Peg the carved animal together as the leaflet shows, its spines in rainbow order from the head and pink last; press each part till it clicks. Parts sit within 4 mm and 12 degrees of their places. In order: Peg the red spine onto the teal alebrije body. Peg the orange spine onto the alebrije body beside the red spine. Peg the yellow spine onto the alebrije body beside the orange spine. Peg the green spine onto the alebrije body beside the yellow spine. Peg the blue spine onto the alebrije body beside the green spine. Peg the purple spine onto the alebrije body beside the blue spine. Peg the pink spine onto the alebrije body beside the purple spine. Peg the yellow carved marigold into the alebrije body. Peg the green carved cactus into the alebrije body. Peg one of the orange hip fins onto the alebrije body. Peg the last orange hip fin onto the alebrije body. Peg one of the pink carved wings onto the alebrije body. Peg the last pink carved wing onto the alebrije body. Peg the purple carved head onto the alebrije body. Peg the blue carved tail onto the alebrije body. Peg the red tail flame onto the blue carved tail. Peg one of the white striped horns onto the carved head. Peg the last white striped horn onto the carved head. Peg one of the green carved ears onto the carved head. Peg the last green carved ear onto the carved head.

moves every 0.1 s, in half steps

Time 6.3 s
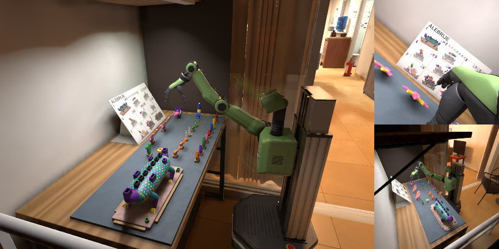C524 R477606575500600499402500518096t515488623i521606624m504606625r487607622e547613571

hold
R500498500
R500490500e500490500
R500478500e498480500
R500468500e498470500
R500462500e500462500
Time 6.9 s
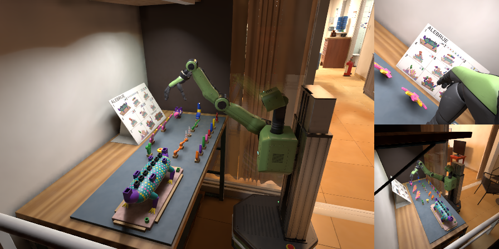C524 R478602575500600499402500518096t515488623i521606624m504606625r487607622e548609571

R500452500e508446499
R500442500e518428497
R500444500e514434498
R500448500e508444499
R498454500e500454500
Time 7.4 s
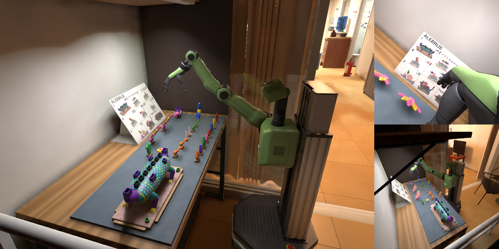C524 R478589575500600499402500519096t515488623i521606624m504606625r487607622e550594570

R500454500e498456500
R500454500e498456500
R500454500e500454500
R500454500e502452500
R500456500e500456500
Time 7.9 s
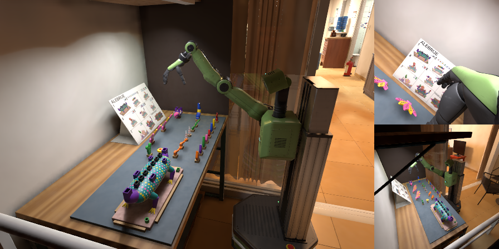C524 R478577575500600499402500519096t515488623i521606624m504606625r487607622e550582570

R500456498e502454500
R500458500e498458500
R500456500e500456500
R500454500e500454500
R500454500e500456500
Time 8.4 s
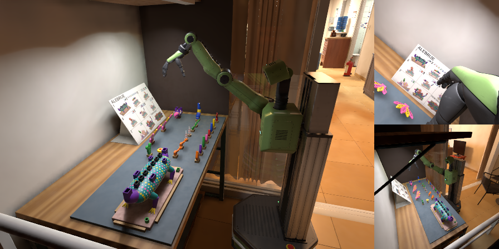C524 R478566575500600499402500519096t515488623i521606624m504606625r487607622e550571570

R500454498e500454500
R498458500e498458500
R500454500e500454500
R500454500e498456500
R500452500e500454500
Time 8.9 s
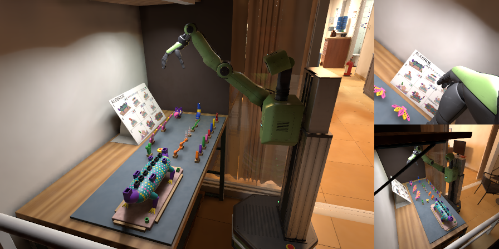C524 R478554575500600499402500519096t515488623i521606624m504606625r487607622e550559570

R500458500e492464501
R500464500e484478502
R500476500e484488502
R498486500e494490501
hold
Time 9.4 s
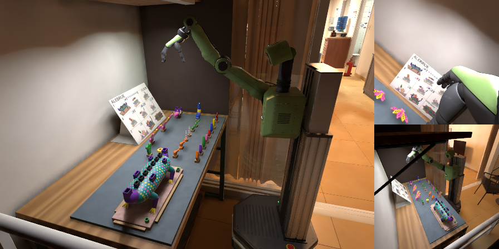C524 R477546575500600499402500518096t515488623i521606624m504606625r487607622e547554571

hold
hold
hold
R496498499503496508500
R488496498506494515500
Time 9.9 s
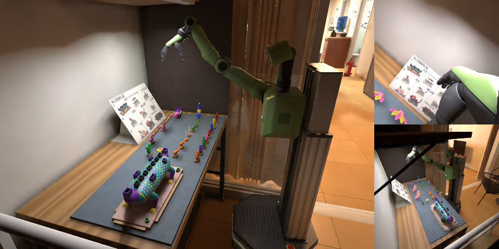C524 R477545575497600500401497517096t515488623i521606624m504606625r487607622e547554571

R481498497507490521500
R483500496510490525500
R490504498512488529500
R496506499513488530500
R504510497513490532500
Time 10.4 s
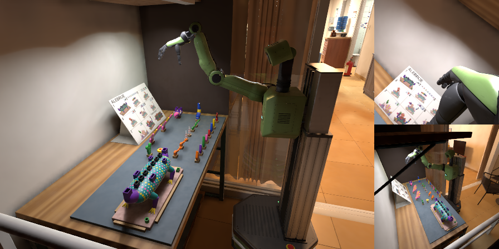C524 R473546575472596508404472506096t515488623i521606624m504606625r487607622e539571571

R514512496513490532500
R521514495513490530500
R530516496513492530500
R538520496513492530500
R544524496513494530500
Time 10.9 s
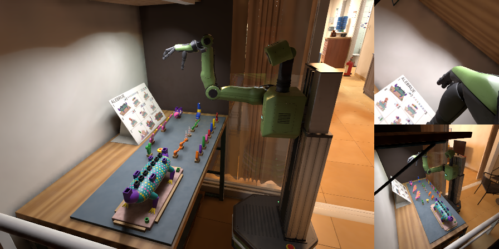C524 R479550574446583516416446494096t515488623i521606624m504606625r487607622e534592571

R546524497512496529500
R546524497512496525500
R544522498509498521500
R538518498507498517500
R524510498
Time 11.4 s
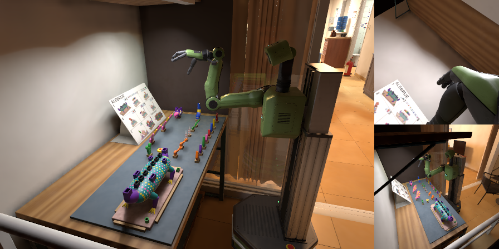C524 R489555574430568521429431487096t515488623i521606624m504606625r487607622e534609570

hold
R500500500500500500500
hold
hold
hold
Rr500499500
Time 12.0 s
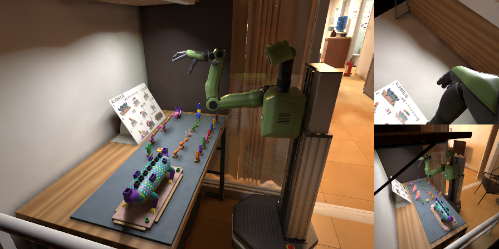C524 R489555574430568521429431487096t515488623i521606624m504606625r487607622e534610570

Ri501500500m501500500r500480501
Ri502500500m502500500r501448487
Ri502500500r502438457
Rr502459447
hold
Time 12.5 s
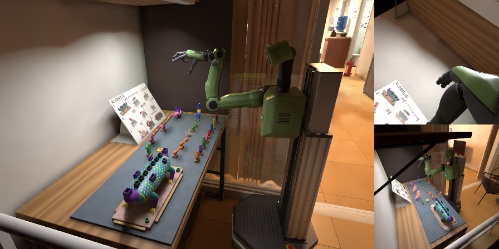C524 R489555574430568521429431487096t515488623i523606624m506606625r489540575e534610570

Rr501498487
Rr501500495
hold
Rr500501497 B500500503
B500500509
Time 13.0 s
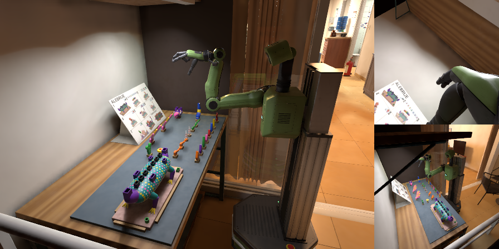C524 R489555574430568520429431487096t515488623i523606624m506606625r490540566e534610570

B500500517
B500500524
R500500498 B500500531
R500500498 B500500537
B500500544
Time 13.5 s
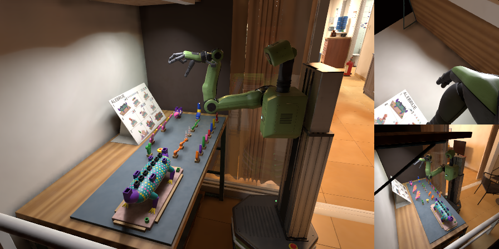C524 R484555559428568513431431479096t515488623i523606624m506606625r490540566e530610562

R500500498 B500500549
B500500555
R500500498 B500500560
B500500566
B500500571
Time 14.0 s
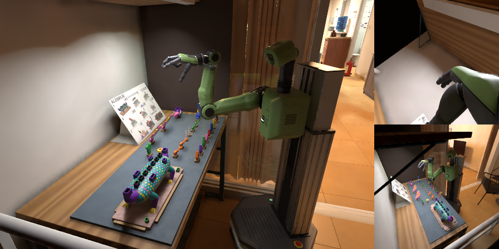C524 R479555528427568497437431465096t515488623i523606624m506606625r490540566e523610541

B500500575
R500500498 B500500578
B500500581
B500500584
R501498498500500500500 B500500587
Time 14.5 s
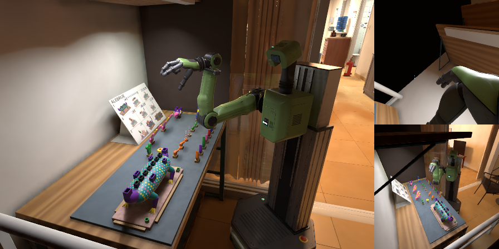C524 R482555485431568477449431449096t515488623i523606624m506606625r490540566e521610511

B500500589
B500500590
B500500591
B500500590
B500500590
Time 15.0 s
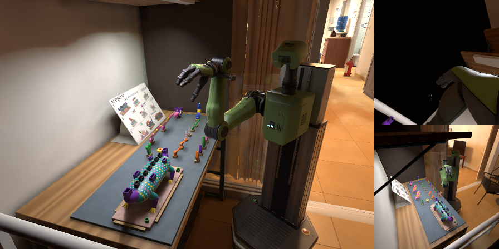C524 R500555441442568456468431435096t515488623i523606624m506606625r490540566e529610478

B500500589
B500500588
B500500586
B500500583
B500500580
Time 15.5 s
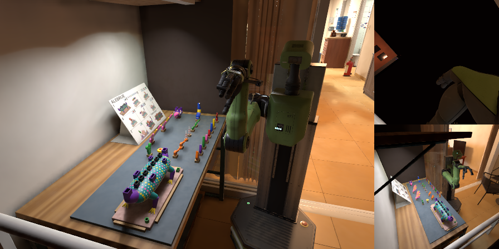C524 R529555406458568440489431429096t515488623i523606624m506606625r490540566e546610450

B500500576
B500500572
B500500567
B500500562
B500500557
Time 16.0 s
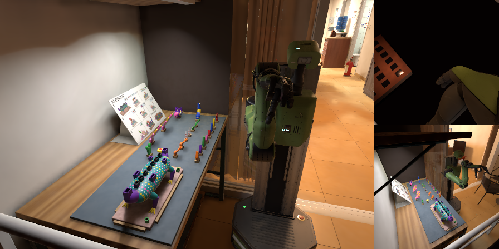C524 R559555386473568432507431428096t515488623i523606624m506606625r490540566e565610431

R498500501 B500500551
B500500545
B500500539
R500500502 B500500533
B500500526
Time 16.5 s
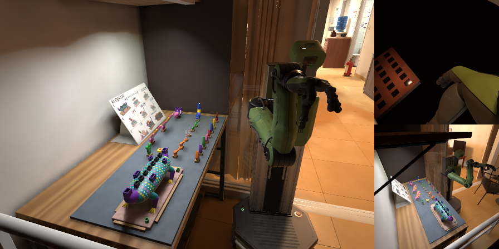C524 R579555377483568429517431430096t515488623i523606624m506606625r490540566e579610423

B500500518
R498500500 B500500511
hold
B505500501
R500500500500500500500 B513500500
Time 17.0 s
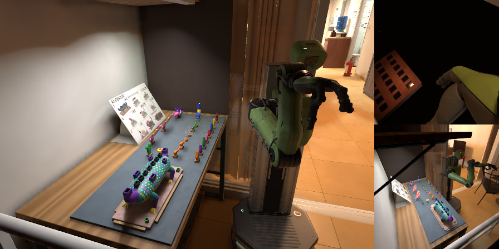C524 R582555376485568428519431430096t515488623i523606624m506606625r490540566e583610420

B524500500
B533500500
B543500500
B550500500
B557500500
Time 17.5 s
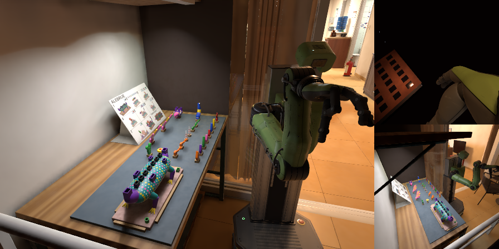C524 R580555355485568428519431430096t515488623i523606624m506606625r490540566e581610403

B563500499
B568500499
B572500500
B574500500
R500500500 B574500500
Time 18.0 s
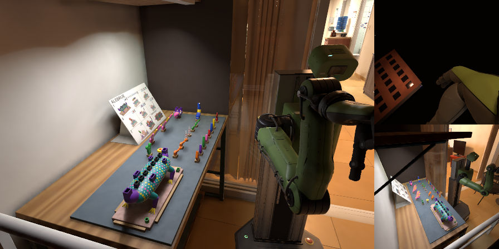C524 R576555319485568428519431430096t515488623i523606624m506606625r490540566e577610368

B572500500
B570500500
B567500500
B562500500
B555500500
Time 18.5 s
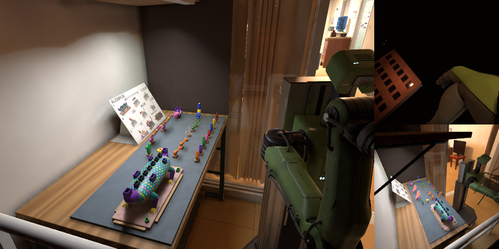C524 R572556285485568429519431430096t515488623i523606624m506606625r490540566e573610333

B548500500
B540500500
B530500500
B521500500
B511500500
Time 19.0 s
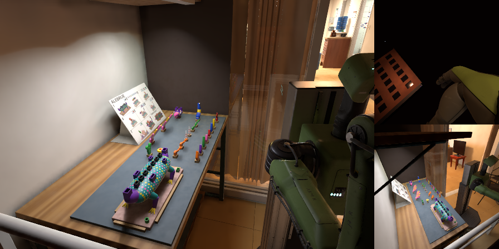C524 R570555268485568428519431430096t515488623i523606624m506606625r490540566e571610314

B503500497
B499500492
B500500483
B500500473
R498502498 B500500464
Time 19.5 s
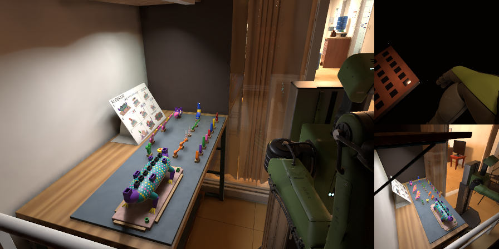C524 R562555271481568429515431429096t515488623i523606624m506606625r490540566e566610315

B500500456
R499498504 B500500449
B500500442
B500500435
R498500500500500500500 B500500429
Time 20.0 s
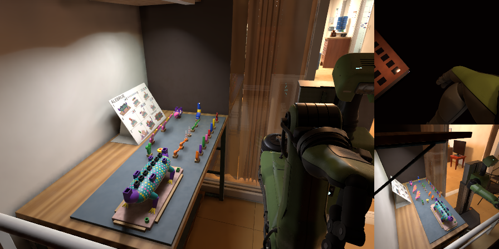C524 R536555285467568435500431428096t515488623i523606624m506606625r490540566e549610326

B500500424
B500500420
B500500417
B500500415
R501498502 B500500413
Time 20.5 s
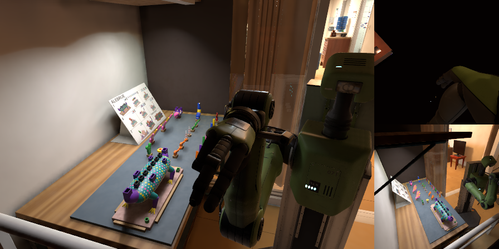C524 R503555313450568447480431431096t515488623i523606624m506606625r490540566e528610348

B500500411
B500500412
B500500413
R500500500 B500500416
B500500419
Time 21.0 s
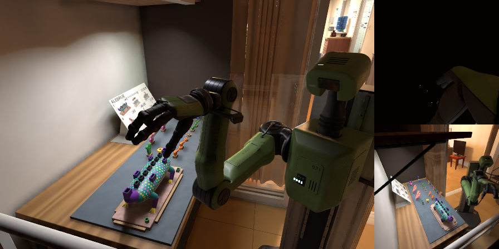C524 R478555352436568465459431440096t515488623i523606624m506606625r490540566e513610378

B500500423
B500500427
B500500433
B500500439
R501500498 B500500447
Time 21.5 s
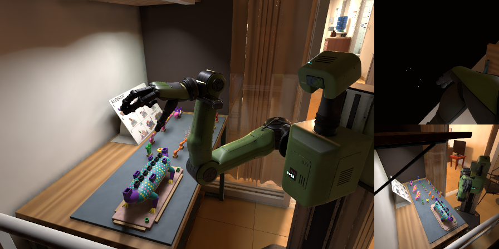C524 R468555387429568481446431452096t515488623i523606624m506606625r490540566e508610405

B500500454
B500500463
B500500471
B500500480
R499500497 B500500488
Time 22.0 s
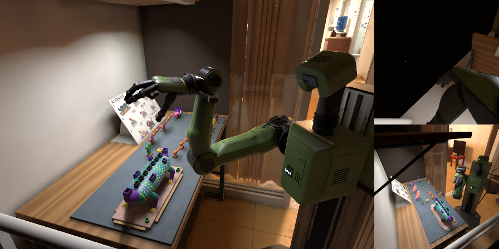C524 R467555403428568489441431458096t515488623i523606624m506606625r490540566e508610418

hold
hold
R501500498
hold
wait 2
R500498500
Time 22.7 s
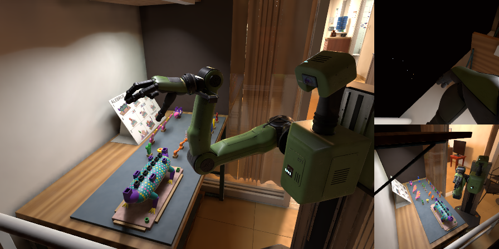C524 R466555403428568489441431458096t515488623i523606624m506606625r490540566e509610419

R500494500
R500488500e501490502
R500480500e501482498
R500474500e502472501
R500468500e501470498
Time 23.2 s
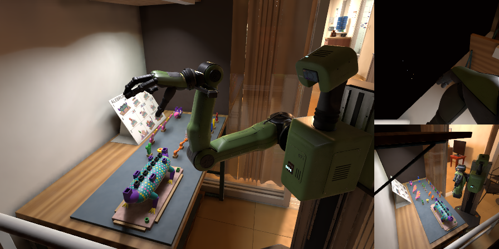C524 R466551403428568489441431458096t515488623i523606624m506606625r490540566e508606419

R500462500e500462500
R502456501e499456502
R502452501e500452500
R501448498e501450498
R501456498e502454499
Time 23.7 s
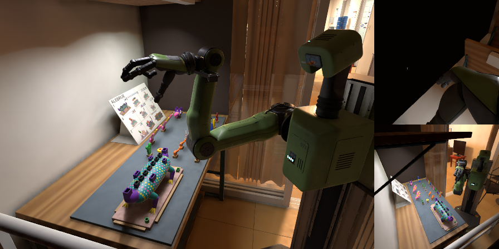C524 R466539403428568489441431458096t515488623i523606624m506606625r490540566e508595419

R500458500e500458500
R500462500e502462501
R500458500e501458498
R500458500e500458500
R500460500e500460500
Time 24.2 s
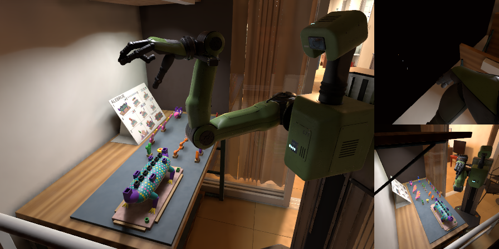C524 R466528403428568489441431458096t515488623i523606624m506606625r490540566e508584419

R500462500e500462500
R500466500e501466498
R500464500e500464500
R500466500e500466500
R501466498e502466499
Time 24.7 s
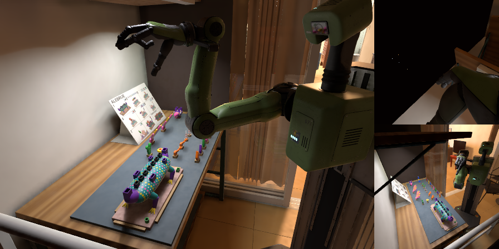C524 R466519403428568489441431458096t515488623i523606624m506606625r490540566e508575419

R500464500e501466498
R500460500e501462498
R500460500e501460502
R500458500e500458500
R500458500e500458500
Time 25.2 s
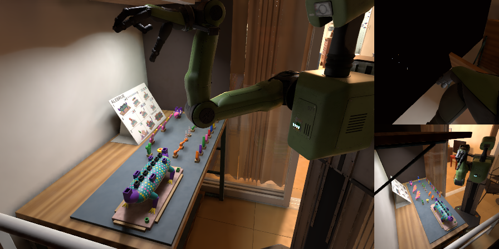C524 R466509403428568489441431458096t515488623i523606624m506606625r490540566e508565419

R500458500e500458500
R501462498e502462499
R501460498e502460499
R500456500e500456500
R500454500e500454500
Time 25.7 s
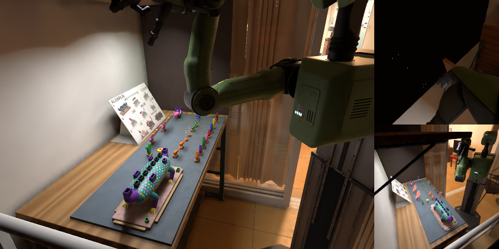C524 R466498403428568489441431458096t515488623i523606624m506606625r490540566e508554419

R502460501e501462502
R500462500e500462500
R500466500e501466498
R500464500e500464500
R500464500e500464500
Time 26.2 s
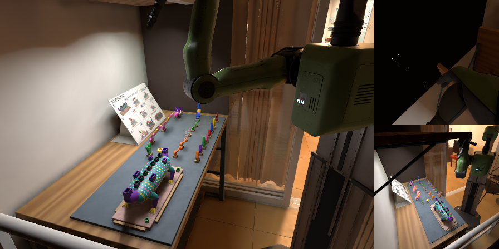C524 R466489403428568489441431458096t515488623i523606624m506606625r490540566e508544419

R500466500e500466500
R500468500e500468500
R500470500e501472498
R501464498e502466499
R501460498e502458499
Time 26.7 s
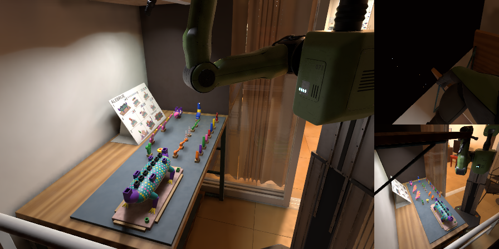C524 R466480403428568489441431458096t515488623i523606624m506606625r490540566e508536419

R500456500e500458500
R500458500e500460500
R500462500e501464498
R500464500e501464498
R500462500e500462500
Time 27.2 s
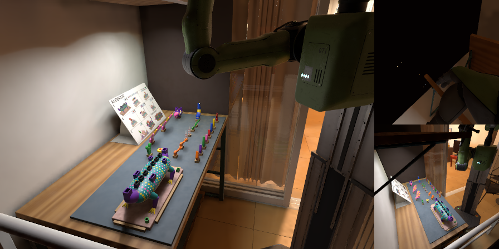C524 R466470403428568489441431458096t515488623i523606624m506606625r490540566e508525419

R502462501e500462500
R502462501e500462500
R500462500e500462500
R500466500e501466498
R500466500e501466498
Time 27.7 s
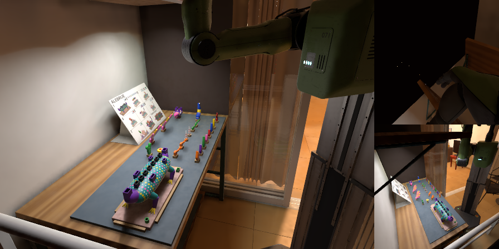C524 R466460403428568489441431458096t515488623i523606624m506606625r490540566e508516419

R501470498e502470499
R501474498e502474499
R501482498e502482499
R500488500e502488501
hold
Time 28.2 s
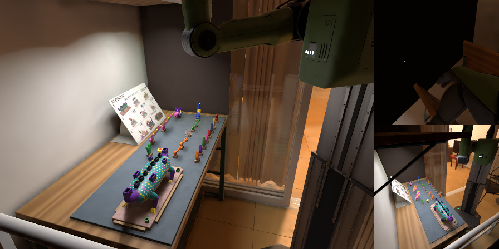C524 R466456403428568489441431458096t515488623i523606624m506606625r490540566e508510419

hold
hold
hold
E496502
E477513
R500498500 E446531
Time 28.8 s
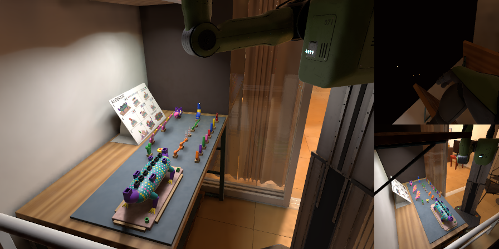C524 R466456403428568489441431458096t515488623i523606624m506606625r490540566e508510419

E411551
E384567
E371574
E376571
E398558
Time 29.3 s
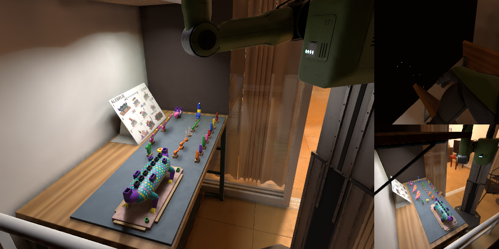C524 R466455403428568489441431458096t515488623i523606624m506606625r490540566e508510419

E434538
hold
hold
hold
hold
hold
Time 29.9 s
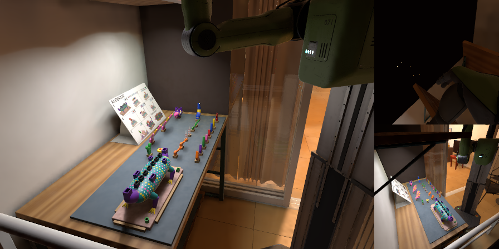C524 R466455403428568489441431458096t515488623i523606624m506606625r490540566e508510419

hold
R502522512493504499500t500503501i500494501m500497500
R503546526487508498500t500511501i500485501m500488500
R500572541485512497500t500512501i501486501
R498584549485514494500t500513500i501489500m500488500
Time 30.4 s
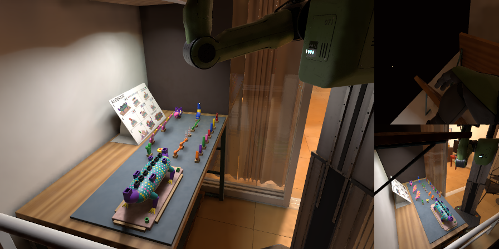C524 R467466409428568488438428468079t515499624i524591626m506595625r490540566e509519422

R498596554486516492500t500511500i500489500m500488500
R498598554490518490500t500513500i500489500m500488500
R499598553494518489500t500514500i500489500m501488500
R499596553499516489500t500511500i500488500m501488500
R500598555502516487500t500510500i500488500m500488500
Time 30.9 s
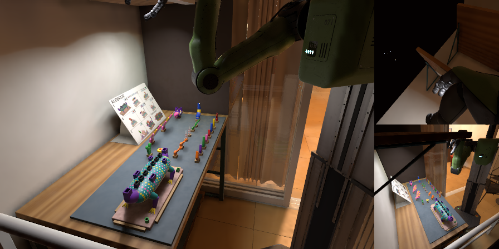C524 R467491423432573494429432482042t515518624i524573626m507576625r490540566e514542436

R502598554504516486500t500509500i500494500m500489500
R505596554506516485500t500508500i500496500m500495500
R508596555508516486500t500503500m500496500
R510594556510514485500i500498500m500499500
R512594555512514484500t500506499i499495499m500495499r500500499
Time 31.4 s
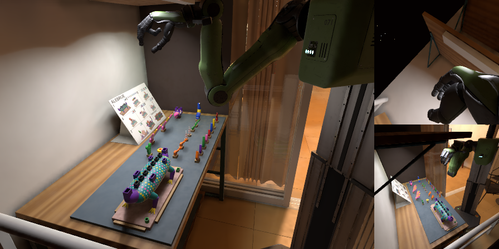C524 R469516437442581507419443489027t515525625i524567626m506567625r490540566e526559454

R516592558514514483500t500502500i500500499m500499500r500500501
R517592559516512484500i500501500r500500501
R519590560518512483500
R525588562520510482500
R528586562520510482500
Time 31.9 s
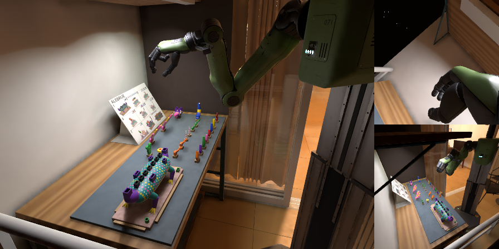C524 R474539453456586526410457490024t515527624i524567625m506566625r490540567e542568474

R530586563522508481500
R531584565521508479500
R531582565521508479500
R532582567520506482500
R532582567518506483500
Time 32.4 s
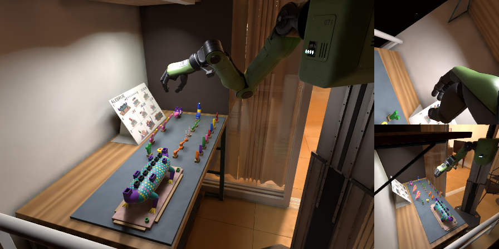C524 R483561471472585544404474490024t515527624i524567625m506566625r490540567e561566495

R532582567516504484500
R530584566513504486500
R529586564508502486500
R527588565507502487500
R527588565501502490500
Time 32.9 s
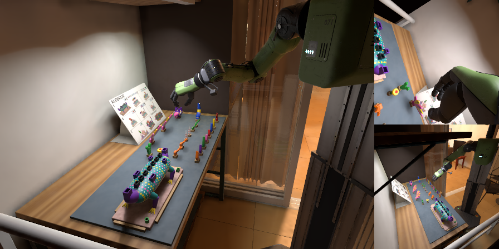C524 R491583488484583553401487491024t515527624i524567626m506566625r490540567e577553513

R526588563497502490500
R526588563492504493500
R527588565487504493500
R529586569483506494500
R531584569479508495500
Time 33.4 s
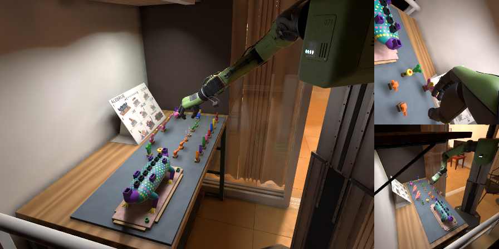C524 R498605505490589545400491495024t515527624i524567626m506566625r490540567e583537524

R535580572475510496500e507448521
R538574577470512496500e502450517
R544566581468514495500e498450517
R550560582467516493500e496458514
R555552584467518493500e495464512
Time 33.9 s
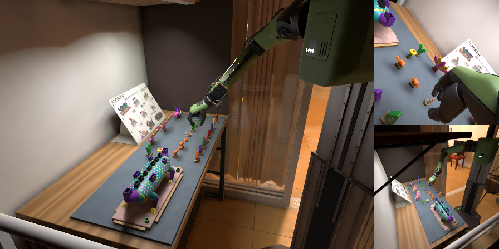C524 R509624525499598520400497509024t515527624i524567626m506566625r490540567e584525529

R559544586468520492500e498474508
R560534583473522492500
R560528576477522495500
R554528561484520500500
R547530543490516503500
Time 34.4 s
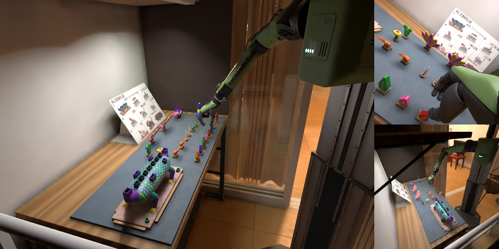C524 R524632543504600499404504527024t515527624i524567626m506566625r490540567e587523530

R531532519498512505500
R517530502503506505500
R506520494
hold
hold
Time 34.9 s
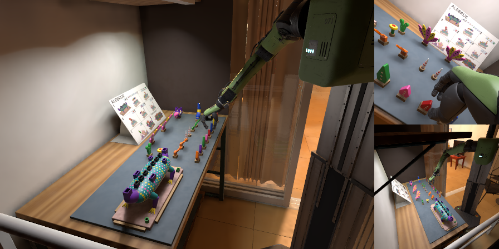C524 R528637544501600499405501531024t515527624i524567626m506566625r490540567e593531527

R500500500500502500500
hold
hold
R498510496504498503500
R494522494507498505500
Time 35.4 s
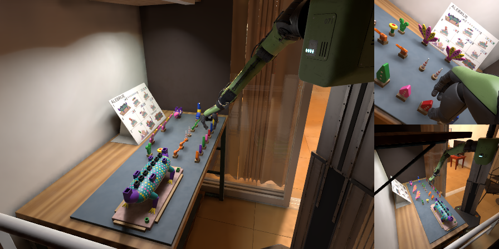C524 R527639544500600501405500531024t515527624i524567626m506566625r490540567e593532526

R494532494507500505500
R496536497506500506500t500504500i500496500m500496500
R499534498503500505500t500506499i500497499m500497499r500500499
R499530498502500504500t500503500i500497500m500497500
R499518498t500506498i500496499m500497499
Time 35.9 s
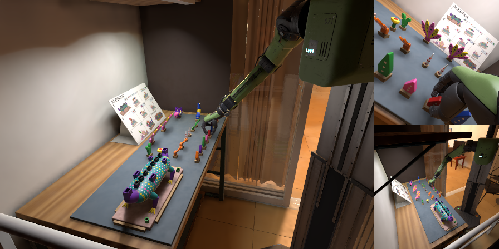C524 R527647543496600504405495531017t515532624i524564625m506563625r490540566e597544520

Rt501514495i499492498m499493497r500500497
R498500501500500500500t500502500i500499500m500499500r500499500
Rt500495502i500502501r500500501
Rt500501500i500499500m500499500r500500501
Rt501513496i499493498m500493498r500501498
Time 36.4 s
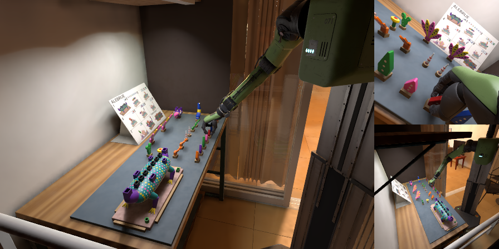C524 R526647543496600505405494531011t515535623i523561625m506560625r490540565e597545519

Rt502523491i498488496m499488495r500500497
Rr500500497
R500496500i498489496m499489495r500500497
R499488498t503520492r500500497
R495478498499502498500r500500497
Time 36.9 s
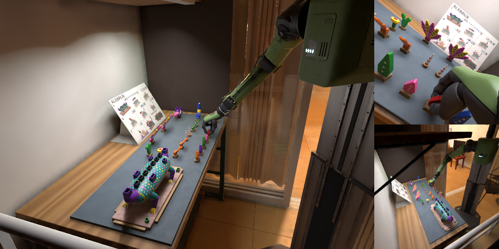C524 R526646543496600504405495531007t515537623i523559624m506558624r490540560e597544520

R485476494499504498500r500501497
R472480486503506501500
R453482478506510503500
R439480472507516505500r500501498
R428474464508520507500
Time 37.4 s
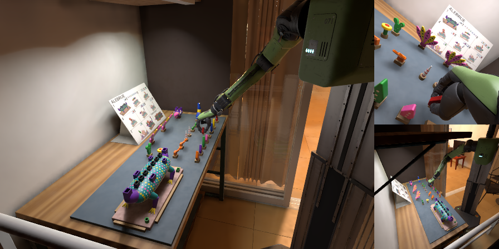C524 R516641539495600508408492539007t515537623i523559624m506558624r490542557e594543521

R421466457508524507500
R419458453508524507500
R424450453508524507500
R431444454506524506500
R437438452505526504500
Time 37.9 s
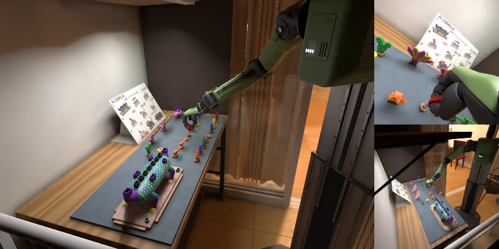C524 R496629527492598516420484557007t515537623i523559624m506558624r490542556e587550516

R446434452505526504500
R454430454502524504500t502521492r500501499
R463432459502522504500
R473436463501520502500
R482444467500516500500
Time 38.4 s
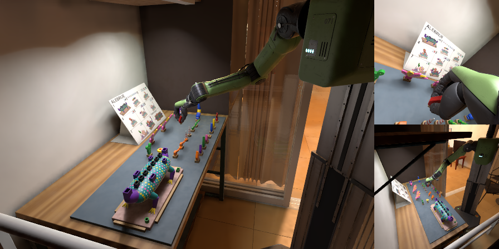C524 R486612517493598519433481572007t515537623i523559625m506558624r490543555e578555511

R487454473500512500500
R493474483500508500500
hold
hold
hold
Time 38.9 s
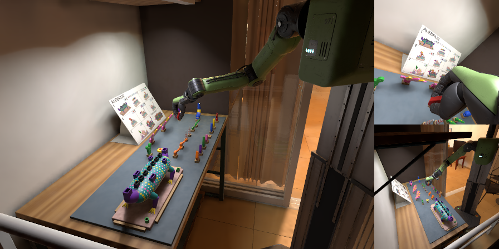C524 R485607514494598519437481575007t515537623i523559625m506558624r490543555e575557510

Rt501520491
R500500500
B500500507
B500500519
B500500534
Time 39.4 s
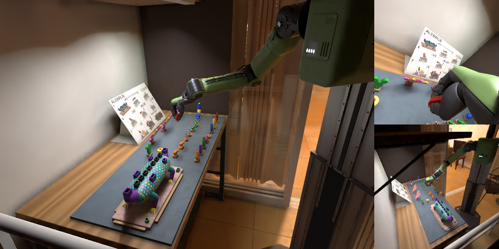C524 R482607510493598519434481573006t515537623i523559625m506558624r490543555e573557509

R498500496 B500500547
B500500558
R498498496 B500500567
R499498496 B500500574
B500500578
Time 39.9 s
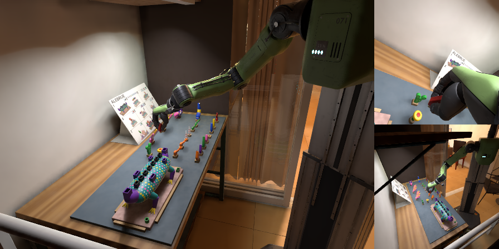C524 R463607477489598517419482556006t515537623i523559625m506558624r490543555e553557498

R499500498500500500500 B500500580
B500500579
B500500576
B500500569
B500500560
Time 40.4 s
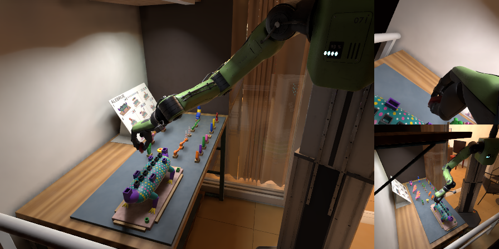C524 R451607434485598514407482533006t515537623i523559625m506558624r490543555e532557477

B500500549
R502500502 B500500537
B500500523
R500500504
R500500504
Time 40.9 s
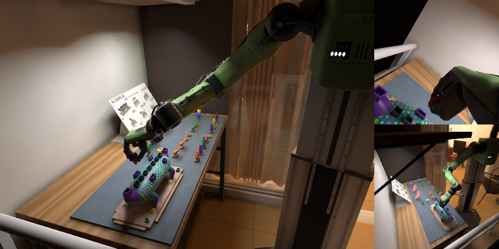C524 R449607419484598512405481524006t515537623i523559625m506558624r490543555e525557468

hold
hold
hold
R500500496
R502498480498504498500
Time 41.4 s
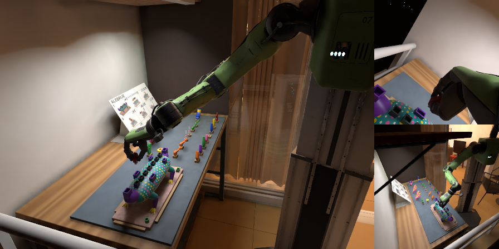C524 R449607419484598512405482524006t515537623i523559625m506558624r490543555e525557468

R502498462495506493500
R504500446493506491500
R505506442491506489500t500520492i499490497
R506514448493504489500
R506524462493502491500
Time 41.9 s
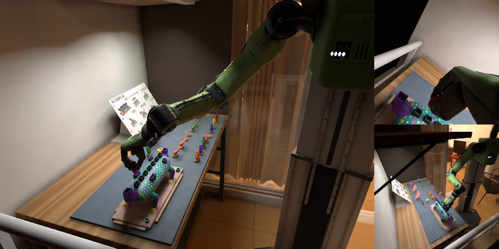C524 R451609406493600506405492530007t514537623i523559625m506558624r490543555e525564455

R504528478495500493500
R501528492
R500516498498500498500
hold
hold
hold
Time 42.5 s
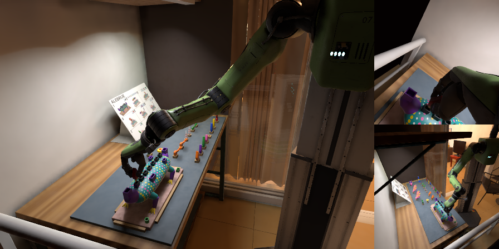C524 R451613404496600504405495530007t514537623i523558625m506558624r490543555e526567452

R500504502498498502500
R498508502496498504500
R498510502
R498508500
R500508500
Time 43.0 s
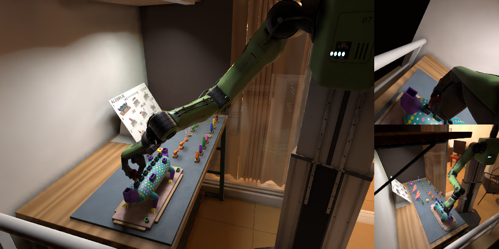C524 R451615405495600502405494529007t514537623i523558625m506558624r490543555e527567453

R500508498
R502508498500498500500
R502506500
R500508500500500500500
R500510500
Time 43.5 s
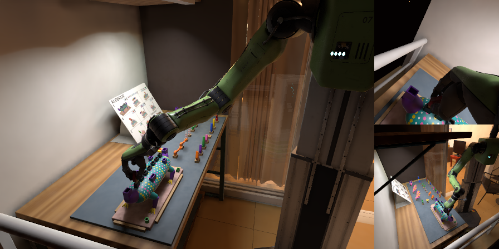C524 R451616405495600501404495528006t514537623i523558625m506558624r490543555e527567453

R500510500
R500510502500500498500
hold
hold
hold
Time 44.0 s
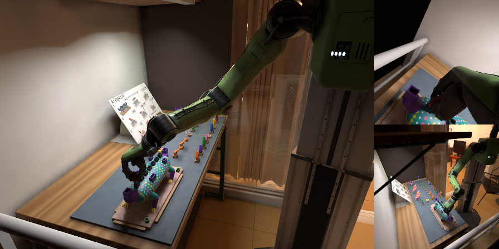C524 R451617404495600501404495529006t514537623i523558625m506558624r490543555e527567452

R502510500t504531484i498485493m500485492r500500501
R500514500t506537479i497481491m499482490
R500516502t506538478i497480491m498480490
R500518502
R500520502498500498500
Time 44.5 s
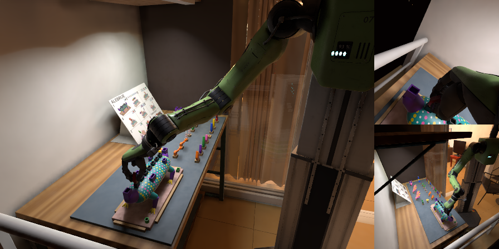C524 R451618405495600501404495529005t515538623i526557624m510558624r490543556e527567452

R500524500
R500526500t506538478
R498528502
R498528502
hold
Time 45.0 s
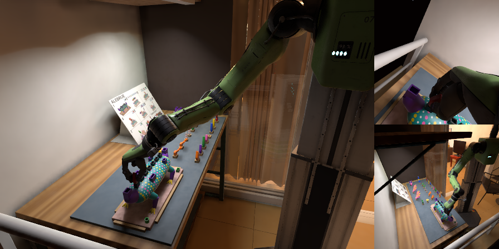C524 R451618404495600500404495529005t515538623i526557625m509558624r490543556e528568452

hold
R500528502498500498500
R500528504494498501500
R500528504492498503500
R502528504492500501500
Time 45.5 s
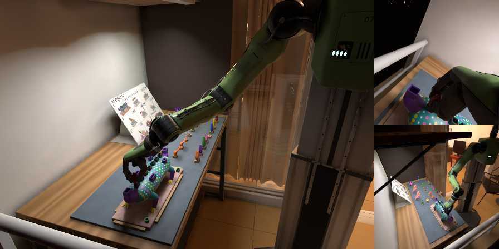C524 R451618404492600496404493528005t515538623i527558625m509558624r490543556e528567454

R500528502496500500500
hold
hold
R500528504496500500500
R500528504494500501500
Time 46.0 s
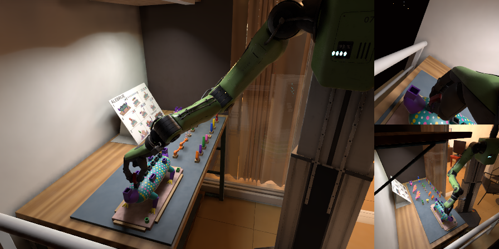C524 R451618404490599493405492529005t515538623i527558625m509558624r490543556e529567455

R500528504492498501500
R500528504492498501500
hold
hold
hold
R500528504498500498500
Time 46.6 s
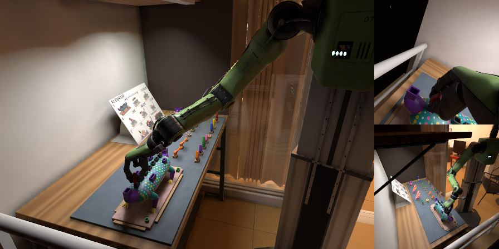C524 R451619405487599489405491529005t515538623i527558625m509558624r490543556e530566458

R500530504494500499500
R500530504492498501500
R500532504494498499500
R500528502496498498500
R500528502
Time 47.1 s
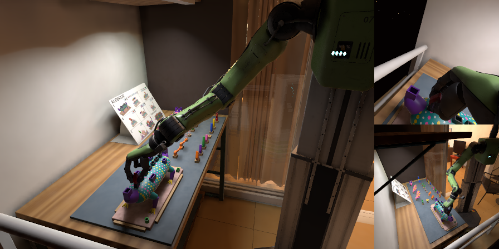C524 R451619405485597484405490528005t516538623i527558625m509558624r490543556e531565461

hold
hold
R500512500500500498500
R500502500500500500500t504529486i494485494m496484493
R500500500t501510496i498495498m498494498
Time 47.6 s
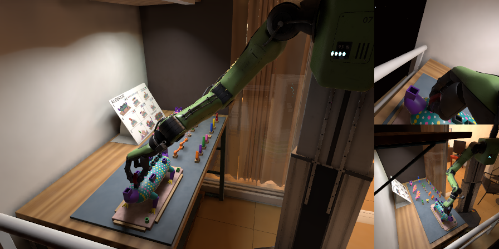C524 R451619405485597483405490529005t516538623i526559625m509559624r490543556e531565462

Rt500499500i501501500m500501500
Rt500498500i502502500m501502500
Rt500497500i501503500m501503500
Rt500497500i500503500m501503500
Rt500493501i499506500m499506500r500498504
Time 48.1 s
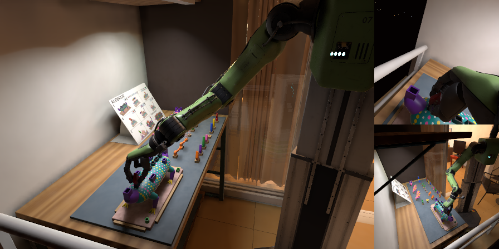C524 R452619405485597483405490528013t515534623i527562625m510562625r490543556e531565462

Rt500493501i498504500m498504500r500499505
Ri497503500m497503500r500499505
Rr500499505
R500496500i499500500r500499504
R502484502500500502500m499500500r500499503
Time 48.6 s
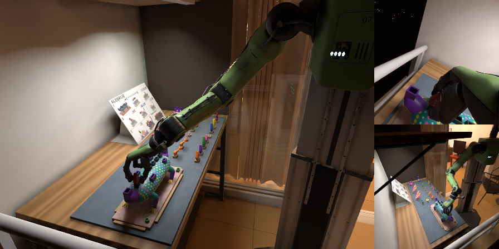C524 R452619405485597483405490528024t515528624i524567625m507567625r490541564e531565462

R503468506502500504500r500499502
R507458509503500506500
R513458510503498506500
R523470511501494506500
R531484512504488504500
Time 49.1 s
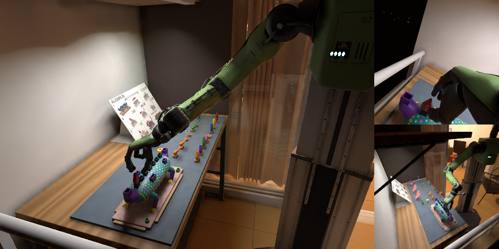C524 R454610407480597485405485527024t515528624i524567625m506567625r490540566e529559470

R539500512504482502500
R543510513502478500500
R545518513502476498500
R549518514502474496500
R547518511502476496500
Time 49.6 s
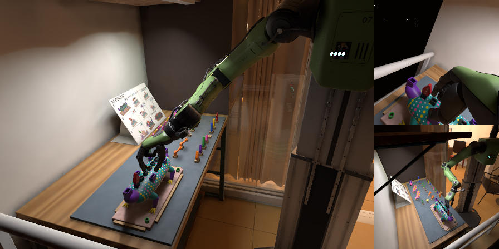C524 R465612411484597483401485508024t515528624i524567625m506567625r490540566e531550481

R539514508500480496500
R524510505
R512504503500496498500
R504502500
hold
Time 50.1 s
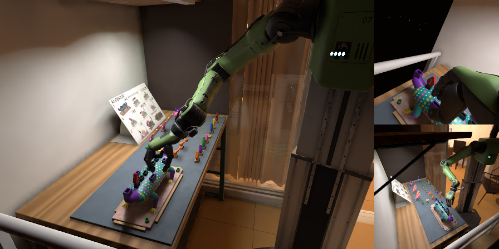C524 R470614412487598483401487498024t515528624i524567625m506567625r490540566e532546484

hold
hold
B500500493
B500500480
R500500502 B500500463
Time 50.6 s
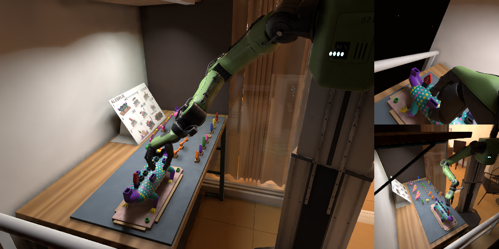C524 R470614416487598483401487502024t515528624i524567625m506567625r490540566e533546486

B500500449
R502500506 B500500438
B500500429
B500500424
B500500422
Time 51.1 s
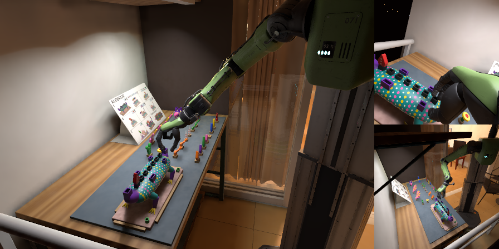C524 R476614451483598487404487525024t515528624i524567625m506567625r490540566e552545503

B500500424
B500500428
B500500435
B500500446
B500500459
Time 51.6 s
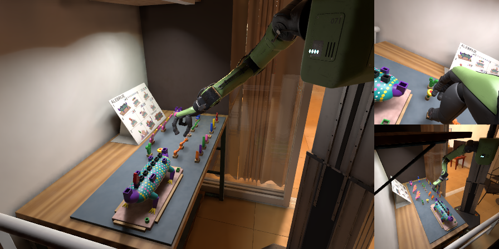C524 R489614482481598491412487546024t515528624i524567625m506567625r490540566e576545515

B500500474
R497500497 B500500488
R496500495
hold
hold
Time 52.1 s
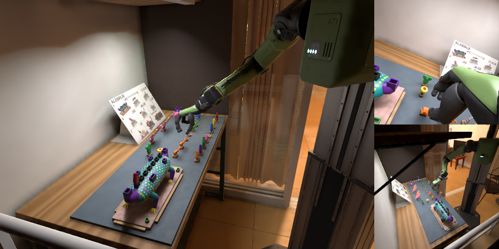C524 R491614486480598492414487549024t515528624i524567625m506567625r490540566e581546517

hold
hold
R515520495498494496500
R532540492498486495500
R548558489496480491500
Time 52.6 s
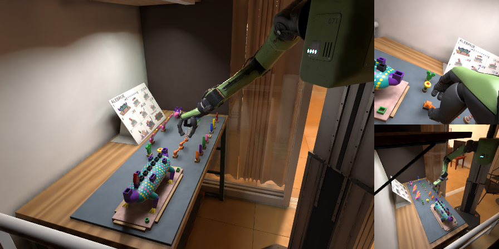C524 R495619484483598489411490544024t515528624i524567625m506567625r490540566e583547516

R554564489497478493500
R551566490497482493500
R542558492498486495500
R530548493497490497500
R519538494
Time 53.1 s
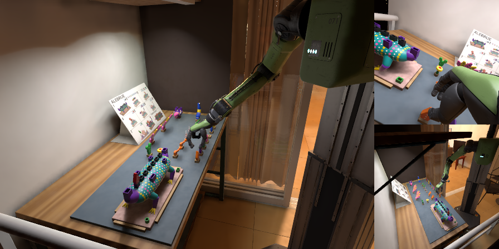C524 R506634482490598485405495532024t515528624i524567625m506567625r490540566e592553512

R509522496500498500500
hold
hold
R500514500500500500500
R500530500
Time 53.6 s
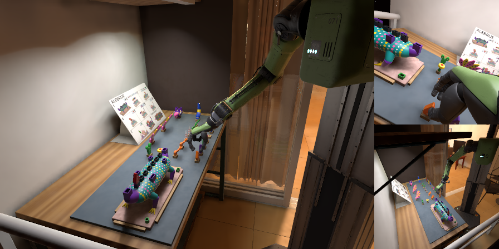C524 R506638482490598485405495531024t515528624i524567625m506567625r490540566e594556509

R500540500
R500538500t500502500i500496500m500497500
R500532500t500503500m500496500
R500524500
R498514501t500501500i499499500m500499500
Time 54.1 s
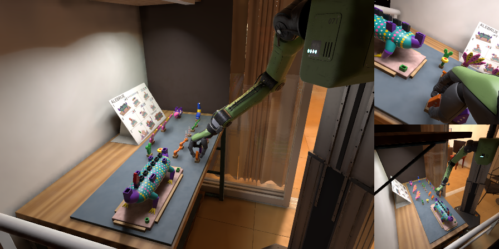C524 R506646482490598485405496531018t515530624i524563625m506563625r490540566e595562503

R500506500t500509498i499495499m500496499r500501498
Rt499500500i500499500m500499500r500501500
Rt501508498i499495499m500495499r500500499
Rt501514496i499492498m500493498r500500497
Rt502520493i498489497m499490496r500500497
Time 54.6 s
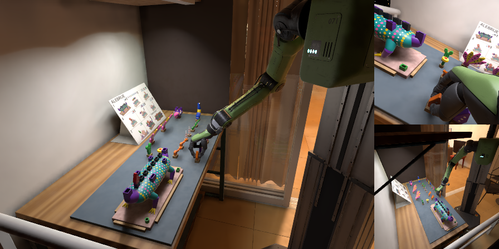C524 R506647482490598485405496531008t515537623i523559625m506559624r490541563e595563502

R500496500t502518493i499490496r500500497
R498486501t502519492i498488495m499489495r500500497
R495474498
R482468495503504501500i498488496r500500497
R465466490503508501500m500490496r500501497
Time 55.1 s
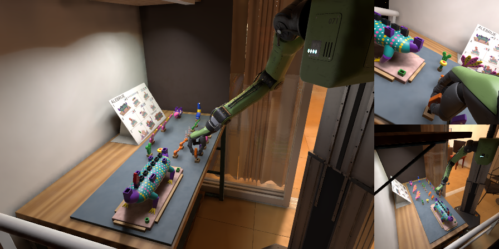C524 R504641481490598486406495533007t515537623i523558625m506558624r490541559e594561504

R440456483503510503500
R424444477506514504500
R417434476506516504500r500501499
R419426475506518504500
R424420477504518505500
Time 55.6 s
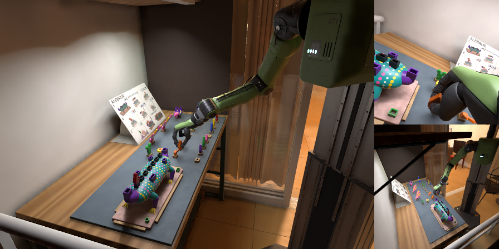C524 R485626476485599492411490545006t515537623i523558625m506558625r490542557e583565500

R430416476503520503500
R440418479502518504500
R450422481501516502500
R461432487501514502500
R473442488501512502500
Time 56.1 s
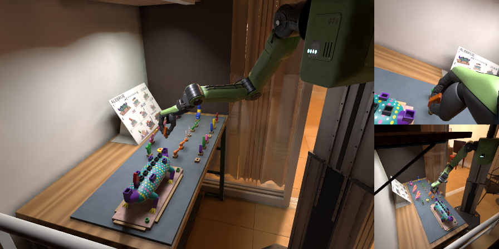C524 R471607471482598496419488557006t515537623i523558625m506558625r490542556e568568493

R486466493
hold
R501500502
hold
hold
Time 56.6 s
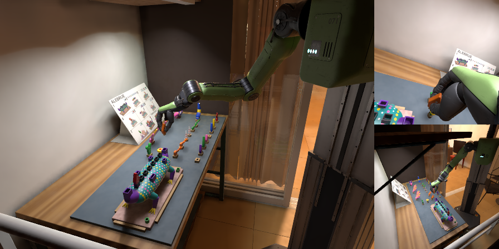C524 R470604471482598496420487558006t515537623i523558625m506558625r490542556e566568492

hold
B500500504
B500500515
B500500533
R498500496 B500500550
B500500563
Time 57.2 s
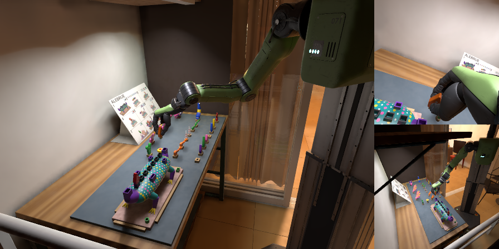C524 R466604460482598494415487552006t515537623i523558625m506558625r490542556e559568488

R498500494 B500500570
R499498496 B500500572
R500498498500500500500 B500500570
B500500563
R502500500 B500500551
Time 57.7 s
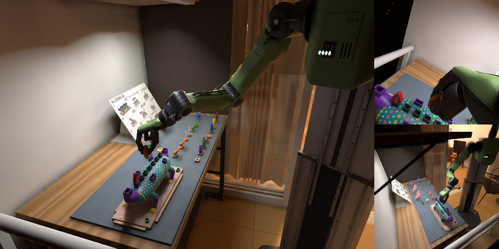C524 R458604421484598490405488530006t515537623i523558625m506558625r490542556e542568472

R502500502 B500500536
B500500518
hold
R500500504
hold
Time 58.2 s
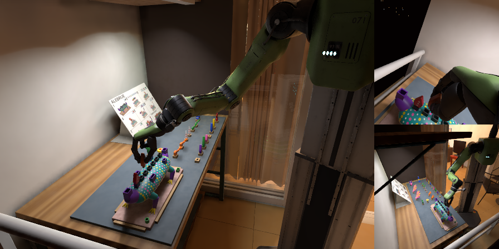C524 R458604411485598489404487523006t515537623i523558625m506558625r490542556e538568467

hold
hold
R490506502498506498500
R480512505496512498500
R476524505494514496500
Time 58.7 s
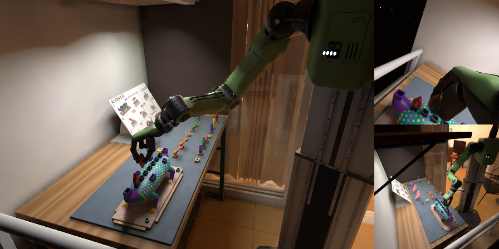C524 R456605412485598489405489527006t515537623i523558625m506558625r490542556e537568466

R480536505494510496500
R490538502496506496500
R496530502496502498500
R500516500
hold
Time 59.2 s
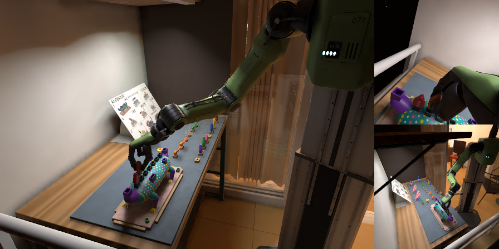C524 R454613412487598485406492532006t515537623i523558625m506558625r490542556e538570463

hold
hold
R500502502502498500500
R498506502
R498508502502498500500
R500508500
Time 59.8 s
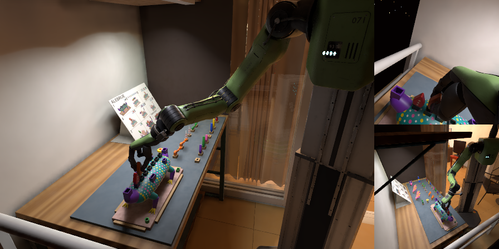C524 R453614413487598486405492531006t515537623i523558625m506558625r490542556e538570463

R500508498
R500510498500500498500
R500508500
R500506500
R500508502
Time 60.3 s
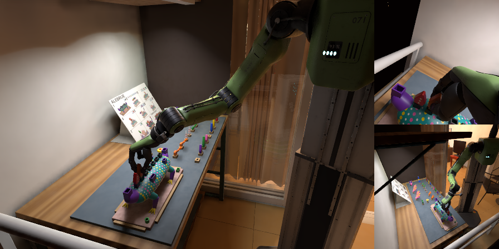C524 R454615413488598486405493531006t516537623i523558625m506558625r490542556e538571462

R500510500
R500512502t501518493m499489494r500501499
R500510502500500500500
hold
hold
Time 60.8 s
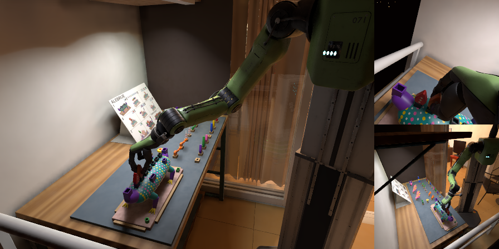C524 R454616412488598485405493530006t515537623i523558625m506558624r490543556e538571462

R500510502t502523490i498486494m499488494
R500514504500500498500t504535482i497480491m499482491
R500516504t504536480i497479490m499482490
R500518504t505537479i495479490m500481489
R500520504i496478490m502481490
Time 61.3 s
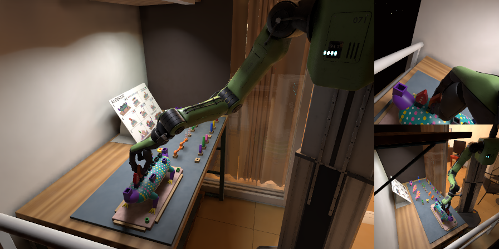C524 R454617412488598485405493530005t515538622i518558625m504557624r490543556e539571462

R500522506t504536480i501476489
R498524506
R498526504500500496500i496478490
Rt504538478i496479490
hold
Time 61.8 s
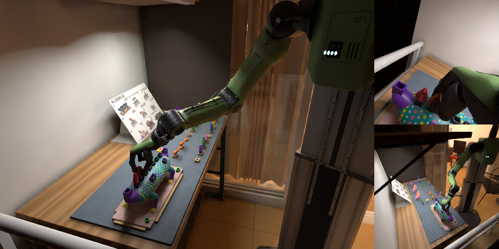C524 R454618413488598485405493530005t517538622i521558625m508558624r490543556e539571462

hold
R498510502500500498500
R500500500500500500500t503529486i499483493m498485493
R500498500t501510496i500494498m499495498
Rt500499500i499501500m499500500
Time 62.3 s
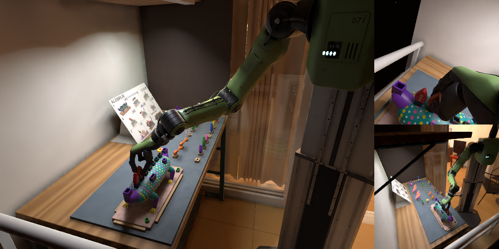C524 R454618413488598485405493530006t517537623i523558625m509558625r490543556e539571463

R500500498t499498500i499502500m499502500
Rt500498500i499503500m500503500
Rt500497500i499504500m501504500
Rt499493501i500507500m500506500r500498504
Ri501505500r500497506
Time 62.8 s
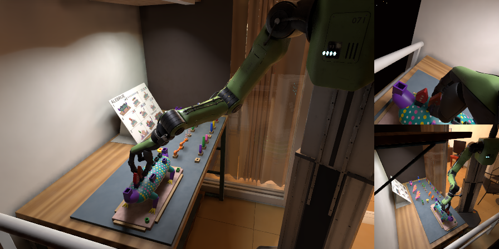C524 R454618412488598485405493530017t517532623i522564625m508564625r490543556e539571462

Rt499495501m499503500r500498507
Ri501500500m499501500r500499506
R500496500i501500500r500500504
R500480500502500502500m499500500r500500503
R500462502504502502500
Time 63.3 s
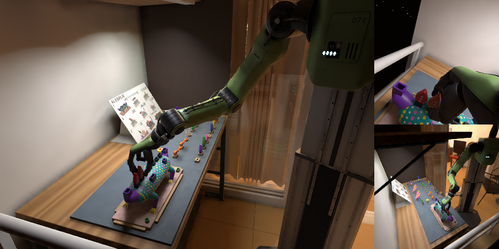C524 R454616412488598485405493530024t516527624i523567625m507567625r490540565e539571463

R502452510504504504500t499500500
R501452522506504506500
R501466544508504508500
R502480566510504508500
R505496586512502510500
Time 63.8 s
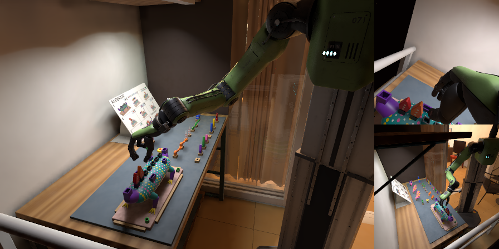C524 R454607421482598492407486533025t515527624i523567625m506567625r490540566e537565472

R505504600514500510500
R507512608514496508500
R509514606512492506500
R513518596512488502500
R517518584510486498500
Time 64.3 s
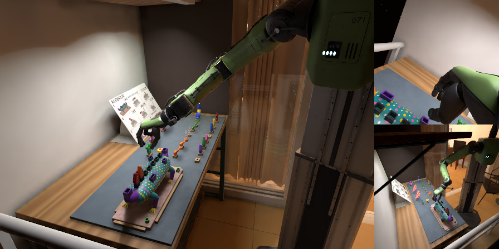C524 R456609447477597501406477526025t515527624i523567625m506567625r490540566e536543494

R518516565508486494500
R518514549506488494500
R513510528504492494500
hold
R502502500500500500500
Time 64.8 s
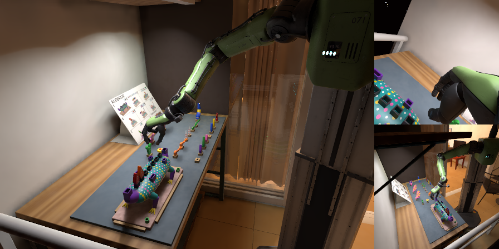C524 R459612458480598504403480516025t515527624i523567625m506567625r490540566e531527500

hold
hold
hold
B500500492
B500500478
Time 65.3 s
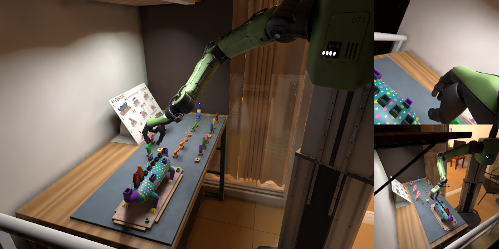C524 R459612460480598504404480518025t515527624i523567625m506567625r490540566e532528500

R502498502 B500500459
R502498504 B500500445
B500500434
R502500504 B500500428
B500500426
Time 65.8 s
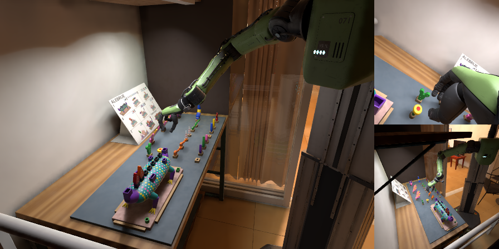C524 R474612493482598508410480538025t515527624i523567625m506567625r490540566e551527514

B500500428
B500500433
B500500443
B500500457
R498500496 B500500473
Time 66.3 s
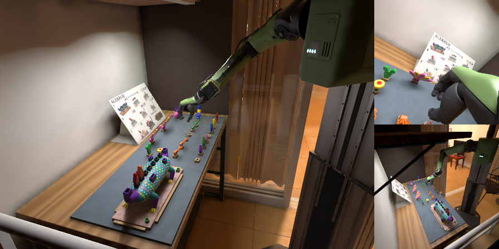C524 R493612520484598511419480555025t515527624i523567625m506567625r490540566e575527526

hold
R497500495
hold
hold
hold
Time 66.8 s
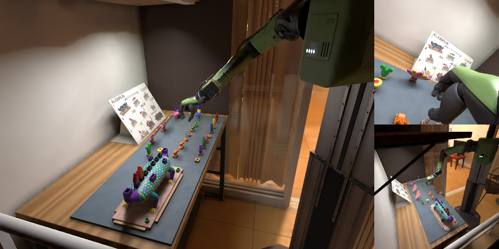C524 R494612520484598512420480556025t515527624i523567625m506567625r490540566e577528527

R502502504
R508512516501498497500
R516524532503496492500
R527534549504492489500
R536540562503490487500
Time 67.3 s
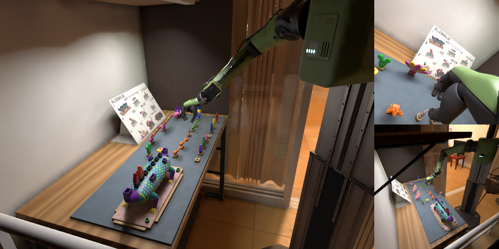C524 R498618527489599513416484553025t515527624i523567625m506567625r490540566e578527527

R543542572504490487500
R548540577504490487500
R552536577504490487500
R555532577504490487500
R557526577504490487500
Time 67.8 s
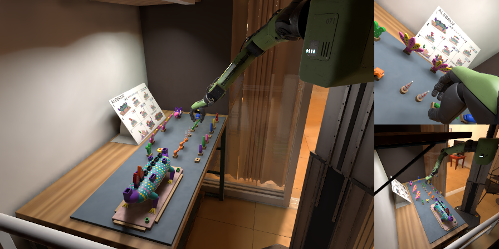C524 R511627547500599515411493544025t515527624i523567625m506567625r490540566e581525528

R560522577504490487500
R561516577504490487500
R564514573504490487500
R561510568504492489500
R558508560504492491500
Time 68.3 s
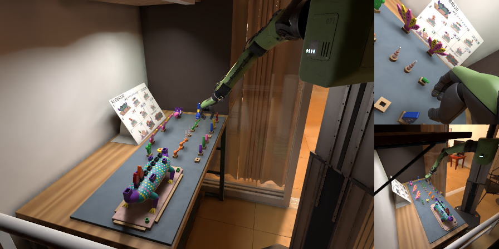C524 R527631566509598519407501537025t515527624i523567625m506567625r490540566e584525528

R550508551505492493500
R543508541504494494500
R531510527504496498500
R523514515502496499500
R512510505
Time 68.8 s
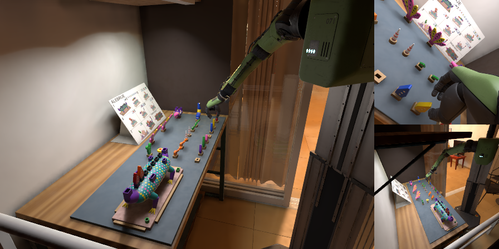C524 R536634574511597522405503532025t515527624i523567625m506567625r490540566e588529527

hold
hold
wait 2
R500510500502500504500
R500524500505500504500
R499536498505500506500
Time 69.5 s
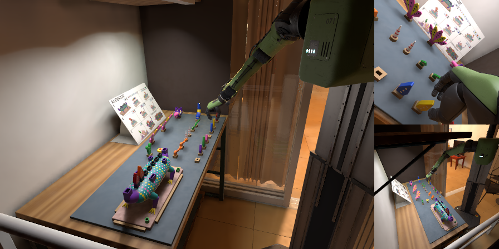C524 R536637574509597524405501532025t515527624i523567625m506567625r490540566e590533525

R499538498504498507500
R499538498503498505500
R499534498503500505500t500503500i500496500m500497500
R499526498i500498500m500499500
R500518500504500503500t501511498i499495499m500495499r500500498
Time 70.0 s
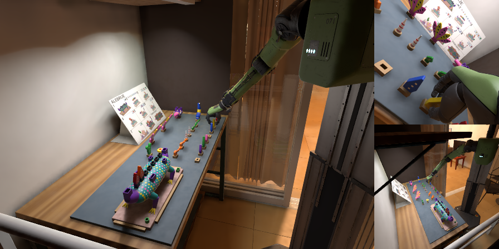C524 R536645574504597526405496531020t515530624i523564625m506565625r490540566e589546518

R500510500t501500500i500499500m500499500r500499500
Rt501508498i500495499m500496499r500500499
R502500499500500500500t501515495i499491497m500492497r500500497
R502500499t502521492i499488496m499489496r500500497
Rt501515494i499493497m499494497r500500497
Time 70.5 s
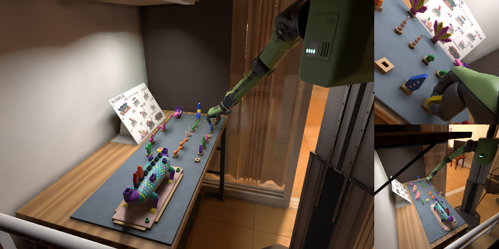C524 R536647574504596527405496531007t516537622i523559624m506559624r490540563e589548517

Rt502516493i499492497m499493497r500500497
Rt502518493i498490497m500492497
R498490501r500500497
R498480501499500498500m500491497r500501497
R497470504498500496500t502520492i499489496m500490496
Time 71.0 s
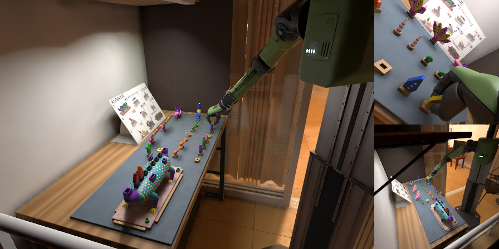C524 R536644574505596526405497531007t516537622i523559625m506559624r490541558e589546518

R496462505498502496500
R479452499500506496500m499490496r500501499
R459446490503510496500
R440452465504512500500
R431464448506514504500r500501499
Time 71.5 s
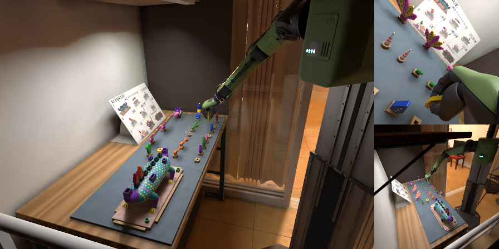C524 R527633571509596527407498538007t516537623i524558624m506559624r490542557e587532526

R428470433508514507500
R431470430509516509500
R435466430510516511500
R440462430510516511500
R444456430510516511500
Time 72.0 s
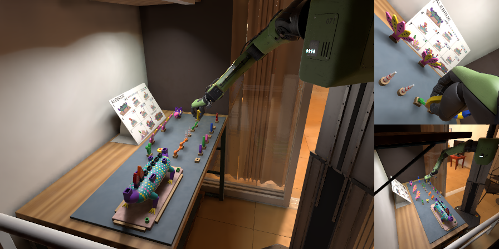C524 R510624553505594534414486549007t516537623i524558624m506559624r490543556e582529526

R447452431510518511500
R456450435510516511500
R464452442506516508500
R474456453505512506500
R481462463505510504500
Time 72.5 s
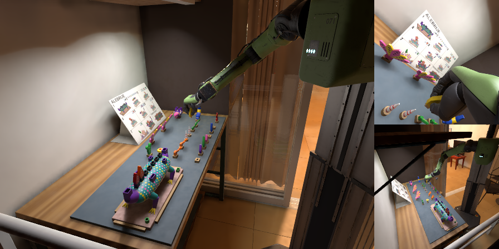C524 R500612539502592540423476559007t516537623i524558624m506559624r490543556e579534524

R491476478502506504500
hold
R500500500
hold
hold
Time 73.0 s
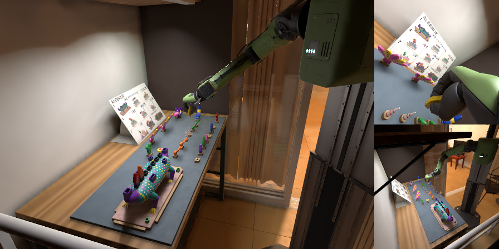C524 R499610537502591540424475560007t516537623i524558624m506559624r490543556e578534524

B500500506
B500500518
B500500533
R496500497 B500500546
R496500495 B500500557
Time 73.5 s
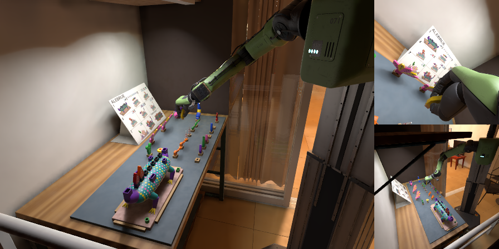C524 R487610525498592540419475553007t516537623i524558624m506559624r490543556e569534521

B500500566
B500500573
R499498498 B500500578
B500500581
Rt503520493i497488496m500490495 B500500581
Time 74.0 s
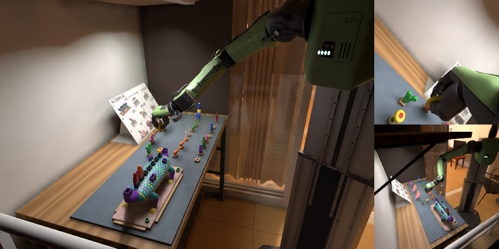C524 R461610486487592538408475529007t516537623i524558624m506559624r490543556e542535505

B500500579
B500500574
B500500567
B500500558
B500500547
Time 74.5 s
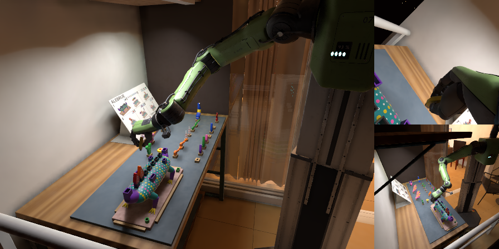C524 R447610447479591534403475506007t516537623i523558625m507558624r490543556e521535484

R502500502 B500500534
B500500520
R501500504
R501500504
hold
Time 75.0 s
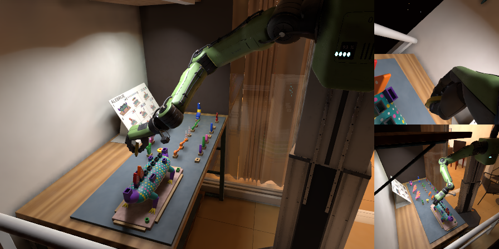C524 R446610439477591533403475501007t516537623i523558625m507558624r490543556e516534477

hold
hold
R504496489500508500500
R511492476498514500500
R518490459496522499500
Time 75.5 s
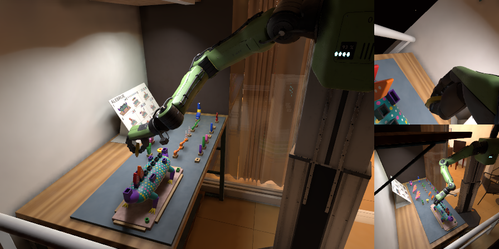C524 R447609436479592534403475508007t516537623i523558625m507558624r490543556e517538476

R522488449495524495500
R528490440496524491500
R530494439494522489500
R529504446492516488500
R522512457492512488500
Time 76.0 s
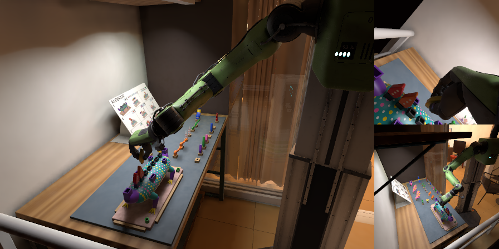C524 R455609422493595531405484527007t516537623i523558625m507558624r490543556e521554464

R513522474494506491500
R507524487495502493500
R503518496t502521491
hold
hold
hold
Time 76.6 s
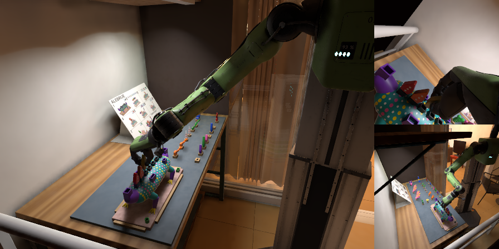C524 R456613419497596529405489529006t516537623i523558625m507558624r490543556e523559460

R500502500
R500506500500498500500
R502508500
R502508500498498500500
R500508500
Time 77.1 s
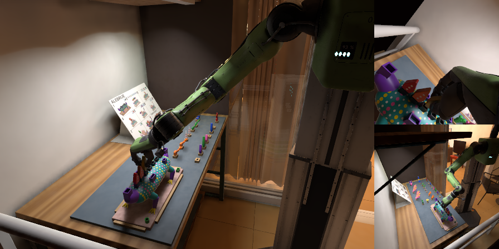C524 R456614419497596528405489528006t516537623i523558625m507558624r490543556e523559460

R500508500
R500508500
R500508502
R498508502500500500500
R498508502
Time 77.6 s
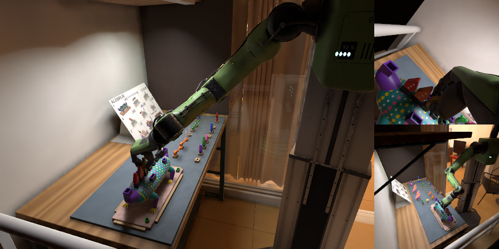C524 R456616420498596527404490528006t516537623i523558625m507559624r490543556e524559460

R498508500
R500508500500500500500
hold
hold
R500508502t502525488i498486494m498489495
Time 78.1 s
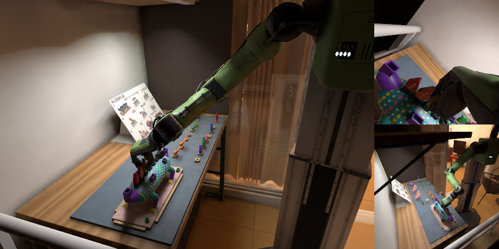C524 R456616419498596527404490528006t516537623i523558625m507558624r490543556e524560460

R499512504500500498500t504536480i497480491m498483492
R499514504t505537478i497479490m499482491
R500514502t506538478i497478490m500481490
R499516504498502498500i498477489
R499518504
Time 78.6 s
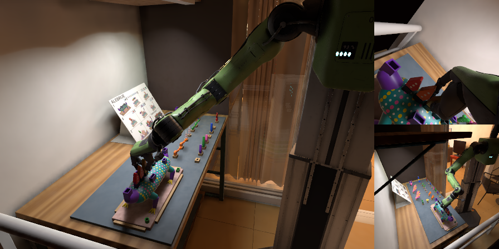C524 R456618419499596526404491528005t515538623i527557625m502558624r490543556e524560459

R500518502i493479490
R500520502498500498500
R499520504
hold
hold
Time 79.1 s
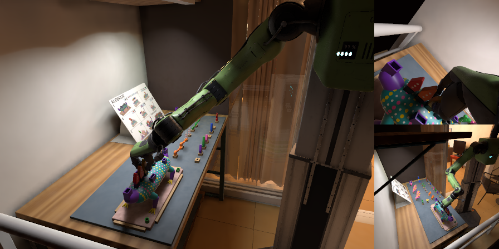C524 R456618419499597526404491528005t513539622i520559625m501559624r490543556e524561459

R499508504500500500500
R500500502t506529485i500482492m504484492
R500500502t502510496i500494498m502495498
R500500500t499499500i499501500m499501500
Rt499498500i498502500m498502500
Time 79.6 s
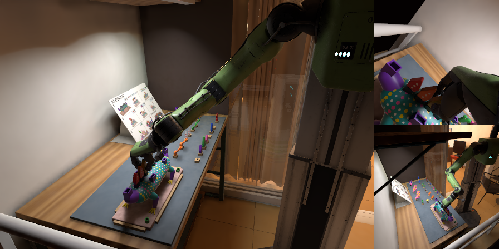C524 R456618419498597526404491528009t513536623i520560625m502560625r490543556e524561459

Rt500498500i499503500m499503500
Rt500497500i499504500m498503500
Rt501492501i502506500m501506500r500498504
Rt502492501i503504500m502504500r500497506
Rm504502500r500497507
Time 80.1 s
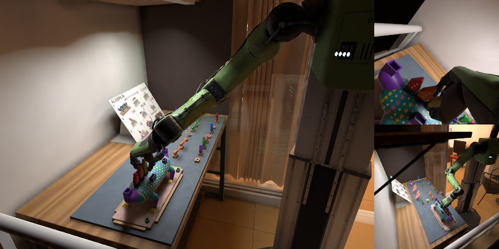C524 R456618419499597526404491528023t514528624i522567625m503566625r490540561e524561459

Ri502500500m504500500r500499506
R500496500
R502482500502500502500r500501502
R502464500503502505500
R504452501505502507500
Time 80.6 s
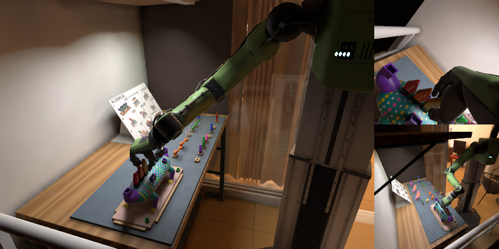C524 R456613419497596527405489528024t515527624i523567625m506566625r490540566e523559460

R506448501504500509500
R511454504502496511500
R517464509497494514500
R526480515493490515500
R530490516489486514500
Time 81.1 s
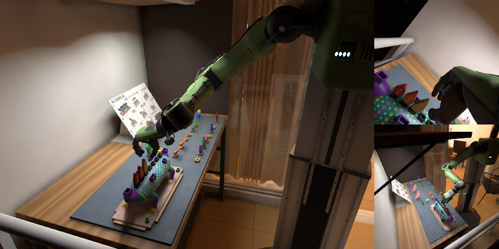C524 R460604421484596525405479523024t515527624i523567625m506566625r490540566e521551469

R534496515488482510500
R536498515489478506500
R538498515493474503500
R538496515498470498500
R536498513505472495500
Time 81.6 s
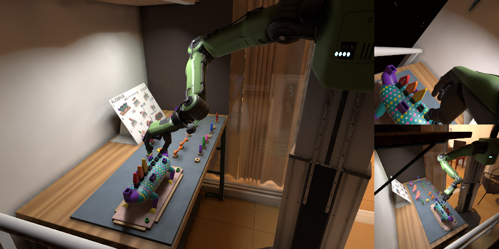C524 R468602425477596514403477503024t515527624i523567625m506566625r490540566e513524480

R533502508510476492500
R532506504510480492500e439422446
R528508501510484492500e448440441
R520506500507490495500e471470462
R510504502e495496493
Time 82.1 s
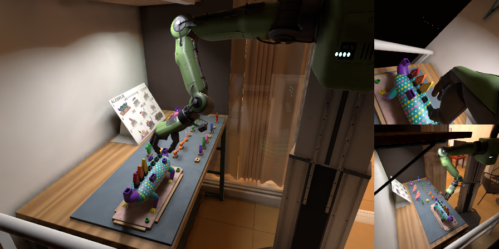C524 R475603425480596518402482488024t515527624i523567625m506566625r490540566e499505467

Re503502505
hold
hold
B500500494
B500500483
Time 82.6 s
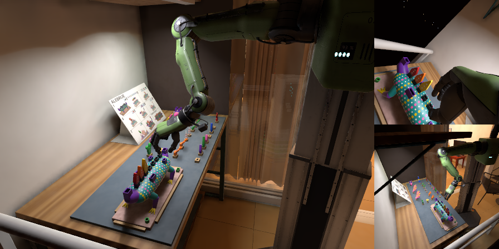C524 R475604427481596519402482489024t515527624i523567625m506566625r490540566e499505468

B500500468
R501500504 B500500455
B500500444
B500500435
R500500500 B500500428
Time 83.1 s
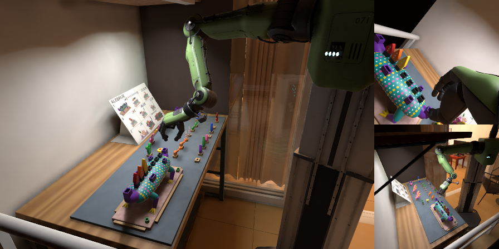C524 R480604452484596522402482507024t515527624i523567625m506566625r490540566e510505486

B500500422
B500500419
B500500418
B500500420
B500500424
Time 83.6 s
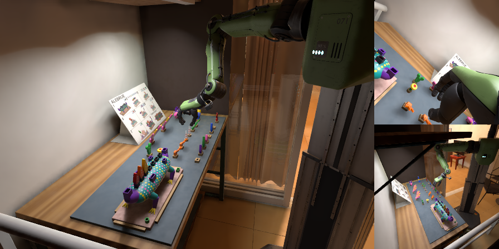C524 R498604489491596525408482534024t515527624i523567625m506566625r490540566e534505512

B500500430
B500500438
B500500448
B500500459
R499498498 B500500472
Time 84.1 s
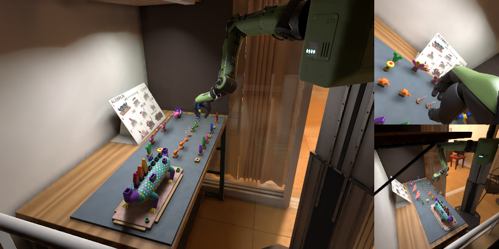C524 R515604510496596527416482551024t515527624i523567625m506566625r490540566e557505526

B500500485
R498498496
hold
hold
hold
hold
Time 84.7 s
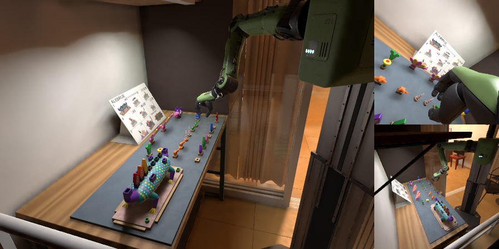C524 R516604511496596527417482553024t515527624i523567625m506566625r490540566e561505528

R500502500e500502500
R500512500e500512500
R499526498e500526500
R499534498e500536500
R499532498e500534500
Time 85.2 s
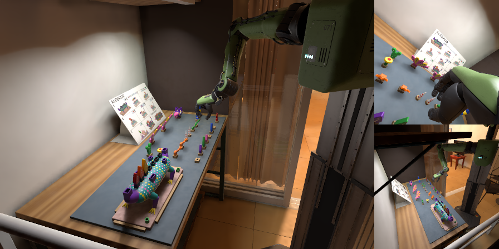C524 R516608511496596527417482552024t515527624i523567625m506566625r490540566e561510528

R500518500e503518501
hold
R502498499
hold
hold
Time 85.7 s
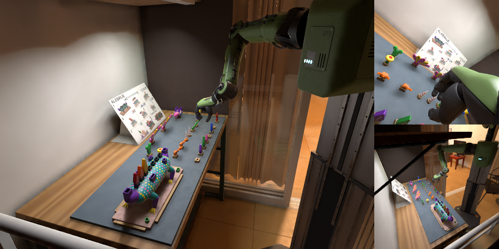C524 R516610511496596527417482553024t515527624i523567625m506566625r490540566e561512528

R498514501494498497500e514508504
R495528503488494495500e527516508
R493542504481492494500e524516507
R492546507477490492500e515510503
R495548507476488493500e520512503
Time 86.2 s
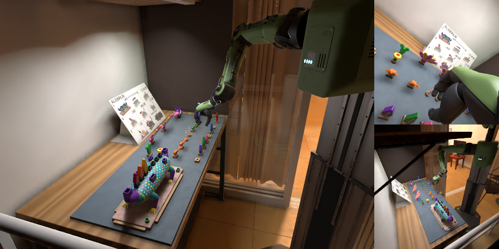C524 R515618512499599515414492550024t515527624i523567625m506566625r490540566e566515529

R495546507474488494500
R497544506472488495500
R499540507471486497500
R502534508474486498500
R505528504476488502500
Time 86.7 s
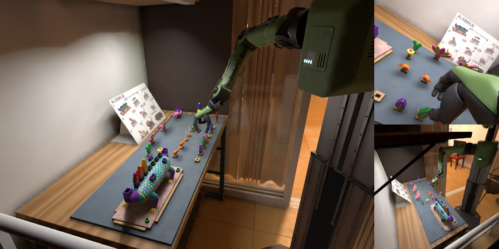C524 R515629513503600492408506539024t515527624i523567625m506566625r490540566e573520530

R504522503479490502500
R505518502483490502500
R505512502488492502500
R504508500490494503500
hold
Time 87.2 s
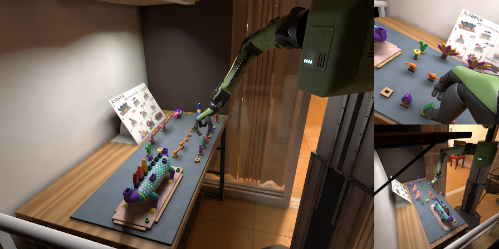C524 R516633513502597478405509531024t515527624i523567625m506566625r490540566e580525530

R502502499
R500500500
hold
hold
hold
R501508502498500505500
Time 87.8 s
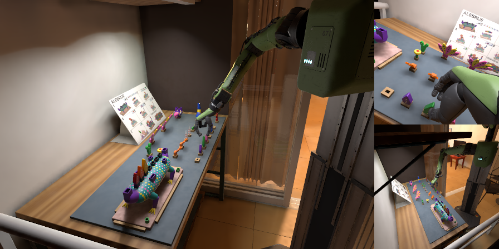C524 R516633513502597477405509530024t515527624i523567625m506566625r490540566e581525530

R503518501496500509500
R504530500498500513500
R504536500499500514500
R502540499500502513500
R501538497501502511500t500503500i500496500m500497500
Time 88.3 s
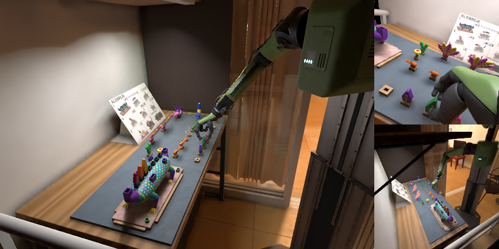C524 R517640513492597476405500531024t515527624i523567625m506566625r490540566e593540526

R499534498502502508500m500496500
R499528498501500506500
R500516500502500504500t501501500m500499500
Rt501509498i500495499m500496499r500500499
Rt500501500i500499500m500499500r500500501
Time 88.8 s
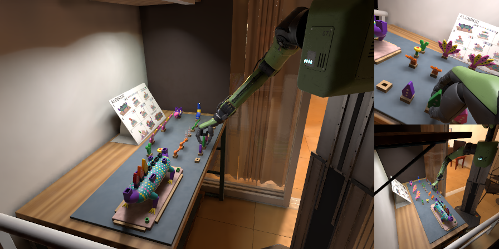C524 R517646513487597477405495531015t515532623i523562625m506562625r490540565e597549521

Rt501509498i499495499m500495499r500500499
Rt501513496i499493498m500493498r500500497
Rt502519493i499490497m500490496
R500498500t502518493i499490496r500500497
R499488498499500498500t502519493i498489496m499490496r500500497
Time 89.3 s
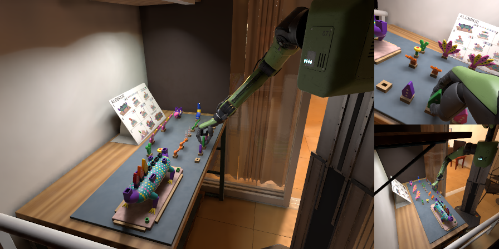C524 R516646513487597477405495531007t516537623i524558625m507559624r490540562e597549521

R496478497498500496500i498489496
R488468495500500496500t502520492r500500497
R478464489503502496500r500501497
R458462473505506502500
R439460458508508507500
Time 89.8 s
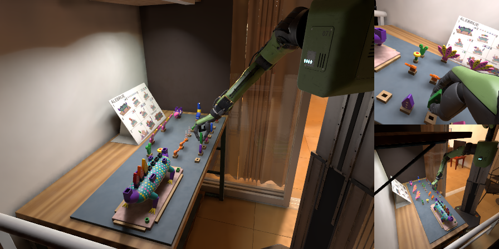C524 R512638511489597478406497533007t516537623i523558625m506558624r490541558e592542525

R428456446511512512500i498489496m500490495r500501498
R426454442511512512500
R427450437509514513500
R431448435508514511500
R435444435506512511500
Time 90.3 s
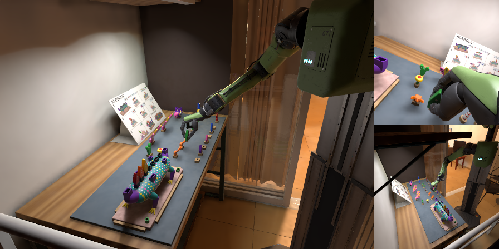C524 R493626496477597489411484542007t516537623i523558625m507558624r490542556e589554518

R441440437505510509500
R450442441503510505500
R459446445502508504500
R468452454501506502500
R476460463501504502500
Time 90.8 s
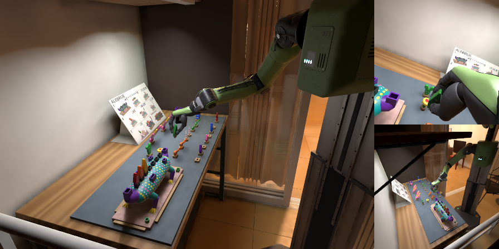C524 R481612482472596494415478549007t516537623i523558625m507558624r490542556e582567507

R488478477
R495492491
hold
hold
hold
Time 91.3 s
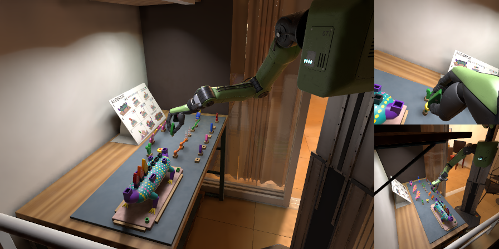C524 R479609479472596494416478550007t516537623i523558625m507558624r490542556e580570504

hold
B500500505
B500500519
R499498498 B500500536
B500500545
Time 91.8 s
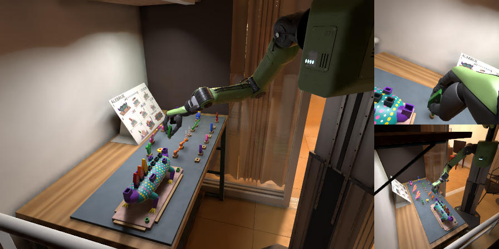C524 R475609471472596492413478544007t516537623i523558625m507558624r490542556e576570503

R497500495 B500500540
B500500524
R503500501
R504500505
hold
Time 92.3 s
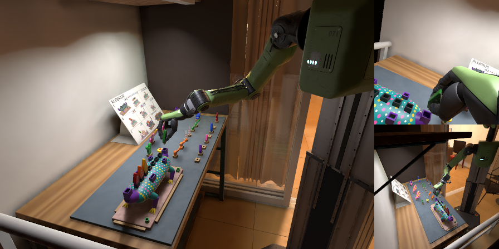C524 R472609462473596490410478539007t516537623i523558625m507558624r490542556e569570499

hold
hold
R488500481499502498500
R477500464497502497500
R467498444495502493500
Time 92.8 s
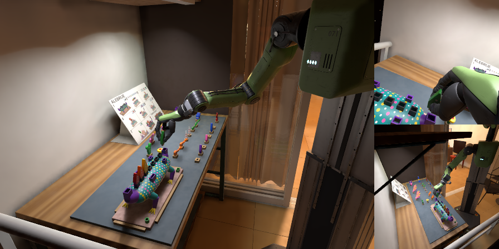C524 R469609458474596489410480540007t516537623i523558625m507558624r490542556e567573494

R463498433494500491500
R464494420493496492500
R467494416493492492500
R473492420493492492500
R478494427493492492500
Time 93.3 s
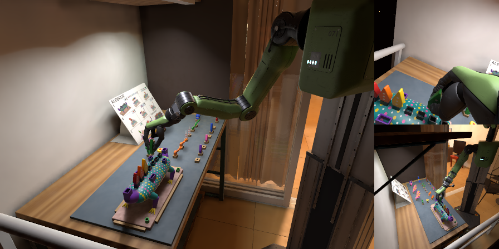C524 R461608438482597483408489537007t516537623i523558625m507558624r490542556e558583472

R482500438493492494500
R487508449494492496500
R493518466497494497500
R497524482497496499500
hold
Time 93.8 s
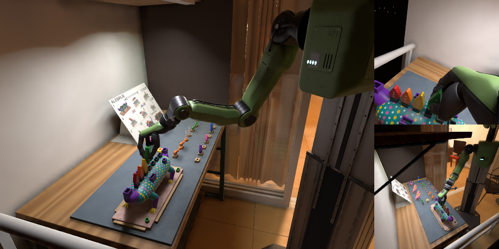C524 R459612428486597478406493532007t516537623i523558625m507558624r490542556e554585461

R500508500
hold
hold
R502502499
R502506499
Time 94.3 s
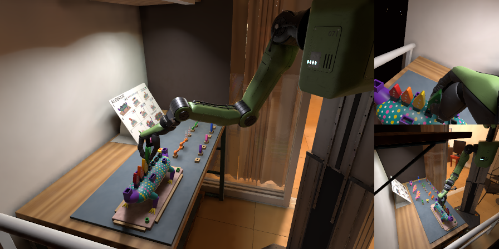C524 R459612428486597478406493532007t516537623i523558625m507558624r490542556e555585461

R502508499
R500510500
R500508500m498489494r500501500
R500508500499500498500
R502508499
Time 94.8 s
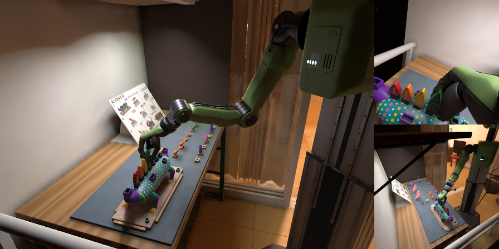C524 R459614428486597478406494532006t516536623i523558625m505558624r490543556e555585461

R500508500m500490495
R500508500
R500510500
R500510500
R501510502
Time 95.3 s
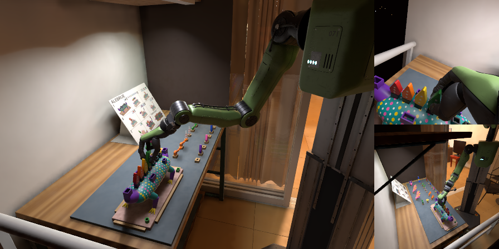C524 R459616428486596478405494532006t516536623i523558625m506558624r490543556e555586460

hold
hold
R501510502t502525489i498487495m500488494
R501512502t504535481i497481492m499483491
R501516502t505537479i497480491m499482490
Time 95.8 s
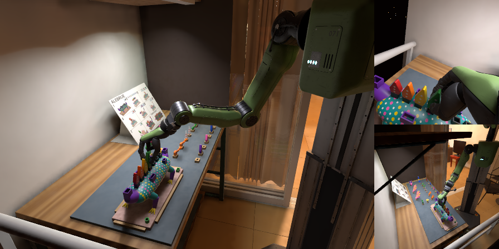C524 R459616428486596477405494532006t517537623i525557625m510557624r490543556e556586460

R501516502t504538479i496479491m497480490
R501518502t504538478i493482491m495480489
R501520502499500498500
R501520502i499478490m499480489
R501522504i503477490
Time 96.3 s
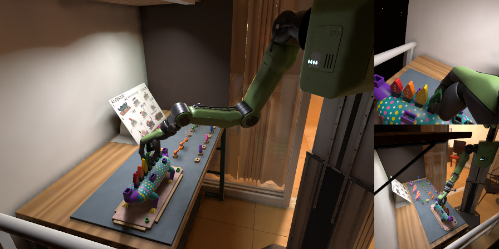C524 R459617428485596477405493532005t516538623i521558625m506557624r490543556e556586460

R500522504
Ri497478490
hold
hold
R501510502499500498500
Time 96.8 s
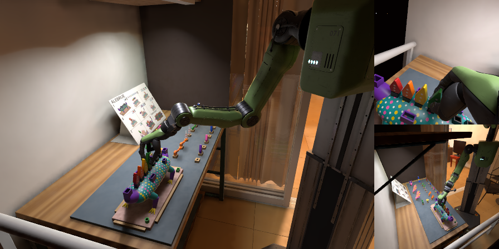C524 R459617428485596477405493532005t516538622i520558625m506557624r490543556e556586461

R502500499500500500500t503529486i500482493m499485493
R500500500t501510497i500494498m500494498
Rt500499500i499500500m501500500
Rt500498500i499502500m501502500
Rt500497499i499503499m500503499
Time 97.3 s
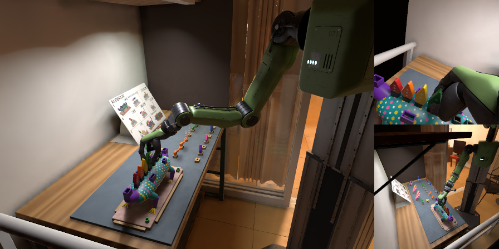C524 R459617428485596477405493532010t516535623i521561626m506560625r490543556e557586461

Rt500497499i499504499m500503499
Rt500493501i501507500m500507500r500498504
Rt499494502i502505501m500505501r500499505
R502494499t499495502i503502501r500499505
R502478499i502500500r500499506
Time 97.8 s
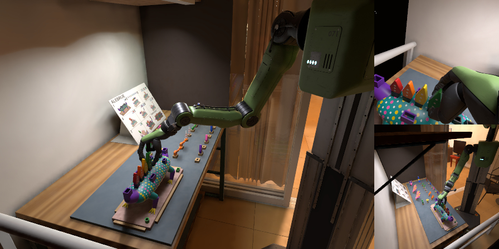C524 R459616428485596477405493532024t515527624i523567626m506566625r490542561e557586461

R501460502503502501500m500501500
R503450512503502503500r500499504
R508454527507502506500
R516472552512500508500
R521492571515498511500
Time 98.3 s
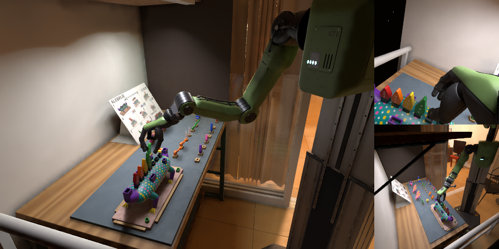C524 R461607435481597483406487532025t515527624i523567625m506567625r490540566e557584467

R531506591518494514500
R539512599521488515500
R545516598521480515500
R547518593522474513500
R545520583519468510500
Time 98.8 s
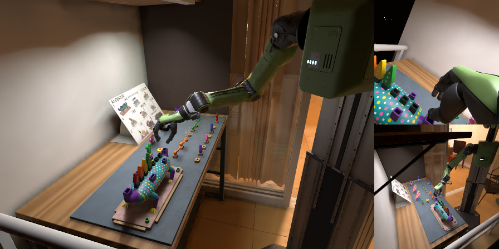C524 R471610460470595497405470513025t515527624i523567625m506567625r490540566e570571497

R537522572517464504500
R534526564515462500500
R530526559511460496500
R530524555508460493500
R529520553506460489500
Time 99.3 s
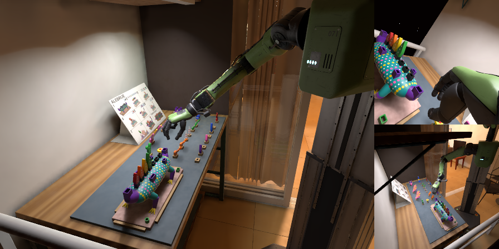C524 R479617476473596496407473477025t515527624i523567625m506567625r490540566e570545519

R528514549506462487500
R526512550504462483500
R527508547503464481500
R529506547500464478500
R534504549499468475500
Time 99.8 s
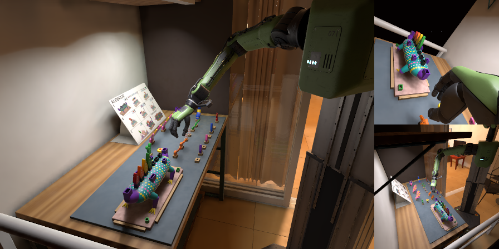C524 R487619488490599492416487447025t515527624i523567625m506567625r490540566e559523524

R536502555497472471500
R540498564494478468500
R544496573493488466500
R549500586492504469500
R552504595492518475500
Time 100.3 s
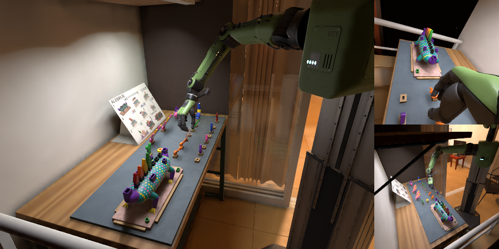C524 R499620507517597486421505439025t515527624i523567625m506567625r490540566e549514522

R553508602491530482500
R551510603493538488500
R546512600495540493500
R544510597499542496500
R545512592499542498500
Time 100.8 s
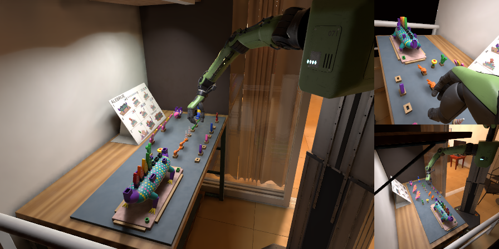C524 R511622532518595474405510469025t515527624i523567625m506567625r490540566e561520525

R546512589497542499500
R549514586498540501500
R548516580499540503500
R551520570501538504500
R551524559501536504500
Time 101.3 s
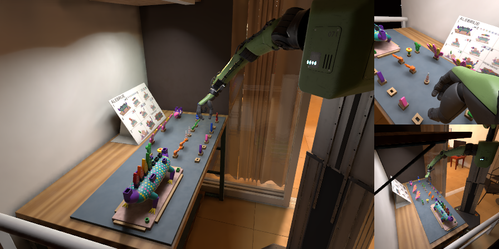C524 R524626552507595468400508503025t515527624i523567625m506567625r490540566e573530525

R546528546503532503500
R541532533505528502500
R530534521505520502500
R521532511505514502500
R509522505504508500500
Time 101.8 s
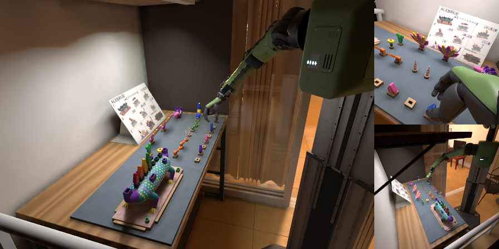C524 R532634559499596471403505523025t515527624i523567625m506567625r490540566e580539523

hold
R500500500
hold
R500502500501500502500
R499514498504504505500
R501530497507506508500
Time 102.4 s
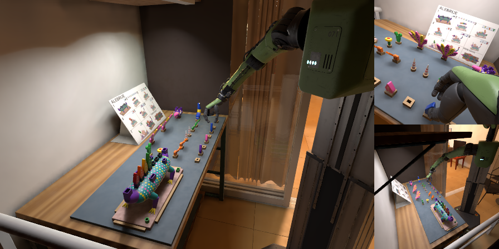C524 R531636559497596473403504524025t515527624i523567625m506567625r490540566e581541522

R504540499509508507500
R504544499511508506500t500504500i500496500m500496500
R500540500510506505500t500505499i500498500m500499500
R499532498508506503500t501513497i500495499m500495499r500500498
Rt500502500i500499500m500499500r499500500
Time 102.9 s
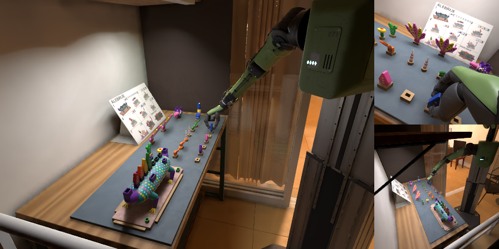C524 R532645559491598481405497530016t515533623i523563625m506565625r490540566e583550518

R500504500503502501500t501508498i500495499m500495499r500500499
Rt501515495i499491498m500492497r500500497
Rt499496501i500501500m500500501r500500501
Rt499497501i500501500m500501501
Rt501508498i499496499m500496499r500500501
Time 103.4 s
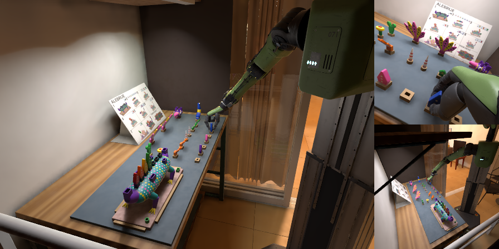C524 R532646559490598482405496531012t515534624i523561625m506561625r490540565e583550517

Rt502520493i499490497m500491496r500500497
Rt502522491i498489496m499490495
Rt502521491i498488496m499490495r500500497
R497486499497498499500r500500497
R494474500495496498500m500490496
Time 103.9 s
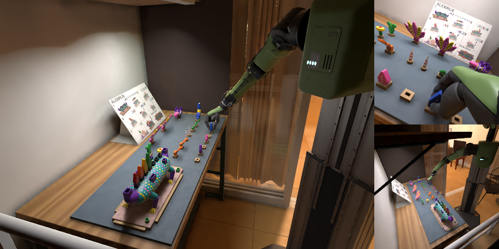C524 R531645559490598481405497530007t515538623i523560625m506559624r490540561e583550518

R483468496493496498500r500501497
R468468491494496500500r500501497
R446464476493494503500
R426460465491492504500r500501498
R416462451488490503500
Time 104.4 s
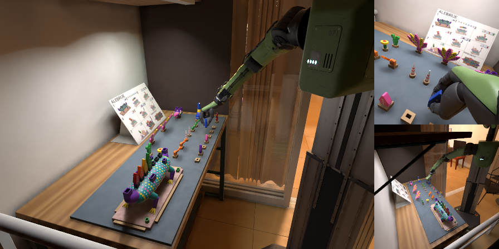C524 R521637555491596474403498525007t515538623i523559625m507559624r490541557e579542521

R415466441488492503500
R419474431491492504500r500501499
R423482425493494505500
R429488418496496506500
R432492415498498507500
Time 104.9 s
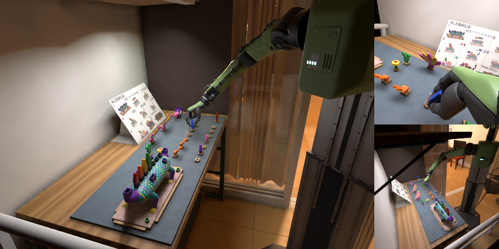C524 R501631537490594466402497519007t515538623i523559625m507559624r490543556e572536523

R437498411501502508500
R440498407504504509500
R445498403506506509500
R451498401508506510500
R456494403510508509500
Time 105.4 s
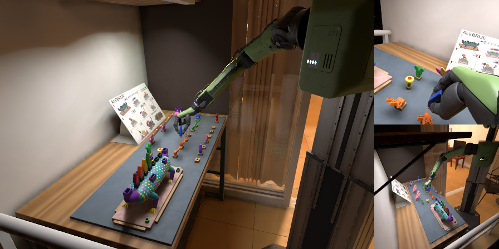C524 R485630514482594470403489522007t515538623i523559625m507559624r490543556e570538522

R460490408512510508500
R468484412512512508500
R474480416511514506500
R479476420512514504500
R485474424511512502500
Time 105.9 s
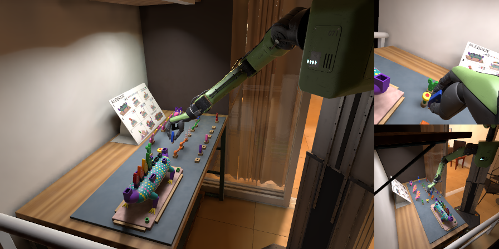C524 R477626492474595482407481531006t515538623i523559625m507559624r490543556e572549517

R493472432511512500500
R496472441508510499500
R500474451507508497500
R502478461506506498500
R503486475
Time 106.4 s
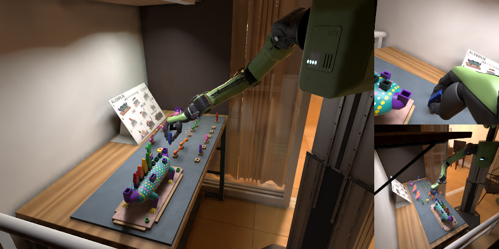C524 R476619478475596492409479537006t515538623i523559625m507559624r490543556e572559510

R501496491502502499500
hold
hold
R493480488499502503500
R482464471501506504500
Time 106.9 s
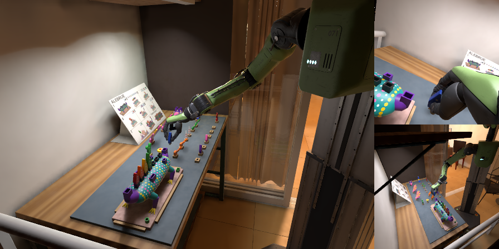C524 R476618476475596492410479538006t515538623i523559625m507559624r490543556e572560509

R469462443501506502500
R460472421499504498500
R458476403496500495500
R462480397493496492500
R469484398493492492500
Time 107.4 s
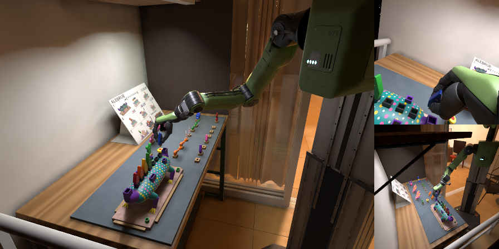C524 R467610456477597491410482540006t515538623i523559625m507559624r490543556e564577488

R474486405493490492500
R479494418493490494500
R485504433493490494500t502519492
R491518456495492498500
R495526476495496498500
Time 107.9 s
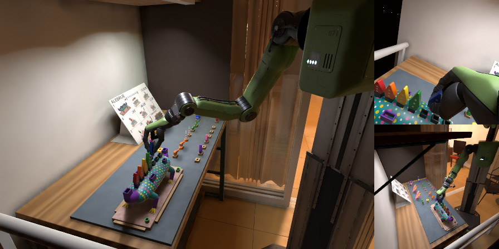C524 R462610437483597484406489534007t515538623i523559625m507559624r490543556e558584469

R499520492497498499500
hold
hold
hold
R499504498
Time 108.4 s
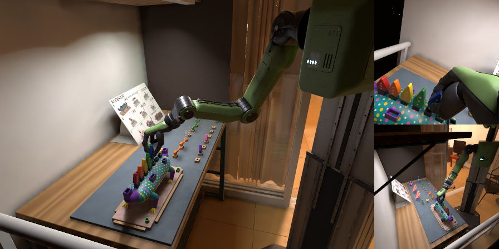C524 R461612436484597483406490533007t515538623i523559625m507559624r490543556e558584468

R499508498
R499510498
R499508498
R501508497500500500500
R502508499
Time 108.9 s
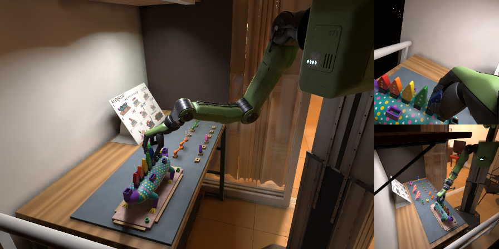C524 R461615435484597482406491532007t515538623i523559625m507559624r490543556e558585467

R500508500
R500508500500500500500
R500510500
R500512500
R501512502501500497500
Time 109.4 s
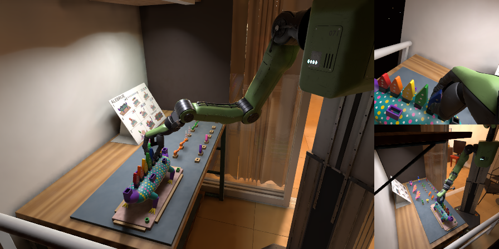C524 R461615435483597482406490532006t515538623i523559625m507559624r490543556e559585467

R500514500
hold
hold
R501512502
hold
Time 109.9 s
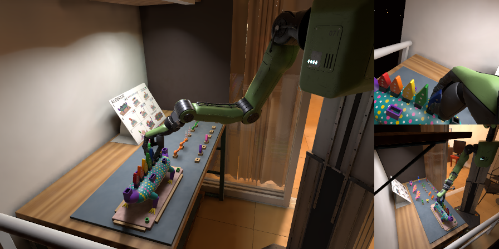C524 R461616435484597482406490532006t515538623i523559625m507559624r490543556e559585467

Rt502523489i498485494m499488494
R500512500t504535481i497479491m498482491
R501514502t505536479i497479490m498482490
R501518504i498477490m501482491
R501520504t506536479i500476489m505484492
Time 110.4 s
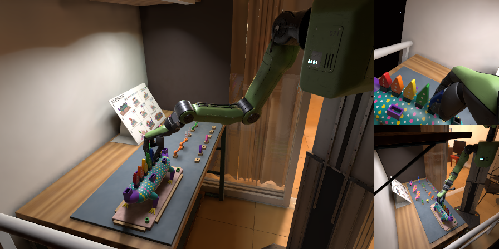C524 R461616435483597482406490532005t513539622i518560625m501558624r490543556e559585467

R500524506
R500526506
R501528504
R501530504500500496500t506537478i498479490m503481490
hold
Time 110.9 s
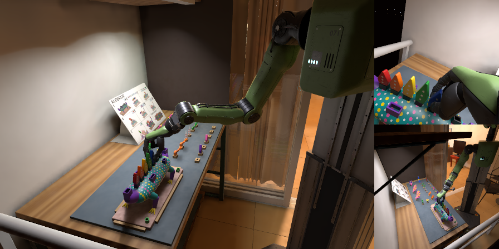C524 R461618436484597482406490532005t517539623i528559625m506559624r490543556e559585467

hold
Ri490482492
hold
R499518496
R498510501499500498500i494479491
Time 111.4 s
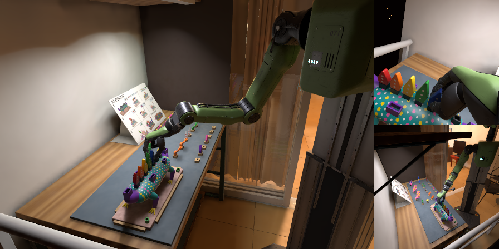C524 R462618435484597482406490532005t516540622i525560625m509560624r490543556e559585467

R499502503500500500500t503529486i496484494m497485493
R500502504t501510496i499494498m499494498
R501502502t500499500i501501500m500501500
R501502502t500499500i501502500m500502500
Rt500498500i500503500m500503500
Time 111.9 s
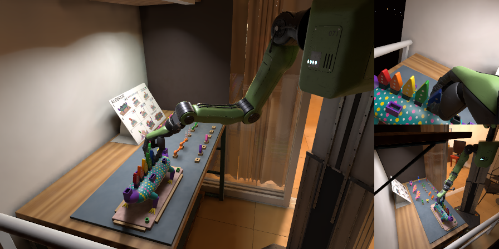C524 R462618436484597482406490532010t516537623i525562625m509562625r490543556e560585468

Rt500497500i500504500m501503500
Rt499491501i499506500m499505500r500498504
Ri499503500m498503500r500497506
Rr500497507
Rr500499506
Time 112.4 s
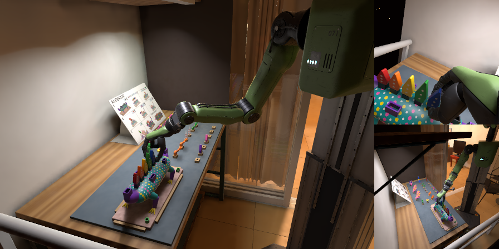C524 R462618436484597482406490532024t515528624i524567625m507566625r490540563e560585468

R500496500
R500484500500502500500m499500500
R503470501501502502500
R504460505503502501500r500500501
R506460510503502501500t500499500
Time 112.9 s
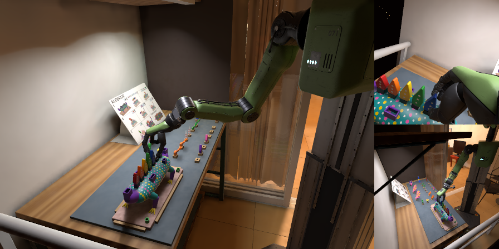C524 R462612437483597483406489533024t515528624i524567625m506566625r490540566e559584469

R511470522505504502500
R515486533505504502500
R522504545505506502500
R524514551503506503500
R524520551505504502500
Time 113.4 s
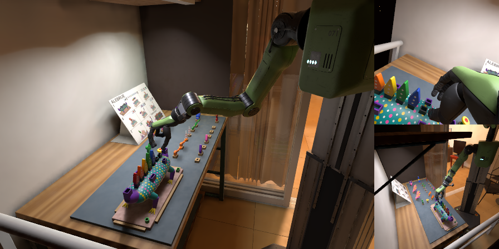C524 R467611447480597488408486536025t515527624i524567625m506566625r490540566e563581479

R519518542
R511512523503502501500
hold
R500500500
hold
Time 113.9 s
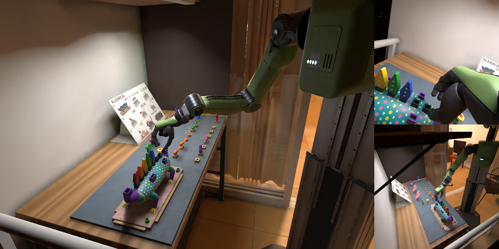C524 R469613451479597489408485537025t515527624i524567625m506566625r490540566e566579485

B500500499
B500500490
B500500477
R501500502 B500500467
B500500472
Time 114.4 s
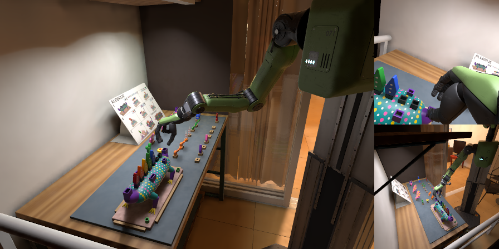C524 R472613461479597491411485543025t515527624i524567625m506566625r490540566e570579487

hold
R500500496
hold
hold
hold
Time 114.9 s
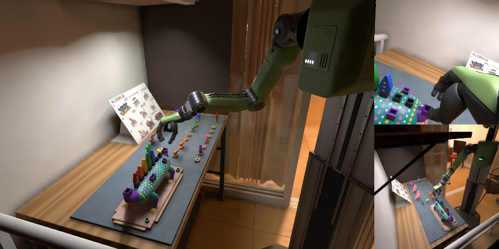C524 R472613462479597491411485544025t515527624i524567625m506566625r490540566e572579488

hold
hold
R500500500
hold
hold
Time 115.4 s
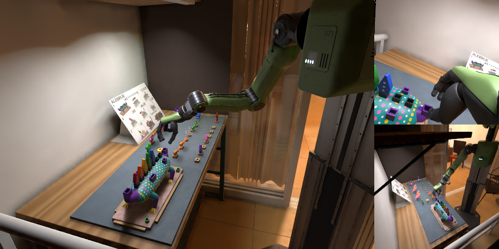C524 R472613462479597491411485544025t515527624i524567625m506566625r490540566e572579488

R511510519
R524522540503502501500
R538532561504502500500
R547534575504502500500
R556538580504500498500
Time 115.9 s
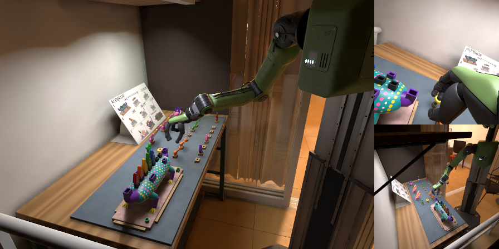C524 R481619476478597494412483544025t515527624i524567625m506566625r490540566e578573499

R562538579503496496500
R571536574502492495500
R576536570498490492500
R577536558495488489500
R576534548493488486500
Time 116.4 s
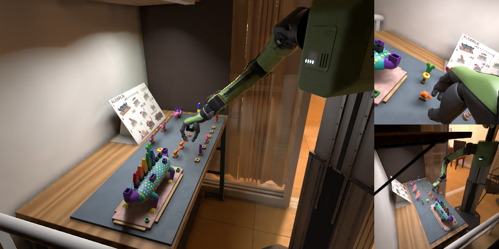C524 R499629493485598491408490537025t515527624i524567625m506566625r490540566e586551519

R569530533493488486500
R559528525492490488500
R545528514494492492500
R531526509496496495500
R518516505
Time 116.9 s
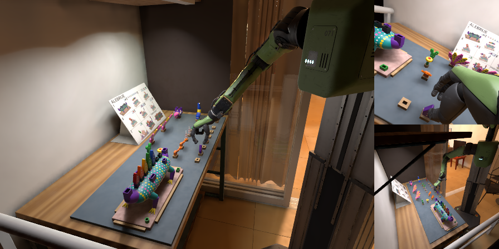C524 R511636497494599485405499531025t515527624i524567625m506566625r490540566e588542524

hold
R502500499
R499500498500500500500
R499502498
R500512500499498503500
R502526499
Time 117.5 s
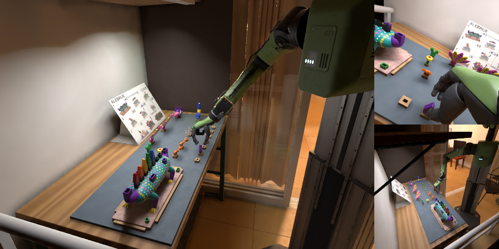C524 R511637498494599484405499531025t515527624i524567625m506566625r490540566e589543523

R502536499500500504500
R499538498t500503500i500496500m500497500
R499534498502500504500m500496500
R499528498501500502500t500503500
R499516498i499499500m500499500
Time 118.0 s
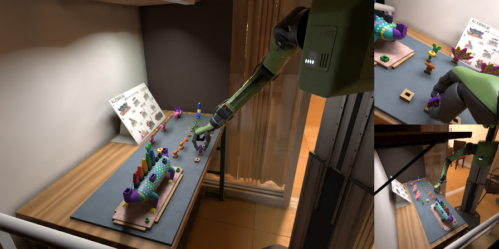C524 R511646497491598485405496531018t515529624i524563625m506563625r490540566e595555516

R500506500t501509498i499495499m500496499r500501498
Rt500501500i500499500m500499500r500501500
Rt500509498i499495499m500495499r500500499
Rt499497502i500502501m500502501r500500501
Rt499496502i500498501m500498501
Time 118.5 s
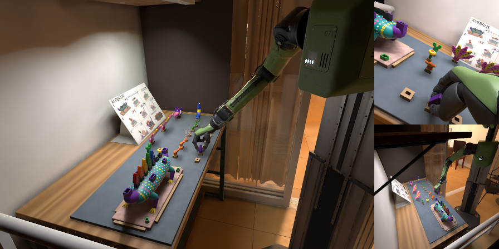C524 R511647497491598485405496531010t515535623i523560625m506560625r490540565e595555515

Rt500501500i500499500m500499500
Rt501515495i499491497m500492497r500500498
Rt503525490i498487495m499488494r500500497
Rt503523490i498487495m499488494
Rt502522491m499488495r500500497
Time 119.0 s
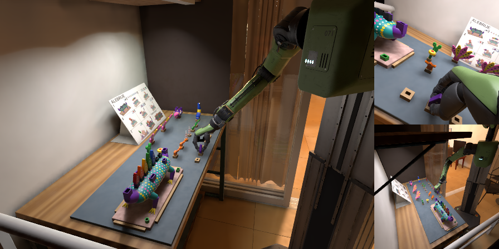C524 R511647497491598485405496531007t515536623i523558625m506558624r490541563e595555515

R500498500r500500497
R500488500
R496478497r500501497
R489474492
R479474484503502501500
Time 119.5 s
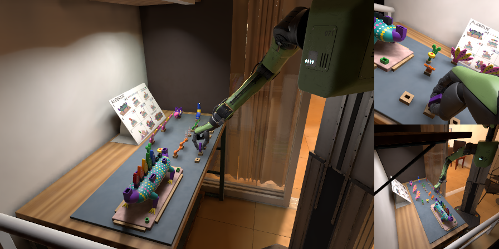C524 R510643497491598485405496531006t515536623i523558625m505557625r490541559e593552517

R464470471504504505500r500501497
R447462459506506508500
R439454452506506508500
R440450449508506507500
R446450453507506505500
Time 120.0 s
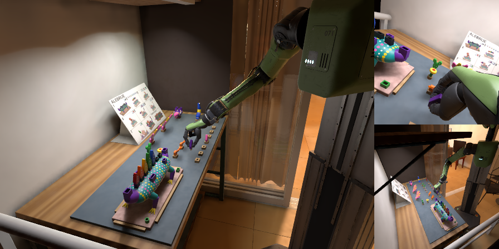C524 R498633487485598491407489535006t515536623i523558625m505557625r490542556e589559513

R453452458505506506500
R464456466503504505500
R471464472502504504500
R483478484
hold
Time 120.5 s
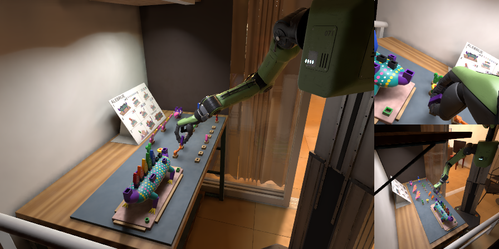C524 R489623479481598494409485538006t515536623i523558625m505557625r490542556e585565508

hold
R501500502500500500500
R498498501
R490484494503502501500
R477468484504504503500
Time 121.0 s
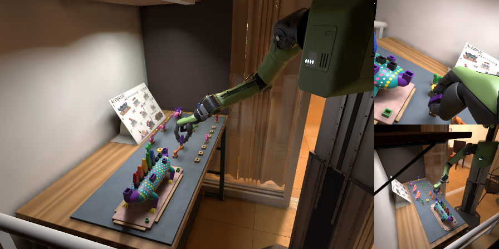C524 R488622479481598495409484538006t515536623i523558625m505557625r490542556e584565508

R458462469504506503500
R444464454502508499500
R439470438500504496500
R439474429499500494500
R445476422497496493500
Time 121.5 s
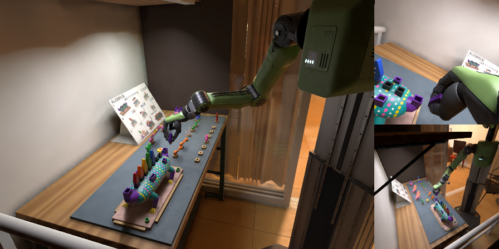C524 R475614467482598497410485542006t515536623i523558625m505557625r490542556e573578491

R452476419496494491500
R460478422494492492500
R465482428495490494500
R472490438496490495500
R478502449496490495500
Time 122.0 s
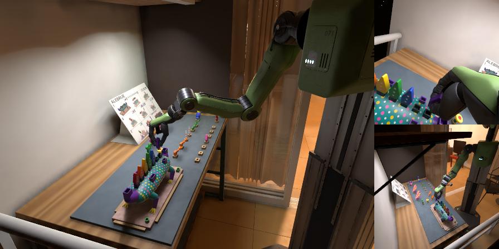C524 R465609448489599491407493535006t515536623i523558625m505557625r490542556e560584471

R486516467496492497500
R493522481497496499500
R499518494
hold
hold
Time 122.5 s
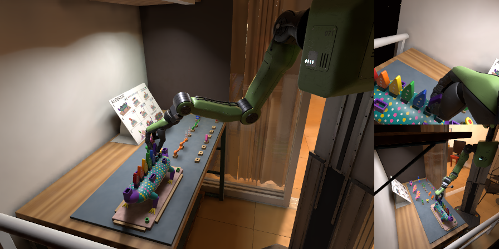C524 R463613443491599489405495532006t515536623i523558625m505557625r490542556e558585466

R502500499500500500500
hold
hold
R499504498
R499508498500498500500
R499510498
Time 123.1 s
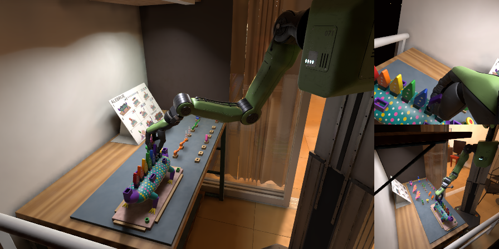C524 R463614443491599489405495531006t515536623i523558625m505557625r490542556e559585466

R502508499
R500508500
R500508500
R500508500
R500508500
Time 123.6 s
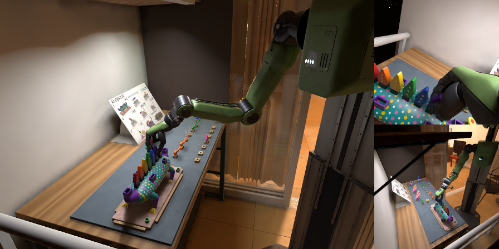C524 R463616443491599488405495531006t515536623i523558625m505557625r490542556e559585466

R500508500
R500510500
R500510500t501521492m500488494r500501500
R500510500
R500508500500500500500
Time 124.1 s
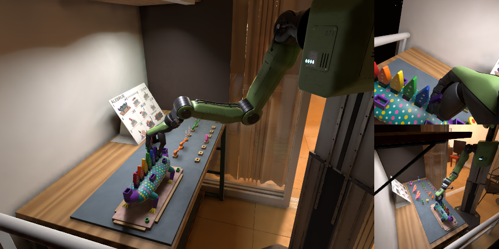C524 R463617443491599488405495531006t515536623i523557625m506557625r490543556e559585466

hold
hold
hold
R501510502t503533484i497483493m499484491
R501512502t505538479i496480491m499481489
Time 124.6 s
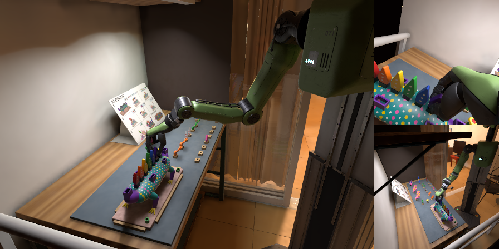C524 R463617442490599488405495531006t514536623i523557625m503557624r490543556e560585466

R501516502t505539478i496479490m500480488
R499518503i494479490m501479488
R500520500499500498500t505540477m499480489
R500522500
R499526503
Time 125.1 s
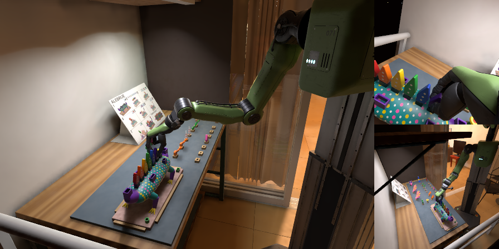C524 R463618442490599488405495531005t515537623i524557625m507557624r490543556e560585466

R500524504
hold
hold
hold
R501510502
R500502500500500500500t505531485i496484493m499485492
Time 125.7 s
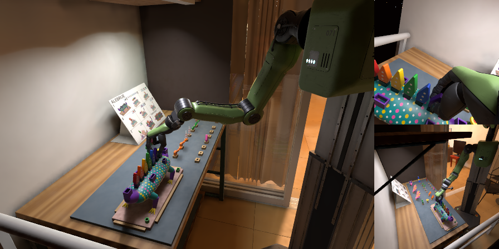C524 R463618443490599487405494531005t515537623i524557625m507558625r490543556e560585466

R500500500t501511496i499494498m499494497
Rt500499500i500501500m499500500
Rt500498500i501502500m499502500
Rt500497500i500503500m500503500
Rt500497500i500504500m500503500
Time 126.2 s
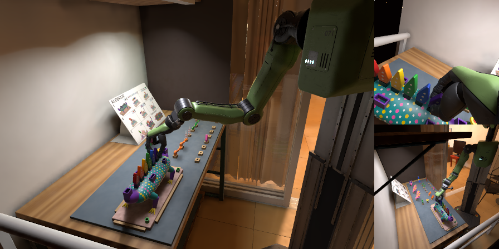C524 R463618443490599487405494531011t514534623i524560625m506560625r490543556e561585466

Rt500492501i500507500m500507500r500498504
Rt501494501i500505500m500505500r500499505
Rr500499505
Rm500501500r500499505
R500496500r500499505
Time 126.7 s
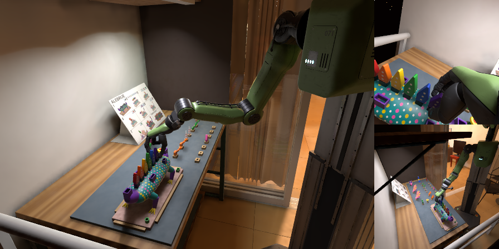C524 R463618443490599487405494531024t515527624i524566625m506566625r490541562e561585466

R499482498r500499504
R501466502501502502500
R506464517503504501500
R513474536505508502500
R519494553505510502500
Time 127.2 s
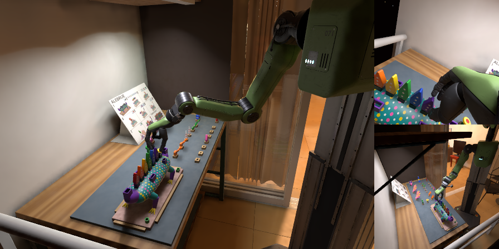C524 R464612446488599490406493534024t515527624i524566625m506567625r490540566e560584470

R525510566506510504500
R531520578509510505500
R535522587509510505500
R538522593509510505500
R542520591509508505500
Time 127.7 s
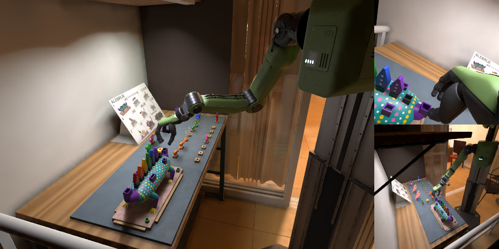C524 R472616466484599497410487541024t515527624i524566625m506567625r490540566e570579488

R540518583509504505500
R537514573506502504500
R534510561505500502500
R530508548504498503500
R517504527
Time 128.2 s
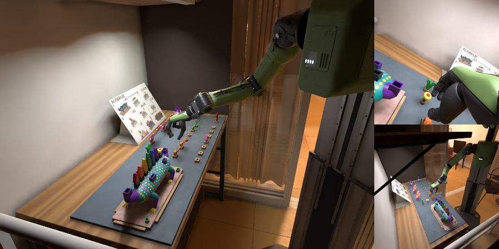C524 R481619484481598503411482541024t515527624i524566625m506567625r490540566e579567506

hold
hold
hold
hold
B500500499
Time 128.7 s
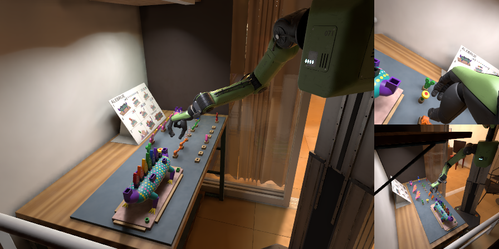C524 R482620485481598503411481541024t515527624i524566625m506567625r490540566e579565508

B500500491
B500500478
R503500501 B500500470
B500500477
R502500499
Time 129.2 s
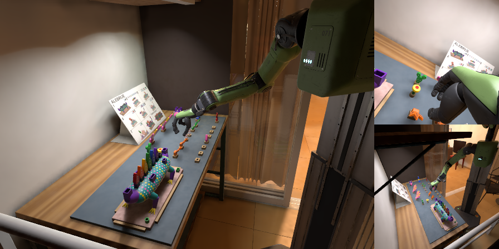C524 R488620494481598504414481547024t515527624i524566625m506567625r490540566e586565510

hold
hold
hold
hold
R501498502
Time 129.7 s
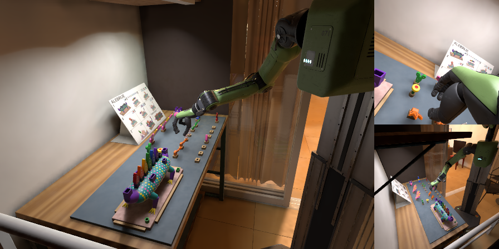C524 R487620494481598504414481547024t515527624i524566625m506567625r490540566e586565510

hold
hold
hold
R512508516
R525518536502498499500
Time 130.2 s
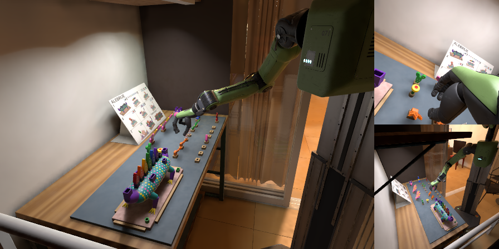C524 R488620494481598504414481547024t515527624i524566625m506567625r490540566e586564511

R538528555503498496500
R543530565502496495500
R552532572501494493500
R558532575498492492500
R565530574496490489500
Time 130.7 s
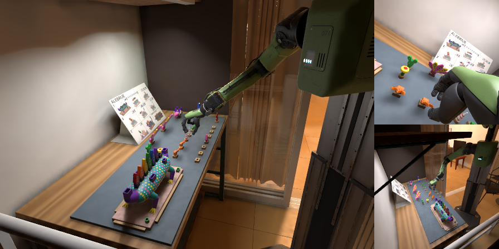C524 R500628511486599504411485543024t515527624i524566625m506567625r490540566e589548523

R566528568494490485500
R566526559493488483500
R562524552490490483500
R556522542489490485500
R547520531491492489500
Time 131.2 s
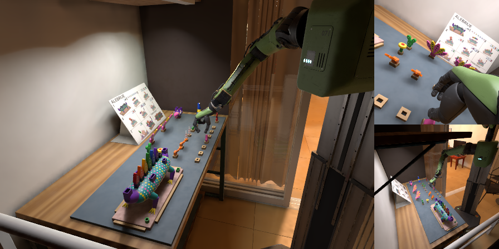C524 R516634526499600496406500534024t515527624i524566625m506567625r490540566e586530530

R534520520493494495500
R522518511496496500500
R513512502498498501500
hold
hold
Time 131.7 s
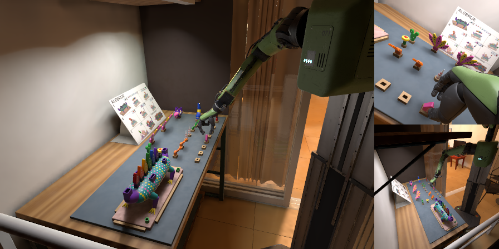C524 R521638528501600492405503531024t515527624i524566625m506567625r490540566e589532529

R500500500
R500502500
R501512502500500504500
R501522502499498507500
R502530499500498509500
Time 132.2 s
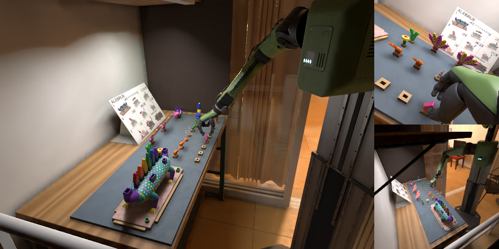C524 R521641528499600492405501531024t515527624i524566625m506567625r490540566e592536528

R502534499500500509500t500504500i500496500m500496500
R502532499501500506500i499498500m500499500
R499526498501500506500t501512497i499494498m500495498r500500498
R499514498t500503499i500498499m500498499r500499500
Rt501510497i500494499m500494499r500500498
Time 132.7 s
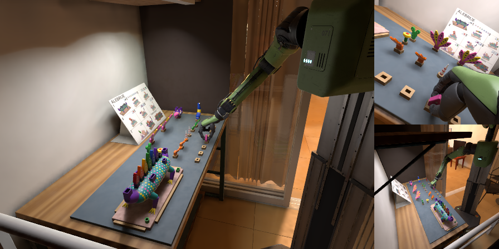C524 R522647528493599493405496530011t516535623i523561624m506562624r490540565e597547523

Rt499498501i500502501m500501501r500500501
Rt500507498i499497499m500497499r500501499
Rt501515494i499493497m499494497r500500497
Rt502519492i499491497m499492496r500500497
R498498501t502519493i499491497m499491497r500500497
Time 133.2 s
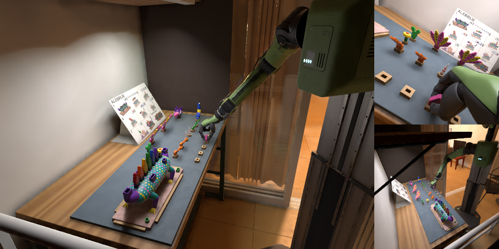C524 R522647528493599493405496530007t516538622i523560624m506560623r490540562e597547523

R497486499501500497500r500500497
R494476497i498490497
R487474485501498497500t502519492i498489497m500490496r500501497
R476476470503494501500r500501497
R464476449508492502500
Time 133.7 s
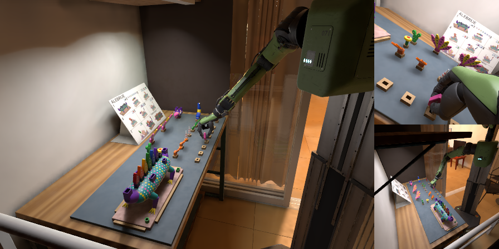C524 R519643525495600493404497529007t516538623i523560625m506560624r490541558e595542525

R453470432510490506500
R445464419511490508500t502520492r500501499
R443458415512490509500
R441456412510494510500
R442454413509498511500
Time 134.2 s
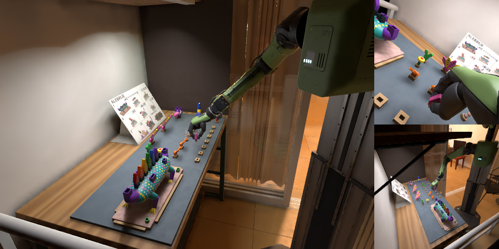C524 R505633506488599503403488521007t516538623i523560625m506560624r490542556e593549522

R440456414504504511500
R439456415501508511500
R438456414498510508500
R436456415496510505500
R437458416494510501500
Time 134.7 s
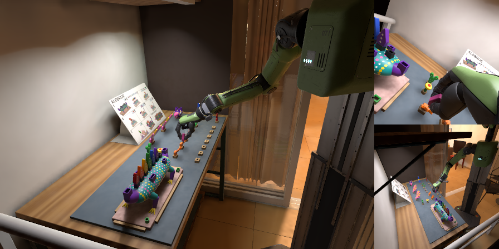C524 R489622485481598505406480527007t516538623i523560625m506560624r490542556e589569506

R437458416493510499500
R437458416493508495500
R437458416491506492500
R439462417491502489500
R444466421491498489500
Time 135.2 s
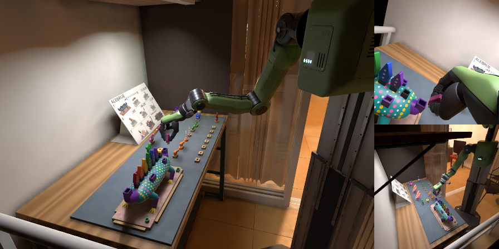C524 R473612463486599499407487534007t516538623i523560625m506560624r490542556e571583481

R456482433492496491500
R467498445492494491500
R482518464494496494500
R491526480496496497500
R498522492
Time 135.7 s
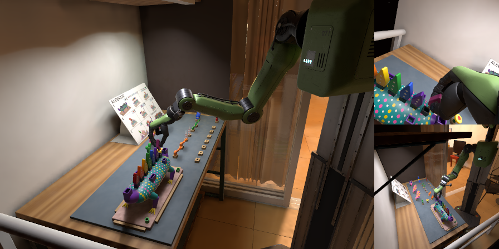C524 R466612451493600493405496531007t516538623i523560625m506560624r490542556e561585468

hold
hold
hold
R502504503498500505500
R505508504497498511500
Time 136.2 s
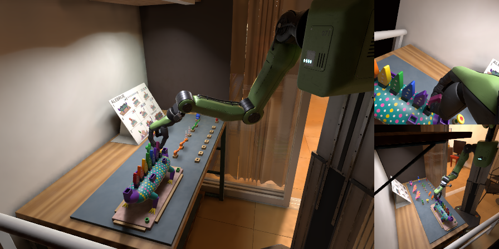C524 R466614450492599493405494530007t516538623i523560625m506560624r490542556e562585468

R504512503499498510500
R503510501t501519492m499490495r500501499
R500510500
R499508498500500500500
R499508498
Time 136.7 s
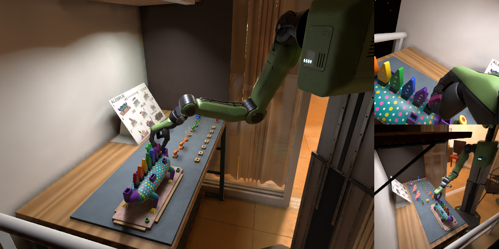C524 R466616451488599492405491529007t515538623i523560625m506560624r490543555e565586469

R502508499
R502510499
R500512500499500498500
R500512500
R500512500
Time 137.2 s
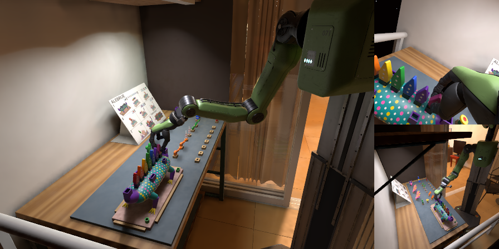C524 R466617450488599491405491529006t515538623i523560625m506559624r490543555e565586469

hold
R501508502
hold
hold
R501512502t503529485i498483492m499485492r500500501
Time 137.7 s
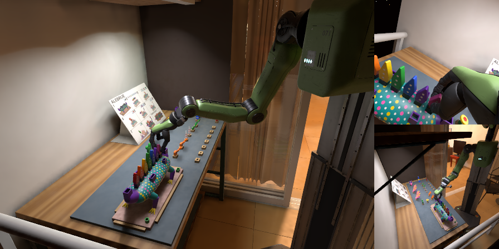C524 R466617450488599491405491529006t515538623i523560625m506559624r490543555e565586469

R501514502t505535480i497479490m499482490
R501518502t505536479i497479490m500481490
R501520502m501481490
R501522502
R498522501
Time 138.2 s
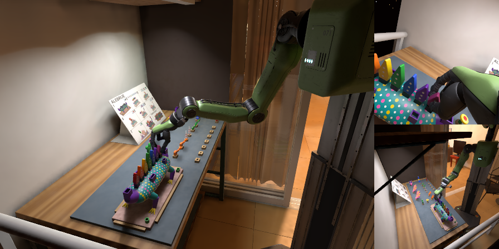C524 R466618451487599491405490529005t519538623i530558624m506559624r490543556e566586469

R499526498
R498528497t503538478i490483493m498482491r500500499
hold
Ri492481492
R499520503501500497500
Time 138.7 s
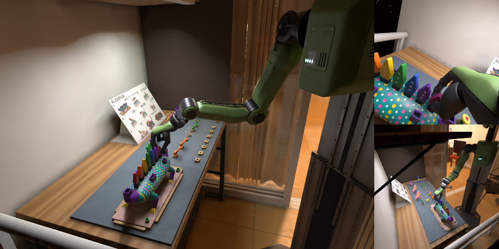C524 R466619450487599490405490529005t516539622i522560625m500559624r490543555e566586468

Rt505536479i498478491
hold
R498510501
R497500495500500500500t501528486i491483493m503492496
R496498493t499509496i494494498m500503501
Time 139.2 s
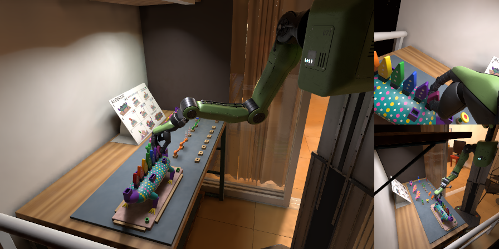C524 R467619451487599490405491529000t520541622i531561625m503549620r490543555e566586469

R496498493t498498500i498500500m497508503
Rt498496500i500500499m497508502
Rt498495500i500501499m497509502
Rt499495500i500502499m498507501
Rt499492502i498505500m501511503r500498504
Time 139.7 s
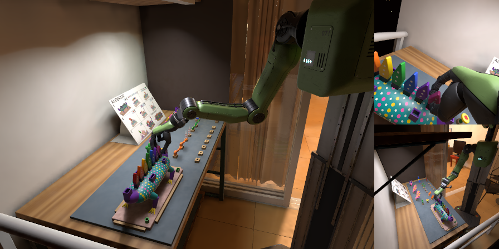C524 R467619451487599491405491529010t518536622i529564625m500559622r490543555e567586469

Rt498492502i497503500m504513503r500497506
R499496498t498492502i497504500m507512502r500498507
R500482500t498486501i498510500m504514500r500499506
R501466502501502502500i498510500m502507500r500500504
R501458506503502501500i498507500r500500503
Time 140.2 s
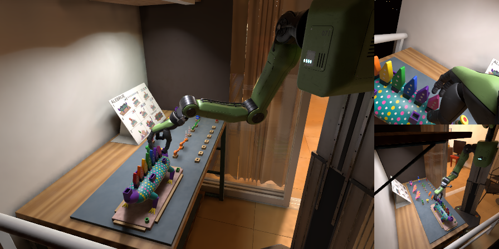C524 R466616450487599491405490529042t515520624i525575625m505578625r490540564e566586469

R500460516506502499500m501499500
R495482535512500498500
R490508556516500496500t500499500
R488532576519500494500
R484542589521500493500
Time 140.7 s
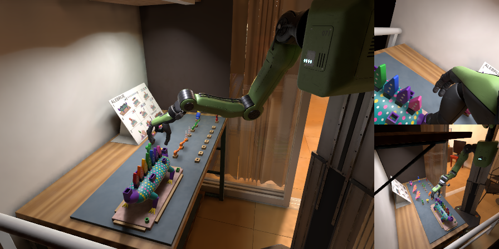C524 R465613461489599502405489529046t515516624i524577625m506577625r490541566e563583475

R482550595522502490500
R482548595519502489500
R482546590516502491500
R483544583514502492500
R487544567509502492500
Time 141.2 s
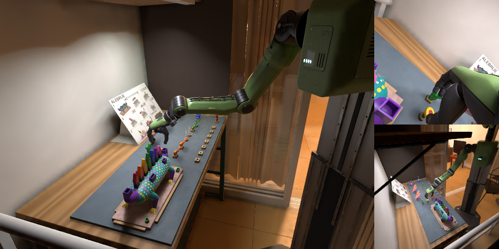C524 R461626485498598517404493529046t515516624i524577625m506577625r490541566e558579482

R492542551506502494500
R497542531
R500534516
R501520506500500500500
R501508502
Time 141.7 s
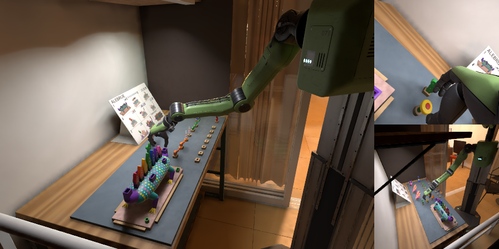C524 R460635493501598520404495529046t515516624i524577625m506577625r490541566e556578482

hold
hold
R502516499499500498500
R501532497499498498500t500504500i500496500m500496500
R501538497497498499500t500505500m500495500
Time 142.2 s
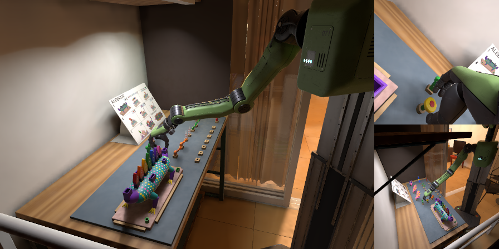C524 R460640492502598519404496528042t515518624i524575625m506575625r490541566e555578480

R500528500i500496500
R500516500t500504500i500499500
Rt500501500i500499500m500499500
Rt500505499i500498500m500497499
Rt500499500i500499500m500499500
Rt500503500i500497500m500497500
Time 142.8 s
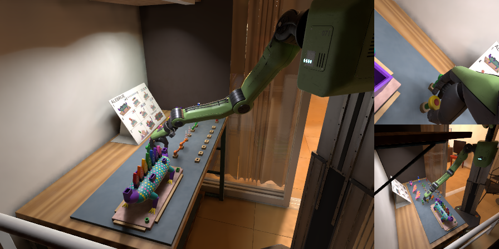C524 R460643492502598518404496528033t515523624i524572625m506571625r490541566e554578479

Rt500503500i500496500m500496500
Rt500504500m500496500
Rt500504500i500496500m500496500
Rt500499500i500496500m500501500
Ri500496500
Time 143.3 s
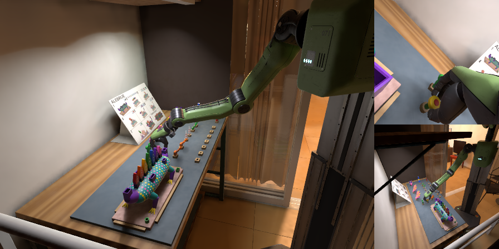C524 R460643492502598518404496528027t515525624i524566625m506568625r490541566e555578479

Rt500504499i499500500m500498499
Rt501512498i499498499m500495499r500500498
Rt501511498r500500497
R500490500t500508498
R500478500503500501500t500508498i500496499m500495498r500500497
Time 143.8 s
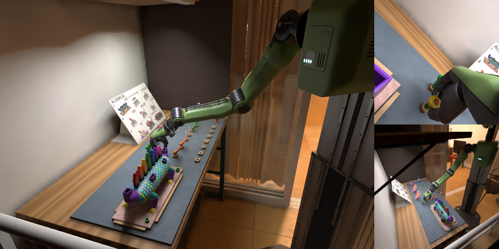C524 R460641492501598518404496528025t515527624i524567625m506567625r490541563e555578480

R502468503t500510498i500495499m500494498r500500497
R504464511504502503500t501510498
R512454530506506503500t501511498i499495499r500501497
R518442545509508504500t501511497m499494498
R524434555512508505500i499495499r500501497
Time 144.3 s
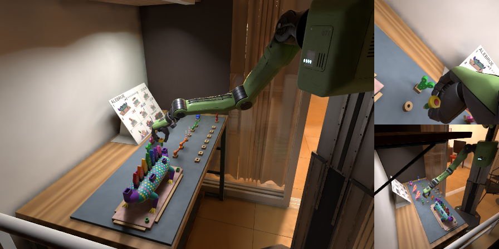C524 R463629499500597524406492532024t515528624i524567625m506567625r490542559e559577486

R528430558513508507500t501512497m500493498
R531428556514508508500i499494498m500493498r500501498
R532426549514508508500
R532430537513506507500t501514496i499493498m500492497r500501499
R529434527513504507500t501515496
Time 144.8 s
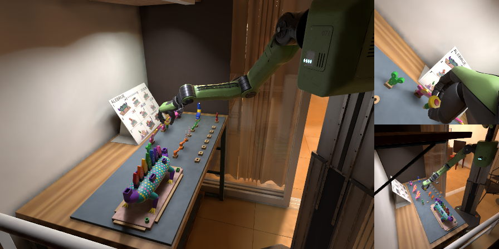C524 R470611512495594535408482536024t515528624i524566625m506567625r490543556e567568503

R526442518510500506500
R520454512509500504500
R512472505
R504490503501500502500
hold
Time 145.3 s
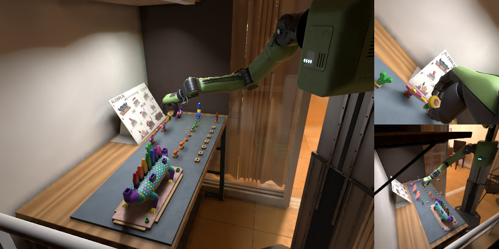C524 R474603514492591540409477535024t515528624i524566625m507567625r490543556e571561511

hold
hold
B500500505
B500500513
B500500524
R498500496 B500500534
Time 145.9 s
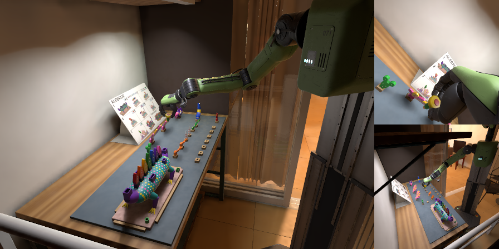C524 R471603510490591539408477532024t515528624i524566625m507567625r490543556e568561509

B500500544
R498498496 B500500552
B500500560
B500500567
R499500498 B500500573
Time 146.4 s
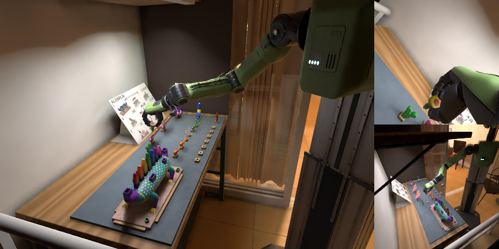C524 R454603480483591537404477514024t515528624i524566625m507567625r490543556e550562498

B500500578
B500500582
R502498498 B500500585
B500500586
B500500586
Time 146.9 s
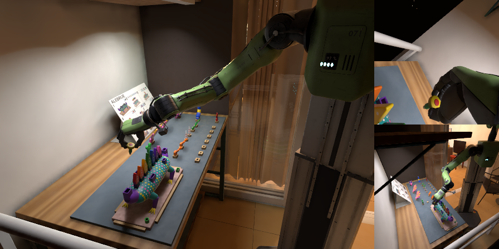C524 R441603431474592530404477485024t515528624i524566625m507567625r490543556e527562475

B500500586
B500500584
B500500580
B500500576
B500500570
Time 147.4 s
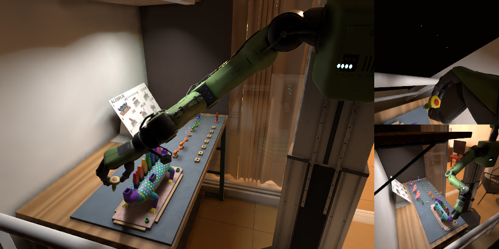C524 R443603379466591522412477458024t515528624i524566625m507567625r490543556e512562447

B500500564
B500500556
R499500502 B500500547
B500500538
B500500529
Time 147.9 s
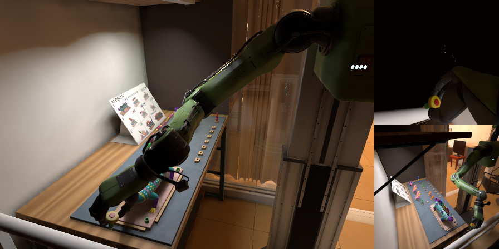C524 R452603347462591515422477442024t515528624i524566625m507567625r490543556e507562427

R501500503 B500500520
hold
R501500503
hold
R499500502
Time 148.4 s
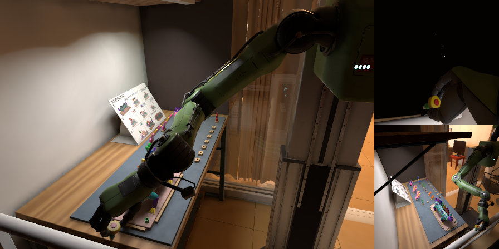C524 R454603342462591513424477440024t515528624i524566625m507567625r490543556e506561424

hold
hold
hold
R493508521501496503500
R484518544501492505500
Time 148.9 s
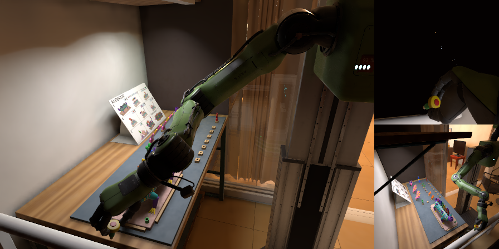C524 R453604345460591513425476438024t515528624i524566625m507567625r490543556e506560425

R482536563502486504500
R485552574503482499500
R494562582504478493500
R502564584505476487500
R513564586506476481500
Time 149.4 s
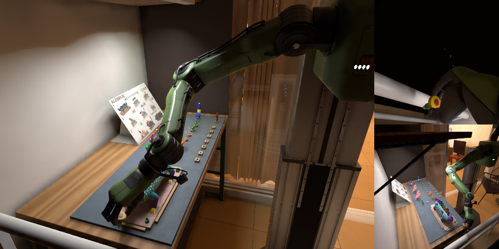C524 R451618364463592509436482425024t515528624i524566625m507567625r490543556e500542440

R521562588509476475500
R529554586510478474500
R531544578510482474500
R529534565509486475500
R525528553507490479500
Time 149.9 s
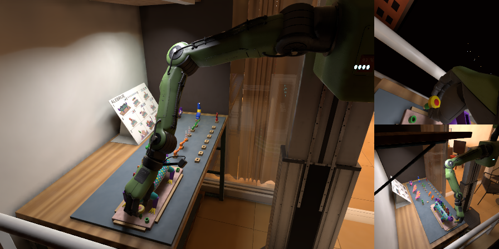C524 R458631383482598512448501415024t515528624i524566625m507567625r490543556e495527443

R517522535502494488500
R509518517499496495500
R503512506t502515496i499494499m499491497
hold
hold
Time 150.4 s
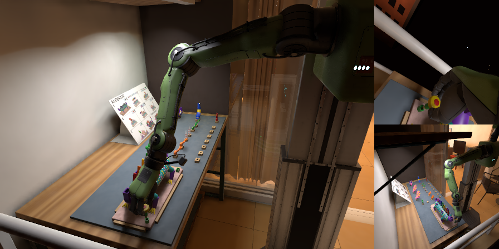C524 R460634387485598511450503413024t516528624i524566625m506566625r490543556e496528445

R501498498
hold
R500502500496500500500
R499506502494502499500
R501508503
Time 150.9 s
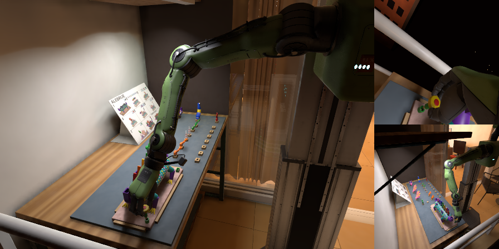C524 R460635387486599509449501414024t516528624i524566625m506566625r490543556e497530446

R501508503497500501500
R501508498
R501508498497500501500
R502508501499500502500
R501508503499500502500
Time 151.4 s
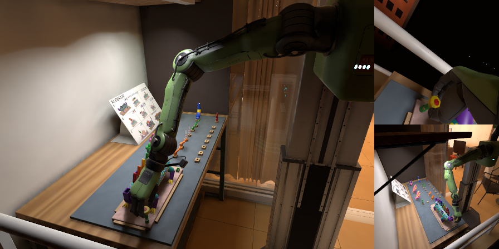C524 R460637387485599507450499414024t516528624i524566625m506566625r490543556e500533448

R499508502t500515496m500492497
R500510500497500501500
R500508500
R499508502
hold
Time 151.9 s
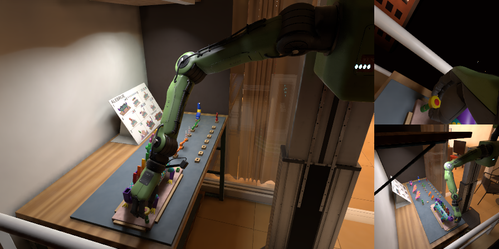C524 R460638387484599506450497414023t514528624i524566625m506566625r490543556e501536449

hold
hold
R499508502500500500500
R499512502499500502500
R499514502t502516496m500491497
R499514502
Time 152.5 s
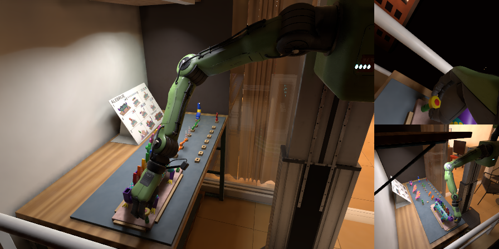C524 R460639387483598505450496414023t514528624i524566625m506566625r490543556e502538449

R499512502t503516496
R499514502499500502500
hold
Rt503517495i499494498m500493498
hold
hold
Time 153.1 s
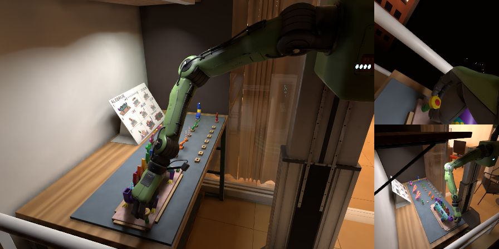C524 R460639387482598505450495413024t514527624i523565625m506566624r490543556e503539449

R499504502501500498500
R500498500t502513497i499496499m500495498
R499500497501500498500t501504499i500498499m500498499
R501500498t500499500i500501500m500501500
Rt500498500i500502500m500502500
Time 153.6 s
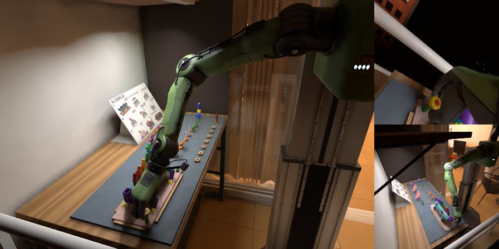C524 R460639387483598506450497413026t514525624i524566624m506567624r490543556e503538449

Rt500497500i500504500m500503500
Rt500496500i500504500m500504500
Rt501492500i500509500m500509500r500498504
Ri500508501m500508501r500497506
Rr500497507
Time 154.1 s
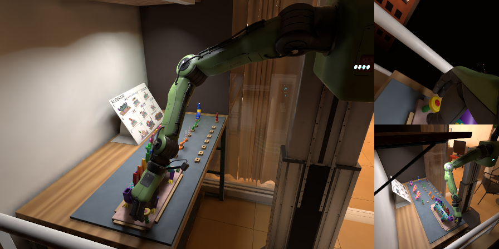C524 R460639387483598506450497413044t515517624i524576625m506576625r490540561e503538449

Rr500499506
R500498500i500501500m501501500
R500488500503502499500
R501476498506502497500
R501468498507502495500r500500501
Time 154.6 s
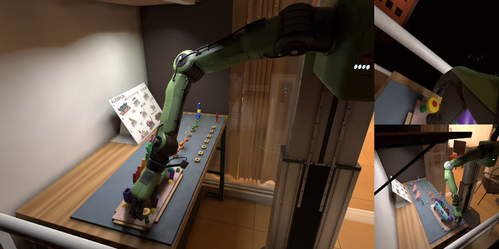C524 R460636387485598509449500414047t515516624i524577625m507578625r490540565e500534448

R499468497508502493500
R499472495506502490500
R501478491501500482500
R503484490497500473500
R505486491493500468500
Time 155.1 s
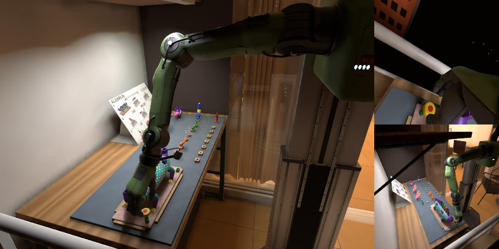C524 R461630385500599510449509414047t515516624i524577625m507578625r490540566e491520438

R507486495490498465500
R507482500491498463500
R507476504491498463500
R508472507491498463500
R506466510491500463500
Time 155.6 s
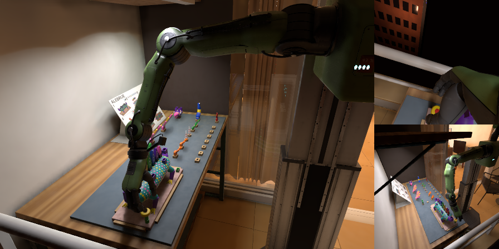C524 R464625385532595503455518412047t515516624i524577625m507578625r490540566e489516432

R501460514493500464500
R490452522495504465500
R477446528496510467500
R457442535497518473500
R438440540499524481500
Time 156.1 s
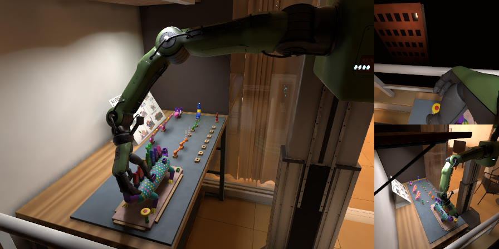C524 R458611392556582494453526416047t515516624i524577625m507578625r490540566e488515431

R423446546502530492500
R417454545504534500500
R415464544505536507500
R419470541504534514500
R426478541503532515500
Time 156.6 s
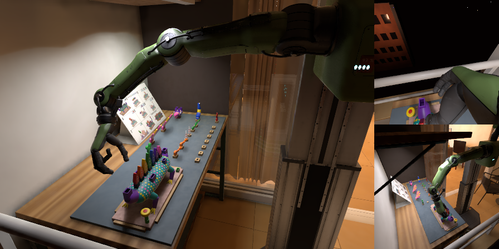C524 R437601403550585481430526434047t515516624i524577625m507578625r490540566e489516433

R435482537503528515500
R448486530504524514500
R458488525503518511500
R476494514500512507500
hold
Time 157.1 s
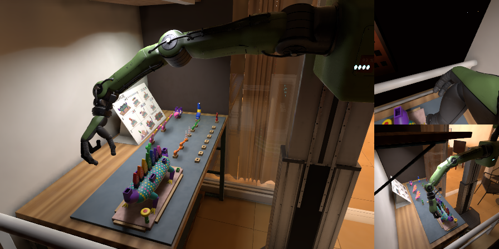C524 R426598409538589475418520447047t515516624i524577625m507578625r490540566e490517434

hold
hold
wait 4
B500500496
B500500485
B500500469
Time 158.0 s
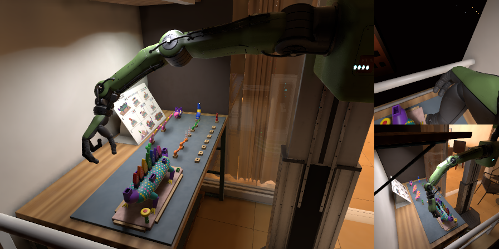C524 R426598413537589474417520449047t515516624i524577625m507578625r490540566e490518436

R503500504 B500500453
R501500507 B500500440
B500500431
R503498503 B500500425
R502498501 B500500425
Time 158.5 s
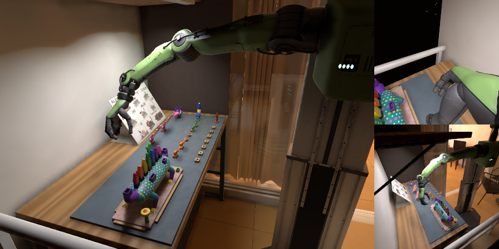C524 R431599457531589466407520469047t515516624i524577625m507578625r490540566e498518462

B500500428
B500500436
B500500447
R501500496 B500500461
R499498494 B500500478
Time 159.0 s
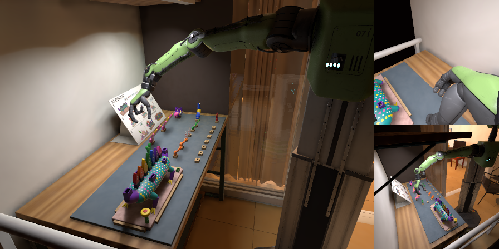C524 R444599491523589460403520487047t515516624i524577625m507578625r490540566e512518486

hold
R498498494
hold
R500500498
hold
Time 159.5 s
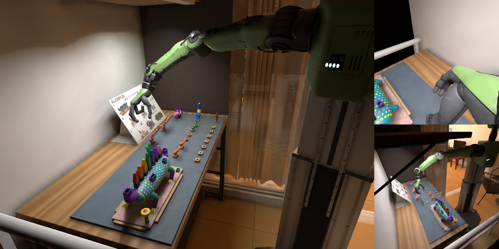C524 R444598491523589460403520488047t515516624i524577625m507578625r490540566e513518487

hold
R498516506504506506500t500503500i500497500m500497500
R495536512505512510500t500511500i500488500m500488500
R495554518509520517500t500512500
R496564522511524519500t500502500i500499500m500499500
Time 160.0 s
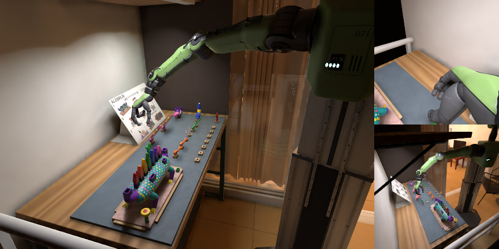C524 R442607494512592463401512498026t515526624i524567625m507567625r490540566e515520489

R498570522513526521500t501507499i500497499m500497499r500501498
R503572520515528521500t500502500i500498500m500497500r500501500
R507572515515528519500
R509568511513526515500t500501500m500499500r500500501
R512562507511524513500t501509498i499495499m499496498r500500498
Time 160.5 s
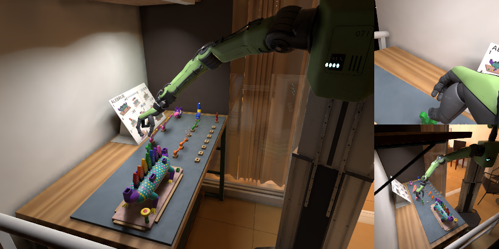C524 R443625499490596473403496522022t515528624i524565625m507565625r490541566e524531493

R512558503511520511500t500501500i500499500m500499500r500499500
R512550499507514509500t500506499i500496499m500496499r500500499
R508538495504508506500t499496501i501502500m500502501r500500501
R504522496r500500501
Rt500495501i500503501
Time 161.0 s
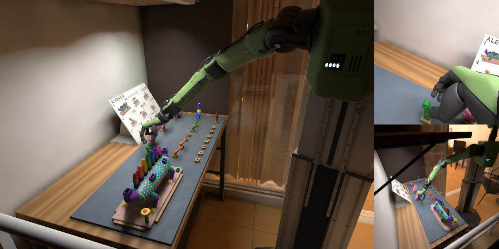C524 R445635498482596479405489530020t515530624i524564625m506565625r490540566e529543491

R500500500502500500500
R500498500
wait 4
R500498500
hold
hold
hold
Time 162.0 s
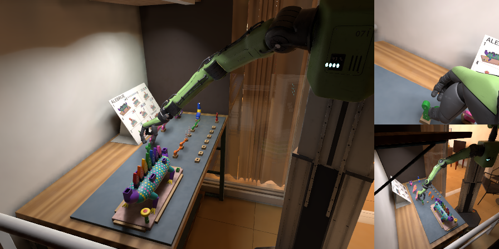C524 R444634499482596480405489530022t515528624i524565626m506565625r490540566e529543491

R502512500500500502500
R502526500500500504500
R502534500500502506500
R502532498500502506500t500504500i500496500m500497500
R502526498t500506499i500496499m500498499r500500499
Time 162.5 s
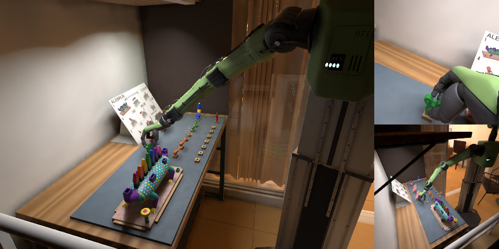C524 R445641498478595479406485531019t515530624i524563626m506564625r490540566e531550487

R502520498502500504500t500503500i500497500m500497500r501500500
R500510500t500506499i499496499m500497499r500500499
Rt501514496i499493498m500493498r500500497
Rt500502500i500498500m500499500r499500500
Rt500496501i501502500m500502501r500500501
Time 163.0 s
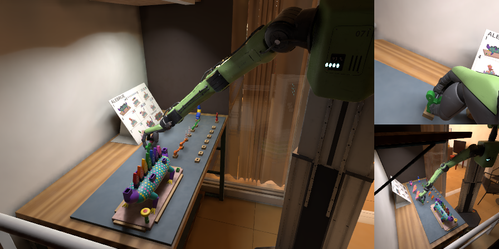C524 R445643499477595480406484531010t515535624i524560625m506560625r490540565e531554485

Rt500499500i500501500m500500501
Rt501511497i499495498m500495498r500500499
Rt502521493i498490497m500490496r500500497
Rt502522491i498488496m499490495
R500498500500500500500i498488496m499489495r500500497
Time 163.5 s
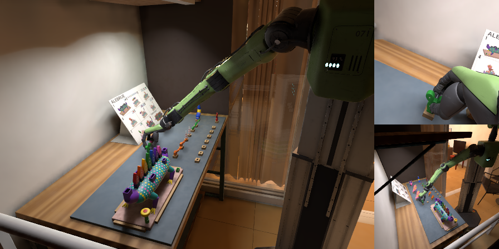C524 R445643499477595480406484531007t515538623i523560625m506559624r490540563e531554485

R498490500r500500497
R498480500500500498500
R496470502500500496500r500501497
R492464499502502496500
R484452493506506496500
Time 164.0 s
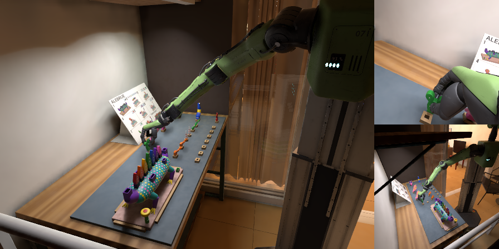C524 R443636499480596481406486532007t515537623i523559625m506559624r490541558e530547489

R477444482512510497500r500501498
R478444468516512497500
R487450457518512501500
R497458450518512503500r500501499
R506462446518510505500
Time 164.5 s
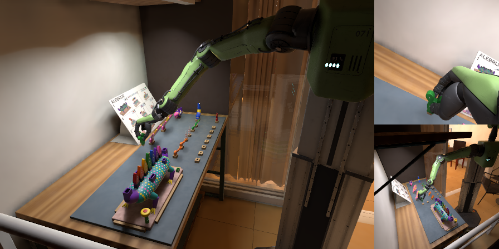C524 R440624490478598497410481539007t515538623i523559625m506559624r490543556e522529492

R518468443518508505500
R526470442516508507500
R534474444515506509500
R538476450513504509500
R537480460510502507500
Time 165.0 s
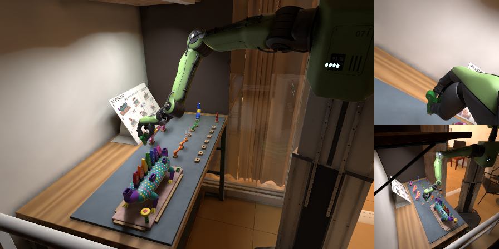C524 R447617476472595511414470541007t515538623i523559625m506559624r490543556e513517487

R530484470508502507500
R519492483
hold
hold
hold
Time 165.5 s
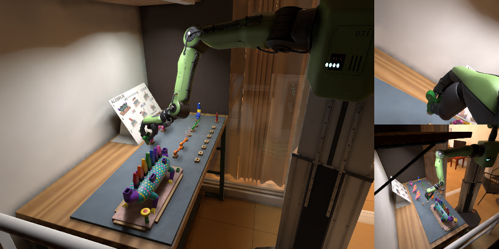C524 R450615474470594514415467540007t515538623i523559625m506559624r490543556e509514484

hold
hold
B500500497
B500500486
B500500470
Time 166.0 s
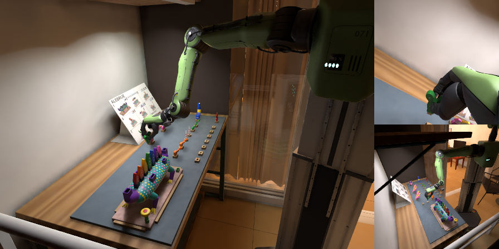C524 R451615477470594515416467542007t515538623i523559625m506559624r490543556e510514485

R502500502 B500500454
R502500504 B500500442
B500500433
R502498502 B500500426
Rt501520492i499488496m500491496e500500500 B500500423
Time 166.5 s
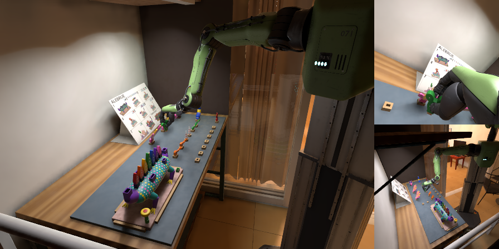C524 R471615513474594521427467560007t515538623i523559625m506559624r490543556e527514504

B500500424
B500500428
B500500436
R499500498 B500500447
B500500460
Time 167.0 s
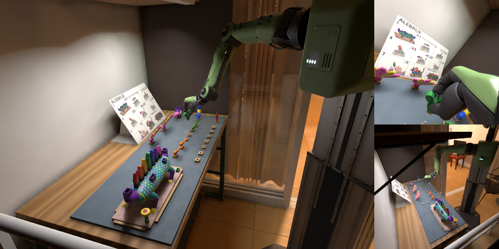C524 R498615543480594526443467575007t514537623i524558625m507559625r490543556e552513523

B500500476
R497498497
R497498497
R498500496
Re503504501
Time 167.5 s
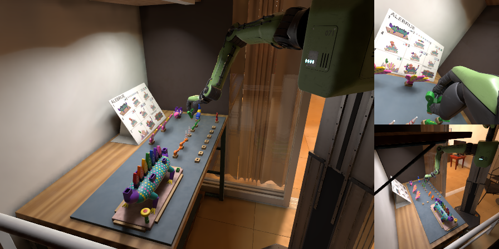C524 R501615546481594527445467577007t514537623i524558625m507559625r490543556e558514526

hold
Rt503521491m499490496
hold
hold
R498504477497496497500
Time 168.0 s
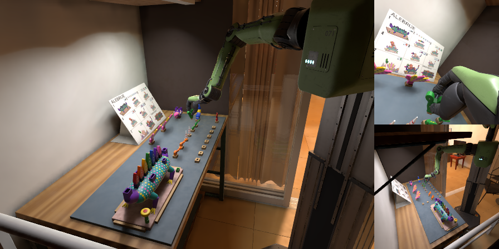C524 R501615545480594527445467576007t515537623i524558625m507559625r490543556e558514526

R497510451490490493500
R491514425486484493500
R485514410483478492500
R480512399482476495500
R477510394483474497500
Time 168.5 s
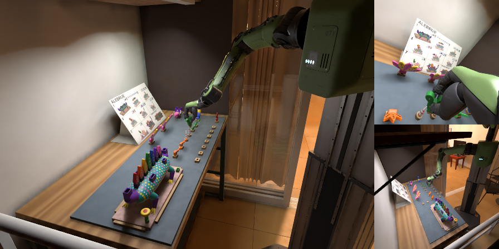C524 R498619524483598511431480569007t515537623i524558625m507559625r490543556e567523527

R476510392483474501500
R474512393483474501500
R475512395484474503500
R477512394485474505500t504521491
R477512394487474506500
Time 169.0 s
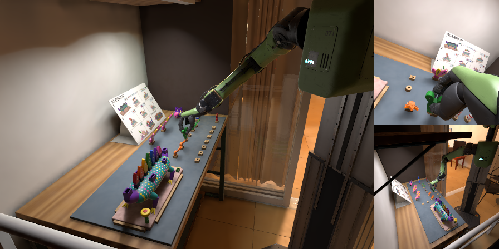C524 R492622496480598494417487554007t515537623i524558625m507559625r490543556e579544522

R476512392490476507500
R476512392490476507500
R479512393491476509500
R480514399493478508500
R481516407494480507500
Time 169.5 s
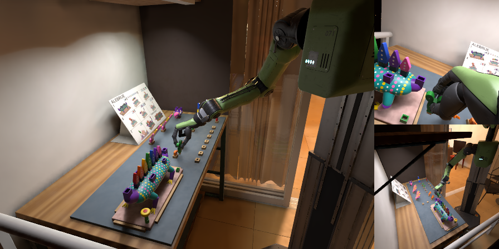C524 R486625468476595482409484538007t515537623i524558625m507559625r490543556e585568504

R485524425496482506500
R490534445497486503500
R496540467498492501500
R497536484
R500522496
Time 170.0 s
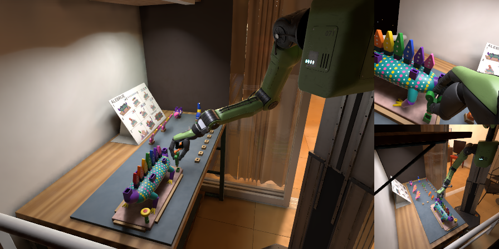C524 R484633458476595478406483530007t515537623i524558625m507559625r490543556e586579490

R502508499
hold
R500500500500500500500
R500500500
R500504500501502497500
R500506500502504495500
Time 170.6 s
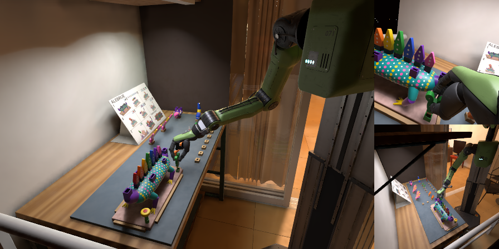C524 R484634458477595478406484530007t515537623i524558625m507559625r490543556e586580489

R498508501
R500508500
R500510500
R500508500
R500508500
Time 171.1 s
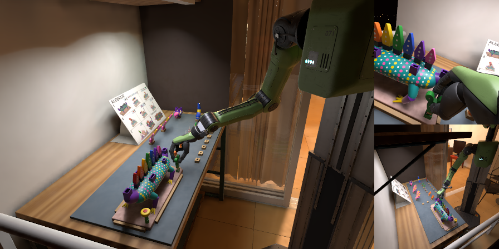C524 R484636458478595479406485531007t515537623i524558625m507559625r490543556e585581488

R500508500
R501508502
R501510502
R501512502499500498500
Rt504521491i497488495
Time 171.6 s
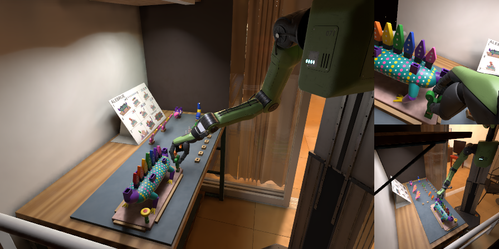C524 R484637458478595479406485531006t516537623i524558625m507559625r490543556e585581487

hold
hold
hold
R501508502
Rt504525489i498485494m499488495
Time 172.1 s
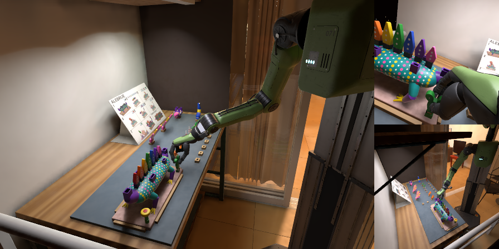C524 R484637458478595479406485531006t516537623i523559625m507559625r490543556e585581487

R501510502t506536480i497479490m499483491
R501514502t506537479m498482490
R501516502t506539478i496477490m497481490
R499518503m495481490
R499520503
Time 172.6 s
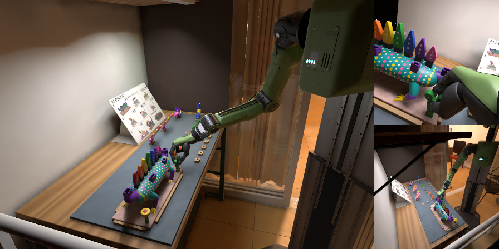C524 R484638458478595478406485531005t518538623i525558625m505558624r490543556e585581487

R499524503
R500526504
R500526504t503538477i494479490
R501526506
R500524504
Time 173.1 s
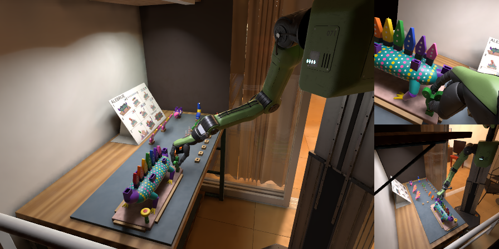C524 R484640458478595478406485531004t520539622i531560625m503556624r490543556e585582486

hold
hold
R500508500
R500502500500500500500t500529485i490483493m502485492
R500500500t500510496i496495498m501495497
Rt500499500i501500500m499500500
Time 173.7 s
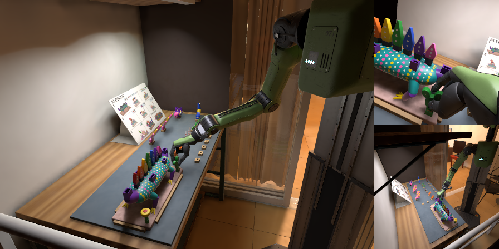C524 R484639459478595478406486531005t521539622i528561626m505557625r490543556e586581487

Rt499498500i503501500m498502500
Rt499497500i503502500m499504500
Rt499496500i501503499m499505500
Rt497492501i497505499m501508500r500498504
Rt496493502i496503500m502505501r500497506
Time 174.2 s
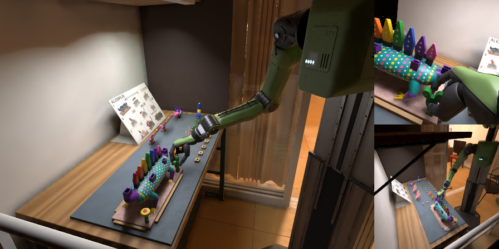C524 R484639458478595478406485531015t520533623i531565625m503563624r490542557e586581487

R500498500t496495501i495501500r500498507
R500484500501500502500i496499501m502500501r500499506
R500468500t498499500i497499500
R500458500504496505500r500500502
R499458498507492506500i499500500
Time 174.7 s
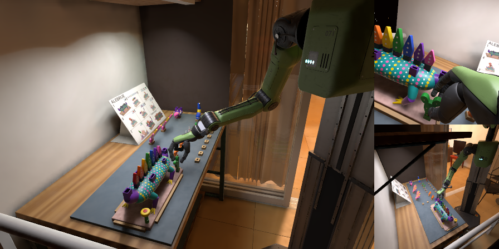C524 R484634458477595479406484530022t515528624i525565625m506565626r490540565e586580490

R498466496510488507500i499500500
R500476496510486507500
R502484495510484507500
R500488496510484508500
R499488494510482508500
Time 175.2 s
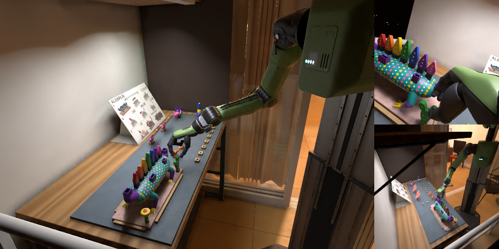C524 R484628458473595484404476516022t515528624i524565625m506565626r490540566e586577493

R501488493510482508500
R501490493510482508500
R499494494510484508500
R500496496510486507500
R500496496507490506500
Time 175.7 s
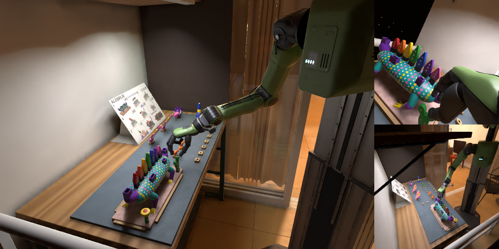C524 R483626456468594488405468500022t515528624i524565625m506565626r490540566e587577494

R501498497503494503500
hold
hold
hold
Rt504502500i501504501m500501500
Rt528515497i502519501m501512503r500499507
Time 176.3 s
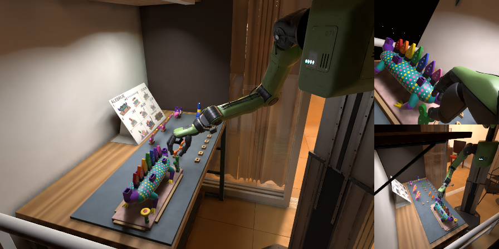C524 R483625456467594489406467497023t518529624i524568626m506566626r490540566e588576495

Rt546533485i503552491m500545503r499508533
Rt545549469i502565477m499566492r495549553
Rt520556458i500549477m498567476r494593531
Rt495546463i500530481m498541477r494591499
Rt490525479i500524483
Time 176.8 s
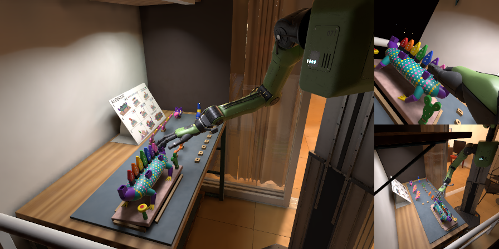C524 R485625456468594489406467497028t564598578i526635605m505647608r485620616e588576495

Rt494507495i499503498m499503497
Rt500492506i493478516m499483511r500499500
Rt494478513i490448524m499430516r502457517
Rt482466512i491423519m501403484r505413499
Rt469458501i495429509m502422456r506415462
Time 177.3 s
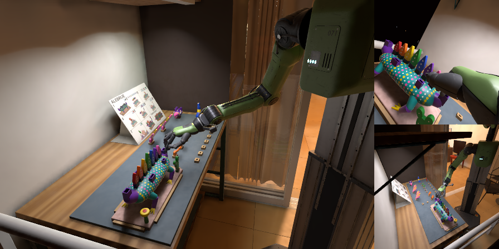C524 R482625456466593489406465496000t548575589i516574629m505560610r486569614e587576495

Rt471465493i500461497m502466453r505449451
Rt481479494i501485497
Rt490489496
R506498499r500500494
R503506501t497498499
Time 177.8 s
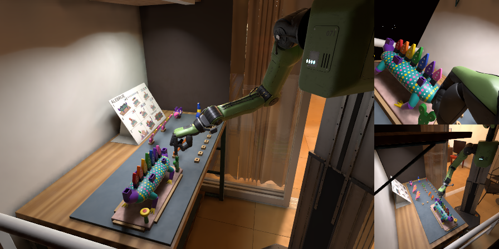C524 R484625456467594489406467497000t522545581i517549625m506544574r490540568e587576495

R503520501500498500500t499499499i500498499
R504526500t499499499
R504524500
R502518499500500500500i500499500
R500514500i500500501
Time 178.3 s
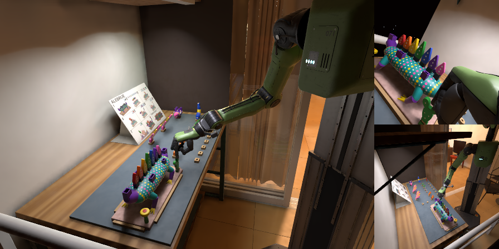C524 R484631456468594489406467496000t521544580i517548624m506544574r490540567e589578492

R499512503
R503510505
R506508508500498500500
R507508510
R506508508
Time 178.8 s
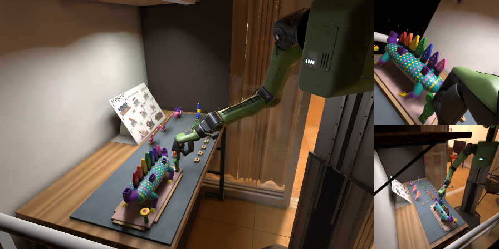C524 R485633458468594488406467495000t521544580i518547624m506544574r490540567e589578493

R503504505i499502501
hold
hold
hold
R502492499i499500500
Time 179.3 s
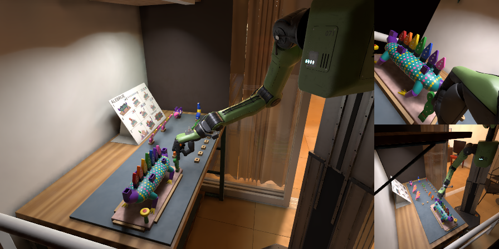C524 R485633458468594488406467495000t521544580i517548625m506544574r490540567e589577493

R502486499i500499500
R498484501i500499500
R495486503500502500500
R493490503
R493496503
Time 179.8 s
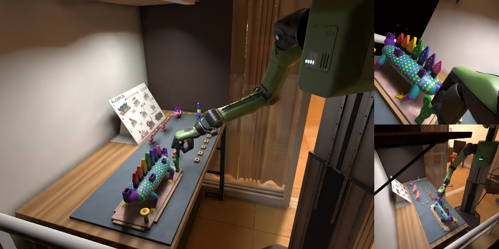C524 R485630459468594489406467496000t521544580i517547624m506544574r490540567e589576495

hold
hold
hold
R493500499500502500500
R488502497
R490504498
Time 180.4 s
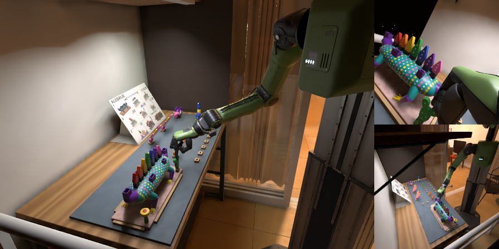C524 R483630459467594489406467497000t521544580i517547624m506544574r490540567e587577494

R497508499
R500508500
R502508499
R502508499
R501508497
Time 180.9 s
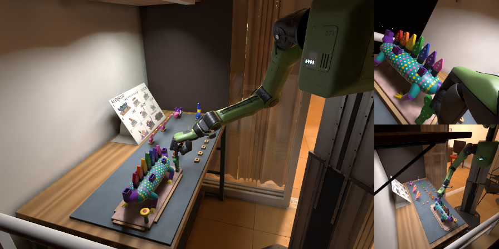C524 R483633459467594489406467497000t521544580i517547624m506544574r490540567e588578493

hold
hold
Ri500502501
hold
hold
R502504499
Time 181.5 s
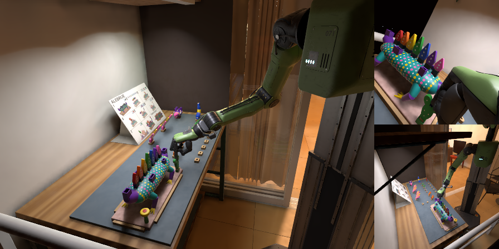C524 R483633459467594489406467497000t521544580i517548625m506544574r490540567e588578492

R502508499
R502510499
R502510499
hold
Ri500499500
hold
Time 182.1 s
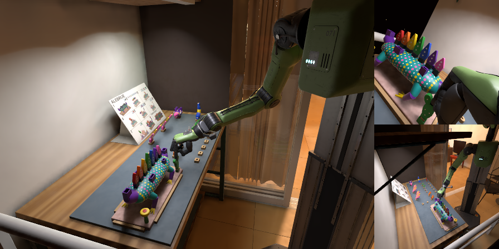C524 R483633458467594489406467497000t521544580i517549625m506544574r490540567e588578492

Ri500498499
hold
R503512501
R503514503
R506514504502498499500i499500500
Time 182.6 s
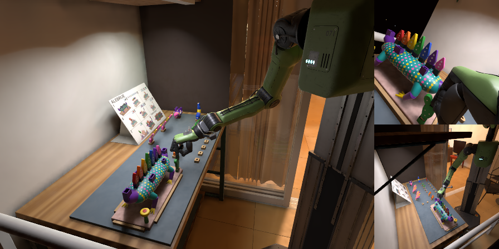C524 R483634458467594489406467497000t521544580i518545624m506544574r490540567e588578492

R508514503
Ri499502501
R503514503499500498500i499503501
Ri499503501
hold
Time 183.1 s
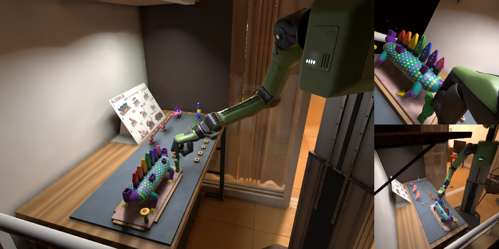C524 R484634459467594488406466495000t521544580i517548624m506544574r490540567e588578492

hold
R501516502
R501518502
R501520502
R501522502
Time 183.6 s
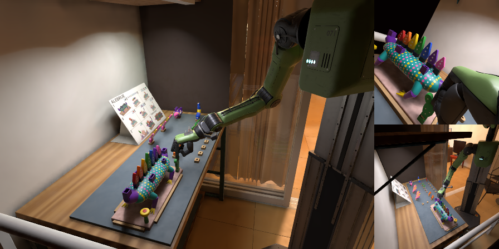C524 R484634458466593488406466495000t521544580i517548625m506544574r490540567e588578492

hold
hold
hold
hold
R503518503
R503520503
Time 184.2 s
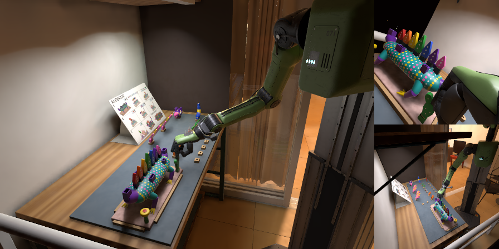C524 R484635458467594488406466495000t521544580i517549625m506544574r490540567e588578492

R505522502
R505524502
hold
Ri500499500
hold
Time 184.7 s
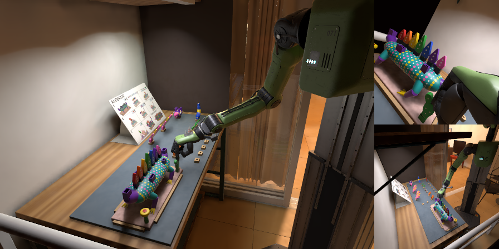C524 R484635458466593488406466495000t521544580i517549625m506544574r490540567e588578491

hold
R503516503
R503508501501500497500
R500502500i500498499
R500496500500500500500
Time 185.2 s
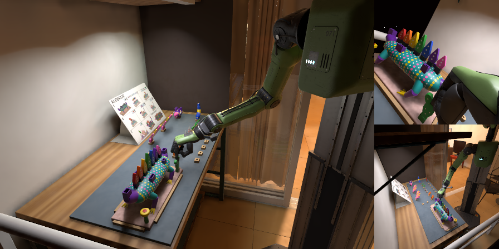C524 R484635458467594489406466495000t521544580i517548624m506544574r490540567e588578492

R502484499i500498499
R502472499
R498460501498496505500i500499500
R497460508497494508500
R492466521495490513500i500498499
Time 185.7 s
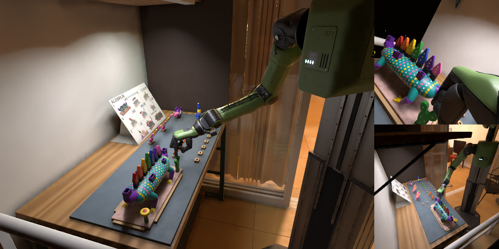C524 R483629459464592487407463493000t521544580i517547624m506544574r490540567e588575496

R487480535493486514500i499500500
R482486542491484518500i500501500
R477486541488482517500
R479484541486484517500
R481484540485486516500i500499500
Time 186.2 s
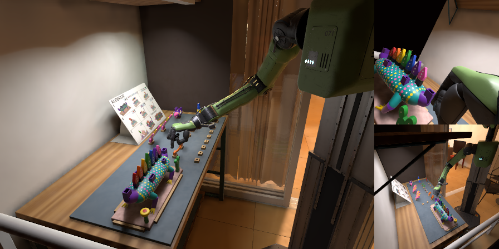C524 R478624469454584472415449485000t521544580i517547624m506544574r490540567e584567506

R481484540483488515500i500498500
R479484541480490514500i500499500
R479486541477492513500i500501500
R482486537479494512500
R486488531483496510500
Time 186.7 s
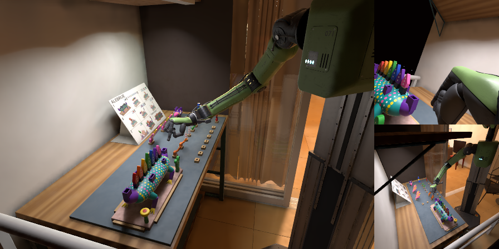C524 R473619479448572454423437489000t521544580i518545624m506544574r490540567e578564508

R489488525486498509500
Ri500502501
hold
R500500500500500500500
hold
R500500500
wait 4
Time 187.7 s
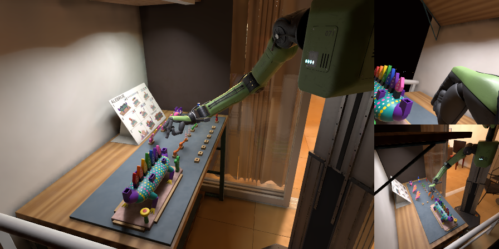C524 R472618481446568451425435492000t521544580i518547624m506544574r490540567e576565507

hold
Rt500500502i499504501m500500501
Rt499498518i499518504m500501512
Rt497481538i501538504m499509532
Rt495458540i504548500m499538546
Rt496449524i505540497m501559537
Ri505526495m501545517
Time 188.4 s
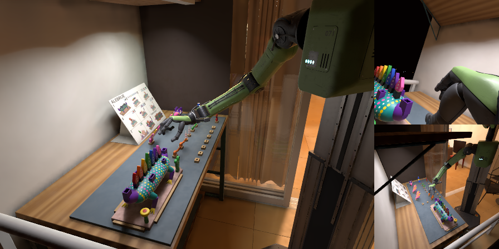C524 R472618481446568451425435492063t516507625i520592628m505578623r490540567e576565507

Rt499482498m501527502
Rt499493498i502506498m500511499
hold
B500500497
B500500485
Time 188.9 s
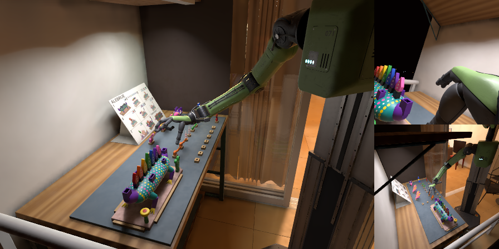C524 R472618481446568451425435492096t515488623i523603625m506606625r490540567e576565507

B500500466
R501502502 B500500448
B500500439
B500500440
B500500450
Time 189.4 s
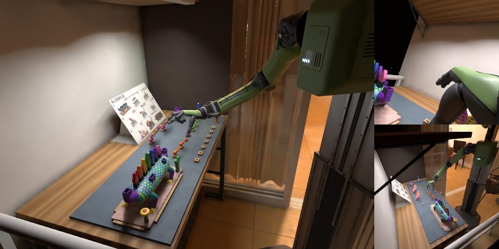C524 R486618505439568460425435505096t515488623i523603625m506606625r490540567e593565512

B500500467
hold
R498498497
hold
R499500498500500500500
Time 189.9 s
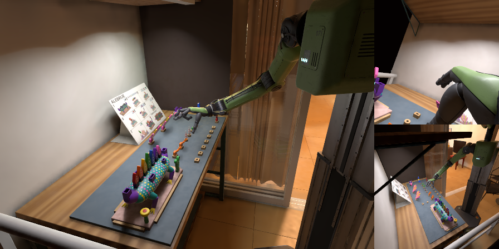C524 R491618512436568464425435509096t515488623i523603625m506606625r490540567e599565514

hold
hold
hold
R500506500e500506500
R500522500e500522500
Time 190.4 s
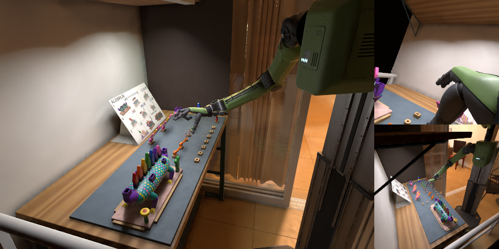C524 R491619511436568464425434509096t515488623i523603625m506606625r490540567e599565513

R500536500e500538500
R500542500e500542500
R497534500e500534500
R499518498
hold
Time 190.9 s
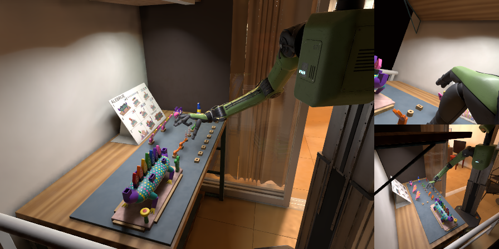C524 R491627511436568464425435509096t515488623i523603625m506606625r490540567e599574513

hold
R509510508498500504500t500512501i500493500m500492500
R516520521496500508500t500516501i500489500m500488500
R524530527496500511500t500515501i500489500m500488500
R528532526497500512500t500512500i500489500m500488500
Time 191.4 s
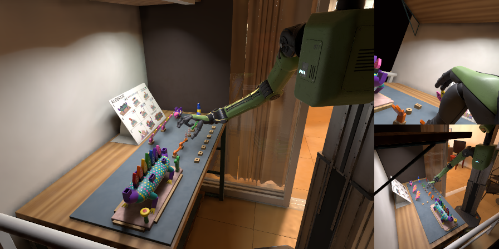C524 R494630515433564463428431510077t515502624i523593625m506595625r490540567e597576511

R526534518497502512500t500514500i500488500m500488500
R519532511497504512500t500513500i500489500m500488500
R507530502497506510500t500511500i500489500m501488500
R498526497499506506500t500509500i500488500m501488500
R495516494t500509500i500488500m500488500
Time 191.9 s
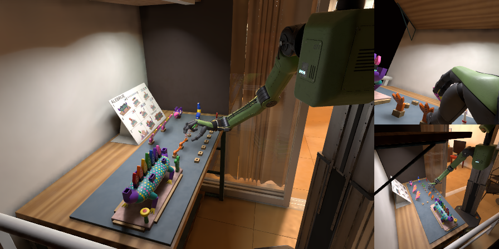C524 R497638517426557464435425514041t515520624i523575626m507576625r490540567e592582504

R498506497500502500500t500502500i500499500m500495500
Rt501510498i500494499m500495499r500500498
Rt500502500i500496500m500497500r500500499
R500500500t500503500m500496500
Rt501511497i499494498m500493498r500500499
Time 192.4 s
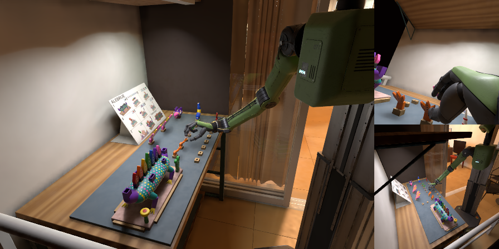C524 R497638517426557465436425515024t515527624i523566626m506567625r490540565e591583503

R496504498500502500500t503528490i498486496m499486495r500500497
R485512494500506500500t499498501i501501501m500500501r500500501
R477518490500508500500i501506502
R473522488500510500500
R473522488502510499500t500497501i501500500m500501500
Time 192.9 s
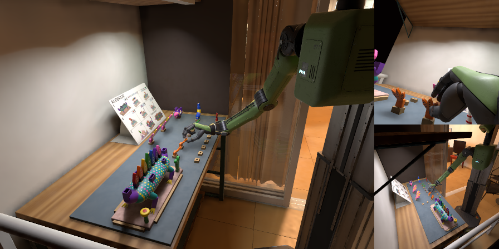C524 R493642515424557469437425518020t515530624i523565625m506565625r490540566e588585500

R477518490502508499500t501509498i500494499m500495499r500501499
R484512492501506502500t500504500i500495500m500495500r500501500
Rt501509498i499497499m500497499r500500499
R497502500t500498501i500500501m500500501r500500501
Rt500504499i500497499m500497499r500499500
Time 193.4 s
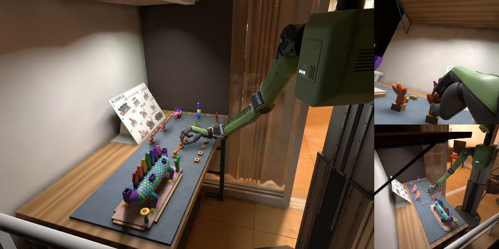C524 R489644514422557472438425521008t516537623i523560625m506560625r490540566e583587496

Rt499496501i500500501m500500501
hold
hold
R500498500
R501498502
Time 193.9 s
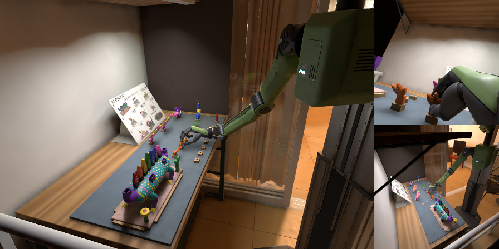C524 R489644514422557472438425521011t515534624i523560626m506560625r490540566e583587497

hold
hold
hold
Rt500504501i500494500m500495500
hold
Rt500505500i500493499m500494500
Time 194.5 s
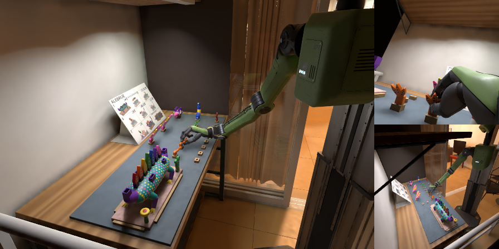C524 R490644514422557472438425521005t515536625i524556626m506556626r490540566e584587497

Rt500505499i500497499m500494499
Rt501506498i500496499m500498499
Rt502516495i498491497m499494497r500501498
Rt503524490i497487495m499490494r500500497
Rt503527488i496485494m499488493
R500496500t503527488m499488493r500500497
R497488500500498500500r500500497
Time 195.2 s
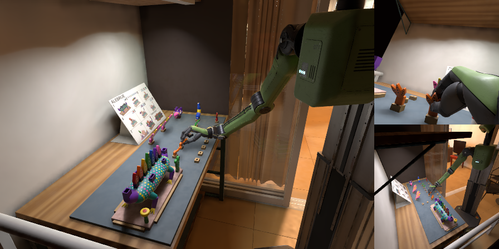C524 R489644514422557472438425521001t515539624i523555626m506554625r490540562e584587497

R497480500502496499500
R496476495502494499500r500501497
R492474483503492500500
R486468460505490504500
R482462441511488504500r500501498
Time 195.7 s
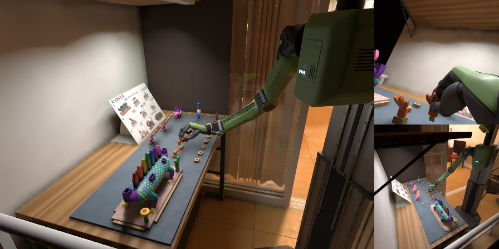C524 R487637509424557469437424514001t515539624i523555626m506554625r490541558e589585500

R481456426511488504500
R483450419511488504500
R485446413511490504500r500501499
R487444409511492504500
R486442407508494504500
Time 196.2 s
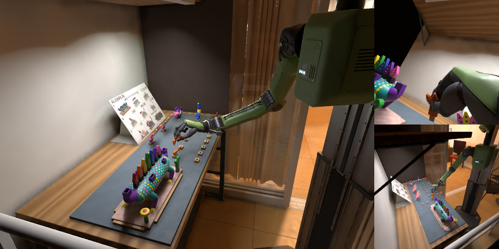C524 R483624488424558469439421501001t515539624i523555626m506554625r490543556e597585500

R486442407505498504500
R486442407502502503500
R486442407500504503500
R484440408496506501500
R484442408492510499500
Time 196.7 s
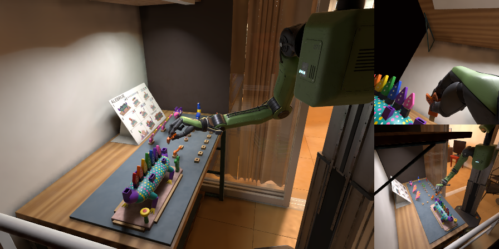C524 R479609464423557472440420504001t515539624i523555626m506554625r490543556e601591490

R486442410488510497500
R485450413485512497500
R485472418484510495500
R487500431484508495500
R494532457488504497500
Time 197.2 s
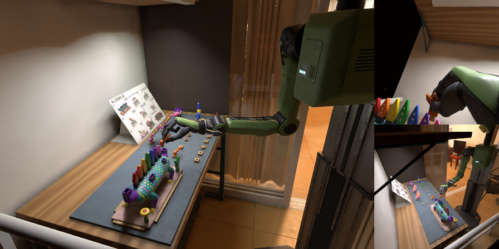C524 R475603443422556472438424519001t515539624i523555626m506554625r490543556e599599466

R500548480493502498500
R503550498
R504538502t502526489i498484493
hold
hold
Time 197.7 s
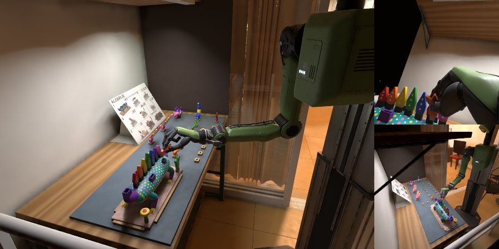C524 R475612442422556471438425521001t514538625i525553626m506555625r490543556e599600461

R500500500i496487495
hold
R498494501
R498480497
R495462494499500498500
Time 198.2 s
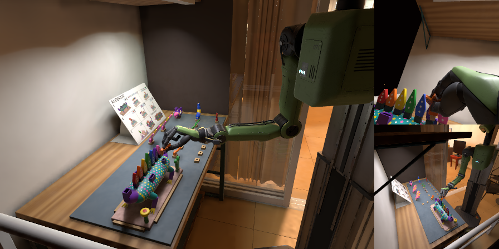C524 R475609442422556471438425521001t514538625i525553626m506555625r490543556e599600461

R495448491t504527488i496487494
R497442492499500498500
R499444493499500498500
R502456496499500498500
R502476496
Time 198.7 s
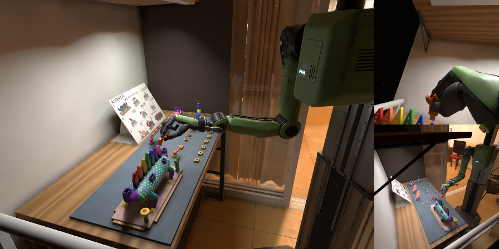C524 R474597440423557471436426522001t514538625i524553626m506555625r490543556e598600460

hold
hold
hold
B500500497
Rt505527488 B500500487
B500500474
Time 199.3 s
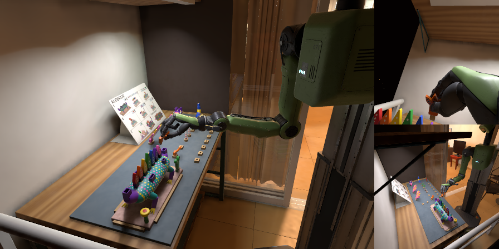C524 R475596441423557472437426523001t514538625i524553626m506555625r490543556e598600460

R501500502 B500500470
B500500480
hold
hold
hold
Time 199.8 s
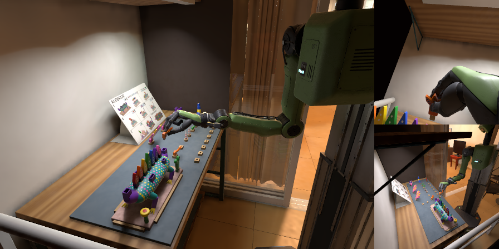C524 R477596450421557476438426527001t514538625i524553626m506555625r490543556e602600461

hold
hold
hold
R495512488497502497500
R493526477495502494500t506527488i496486494
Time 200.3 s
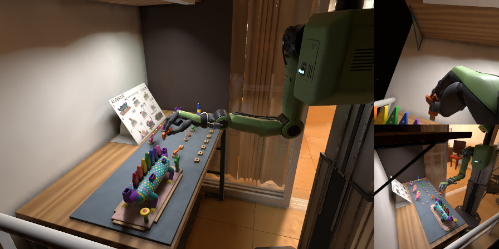C524 R477597449422557476438426527001t514538625i524553626m506555625r490543556e601600460

R490540468492502491500
R490544468493502493500
R493544477493502495500
R498542486496500496500
R499536493
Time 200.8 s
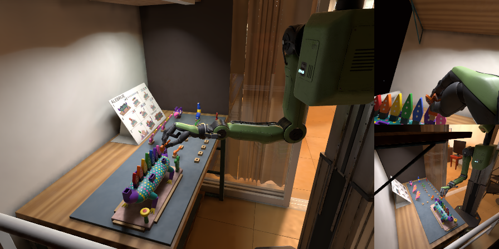C524 R475608442425560474434432532001t515538625i524554626m506555625r490543556e600600451

R500528497
R500516500
hold
hold
hold
R500504500500500503500
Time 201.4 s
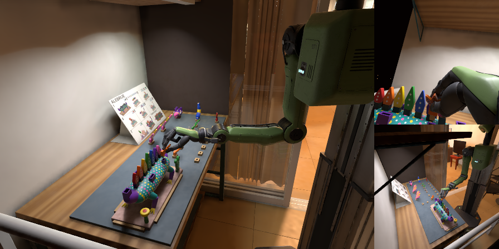C524 R475612442425561474434432532001t515538625i524554626m506555625r490543556e600600451

R500508500
R500510500501500501500
R500508500
R500508500
R500508500
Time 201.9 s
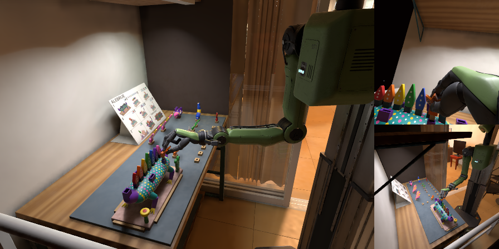C524 R475614442424560474435431532001t515538625i524554626m506555625r490543556e600600451

R500508500
R500508500
R499508499
R497510500
R497510500
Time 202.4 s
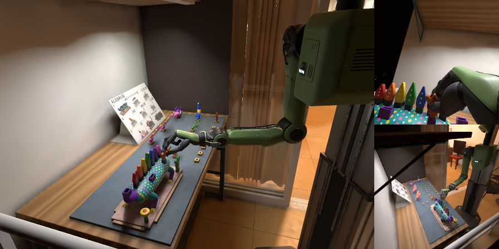C524 R475615442424559474435431532001t515539625i524554626m506555625r490543556e600600451

R497508500
R497508500
hold
hold
R497510500t507537480i494479489m498482490
R497514500t508542474i493475487m498479487
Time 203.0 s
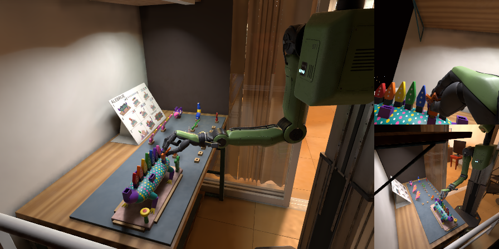C524 R475616442424559474435431532000t515539624i525554626m507555625r490543556e599600451

R497516500t508543474
R497518500m497478487
R497520500i493475486
R496520501
R496520501
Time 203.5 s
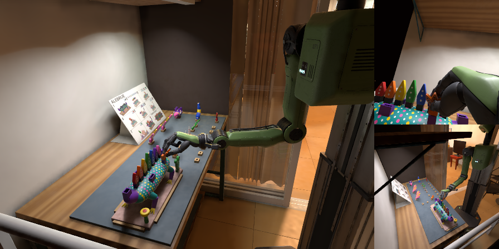C524 R475617442423558474436430532000t515540624i524554626m507555625r490543556e599600451

R496522501
hold
hold
R494524503
R494526503502500496500
R493528501503500497500t506542474i494476488m498478487
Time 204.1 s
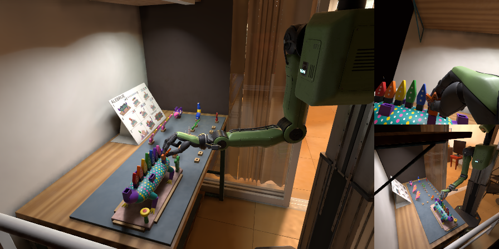C524 R475617442422558474437429531000t515540624i524554626m507555625r490543556e599600451

R493528501
hold
hold
R499514501500500497500
R500502500500500500500t505533483i495481492m499483491
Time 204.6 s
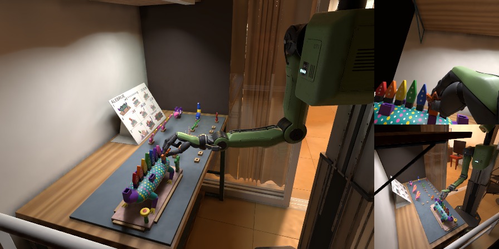C524 R475617442422557475438428531000t514541624i524555626m506556626r490543556e599600451

R500500500t502512496i498493498m500494497
R500500500t500499500i500501500m501501500
Rt500499500i500503500m501502500
Rt500498500i500503500m500503500
Rt500497499i500504499m500504499
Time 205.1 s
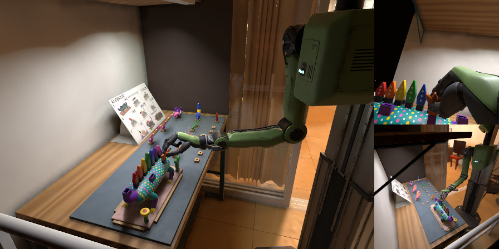C524 R475617442422557475438428531006t515538624i525558627m506558626r490543556e600600451

Rt500490500i499509499m500509499r500498504
Ri499508499m500506500r500498506
Rr500498507
Ri500501500r500499506
R503498500
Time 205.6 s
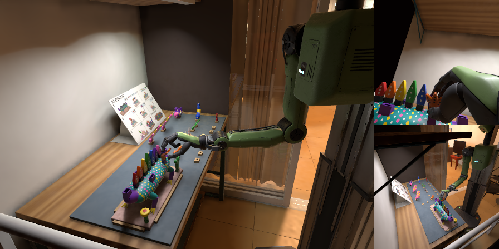C524 R475617442422557475438428531023t514528624i524566625m506566626r490540564e600600451

R514488504
R528480510
R537476518501500499500
R538478522507498496500
R533482524516498494500
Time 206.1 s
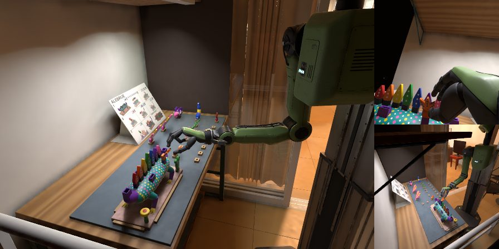C524 R482613445423558475437428529023t515528624i524566625m506566626r490540565e607600454

R528488526526496490500
R520496522532496488500
R515500519535496485500
R509506516536496484500
R505508514538496482500
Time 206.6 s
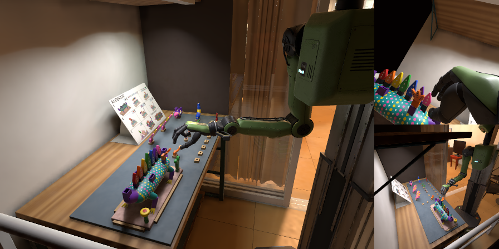C524 R487612451431571491428431508023t515528624i524566625m506566626r490540565e611599461

R502510514539494484500
R501510513538494485500
R502512511536492484500
R502510511536492484500
R501510513536490484500
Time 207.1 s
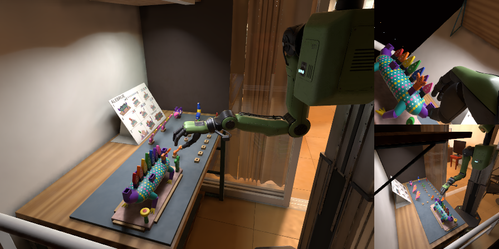C524 R488615455442580513419444482023t515528624i524566625m506566626r490540565e608599461

R501510513536490484500
R501510513535488482500
R502508511535488482500
R501508510535486482500
R502508509534486483500
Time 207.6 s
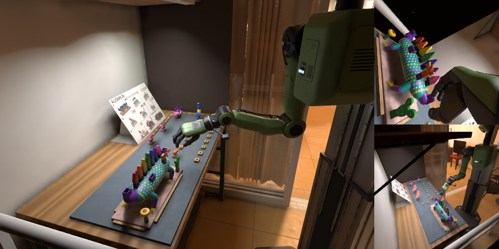C524 R489618459452581533416466458023t515528624i524566625m506566626r490540565e603600461

R501506510534484483500
R502506509532484482500
R502504509532482482500
R501504507532480482500
R501502507531480480500
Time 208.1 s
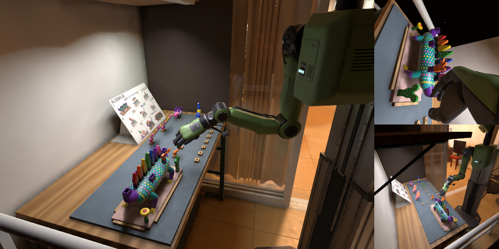C524 R490619462457576549421494440023t515528624i524566625m506566626r490540565e598600460

R501500507529480482500
R503500506529478482500
R503500506528476483500
R503500503527476482500
R503498503527476482500
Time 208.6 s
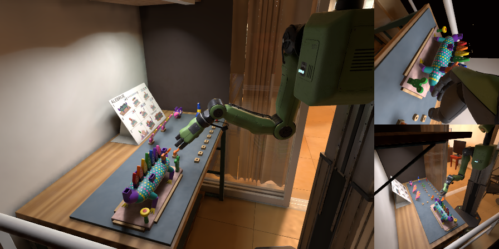C524 R490619464458569559435523427023t515528624i524566625m506566626r490540565e592600459

R500496503527474482500
R501496501525472480500
R500494500524472481500
R501494499522472483500
R500494497521472481500
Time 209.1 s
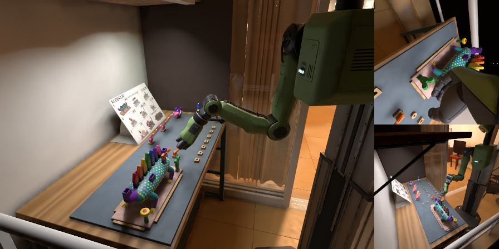C524 R490617465453562563460548422023t515528624i524566625m506566626r490540565e586600457

R500494497521470481500
R500492497519468483500
R500492497519468483500
R499490496517468483500
R500490494517468483500
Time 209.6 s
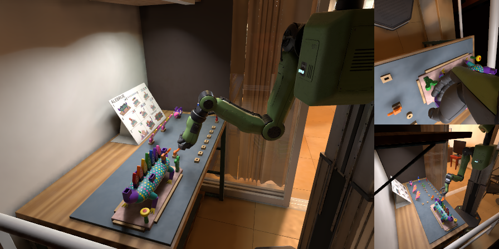C524 R490615464446560559491566425023t515528624i524566625m506566626r490540565e580599455

R500490494515470484500
R502492493511472485500
R500492494509476486500
R500494494508480491500
hold
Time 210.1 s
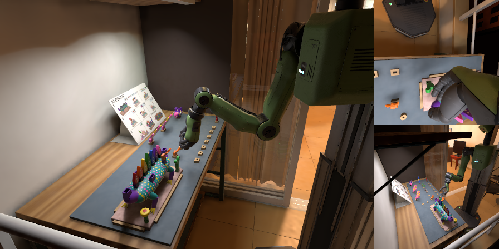C524 R490613462440561552516572433023t515528624i524566625m506566626r490540565e574597454

R500498500501496499500
hold
hold
hold
B500500496
B500500490
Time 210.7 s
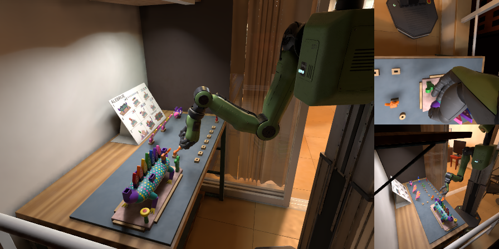C524 R490613462440561551518573434023t515528624i524566625m506566626r490540565e574597454

B500500481
B500500473
B500500465
B500500459
B500500452
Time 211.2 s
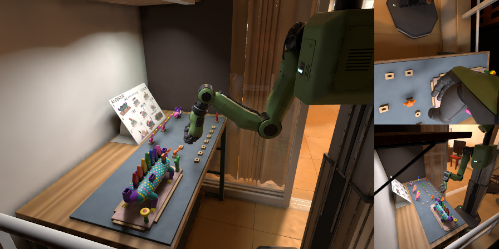C524 R496613474445561557511573432023t515528624i524566625m506566626r490540565e579597458

R501500501 B500500445
R502500501500502500500 B500500439
B500500434
B500500429
B500500424
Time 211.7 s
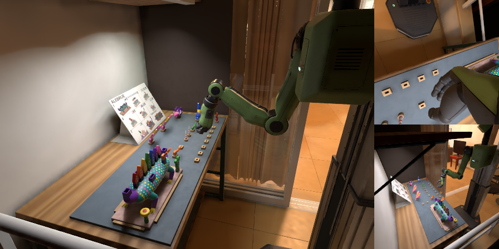C524 R513613499459561568495573432023t515528624i524566625m506566626r490540565e590597465

B500500420
B500500417
B500500415
R502500501 B500500412
B500500411
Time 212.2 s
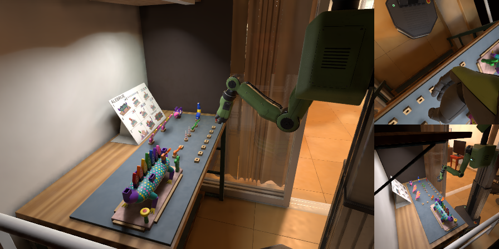C524 R543613525481561577475573436023t515528624i524566625m506566626r490540565e607597470

B500500410
B500500411
B500500411
B500500413
B500500415
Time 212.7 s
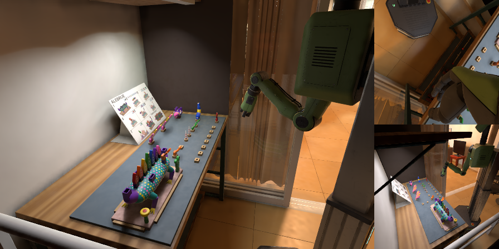C524 R583613542506561579457573447023t515528624i524566625m506566626r490540565e626597469

B500500419
B500500422
B500500426
B500500431
B500500436
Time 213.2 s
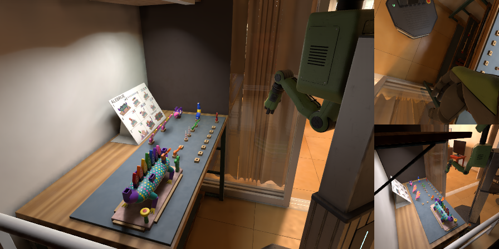C524 R619613546527561574444573461023t515528624i524566625m506566626r490540565e641597464

R498500501 B500500442
B500500448
B500500455
B500500463
B500500470
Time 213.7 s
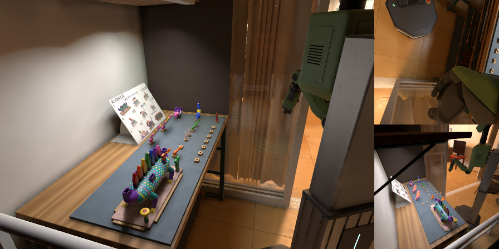C524 R643613543540561568438573471023t515528624i524566625m506566626r490540565e650597459

B500500478
R497498499 B500500485
R497498499500498500500 B500500493
B507500498
B520500500
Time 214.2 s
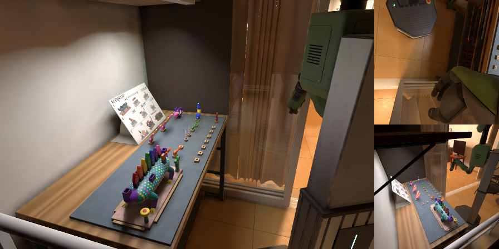C524 R649613542542561567437573474023t515528624i524566625m506566626r490540565e652597458

B537500501
B550500501
B557500501
B557500500
B551500500
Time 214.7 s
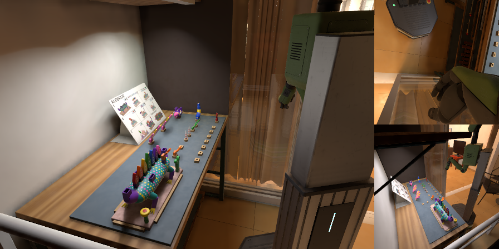C524 R645613567542561567437573473023t515528624i524566625m506566626r490540565e648597482

R501498494 B540500500
B524500500
B508500501
B500500505
B498500513
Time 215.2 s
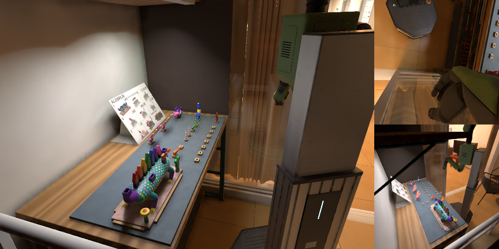C524 R643613578542561567437573473023t515528624i524566625m506566626r490540565e647597493

B500500521
R497502507 B500500529
B500500536
R498500501 B500500543
B500500550
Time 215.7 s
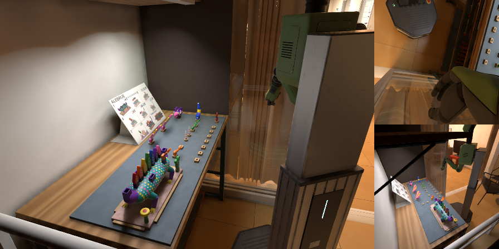C524 R629613581535561571440573467023t515528624i524566625m506566626r490540565e641597496

B500500556
B500500561
B500500566
R498500501 B500500572
B500500576
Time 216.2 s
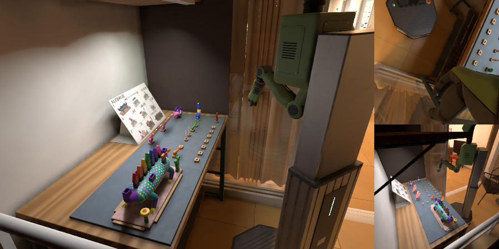C524 R598613581518561577449573454023t515528624i524566625m506566626r490540565e629597502

B500500580
B500500583
R498500500 B500500586
B500500587
B500500589
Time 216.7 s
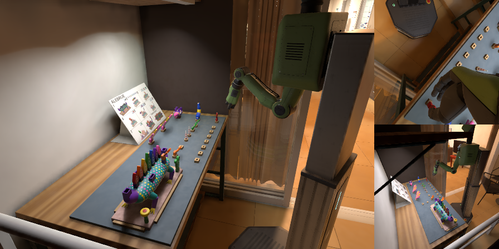C524 R559613572495561579464573441023t515528624i524566625m506566626r490540565e612597506

B500500590
B500500590
B500500589
B500500588
B500500586
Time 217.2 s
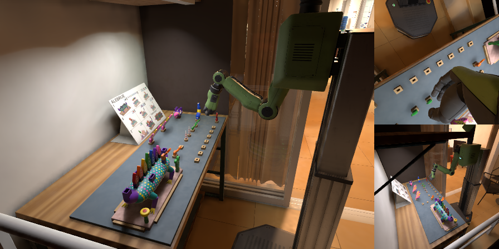C524 R522613550470561573485573433023t515528624i524566625m506566626r490540565e593597503

B500500583
B500500580
B500500576
B500500572
B500500567
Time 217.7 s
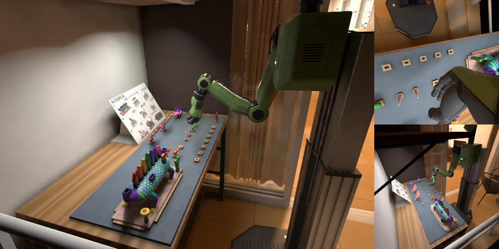C524 R497613521451561562504573431023t515528624i524566625m506566626r490540565e578597496

B500500562
B500500556
B500500549
R501500501 B500500542
B500500536
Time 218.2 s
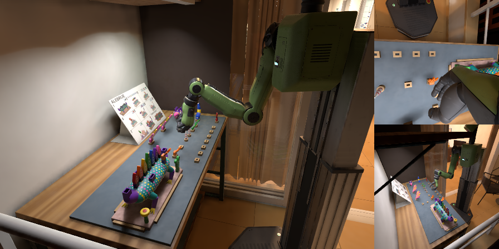C524 R485613498440561552517573433023t515528624i524566625m506566626r490540565e569597489

B500500529
B500500521
B500500513
R501500502
hold
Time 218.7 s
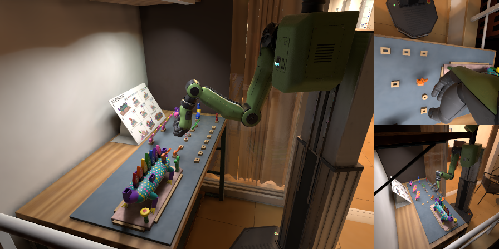C524 R482613490437561547521573435023t515528624i524566625m506566626r490540565e566597487

hold
hold
hold
hold
R500508500e500510500
R500526500e500526500
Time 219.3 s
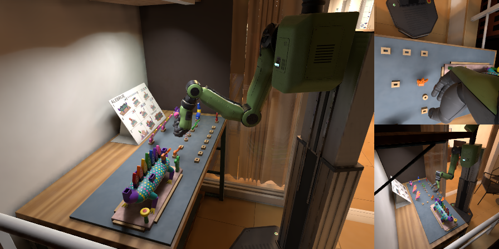C524 R482614490437561548521573435023t515528624i524566625m506566626r490540565e566598487

R500542500e500540500
R500550500e503546500
R500548500e501546502
R500538500e497544500
R500520500e496528501
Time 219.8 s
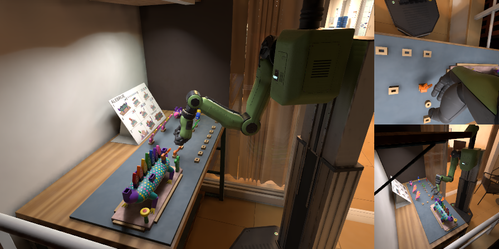C524 R482625490437561548521573435023t515528624i524566625m506566626r490540565e567609487

hold
hold
hold
hold
R506504501503492498500
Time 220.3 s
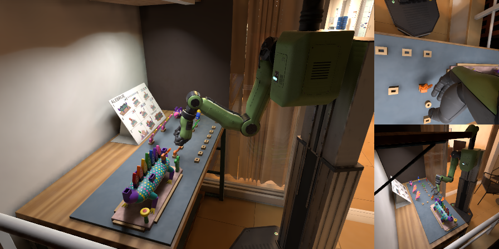C524 R482626490437561547522573435023t515528624i524566625m506566626r490540565e566610487

R510506500506484495500
R516510500509478493500
R518512501511472491500
R518516501511468488500
R518516501513468487500
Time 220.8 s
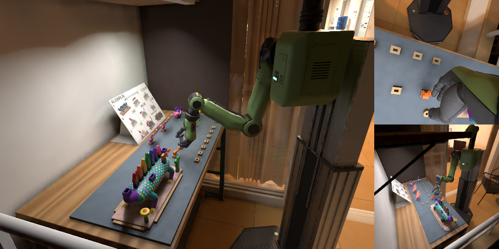C524 R486629490431562538541576449023t515528624i524566625m506566626r490540565e569611487

R518516501512466486500
R518518501512466486500
R516518500509470485500
R510518500507474487500
R506516501507478487500
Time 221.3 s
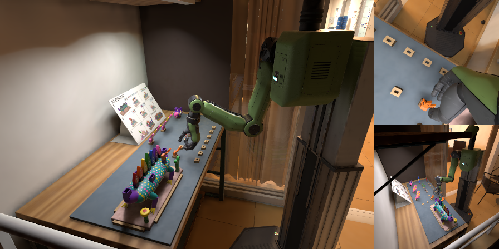C524 R489633489431568524561573469023t515528624i524566625m506566626r490540565e570611487

R501516502504482486500
R497516502504488486500
R494512502503492490500
R496508501502496493500
hold
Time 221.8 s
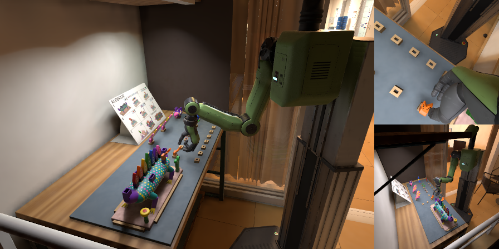C524 R489637490436574520570567477023t515528624i524566625m506566626r490540565e567610488

R500500500500500500500
hold
R498502501
R490510503
R479520506
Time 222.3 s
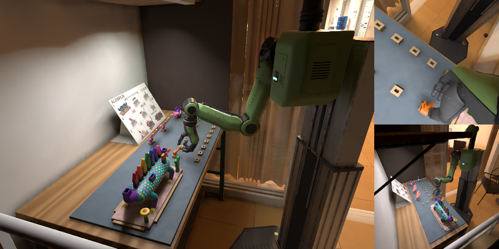C524 R488638490435574521570568477023t515528624i524566625m506566626r490540565e566610488

R475526507503500500500
R475528507t500505500i500495500m500495500
R479524506
R485518504t501502500i500499500m500499500
R491510502t501508498i499496499m500496498
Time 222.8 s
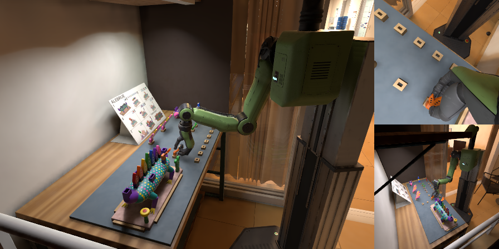C524 R482644492435573522570568478016t515532624i524562625m506562626r490540565e563609489

Rt500502500i500498500m500499500
Rt501507498i499495499m500495499
Rt501514495i499492497m500492497r500500497
Rt500501501i500497500m500497500r500500501
Rt499495502i501502501m500501501
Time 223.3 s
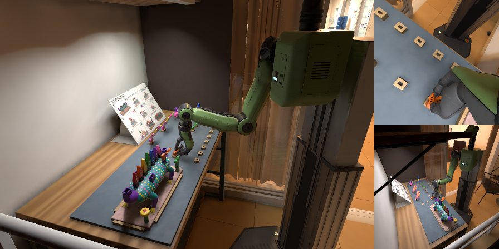C524 R482644492435573522570568478005t515537624i523557625m506557625r490540565e563609489

Rt500504499i500498500m499498499r500500501
Rt502518493i498491497m499491496r500500497
R500498500t503524490i498488496m499488495
R502488499500502500500i498489496m500488495r500500497
R502476499500504500500r500500497
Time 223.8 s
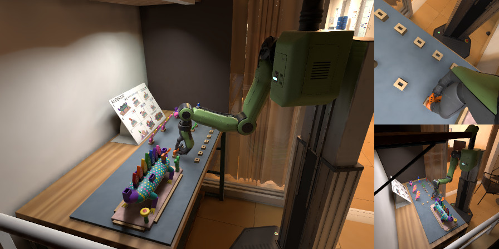C524 R482643492436573522570568477001t516539623i523556625m507555625r490540562e563609489

R499470498500510503500t502521491
R493474501498516504500r500501497
R489474499496524508500r500501497
R484472500495530509500
R486470498495534509500r500501498
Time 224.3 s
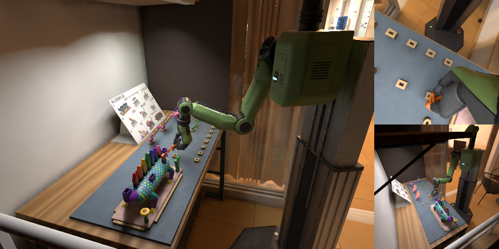C524 R480635492437570532560571462001t516539623i523556625m507555625r490541558e560608488

R486470498493536508500
R488470497492538509500
R486468496492538509500r500501499
R488470497492536509500
R486468496490536510500
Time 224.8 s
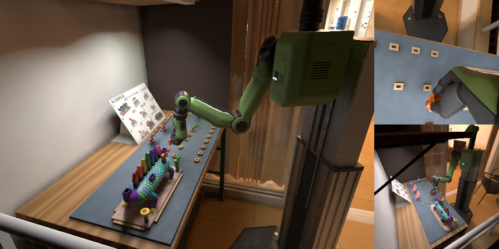C524 R477627492444569547538571441001t516539623i523556625m507555625r490543556e556606488

R489470496490536510500
R488470494489536509500
R489470493489536509500
R489468493489536509500
R491470495489536509500
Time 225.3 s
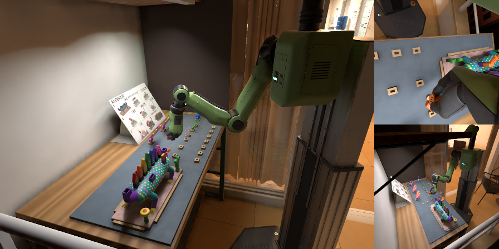C524 R475619491456570556511567426001t516539623i523556625m507555625r490543556e551604487

R489470493486536508500
R491470492486536508500
R491470492486534508500
R494472492488530507500
R494476492488528507500
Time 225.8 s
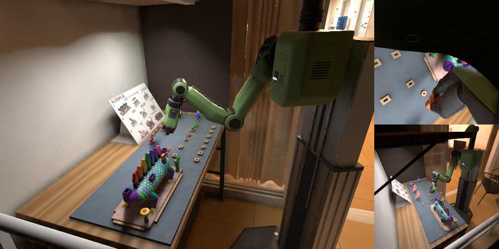C524 R473612490468574560483558420001t516539623i523556625m507555625r490543556e547602486

R495478494489524506500
R495484494491520505500
R498490497
hold
R500500500500500500500
hold
R500500500t501520491m498488494r500501499 B500500502
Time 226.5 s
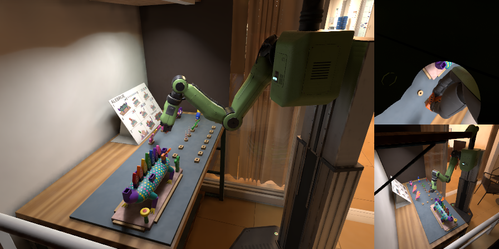C524 R472610489473576559472553420001t516539623i523556625m507555625r490543556e545601485

B500500511
B500500527
B500500539
B500500538
R499500498 B500500522
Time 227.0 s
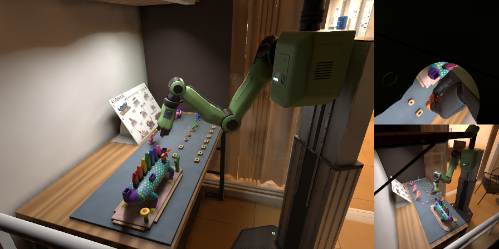C524 R469610476468576557480553418001t516539623i523556625m506555625r490544555e542601480

hold
R502500503
hold
hold
hold
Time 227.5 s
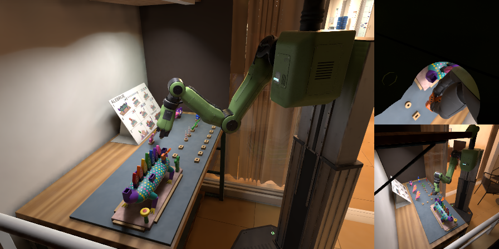C524 R469610475467576556480553417001t516539623i523556625m506555625r490544555e542601479

hold
hold
R496492498497508502500
R491484494492516503500
R486484490488524500500
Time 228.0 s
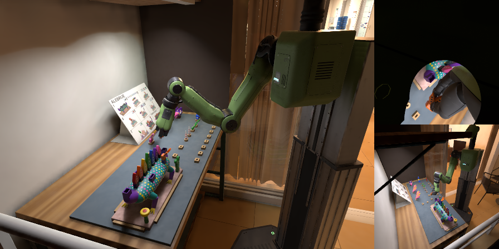C524 R468608474469577556476550417001t516539623i523556625m506555625r490544555e541600479

R484490486488530496500
R483496485486534493500
R481498486486534493500
R482500483487534492500
R482500483487536492500
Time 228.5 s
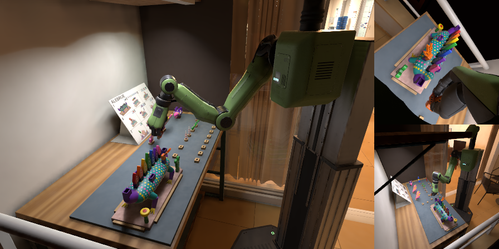C524 R464607471490585552455543422001t516539623i523556625m506555625r490544555e535596477

R484500482486536490500
R484502482488536489500
R484500482489536490500
R484500482489536490500
R485500481491536489500
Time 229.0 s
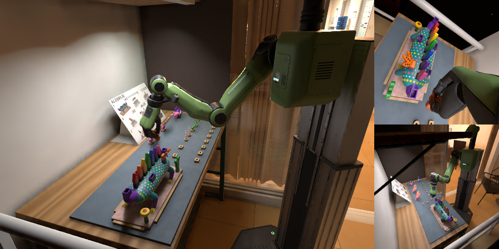C524 R461608466513589543435540435001t516539623i523556625m506555625r490544555e528590475

R485498481491536489500
R485498481491536489500
R485498481491536489500
R485498481492536488500
R488498482493536490500
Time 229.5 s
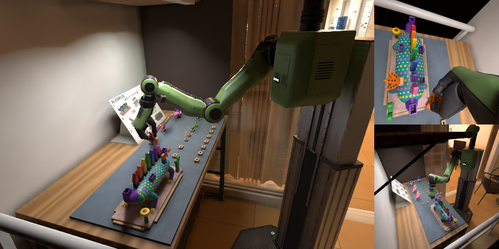C524 R458607461534590528422544456001t516539623i523556625m506555625r490544555e522584473

R488498482493536490500t500520492
R486496483495536489500
R486496483495536489500
R487496484496538491500
R489498483496538491500
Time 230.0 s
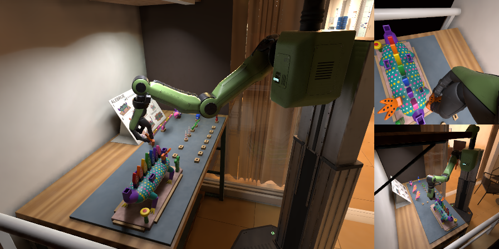C524 R455607455549586510416550480001t515539623i523556625m506555625r490544555e518578471

R489498483498538489500
R489498483498536489500
R490500485499536491500
R491502487499536491500
R492504488500534493500
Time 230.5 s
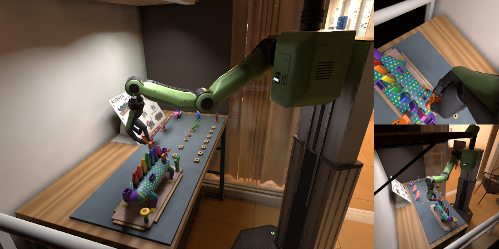C524 R453607451557582492419558507001t515539623i523556625m506555625r490544555e514572470

R493508490501528494500
R497514492500522496500
R500522496501516497500
R501526497499510498500
R500518500500504500500
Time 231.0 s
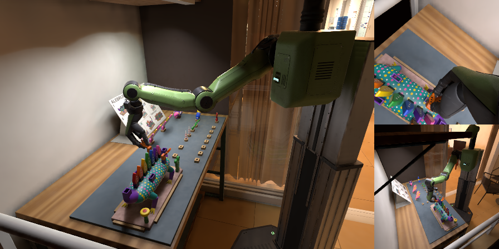C524 R452611449558579481424561522001t515539623i523556625m506555625r490544555e513571469

hold
hold
hold
R500506500501500497500
R499510498501500494500
R499510498
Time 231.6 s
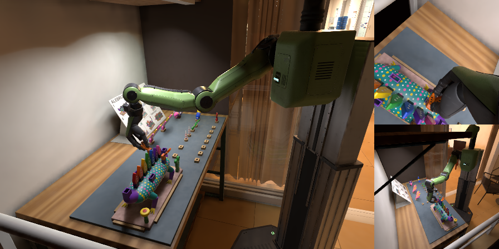C524 R452612449559578481425562523001t515539623i523556625m506555625r490544555e513570469

R499508498
R499508498
R500508500
R500508500
R502508499
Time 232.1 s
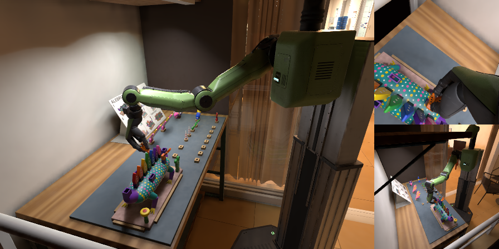C524 R452614448559578481425562523001t515539623i523555625m506555624r490544555e513570469

R502510499
R504510500
R504512500
Ri499491496
R503512501
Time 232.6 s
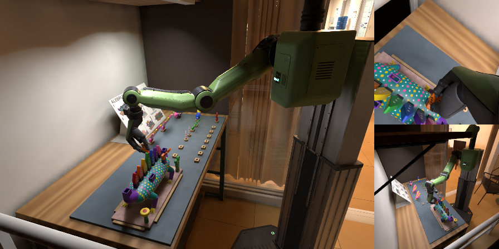C524 R452615448559578481425562522001t515538624i523555625m506554624r490544555e513571469

hold
Ri498493497
hold
Rt501525488i498490496m499487492
R504512500t504536479i497484492m498482488r500500501
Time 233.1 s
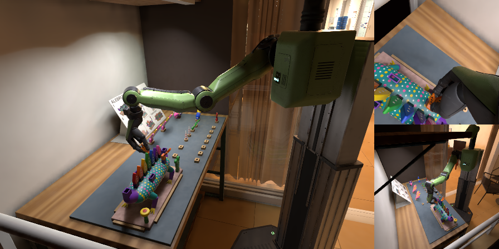C524 R452615448559578481425562523001t515539624i524555624m507554624r490544555e513570469

R504514500t504538478i496483492m498481488
R502516499t504539477m497480487
R502518499i496482492m498480488
R506522501t505538478i500478489r500500499
R507524503i499479490
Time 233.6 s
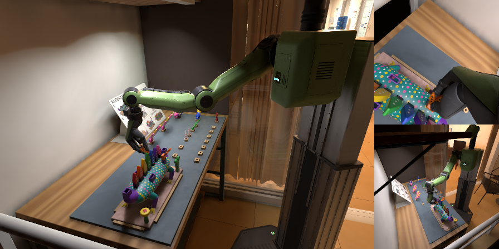C524 R452616448559579481425562522000t515539623i524554624m505553624r490544556e513570469

R506524501i496483492m499481489
R506522498
Ri495486493
Rt504540477i492489495
Rt506541476i492484492
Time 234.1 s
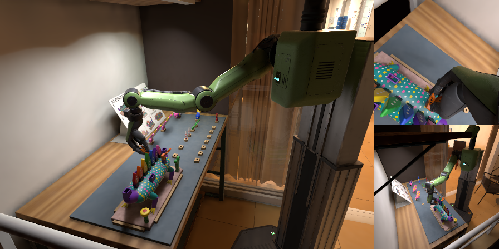C524 R452617448559579481425562523000t515538623i526553624m506553623r490544555e513571469

Ri494482491
hold
R506510501
R503502501t505532484i499485493m499486492
R501500502t501511496i500495498m500495498
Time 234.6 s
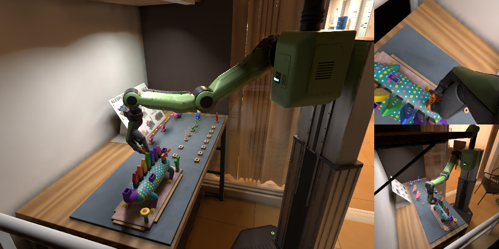C524 R452617448559578481425562522000t514538623i521554624m506553624r490544555e513571469

Rt500499500i499500500m501500500
Rt500498500i499502500m501501500
Rt500497500i499502500m500502500
Rt500496499i500503499m500503499
Rt500492500i502510500m500510500r500498504
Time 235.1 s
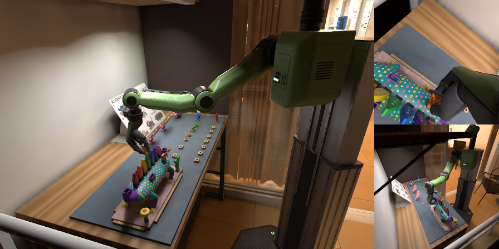C524 R452617448560578481425562522007t514534623i520557624m506556624r490544555e513571469

Rt501493501i502509501r500499505
Rt501496501i502506501m500506501r500499505
Ri502501501m500502501r500499506
R497498499
R489484502i501500500r500499504
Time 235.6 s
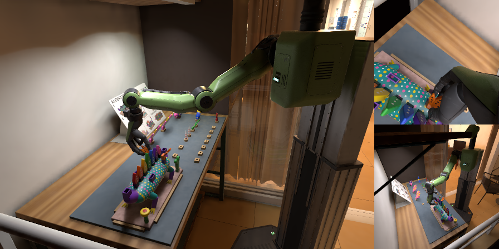C524 R452617448559578481425562523023t515528624i523565626m506566625r490541564e513571469

R478470507501500502500
R475466514502492503500
R480472517500484504500
R489482516500478504500
R495488515500478504500
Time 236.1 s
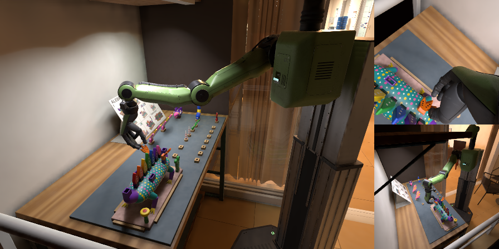C524 R447610452559580487422560516023t515528624i524565625m506566625r490541566e509564470

R498494516501478502500
R501496516501478502500
R501496516500476504500
R501496516500474504500
R503496519502472503500
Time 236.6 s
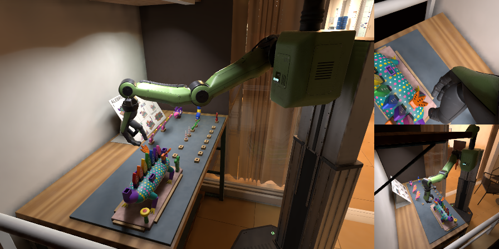C524 R447609456558582500418558499023t515528624i524565625m506566625r490541566e510565472

R502496522502468503500
R504496524503466505500
R503496527503464505500
R503496527503462505500
R503496527504460507500
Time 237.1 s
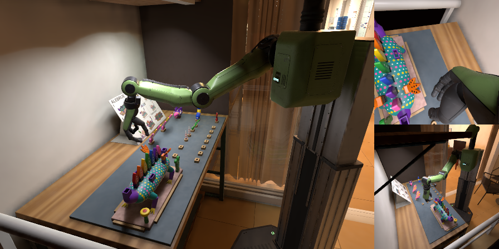C524 R448608463551584519420555476023t515528624i524565625m506566625r490541566e511569474

R505496526504460507500
R506498527505462504500
R505496526505462504500
R505496526506462506500
R505496526506462506500
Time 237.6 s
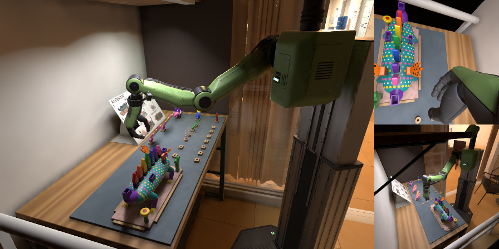C524 R448607471537585538430552452023t515528624i524565625m506566625r490541566e514573477

R506494527508462505500
R506496527508462505500
R505494526508462505500
R506496524509462503500
R506494524509462503500
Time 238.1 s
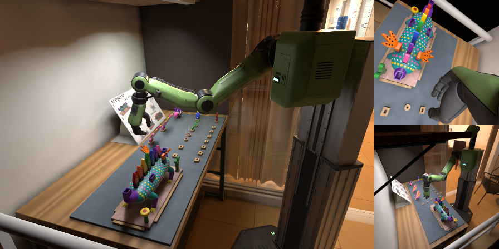C524 R449606478517583553447554434023t515528624i524565625m506566625r490541566e516578480

R506494524509464503500
R505494523509464503500
R505494523509462503500
R507494522511462502500
R506492520509466503500
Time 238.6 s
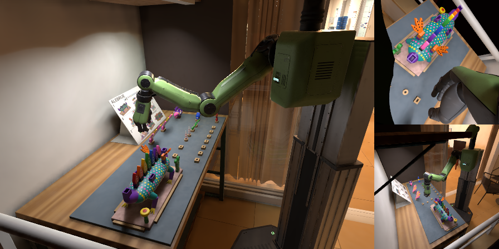C524 R449604484495578563469559425023t515528624i524565625m506566625r490541566e519582482

R505494516509470503500
R504496514508476502500
R503496512507480500500
hold
R501498502501496502500
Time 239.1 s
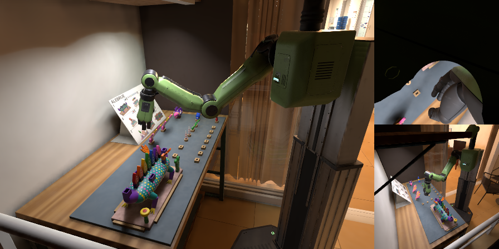C524 R450603487481574565483563424023t515528624i524565625m506566625r490541566e521584484

hold
R500500500500500500500
hold
R500500500
hold
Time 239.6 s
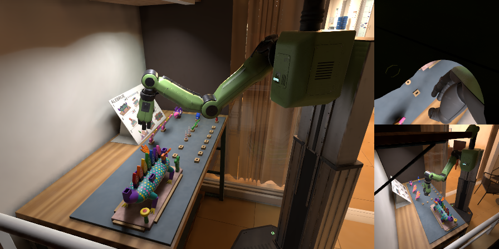C524 R450603487481573565483563424023t515528624i524565625m506566625r490541566e521584484

Rt500496501i500506501m500502500r500499501
Rt500484503i500519503m500513502r500498514
Rt500470501i498528501m499527502r499507538
Rt500466498i497532497m498531501r498544553
Rt500475496i498522496m498525499r498561540
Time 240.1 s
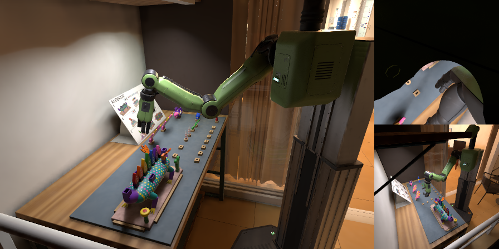C524 R450603487481573565483563424087t515495625i522599626m505595627r488563617e521584484

Rm499516498r499551516
Rm499508498r500525500
Rr500513498
hold
B500500493
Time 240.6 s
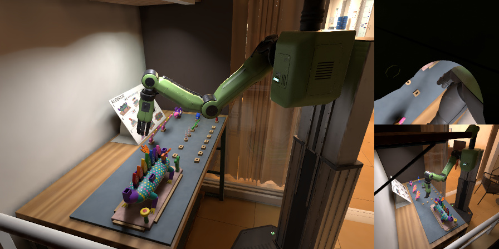C524 R450603487481573565483563424096t515487623i521606624m504607625r488606622e521584484

B500500477
R501500502 B500500458
B500500448
R504500505 B500500451
B500500465
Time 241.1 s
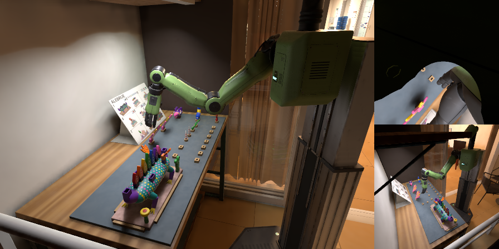C524 R458603511490573567472563427096t515487623i521606624m504607625r488607622e527585495

R499500496
hold
hold
hold
hold
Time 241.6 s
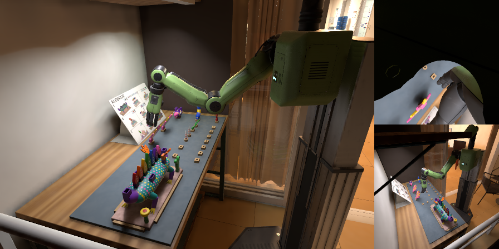C524 R458603512491573567472563428096t515487623i521606624m504607625r488607622e529584497

hold
hold
hold
R500504500
R500516500e500516500
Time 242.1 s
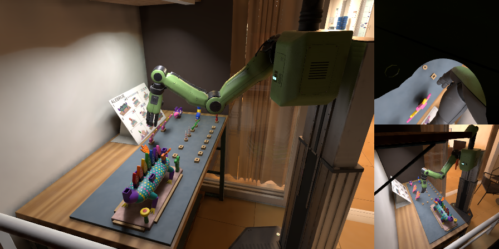C524 R458603512491573567472563428096t515487623i521606624m504607625r488607622e529585497

R500530500e500532500
R500534500e500536500
R500522500e500524500
R500508500
hold
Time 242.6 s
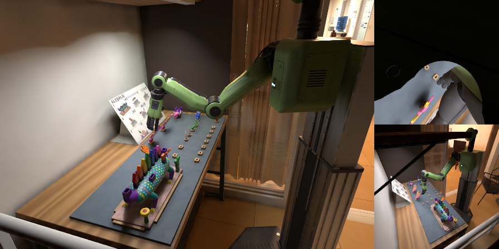C524 R458609512491573567472563428096t515487623i521606624m504607625r488607622e529591497

hold
hold
hold
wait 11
R501502504501492499500t500508501i500494501m500496500r500497500
R503504506506484497500t500517501i500484501m500488500r500488500
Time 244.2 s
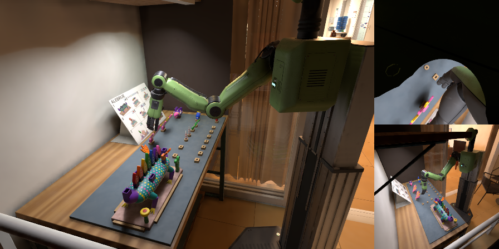C524 R458609512490573568473563427096t515489623i521604625m504606625r488606622e529591498

R504508510507474496500t500516501i500485501m500488500r500488500
R504508513509470495500t500513500i500488500m500488500r500488500
R505510514512466495500t500513500i500488500m500488500r500488500
R505510514512464495500t500514500i500488500m500488500r500488500
R505510514510464493500t500514500i500488500m500488500r500488500
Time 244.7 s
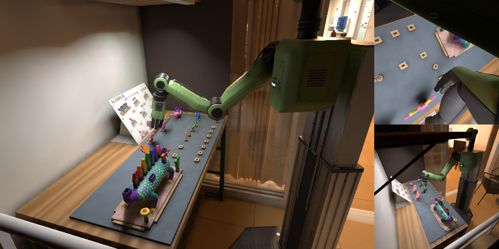C524 R459611515474568569495570429054t515514624i521580625m504585625r488585622e531593499

R505510514510466493500t500510500i500488500m500488500r500488500
R505512514512464492500t500509500i500489500m500488500r500488500
R504512513512464492500t500507500i500494500m500488500r500488500
R502508511509464492500t500502500i500496500m500495500r500495500
R502510511509466492500i500499500r500496500
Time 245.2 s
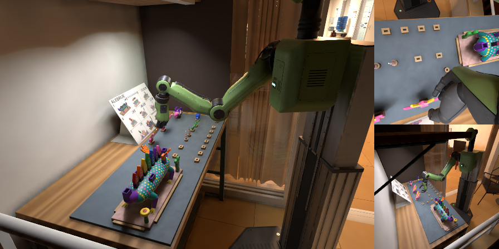C524 R459614518458564564521576438026t515527624i521567626m504568625r488568622e534595501

R504512510510464491500t501508498i500494498m500498499
R504512510509464489500t500502500i500499500m500497500
R501510510509464489500t501507498i500496499m500497499
R501512510509466489500t500497501i500503501m500499501
R501514510508466488500
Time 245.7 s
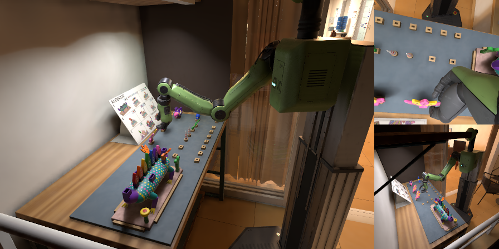C524 R459617520445564553546577455018t516531623i521563625m504566625r488566622e535596502

R502514509508466488500
R500512508505468488500
R501514507504472486500
R498512507504478486500
R497512505501484486500
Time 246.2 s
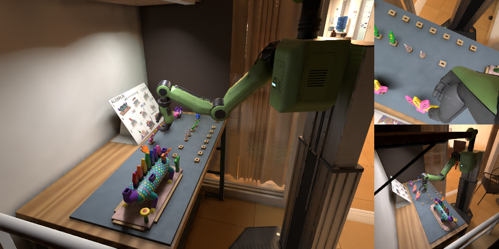C524 R459620522440569541564572473023t515528624i521566626m504566626r488566622e535596504

R497510505499488487500
R498508504501492489500
R500504503499496493500
R500500500
hold
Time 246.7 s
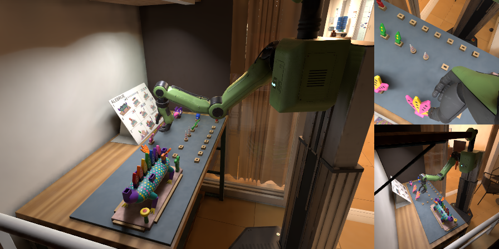C524 R458622523443574537571566477023t515528624i521566626m504566626r488566622e533594504

hold
R494506503499502496500
R490512507498502489500
R484522509497500484500
R481530512497500484500
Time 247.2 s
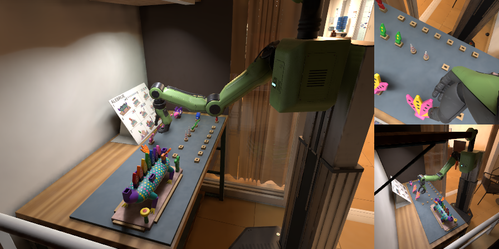C524 R456626524450579536576560475023t515528624i521566626m504566626r488566622e529590504

R478538514496500490500
R475542517
R478540517
R481532515t500504500i500495500m500495500r500495500
R485522511t500505500
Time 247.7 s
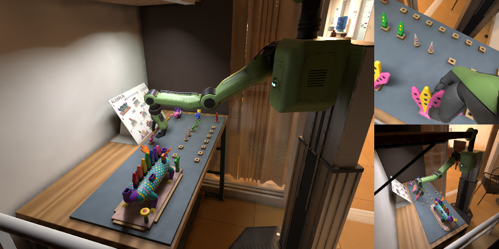C524 R451635528452581535578557474019t515530624i521564626m504563626r488564622e523582504

R491516505t500501500i500499500m500499500
R494508503500500500500t500508498i500496499m500497499
Rt500502500i500498500m500499500
Rt500508498i499494499m500496499
Rt501515495i499490497m500495498
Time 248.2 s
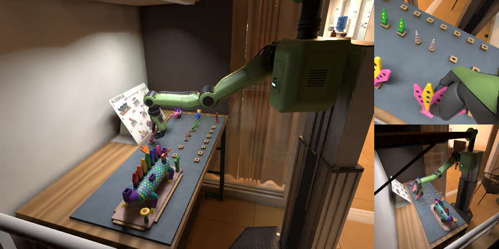C524 R450637529452581534578557474007t515536623i521558625m504559625r488561622e522580505

Rt500501501i500497500m500496500r500496500
Rt500495502i500503501m500496501r500495500
Rt500501500i501500500m500501500r500493500
Rt501513495i500494497m500498498
R499500499t503526489i499485494m501493496r500495500
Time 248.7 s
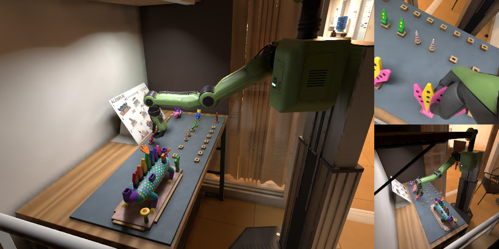C524 R450637529452581534578557474003t515537623i521555624m504556624r487555622e522580505

Rt503527489i499485495r501495498
Rt503525489r501493497
hold
Ri498487494r500494497
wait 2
R503496497
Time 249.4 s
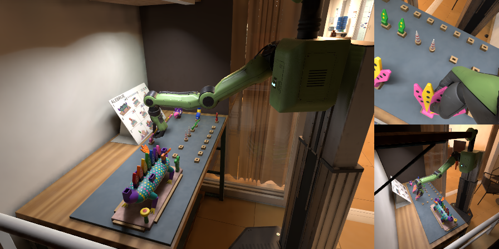C524 R450637529452581534578557474002t515538624i520554625m505555624r487554622e522580505

R507490496
R506482495500502500500
R505472493500506500500
R501466489501514504500
R499466484501520507500
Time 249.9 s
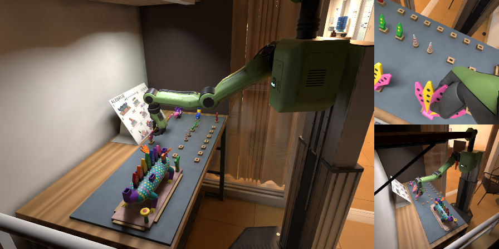C524 R451632528453580538575558470001t516538624i520555625m505554624r487552621e523581505

R497478484501528507500i500485494r501497499
R491482487500532506500
R491480484500536506500
R494478481501538507500
R495474480500540508500
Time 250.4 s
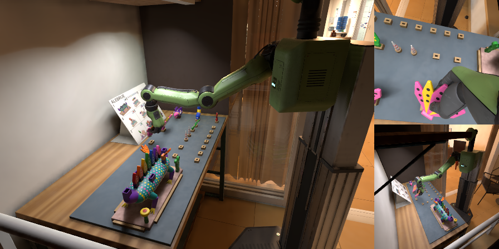C524 R450627524462577551559563449001t517538624i522555625m505554624r488552621e521579502

R495474480500540508500
R495478480498538507500
R495478480498538507500
R497476479498538507500
R496474477498540507500
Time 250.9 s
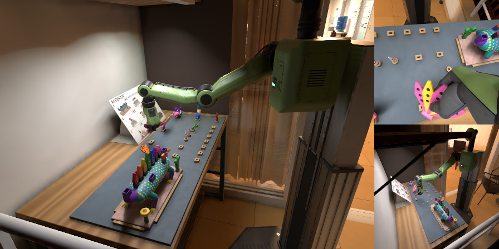C524 R449621520477576561535565433001t517538624i522555625m505554624r488552621e519577500

R496476477498540507500
R496476477498540507500
R497476476498538507500t500525489i498484493m500495498r500498499
R497474476498538507500
R497474473497538505500
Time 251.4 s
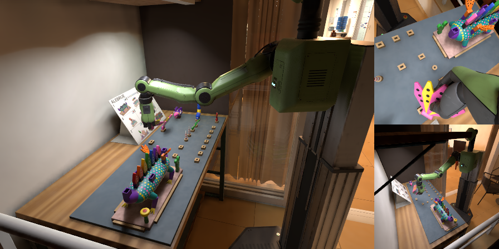C524 R449615514494576565505565424001t516538624i523555625m505554624r487553621e517574497

R497476473497540505500
R497476473497540505500
R496476474497540505500
R497474473497538505500
R496476471497538505500
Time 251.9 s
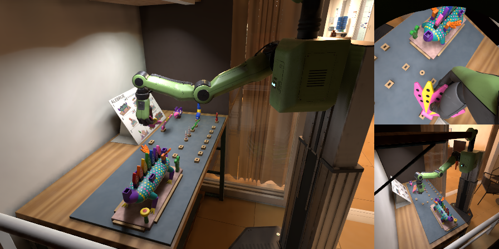C524 R449608507513578562476563426001t516538624i523555625m505554624r487553621e515570494

R497476470497538505500
R496476471496540504500
R496474471496540504500
R496474471496540504500
R496474469494538505500
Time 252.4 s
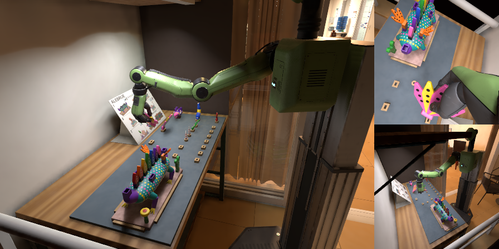C524 R449602499530581551449559437001t516538624i523555625m505554624r487553621e513567492

R496474469494538505500
R495474470494540505500
R493474471494540505500
R495472470494538505500
R495472470494538503500i497484492
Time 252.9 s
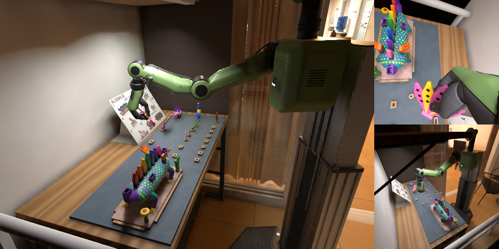C524 R448596491541584535428553456001t516538624i523555625m505554624r487553621e512564489

R495472470494540503500
R495474470493540504500
R495474470493538504500
R493472471493538504500
R492474473494536503500
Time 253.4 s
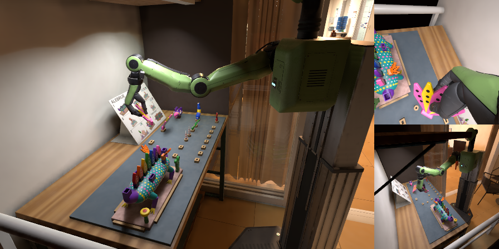C524 R446589483547587514415549481001t516538624i524554625m505554624r487554622e511561487

R494478476494532503500
R495482480494526503500
R497484484496520501500
R498490491497512500500
R499496496
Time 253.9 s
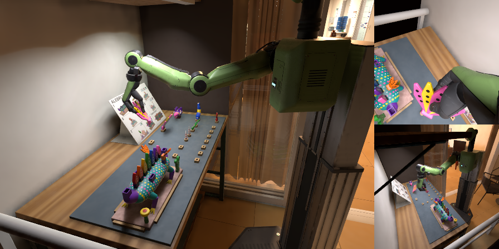C524 R445585478548588502412548495001t516538624i524554625m505554624r487554622e510558485

hold
hold
B500500501
B500500511
B500500528
R500500497t501526488i496484492m500496498r501496498 B500500547
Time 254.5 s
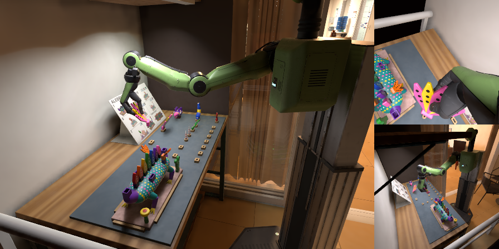C524 R444585471547588504413548490001t516538624i524554625m505554624r487553622e509558482

R499500493 B500500558
B500500559
B500500551
B500500535
R500498504
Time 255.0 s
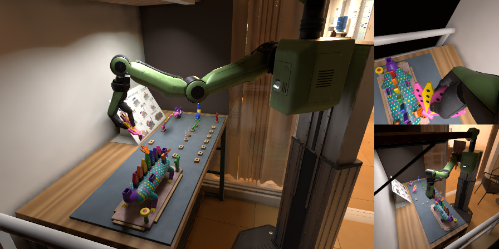C524 R442585441546588513416548476001t516538624i521554625m505554624r488553621e504558462

R499498507r501497499
R500500504
hold
hold
hold
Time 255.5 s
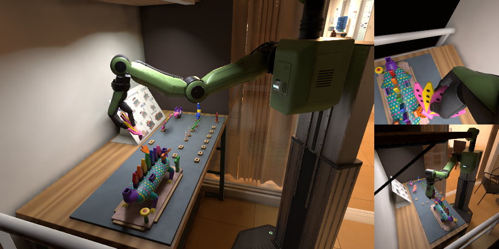C524 R442585442546588512415548476001t516538624i521554625m505554624r488553622e504558463

hold
hold
R499504494498508501500
R497510483496518500500
R497516474493526499500
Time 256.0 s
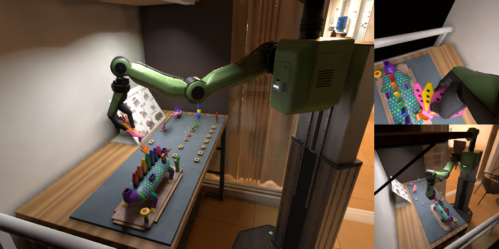C524 R442587440547588507414547482001t516538624i521554625m505554624r488553622e504559462

R497518470493530499500
R497522467491534500500
R496524468491536500500
R496526468491538500500r500498499
R495526466490536499500
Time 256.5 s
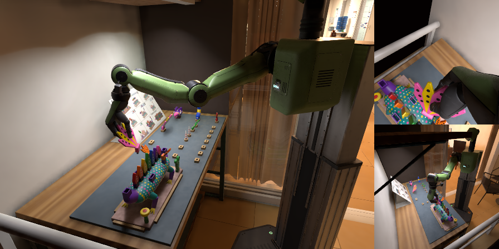C524 R441593431546588486412547506001t516538624i521554625m505555624r488554622e506562459

R496526468490534499500
R496528472491532500500
R498532476493528499500
R498534480493522499500
R499534487496514500500
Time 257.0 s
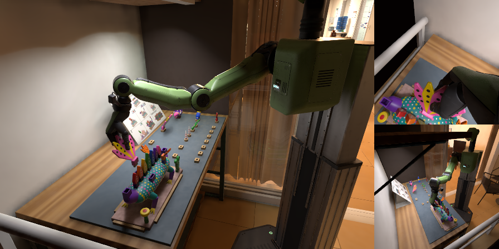C524 R440600424541586469416549524001t516538624i521554625m505555624r488554622e508565457

R499534494497508499500
R499520498
hold
R500500500
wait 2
R502502499499498503500
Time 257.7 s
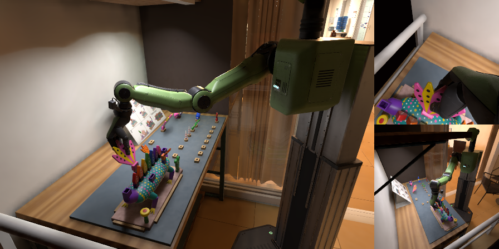C524 R439604423540586468417549525001t516538624i521554625m505555624r488554622e509567457

R501506497498496505500
R501508497
R501508497
R502508499
R500510500
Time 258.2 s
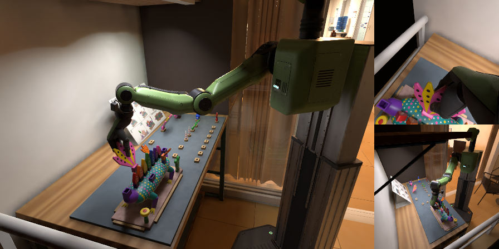C524 R440606423539586468415547523001t516538624i521554625m505555624r488554622e510569457

R500508500
R501508502
R503510501
R503510501
R503512498
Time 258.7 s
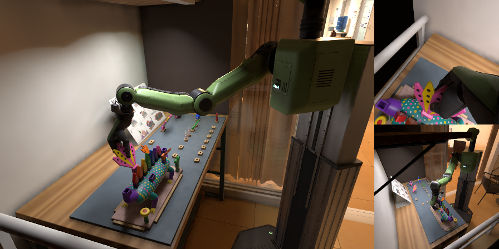C524 R439607423539586467415547523001t516538624i521554625m505555624r488554622e510570457

R503512498
R503512498501500497500
hold
hold
R504514500t502528487i498481491m500495498
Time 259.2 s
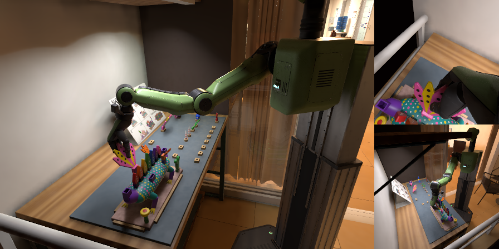C524 R440607423539586467415547523001t516538624i521554625m505554624r488554621e510570457

R504518500t502529486i498480490m500494498
R502518499t502530485
R504520500
R504522500
R506526499
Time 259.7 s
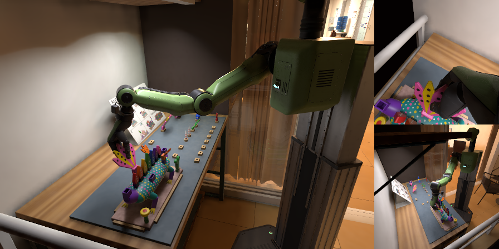C524 R439608423538586467415547523001t516539623i521554625m505554625r488554621e510570457

R508528498
R510530497
Rt503530485i499484492m500493496r500496498
hold
hold
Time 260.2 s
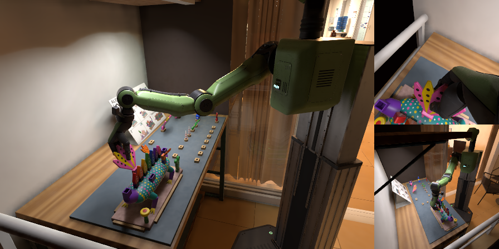C524 R440609423538586467415547523001t517538623i525554624m504554624r488553621e511571457

hold
R503510498
R500502500500500500500t500523490i494487495m500495498r501497499
R500500500t500508497i498496498m500498499r500499500
Rt500499500i501500500m500501500r500501500
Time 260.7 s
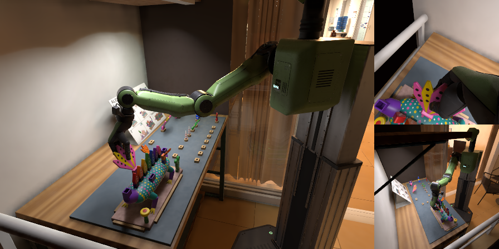C524 R440609423538586467415547523002t517538623i523555625m504555625r488554622e511572458

Rt501498500i502501499m500502499r500502499
Rt500497500i502502500m500503500r500503499
Rt500496500i502504500m500504500r500504500
Rt498492501i500509501m500508501r500510501
Ri497507501
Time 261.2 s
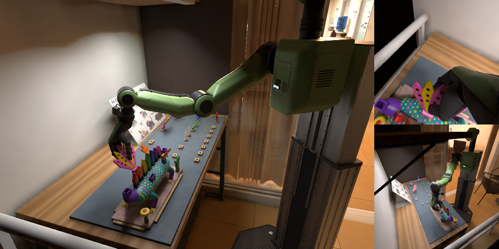C524 R440609423538586467415547523013t518532624i527561625m504560625r487560621e511572458

Rt498496500m500505500
Ri496501500m500502500
R498498501t499499500i497501500r500501500
R491484505
R485468511503500501500
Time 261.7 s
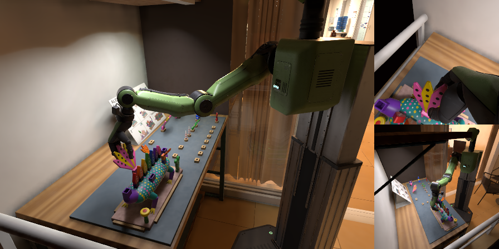C524 R439608424538586467415547524023t516528624i522565625m504565625r487566622e510571458

R481456515503500501500
R480452521503500501500
R479452523503502501500
R480452530503504501500
R482456542503508501500
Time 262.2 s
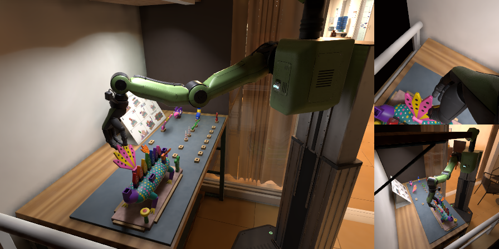C524 R434597429537588469415545526023t516527624i521566625m504565625r487566622e506561460

R486460556504512502500
R489468578504518502500
R490478593503522505500
R490498600503524510500
R492518599504524511500
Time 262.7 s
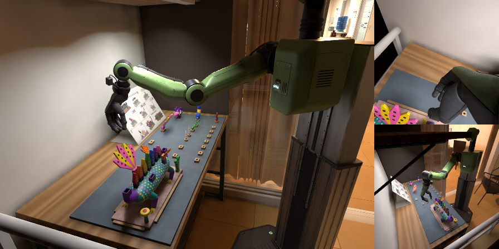C524 R431590449528590466418541541023t516527624i521566625m504565625r487566622e504564470

R493536593506522510500
R492548587506520510500
R494552575506518510500
R494552563505514509500
R497546552504510507500
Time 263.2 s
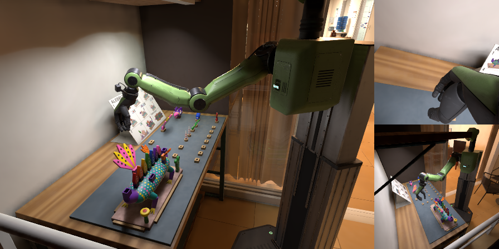C524 R428601469514593467423531556023t516527624i521566625m504565625r487566622e509576482

R499538542505508504500
R500522525502506503500
R500508509501502502500
hold
R500498500
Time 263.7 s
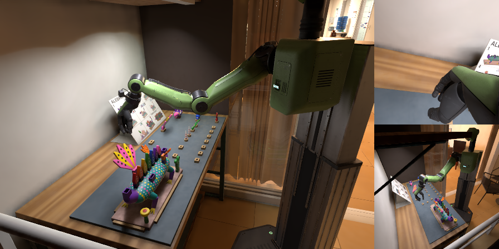C524 R428607475510594468425528559023t516527624i521566625m504565625r487566622e511580485

R500498500
hold
B500500495
B500500481
B500500464
R502500503 B500500455
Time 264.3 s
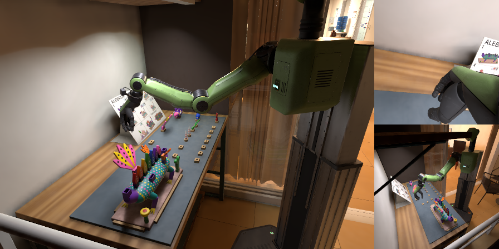C524 R429606483509594468427528563023t516527624i521566625m504565625r487566622e513580490

B500500461
B500500478
hold
R497500492
hold
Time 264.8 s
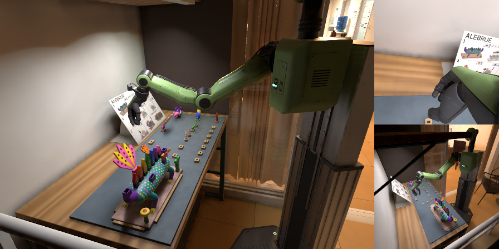C524 R433607497506594467432528568023t516527624i521566625m504565625r487566622e517580497

hold
hold
hold
hold
R505500516503504508500
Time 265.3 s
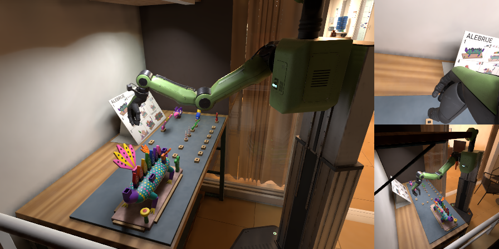C524 R433607496507594467432528568023t516527624i521566625m504565625r487566622e516580497

R511500539505508514500
R521502559508512521500
R528498569512514526500
R536498573514512529500
R539494573517510533500
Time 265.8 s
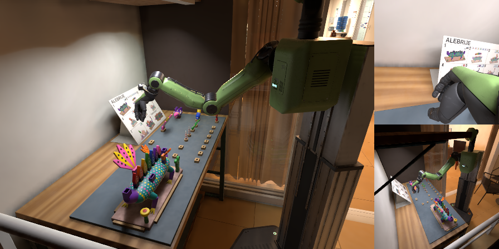C524 R437606511485596476435509576023t516527624i521566625m504565625r487566622e527591507

R543494568517506533500
R543492565518504531500
R542494561520498530500
R540496558523494531500
R540500555521488529500
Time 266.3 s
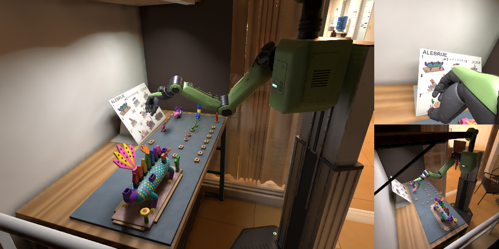C524 R447605528459591492438478575023t516527624i521566625m504565625r487566622e549599525

R540504555522486526500
R540508555523482521500
R540512555525476517500
R540518558527474510500
R541524562525472504500
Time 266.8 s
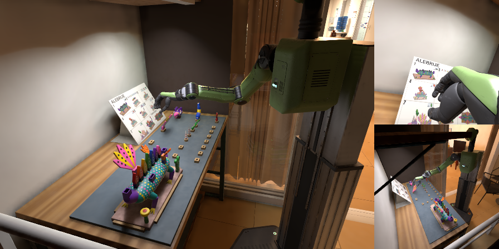C524 R457606543444583502432453556023t516527624i521566625m504565625r487566622e572590548

R541534569520472497500
R542542571516472491500
R543544568511476487500
R539542563507482485500
R534536557504486485500
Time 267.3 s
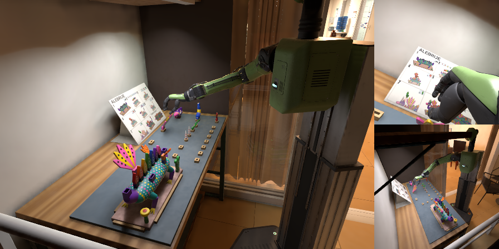C524 R467617560450587500418453533023t516527624i521566625m504565625r487566622e581566565

R531528549503490488500
R524520539502492489500e498456514
R520516530501494492500
R512510516501498494500
R504502505500500497500
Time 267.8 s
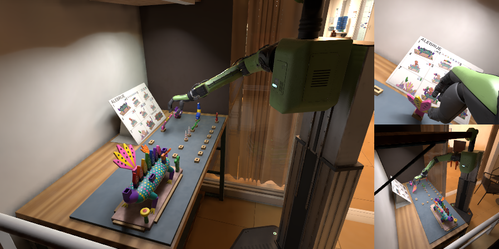C524 R473622569458591498413460527023t516527624i521566625m504565625r487566622e581557568

hold
hold
hold
R494510502499496506500
R488522504498494514500
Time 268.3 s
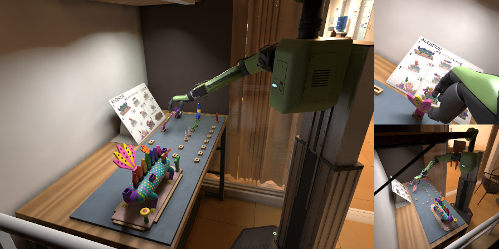C524 R473623569456590497413458526023t516527624i521566625m504565625r487566622e582558568

R481534504499496518500
R474542502501500519500
R470546500503502518500
R469544498502504513500t499505500i500496500m500497500r500495500
R473538497503504510500i500495500m500496500
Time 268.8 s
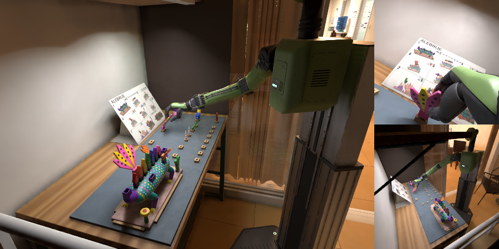C524 R466633570443582498420446526019t515530624i521564626m504564625r487564622e581582556

R478530497502504506500t500505500m500496500
R486516498502502503500t501507498i499496499m500499500
Rt500501500i500499500m500499500r500499500
Rt501507498i500495499m500498500
Rt501514495i500491497m500496498
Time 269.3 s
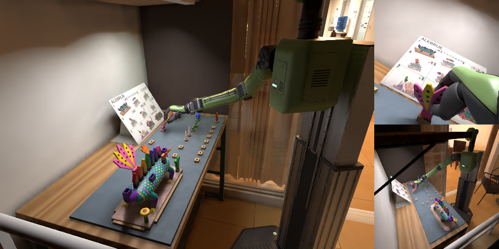C524 R463636570442581500422444526007t516537623i521558625m504560625r487561622e578588552

Rt500501500i500497500m500497500r500495500
R500500500t499494502i500502501m500497501
Rt500499501i499500500m500501501r500495500
Rt501513496i499492497m500497499r500497500
Rt503525490i499486495m501494497r500497500
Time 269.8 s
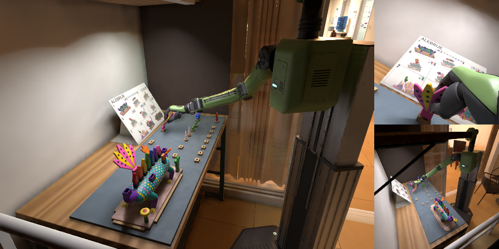C524 R463637570442581500422444526003t515538623i521556625m504557625r487556622e578588552

Rt503525489i499485494m501493497r501494498
Rr501493497
Ri500485494m500494497
Ri500485494
Rt503524489
R500498500
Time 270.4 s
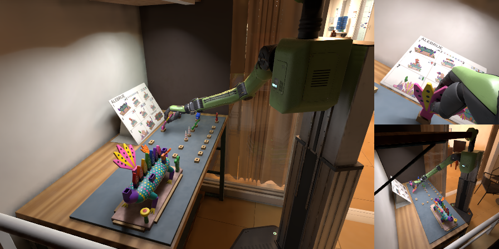C524 R463637570442581500422443526002t516539623i520555625m504556624r487555622e578588552

R496488501
R492476503500502500500
R492464509502504499500
R492458516503510498500
R487448529505518494500
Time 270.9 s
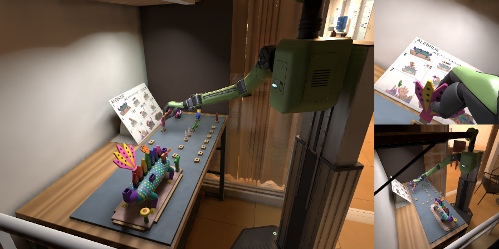C524 R462629572443582504422444529001t516539623i520556625m504555624r488553621e578584554

R485438541507528492500i500484493m500496498r500498499
R487428547510532490500
R494422546511536492500
R500416544511536494500
R508412541509538496500
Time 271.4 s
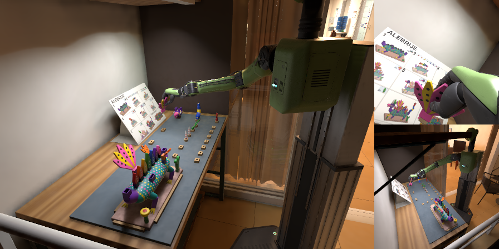C524 R460610585453584526430446546001t517539623i523556625m504555624r487553621e574575560

R516410538510538497500
R521410535510538497500
R527408530512538499500t500524489
R533410525510538500500
R537416520510536503500
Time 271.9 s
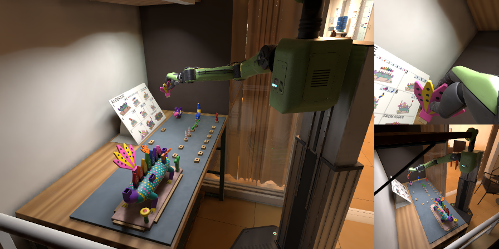C524 R467588593466581547448442562001t517539623i523556625m504555624r487554621e572564564

R538426514508532504500
R534438509507528502500
R529450506506522501500
R518470504
R508488501503504500500
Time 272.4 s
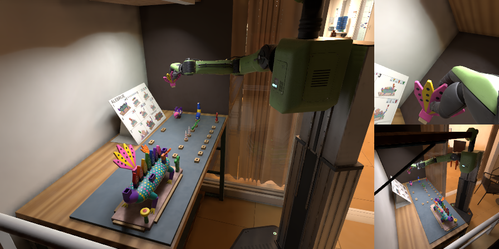C524 R474575596474578557461438568001t517539623i523556625m504555624r487554621e570557566

Rt500524489i497483492
hold
B500500501
B500500510
B500500526
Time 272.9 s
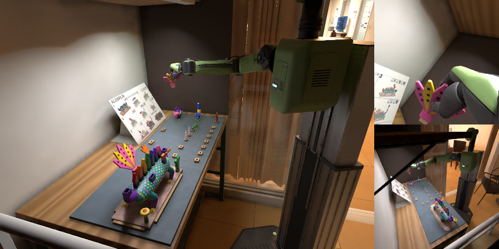C524 R472575594473578556460438567001t516540623i519556625m504555624r487553621e570556566

R498500497 B500500545
B500500560
R497498495 B500500567
R498498497 B500500568
R501498497500500500500 B500500561
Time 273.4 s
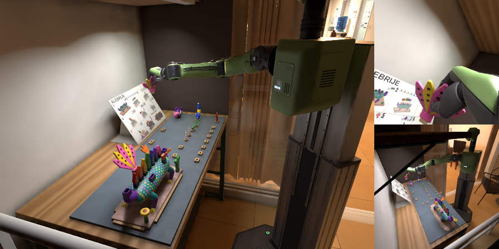C524 R443575560461578549446438557001t516540623i519556625m504555624r487553621e546557556

B500500549
R503500501 B500500532
Rt500523489m500497499 B500500514
R502500506 B498500507
R501500504 B495500510
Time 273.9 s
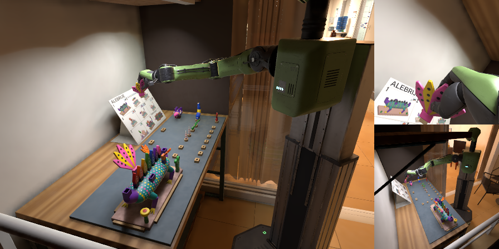C524 R435575546458578546442438552001t515540623i519556625m504556624r487553621e535557549

B491500521
R501498496 B487500530
B483499539
B480499547
R502498500 B477499555
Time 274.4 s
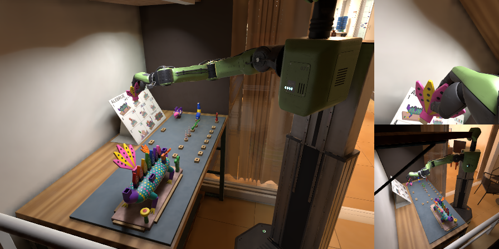C524 R430575526452578540435438544001t515540623i519556625m504556624r487553621e530557543

B475499560
B472498567
R502500498 B470498573
B467498577
Rt500523490i501482492r501498500 B466497580
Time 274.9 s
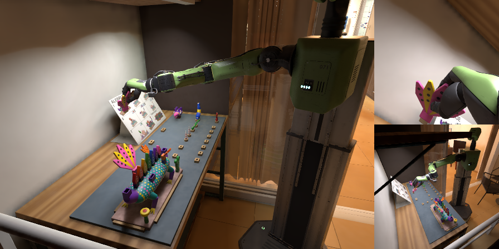C524 R429575487444578526426438526001t515540623i519556625m504556624r487553621e522557528

B465497584
R500498498 B464497586
Ri497484492r500495498 B463497586
B463497587
B463497587
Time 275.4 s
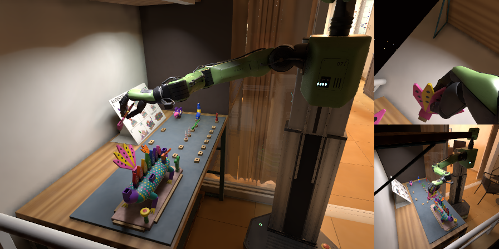C524 R441575439438578508422438503002t515538624i525554624m504556624r487555623e517557507

Rt500525489i495486494r501494497 B464497585
B465497584
B466497580
Ri499483492r501496499 B468497575
R500500500 B470498570
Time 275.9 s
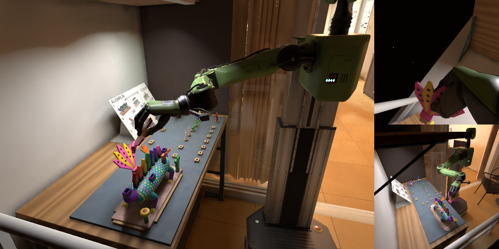C524 R465575401439578490424438480001t515539624i522555625m504556624r487554622e518557487

B472498564
B475498558
R499502501 B478498553
Rr501494497 B481499544
B484499537
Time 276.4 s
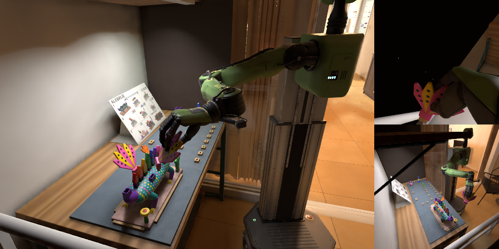C524 R486575380441578478429438466002t515539624i524555625m504556625r488555622e522557474

B488499529
B492499521
R499500498 B495499512
hold
hold
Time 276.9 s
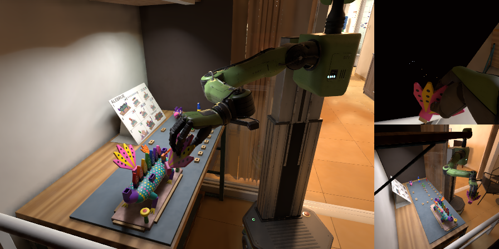C524 R492575376443578475431438463002t515539624i524555625m504556625r488555622e524557471

Rt501524489i496483492r500495498
hold
hold
hold
hold
hold
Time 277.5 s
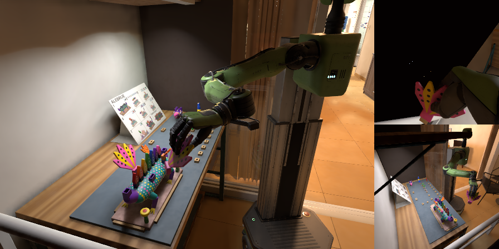C524 R492575375443578475431438463001t514539624i519556625m504556624r487553622e524557471

R490512513499508498500 B500500500
R478526527499516496500
R466540544498526494500
R461548554496530495500
R457550562495534497500
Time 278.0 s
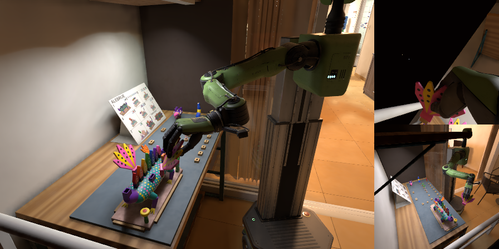C524 R485584385442580484424439478001t514539624i519556625m504556624r487553622e524557472

R456548567493538498500t503524489
R457546574494538499500
R458546576494538502500
R464540574494534505500
R467538569494530505500
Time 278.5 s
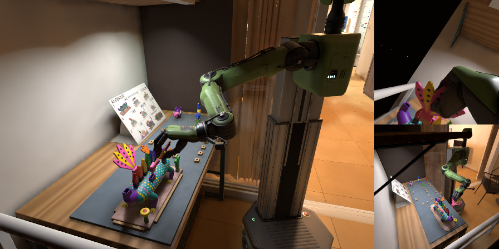C524 R474596404438578498422438506001t515539624i519556625m504556624r487553622e523558476

R473534559494524505500
R480534549495518504500
R487532533496510501500
R494530518496504498500
R498518507
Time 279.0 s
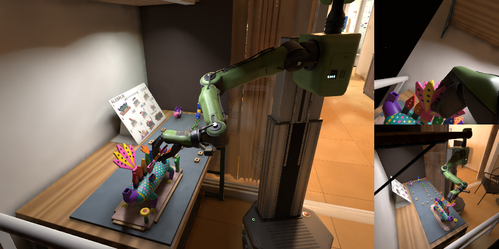C524 R470604413437577502424438518001t515539624i519556625m504556624r487553622e524559479

R500506503
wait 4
R502498499
hold
hold
hold
R505498496502500499500
R508498494
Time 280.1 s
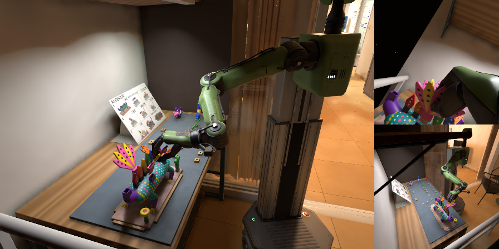C524 R470604413437578502424438517001t515539624i519556625m504556624r487553622e524560479

R506502495500500497500
R502508499
R498510501499498498500
R500508503m501498499r500497499
R501508502
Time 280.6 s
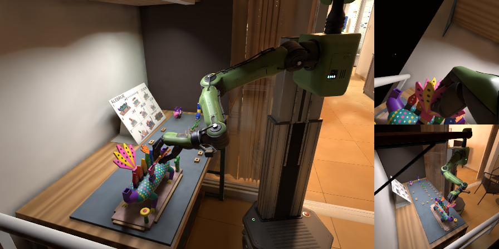C524 R471606413438579501423439517001t515539624i519556625m504556624r487553622e524561479

R500506500
R498508501499500498500
R498506501
R498506501
R497508502
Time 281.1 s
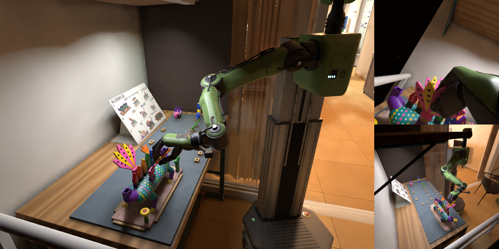C524 R471607413439579501422440517001t515539623i519556625m505556624r487553622e524561479

R495508504
R494508502
R496508501
hold
R496508501500500500500
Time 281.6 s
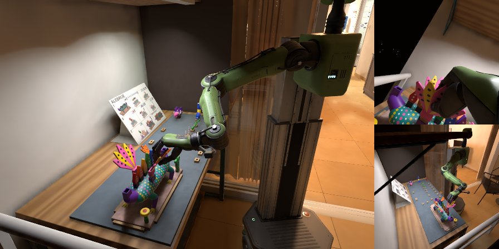C524 R471607413439579500422440517001t515540623i519556625m505556624r487553622e524562479

hold
Rt504526488i500480490m500497499
R494510502t504528486i500479489m500496498r501496499
R491514502500498497500t504528486
R491516502i497480490
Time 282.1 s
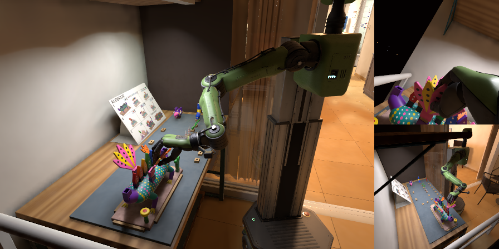C524 R470608413439580500422440517001t516540623i523556625m504556624r487554623e524562479

R494516502
R492518503
R491520505500500497500i500477489m500496499r501497498
R488522504500500497500
R487524505
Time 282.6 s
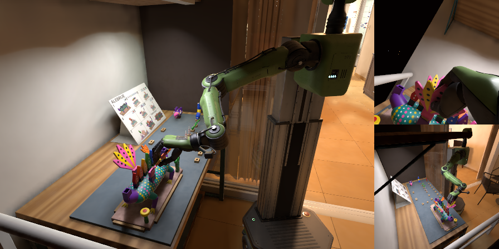C524 R471609413440580499421441516001t516541623i521556625m504556625r487554622e525562480

R487522505500500497500t503528486i499482492m500492496r501494498
hold
R488518504
hold
R491514505
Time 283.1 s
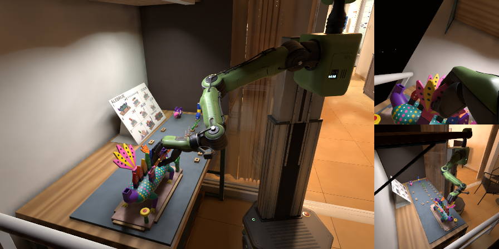C524 R470609413440580499421441516000t515541623i518557625m504556624r488554622e525563480

R494508502
R500500500501500502500t503521490i502485494m501494497r500495498
R500498500t501507497i501495498m500498499r500498499
Rt500499500i499501500m500501500r500501500
Rt500498500i498502500m500502500r500503500
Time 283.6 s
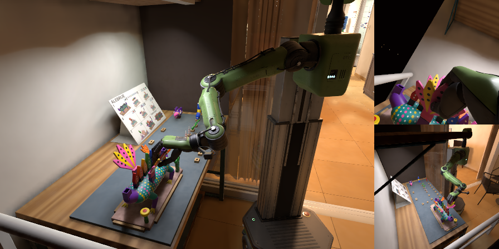C524 R470609413440580499421441516004t516539623i518559625m504557625r487555622e524562480

Rt500498500i499503500m500503500r500504500
Rt500497500i499504500m500504500r501504500
Rt500491501i501507500m500507500r501509499
Ri502504500r500509499
Rt500493501i503502500
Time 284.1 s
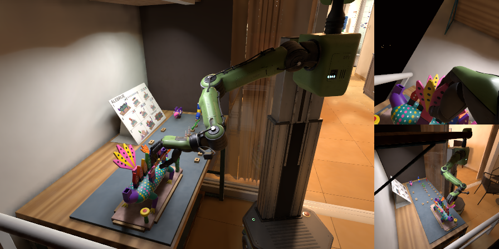C524 R470609413440580499421441516020t515531624i519565625m504565625r488565621e524562480

hold
R503498500
R513486500500502503500
R523472500502504506500
R530460499503504508500
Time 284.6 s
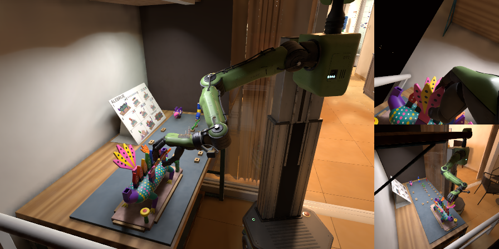C524 R473606413438578501423439517022t515528624i520565625m504565625r487567621e524561479

R533456497505504506500r500499500
R531456494507502505500
R525460490508500504500
R519466488513498500500
R512472486515496496500
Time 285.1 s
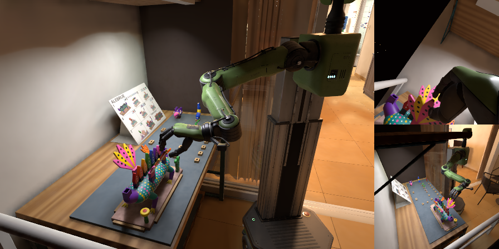C524 R479595411436576507424436512022t515528624i520565625m504565625r487566621e523558477

R506476482515496493500
R504478482517496492500
R504478479519496488500
R503478475523494484500
R501478472525490483500
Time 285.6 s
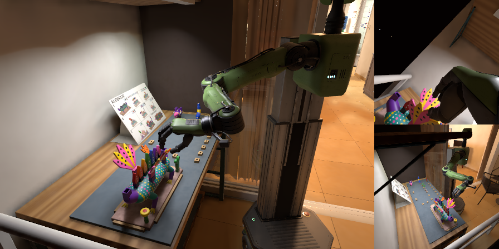C524 R481590406444581518418443498022t515528624i520565625m504565625r487566621e525561473

R502478470526488482500
R504478469525486480500
R504478466525484480500
R503478465524482482500
R504478464524480482500
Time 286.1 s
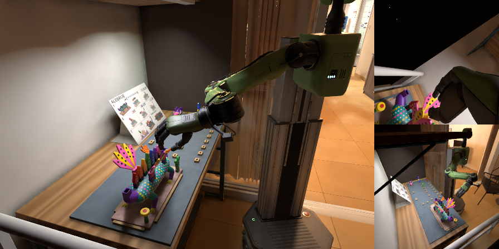C524 R482584398455584529411461475022t515528624i520565625m504565625r487566621e528565465

R508476461524478482500
R509474460522474483500
R511472459520472484500
R511470459520472484500
R510472461517472486500
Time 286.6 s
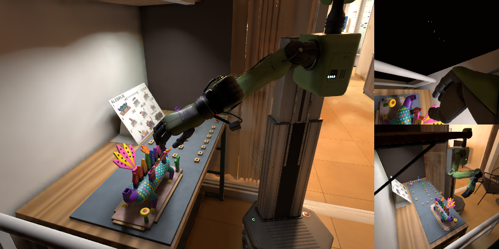C524 R484577388461585535415482450022t515528624i520565625m504565625r487566621e533566453

R510474464514474489500
R509476470511478491500
R509480475508482494500
R505488486505488496500
R501496494
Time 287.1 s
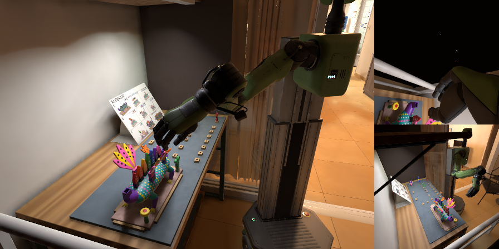C524 R486573382460584536423491436022t515528624i520565625m504565625r487566621e536565445

hold
hold
Ri501501500
Rt500495501i501507502m500503501
Rt499483503i501519503m501513503r501489493
Rt499470501i502530501m501527503r502477476
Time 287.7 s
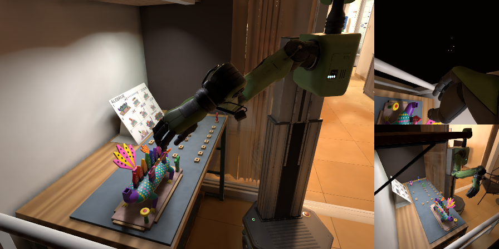C524 R486573382460584536424491436035t515522626i522574627m504570626r488563620e536565445

Rt500467498i502529498m502533500r502475457
Rt501476496i502521496m502527497r502488458
Rr501497475
Rm501506499r500500491
Rr500500494
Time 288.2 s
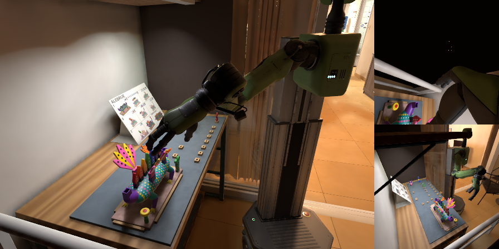C524 R486573382460584536424491436096t515488623i524603625m506606625r490540571e536565445

hold
B500500497
B500500491
B500500482
B500500474
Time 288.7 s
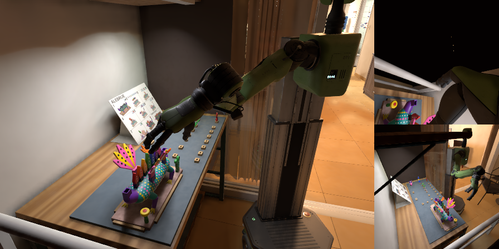C524 R483573385461584537422491438096t515488623i524604625m507606625r490540566e535565448

R500498503500500500500 B500500466
B500500459
B500500452
R499500501 B500500445
B500500439
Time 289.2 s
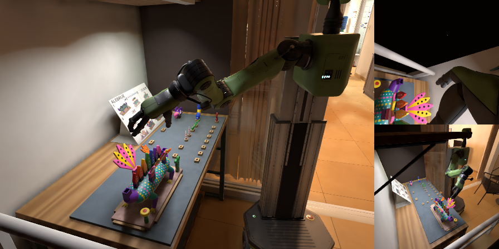C524 R466573411467584543414491450096t515488623i524604625m507606625r490540566e527565465

B500500433
B500500429
B500500424
R502500501 B500500420
R501500503 B500500416
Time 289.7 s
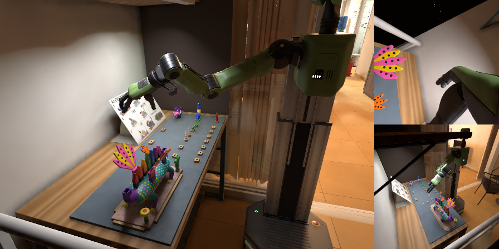C524 R448573460479584550404491474096t515488623i524604625m507606625r490540566e521565497

B500500414
B500500412
R502498501500500500500 B500500411
B500500411
B500500411
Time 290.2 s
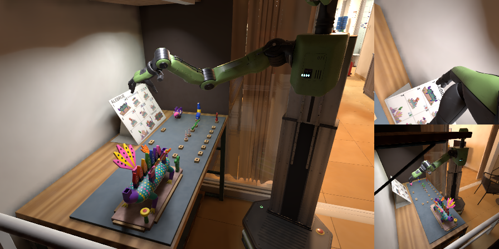C524 R443573524496584554401491505096t515488623i524604625m507606625r490540566e524565536

B500500412
B500500415
B500500418
B500500421
B500500424
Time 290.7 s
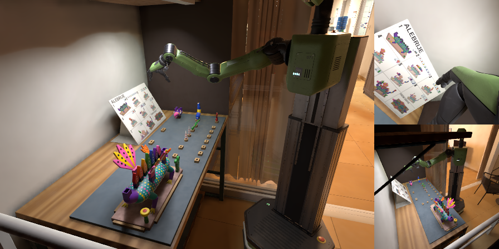C524 R457573583512584553407491535096t515488623i524604625m507606625r490540566e538565570

B500500430
B500500436
B500500441
R501500496 B500500447
B500500455
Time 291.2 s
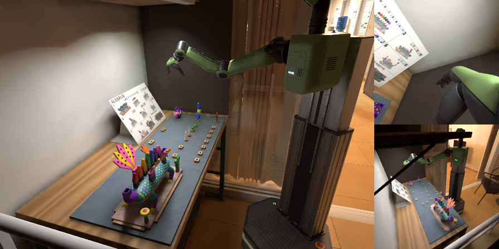C524 R479573623523584549417491555096t515488623i524604625m507606625r490540566e555565593

B500500463
R499500498 B500500470
B500500477
B500500485
R498498496
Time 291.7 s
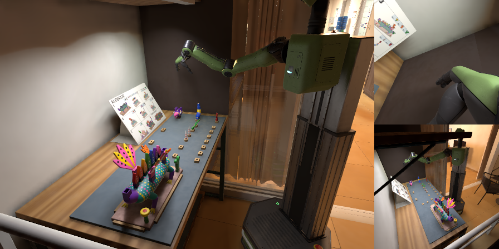C524 R492573639528584546423491563096t515488623i524604625m507606625r490540566e564565601

hold
hold
hold
R500500500500500500500
hold
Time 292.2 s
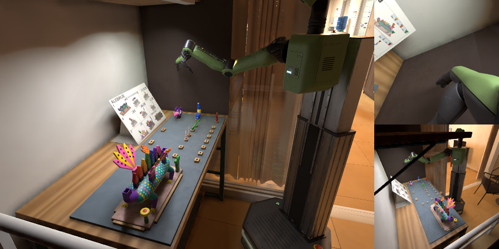C524 R492573639528584546423491563096t515488623i524604625m507606625r490540566e564565601

hold
hold
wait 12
R499504498t500502501i500499500m500499500
R489522496499496498500t500514502i500491501m500491500
R479546493501490497500t500516501i500489500m500488500
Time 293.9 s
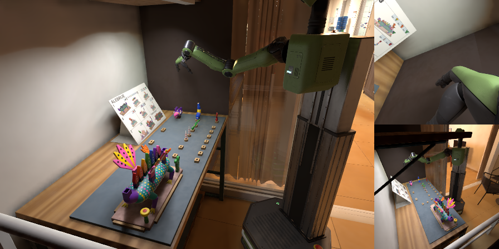C524 R491574639527584546422492562095t515491624i524599627m506604626r490540566e564566601

R470570488500484496500t500512501m500489500
R465588484500482496500t500506500m500488500
R463598480498480496500i500494499m500490500
R467602479498480496500t500501498i500495500m500495500
R472604476496480497500t500500499i500495500m500497500
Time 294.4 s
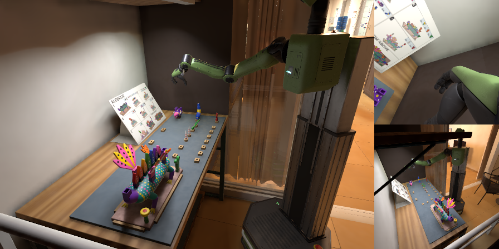C524 R483596635523584549413495549067t515504625i524587625m506586626r490540566e564574596

R478606473496482497500t500503500
R483602475496482497500t499500500m500499500
R488594477496484497500t500509500i500495500m500495499r500500499
R492582479496488500500t500502500i500499500m500500499r500501500
R495570482496490500500t500507500i500496500m500497500r500500499
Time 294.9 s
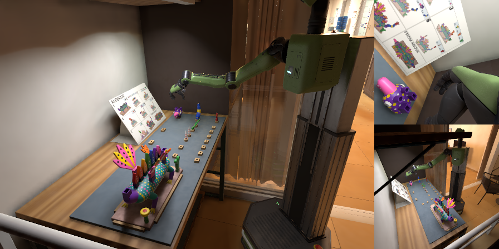C524 R479621629518585549407499536058t515510625i524583625m506583625r490540566e566583590

R498554487497492499500t500498500i500502500m500502501r500500501
R500542491497494499500
R499522494m500502500
hold
hold
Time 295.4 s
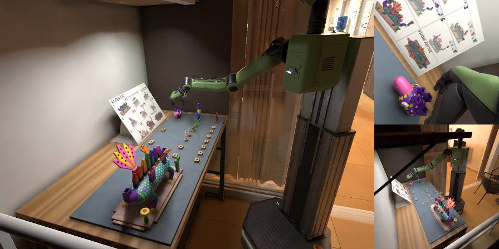C524 R479630627516586549405500532061t515509625i524585625m506585625r490540566e567585588

R500500500
R500502500
R500516500498500501500
R501532502t500504500i500496500m500496500
R503538501496498502500t500505500i500495500m500495500
R502532499
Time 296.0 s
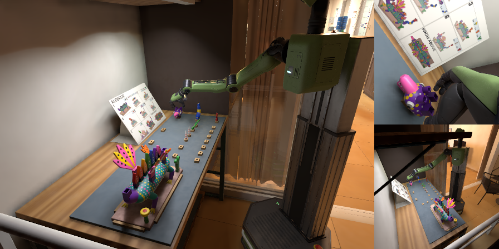C524 R479636627516587547405500532055t515511625i524582625m506582625r490540566e567586587

R500518500i500499500
Rt500511499i500495500m500495499r500500498
Rt500503500i500498500m500498500r500500499
Rt500499500i500501500m500501500
Rt500495500i500502500r500500501
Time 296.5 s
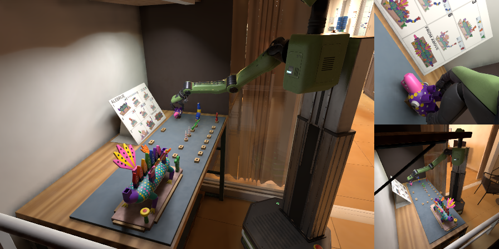C524 R479638627515587547405500531046t515517624i524578625m506578625r490540565e567587587

hold
Rt500504500i500496500m500496500
Ri500495500m500495500
Rt500505500i500495500m500495500
Rt500501500i500495500m500495500
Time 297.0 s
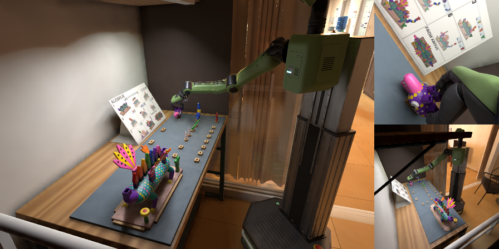C524 R479638627515587547405500531044t515517625i524576626m506576625r490540566e567587587

Rt500509498i500496499m500496499r500500499
Rt501519496i499492498m500493498r500500497
R502498499t502528493i499489497m499490496
R501486497t502526494i499488498m499489497r500500497
R499472498502502499500i499487498m499488497r500500497
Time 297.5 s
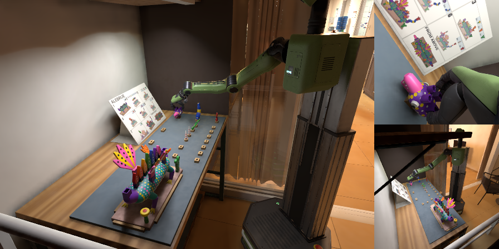C524 R479637627515587547405500531040t515520624i524575625m506575625r490540563e567587587

R498460501504502498500
R496452502504502498500i499486497m500487496r500500497
R495432507504506500500
R495410512504508500500t502526493r500501497
R497396517504510498500
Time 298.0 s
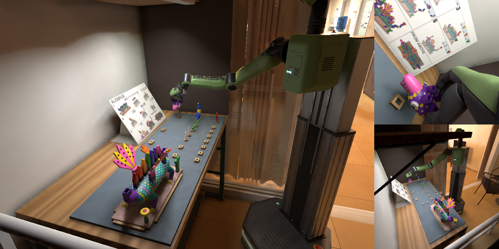C524 R478622629517585549406499535040t515519624i524574625m507574625r490541559e565583590

R501392520504512498500
R505390524502512499500r500501498
R511392526501514497500
R517394525498514496500
R523396524499514498500
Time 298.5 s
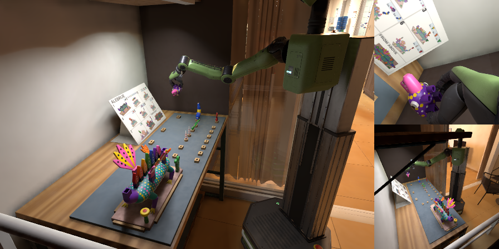C524 R480595635525584548411501545040t515519624i524574625m507574625r490542556e560572593

R527404522499514498500
R528416520496512497500
R524428517496510497500
R522444513497510499500
R515468508
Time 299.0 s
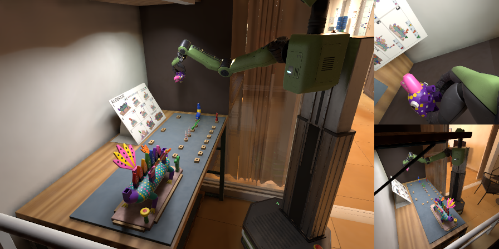C524 R486575639530585543416503554040t515519624i524574625m507574625r490542556e558563596

hold
R502500499499500498500
hold
hold
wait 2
B500500502
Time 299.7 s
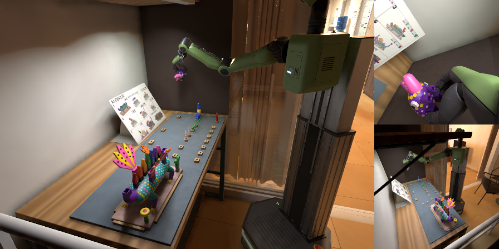C524 R487573640531585542416504555040t515519624i524574625m507574625r490542556e557562597

B500500508
B500500518
B500500529
R497498495 B500500539
B500500548
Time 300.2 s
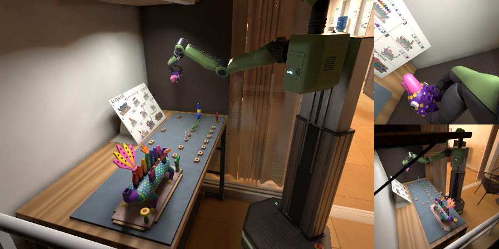C524 R478573628528585544413504549040t515519624i524574625m507574625r490542556e551562590

B500500555
B500500562
R499500498 B500500569
R499500496 B500500575
R499498496500500500500 B500500579
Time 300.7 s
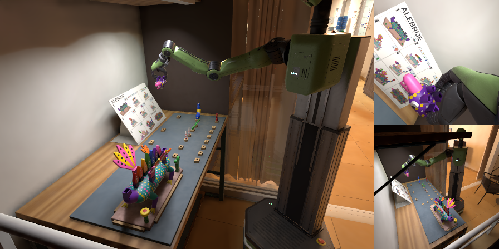C524 R454573587517585549404504527040t515519624i524574625m507574625r490542556e535562566

B500500583
R502498498 B500500586
B500500587
B500500587
R500498498 B500500586
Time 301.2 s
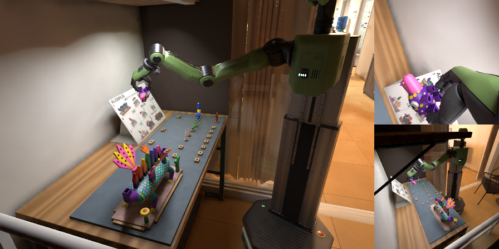C524 R439573526502585552400504497040t515519624i524574625m507574625r490542556e522562531

B500500583
B500500580
B500500575
B500500569
R499498502 B500500562
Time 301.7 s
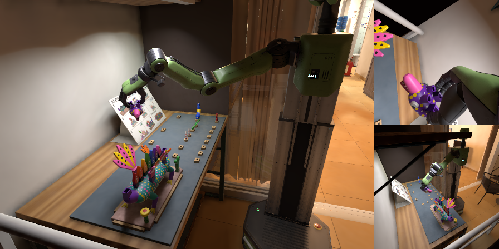C524 R442573468487585551405504470040t515519624i524574625m507574625r490542556e520562496

B500500555
B500500547
B500500538
B500500529
R501498503 B500500519
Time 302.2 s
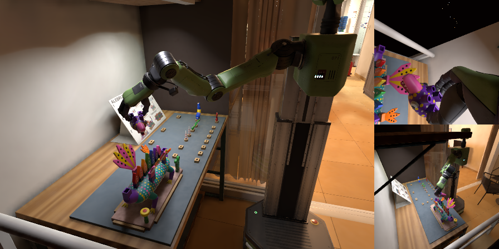C524 R450573436479585548411504455040t515519624i524574625m507574625r490542556e523562476

B500500509
R498498503 B506500505
B518500509
B533501518
B546501526
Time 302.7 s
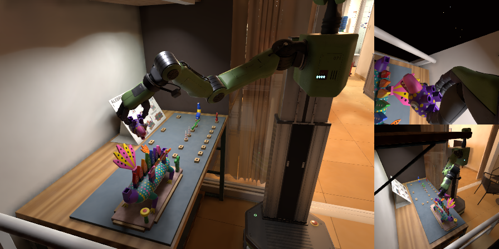C524 R452572425478586547412503452040t515519624i524574625m507574625r490542556e523561465

B556502531
R503502492 B563502533
B564502535
B562502533
B555502530
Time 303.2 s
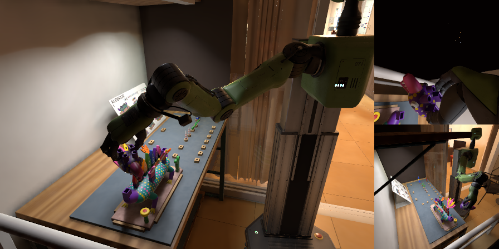C524 R458573370472585544419504442040t515519624i524574625m507574625r490542556e523562420

B544501524
B531501516
R500494511 B516500508
hold
hold
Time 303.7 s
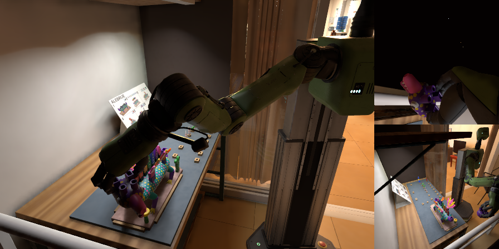C524 R462573346470585543422504438040t515519624i524574625m507574625r490542556e525562401

hold
R500500497
hold
hold
hold
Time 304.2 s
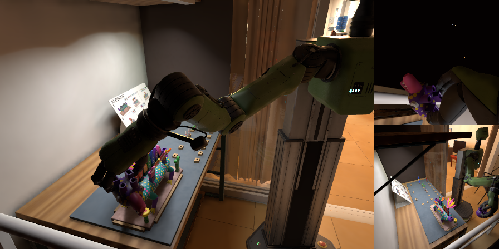C524 R462573347470585543422504438040t515519624i524574625m507574625r490542556e525562401

hold
hold
hold
R494508511499508499500
R486518528499518496500
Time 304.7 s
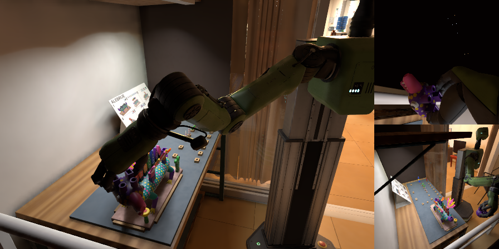C524 R462574348471585543421504439040t515519624i524574625m507574625r490542556e525562401

R479528544497528494500
R473532552497534494500t503526493i498486497r500501500
R472534557499536496500
R473534561499538496500
R473532564499540499500
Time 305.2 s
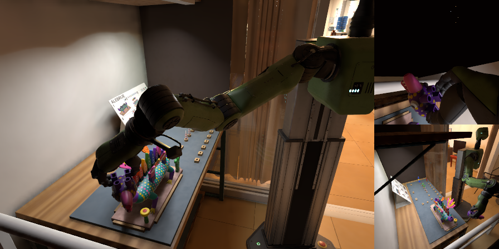C524 R456582361488587548407507464040t516519624i524574625m506574625r490543556e522561405

R475532565499540499500
R477530565500540500500
R479528566499540501500
R479526566500538503500
R479524566501538504500
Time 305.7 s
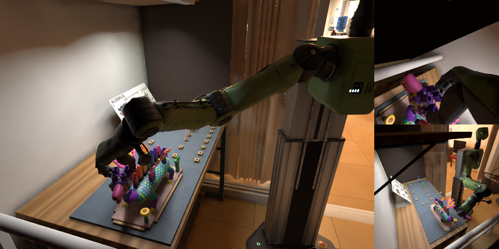C524 R450590378505588548400506499040t516519624i524574625m506574625r490543556e520559410

R484524564500536506500
R486524559500534506500
R489524551500530506500
R492526542501524504500
R494530528501516504500
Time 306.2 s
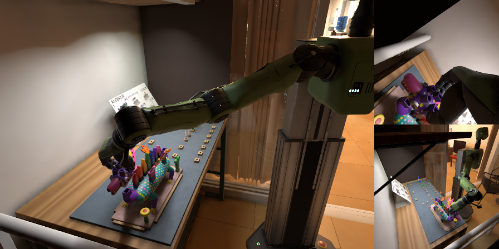C524 R447597392515588545404502527040t516519624i524574625m506574625r490543556e518559413

R497530517
R501520507501504501500
R501506501
hold
hold
R500502497499498499500t501526493m500488497
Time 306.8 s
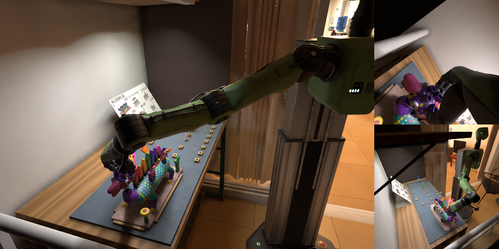C524 R447601394515588545405500531040t516519624i524574625m506574625r490543556e519560414

R501506496
R501508496500498497500
R501508499
R501506499
R500506500
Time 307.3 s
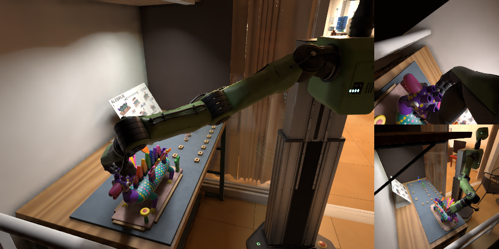C524 R447603393516588545405502530040t515520624i524574625m507574625r490543556e519560413

R500506500
R500506500
R501506499
R501508499499500501500
R500510497
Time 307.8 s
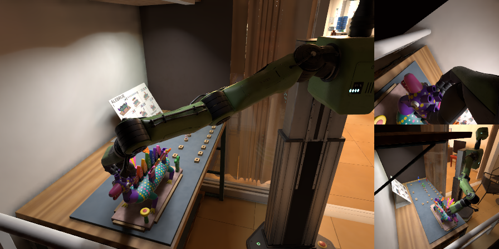C524 R447604394516588545405501530040t515520624i523574625m507575625r490543556e519561413

hold
hold
R500512494t504528492i499485497m499486496
R500514494t504530491i499484496m499485495
R500518494t505531491
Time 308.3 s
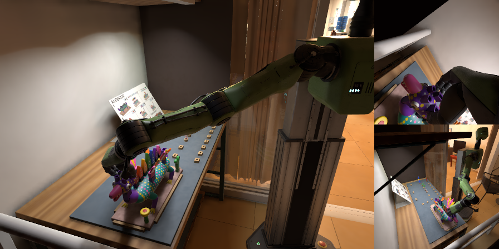C524 R447605393515588545405501530040t514520624i523574625m506574625r490543556e519561413

R500516497t504531491
R500518497
R499518496
R499516493500498500500
R500518492
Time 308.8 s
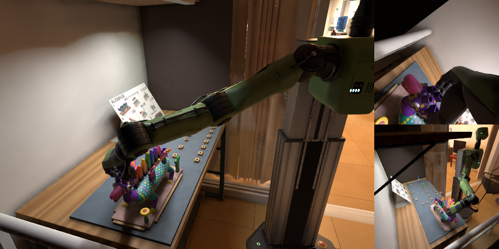C524 R447606394514588545404500530040t514520624i523574625m506574625r490543556e520562413

R500518492499498499500
hold
hold
R499508496501500499500
R501500499t505524494i499488498m500489497
R500500500501500499500t501508499i500496500m500496500
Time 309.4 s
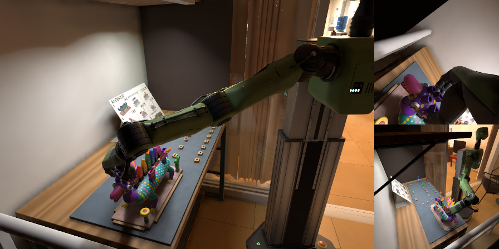C524 R447606394515588545405501530040t514519624i523574625m506574625r490543556e520562413

R501500499t499499500i500501500m500501500
R501500499500500500500t499498500i500502500m500502500
Rt499497500i500503500m500503500
Rt500496500i500504500m500503500
Rt501490500i500509500m500509500r500498504
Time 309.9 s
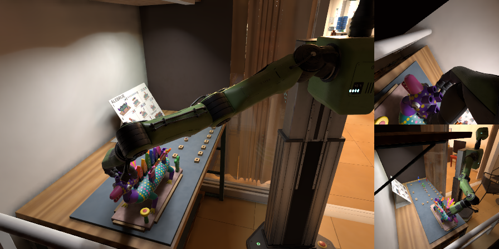C524 R447606393515588545405501530048t513516624i523578625m506578625r490543556e520562413

Rt501492500i500507500m500507500r500499505
Rt501495500r500499505
Rt501499500r500499506
R500496500
R500480500r500499504
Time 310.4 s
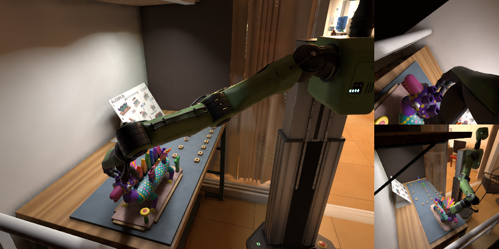C524 R447606393515588545405501530062t515508624i523585625m506585625r490541564e520562413

R500458500
R500434500
R501418501
R501412501499498501500
R501412501497498503500
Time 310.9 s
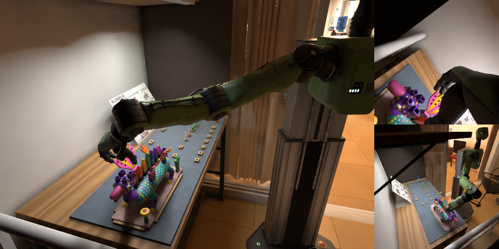C524 R446590393514588545404501530062t515508624i523585625m506585625r490540566e517556415

R503422503496498501500
R503436503497498500500
R503462503
hold
R501500499500500500500
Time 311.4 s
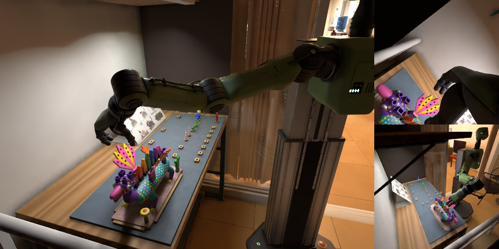C524 R447576394513589543404500528062t515508624i523585625m506585625r490540566e515552417

hold
hold
hold
Ri500501500m500499500
Rt500495501i498506501m500489498
Rt500488500i495514500m499468479
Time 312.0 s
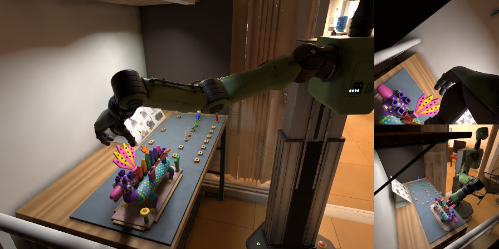C524 R447577394513589543404500528063t515505625i522589626m506577624r490540566e515552417

Rt501483499i494516499m500462461
Rt500485498i494513498m501474456
Rt500491498
Rm501499489
Rm500500496
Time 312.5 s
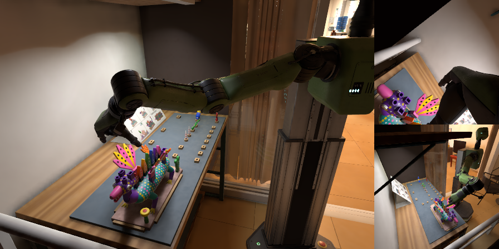C524 R447577394513589543404500528071t515488623i515604624m506544575r490540566e515552417

hold
B500500499
B500500494
B500500485
B500500474
R499500504 B500500464
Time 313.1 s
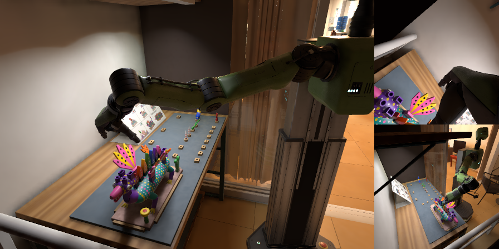C524 R444577403515589542406500533071t515488623i515604624m506544574r490540566e514552421

B500500456
R499498504 B500500448
B500500440
R500498503 B500500433
B500500427
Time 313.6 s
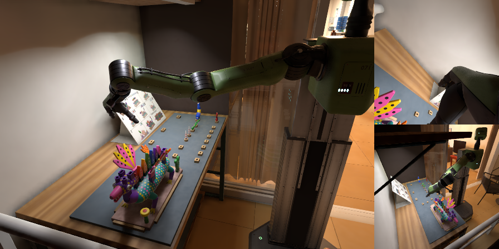C524 R437577444524589538414500551071t515488623i515604624m506544574r490540566e510552446

R501500503 B500500422
B500500418
B500500415
B500500413
B500500413
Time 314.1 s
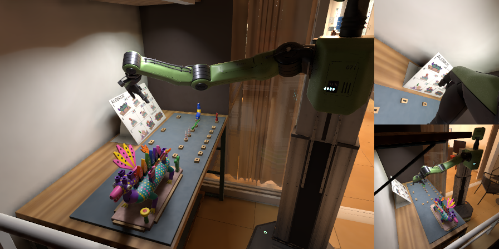C524 R443577504534589530433501574071t515488623i515604624m506544574r490540566e512551483

B499500414
R502498500 B499500416
B500500418
B500500422
R500500498 B500500427
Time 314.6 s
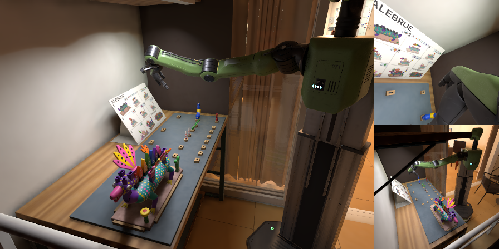C524 R465577559541589519457501591071t515488623i515604624m506544574r490540566e526551519

B500500434
B500500441
R499500496 B500500449
B500500457
B500500466
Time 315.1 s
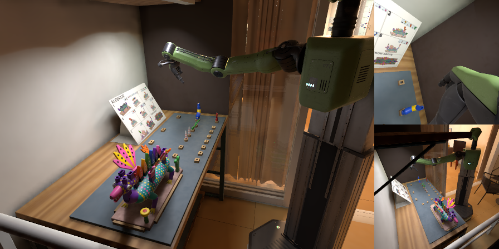C524 R487577589543589511475501597071t515488623i515604624m506544574r490540566e541551540

R499498496 B500500475
B500500485
R498500494
hold
hold
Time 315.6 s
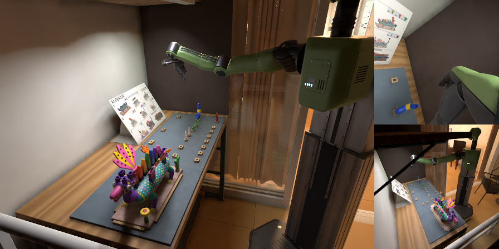C524 R492577594544589509479500598071t515488623i515604624m506544574r490540566e545552545

hold
hold
hold
hold
hold
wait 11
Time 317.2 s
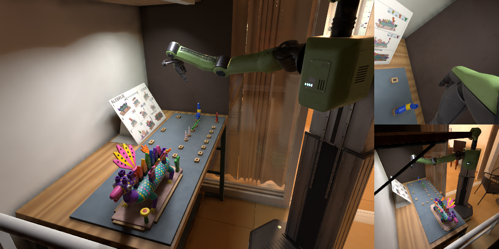C524 R492577594544589509479500598071t515488623i515604624m506544574r490540566e545552545

R492510517507498504500t500506502i500498501
R486522537517496508500t500516501i500489501
R482534558525492514500t500516501i500488501
R477538569530490516500i500488500
R475540576530486518500t500510500i500489500
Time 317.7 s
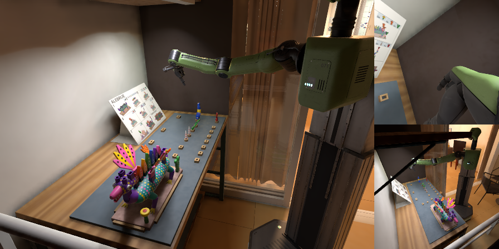C524 R487584607534590528474481595047t515505624i515589625m506544574r490540566e547554547

R475538576531482520500t500514500i500488500
R473536572529478521500t500513500i500489500
R474534568527474521500t500510500i500488500
R475534564525472522500t500509500i500489500
R479532556521468521500t500505499i500493499m500500499r500500499
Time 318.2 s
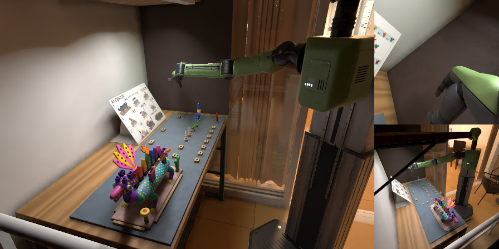C524 R480593626510584553461454580020t515522625i515571626m506544574r490540566e553557551

R481532549516466518500t500499500i499497500m500499500r499500500
R485528542513466517500t500502499i500495499m500499500r499500500
R489532533509464516500t501514497i502484496m500500498r500500498
R493530527504462513500t500503500i500497500m500501500r501500500
R499532517499462511500t501511498i501491498m500501499r501500499
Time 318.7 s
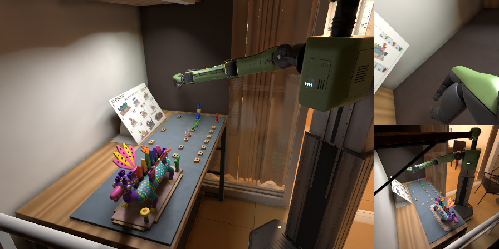C524 R477601635481580558445443561008t515529623i516562624m506543573r490540565e560558555

R505530509494460508500t500494502i499509502m500500502r500500501
R513530500491460505500r500500501
R519532494485462500500
R524532489482464497500
R531532485480464495500
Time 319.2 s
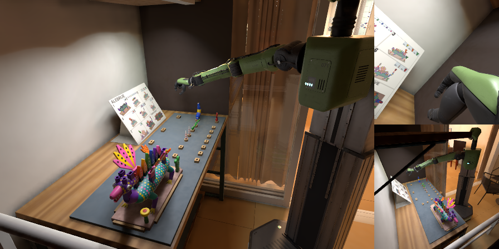C524 R480609634464585539428448546016t515525625i516568625m506543575r490540566e567556559

R539530482477466492500
R546528478474470489500
R551526475473472485500
R557524473470474484500
R560518472470478482500
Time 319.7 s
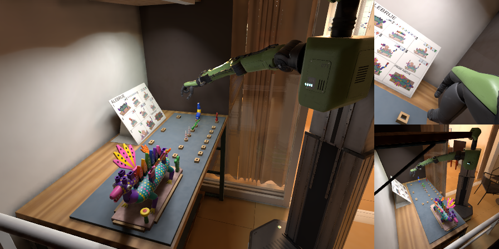C524 R493617627467594508413466536016t515525625i515568625m506543575r490540566e571555562

R564514471471480479500
R564510471470484477500
R565510473473488479500
R555508475477490480500
R548508480480492483500
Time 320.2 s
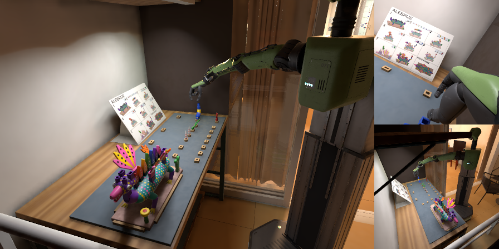C524 R509620619485598484405491530016t515525625i515568625m506543575r490540566e574552564

R539506482485494486500
R531508487488496489500
R518506491
R509502495497500497500
hold
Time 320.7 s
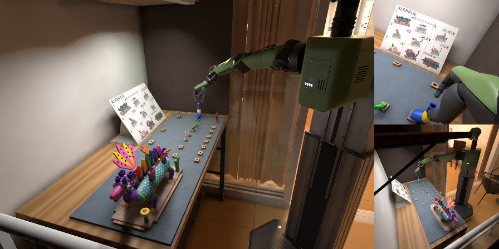C524 R515621617492597476404499529016t515525625i515568625m506543575r490540566e575551564

hold
R498516499504502501500
R498532499508502500500t500505500i500497500
R499538498509504502500i500496500
R500532500507504502500i500496500
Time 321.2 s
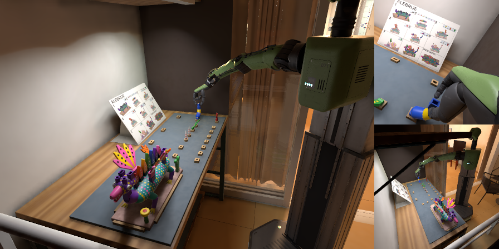C524 R514627617491598481405498531011t515529625i516566625m506543575r490540566e576552564

R500518500t500509498i500493498m500500499r500500499
Rt500501500i500498500r500500501
Rr500500501
Rm500500501
Rt500503500i500497500
Rt500506500i500495500r500500499
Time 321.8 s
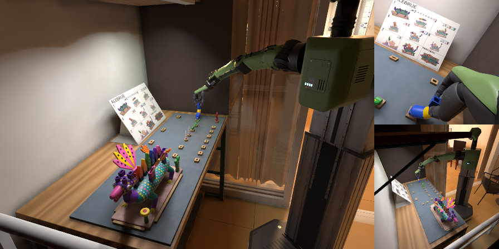C524 R514628617491598482405497531007t515531625i516563625m506543574r490540567e577553565

hold
hold
Rt501512496i502488496m500500498r500500499
Rt502524490i504477490m500500497r500500497
Rt504532484i506469484m500500497
R493490496498498499500m500500497r500500497
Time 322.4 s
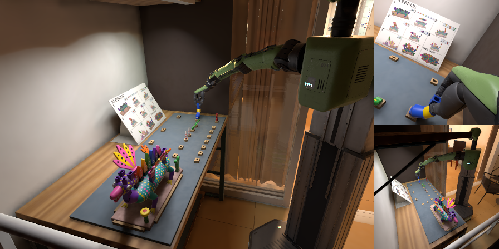C524 R514628617491598482405497531000t516537624i516559625m506543572r490540563e577553565

R486478494t504531484i507468483m500500497r500500497
R479468492496498499500t503531485i506468483m500500497
R471464486494496502500m500500497r500500497
R455462474493494504500
R432456462493494506500t504531485m500500497r500501497
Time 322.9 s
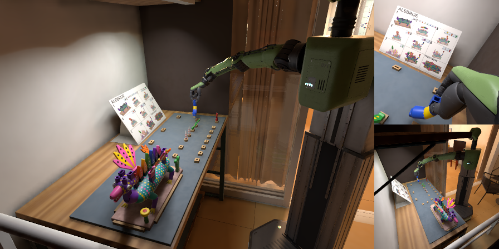C524 R506620613490597477404497528000t515537624i516559625m506544568r490540559e573550564

R416456450492494509500
R412460442493494512500t505531485m500500497r500501498
R411470439496494514500
R412480436498496515500
R413494432501500518500m500501498r500501499
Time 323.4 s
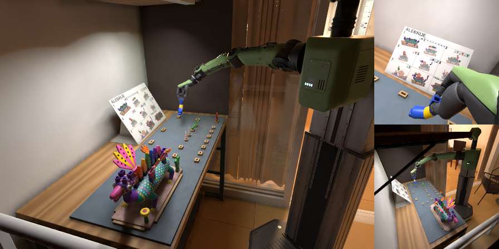C524 R483612597481594473404487524000t515537624i516559625m507544564r490542557e566544562

R416504429504502522500
R424512426506506521500
R432514424506508521500
R442516423508510521500
R450514423509512518500
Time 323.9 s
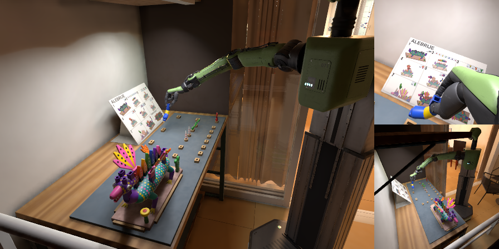C524 R465615579463591480409469528000t515537624i516559625m507545563r490542556e565546561

R460512422509514516500
R469508422510514514500
R477504421510514512500
R483498422509516510500
R491492419509516508500
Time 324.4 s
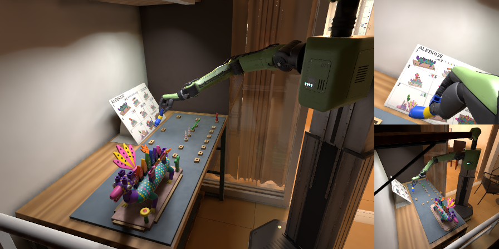C524 R458616559452587494418457537000t515537624i516559625m507545563r490542556e567554561

R497488420508516506500
R505484419507516504500
R514480419507516502500
R521474421506514500500
R525472424506514498500t506531485r500501500
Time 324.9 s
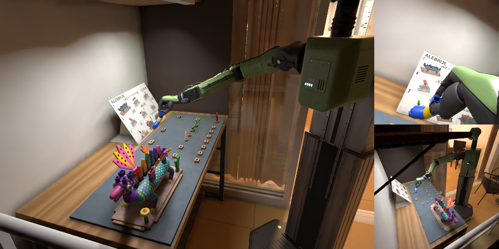C524 R460611539450587506424453545000t515537624i516559625m507545563r490542556e568563558

R532470430505514496500
R533472436505512494500
R531474449505510494500
R528480460503508495500
R518488476
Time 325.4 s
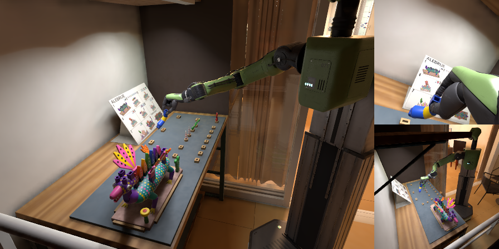C524 R468605525455588513426455550000t515537624i516559625m507545563r490543556e568572553

hold
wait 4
R500500500
hold
hold
R499500484499504496500
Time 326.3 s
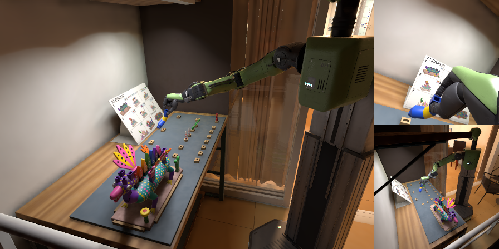C524 R468605525455588513426455550000t515537624i516559625m507545563r490543556e568573553

R499498461495508491500
R498494430492506486500
R498490409488502481500
R498484394487496479500
R501478391488490481500
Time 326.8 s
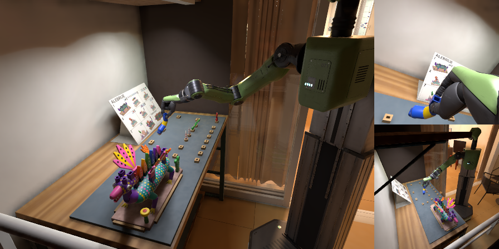C524 R468603507468594507423469555000t515537624i516559625m507545563r490543556e560590532

R503472391489486483500
R506470394489482483500
R507468398491480484500
R507470404492480486500
R509474416493482490500
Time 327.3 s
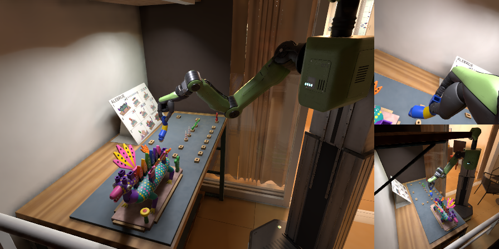C524 R470596480482598495412486544000t515537624i516559625m507545563r490543556e550596507

R509484433494484493500
R507500452494488495500
R506514471497492497500
R502514487
hold
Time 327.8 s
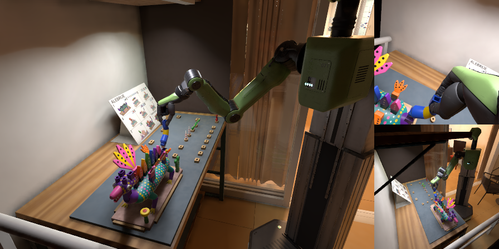C524 R472596469487599490407491536000t515537624i516559625m507545563r490543556e549597498

R499500498t506531485i506468483
hold
hold
hold
R501504498500498500500
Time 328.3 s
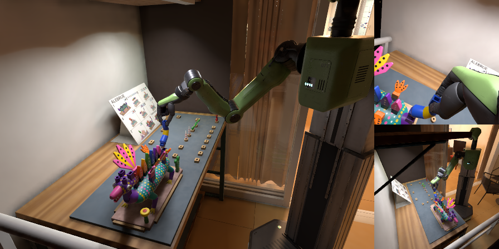C524 R472596469487599489407491536000t517537624i516559625m507545563r490543556e549597498

R501506498502496499500
R501508498
R501508498
R502508499
R500508500
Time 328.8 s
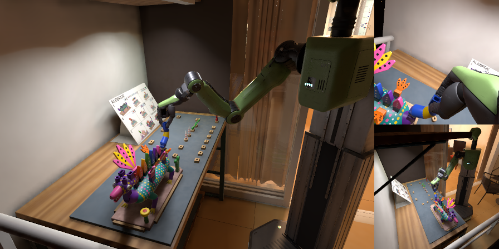C524 R472598469487599490406491534000t517537624i516559625m507545563r490543556e550598498

R499508502
R499508502
R499510504
R497512503
R496514501500500500500
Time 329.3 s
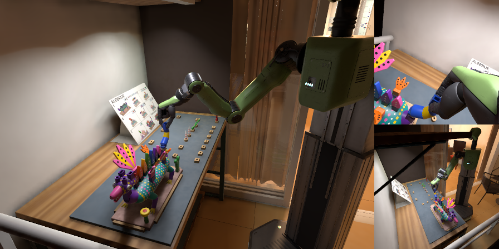C524 R472599469487599490407491534000t517537624i516559625m507545563r490543556e550599499

hold
hold
R498512501t504530486
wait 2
R498516501
R498518499
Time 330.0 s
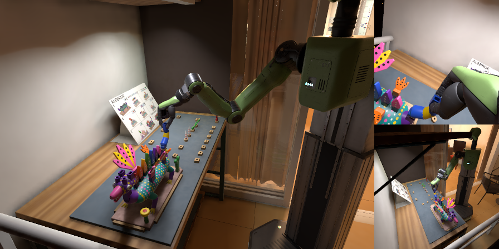C524 R472600469486599490407490534000t516537624i516559625m507545563r490543556e551599499

R498520499
R498520499
R498522501
R498524499499500498500
R496526499
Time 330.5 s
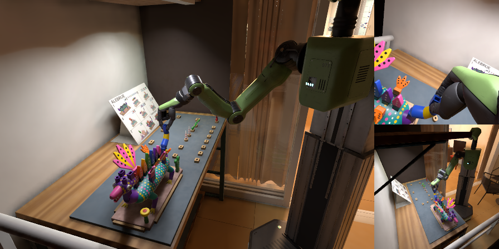C524 R472601469486598489407490534000t515537624i516559625m507545563r490543556e551600499

R496524499
hold
Rt504531485
hold
R498522499
R498520499
R500512500
R500502500500500500500t504524490i505475489
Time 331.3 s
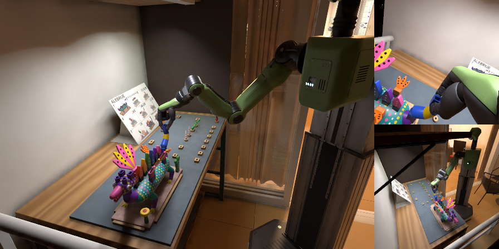C524 R472601469486598489407490534000t515538623i516559625m507545563r490543556e552600499

R500500500t501508497i501491497
Rt500499500i500501500
Rt500498500i500502500
Rt500497500i500503500
Rt500496500i500503500
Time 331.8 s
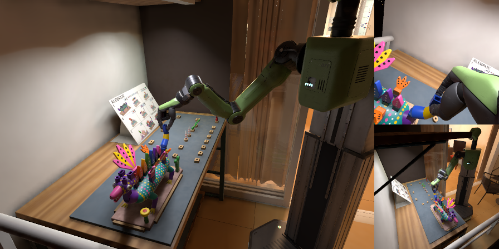C524 R472601469485598489407490534004t514535624i515563626m507545563r490543556e552600500

Rt500489500i499509499m500499505r500498504
Ri500506500m500499504r500499505
Rm500499508r500499505
Rm500500506r500499505
R500498500t501500501m500500506r500499505
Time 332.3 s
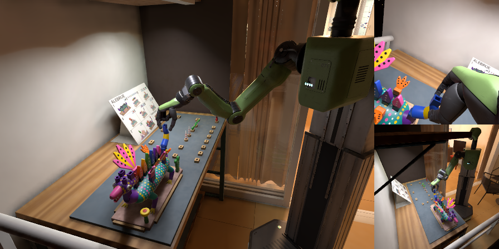C524 R472601469485598489407490534017t514524624i515570626m507543571r490541562e552600500

R500482500m500500502r500499504
R501466502501500502500m500500502
R500458515503504503500
R501464533505508503500
R499482559506514507500
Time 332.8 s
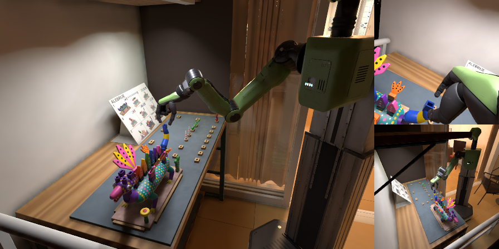C524 R472594472484598492408488537017t515525625i516570626m507543574r490540566e549597501

R496506578509518508500
R497524590511518509500
R500530594512518511500
R505532594513514515500
R506530592513512515500
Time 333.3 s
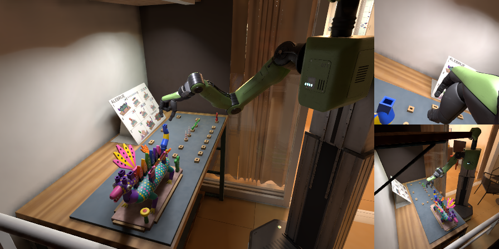C524 R471599494474596503416476548017t515525625i516570626m507543574r490540566e556594522

R508528583512508513500
R509526574512504511500
R510522562512500511500
R508516550509498508500
R506510527506498505500
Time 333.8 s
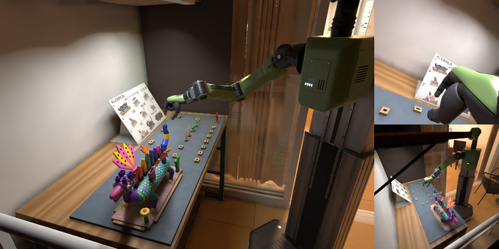C524 R473605513465593514420463548017t515525625i516570626m507543574r490540566e566585542

R503504510
hold
hold
hold
R500500500
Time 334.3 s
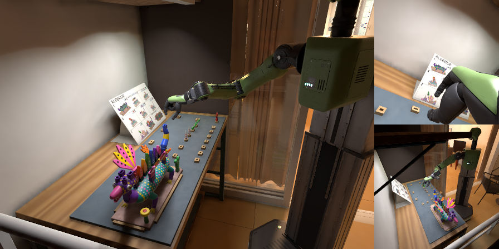C524 R473605514464592514420462547017t515525625i516570626m507543574r490540566e566584544

Rt500496500i500505501m499500504
Rt500485502i502517502m499504521
Rt500473500i505528500m498525542
Rt500469498i505529497m499549545
Rt500477497i506519497m499557528
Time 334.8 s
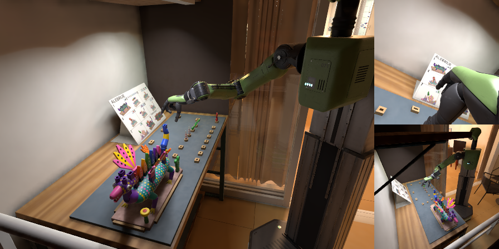C524 R473605514464592514420462547067t515500626i520597626m504566617r490540566e566584544

Rm502536507
Rm502518500
Rm502507499
hold
R500494500m500501500
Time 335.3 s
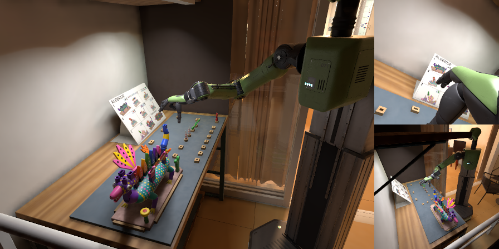C524 R473605514464592514420462547096t515488623i523606624m507606625r490540566e566584544

R500482500e500482500
R500468500e501466502
R502454499e501454502
R502446499e499452502
R500438500e496448501
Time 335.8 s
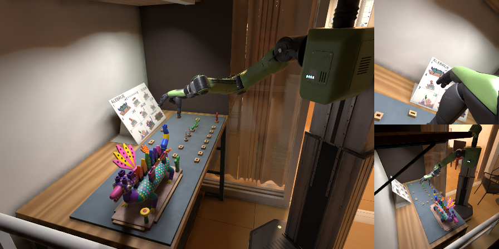C524 R473596514464592514421461547096t515488623i523606624m506606625r490540566e566575544

R500446500e498450501
R501450502e501452502
R501452502e501452502
R501450502e501452502
R500450500e500452500
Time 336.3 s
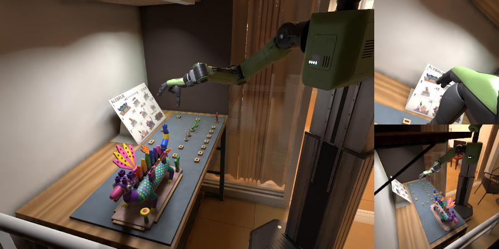C524 R473583514464592515421461547096t515488623i523606624m506606625r490540566e566563544

R500452500e500452500
R500454500e501452502
R500460500e502454501
R500470500e504462501
R502484499
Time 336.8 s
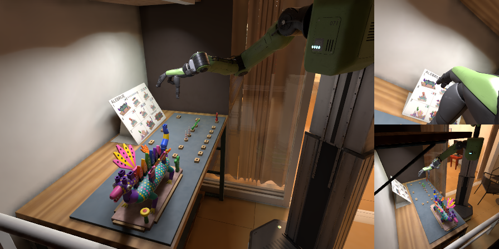C524 R473572514464592514421462547096t515488623i523606624m506606625r490540566e566551544

R502496499
hold
hold
hold
hold
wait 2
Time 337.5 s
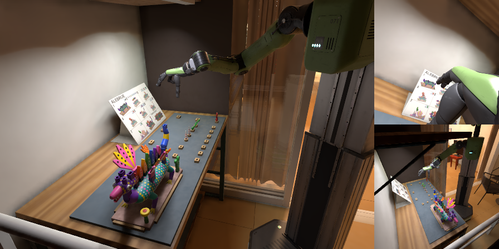C524 R473572514464592514421462547096t515488623i523606624m506606625r490540566e566550544

hold
hold
R493520510498496501500t500507501i500495501m500498500
R483544522498494501500t500516501i500486501m500489500
R480568537498492501500t500516501i500486501m500488500
R480578545496490501500t500513500i500488500m500489500
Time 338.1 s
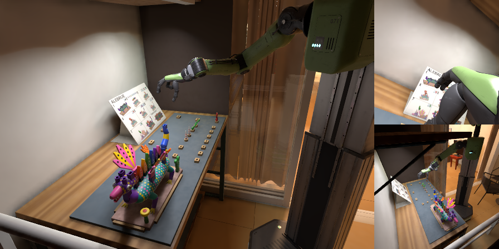C524 R470582519463592511419462544075t515503624i523592626m506595625r490540566e569550546

R487586556494488500500t500513500i500489500m500488500
R495588560494488500500t500515500i500489500m500488500
R505588565493488498500t500514500i500489500m500488500
R513586567493488498500t500511500i500488500m500488500
R523580570493488496500t500509500i500488500m500488500
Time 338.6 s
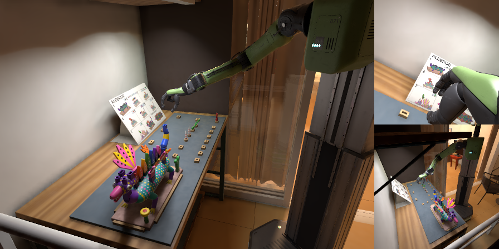C524 R471604535464593502414466537038t515522624i523574626m506577626r490540566e575547551

R530574573491488497500t500507500m500488500
R539568574490488495500t500502500i500494500m500494500
R547564576490488495500t500502500m500494500
R554556576491488492500t500506499i500495499m500496499
R560550576491490492500t500502500i500499500m500498500
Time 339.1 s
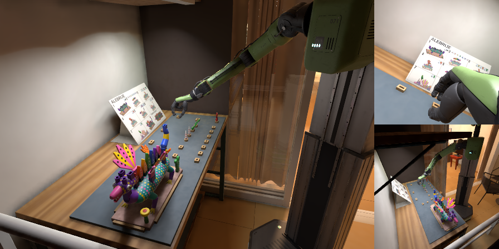C524 R482621554469595491409473530020t515530624i523564625m506565625r490540566e581543556

R564544577491490492500
R570536575489490491500
R574528574489492491500
R578520573491492490500t500499500
R582514572491492490500
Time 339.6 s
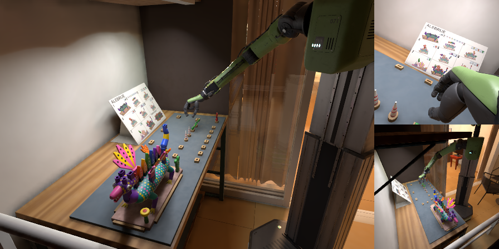C524 R501629573478596480405483525022t515529624i523565626m506566626r490540566e585540559

R585508569490494488500
R586502566492496488500
R588496564492496488500
R590492563492496488500
R590490559492498488500
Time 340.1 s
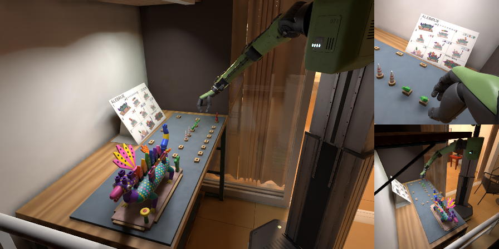C524 R524629590489595472403495522022t515528624i523565626m506566626r490540566e589536562

R589492553495498489500
R582496545497500490500
R571504535502502491500
R557514525504504493500
R539524513507506494500
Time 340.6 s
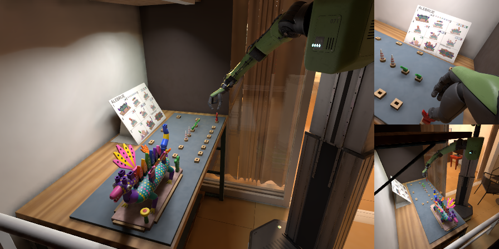C524 R543630600496596472403502523022t515528624i523565626m506566626r490540566e595536563

R524528503508506498500
R510520499506504498500
hold
R500500500502500499500
hold
hold
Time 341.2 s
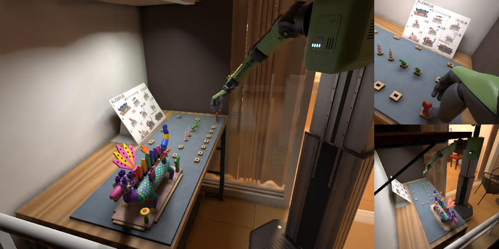C524 R545633600496597476403503526022t515528624i523565626m506566626r490540566e597538562

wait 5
R500506500499502504500
R502514499500504508500
R503524497502506508500
R501530498506506507500t500504500i500495500m500495500
R501530498507506504500t500505500m500494500
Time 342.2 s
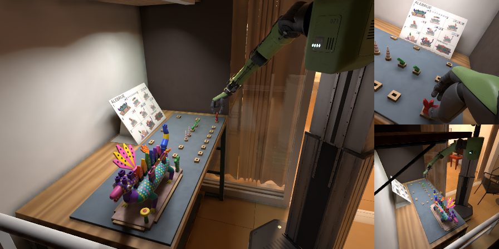C524 R545638600491597477404497529021t515529624i523564626m506565626r490540566e597544559

R501524498507504502500
R500512500t500506499i500496499m500497499
Rt500501500i500499500m500499500
hold
hold
Rt500503500i500496500m500496500
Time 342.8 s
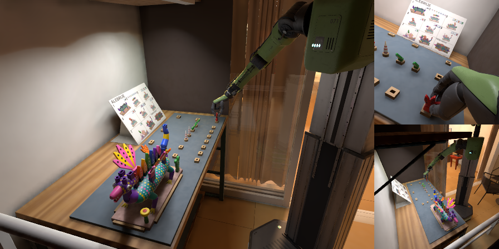C524 R545641600489598481405496530011t515534624i523559626m506560626r490540566e597546557

Rt500504500i500494500m500494500
Rt500504500i500494500m500494500
Rt500501500i500495499m500494499
Rt501506498m500497498
Rt502516494i498493497m499494496r500500498
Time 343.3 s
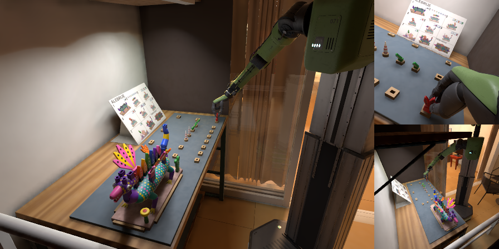C524 R545641600489598481405496530003t515536624i524554626m507554626r490540566e597546557

Rt503525490i497489495m499490494r500500497
Rt503525489i497488494m499489494
R500498500i497487495m499488494r500500497
R498488501498498499500r500500497
R494476500495496497500
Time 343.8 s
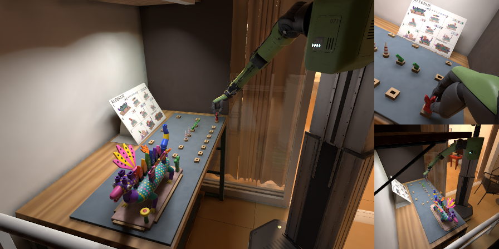C524 R544640600490597480405496530001t515538624i523555626m506554625r490541561e597546558

R481470493495494497500i498486494r500500497
R468472482498490494500
R451474462502484491500
R439474443503480491500r500501498
R434474424505478488500
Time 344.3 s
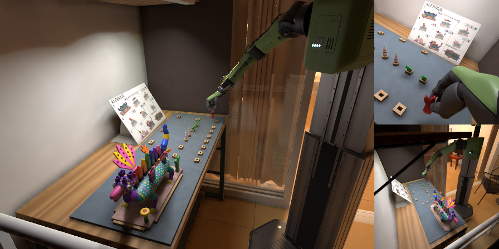C524 R534633591499598479402502518001t515538624i524554626m506554625r490541558e594535563

R436474410509478487500
R438476404513480488500r500501499
R438478404514482492500
R438478404515488495500
R441478405517494501500
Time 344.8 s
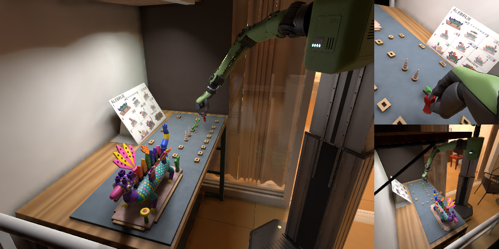C524 R518627568509599492401509504001t515538624i524554626m506554625r490542556e580519566

R442476409513506509500
R444476414505516515500
R449476425498526521500
R454476436492530523500
R463478444489530520500
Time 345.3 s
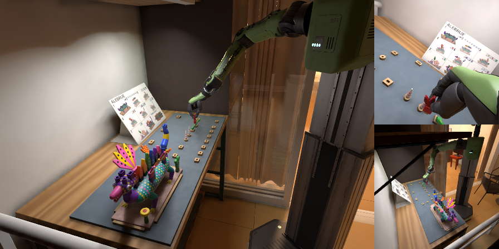C524 R504621548493599493403495523001t515538624i524554626m506554625r490542556e577519565

R467482451488526516500
R474486460489522514500
R478490469491518511500
R488494481493510506500
hold
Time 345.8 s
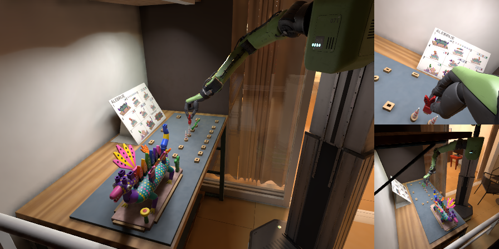C524 R499618540482598487408488538001t515538624i524554626m506554625r490542556e581527563

R499500498
hold
B500500498
B500500489
Ri496486494m500489494r499501499 B500500474
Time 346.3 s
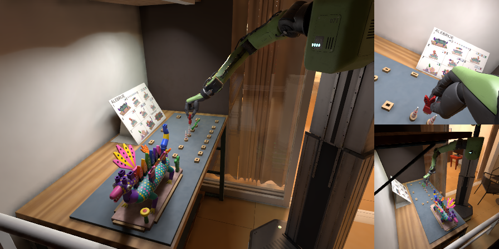C524 R500618542482598487409488539001t515538624i524554626m506554625r490542556e582528564

R501500502 B500500463
B500500466
B500500482
R499498496
hold
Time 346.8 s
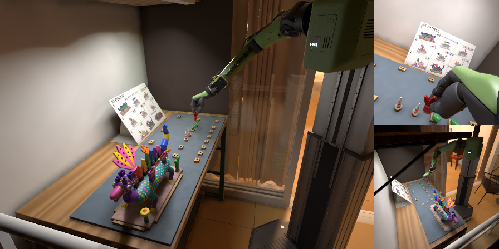C524 R507618553481597488412488546001t515538624i524554626m507554625r489543555e591528568

hold
hold
hold
hold
R500500500
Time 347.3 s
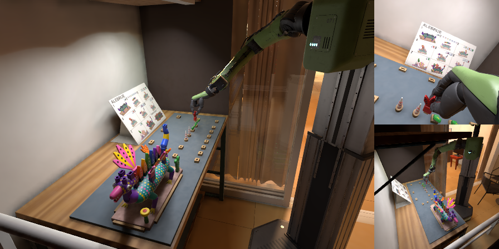C524 R507618552481597488412488546001t515538624i524554626m507554625r489543555e591527568

hold
hold
R482492488504504505500
R464484474508508510500
R447478452510512513500
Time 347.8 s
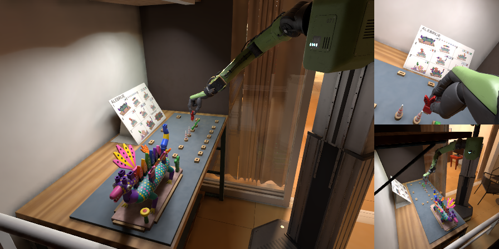C524 R502616549476597493414483548001t515538624i524554626m507554625r489543555e592532567

R436474437509512512500
R434468421506512509500t504524490
R436464415503510503500
R444462413
R449460410499502498500
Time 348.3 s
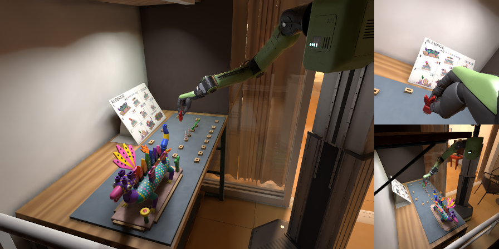C524 R487608529472596499419477554001t515538624i524554626m507554625r489543555e589557550

R456458410497498497500
R459456409496496495500
R466456408496494495500
R468452407494492496500
R472450408494490496500
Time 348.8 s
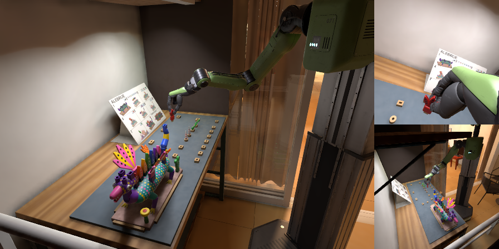C524 R477596506476597494416483551001t515538624i524554626m507554625r489543555e577568530

R476448406493488494500
R478448407495486493500
R481446409494484496500
R485448413494482496500
R489454418495482498500
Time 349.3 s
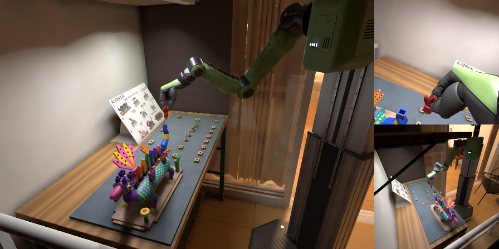C524 R473583483482597487409488540001t515538624i524554626m507554625r489543555e565571511

R493466428495484498500
R495482439495486498500
R498504458497490497500
R501520476497492499500
R501518491
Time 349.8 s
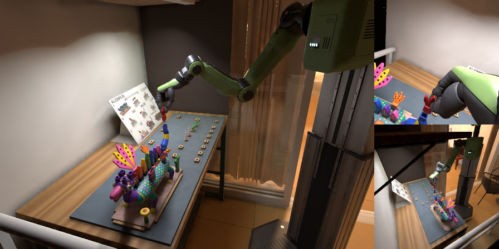C524 R472582471485597482406491531001t515538624i524554626m507554625r489543555e562572500

R501508497
hold
hold
R500504500
R501508502
R501510502
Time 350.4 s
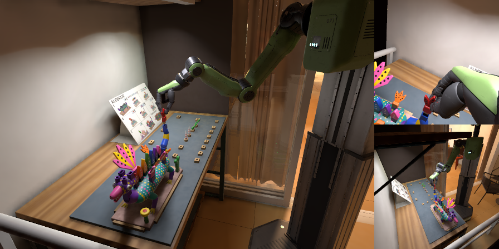C524 R472583471484597482405491531001t515538624i524554626m507554625r489543555e563572500

R501510502
R500508500
R499508498
R499508498
R500508500
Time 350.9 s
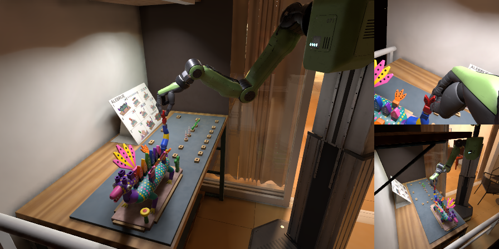C524 R472585471484597482405491531001t515538624i524554626m507554625r489543555e564573500

R501510502
R498512501t505524490
R498512501
R499514498
hold
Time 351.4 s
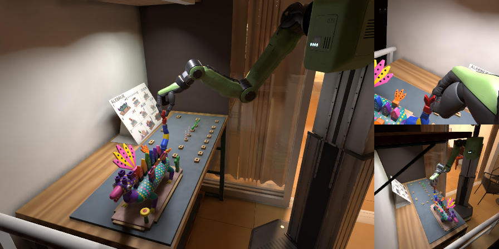C524 R472586471484597481405490531001t516538624i524554626m507554625r489543555e564573501

hold
R498512501501500497500
hold
R498512501t505528487i496483492m498488494
R499512503t506533483i495480490m498485492
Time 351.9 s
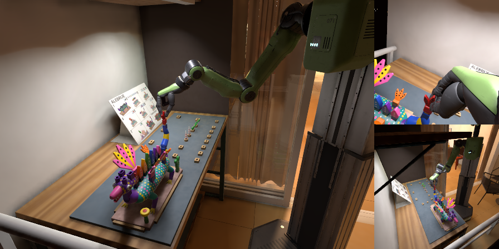C524 R472586471484597482405491531001t516538624i525554626m507553625r489543555e564573500

R499514503t506534482m498484491
R499518503
R498520501m502485492
R501522502
R501524502t505533482i494479489
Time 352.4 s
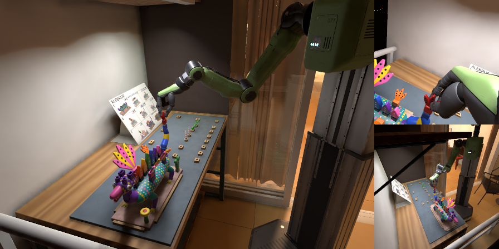C524 R472587471484597481405490531000t517539623i524555626m505553625r489543555e564573501

R499528503
R498530501
Rt503534482i494481491m499483490
hold
hold
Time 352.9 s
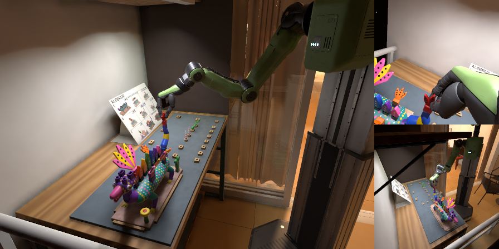C524 R472588471484597481405490531000t516539623i525555626m507554625r489543555e565573501

hold
R500512500501500497500
R500502500500500500500t503526488i496486494m498487493
R500500500t501509497i499495498m499495498
R500502500t500499500i500501500m500501500
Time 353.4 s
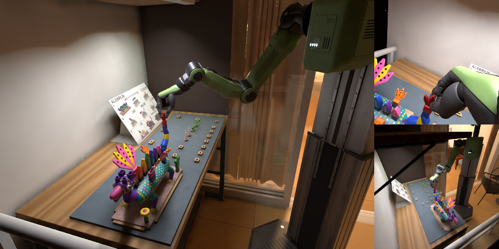C524 R472588471483597481405490531001t517538624i525555626m507554625r489543555e565574501

Rt500498500i500502500m500502500
Rt500497500i500503500m500503500
Rt500497500i500504500m500504500
Rt499491500i499509499m500510499r500498504
Rt499493501i499507500m500508500r501497506
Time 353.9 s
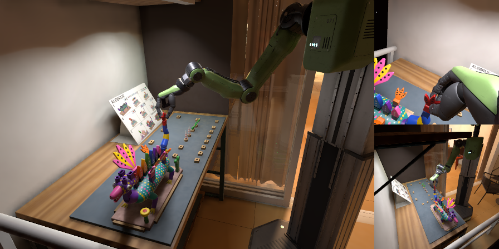C524 R472588471484597481405490531013t516533624i525561626m507560625r489543556e565574501

Rm499505500r501497507
Rr500499506
R500496500r500500504
R499480498500502500500r500500503
R498462494499502503500
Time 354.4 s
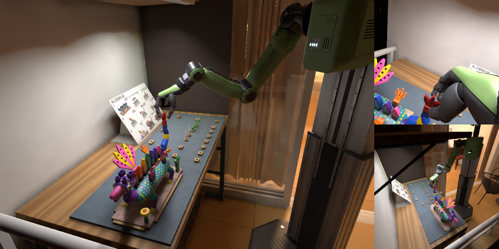C524 R472587471484597481405490531022t516528625i524566626m506565625r490540565e565573501

R494460481491504506500r500500501
R489470466483504511500
R483486453477504513500
R479498448474504515500
R480506445471504514500
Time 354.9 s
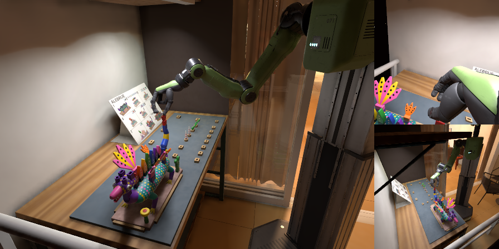C524 R468580462474591468408487536022t516528625i524566626m506565625r490540566e564573496

R484508448471504514500
R488506453474504510500
R492504462478502509500
R496502478
R499502492494500502500
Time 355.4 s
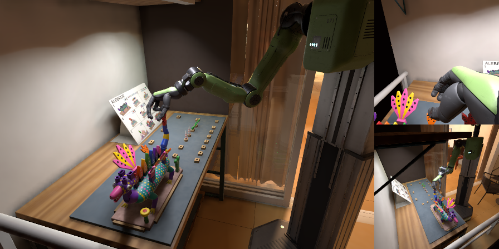C524 R465581451466580451410486541022t516528625i524566626m506565625r490540566e567575491

hold
R502502499500500500500
B500500501
R500500500 B500500508
B500500522
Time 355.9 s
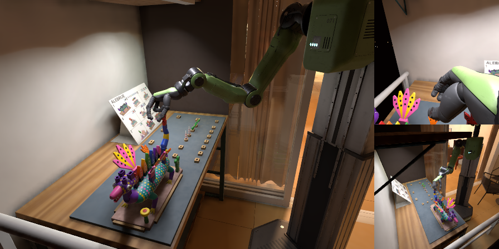C524 R465581449466580450409487540022t516528625i524566626m506565625r490540566e567576491

R499500498 B500500540
R500500496 B500500554
B500500565
B500500572
R501500498 B500500576
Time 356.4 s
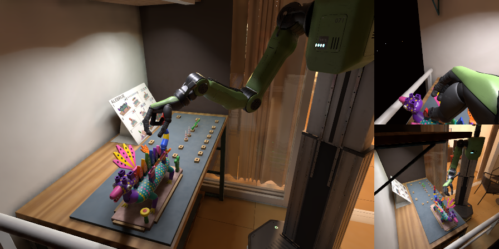C524 R470581412478580444403487519022t516528625i524566626m506565625r490540566e562575476

B500500575
R500500498500500500500 B500500570
B500500562
B500500550
R500498502 B500500535
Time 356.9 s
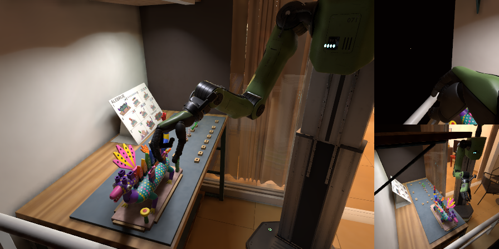C524 R484581376491580441401487498022t516528625i524566626m506565625r490540566e559575457

R500498504 B500500518
B504500506
R500500504 B516500500
B532500499
R495506493 B546500499
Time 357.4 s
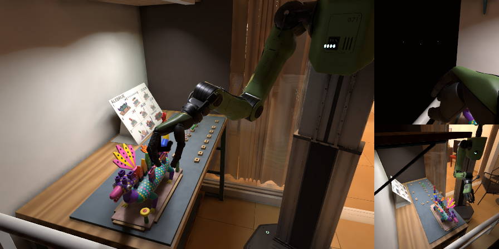C524 R481580368491580440401486496022t516528625i524566626m506565625r490540566e555575451

B556500500
B561500500
R500502500500500500500 B561500500
R502498502 B555500500
B545500500
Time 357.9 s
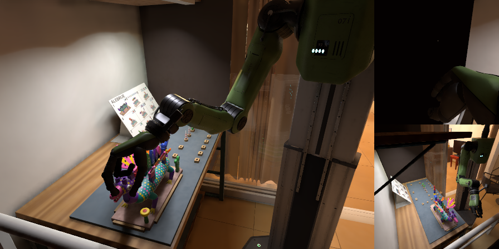C524 R460582345492580441401487496022t516528625i524566626m506565625r490540566e535576429

B531500500
B515500500
B504500498
B499500492
B499500484
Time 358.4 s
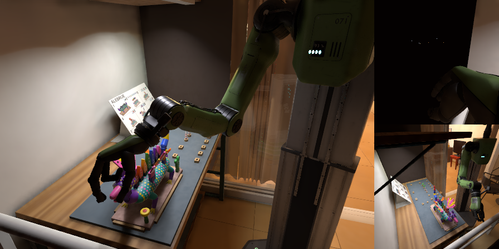C524 R456581343491580441401486497022t516528625i524566626m506565625r490540566e530575423

B500500476
R496504498 B500500468
R498502500 B500500461
B500500455
R502496506 B500500449
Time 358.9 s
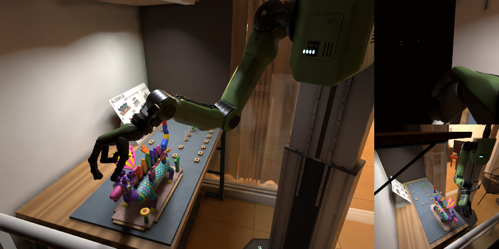C524 R446581364483580442401486510022t516528625i524566626m506565625r490540566e530576433

B500500442
B500500436
B500500432
B500500428
B500500423
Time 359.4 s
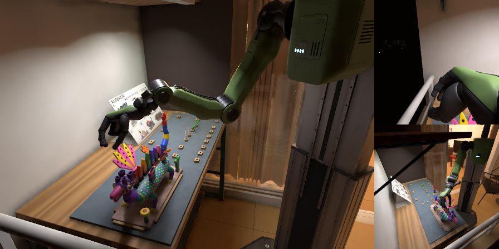C524 R437581404470580448407486533022t516528625i524566626m506565625r490540566e534575451

B500500419
R501500502 B500500416
B500500413
R501500502500500500500 B500500412
B500500411
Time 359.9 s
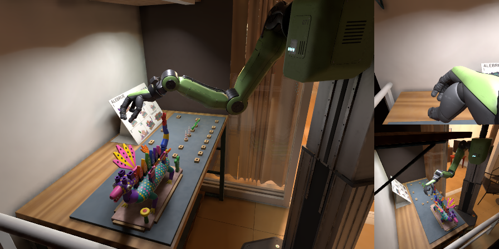C524 R439581457456580460421486560022t516528625i524566626m506565625r490540566e546576472

B500500410
B500500410
B500500410
B500500413
B500500414
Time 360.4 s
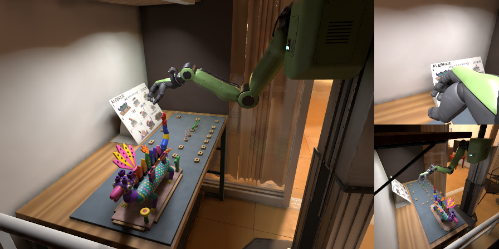C524 R458581508445580475443486581022t516528625i524566626m506565625r490540566e564576489

B500500417
B500500420
B500500425
B500500429
B500500434
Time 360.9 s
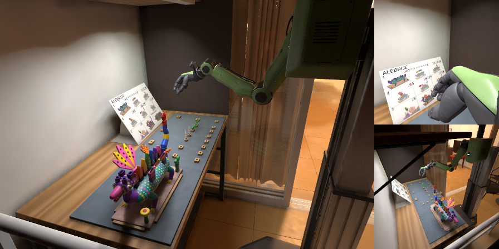C524 R486581546441580491467486594022t516528625i524566626m506565625r490540566e584576499

B500500439
R498500499 B500500446
B500500452
B500500458
B500500465
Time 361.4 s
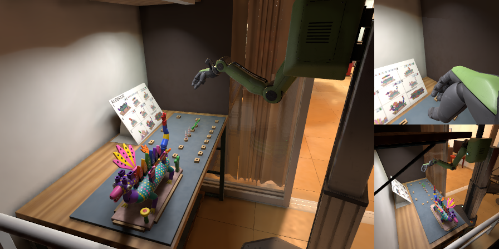C524 R510581566440580502485486598022t516528625i524566626m506565625r490540566e599576502

B500500473
B500500480
R498500498 B500500487
R496500497
hold
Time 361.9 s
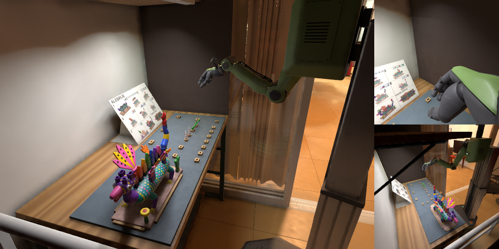C524 R517581571440580505490487599022t516528625i524566626m506565625r490540566e604576503

hold
R500504500 B500500500
R500514500e500514500
R502530500e500532500
R500544500e500546500
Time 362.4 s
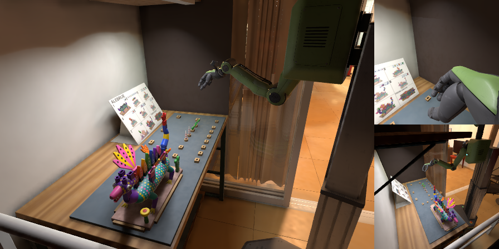C524 R517586571440580505490486599022t516528625i524566626m506565625r490540566e604578503

R500554500e502548498
R498556500e503548496
R500552498e502546498
R500544498e500546500
R500546498e500546500
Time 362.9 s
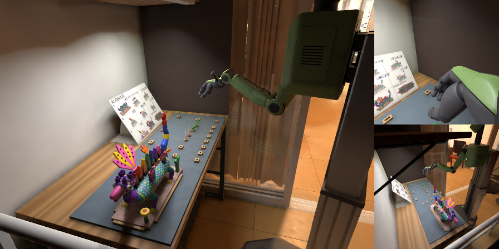C524 R517599571440580505489487599022t516528625i524566626m506565625r490540566e604591502

R498546500e500546500
R500546500e500546500
R500540500e498544502
R500530500e497542504
R498516500
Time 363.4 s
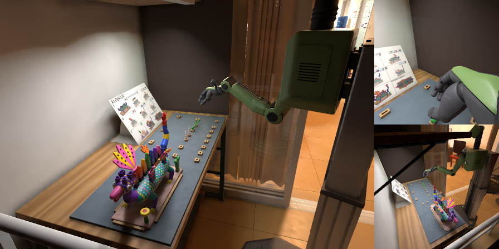C524 R517609571440580505490486599022t516528625i524566626m506565625r490540566e604602503

hold
hold
hold
hold
R489512494499500508500m500501500
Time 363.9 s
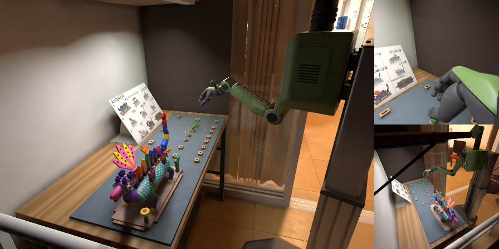C524 R517609571440580505490486599022t516528625i524566626m506565625r490540566e604603503

R476524488498500516500
R465538480494502525500
R459542476493502531500
R456548469493502533500
R459550465491502535500
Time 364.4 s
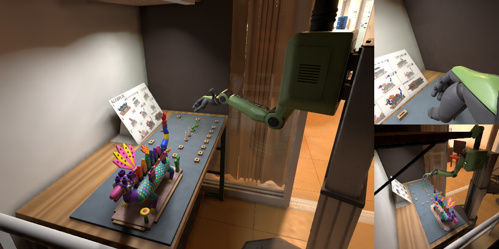C524 R506619565422563502494490599023t516528625i524566626m506566625r490540566e603606495

R464550460490502537500
R468550457490502537500
R474546458491502533500
R480544458490502529500
R487538464492502525500
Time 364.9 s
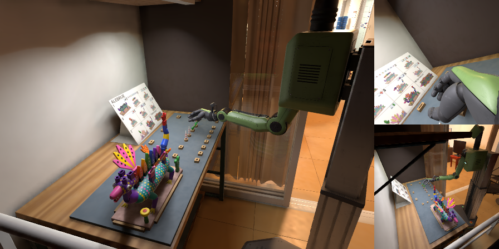C524 R499630554408538499498497600023t516528625i524566626m506566625r490540566e601609485

R490536470493502519500
R495530477496502514500
R497526483497500510500
R499516492
hold
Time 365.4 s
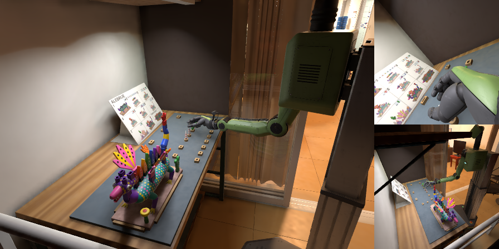C524 R498635550404529499499500600023t516528625i524566626m506566625r490540566e601609481

R500500500
hold
R500502500500500500500
R498514500
R498528502
R498534502
R500534502t499504500i500496500m500496500
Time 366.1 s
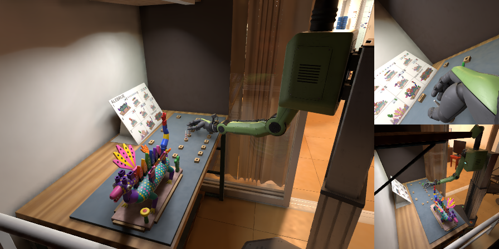C524 R498641550404529499499500600023t515528625i524566626m506566625r490540566e599609483

R500530500t500505499i500497499m500498499
R502522500t500510498i499494499m500496499r500500498
R500512500t500502500i500498500m500499500r500501500
Rt500506498i499496499m500497499r500500499
R500500500t500496501i500501500m500499501r500500501
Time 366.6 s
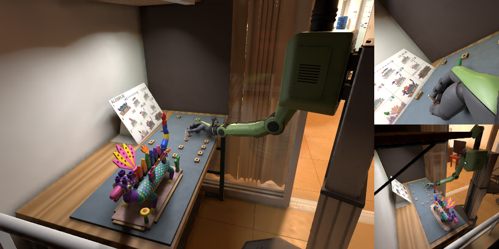C524 R498645550404529499499500600009t515536623i523559625m506562624r490540565e598608484

hold
hold
Rt500501500i500499500m500498500
Rt500505500i500496500m500495500
Rm500495500
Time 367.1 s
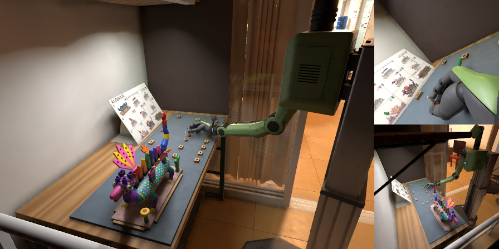C524 R498645550404529499499500600009t515535624i523559625m506559626r490540566e598608484

Rt500504500i500496500m500500499
Rt500499500i500496500m500500499
Ri500496500
Rt500502499i500500499
Rt500508498i499499499m500497499r500500499
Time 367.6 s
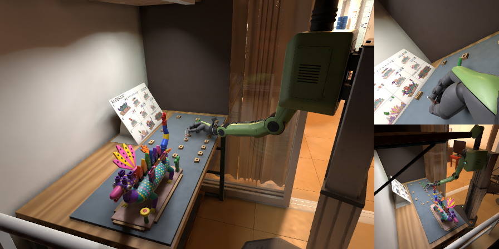C524 R498645550404529499499500600007t515535624i524556625m506560625r490540566e598608484

Rt501512497i499497499m500495498r500500497
R500496500t501511497i499495499m500494498
R500492500i499494498m499494497r500500497
R500492500m499493497r500500497
Rt501511496
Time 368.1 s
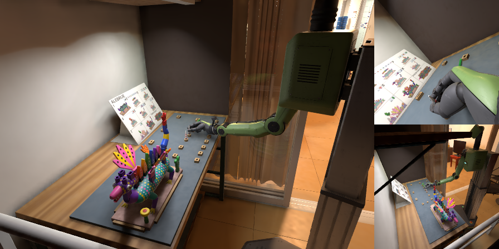C524 R498644550404529499499500600004t515538624i523555625m506559625r490540561e598608484

Rr500500497
hold
Rt501512496i499494498r500501497
Rm500493497
Rr500501498
Rr500501498
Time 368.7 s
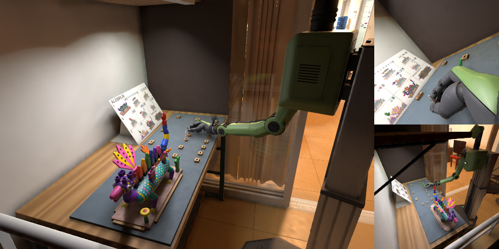C524 R498644550404529499499500600004t515538624i523555625m507559625r490542557e598608484

Rt501513496r500501499
hold
Ri499493497m499492497r500501500
Rt501514495
hold
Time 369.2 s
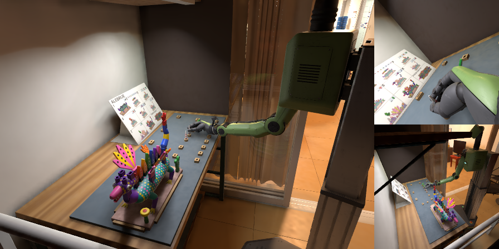C524 R498644550404529499499500600004t515538624i524554625m506559625r490543556e598608484

hold
hold
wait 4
R498504500
R498508500t501510497i499497499m500495498
R500508498t500503499i500499499m500498499
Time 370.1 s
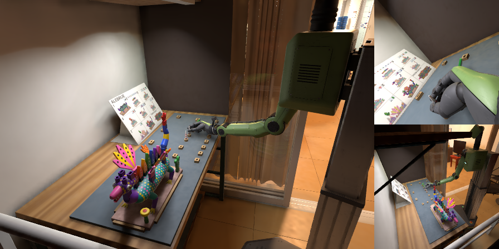C524 R498644550404529499499500600004t515538624i524555625m506559625r490543556e598608484

R500504498t500499500i500501500m500501500
Rt500498500i500502500m500502500
Rt500497500i500503500m500503500
Rt500496500i500504500m500504500
hold
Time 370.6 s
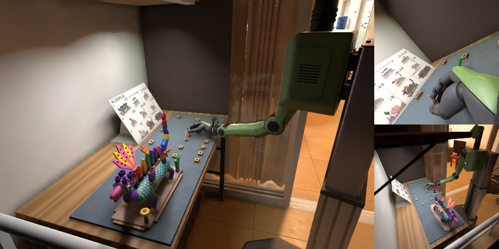C524 R498645550404529499499500600011t515534624i524558625m506563625r490543556e598608484

Rt500497500i500503500m500499500r500498504
Rt500498500i500502500m500498500r500497506
R502498500501500504500i500502500m500499500r500498507
R502498500501502506500t500499500r500499506
R502500500499502506500
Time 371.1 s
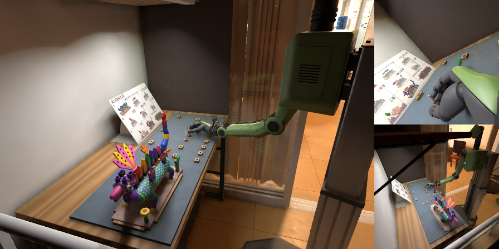C524 R498645550404527500499500600016t515531624i524562625m506563625r490540564e598608484

hold
R500500500500500500500r500500501
hold
Rt500504500i500497501m500496500
Rt500505500m500495500
Rt500505500i500495500m500495500
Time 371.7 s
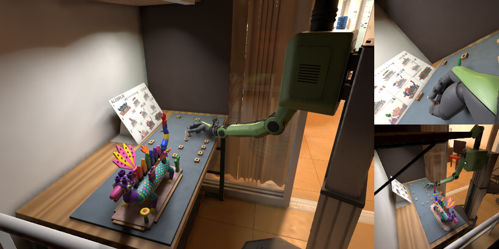C524 R498644550403526500500500600010t515535624i524560626m506560626r490540566e598608484

Rt500505500i500493500m500494500
Rt500499500m500500499
R500500500t500499500i499494500m500500499
Rt500505498i499498499m500496498
Rt500508498i499497498m500494499r500500497
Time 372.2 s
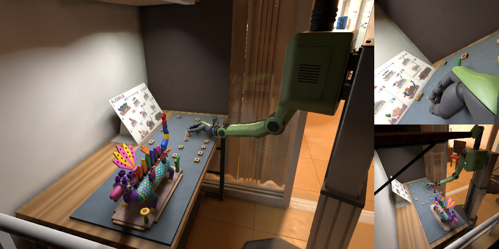C524 R498644550403526500500500600006t515535624i524554626m507558625r490540566e598608484

hold
R500496500r500500497
R500492500m499495498r500500497
hold
Rr500501498
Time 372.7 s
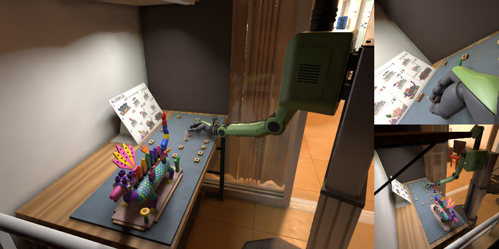C524 R498644550404526500500500600005t515536624i524554625m506558626r490540561e599608484

hold
R498498500
Rt501507498i499498499r500501499
hold
hold
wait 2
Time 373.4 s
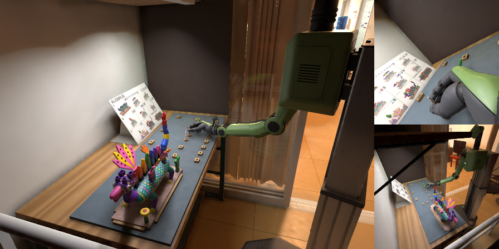C524 R498643550403526500500500600005t515536624i524555625m506558626r490542559e598608484

hold
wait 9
R500488498
R502476500
R509462505500502502500
R518452513497504506500
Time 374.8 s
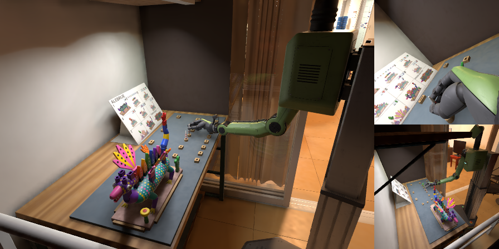C524 R499639551403526500500500600005t515536624i524555625m506557626r490542559e600609483

R539446524494506511500
R557442535491508517500
R573444542489508519500
R578446544489508521500
R580448545489506519500
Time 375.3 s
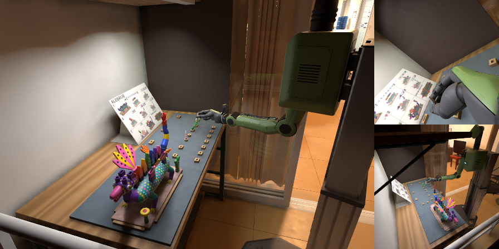C524 R513625559401513505506508599005t515536624i524555625m506557626r490542559e615611485

R578448544489506517500
R578448544492504513500
R578448544492502511500
R578448544495502507500
R578448546495500503500
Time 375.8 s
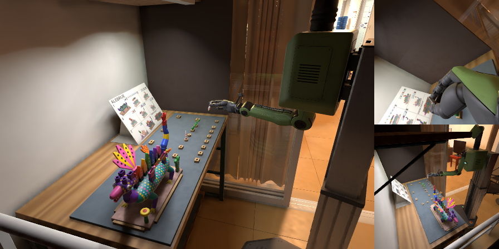C524 R534611570400503507508517598005t515536624i524555625m506557626r490542559e636607496

R580448547498500498500
R580450549499498494500
R580452547502498486500
R578454546505496481500t499506498m500495497
R569452539506494477500
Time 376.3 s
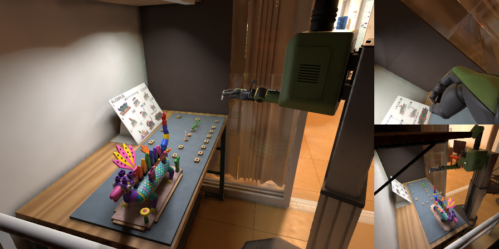C524 R555599582401511505507515599005t515536624i524555625m506557626r490542559e661588514

R556452533506494475500
R541454524506494475500
R528458518506494477500
R516466513505494481500
R509474507504494484500
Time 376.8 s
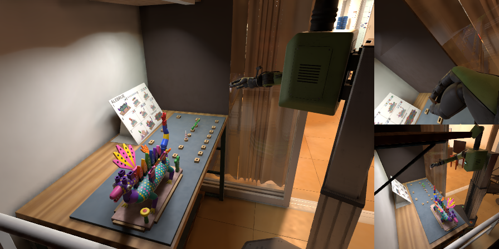C524 R565589588405531501504510599005t515536624i523555625m506557625r490542559e673558529

R504484503503496490500
hold
hold
R500500500
hold
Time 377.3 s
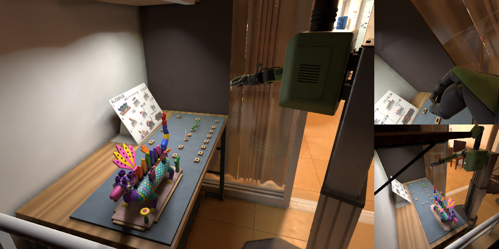C524 R565587588406535500503508600005t515536624i523555625m506557625r490542559e673552531

hold
R500496500
R500482500e500480502
R500464498e500462502
R500452498e500450500
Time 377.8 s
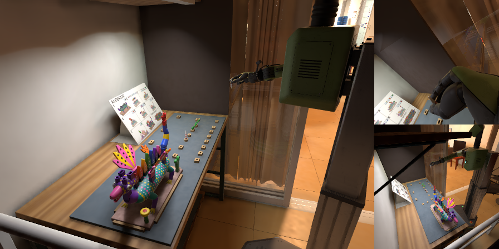C524 R565582588406535500503508600005t515536624i523555625m506557625r490542559e673548532

R500452498e500450500
R500458498e500458498
R500472500e500470498
R500488500
hold
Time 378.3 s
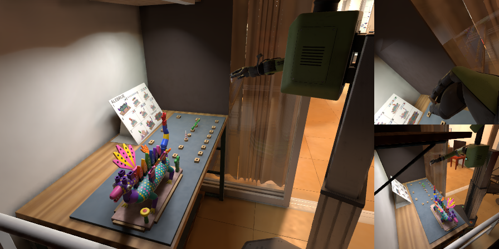C524 R565574588407535500503508600005t515536624i523555625m506557625r490542559e673539531

hold
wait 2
B500500502
B500500508
B500500516
B500500524
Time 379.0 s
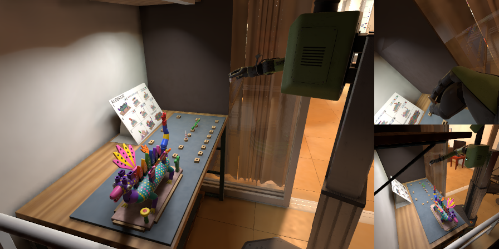C524 R562574587406535498501508600005t515536624i523555625m506557625r490542559e671539533

B500500531
B500500538
B500500545
R499498498 B500500551
B500500556
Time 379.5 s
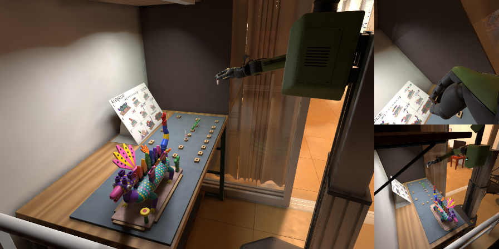C524 R540574579408535485487508599005t515536624i523555625m506557625r490542559e655539540

B500500562
B500500567
B500500572
B500500576
B500500580
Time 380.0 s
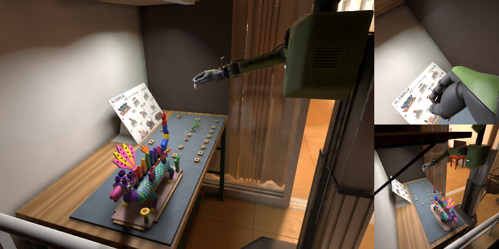C524 R504574558414535463463508593005t515536624i523555625m506557625r490542559e625539548

B500500584
R500500497 B500500586
B500500588
B500500589
R501498499 B500500590
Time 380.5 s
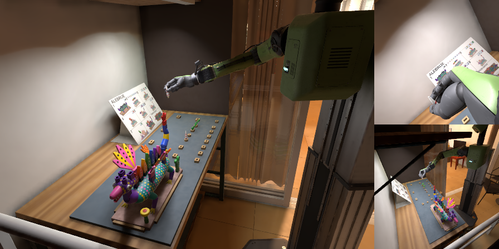C524 R469574520429535439437508577005t515536624i523555625m506557625r490542559e587540547

B500500590
B500500590
B500500589
B500500587
B500500584
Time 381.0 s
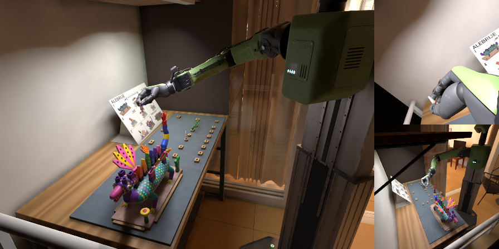C524 R446574471452535420416508554005t515536624i523555625m506557625r490542559e550540534

B500500581
B500500578
B500500574
B500500569
B500500564
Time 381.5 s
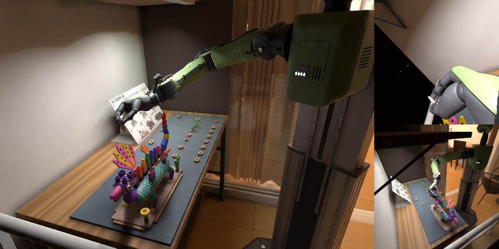C524 R439574425475535410405508529005t515536624i523555625m506557625r490542559e522540514

B500500559
R500500502 B500500553
B500500546
B500500539
B500500532
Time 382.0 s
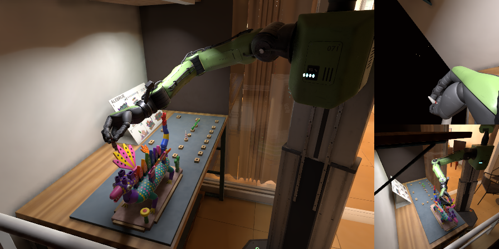C524 R441574394492535407401508511005t515536624i523555625m506557625r490542559e507540496

B500500526
B500500518
B500500511
R500500502
hold
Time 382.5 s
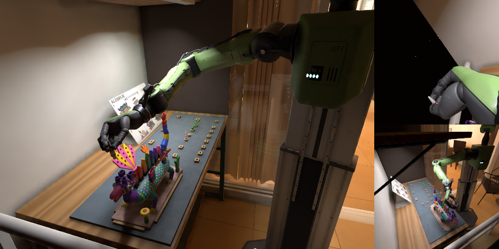C524 R443574384498535407400508506005t515536624i523555625m506557625r490542559e503540490

hold
hold
hold
R504512500500494502500
R505524505500486502500
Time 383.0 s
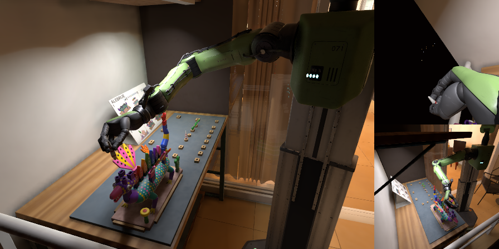C524 R444576385500535406400507503005t515536624i523555625m506557625r490542559e503540490

R509538509498482504500
R512546514495480505500
R514554514495484507500
R513552512495492507500
R509546505497500506500
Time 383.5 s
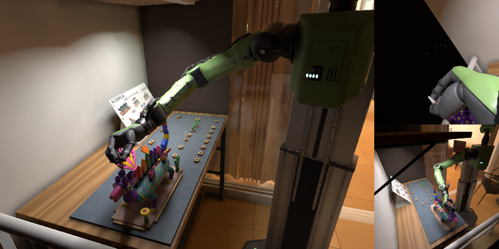C524 R447588388509532406400502491005t515536624i523555625m506557625r490542559e510552491

R506536503498504504500
R504520500
hold
R500500500
R500500500
hold
R498500498500500504500
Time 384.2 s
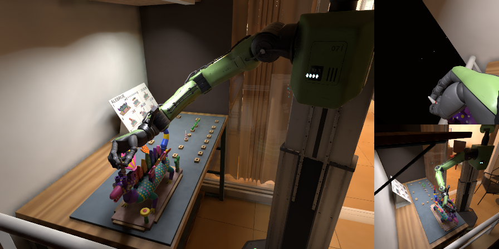C524 R448592388507531405400501492005t515536624i523555625m506557625r490542559e513558489

R497500496497498506500
R499504496497498506500
R500508498500500502500
R500508500500502500500
R500508500500502500500
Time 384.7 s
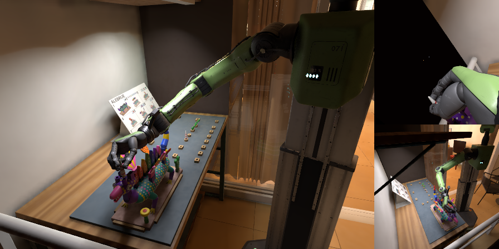C524 R447593387506531405400497492005t515536624i523555625m506557625r490542559e514561488

R500508500500502500500
R502508498500502500500
R500508498500502500500
R500508500500502500500
hold
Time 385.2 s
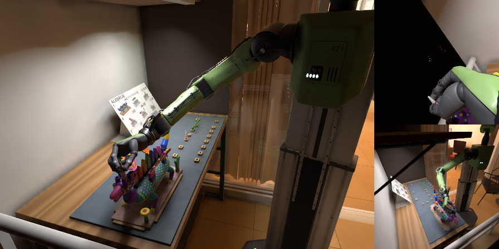C524 R447595387505530405400497494005t515536624i523555625m506557625r490542559e516563487

hold
hold
R500504500t499512496i499496499m499494498
R502506500t500518494i499493498m499491497r500500499
R502508500500502500500t500520493i499492497m499490496r500501498
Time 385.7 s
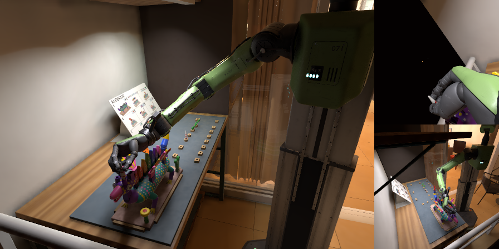C524 R447595387505530405400497494004t515537624i524555626m506557625r490542559e516564487

R500508500m500490495r500501498
R500508500m500489494r500501498
R500508500502502500500
R500508500
hold
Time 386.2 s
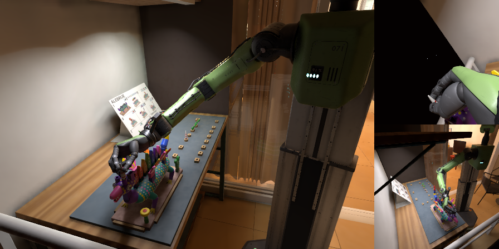C524 R447596387503531405400497495003t516537624i525555625m507557625r490543556e517565487

hold
R500508502t499521491i497490496m498488494r500500499
R500510502t500523491m498487494
R500514502t500523490m499487493
Ri497489495
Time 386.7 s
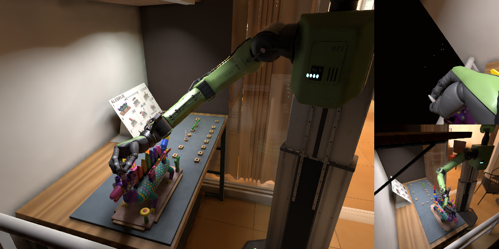C524 R447597387503530405400497496003t516538624i524555625m507557625r490543556e517566486

R502510502
hold
hold
R500508502500502498500
hold
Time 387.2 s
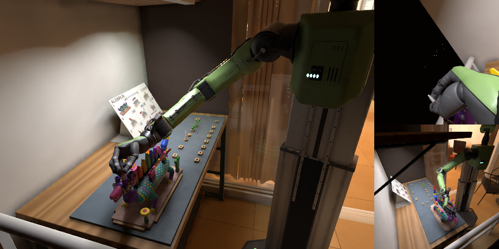C524 R447597387503530405400497496003t516538624i524555625m508557625r490543556e517566486

R500506502
R500504500502500500500
R500500500t499517493i498492497m498489495
R500500500t500506498i499497499m499496498
R500500500t500499500i500501500m500501500
Rt500498500i500502500m501502500
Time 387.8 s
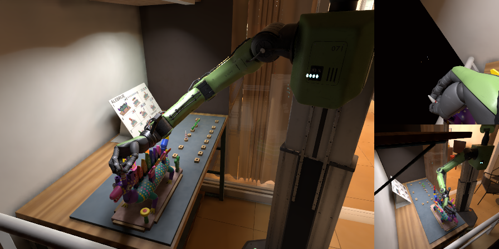C524 R447597387503531405400497496005t516537624i524556625m507558625r490543556e517565487

Rt500497500i500503500m501503500
Rt500497500i500504500m500504500
Rt500493500i500508500m499507500r500498504
Rt499494500i500507500m499505500r500499505
Rm499503500r500499505
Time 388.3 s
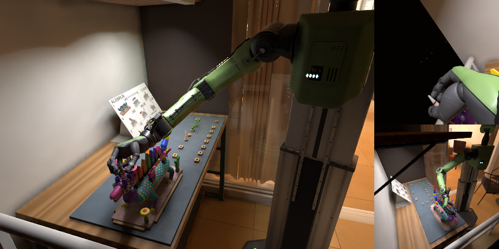C524 R447597387503531405400497496020t516530624i524564625m507565625r490542559e517565487

Rr500499506
R500498500r500499505
R500486500500498500500r500499504
R500470498502496498500
R500456498502494496500
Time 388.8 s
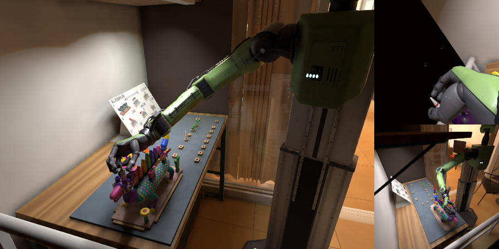C524 R447594387505532405400498494023t515528624i524565625m507566625r490540566e515562488

R498446498503492494500
R496442498503490494500
R495442495505488495500
R495446493503488494500
R499454494503490494500
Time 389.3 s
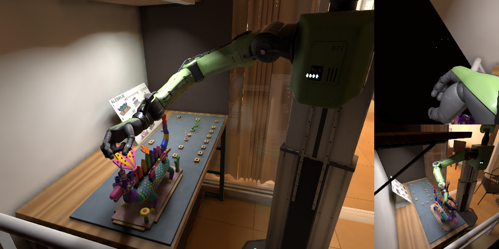C524 R447580386514534407401503486023t515528624i524565625m507566625r490540566e505544491

R500474496
R500490498
hold
hold
hold
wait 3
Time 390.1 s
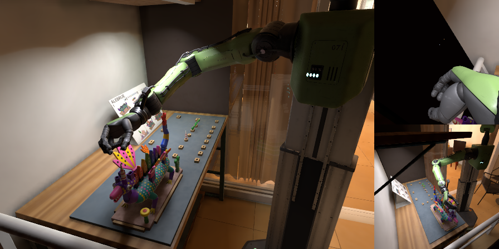C524 R447577386517534408401504484023t515528624i524565625m507566625r490540566e504539491

B500500498
B500500490
B500500478
R500500502 B500500466
B500500455
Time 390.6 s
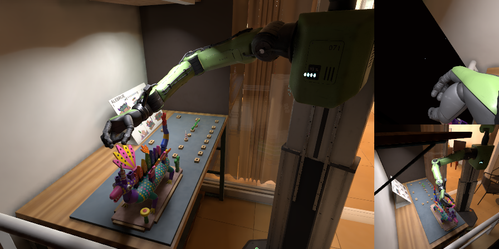C524 R444577397511534407401504490023t515528624i524565625m507566625r490540566e507539496

R500500502 B500500445
B500500436
R500500500 B500500429
B500500424
R500500500 B500500419
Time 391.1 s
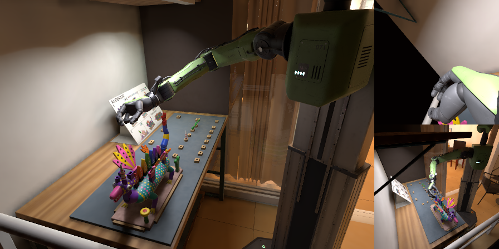C524 R443577438488534407401504515023t515528624i524565625m507566625r490540566e526539518

R500500500 B500500417
B500500416
B500500418
B500500420
B500500425
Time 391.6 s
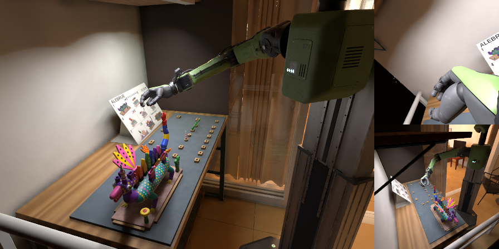C524 R454577485461534414410504543023t515528624i524565625m507566625r490540566e557539538

B500500431
B500500439
B500500448
B500500459
B500500469
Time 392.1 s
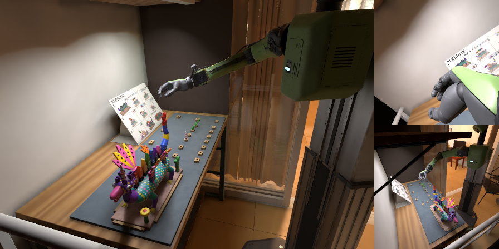C524 R469577514446534423419504559023t515528624i524565625m507566625r490540566e582539546

R498500497 B500500481
R499498496 B500500492
R499498496
hold
hold
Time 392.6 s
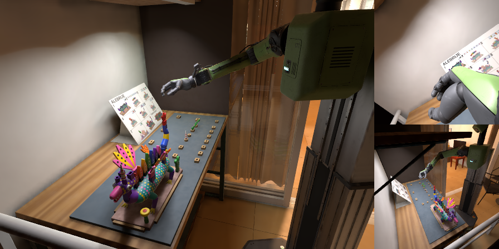C524 R471577516444534425421504561023t515528624i524565625m507566625r490540566e586539547

hold
hold
R500504500
R499516498e500516500
R499532498e500532500
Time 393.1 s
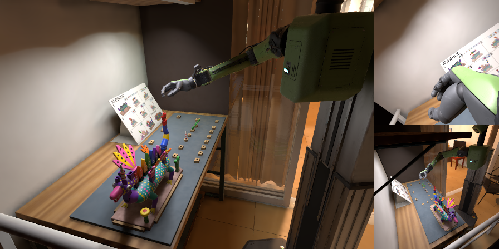C524 R471579516444534425421504561023t515528624i524565625m507566625r490540566e586540547

R500546500e502548499
R500556500e505558496
R500558500e505560496
R499552498e503554497
R497550500e502550499
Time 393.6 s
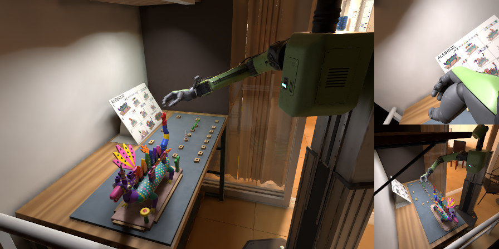C524 R471593516444534425421504561023t515528624i524565625m507566625r490540566e587554546

R496548498e500548500
R497548500e500546500
R496540498e497538503
R497526500e495524504
R499510498
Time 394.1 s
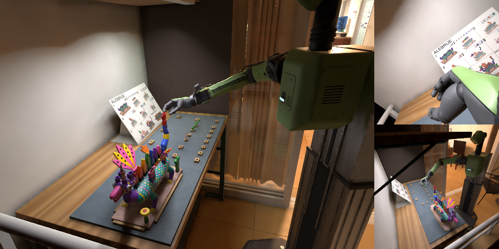C524 R471603517444534424421504561023t515528624i524565625m507566625r490540566e586564547

hold
R502500499
hold
hold
R506518516498498501500
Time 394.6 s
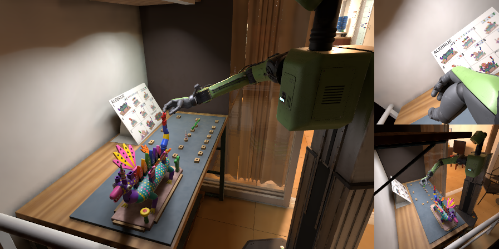C524 R471603517444534424421504561023t515528624i524565625m507566625r490540566e586564547

R514536533497496503500
R524552548493496504500
R535562554493494504500
R545570557494494505500
R552574553494496508500
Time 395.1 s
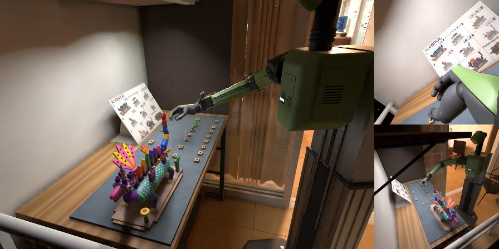C524 R479617529446528420418504557023t515528624i524565625m507566625r490540566e590574543

R554572543492498506500
R554566533494500505500
R547556526497500505500
R540550516498502504500
R529542510500504503500
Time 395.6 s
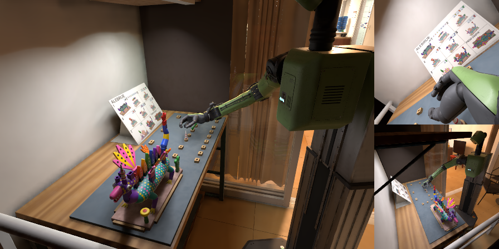C524 R491632537445522420418503557023t515528624i524565625m507566625r490540566e594585537

R519532505
R508518501
R503506500
R500502500500500500500
hold
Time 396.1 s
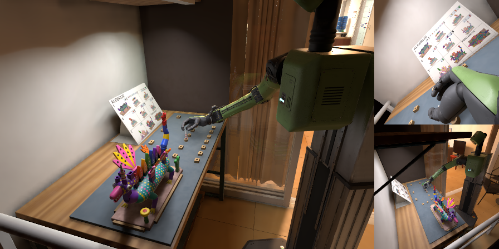C524 R493636537444522420419502558023t515528624i524565625m507566625r490540566e595588536

R500502497500502500500
R502518496501506502500
R503536497501512502500t500504500i500496500m500496500
R503544497503514500500t500503500i499498500m500499500
R502536499503510500500t500505499i499497499m499498499r500500497
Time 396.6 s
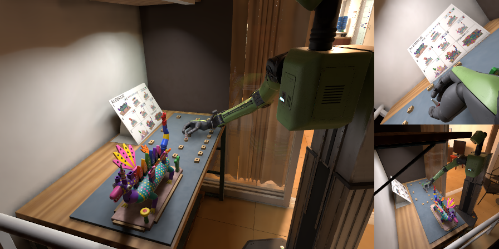C524 R493643537438522425423501564018t515531624i523563625m507564625r490540566e596593532

R502522499t500500499i500499500m500499500r500500501
R500508500501502502500t500504499i500498499m500497499r500500499
Ri500498500r500501498
Rr500500497
Rt500497501i500502501m500501501r500500502
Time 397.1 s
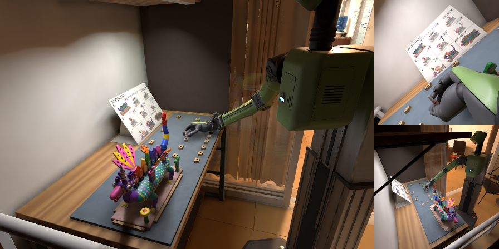C524 R493644537436522426424500565011t515535623i523560625m506561624r490540563e596595530

Rt500501500i500499500m500499500r500500501
Rt500498501i500501500m500501501r500500503
R501500502t500503499i500498499m500499499r500500499
Rt500498501i500501501m500500501r500500501
Ri500501501r500500501
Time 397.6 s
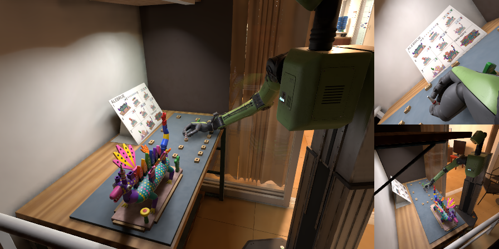C524 R493644537436522426424500565013t515534624i523561625m506561625r490540565e596595530

hold
hold
hold
R499500498t500505500i500495500m500495500
Ri500494500
Rt500505500i500493500m500494500
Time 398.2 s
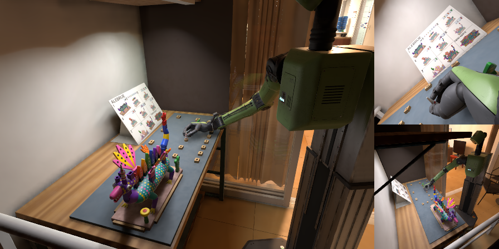C524 R493645537436522426424500565008t515535625i523557626m507559626r490540566e595595530

Rt500500499i500493499m500500499
Rt500503499i500498499m500497498
Rt500508498i499498499m499495498r500500498
R500498497r500500497
R502494499499498498500
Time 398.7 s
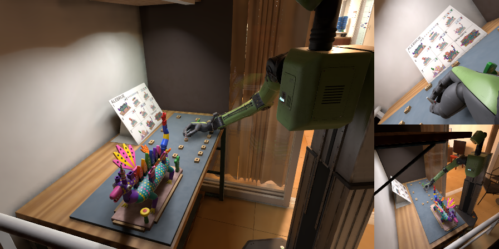C524 R493644537436522426424500565006t515536625i523556626m506559626r490540564e595595530

R500490500t501506498i500497498r500500497
Rr500500497
R499496498500498500500i500497499
R502500499r500501498
hold
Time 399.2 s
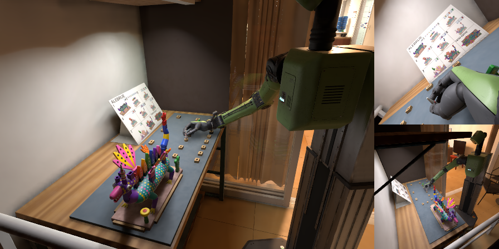C524 R493643537437522425423500564006t515536624i524555625m506558626r490541560e596594531

hold
hold
R499500498
hold
hold
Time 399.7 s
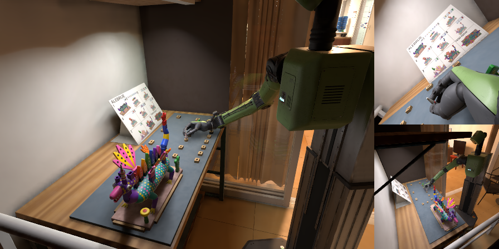C524 R493643537437522425423500564006t515536624i524555625m506558626r490541560e596594531

hold
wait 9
R500504500500500500500
R502508499500502500500t501505499i499498499m500496498r500500499
R502508499t500502500i500499500m500499500r500500499
Rt500499500i500501500m500501500r500500501
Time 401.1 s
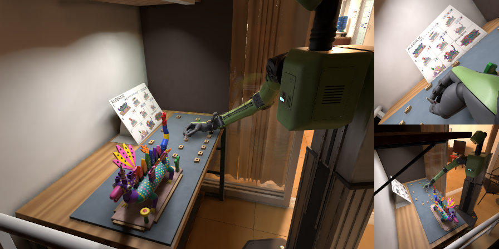C524 R493644537437522426424500565007t515536625i524556626m506559626r490541559e596595530

Rt500498500i500502500m500502500r500500501
Rt500496500i500503500m500503500
Rt500496500i500504500m500504500
R499500498i500506500m500503500r500499503
Rm500501499r500499504
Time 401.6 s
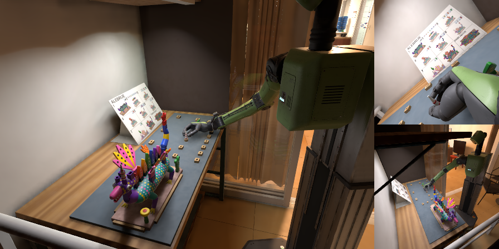C524 R493644537436522426424500565017t515531625i524561626m506564626r490541562e596595530

Rr500499504
Rr500500503
hold
R498500501
R497500500500500500500r500500501
R497500500
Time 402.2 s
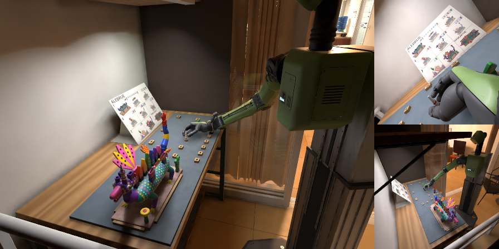C524 R493644537436522426424500565017t515531625i524563626m506563625r490540566e596595530

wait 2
Rt500505500i500495500m500495500
Rt500506500i500494500
Rt500506500i500494500m500494500
Rt500506500i500494500m500494500
Rt500501499i500494499m500499499
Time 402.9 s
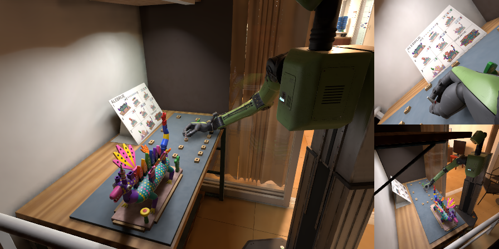C524 R493644537436522426424500566007t515536625i524556626m506559627r490540566e595595530

Rt500503499i500496500m500497499
Rt501508498i499498499m500495498r500500499
Rt501510497r500500497
hold
R500494500500498500500t501508498m499495498r500500497
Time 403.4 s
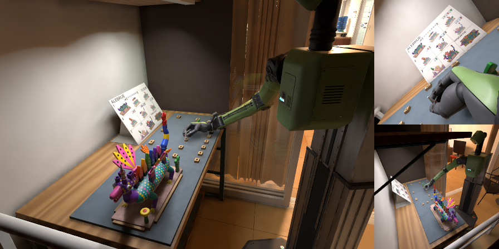C524 R493644537436522426424500566005t515537625i524555626m507558627r490540564e595595530

R500490500t500507498i499497498r500500497
R499492498500498500500
Ri499497499r500501498
hold
R500500500
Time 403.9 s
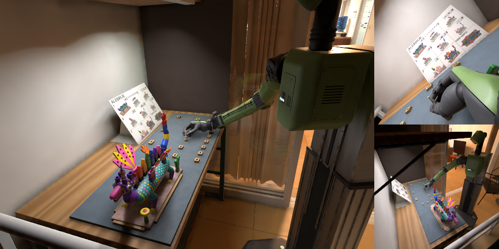C524 R493643537437522426424500565005t515537625i523556625m506558626r490541560e596594531

R500498500
R498486501500496500500
R497470503497492500500
R496450508496488501500
R494436515497484503500
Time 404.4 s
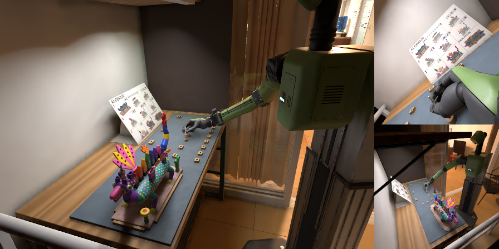C524 R492638538440521422421501561005t515537625i523555626m506558626r490541560e595591534

R494418524498478504500
R496404529495476504500
R500398534495474504500
R504396536497476503500
R507396536498478501500
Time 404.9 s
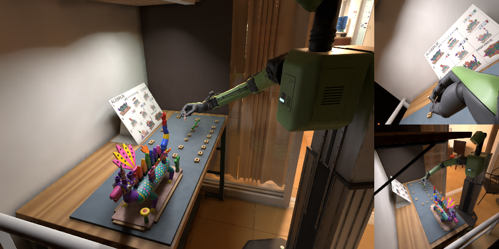C524 R492614545457517411410500543005t515537625i523555626m506558626r490541560e589575543

R509396536497478500500
R512396537499478498500
R514398535499478498500
R515396534500480497500
R521398532500482497500
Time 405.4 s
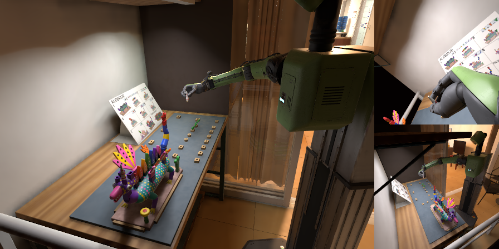C524 R496588554475517405403502526005t515537625i523555626m506558626r490541560e583558548

R526396528503482497500
R530400524503484497500
R529408520502486496500
R527418517502488496500
R526430512503490497500
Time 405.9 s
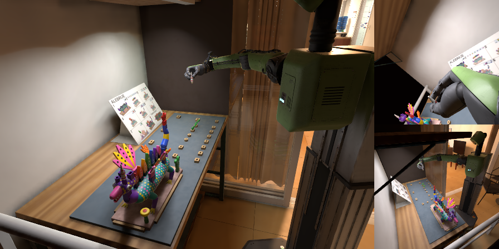C524 R504564561488520403401505513005t515537625i523555626m506558626r490541560e578544549

R522444508502492499500
R513468503
R506486501
hold
hold
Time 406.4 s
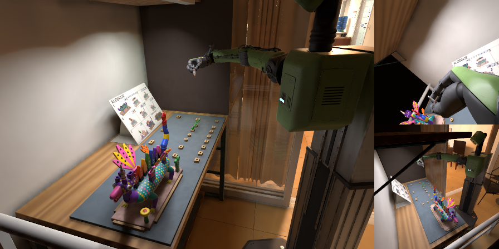C524 R507556562492521403401505509005t515537625i523555626m506558626r490541560e577540549

hold
hold
B500500502
Ri500497499m500494497r500500499 B500500508
B500500517
B500500527
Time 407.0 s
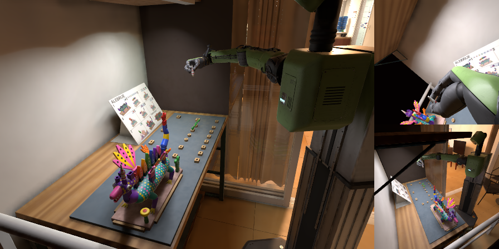C524 R503556559495521402400505506005t515537625i524555626m506557626r490541559e575540549

R496500495 B500500537
B500500545
B500500553
R498500497502500499500 B500500560
B500500567
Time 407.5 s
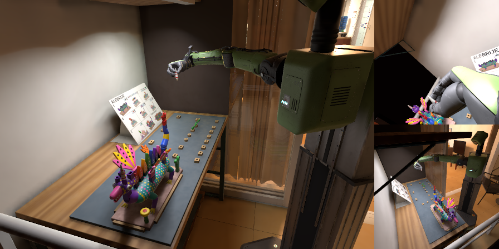C524 R480556537513521403401506488005t515537625i524555626m507557626r490541559e554540541

B500500572
B500500577
R501498497 B500500582
B500500585
B500500587
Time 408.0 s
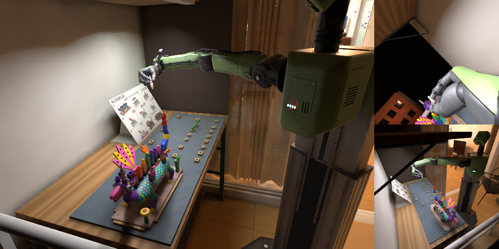C524 R453556496540522411408506461005t515537625i524555626m507557626r490541559e524540521

B500500587
B500500588
B500500586
B500500584
B500500580
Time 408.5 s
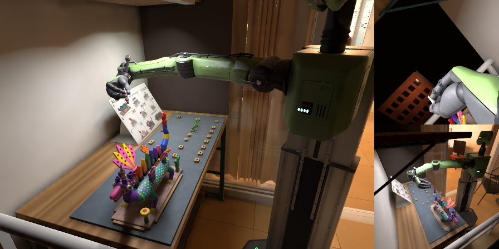C524 R438556445565522427424506435005t515537625i524555626m507557626r490541559e498540491

B500500577
B500500571
B500500565
B500500558
R501500502 B500500551
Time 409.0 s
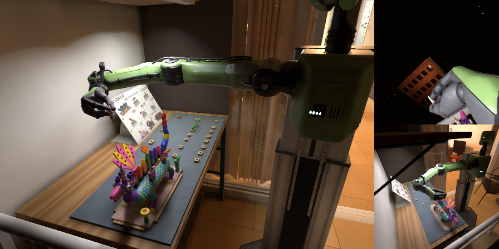C524 R438556405580522444442506419005t515537625i524555626m507557626r490541559e485540462

B500500542
B500500533
R501500503t499507498m499495498 B500500524
B500500515
R500500504
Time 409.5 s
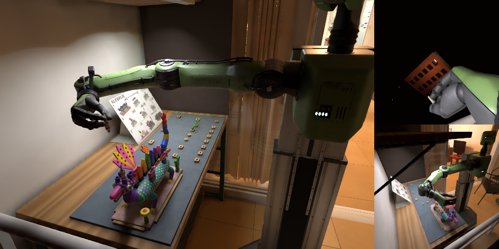C524 R441556389585522452450506414005t515537625i524555626m506557626r490541559e482540448

hold
hold
R500498500
hold
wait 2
R500502500
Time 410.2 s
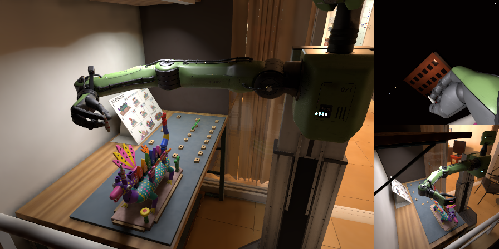C524 R440556389585522452449506414005t515537625i524555626m506557626r490541559e482540448

R500510500e500510500
R500526500e500528500
R500544500e500544500
R500554500e500550500
R500558500e499550502
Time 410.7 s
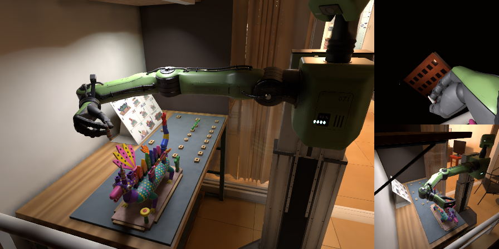C524 R440564390585522451449506414005t515537625i524555626m506557626r490541559e482548448

R501550498e500548500
R501544498e500546500
R500532500e499540497
R500518500
hold
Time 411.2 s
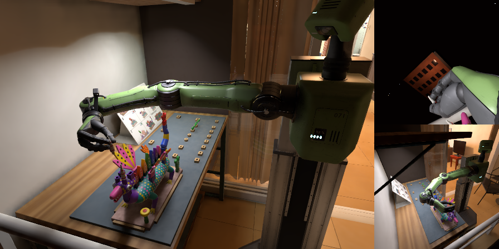C524 R440574390585522451449506414005t515537625i524555626m506557626r490541559e482559448

hold
hold
hold
R501526498496502503500
R502550496495502506500
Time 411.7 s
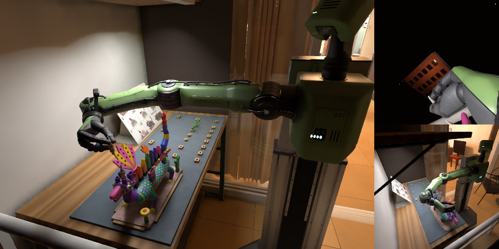C524 R440576389584522451449505414005t515537625i524555626m506557626r490541559e482559448

R504566497495504506500
R503564499495504506500
R503558499498506504500
R502544501499504502500
R500524500
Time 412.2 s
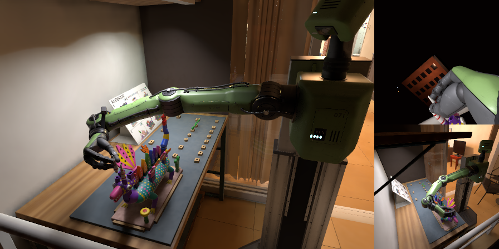C524 R441591389582524447446500416005t515537625i524555626m506557626r490541559e483567450

hold
hold
hold
hold
Rt498507498m500496498
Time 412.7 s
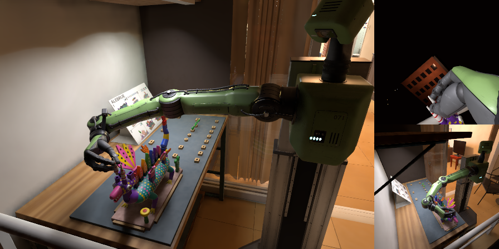C524 R441592389582524447446499416005t515537625i524555626m506557626r490541559e483568450

hold
R501502498
hold
hold
hold
R500502500
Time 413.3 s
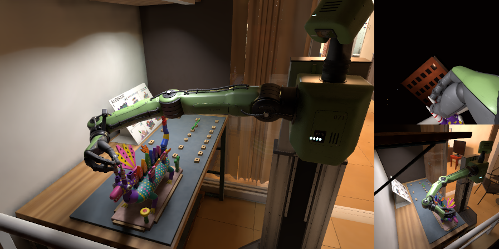C524 R441592389582524447446500416005t514537625i524555625m506558626r490541559e483568450

R499504497502500501500
R499506497
R501506498
R500508500500502500500
R500506500
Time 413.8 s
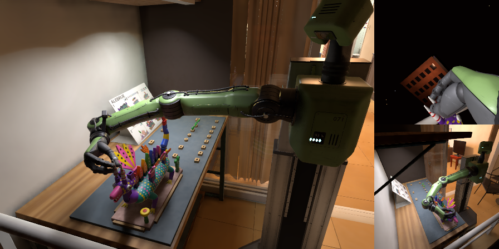C524 R440594388581524447445500416005t514537625i524555625m506558626r490541559e483569450

R502508501
R502510501
Rt500507498
R500504500500500500500
hold
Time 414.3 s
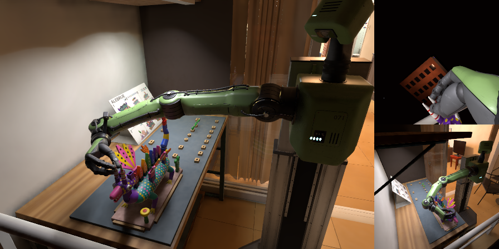C524 R441595389581525446445500417005t514537625i524555625m506558626r490541559e483569450

hold
R500502500t501512496i499495498m500493497
R500504500t501518494i498492497m500490496r500501499
R500506500t501520492i498491496m500489495r500501498
R501506498500502500500m499489495
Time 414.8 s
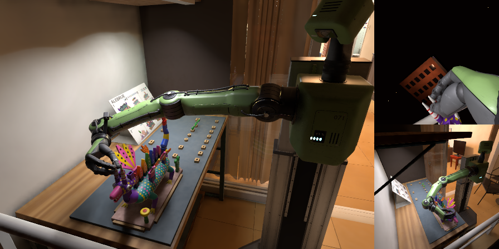C524 R441595389581525446444500417003t515538624i524554625m507558626r490542558e483570450

R499508497t501519493r500501498
R500508500t501518493
hold
R500506500
hold
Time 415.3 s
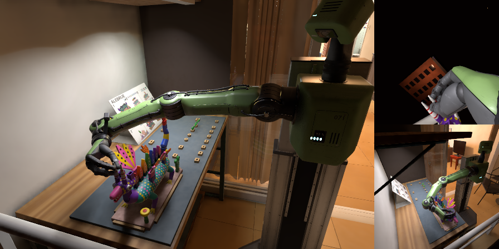C524 R441596388580525446444499417003t516538624i524555625m507558626r490543556e483570451

hold
R500508500t501522491i497489496m499487494
R500510500t501523490
R500512500
R500510500t501523490m498486493
hold
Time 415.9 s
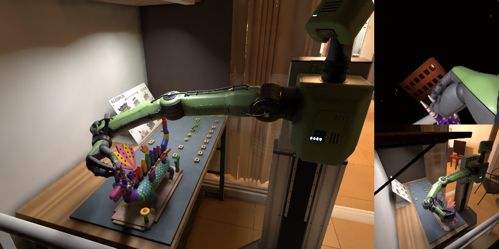C524 R441597388580525445444499417003t516539624i524555625m507558626r490543556e483570451

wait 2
R498504499
R500500500t500517493i498492496m500489495
R500500500t500506498i499497499m500496499
R500500500500500500500t501500500i500501500m500501500
Rt501498500i500502500m500502500
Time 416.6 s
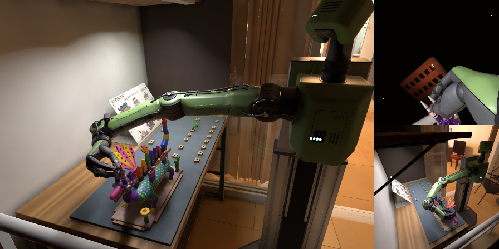C524 R441597388580525446444499417005t515537624i524555625m505559626r490543556e483570451

Rt500497500i500503500m500503500
Rt500497500i500504500m500504500
Rt500492500i500509500m500507500r500498504
Rm501505499r500499505
Rt500495500m501502499r500499505
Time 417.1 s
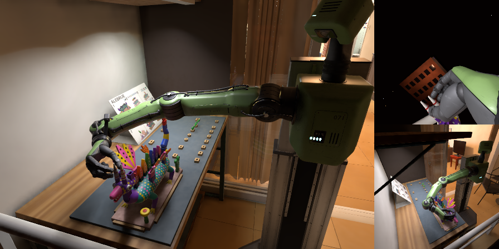C524 R441597388580524446444499417021t515529624i524564625m505566626r490542559e483570451

Rr500499505
R501496498500500500500r500499504
R501482498500498500500r500499504
R501462498498496499500
R498444490498496499500
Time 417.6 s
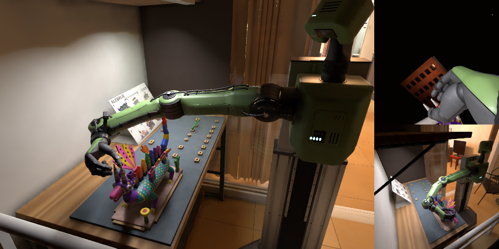C524 R441593388581524447445499416023t515528624i524566625m506566625r490540566e483569450

R498436477496498498500
R496438452494504499500
R494444429489510499500
R492456413487516499500
R496466405487520499500
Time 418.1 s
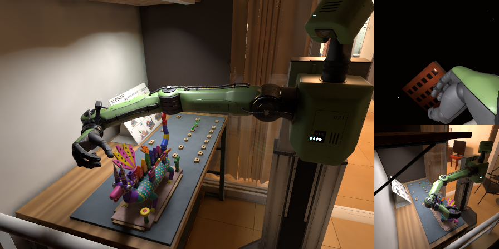C524 R439578375579520442441494419023t515528624i524566625m506566625r490540566e482564449

R499474402486522498500
R505476405486522498500
R509478409486524498500
R513476411486524498500
R519476416485524495500
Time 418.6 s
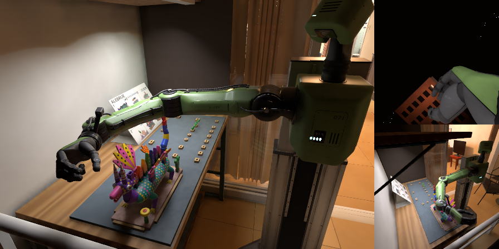C524 R441571351567511426427486433023t515528624i524566625m506566625r490540566e482568448

R523474422487522494500
R527472429487522494500
R530470435487522494500
R534470441487522494500
R538468447489522495500
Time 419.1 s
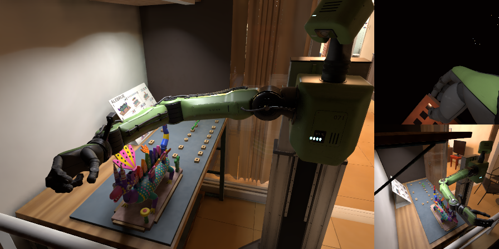C524 R447564333552499414415483449023t515528624i524566625m506566625r490540566e483575447

R541466455490520493500
R544464463490520493500
R542468471490518493500
R539470478492516494500
R533476487494514495500
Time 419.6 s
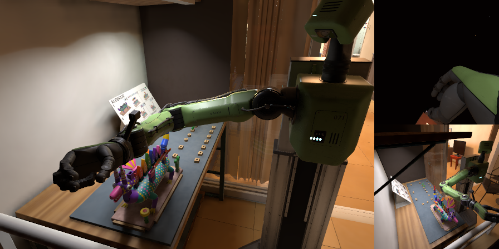C524 R457555324536488408407485465023t515528624i524566625m506566625r490540566e483581444

R528480491494510495500
R518488495497506496500
hold
R500500500500500500500
hold
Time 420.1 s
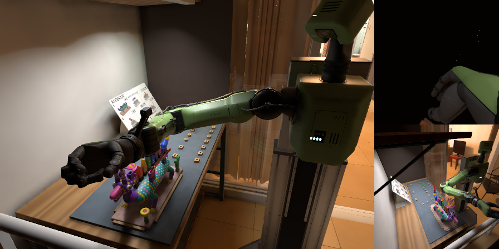C524 R461552322531485406405486471023t515528624i524566625m506566625r490540566e483583443

hold
R500490500e500490500
R500474500e500474500
R502458501e500460500
R503448499e499452502
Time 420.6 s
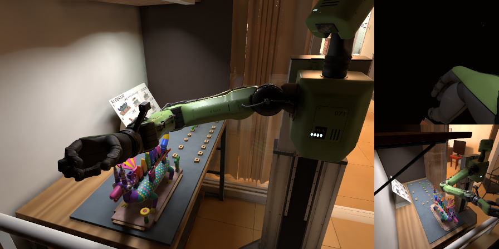C524 R461547323531485406405486470023t515528624i524566625m506566625r490540566e483578443

R503446499e499450502
R501448498e500450500
R499452497e500454500
R499454497e500456500
R499462497e501460498
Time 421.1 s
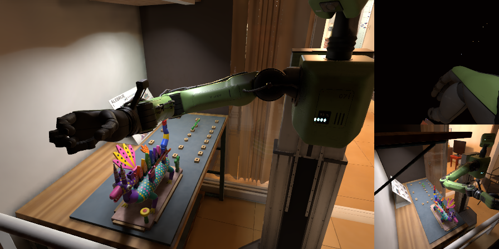C524 R461534323531485406405486471023t515528624i524566625m506566625r490540566e483566443

R501476498e503474499
hold
hold
R500500500
hold
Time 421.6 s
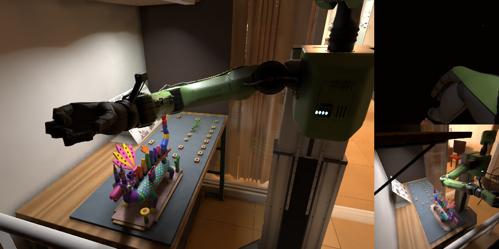C524 R461531322531485406405486470023t515528624i524566625m506566625r490540566e484562443

hold
B500500499
B500500495
B500500488
B500500480
B500500473
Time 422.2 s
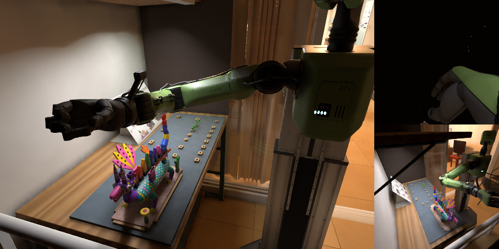C524 R457531328528485405404486474023t515528624i524566625m506566625r490540566e484562447

R499498502 B500500467
B500500462
B500500456
R500500500 B500500450
B500500444
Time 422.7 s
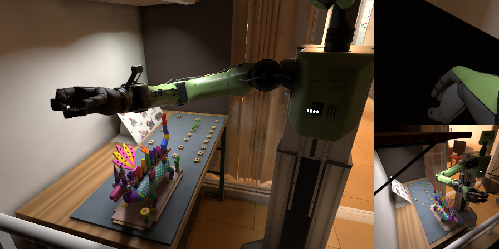C524 R444531352513485402402486489023t515528624i524566625m506566625r490540566e489562464

R499500502 B500500439
B500500434
B500500430
B500500426
B500500422
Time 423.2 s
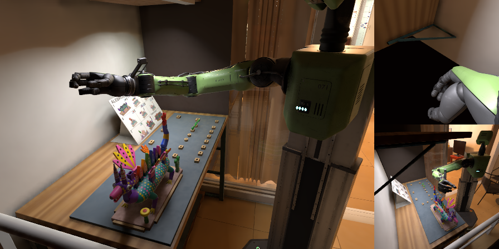C524 R432531395489485402402486513023t515528624i524566625m506566625r490540566e502562491

R500498500 B500500419
B500500416
B500500414
B500500412
B500500411
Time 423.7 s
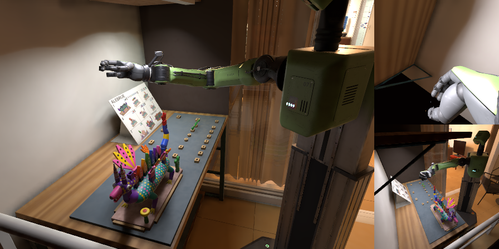C524 R431531450460485410410486542023t515528624i524566625m506566625r490540566e526562520

B500500409
B500500409
B500500409
B500500410
B500500410
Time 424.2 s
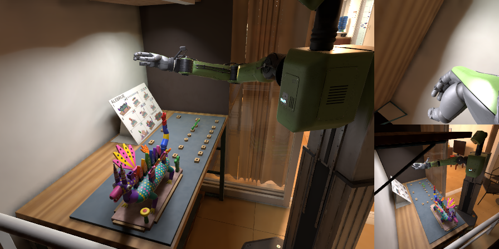C524 R448531505433485427428486568023t515528624i524566625m506566625r490540566e561562542

B500500412
B500500415
B500500418
B500500420
B500500424
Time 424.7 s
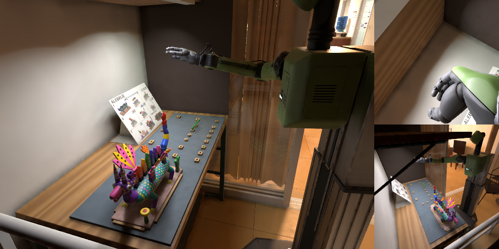C524 R479531548415485450451486586023t515528624i524566625m506566625r490540566e599562550

B500500428
B500500432
R499500497 B500500437
B500500442
B500500448
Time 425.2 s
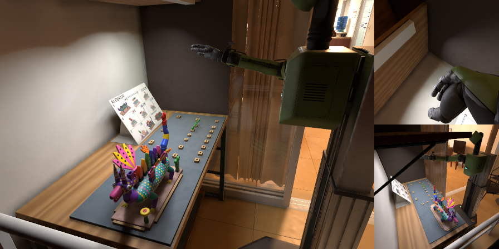C524 R511531574406485470472486595023t515528624i524566625m506566625r490540566e629562549

B500500453
B500500459
B500500465
R499500497 B500500472
B500500478
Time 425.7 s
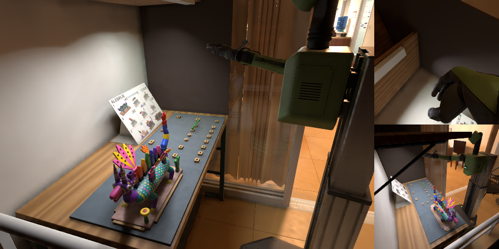C524 R531531586403485483485486598023t515528624i524566625m506566625r490540566e646562545

B500500485
R499500498 B500500491
hold
hold
hold
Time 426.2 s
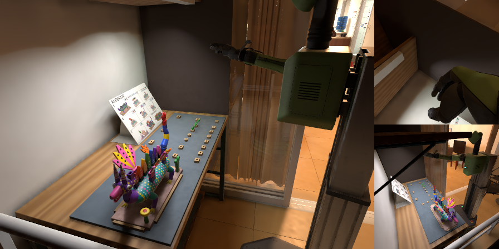C524 R535531587402485485487486598023t515528624i524566625m506566625r490540566e650562544

R498510506493506502500t500501500
R499520512486512505500
R499532518479516507500
R499540520475520508500
R499548520471522509500
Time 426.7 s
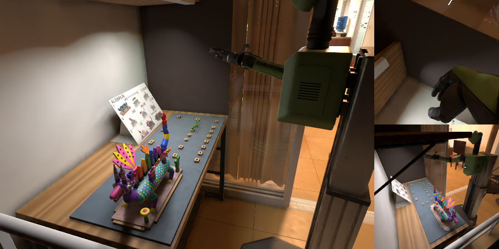C524 R535538592402479500500502600022t515528624i524566625m506566625r490540566e647570543

R499552518469524508500
R501556519467524506500
R502558515467524506500
R503560513468522504500
R501562511468522504500
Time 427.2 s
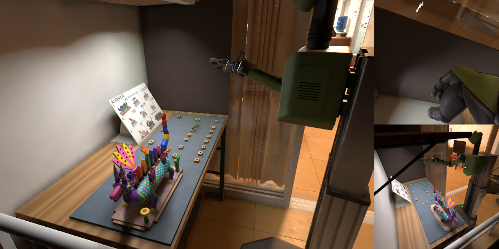C524 R535553597406478526519530593022t515528624i524566625m506566625r490540566e638585538

R500566506466522503500
R497568503466522503500
R496568499465520501500
R495570496465520499500
R494572492465518499500
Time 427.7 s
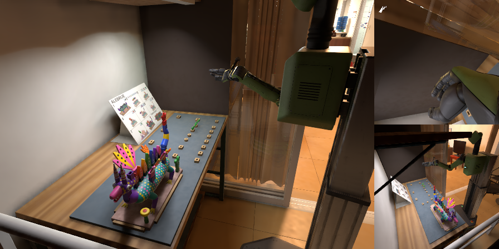C524 R535571598413489548534557575022t515528624i524566625m506566625r490540566e627596532

R493574488466518497500
R490572485464516496500
R486572482464516494500
R484572477462514494500
R483572472463514492500
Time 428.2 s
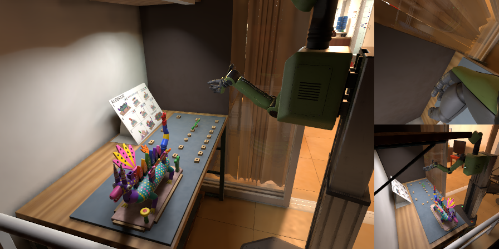C524 R532591594421510561546575548022t515528624i524566625m506566625r490540566e615604525

R479572469463512492500
R476570466463510490500
R473570464463510490500
R471566461462510488500
R468566458462508488500
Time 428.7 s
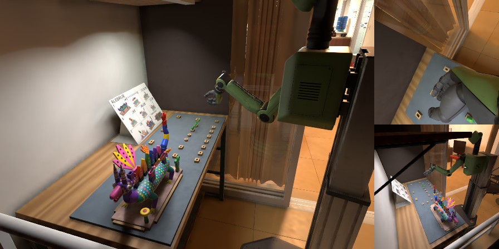C524 R526609585429537560556581517022t515528624i524566625m506566625r490540566e600608518

R465562455462506486500
R463560453463504484500
R463556453464502482500
R461554454465502482500
R460552456466500480500
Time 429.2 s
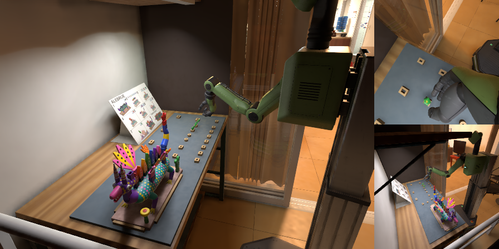C524 R517626573438563546567573490022t515528624i524566625m506566625r490540566e584605513

R462548458468500481500
R466542464470498479500
R472536472476498483500
R479530478479498484500
R486524484485500488500
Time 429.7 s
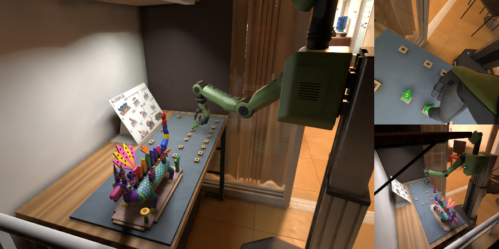C524 R511636564449581529578558476022t515528624i524566625m506566625r490540566e571597512

R491516487490500491500
R496508493495500496500
hold
hold
hold
R493512504498498499500
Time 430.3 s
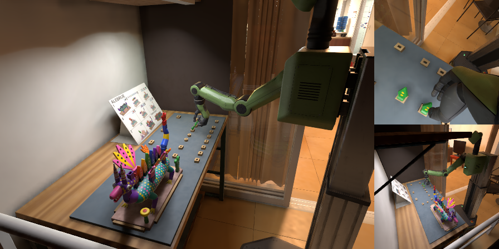C524 R510638563451583526580555474022t515528624i524566625m506566625r490540566e568595512

R487524509
R483528510
R485526508t500504500i500496500m500496500
R488522507499500502500t500505500m500495500
R491516504i500495500
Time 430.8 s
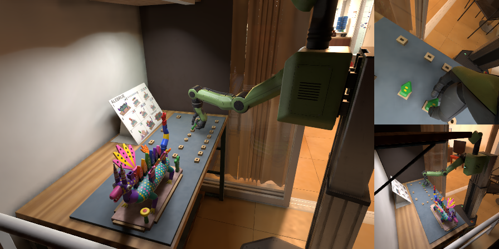C524 R506644565451584524580554474016t515531625i524563625m506563625r490540566e565591514

R493508502t500503499i500499500m500499500
Rt501511496i499495498m500495498r500500498
Rt500503499i499498499m500498499r500500499
Rt500509497i499495499m500495498r500500498
Rt501516494i499492498m500493497r500500497
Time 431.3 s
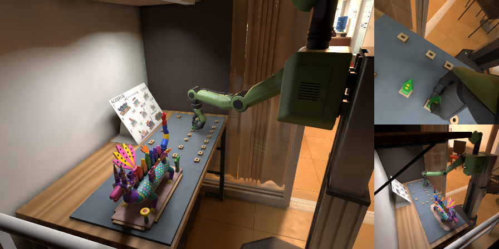C524 R505645566451583524580555474005t516538623i523558624m506558624r490540565e564590514

Rt502520492i499491497m499491496
R502498499i499491496r500500497
R502486499m499491496r500500497
R502474501500498500500t502519492i498490497
R498460499498492499500r500501497
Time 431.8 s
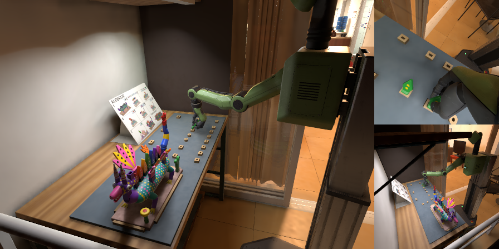C524 R505643566451584524580555474002t516540622i524557624m506557624r490540560e564590514

R492458498498486499500
R482456499498476499500
R475456501496468499500i498489496r500501498
R473456499494462498500
R474456497496460501500
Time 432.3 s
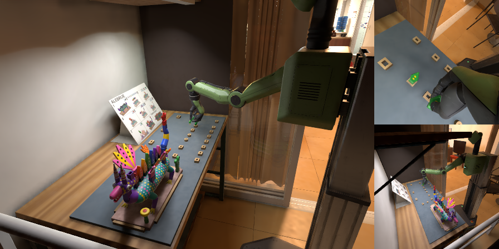C524 R501632565447584510584553491002t515540623i523557625m506557624r490542557e561584516

R476458496496460501500
R479458494496462501500
R479458494496462501500
R479460494496460501500
R481460495496460501500
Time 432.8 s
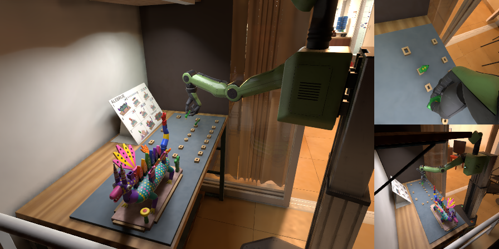C524 R495621563447584488582554519002t515540623i523557625m506557624r490542556e557576518

R483460493496462501500
R485458494496462501500
R486458492496460501500
R488460492496460501500
R488460491496462501500
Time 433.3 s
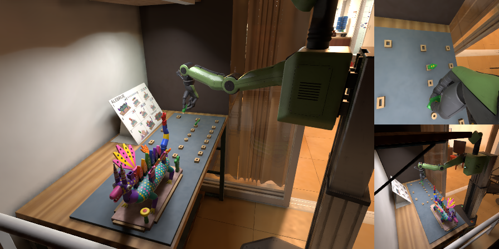C524 R492611560455583468571555544002t515540623i523557625m506557624r490542556e553567519

R490458491496462501500
R491458489496462501500
R492458490496460501500
R492458490498460501500
R494460490498460501500
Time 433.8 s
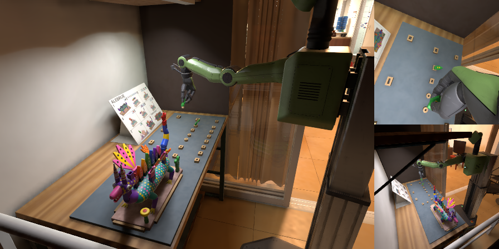C524 R490600557469582451552558563002t515540623i523557625m506557624r490542556e551558520

R495460488496462501500
R495458488496462501500
R497458489498462501500
R499462489498464501500
R500466492498468501500
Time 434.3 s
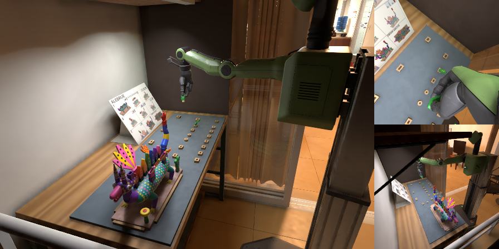C524 R490590554486580441527560575002t515540623i523557625m506557624r490542556e549549520

R500472492498474501500
R502478494498478501500i498488495m500492497r500501499
R501486496
R501494498500496500500
hold
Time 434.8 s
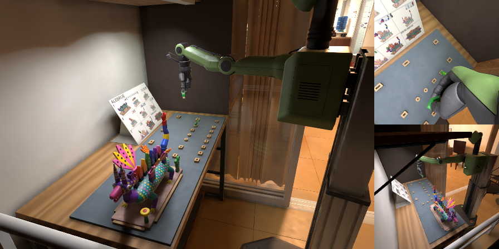C524 R491585553495579439515561578002t515540623i522557625m506557624r490543555e549546520

hold
hold
R500490500e498488501
R500472500e500470500
R500456500e500454500
R500450500e500450500
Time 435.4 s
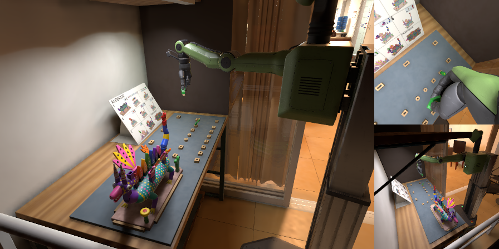C524 R491580553495579439515561578002t515540623i522557625m506557624r490543555e549540520

R500454500e500452500
R500464500e498464501
R500482500
hold
hold
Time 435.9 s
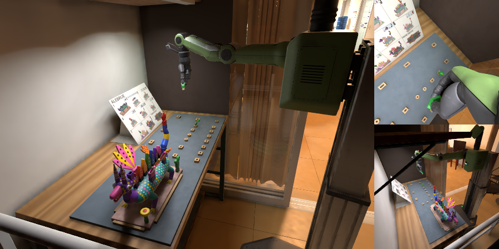C524 R491573553495579439515561578002t515540623i522557625m506557624r490543555e549533520

hold
hold
R499498498 B500500501
B500500506
B500500516
Rt502518493m500491496 B500500527
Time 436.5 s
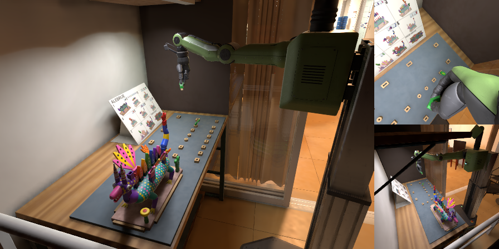C524 R487573550496579439513561578002t515540623i522557625m506557624r490543555e547533519

R497500497500498500500 B500500538
B500500547
B500500555
R499500497 B500500562
B500500569
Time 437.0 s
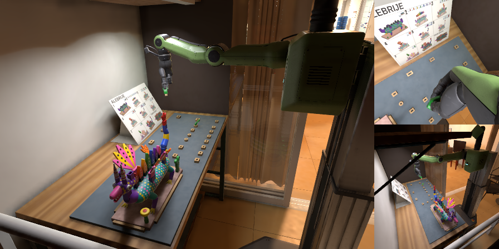C524 R466573524508579439498561579002t515540623i522557625m507557624r490543555e532532507

B500500575
R499498497 B500500579
B500500583
B500500585
B500500587
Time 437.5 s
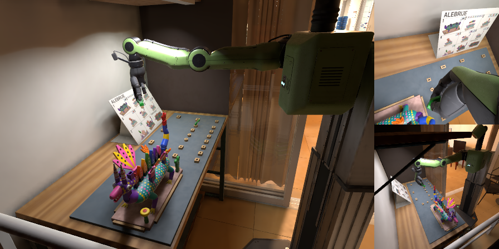C524 R443573479526579444475561575002t515540623i522557625m507557624r490543555e511532481

B500500586
B500500585
B500500582
B500500578
B500500573
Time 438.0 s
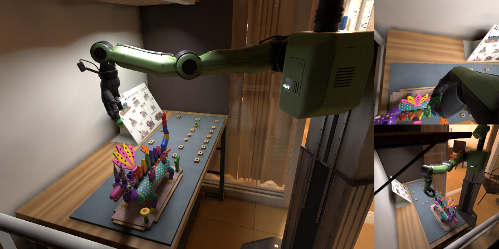C524 R434573428541579454455561565002t515540623i522557625m507557624r490543555e499532450

B500500567
B500500561
B500500552
R499500503 B500500544
B500500534
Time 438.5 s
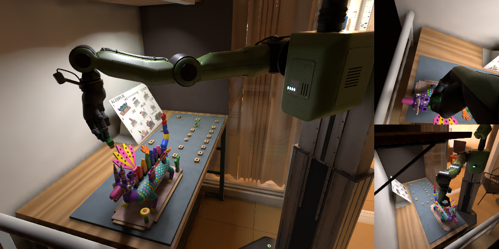C524 R436573395549579462443561555002t515540623i522557625m507557624r490543555e496532427

B500500524
R501498502 B500500514
R499498504
hold
hold
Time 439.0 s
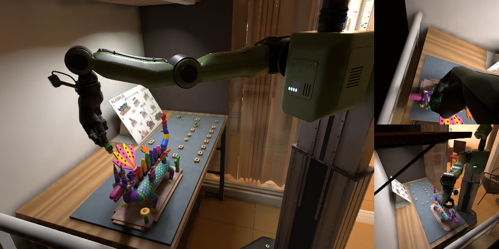C524 R437573389550579464441561553002t515540623i522557625m507557624r490543555e495533422

hold
hold
R496502499498494507500
R488506501496488514500
R485512506495484520500
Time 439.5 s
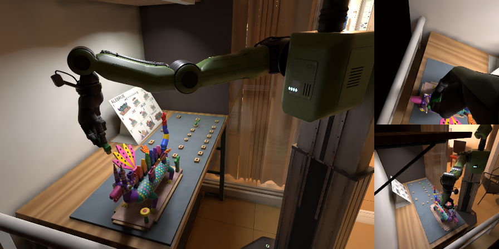C524 R436573390547581465435558548002t515540623i522557625m507557624r490543555e496537422

R488514508494480523500
R495518512495476526500
R504520513497474526500
R516532518500472523500
R523542521503474518500
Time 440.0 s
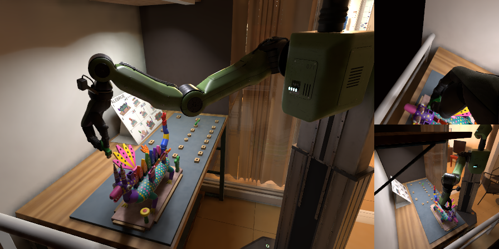C524 R436580394535589473415543530002t515540623i522557625m507557624r490543555e499557426

R524552518506482505500
R520552513507490494500
R514548506505496490500
R507540502504498491500
R504524501
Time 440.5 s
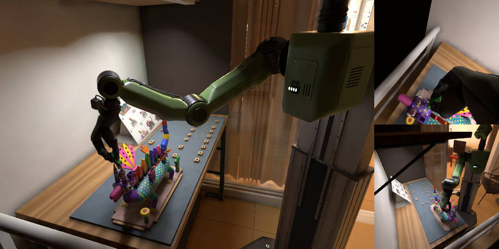C524 R440592396541589479415545526002t515540623i522557625m507557624r490543555e503567428

hold
hold
hold
hold
R498502499501502498500
R498506499501502496500
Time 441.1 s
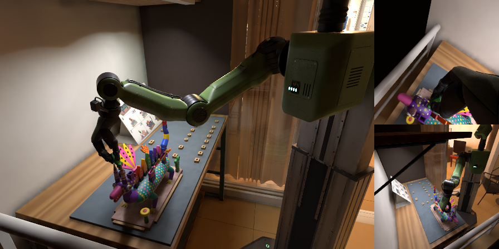C524 R440592396542588479416546527002t515540623i522557625m507557624r490543555e503567428

R499508498501500496500
R499510498
R500508500
R500508500
R500508500
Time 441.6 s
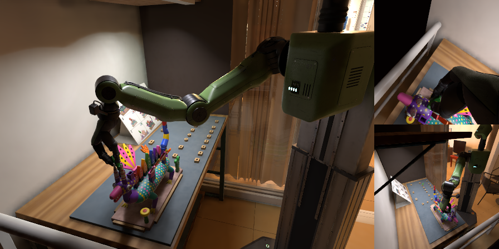C524 R440594396543588480416547527002t515540623i522557625m507557624r490543555e503567428

R500508500
R502508501
R502510501t503518492i499489495
R502510501
R502510499
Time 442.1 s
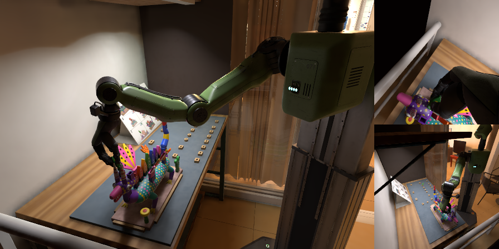C524 R440595397542588480416547527001t516540623i523556624m507556624r490543555e503567428

hold
hold
R502512499t505529485i497485493m498486492r500500501
R502516499t506535480i497481491m498483490
R502518499t506536479i497480490m499482490
R502516499i499478489m500484491
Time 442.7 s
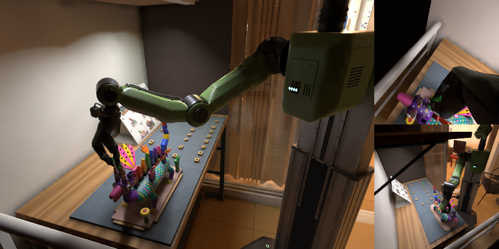C524 R440596396542588480416547527000t516541622i517556624m505555623r490543556e503568428

R504520501i502476488
R504522499t505535479i499477488r500500499
R504522499t503535479i497479489m499483491
R505524496
hold
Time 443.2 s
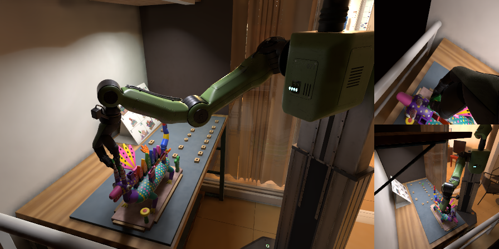C524 R440597397542588480416546527000t517541622i522556624m506555624r490543555e504568428

hold
R504522499501502498500
hold
R506524498501504496500t505537478i498480491m499483490
R506526498
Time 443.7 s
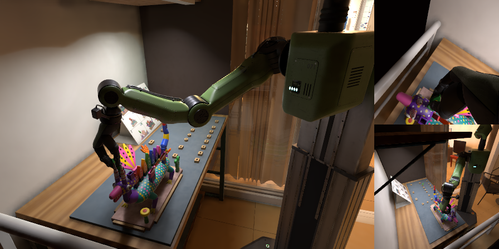C524 R440597397542588479416546528000t517541622i521556624m506555624r490543555e504568429

hold
hold
R502512499501500498500
R500500500500500500500t503529485i499485493m500487493
R498500499t501510496i500494498m500495498
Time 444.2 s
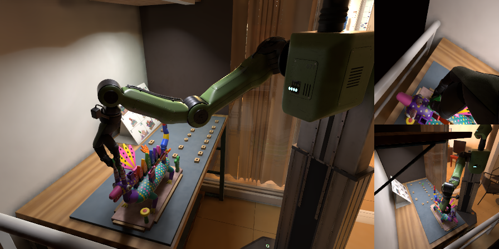C524 R440597397542588479416546528001t517541622i520557625m507556624r490543555e504569429

Rt500499500i500501500m499500500
R500500500500502500500t500498500i500502500m499502500
Rt500498500i500503500m499503500
Rt500497500i500504500m500504500
Rt499491500i501506500m500507500r500498504
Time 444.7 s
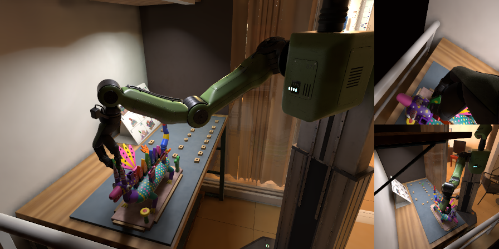C524 R440597396542588478416546529009t516536623i521561625m506560624r490543555e504569429

Rt499491501i502504500r500497506
Rm500504501r500498508
Ri502501501
Rr500500504
hold
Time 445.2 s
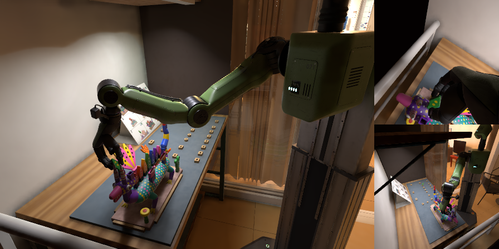C524 R440597397541588478416546529022t515528624i523565626m506566625r490540565e504569429

Rt500500501m501500500r500500502
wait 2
R495484504
R486470510
R480460518501500504500
R476460526502500506500
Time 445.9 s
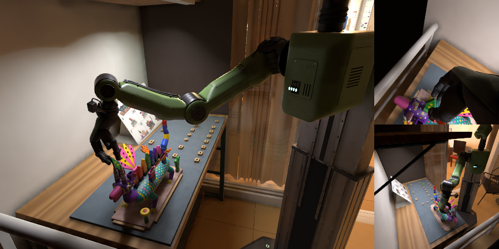C524 R437592398541589479416546529022t515528625i524565626m507565625r490540566e502565429

R468454542501504512500
R461450561501508518500
R464452571501510525500
R468456570503508524500
R476464561502506522500
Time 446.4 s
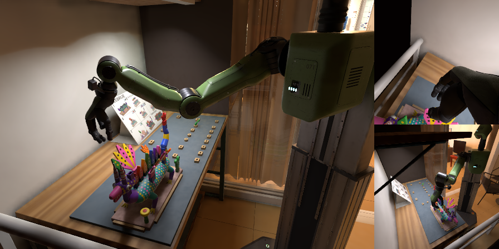C524 R428581413525594478412531535022t515528625i524565626m507565625r490540566e499564438

R483470549503506518500
R492482529
R497492511501502504500
R501500502
hold
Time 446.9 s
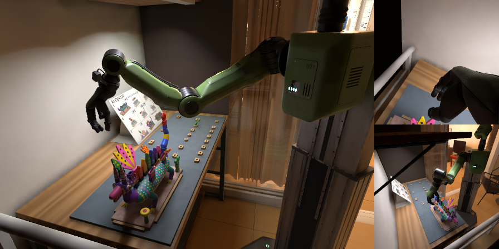C524 R426577420516596478410523537022t515528625i524565626m507565625r490540566e498565442

B500500501
B500500509
B500500525
R501500496 B500500543
R500500492 B500500558
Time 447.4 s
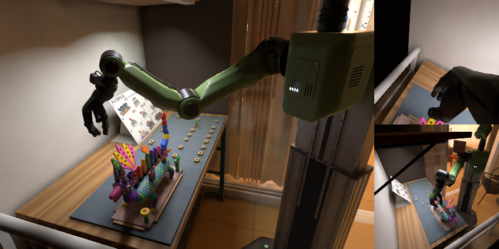C524 R426577409517596479408523532022t515528625i524565626m507565625r490540566e497565436

B500500567
R502500498500498500500 B500500572
R502500500 B500500571
B500500565
B500500554
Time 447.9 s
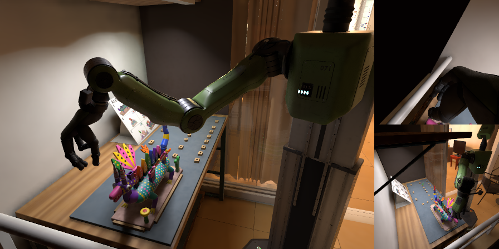C524 R436577364522596484403523508022t515528625i524565626m507565625r490540566e498565408

R500500502 B500500538
B500500520
R500498504500502500500 B496500506
R497498506 B484500499
R500498504 B469500499
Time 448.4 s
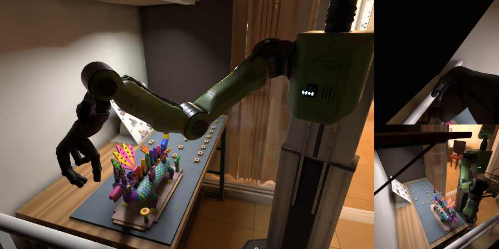C524 R441577353523596486403524502022t515528625i524565626m507565625r490540566e501565402

B454500500
B444500500
B439500500
B439500500
B444500501
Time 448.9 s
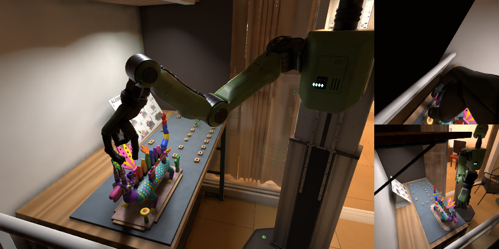C524 R460576375523596486403523502022t515528625i524565626m507565625r490540566e519565422

B453500501
B467500501
B483500500
B496500497
B501500489
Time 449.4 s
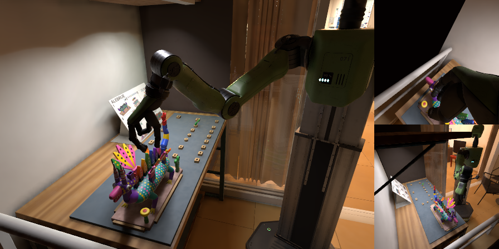C524 R470576386522596486403523502022t515528625i524565626m507565625r490540566e529565434

B501500478
B500500466
R503494508 B500500456
R502496506 B500500448
B500500440
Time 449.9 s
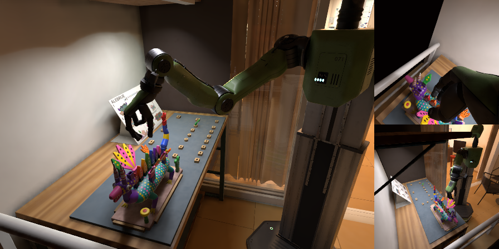C524 R462576407521596483404523514022t515528625i524565626m507565625r490540566e526565447

R498502498 B500500433
B500500426
R502498504 B500500421
B500500418
R500500502 B500500415
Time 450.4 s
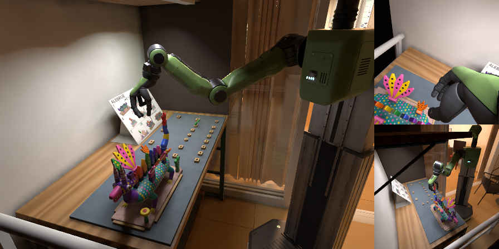C524 R455577455516596478411523539022t515528625i524565626m507565625r490540566e528565477

B500500415
B500500415
B500500417
B500500419
B500500424
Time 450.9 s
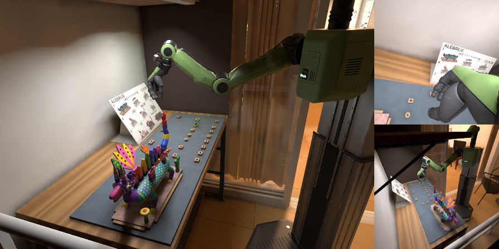C524 R463577509509596475426523563022t515528625i524565626m507565625r490540566e539565509

B500500430
R500500497 B500500437
B500500444
B500500453
B500500463
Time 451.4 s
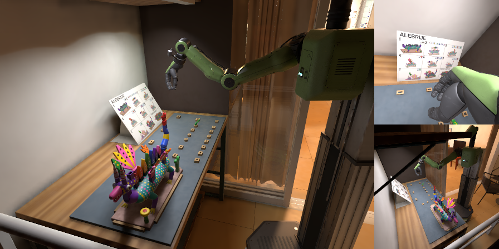C524 R478577546503596473441523578022t515528625i524565626m507565625r490540566e552565529

R499500499 B500500474
B500500484
R498500496
hold
hold
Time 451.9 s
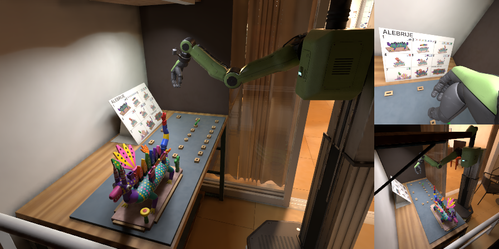C524 R483577554501596473446523581022t515528625i524565626m507565625r490540566e556565533

hold
hold
hold
R500506500e500506500
R498522499e500522500
R500540500e500538500
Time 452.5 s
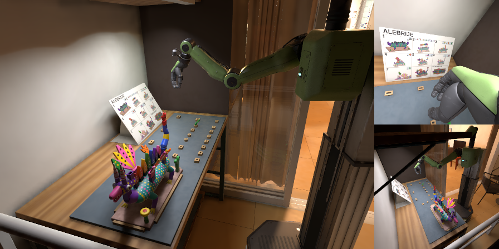C524 R483579554501596473445523581022t515528625i524565626m507565625r490540566e556566533

R500550500e501548498
R500548500e500546500
R500538500e498542499
R501522498e497528500
hold
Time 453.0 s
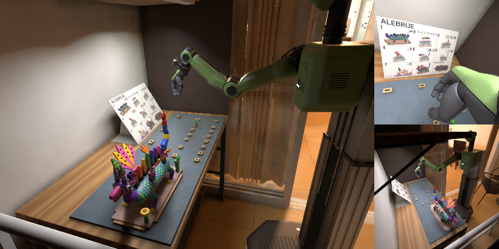C524 R483589554502596473445523581022t515528625i524565626m507565625r490540566e556577533

hold
hold
hold
R499504502
R500516516503502503500
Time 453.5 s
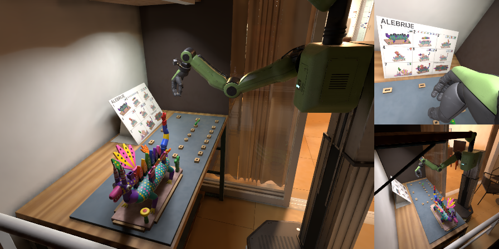C524 R483589554502596473445523581022t515528625i524565626m507565625r490540566e556577533

R503534534508504507500
R507552553512506510500
R510564564517506514500
R515570571520506517500
R518570574523504517500
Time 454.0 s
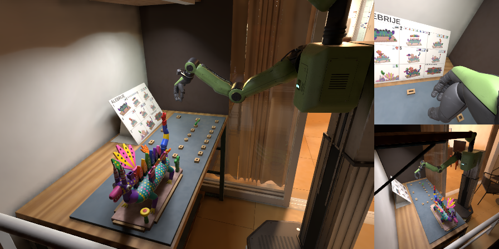C524 R484602568491598485448508585022t515528625i524565626m507565625r490540566e566587539

R526568578524502518500
R531566577527500518500
R538564575528496519500
R542560571530492520500
R547554559530486520500
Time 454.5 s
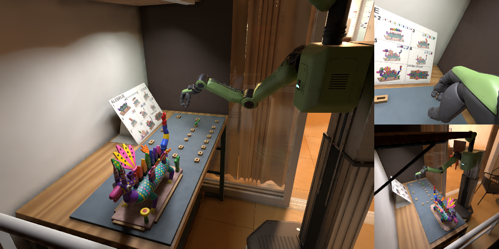C524 R492619588475597507447480582022t515528625i524565626m507565625r490540566e586599548

R549546547528482519500
R546536532527478518500
R544532519525474517500
R543528505522470514500
R542526494519468514500
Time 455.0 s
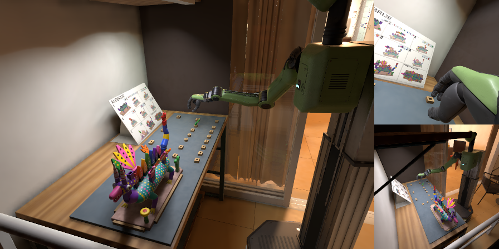C524 R503628596458588522437454563022t515528625i524565626m507565625r490540566e611603556

R541524480515466513500
R542524470512464510500
R540524463509466508500
R538522462508468507500
R533520462505472507500
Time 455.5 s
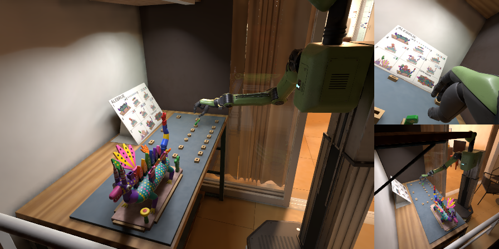C524 R512634589445582516426443536022t515528625i524565626m507565625r490540566e629600562

R527520465503476505500
R520520470502480504500
R514518478502486504500
R509512487500492503500
hold
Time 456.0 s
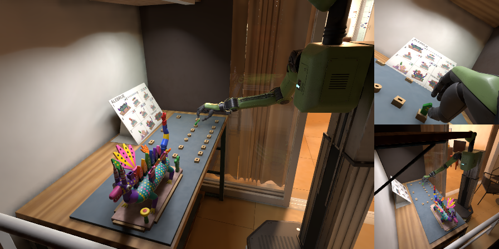C524 R517638582439579509424439523022t515528625i524565626m507565625r490540566e635599562

hold
hold
hold
R487514502502504501500
R476528503506506502500t500505500i500495500m500496500
R472534502505506504500t500506500m500495500
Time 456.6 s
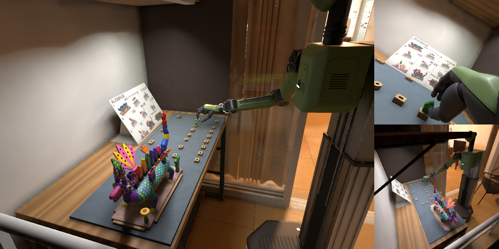C524 R515641582439578511425438524020t515529625i524564626m507565625r490540566e632603559

R475528502
R485516503502502501500t500507498i500496499m499497499r500500499
R494506500t499500500i500499500m500499500r500499500
R500500500500500500500r500499500
Ri500501500r500500501
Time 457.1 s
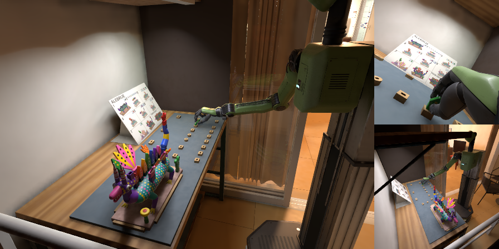C524 R511645583438577513427437524011t515534625i524559626m507560625r490540566e628606554

R500500500t500504500i500495500m500496500
Rt500506500i500494500m500495500
Rt500506500i500494500m500495500
Rt500501499i500499499m500495500
Rt501510497i499494498m499496498r500500498
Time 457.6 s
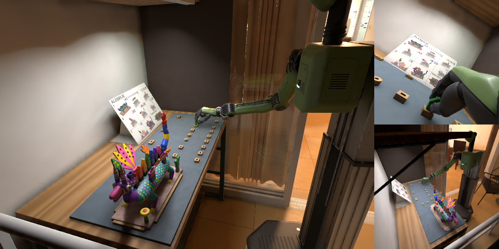C524 R511645583438577513427437524004t515536625i524556626m507556626r490540567e628606555

Rt502520492i498490496m499493496r500500497
R500498500t503527488i497486494m499489493r500500497
R500486500r500500497
R499472502i496486494r500500497
R496460507501502498500r500500497
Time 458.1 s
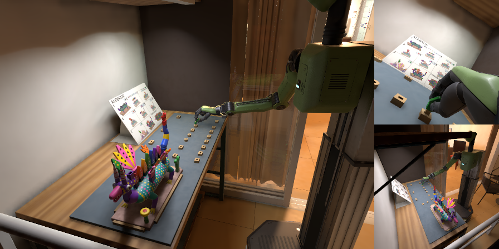C524 R511642583438577513426437525001t515539624i524555626m507556625r490540562e629605556

R497454516501506496500r500500497
R494440532504514493500
R492426549505522488500t504525489m498488494r500501497
R496414557506528487500
R503410558508532488500
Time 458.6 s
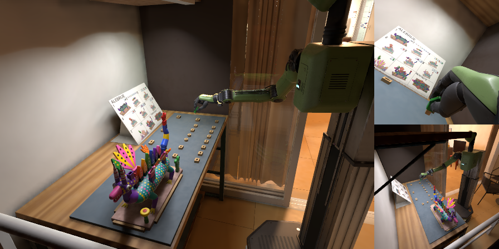C524 R511624594448582526426442535001t514539624i524555626m506556625r490541557e627597564

R510406556508532491500r500501498
R517406554508534491500
R522406551507536492500
R529408546507538495500
R536406541507538495500
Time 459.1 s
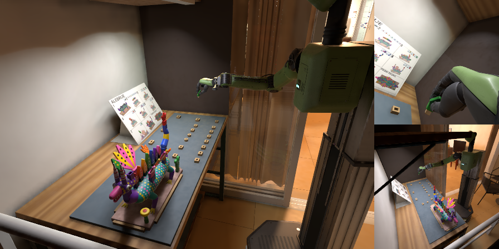C524 R517601607464582544437444553001t514539624i524555626m506556625r490542556e624585573

R541408535508536497500
R543414529507534498500
R543424524506532500500
R538438517504526501500
R532450512504520501500
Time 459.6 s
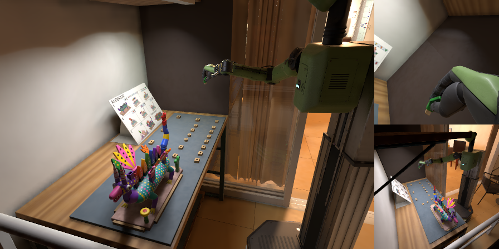C524 R527582614478580556453441565001t514539624i524555626m506556625r490542556e623574579

R520470507503512500500
hold
hold
R500500500500500500500
hold
R501500498 B500500503
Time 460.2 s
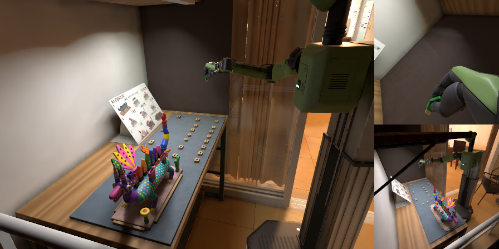C524 R529579615480579558455440567001t514539624i524555626m506556625r490542556e622572580

B500500509
B500500518
B500500526
B500500533
R499500499 B500500539
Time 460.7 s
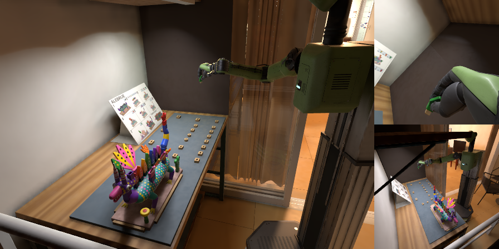C524 R517579605476579556450440563001t514539624i524555626m506556625r490542556e614572578

R499500499 B500500545
B500500551
R497498497 B500500557
B500500563
R499500498500500500500 B500500569
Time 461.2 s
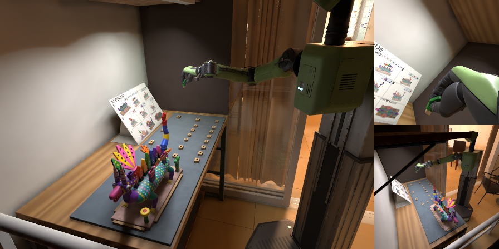C524 R490579578465579550438441552001t514539624i524555626m506556625r490542556e592573571

R501500497 B500500573
B500500577
B500500580
B500500584
B500500587
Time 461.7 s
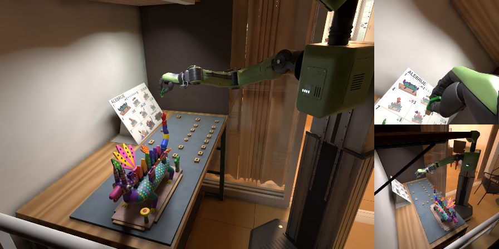C524 R462579532453579538426441532001t514539624i524555626m506556625r490542556e562573554

R499500498 B500500588
B500500589
B500500590
B500500591
B500500590
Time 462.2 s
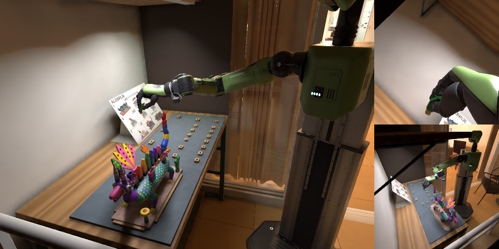C524 R447579472443580521420441507001t514539624i524555626m506556625r490542556e535573525

B500500589
B500500587
B500500584
B500500581
B500500578
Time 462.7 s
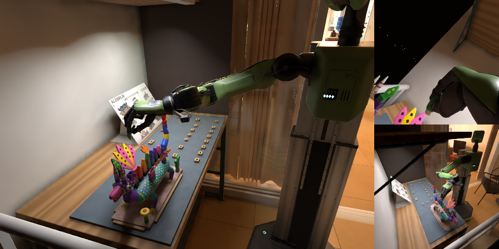C524 R451579415440580503421441483001t514539624i524555626m506556625r490542556e519573491

B500500574
B500500569
B500500564
B500500558
B500500552
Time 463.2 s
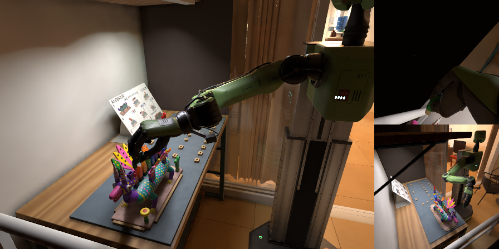C524 R466579372440580489427441465001t514539624i524555626m506556625r490542556e515573462

R499500502 B500500546
B500500540
B500500533
Rt504524490i496485494m499487493r500501500 B500500525
B500500518
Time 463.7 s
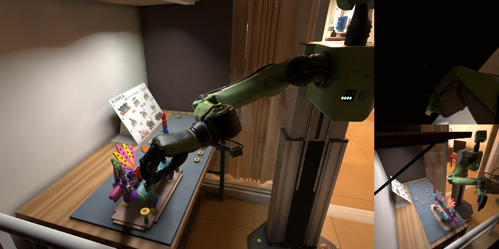C524 R477579352442579482432441457001t514539624i523555626m505555625r490543556e515573445

R500498503 B500500511
hold
R499500502
hold
R500500500
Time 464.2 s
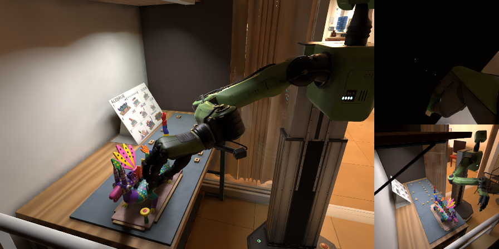C524 R478579350442579482433440456001t514538624i522555626m504554624r490543556e515572443

hold
hold
R490502515500508500500
R479506535498518499500
R468508551498528499500t503525490
R464508559498534499500
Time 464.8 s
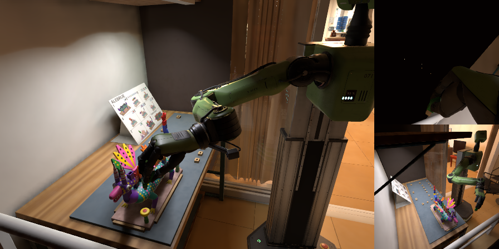C524 R473581358440580489427441467001t514538624i522555626m504554624r490543556e514569445

R462506565497538500500
R461506566496540502500
R459506568495540503500
R461506566493540505500
R461506566492540504500
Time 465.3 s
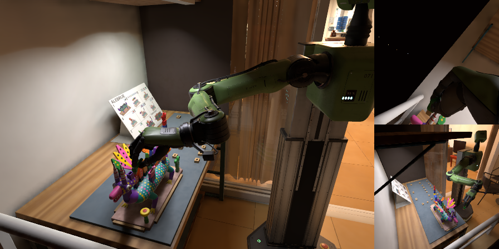C524 R463582375438578506422438496001t513538624i522555626m504554624r490543556e512562448

R462506562491538505500
R464508559491536508500
R468512557491532508500
R473522548492526506500
R481534536492518504500
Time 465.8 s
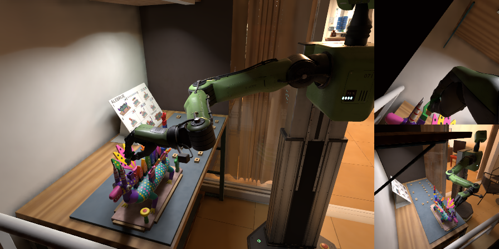C524 R455586390437576516427435523001t513538624i522555626m504554624r490543556e511560450

R489538522
R495536512497502500500t502525489
R499522504
hold
hold
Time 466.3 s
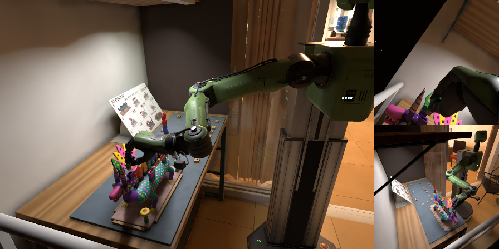C524 R454592392437576516428435525001t513538624i522555626m504554625r490543556e512562451

R503486497
R501468496502504501500
R501452496503504503500
R500444497503506503500
R501444498503506503500
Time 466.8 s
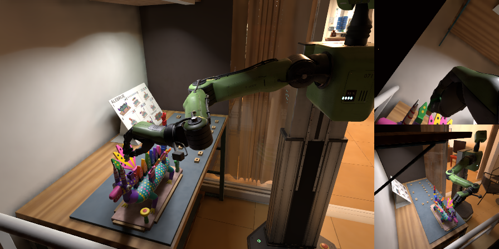C524 R454582391437575519430434527001t513538624i522555626m504554625r490543556e511560450

R502452501
R502472501502502501500
hold
R500498500
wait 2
B500500493
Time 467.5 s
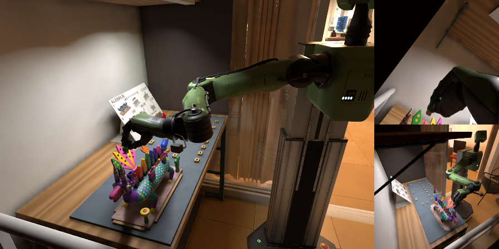C524 R454577391437575521431433527001t513538624i522555626m504554625r490543556e511558449

B500500484
B500500481
Rt502525489m502489494
hold
hold
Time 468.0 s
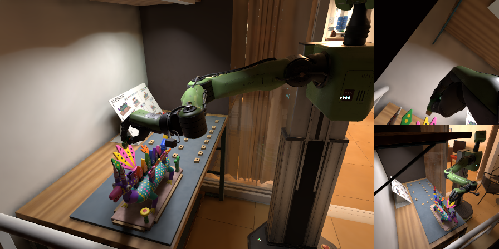C524 R451577399438575523432433530001t513538624i522554626m507555625r490543556e511558454

Ri499486494m498490495
hold
R500500503
Rt505525490m499487494
hold
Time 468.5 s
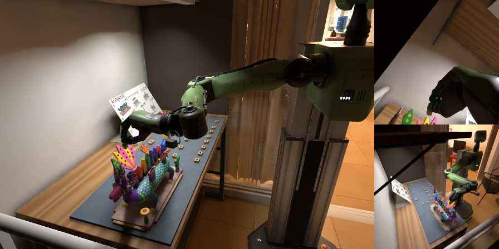C524 R452578398437574523432433530001t511539624i524552625m506557625r490543556e511558453

hold
hold
R504516485497492498500t506525489
R509536472496484495500
R512552469495480494500
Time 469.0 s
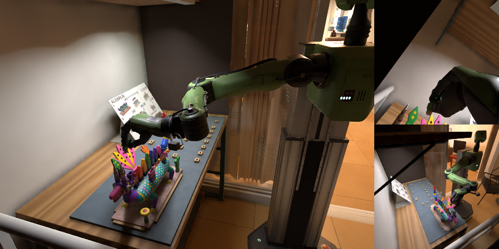C524 R452581395438576519429435527001t512539624i524552625m507557625r490543556e511559453

R511556473495482494500
R508550483495486494500t507525489m498487493
R503542492
R501524498498496499500
hold
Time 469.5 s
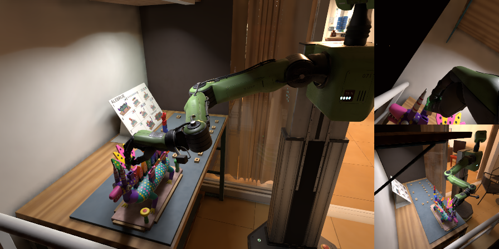C524 R454592392439579510424439521001t512538624i524552625m506556625r490543556e512563455

R501498498500500500500
Rt508525489m499487493
R500500500
R500500500498502499500
R498498503491510498500
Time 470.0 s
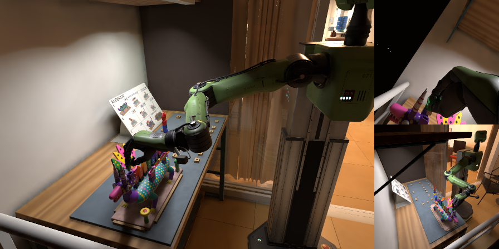C524 R454592391440579510424439522001t513538624i524552625m507556625r490543556e512564455

R496498505482518497500
R498500503478522496500
R499500502479522494500t509526489
R499500502486514495500
R499502502
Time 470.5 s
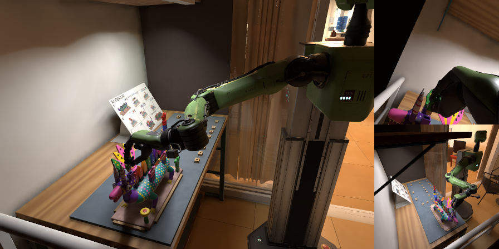C524 R453592392444583507426447543001t513538624i524553625m507556625r490543556e514569451

R500504503
R502504501
R502504501
R500506500
R500508500
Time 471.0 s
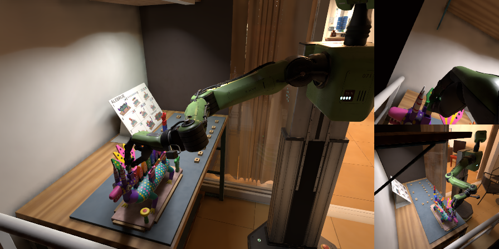C524 R453594392445583506426448543001t513538624i524553625m507556625r490543556e514570451

R500508500
R501508498498500499500
R501508498
Rt509526489i496486494
hold
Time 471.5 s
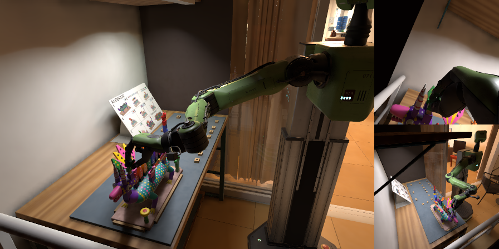C524 R454595392445583506426448543001t514538624i525553625m507556625r490543556e514570451

hold
R498508499504496498500
R498510499
R498512499505494496500
R497514498505496496500
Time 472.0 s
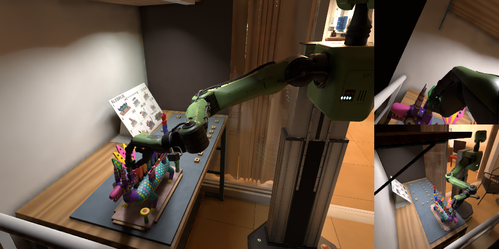C524 R454595392445584506425448540001t514538624i525553626m507556624r490543556e514570452

R496512499504496498500
R496508499t509526488i495485493
hold
hold
R497512500t511537480i494479489m498483491
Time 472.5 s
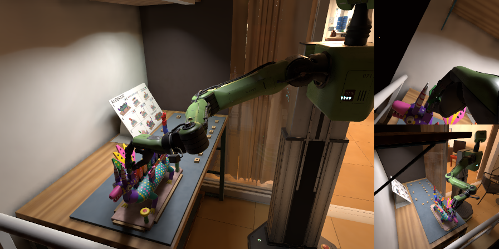C524 R454596392446584507424447538001t514538624i525553626m507555624r490543556e514570452

R497516500499498502500t511543474i493476487m498480488
R497520500t512543473
R496520502497498500500
R496520502
hold
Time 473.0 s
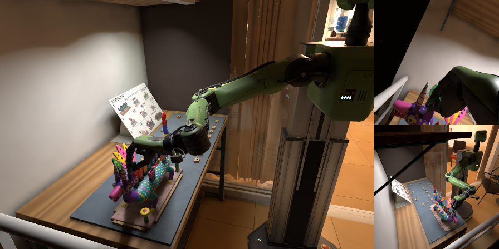C524 R454597392444583505424447538000t514539624i523554626m506555624r490543556e514570453

hold
hold
R497506500500500500500
R500500500t509534483i496481491m499484492
Rt503512496i499493498m500494498
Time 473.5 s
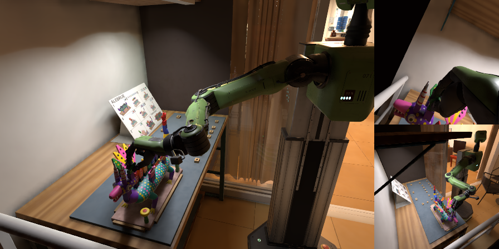C524 R454597392444583505425446538001t514539624i523554626m507555624r490543556e514570453

Rt500499500i500501500m499501500
Rt500498500i500502500m499502500
Rt500498500i500503500m499503500
Rt500497500i500504500m500504500
Rt501492500i500510499m500510500r500498504
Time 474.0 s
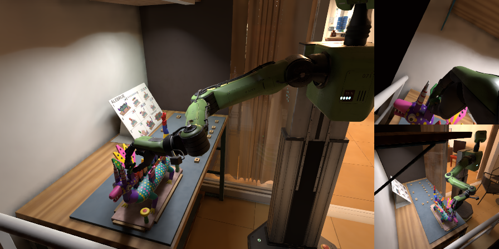C524 R454598392444583505424447538010t514535624i524558626m506560624r490543556e514570453

Rm500507501r500499505
Ri500505500m500503501r500499506
Rr500499506
R503496500r500499505
R511484499502502501500r500499503
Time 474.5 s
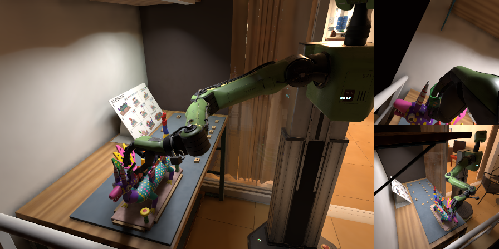C524 R454597392444583505425447538022t515528624i523565626m506565625r490541565e514570453

R522468497502502504500m501500500
R532448492504496508500
R538432486505490514500
R540422480508484516500
R541420476508480516500
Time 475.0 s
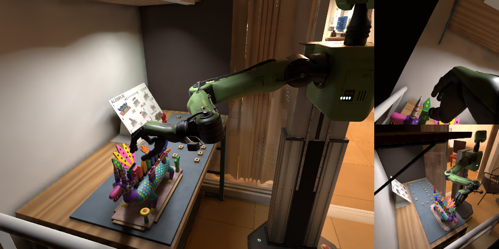C524 R463582389436577504427438530022t515528624i523565626m507565625r490540566e512562454

R538426476508480516500
R535438477507480513500
R529450479507484510500
R522462484505486509500
R513478493504492505500
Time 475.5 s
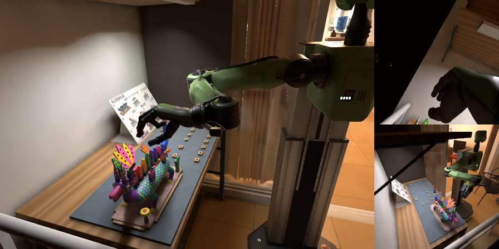C524 R470568383428569498431429515022t515528624i523565626m507565625r490540566e510552454

R505492496
hold
R500500500500500500500
hold
hold
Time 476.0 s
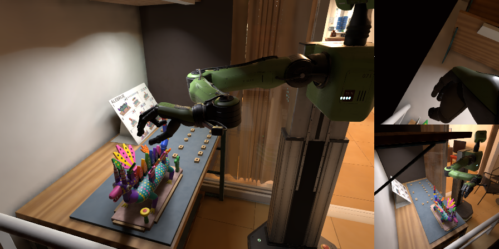C524 R470567383428569498431429515022t515528624i523565626m507565625r490540566e509551454

hold
hold
hold
hold
hold
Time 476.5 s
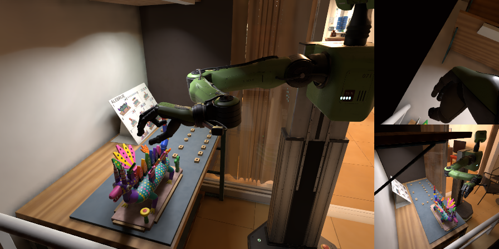C524 R470567383428569498431429515022t515528624i523565626m507565625r490540566e509551454

done
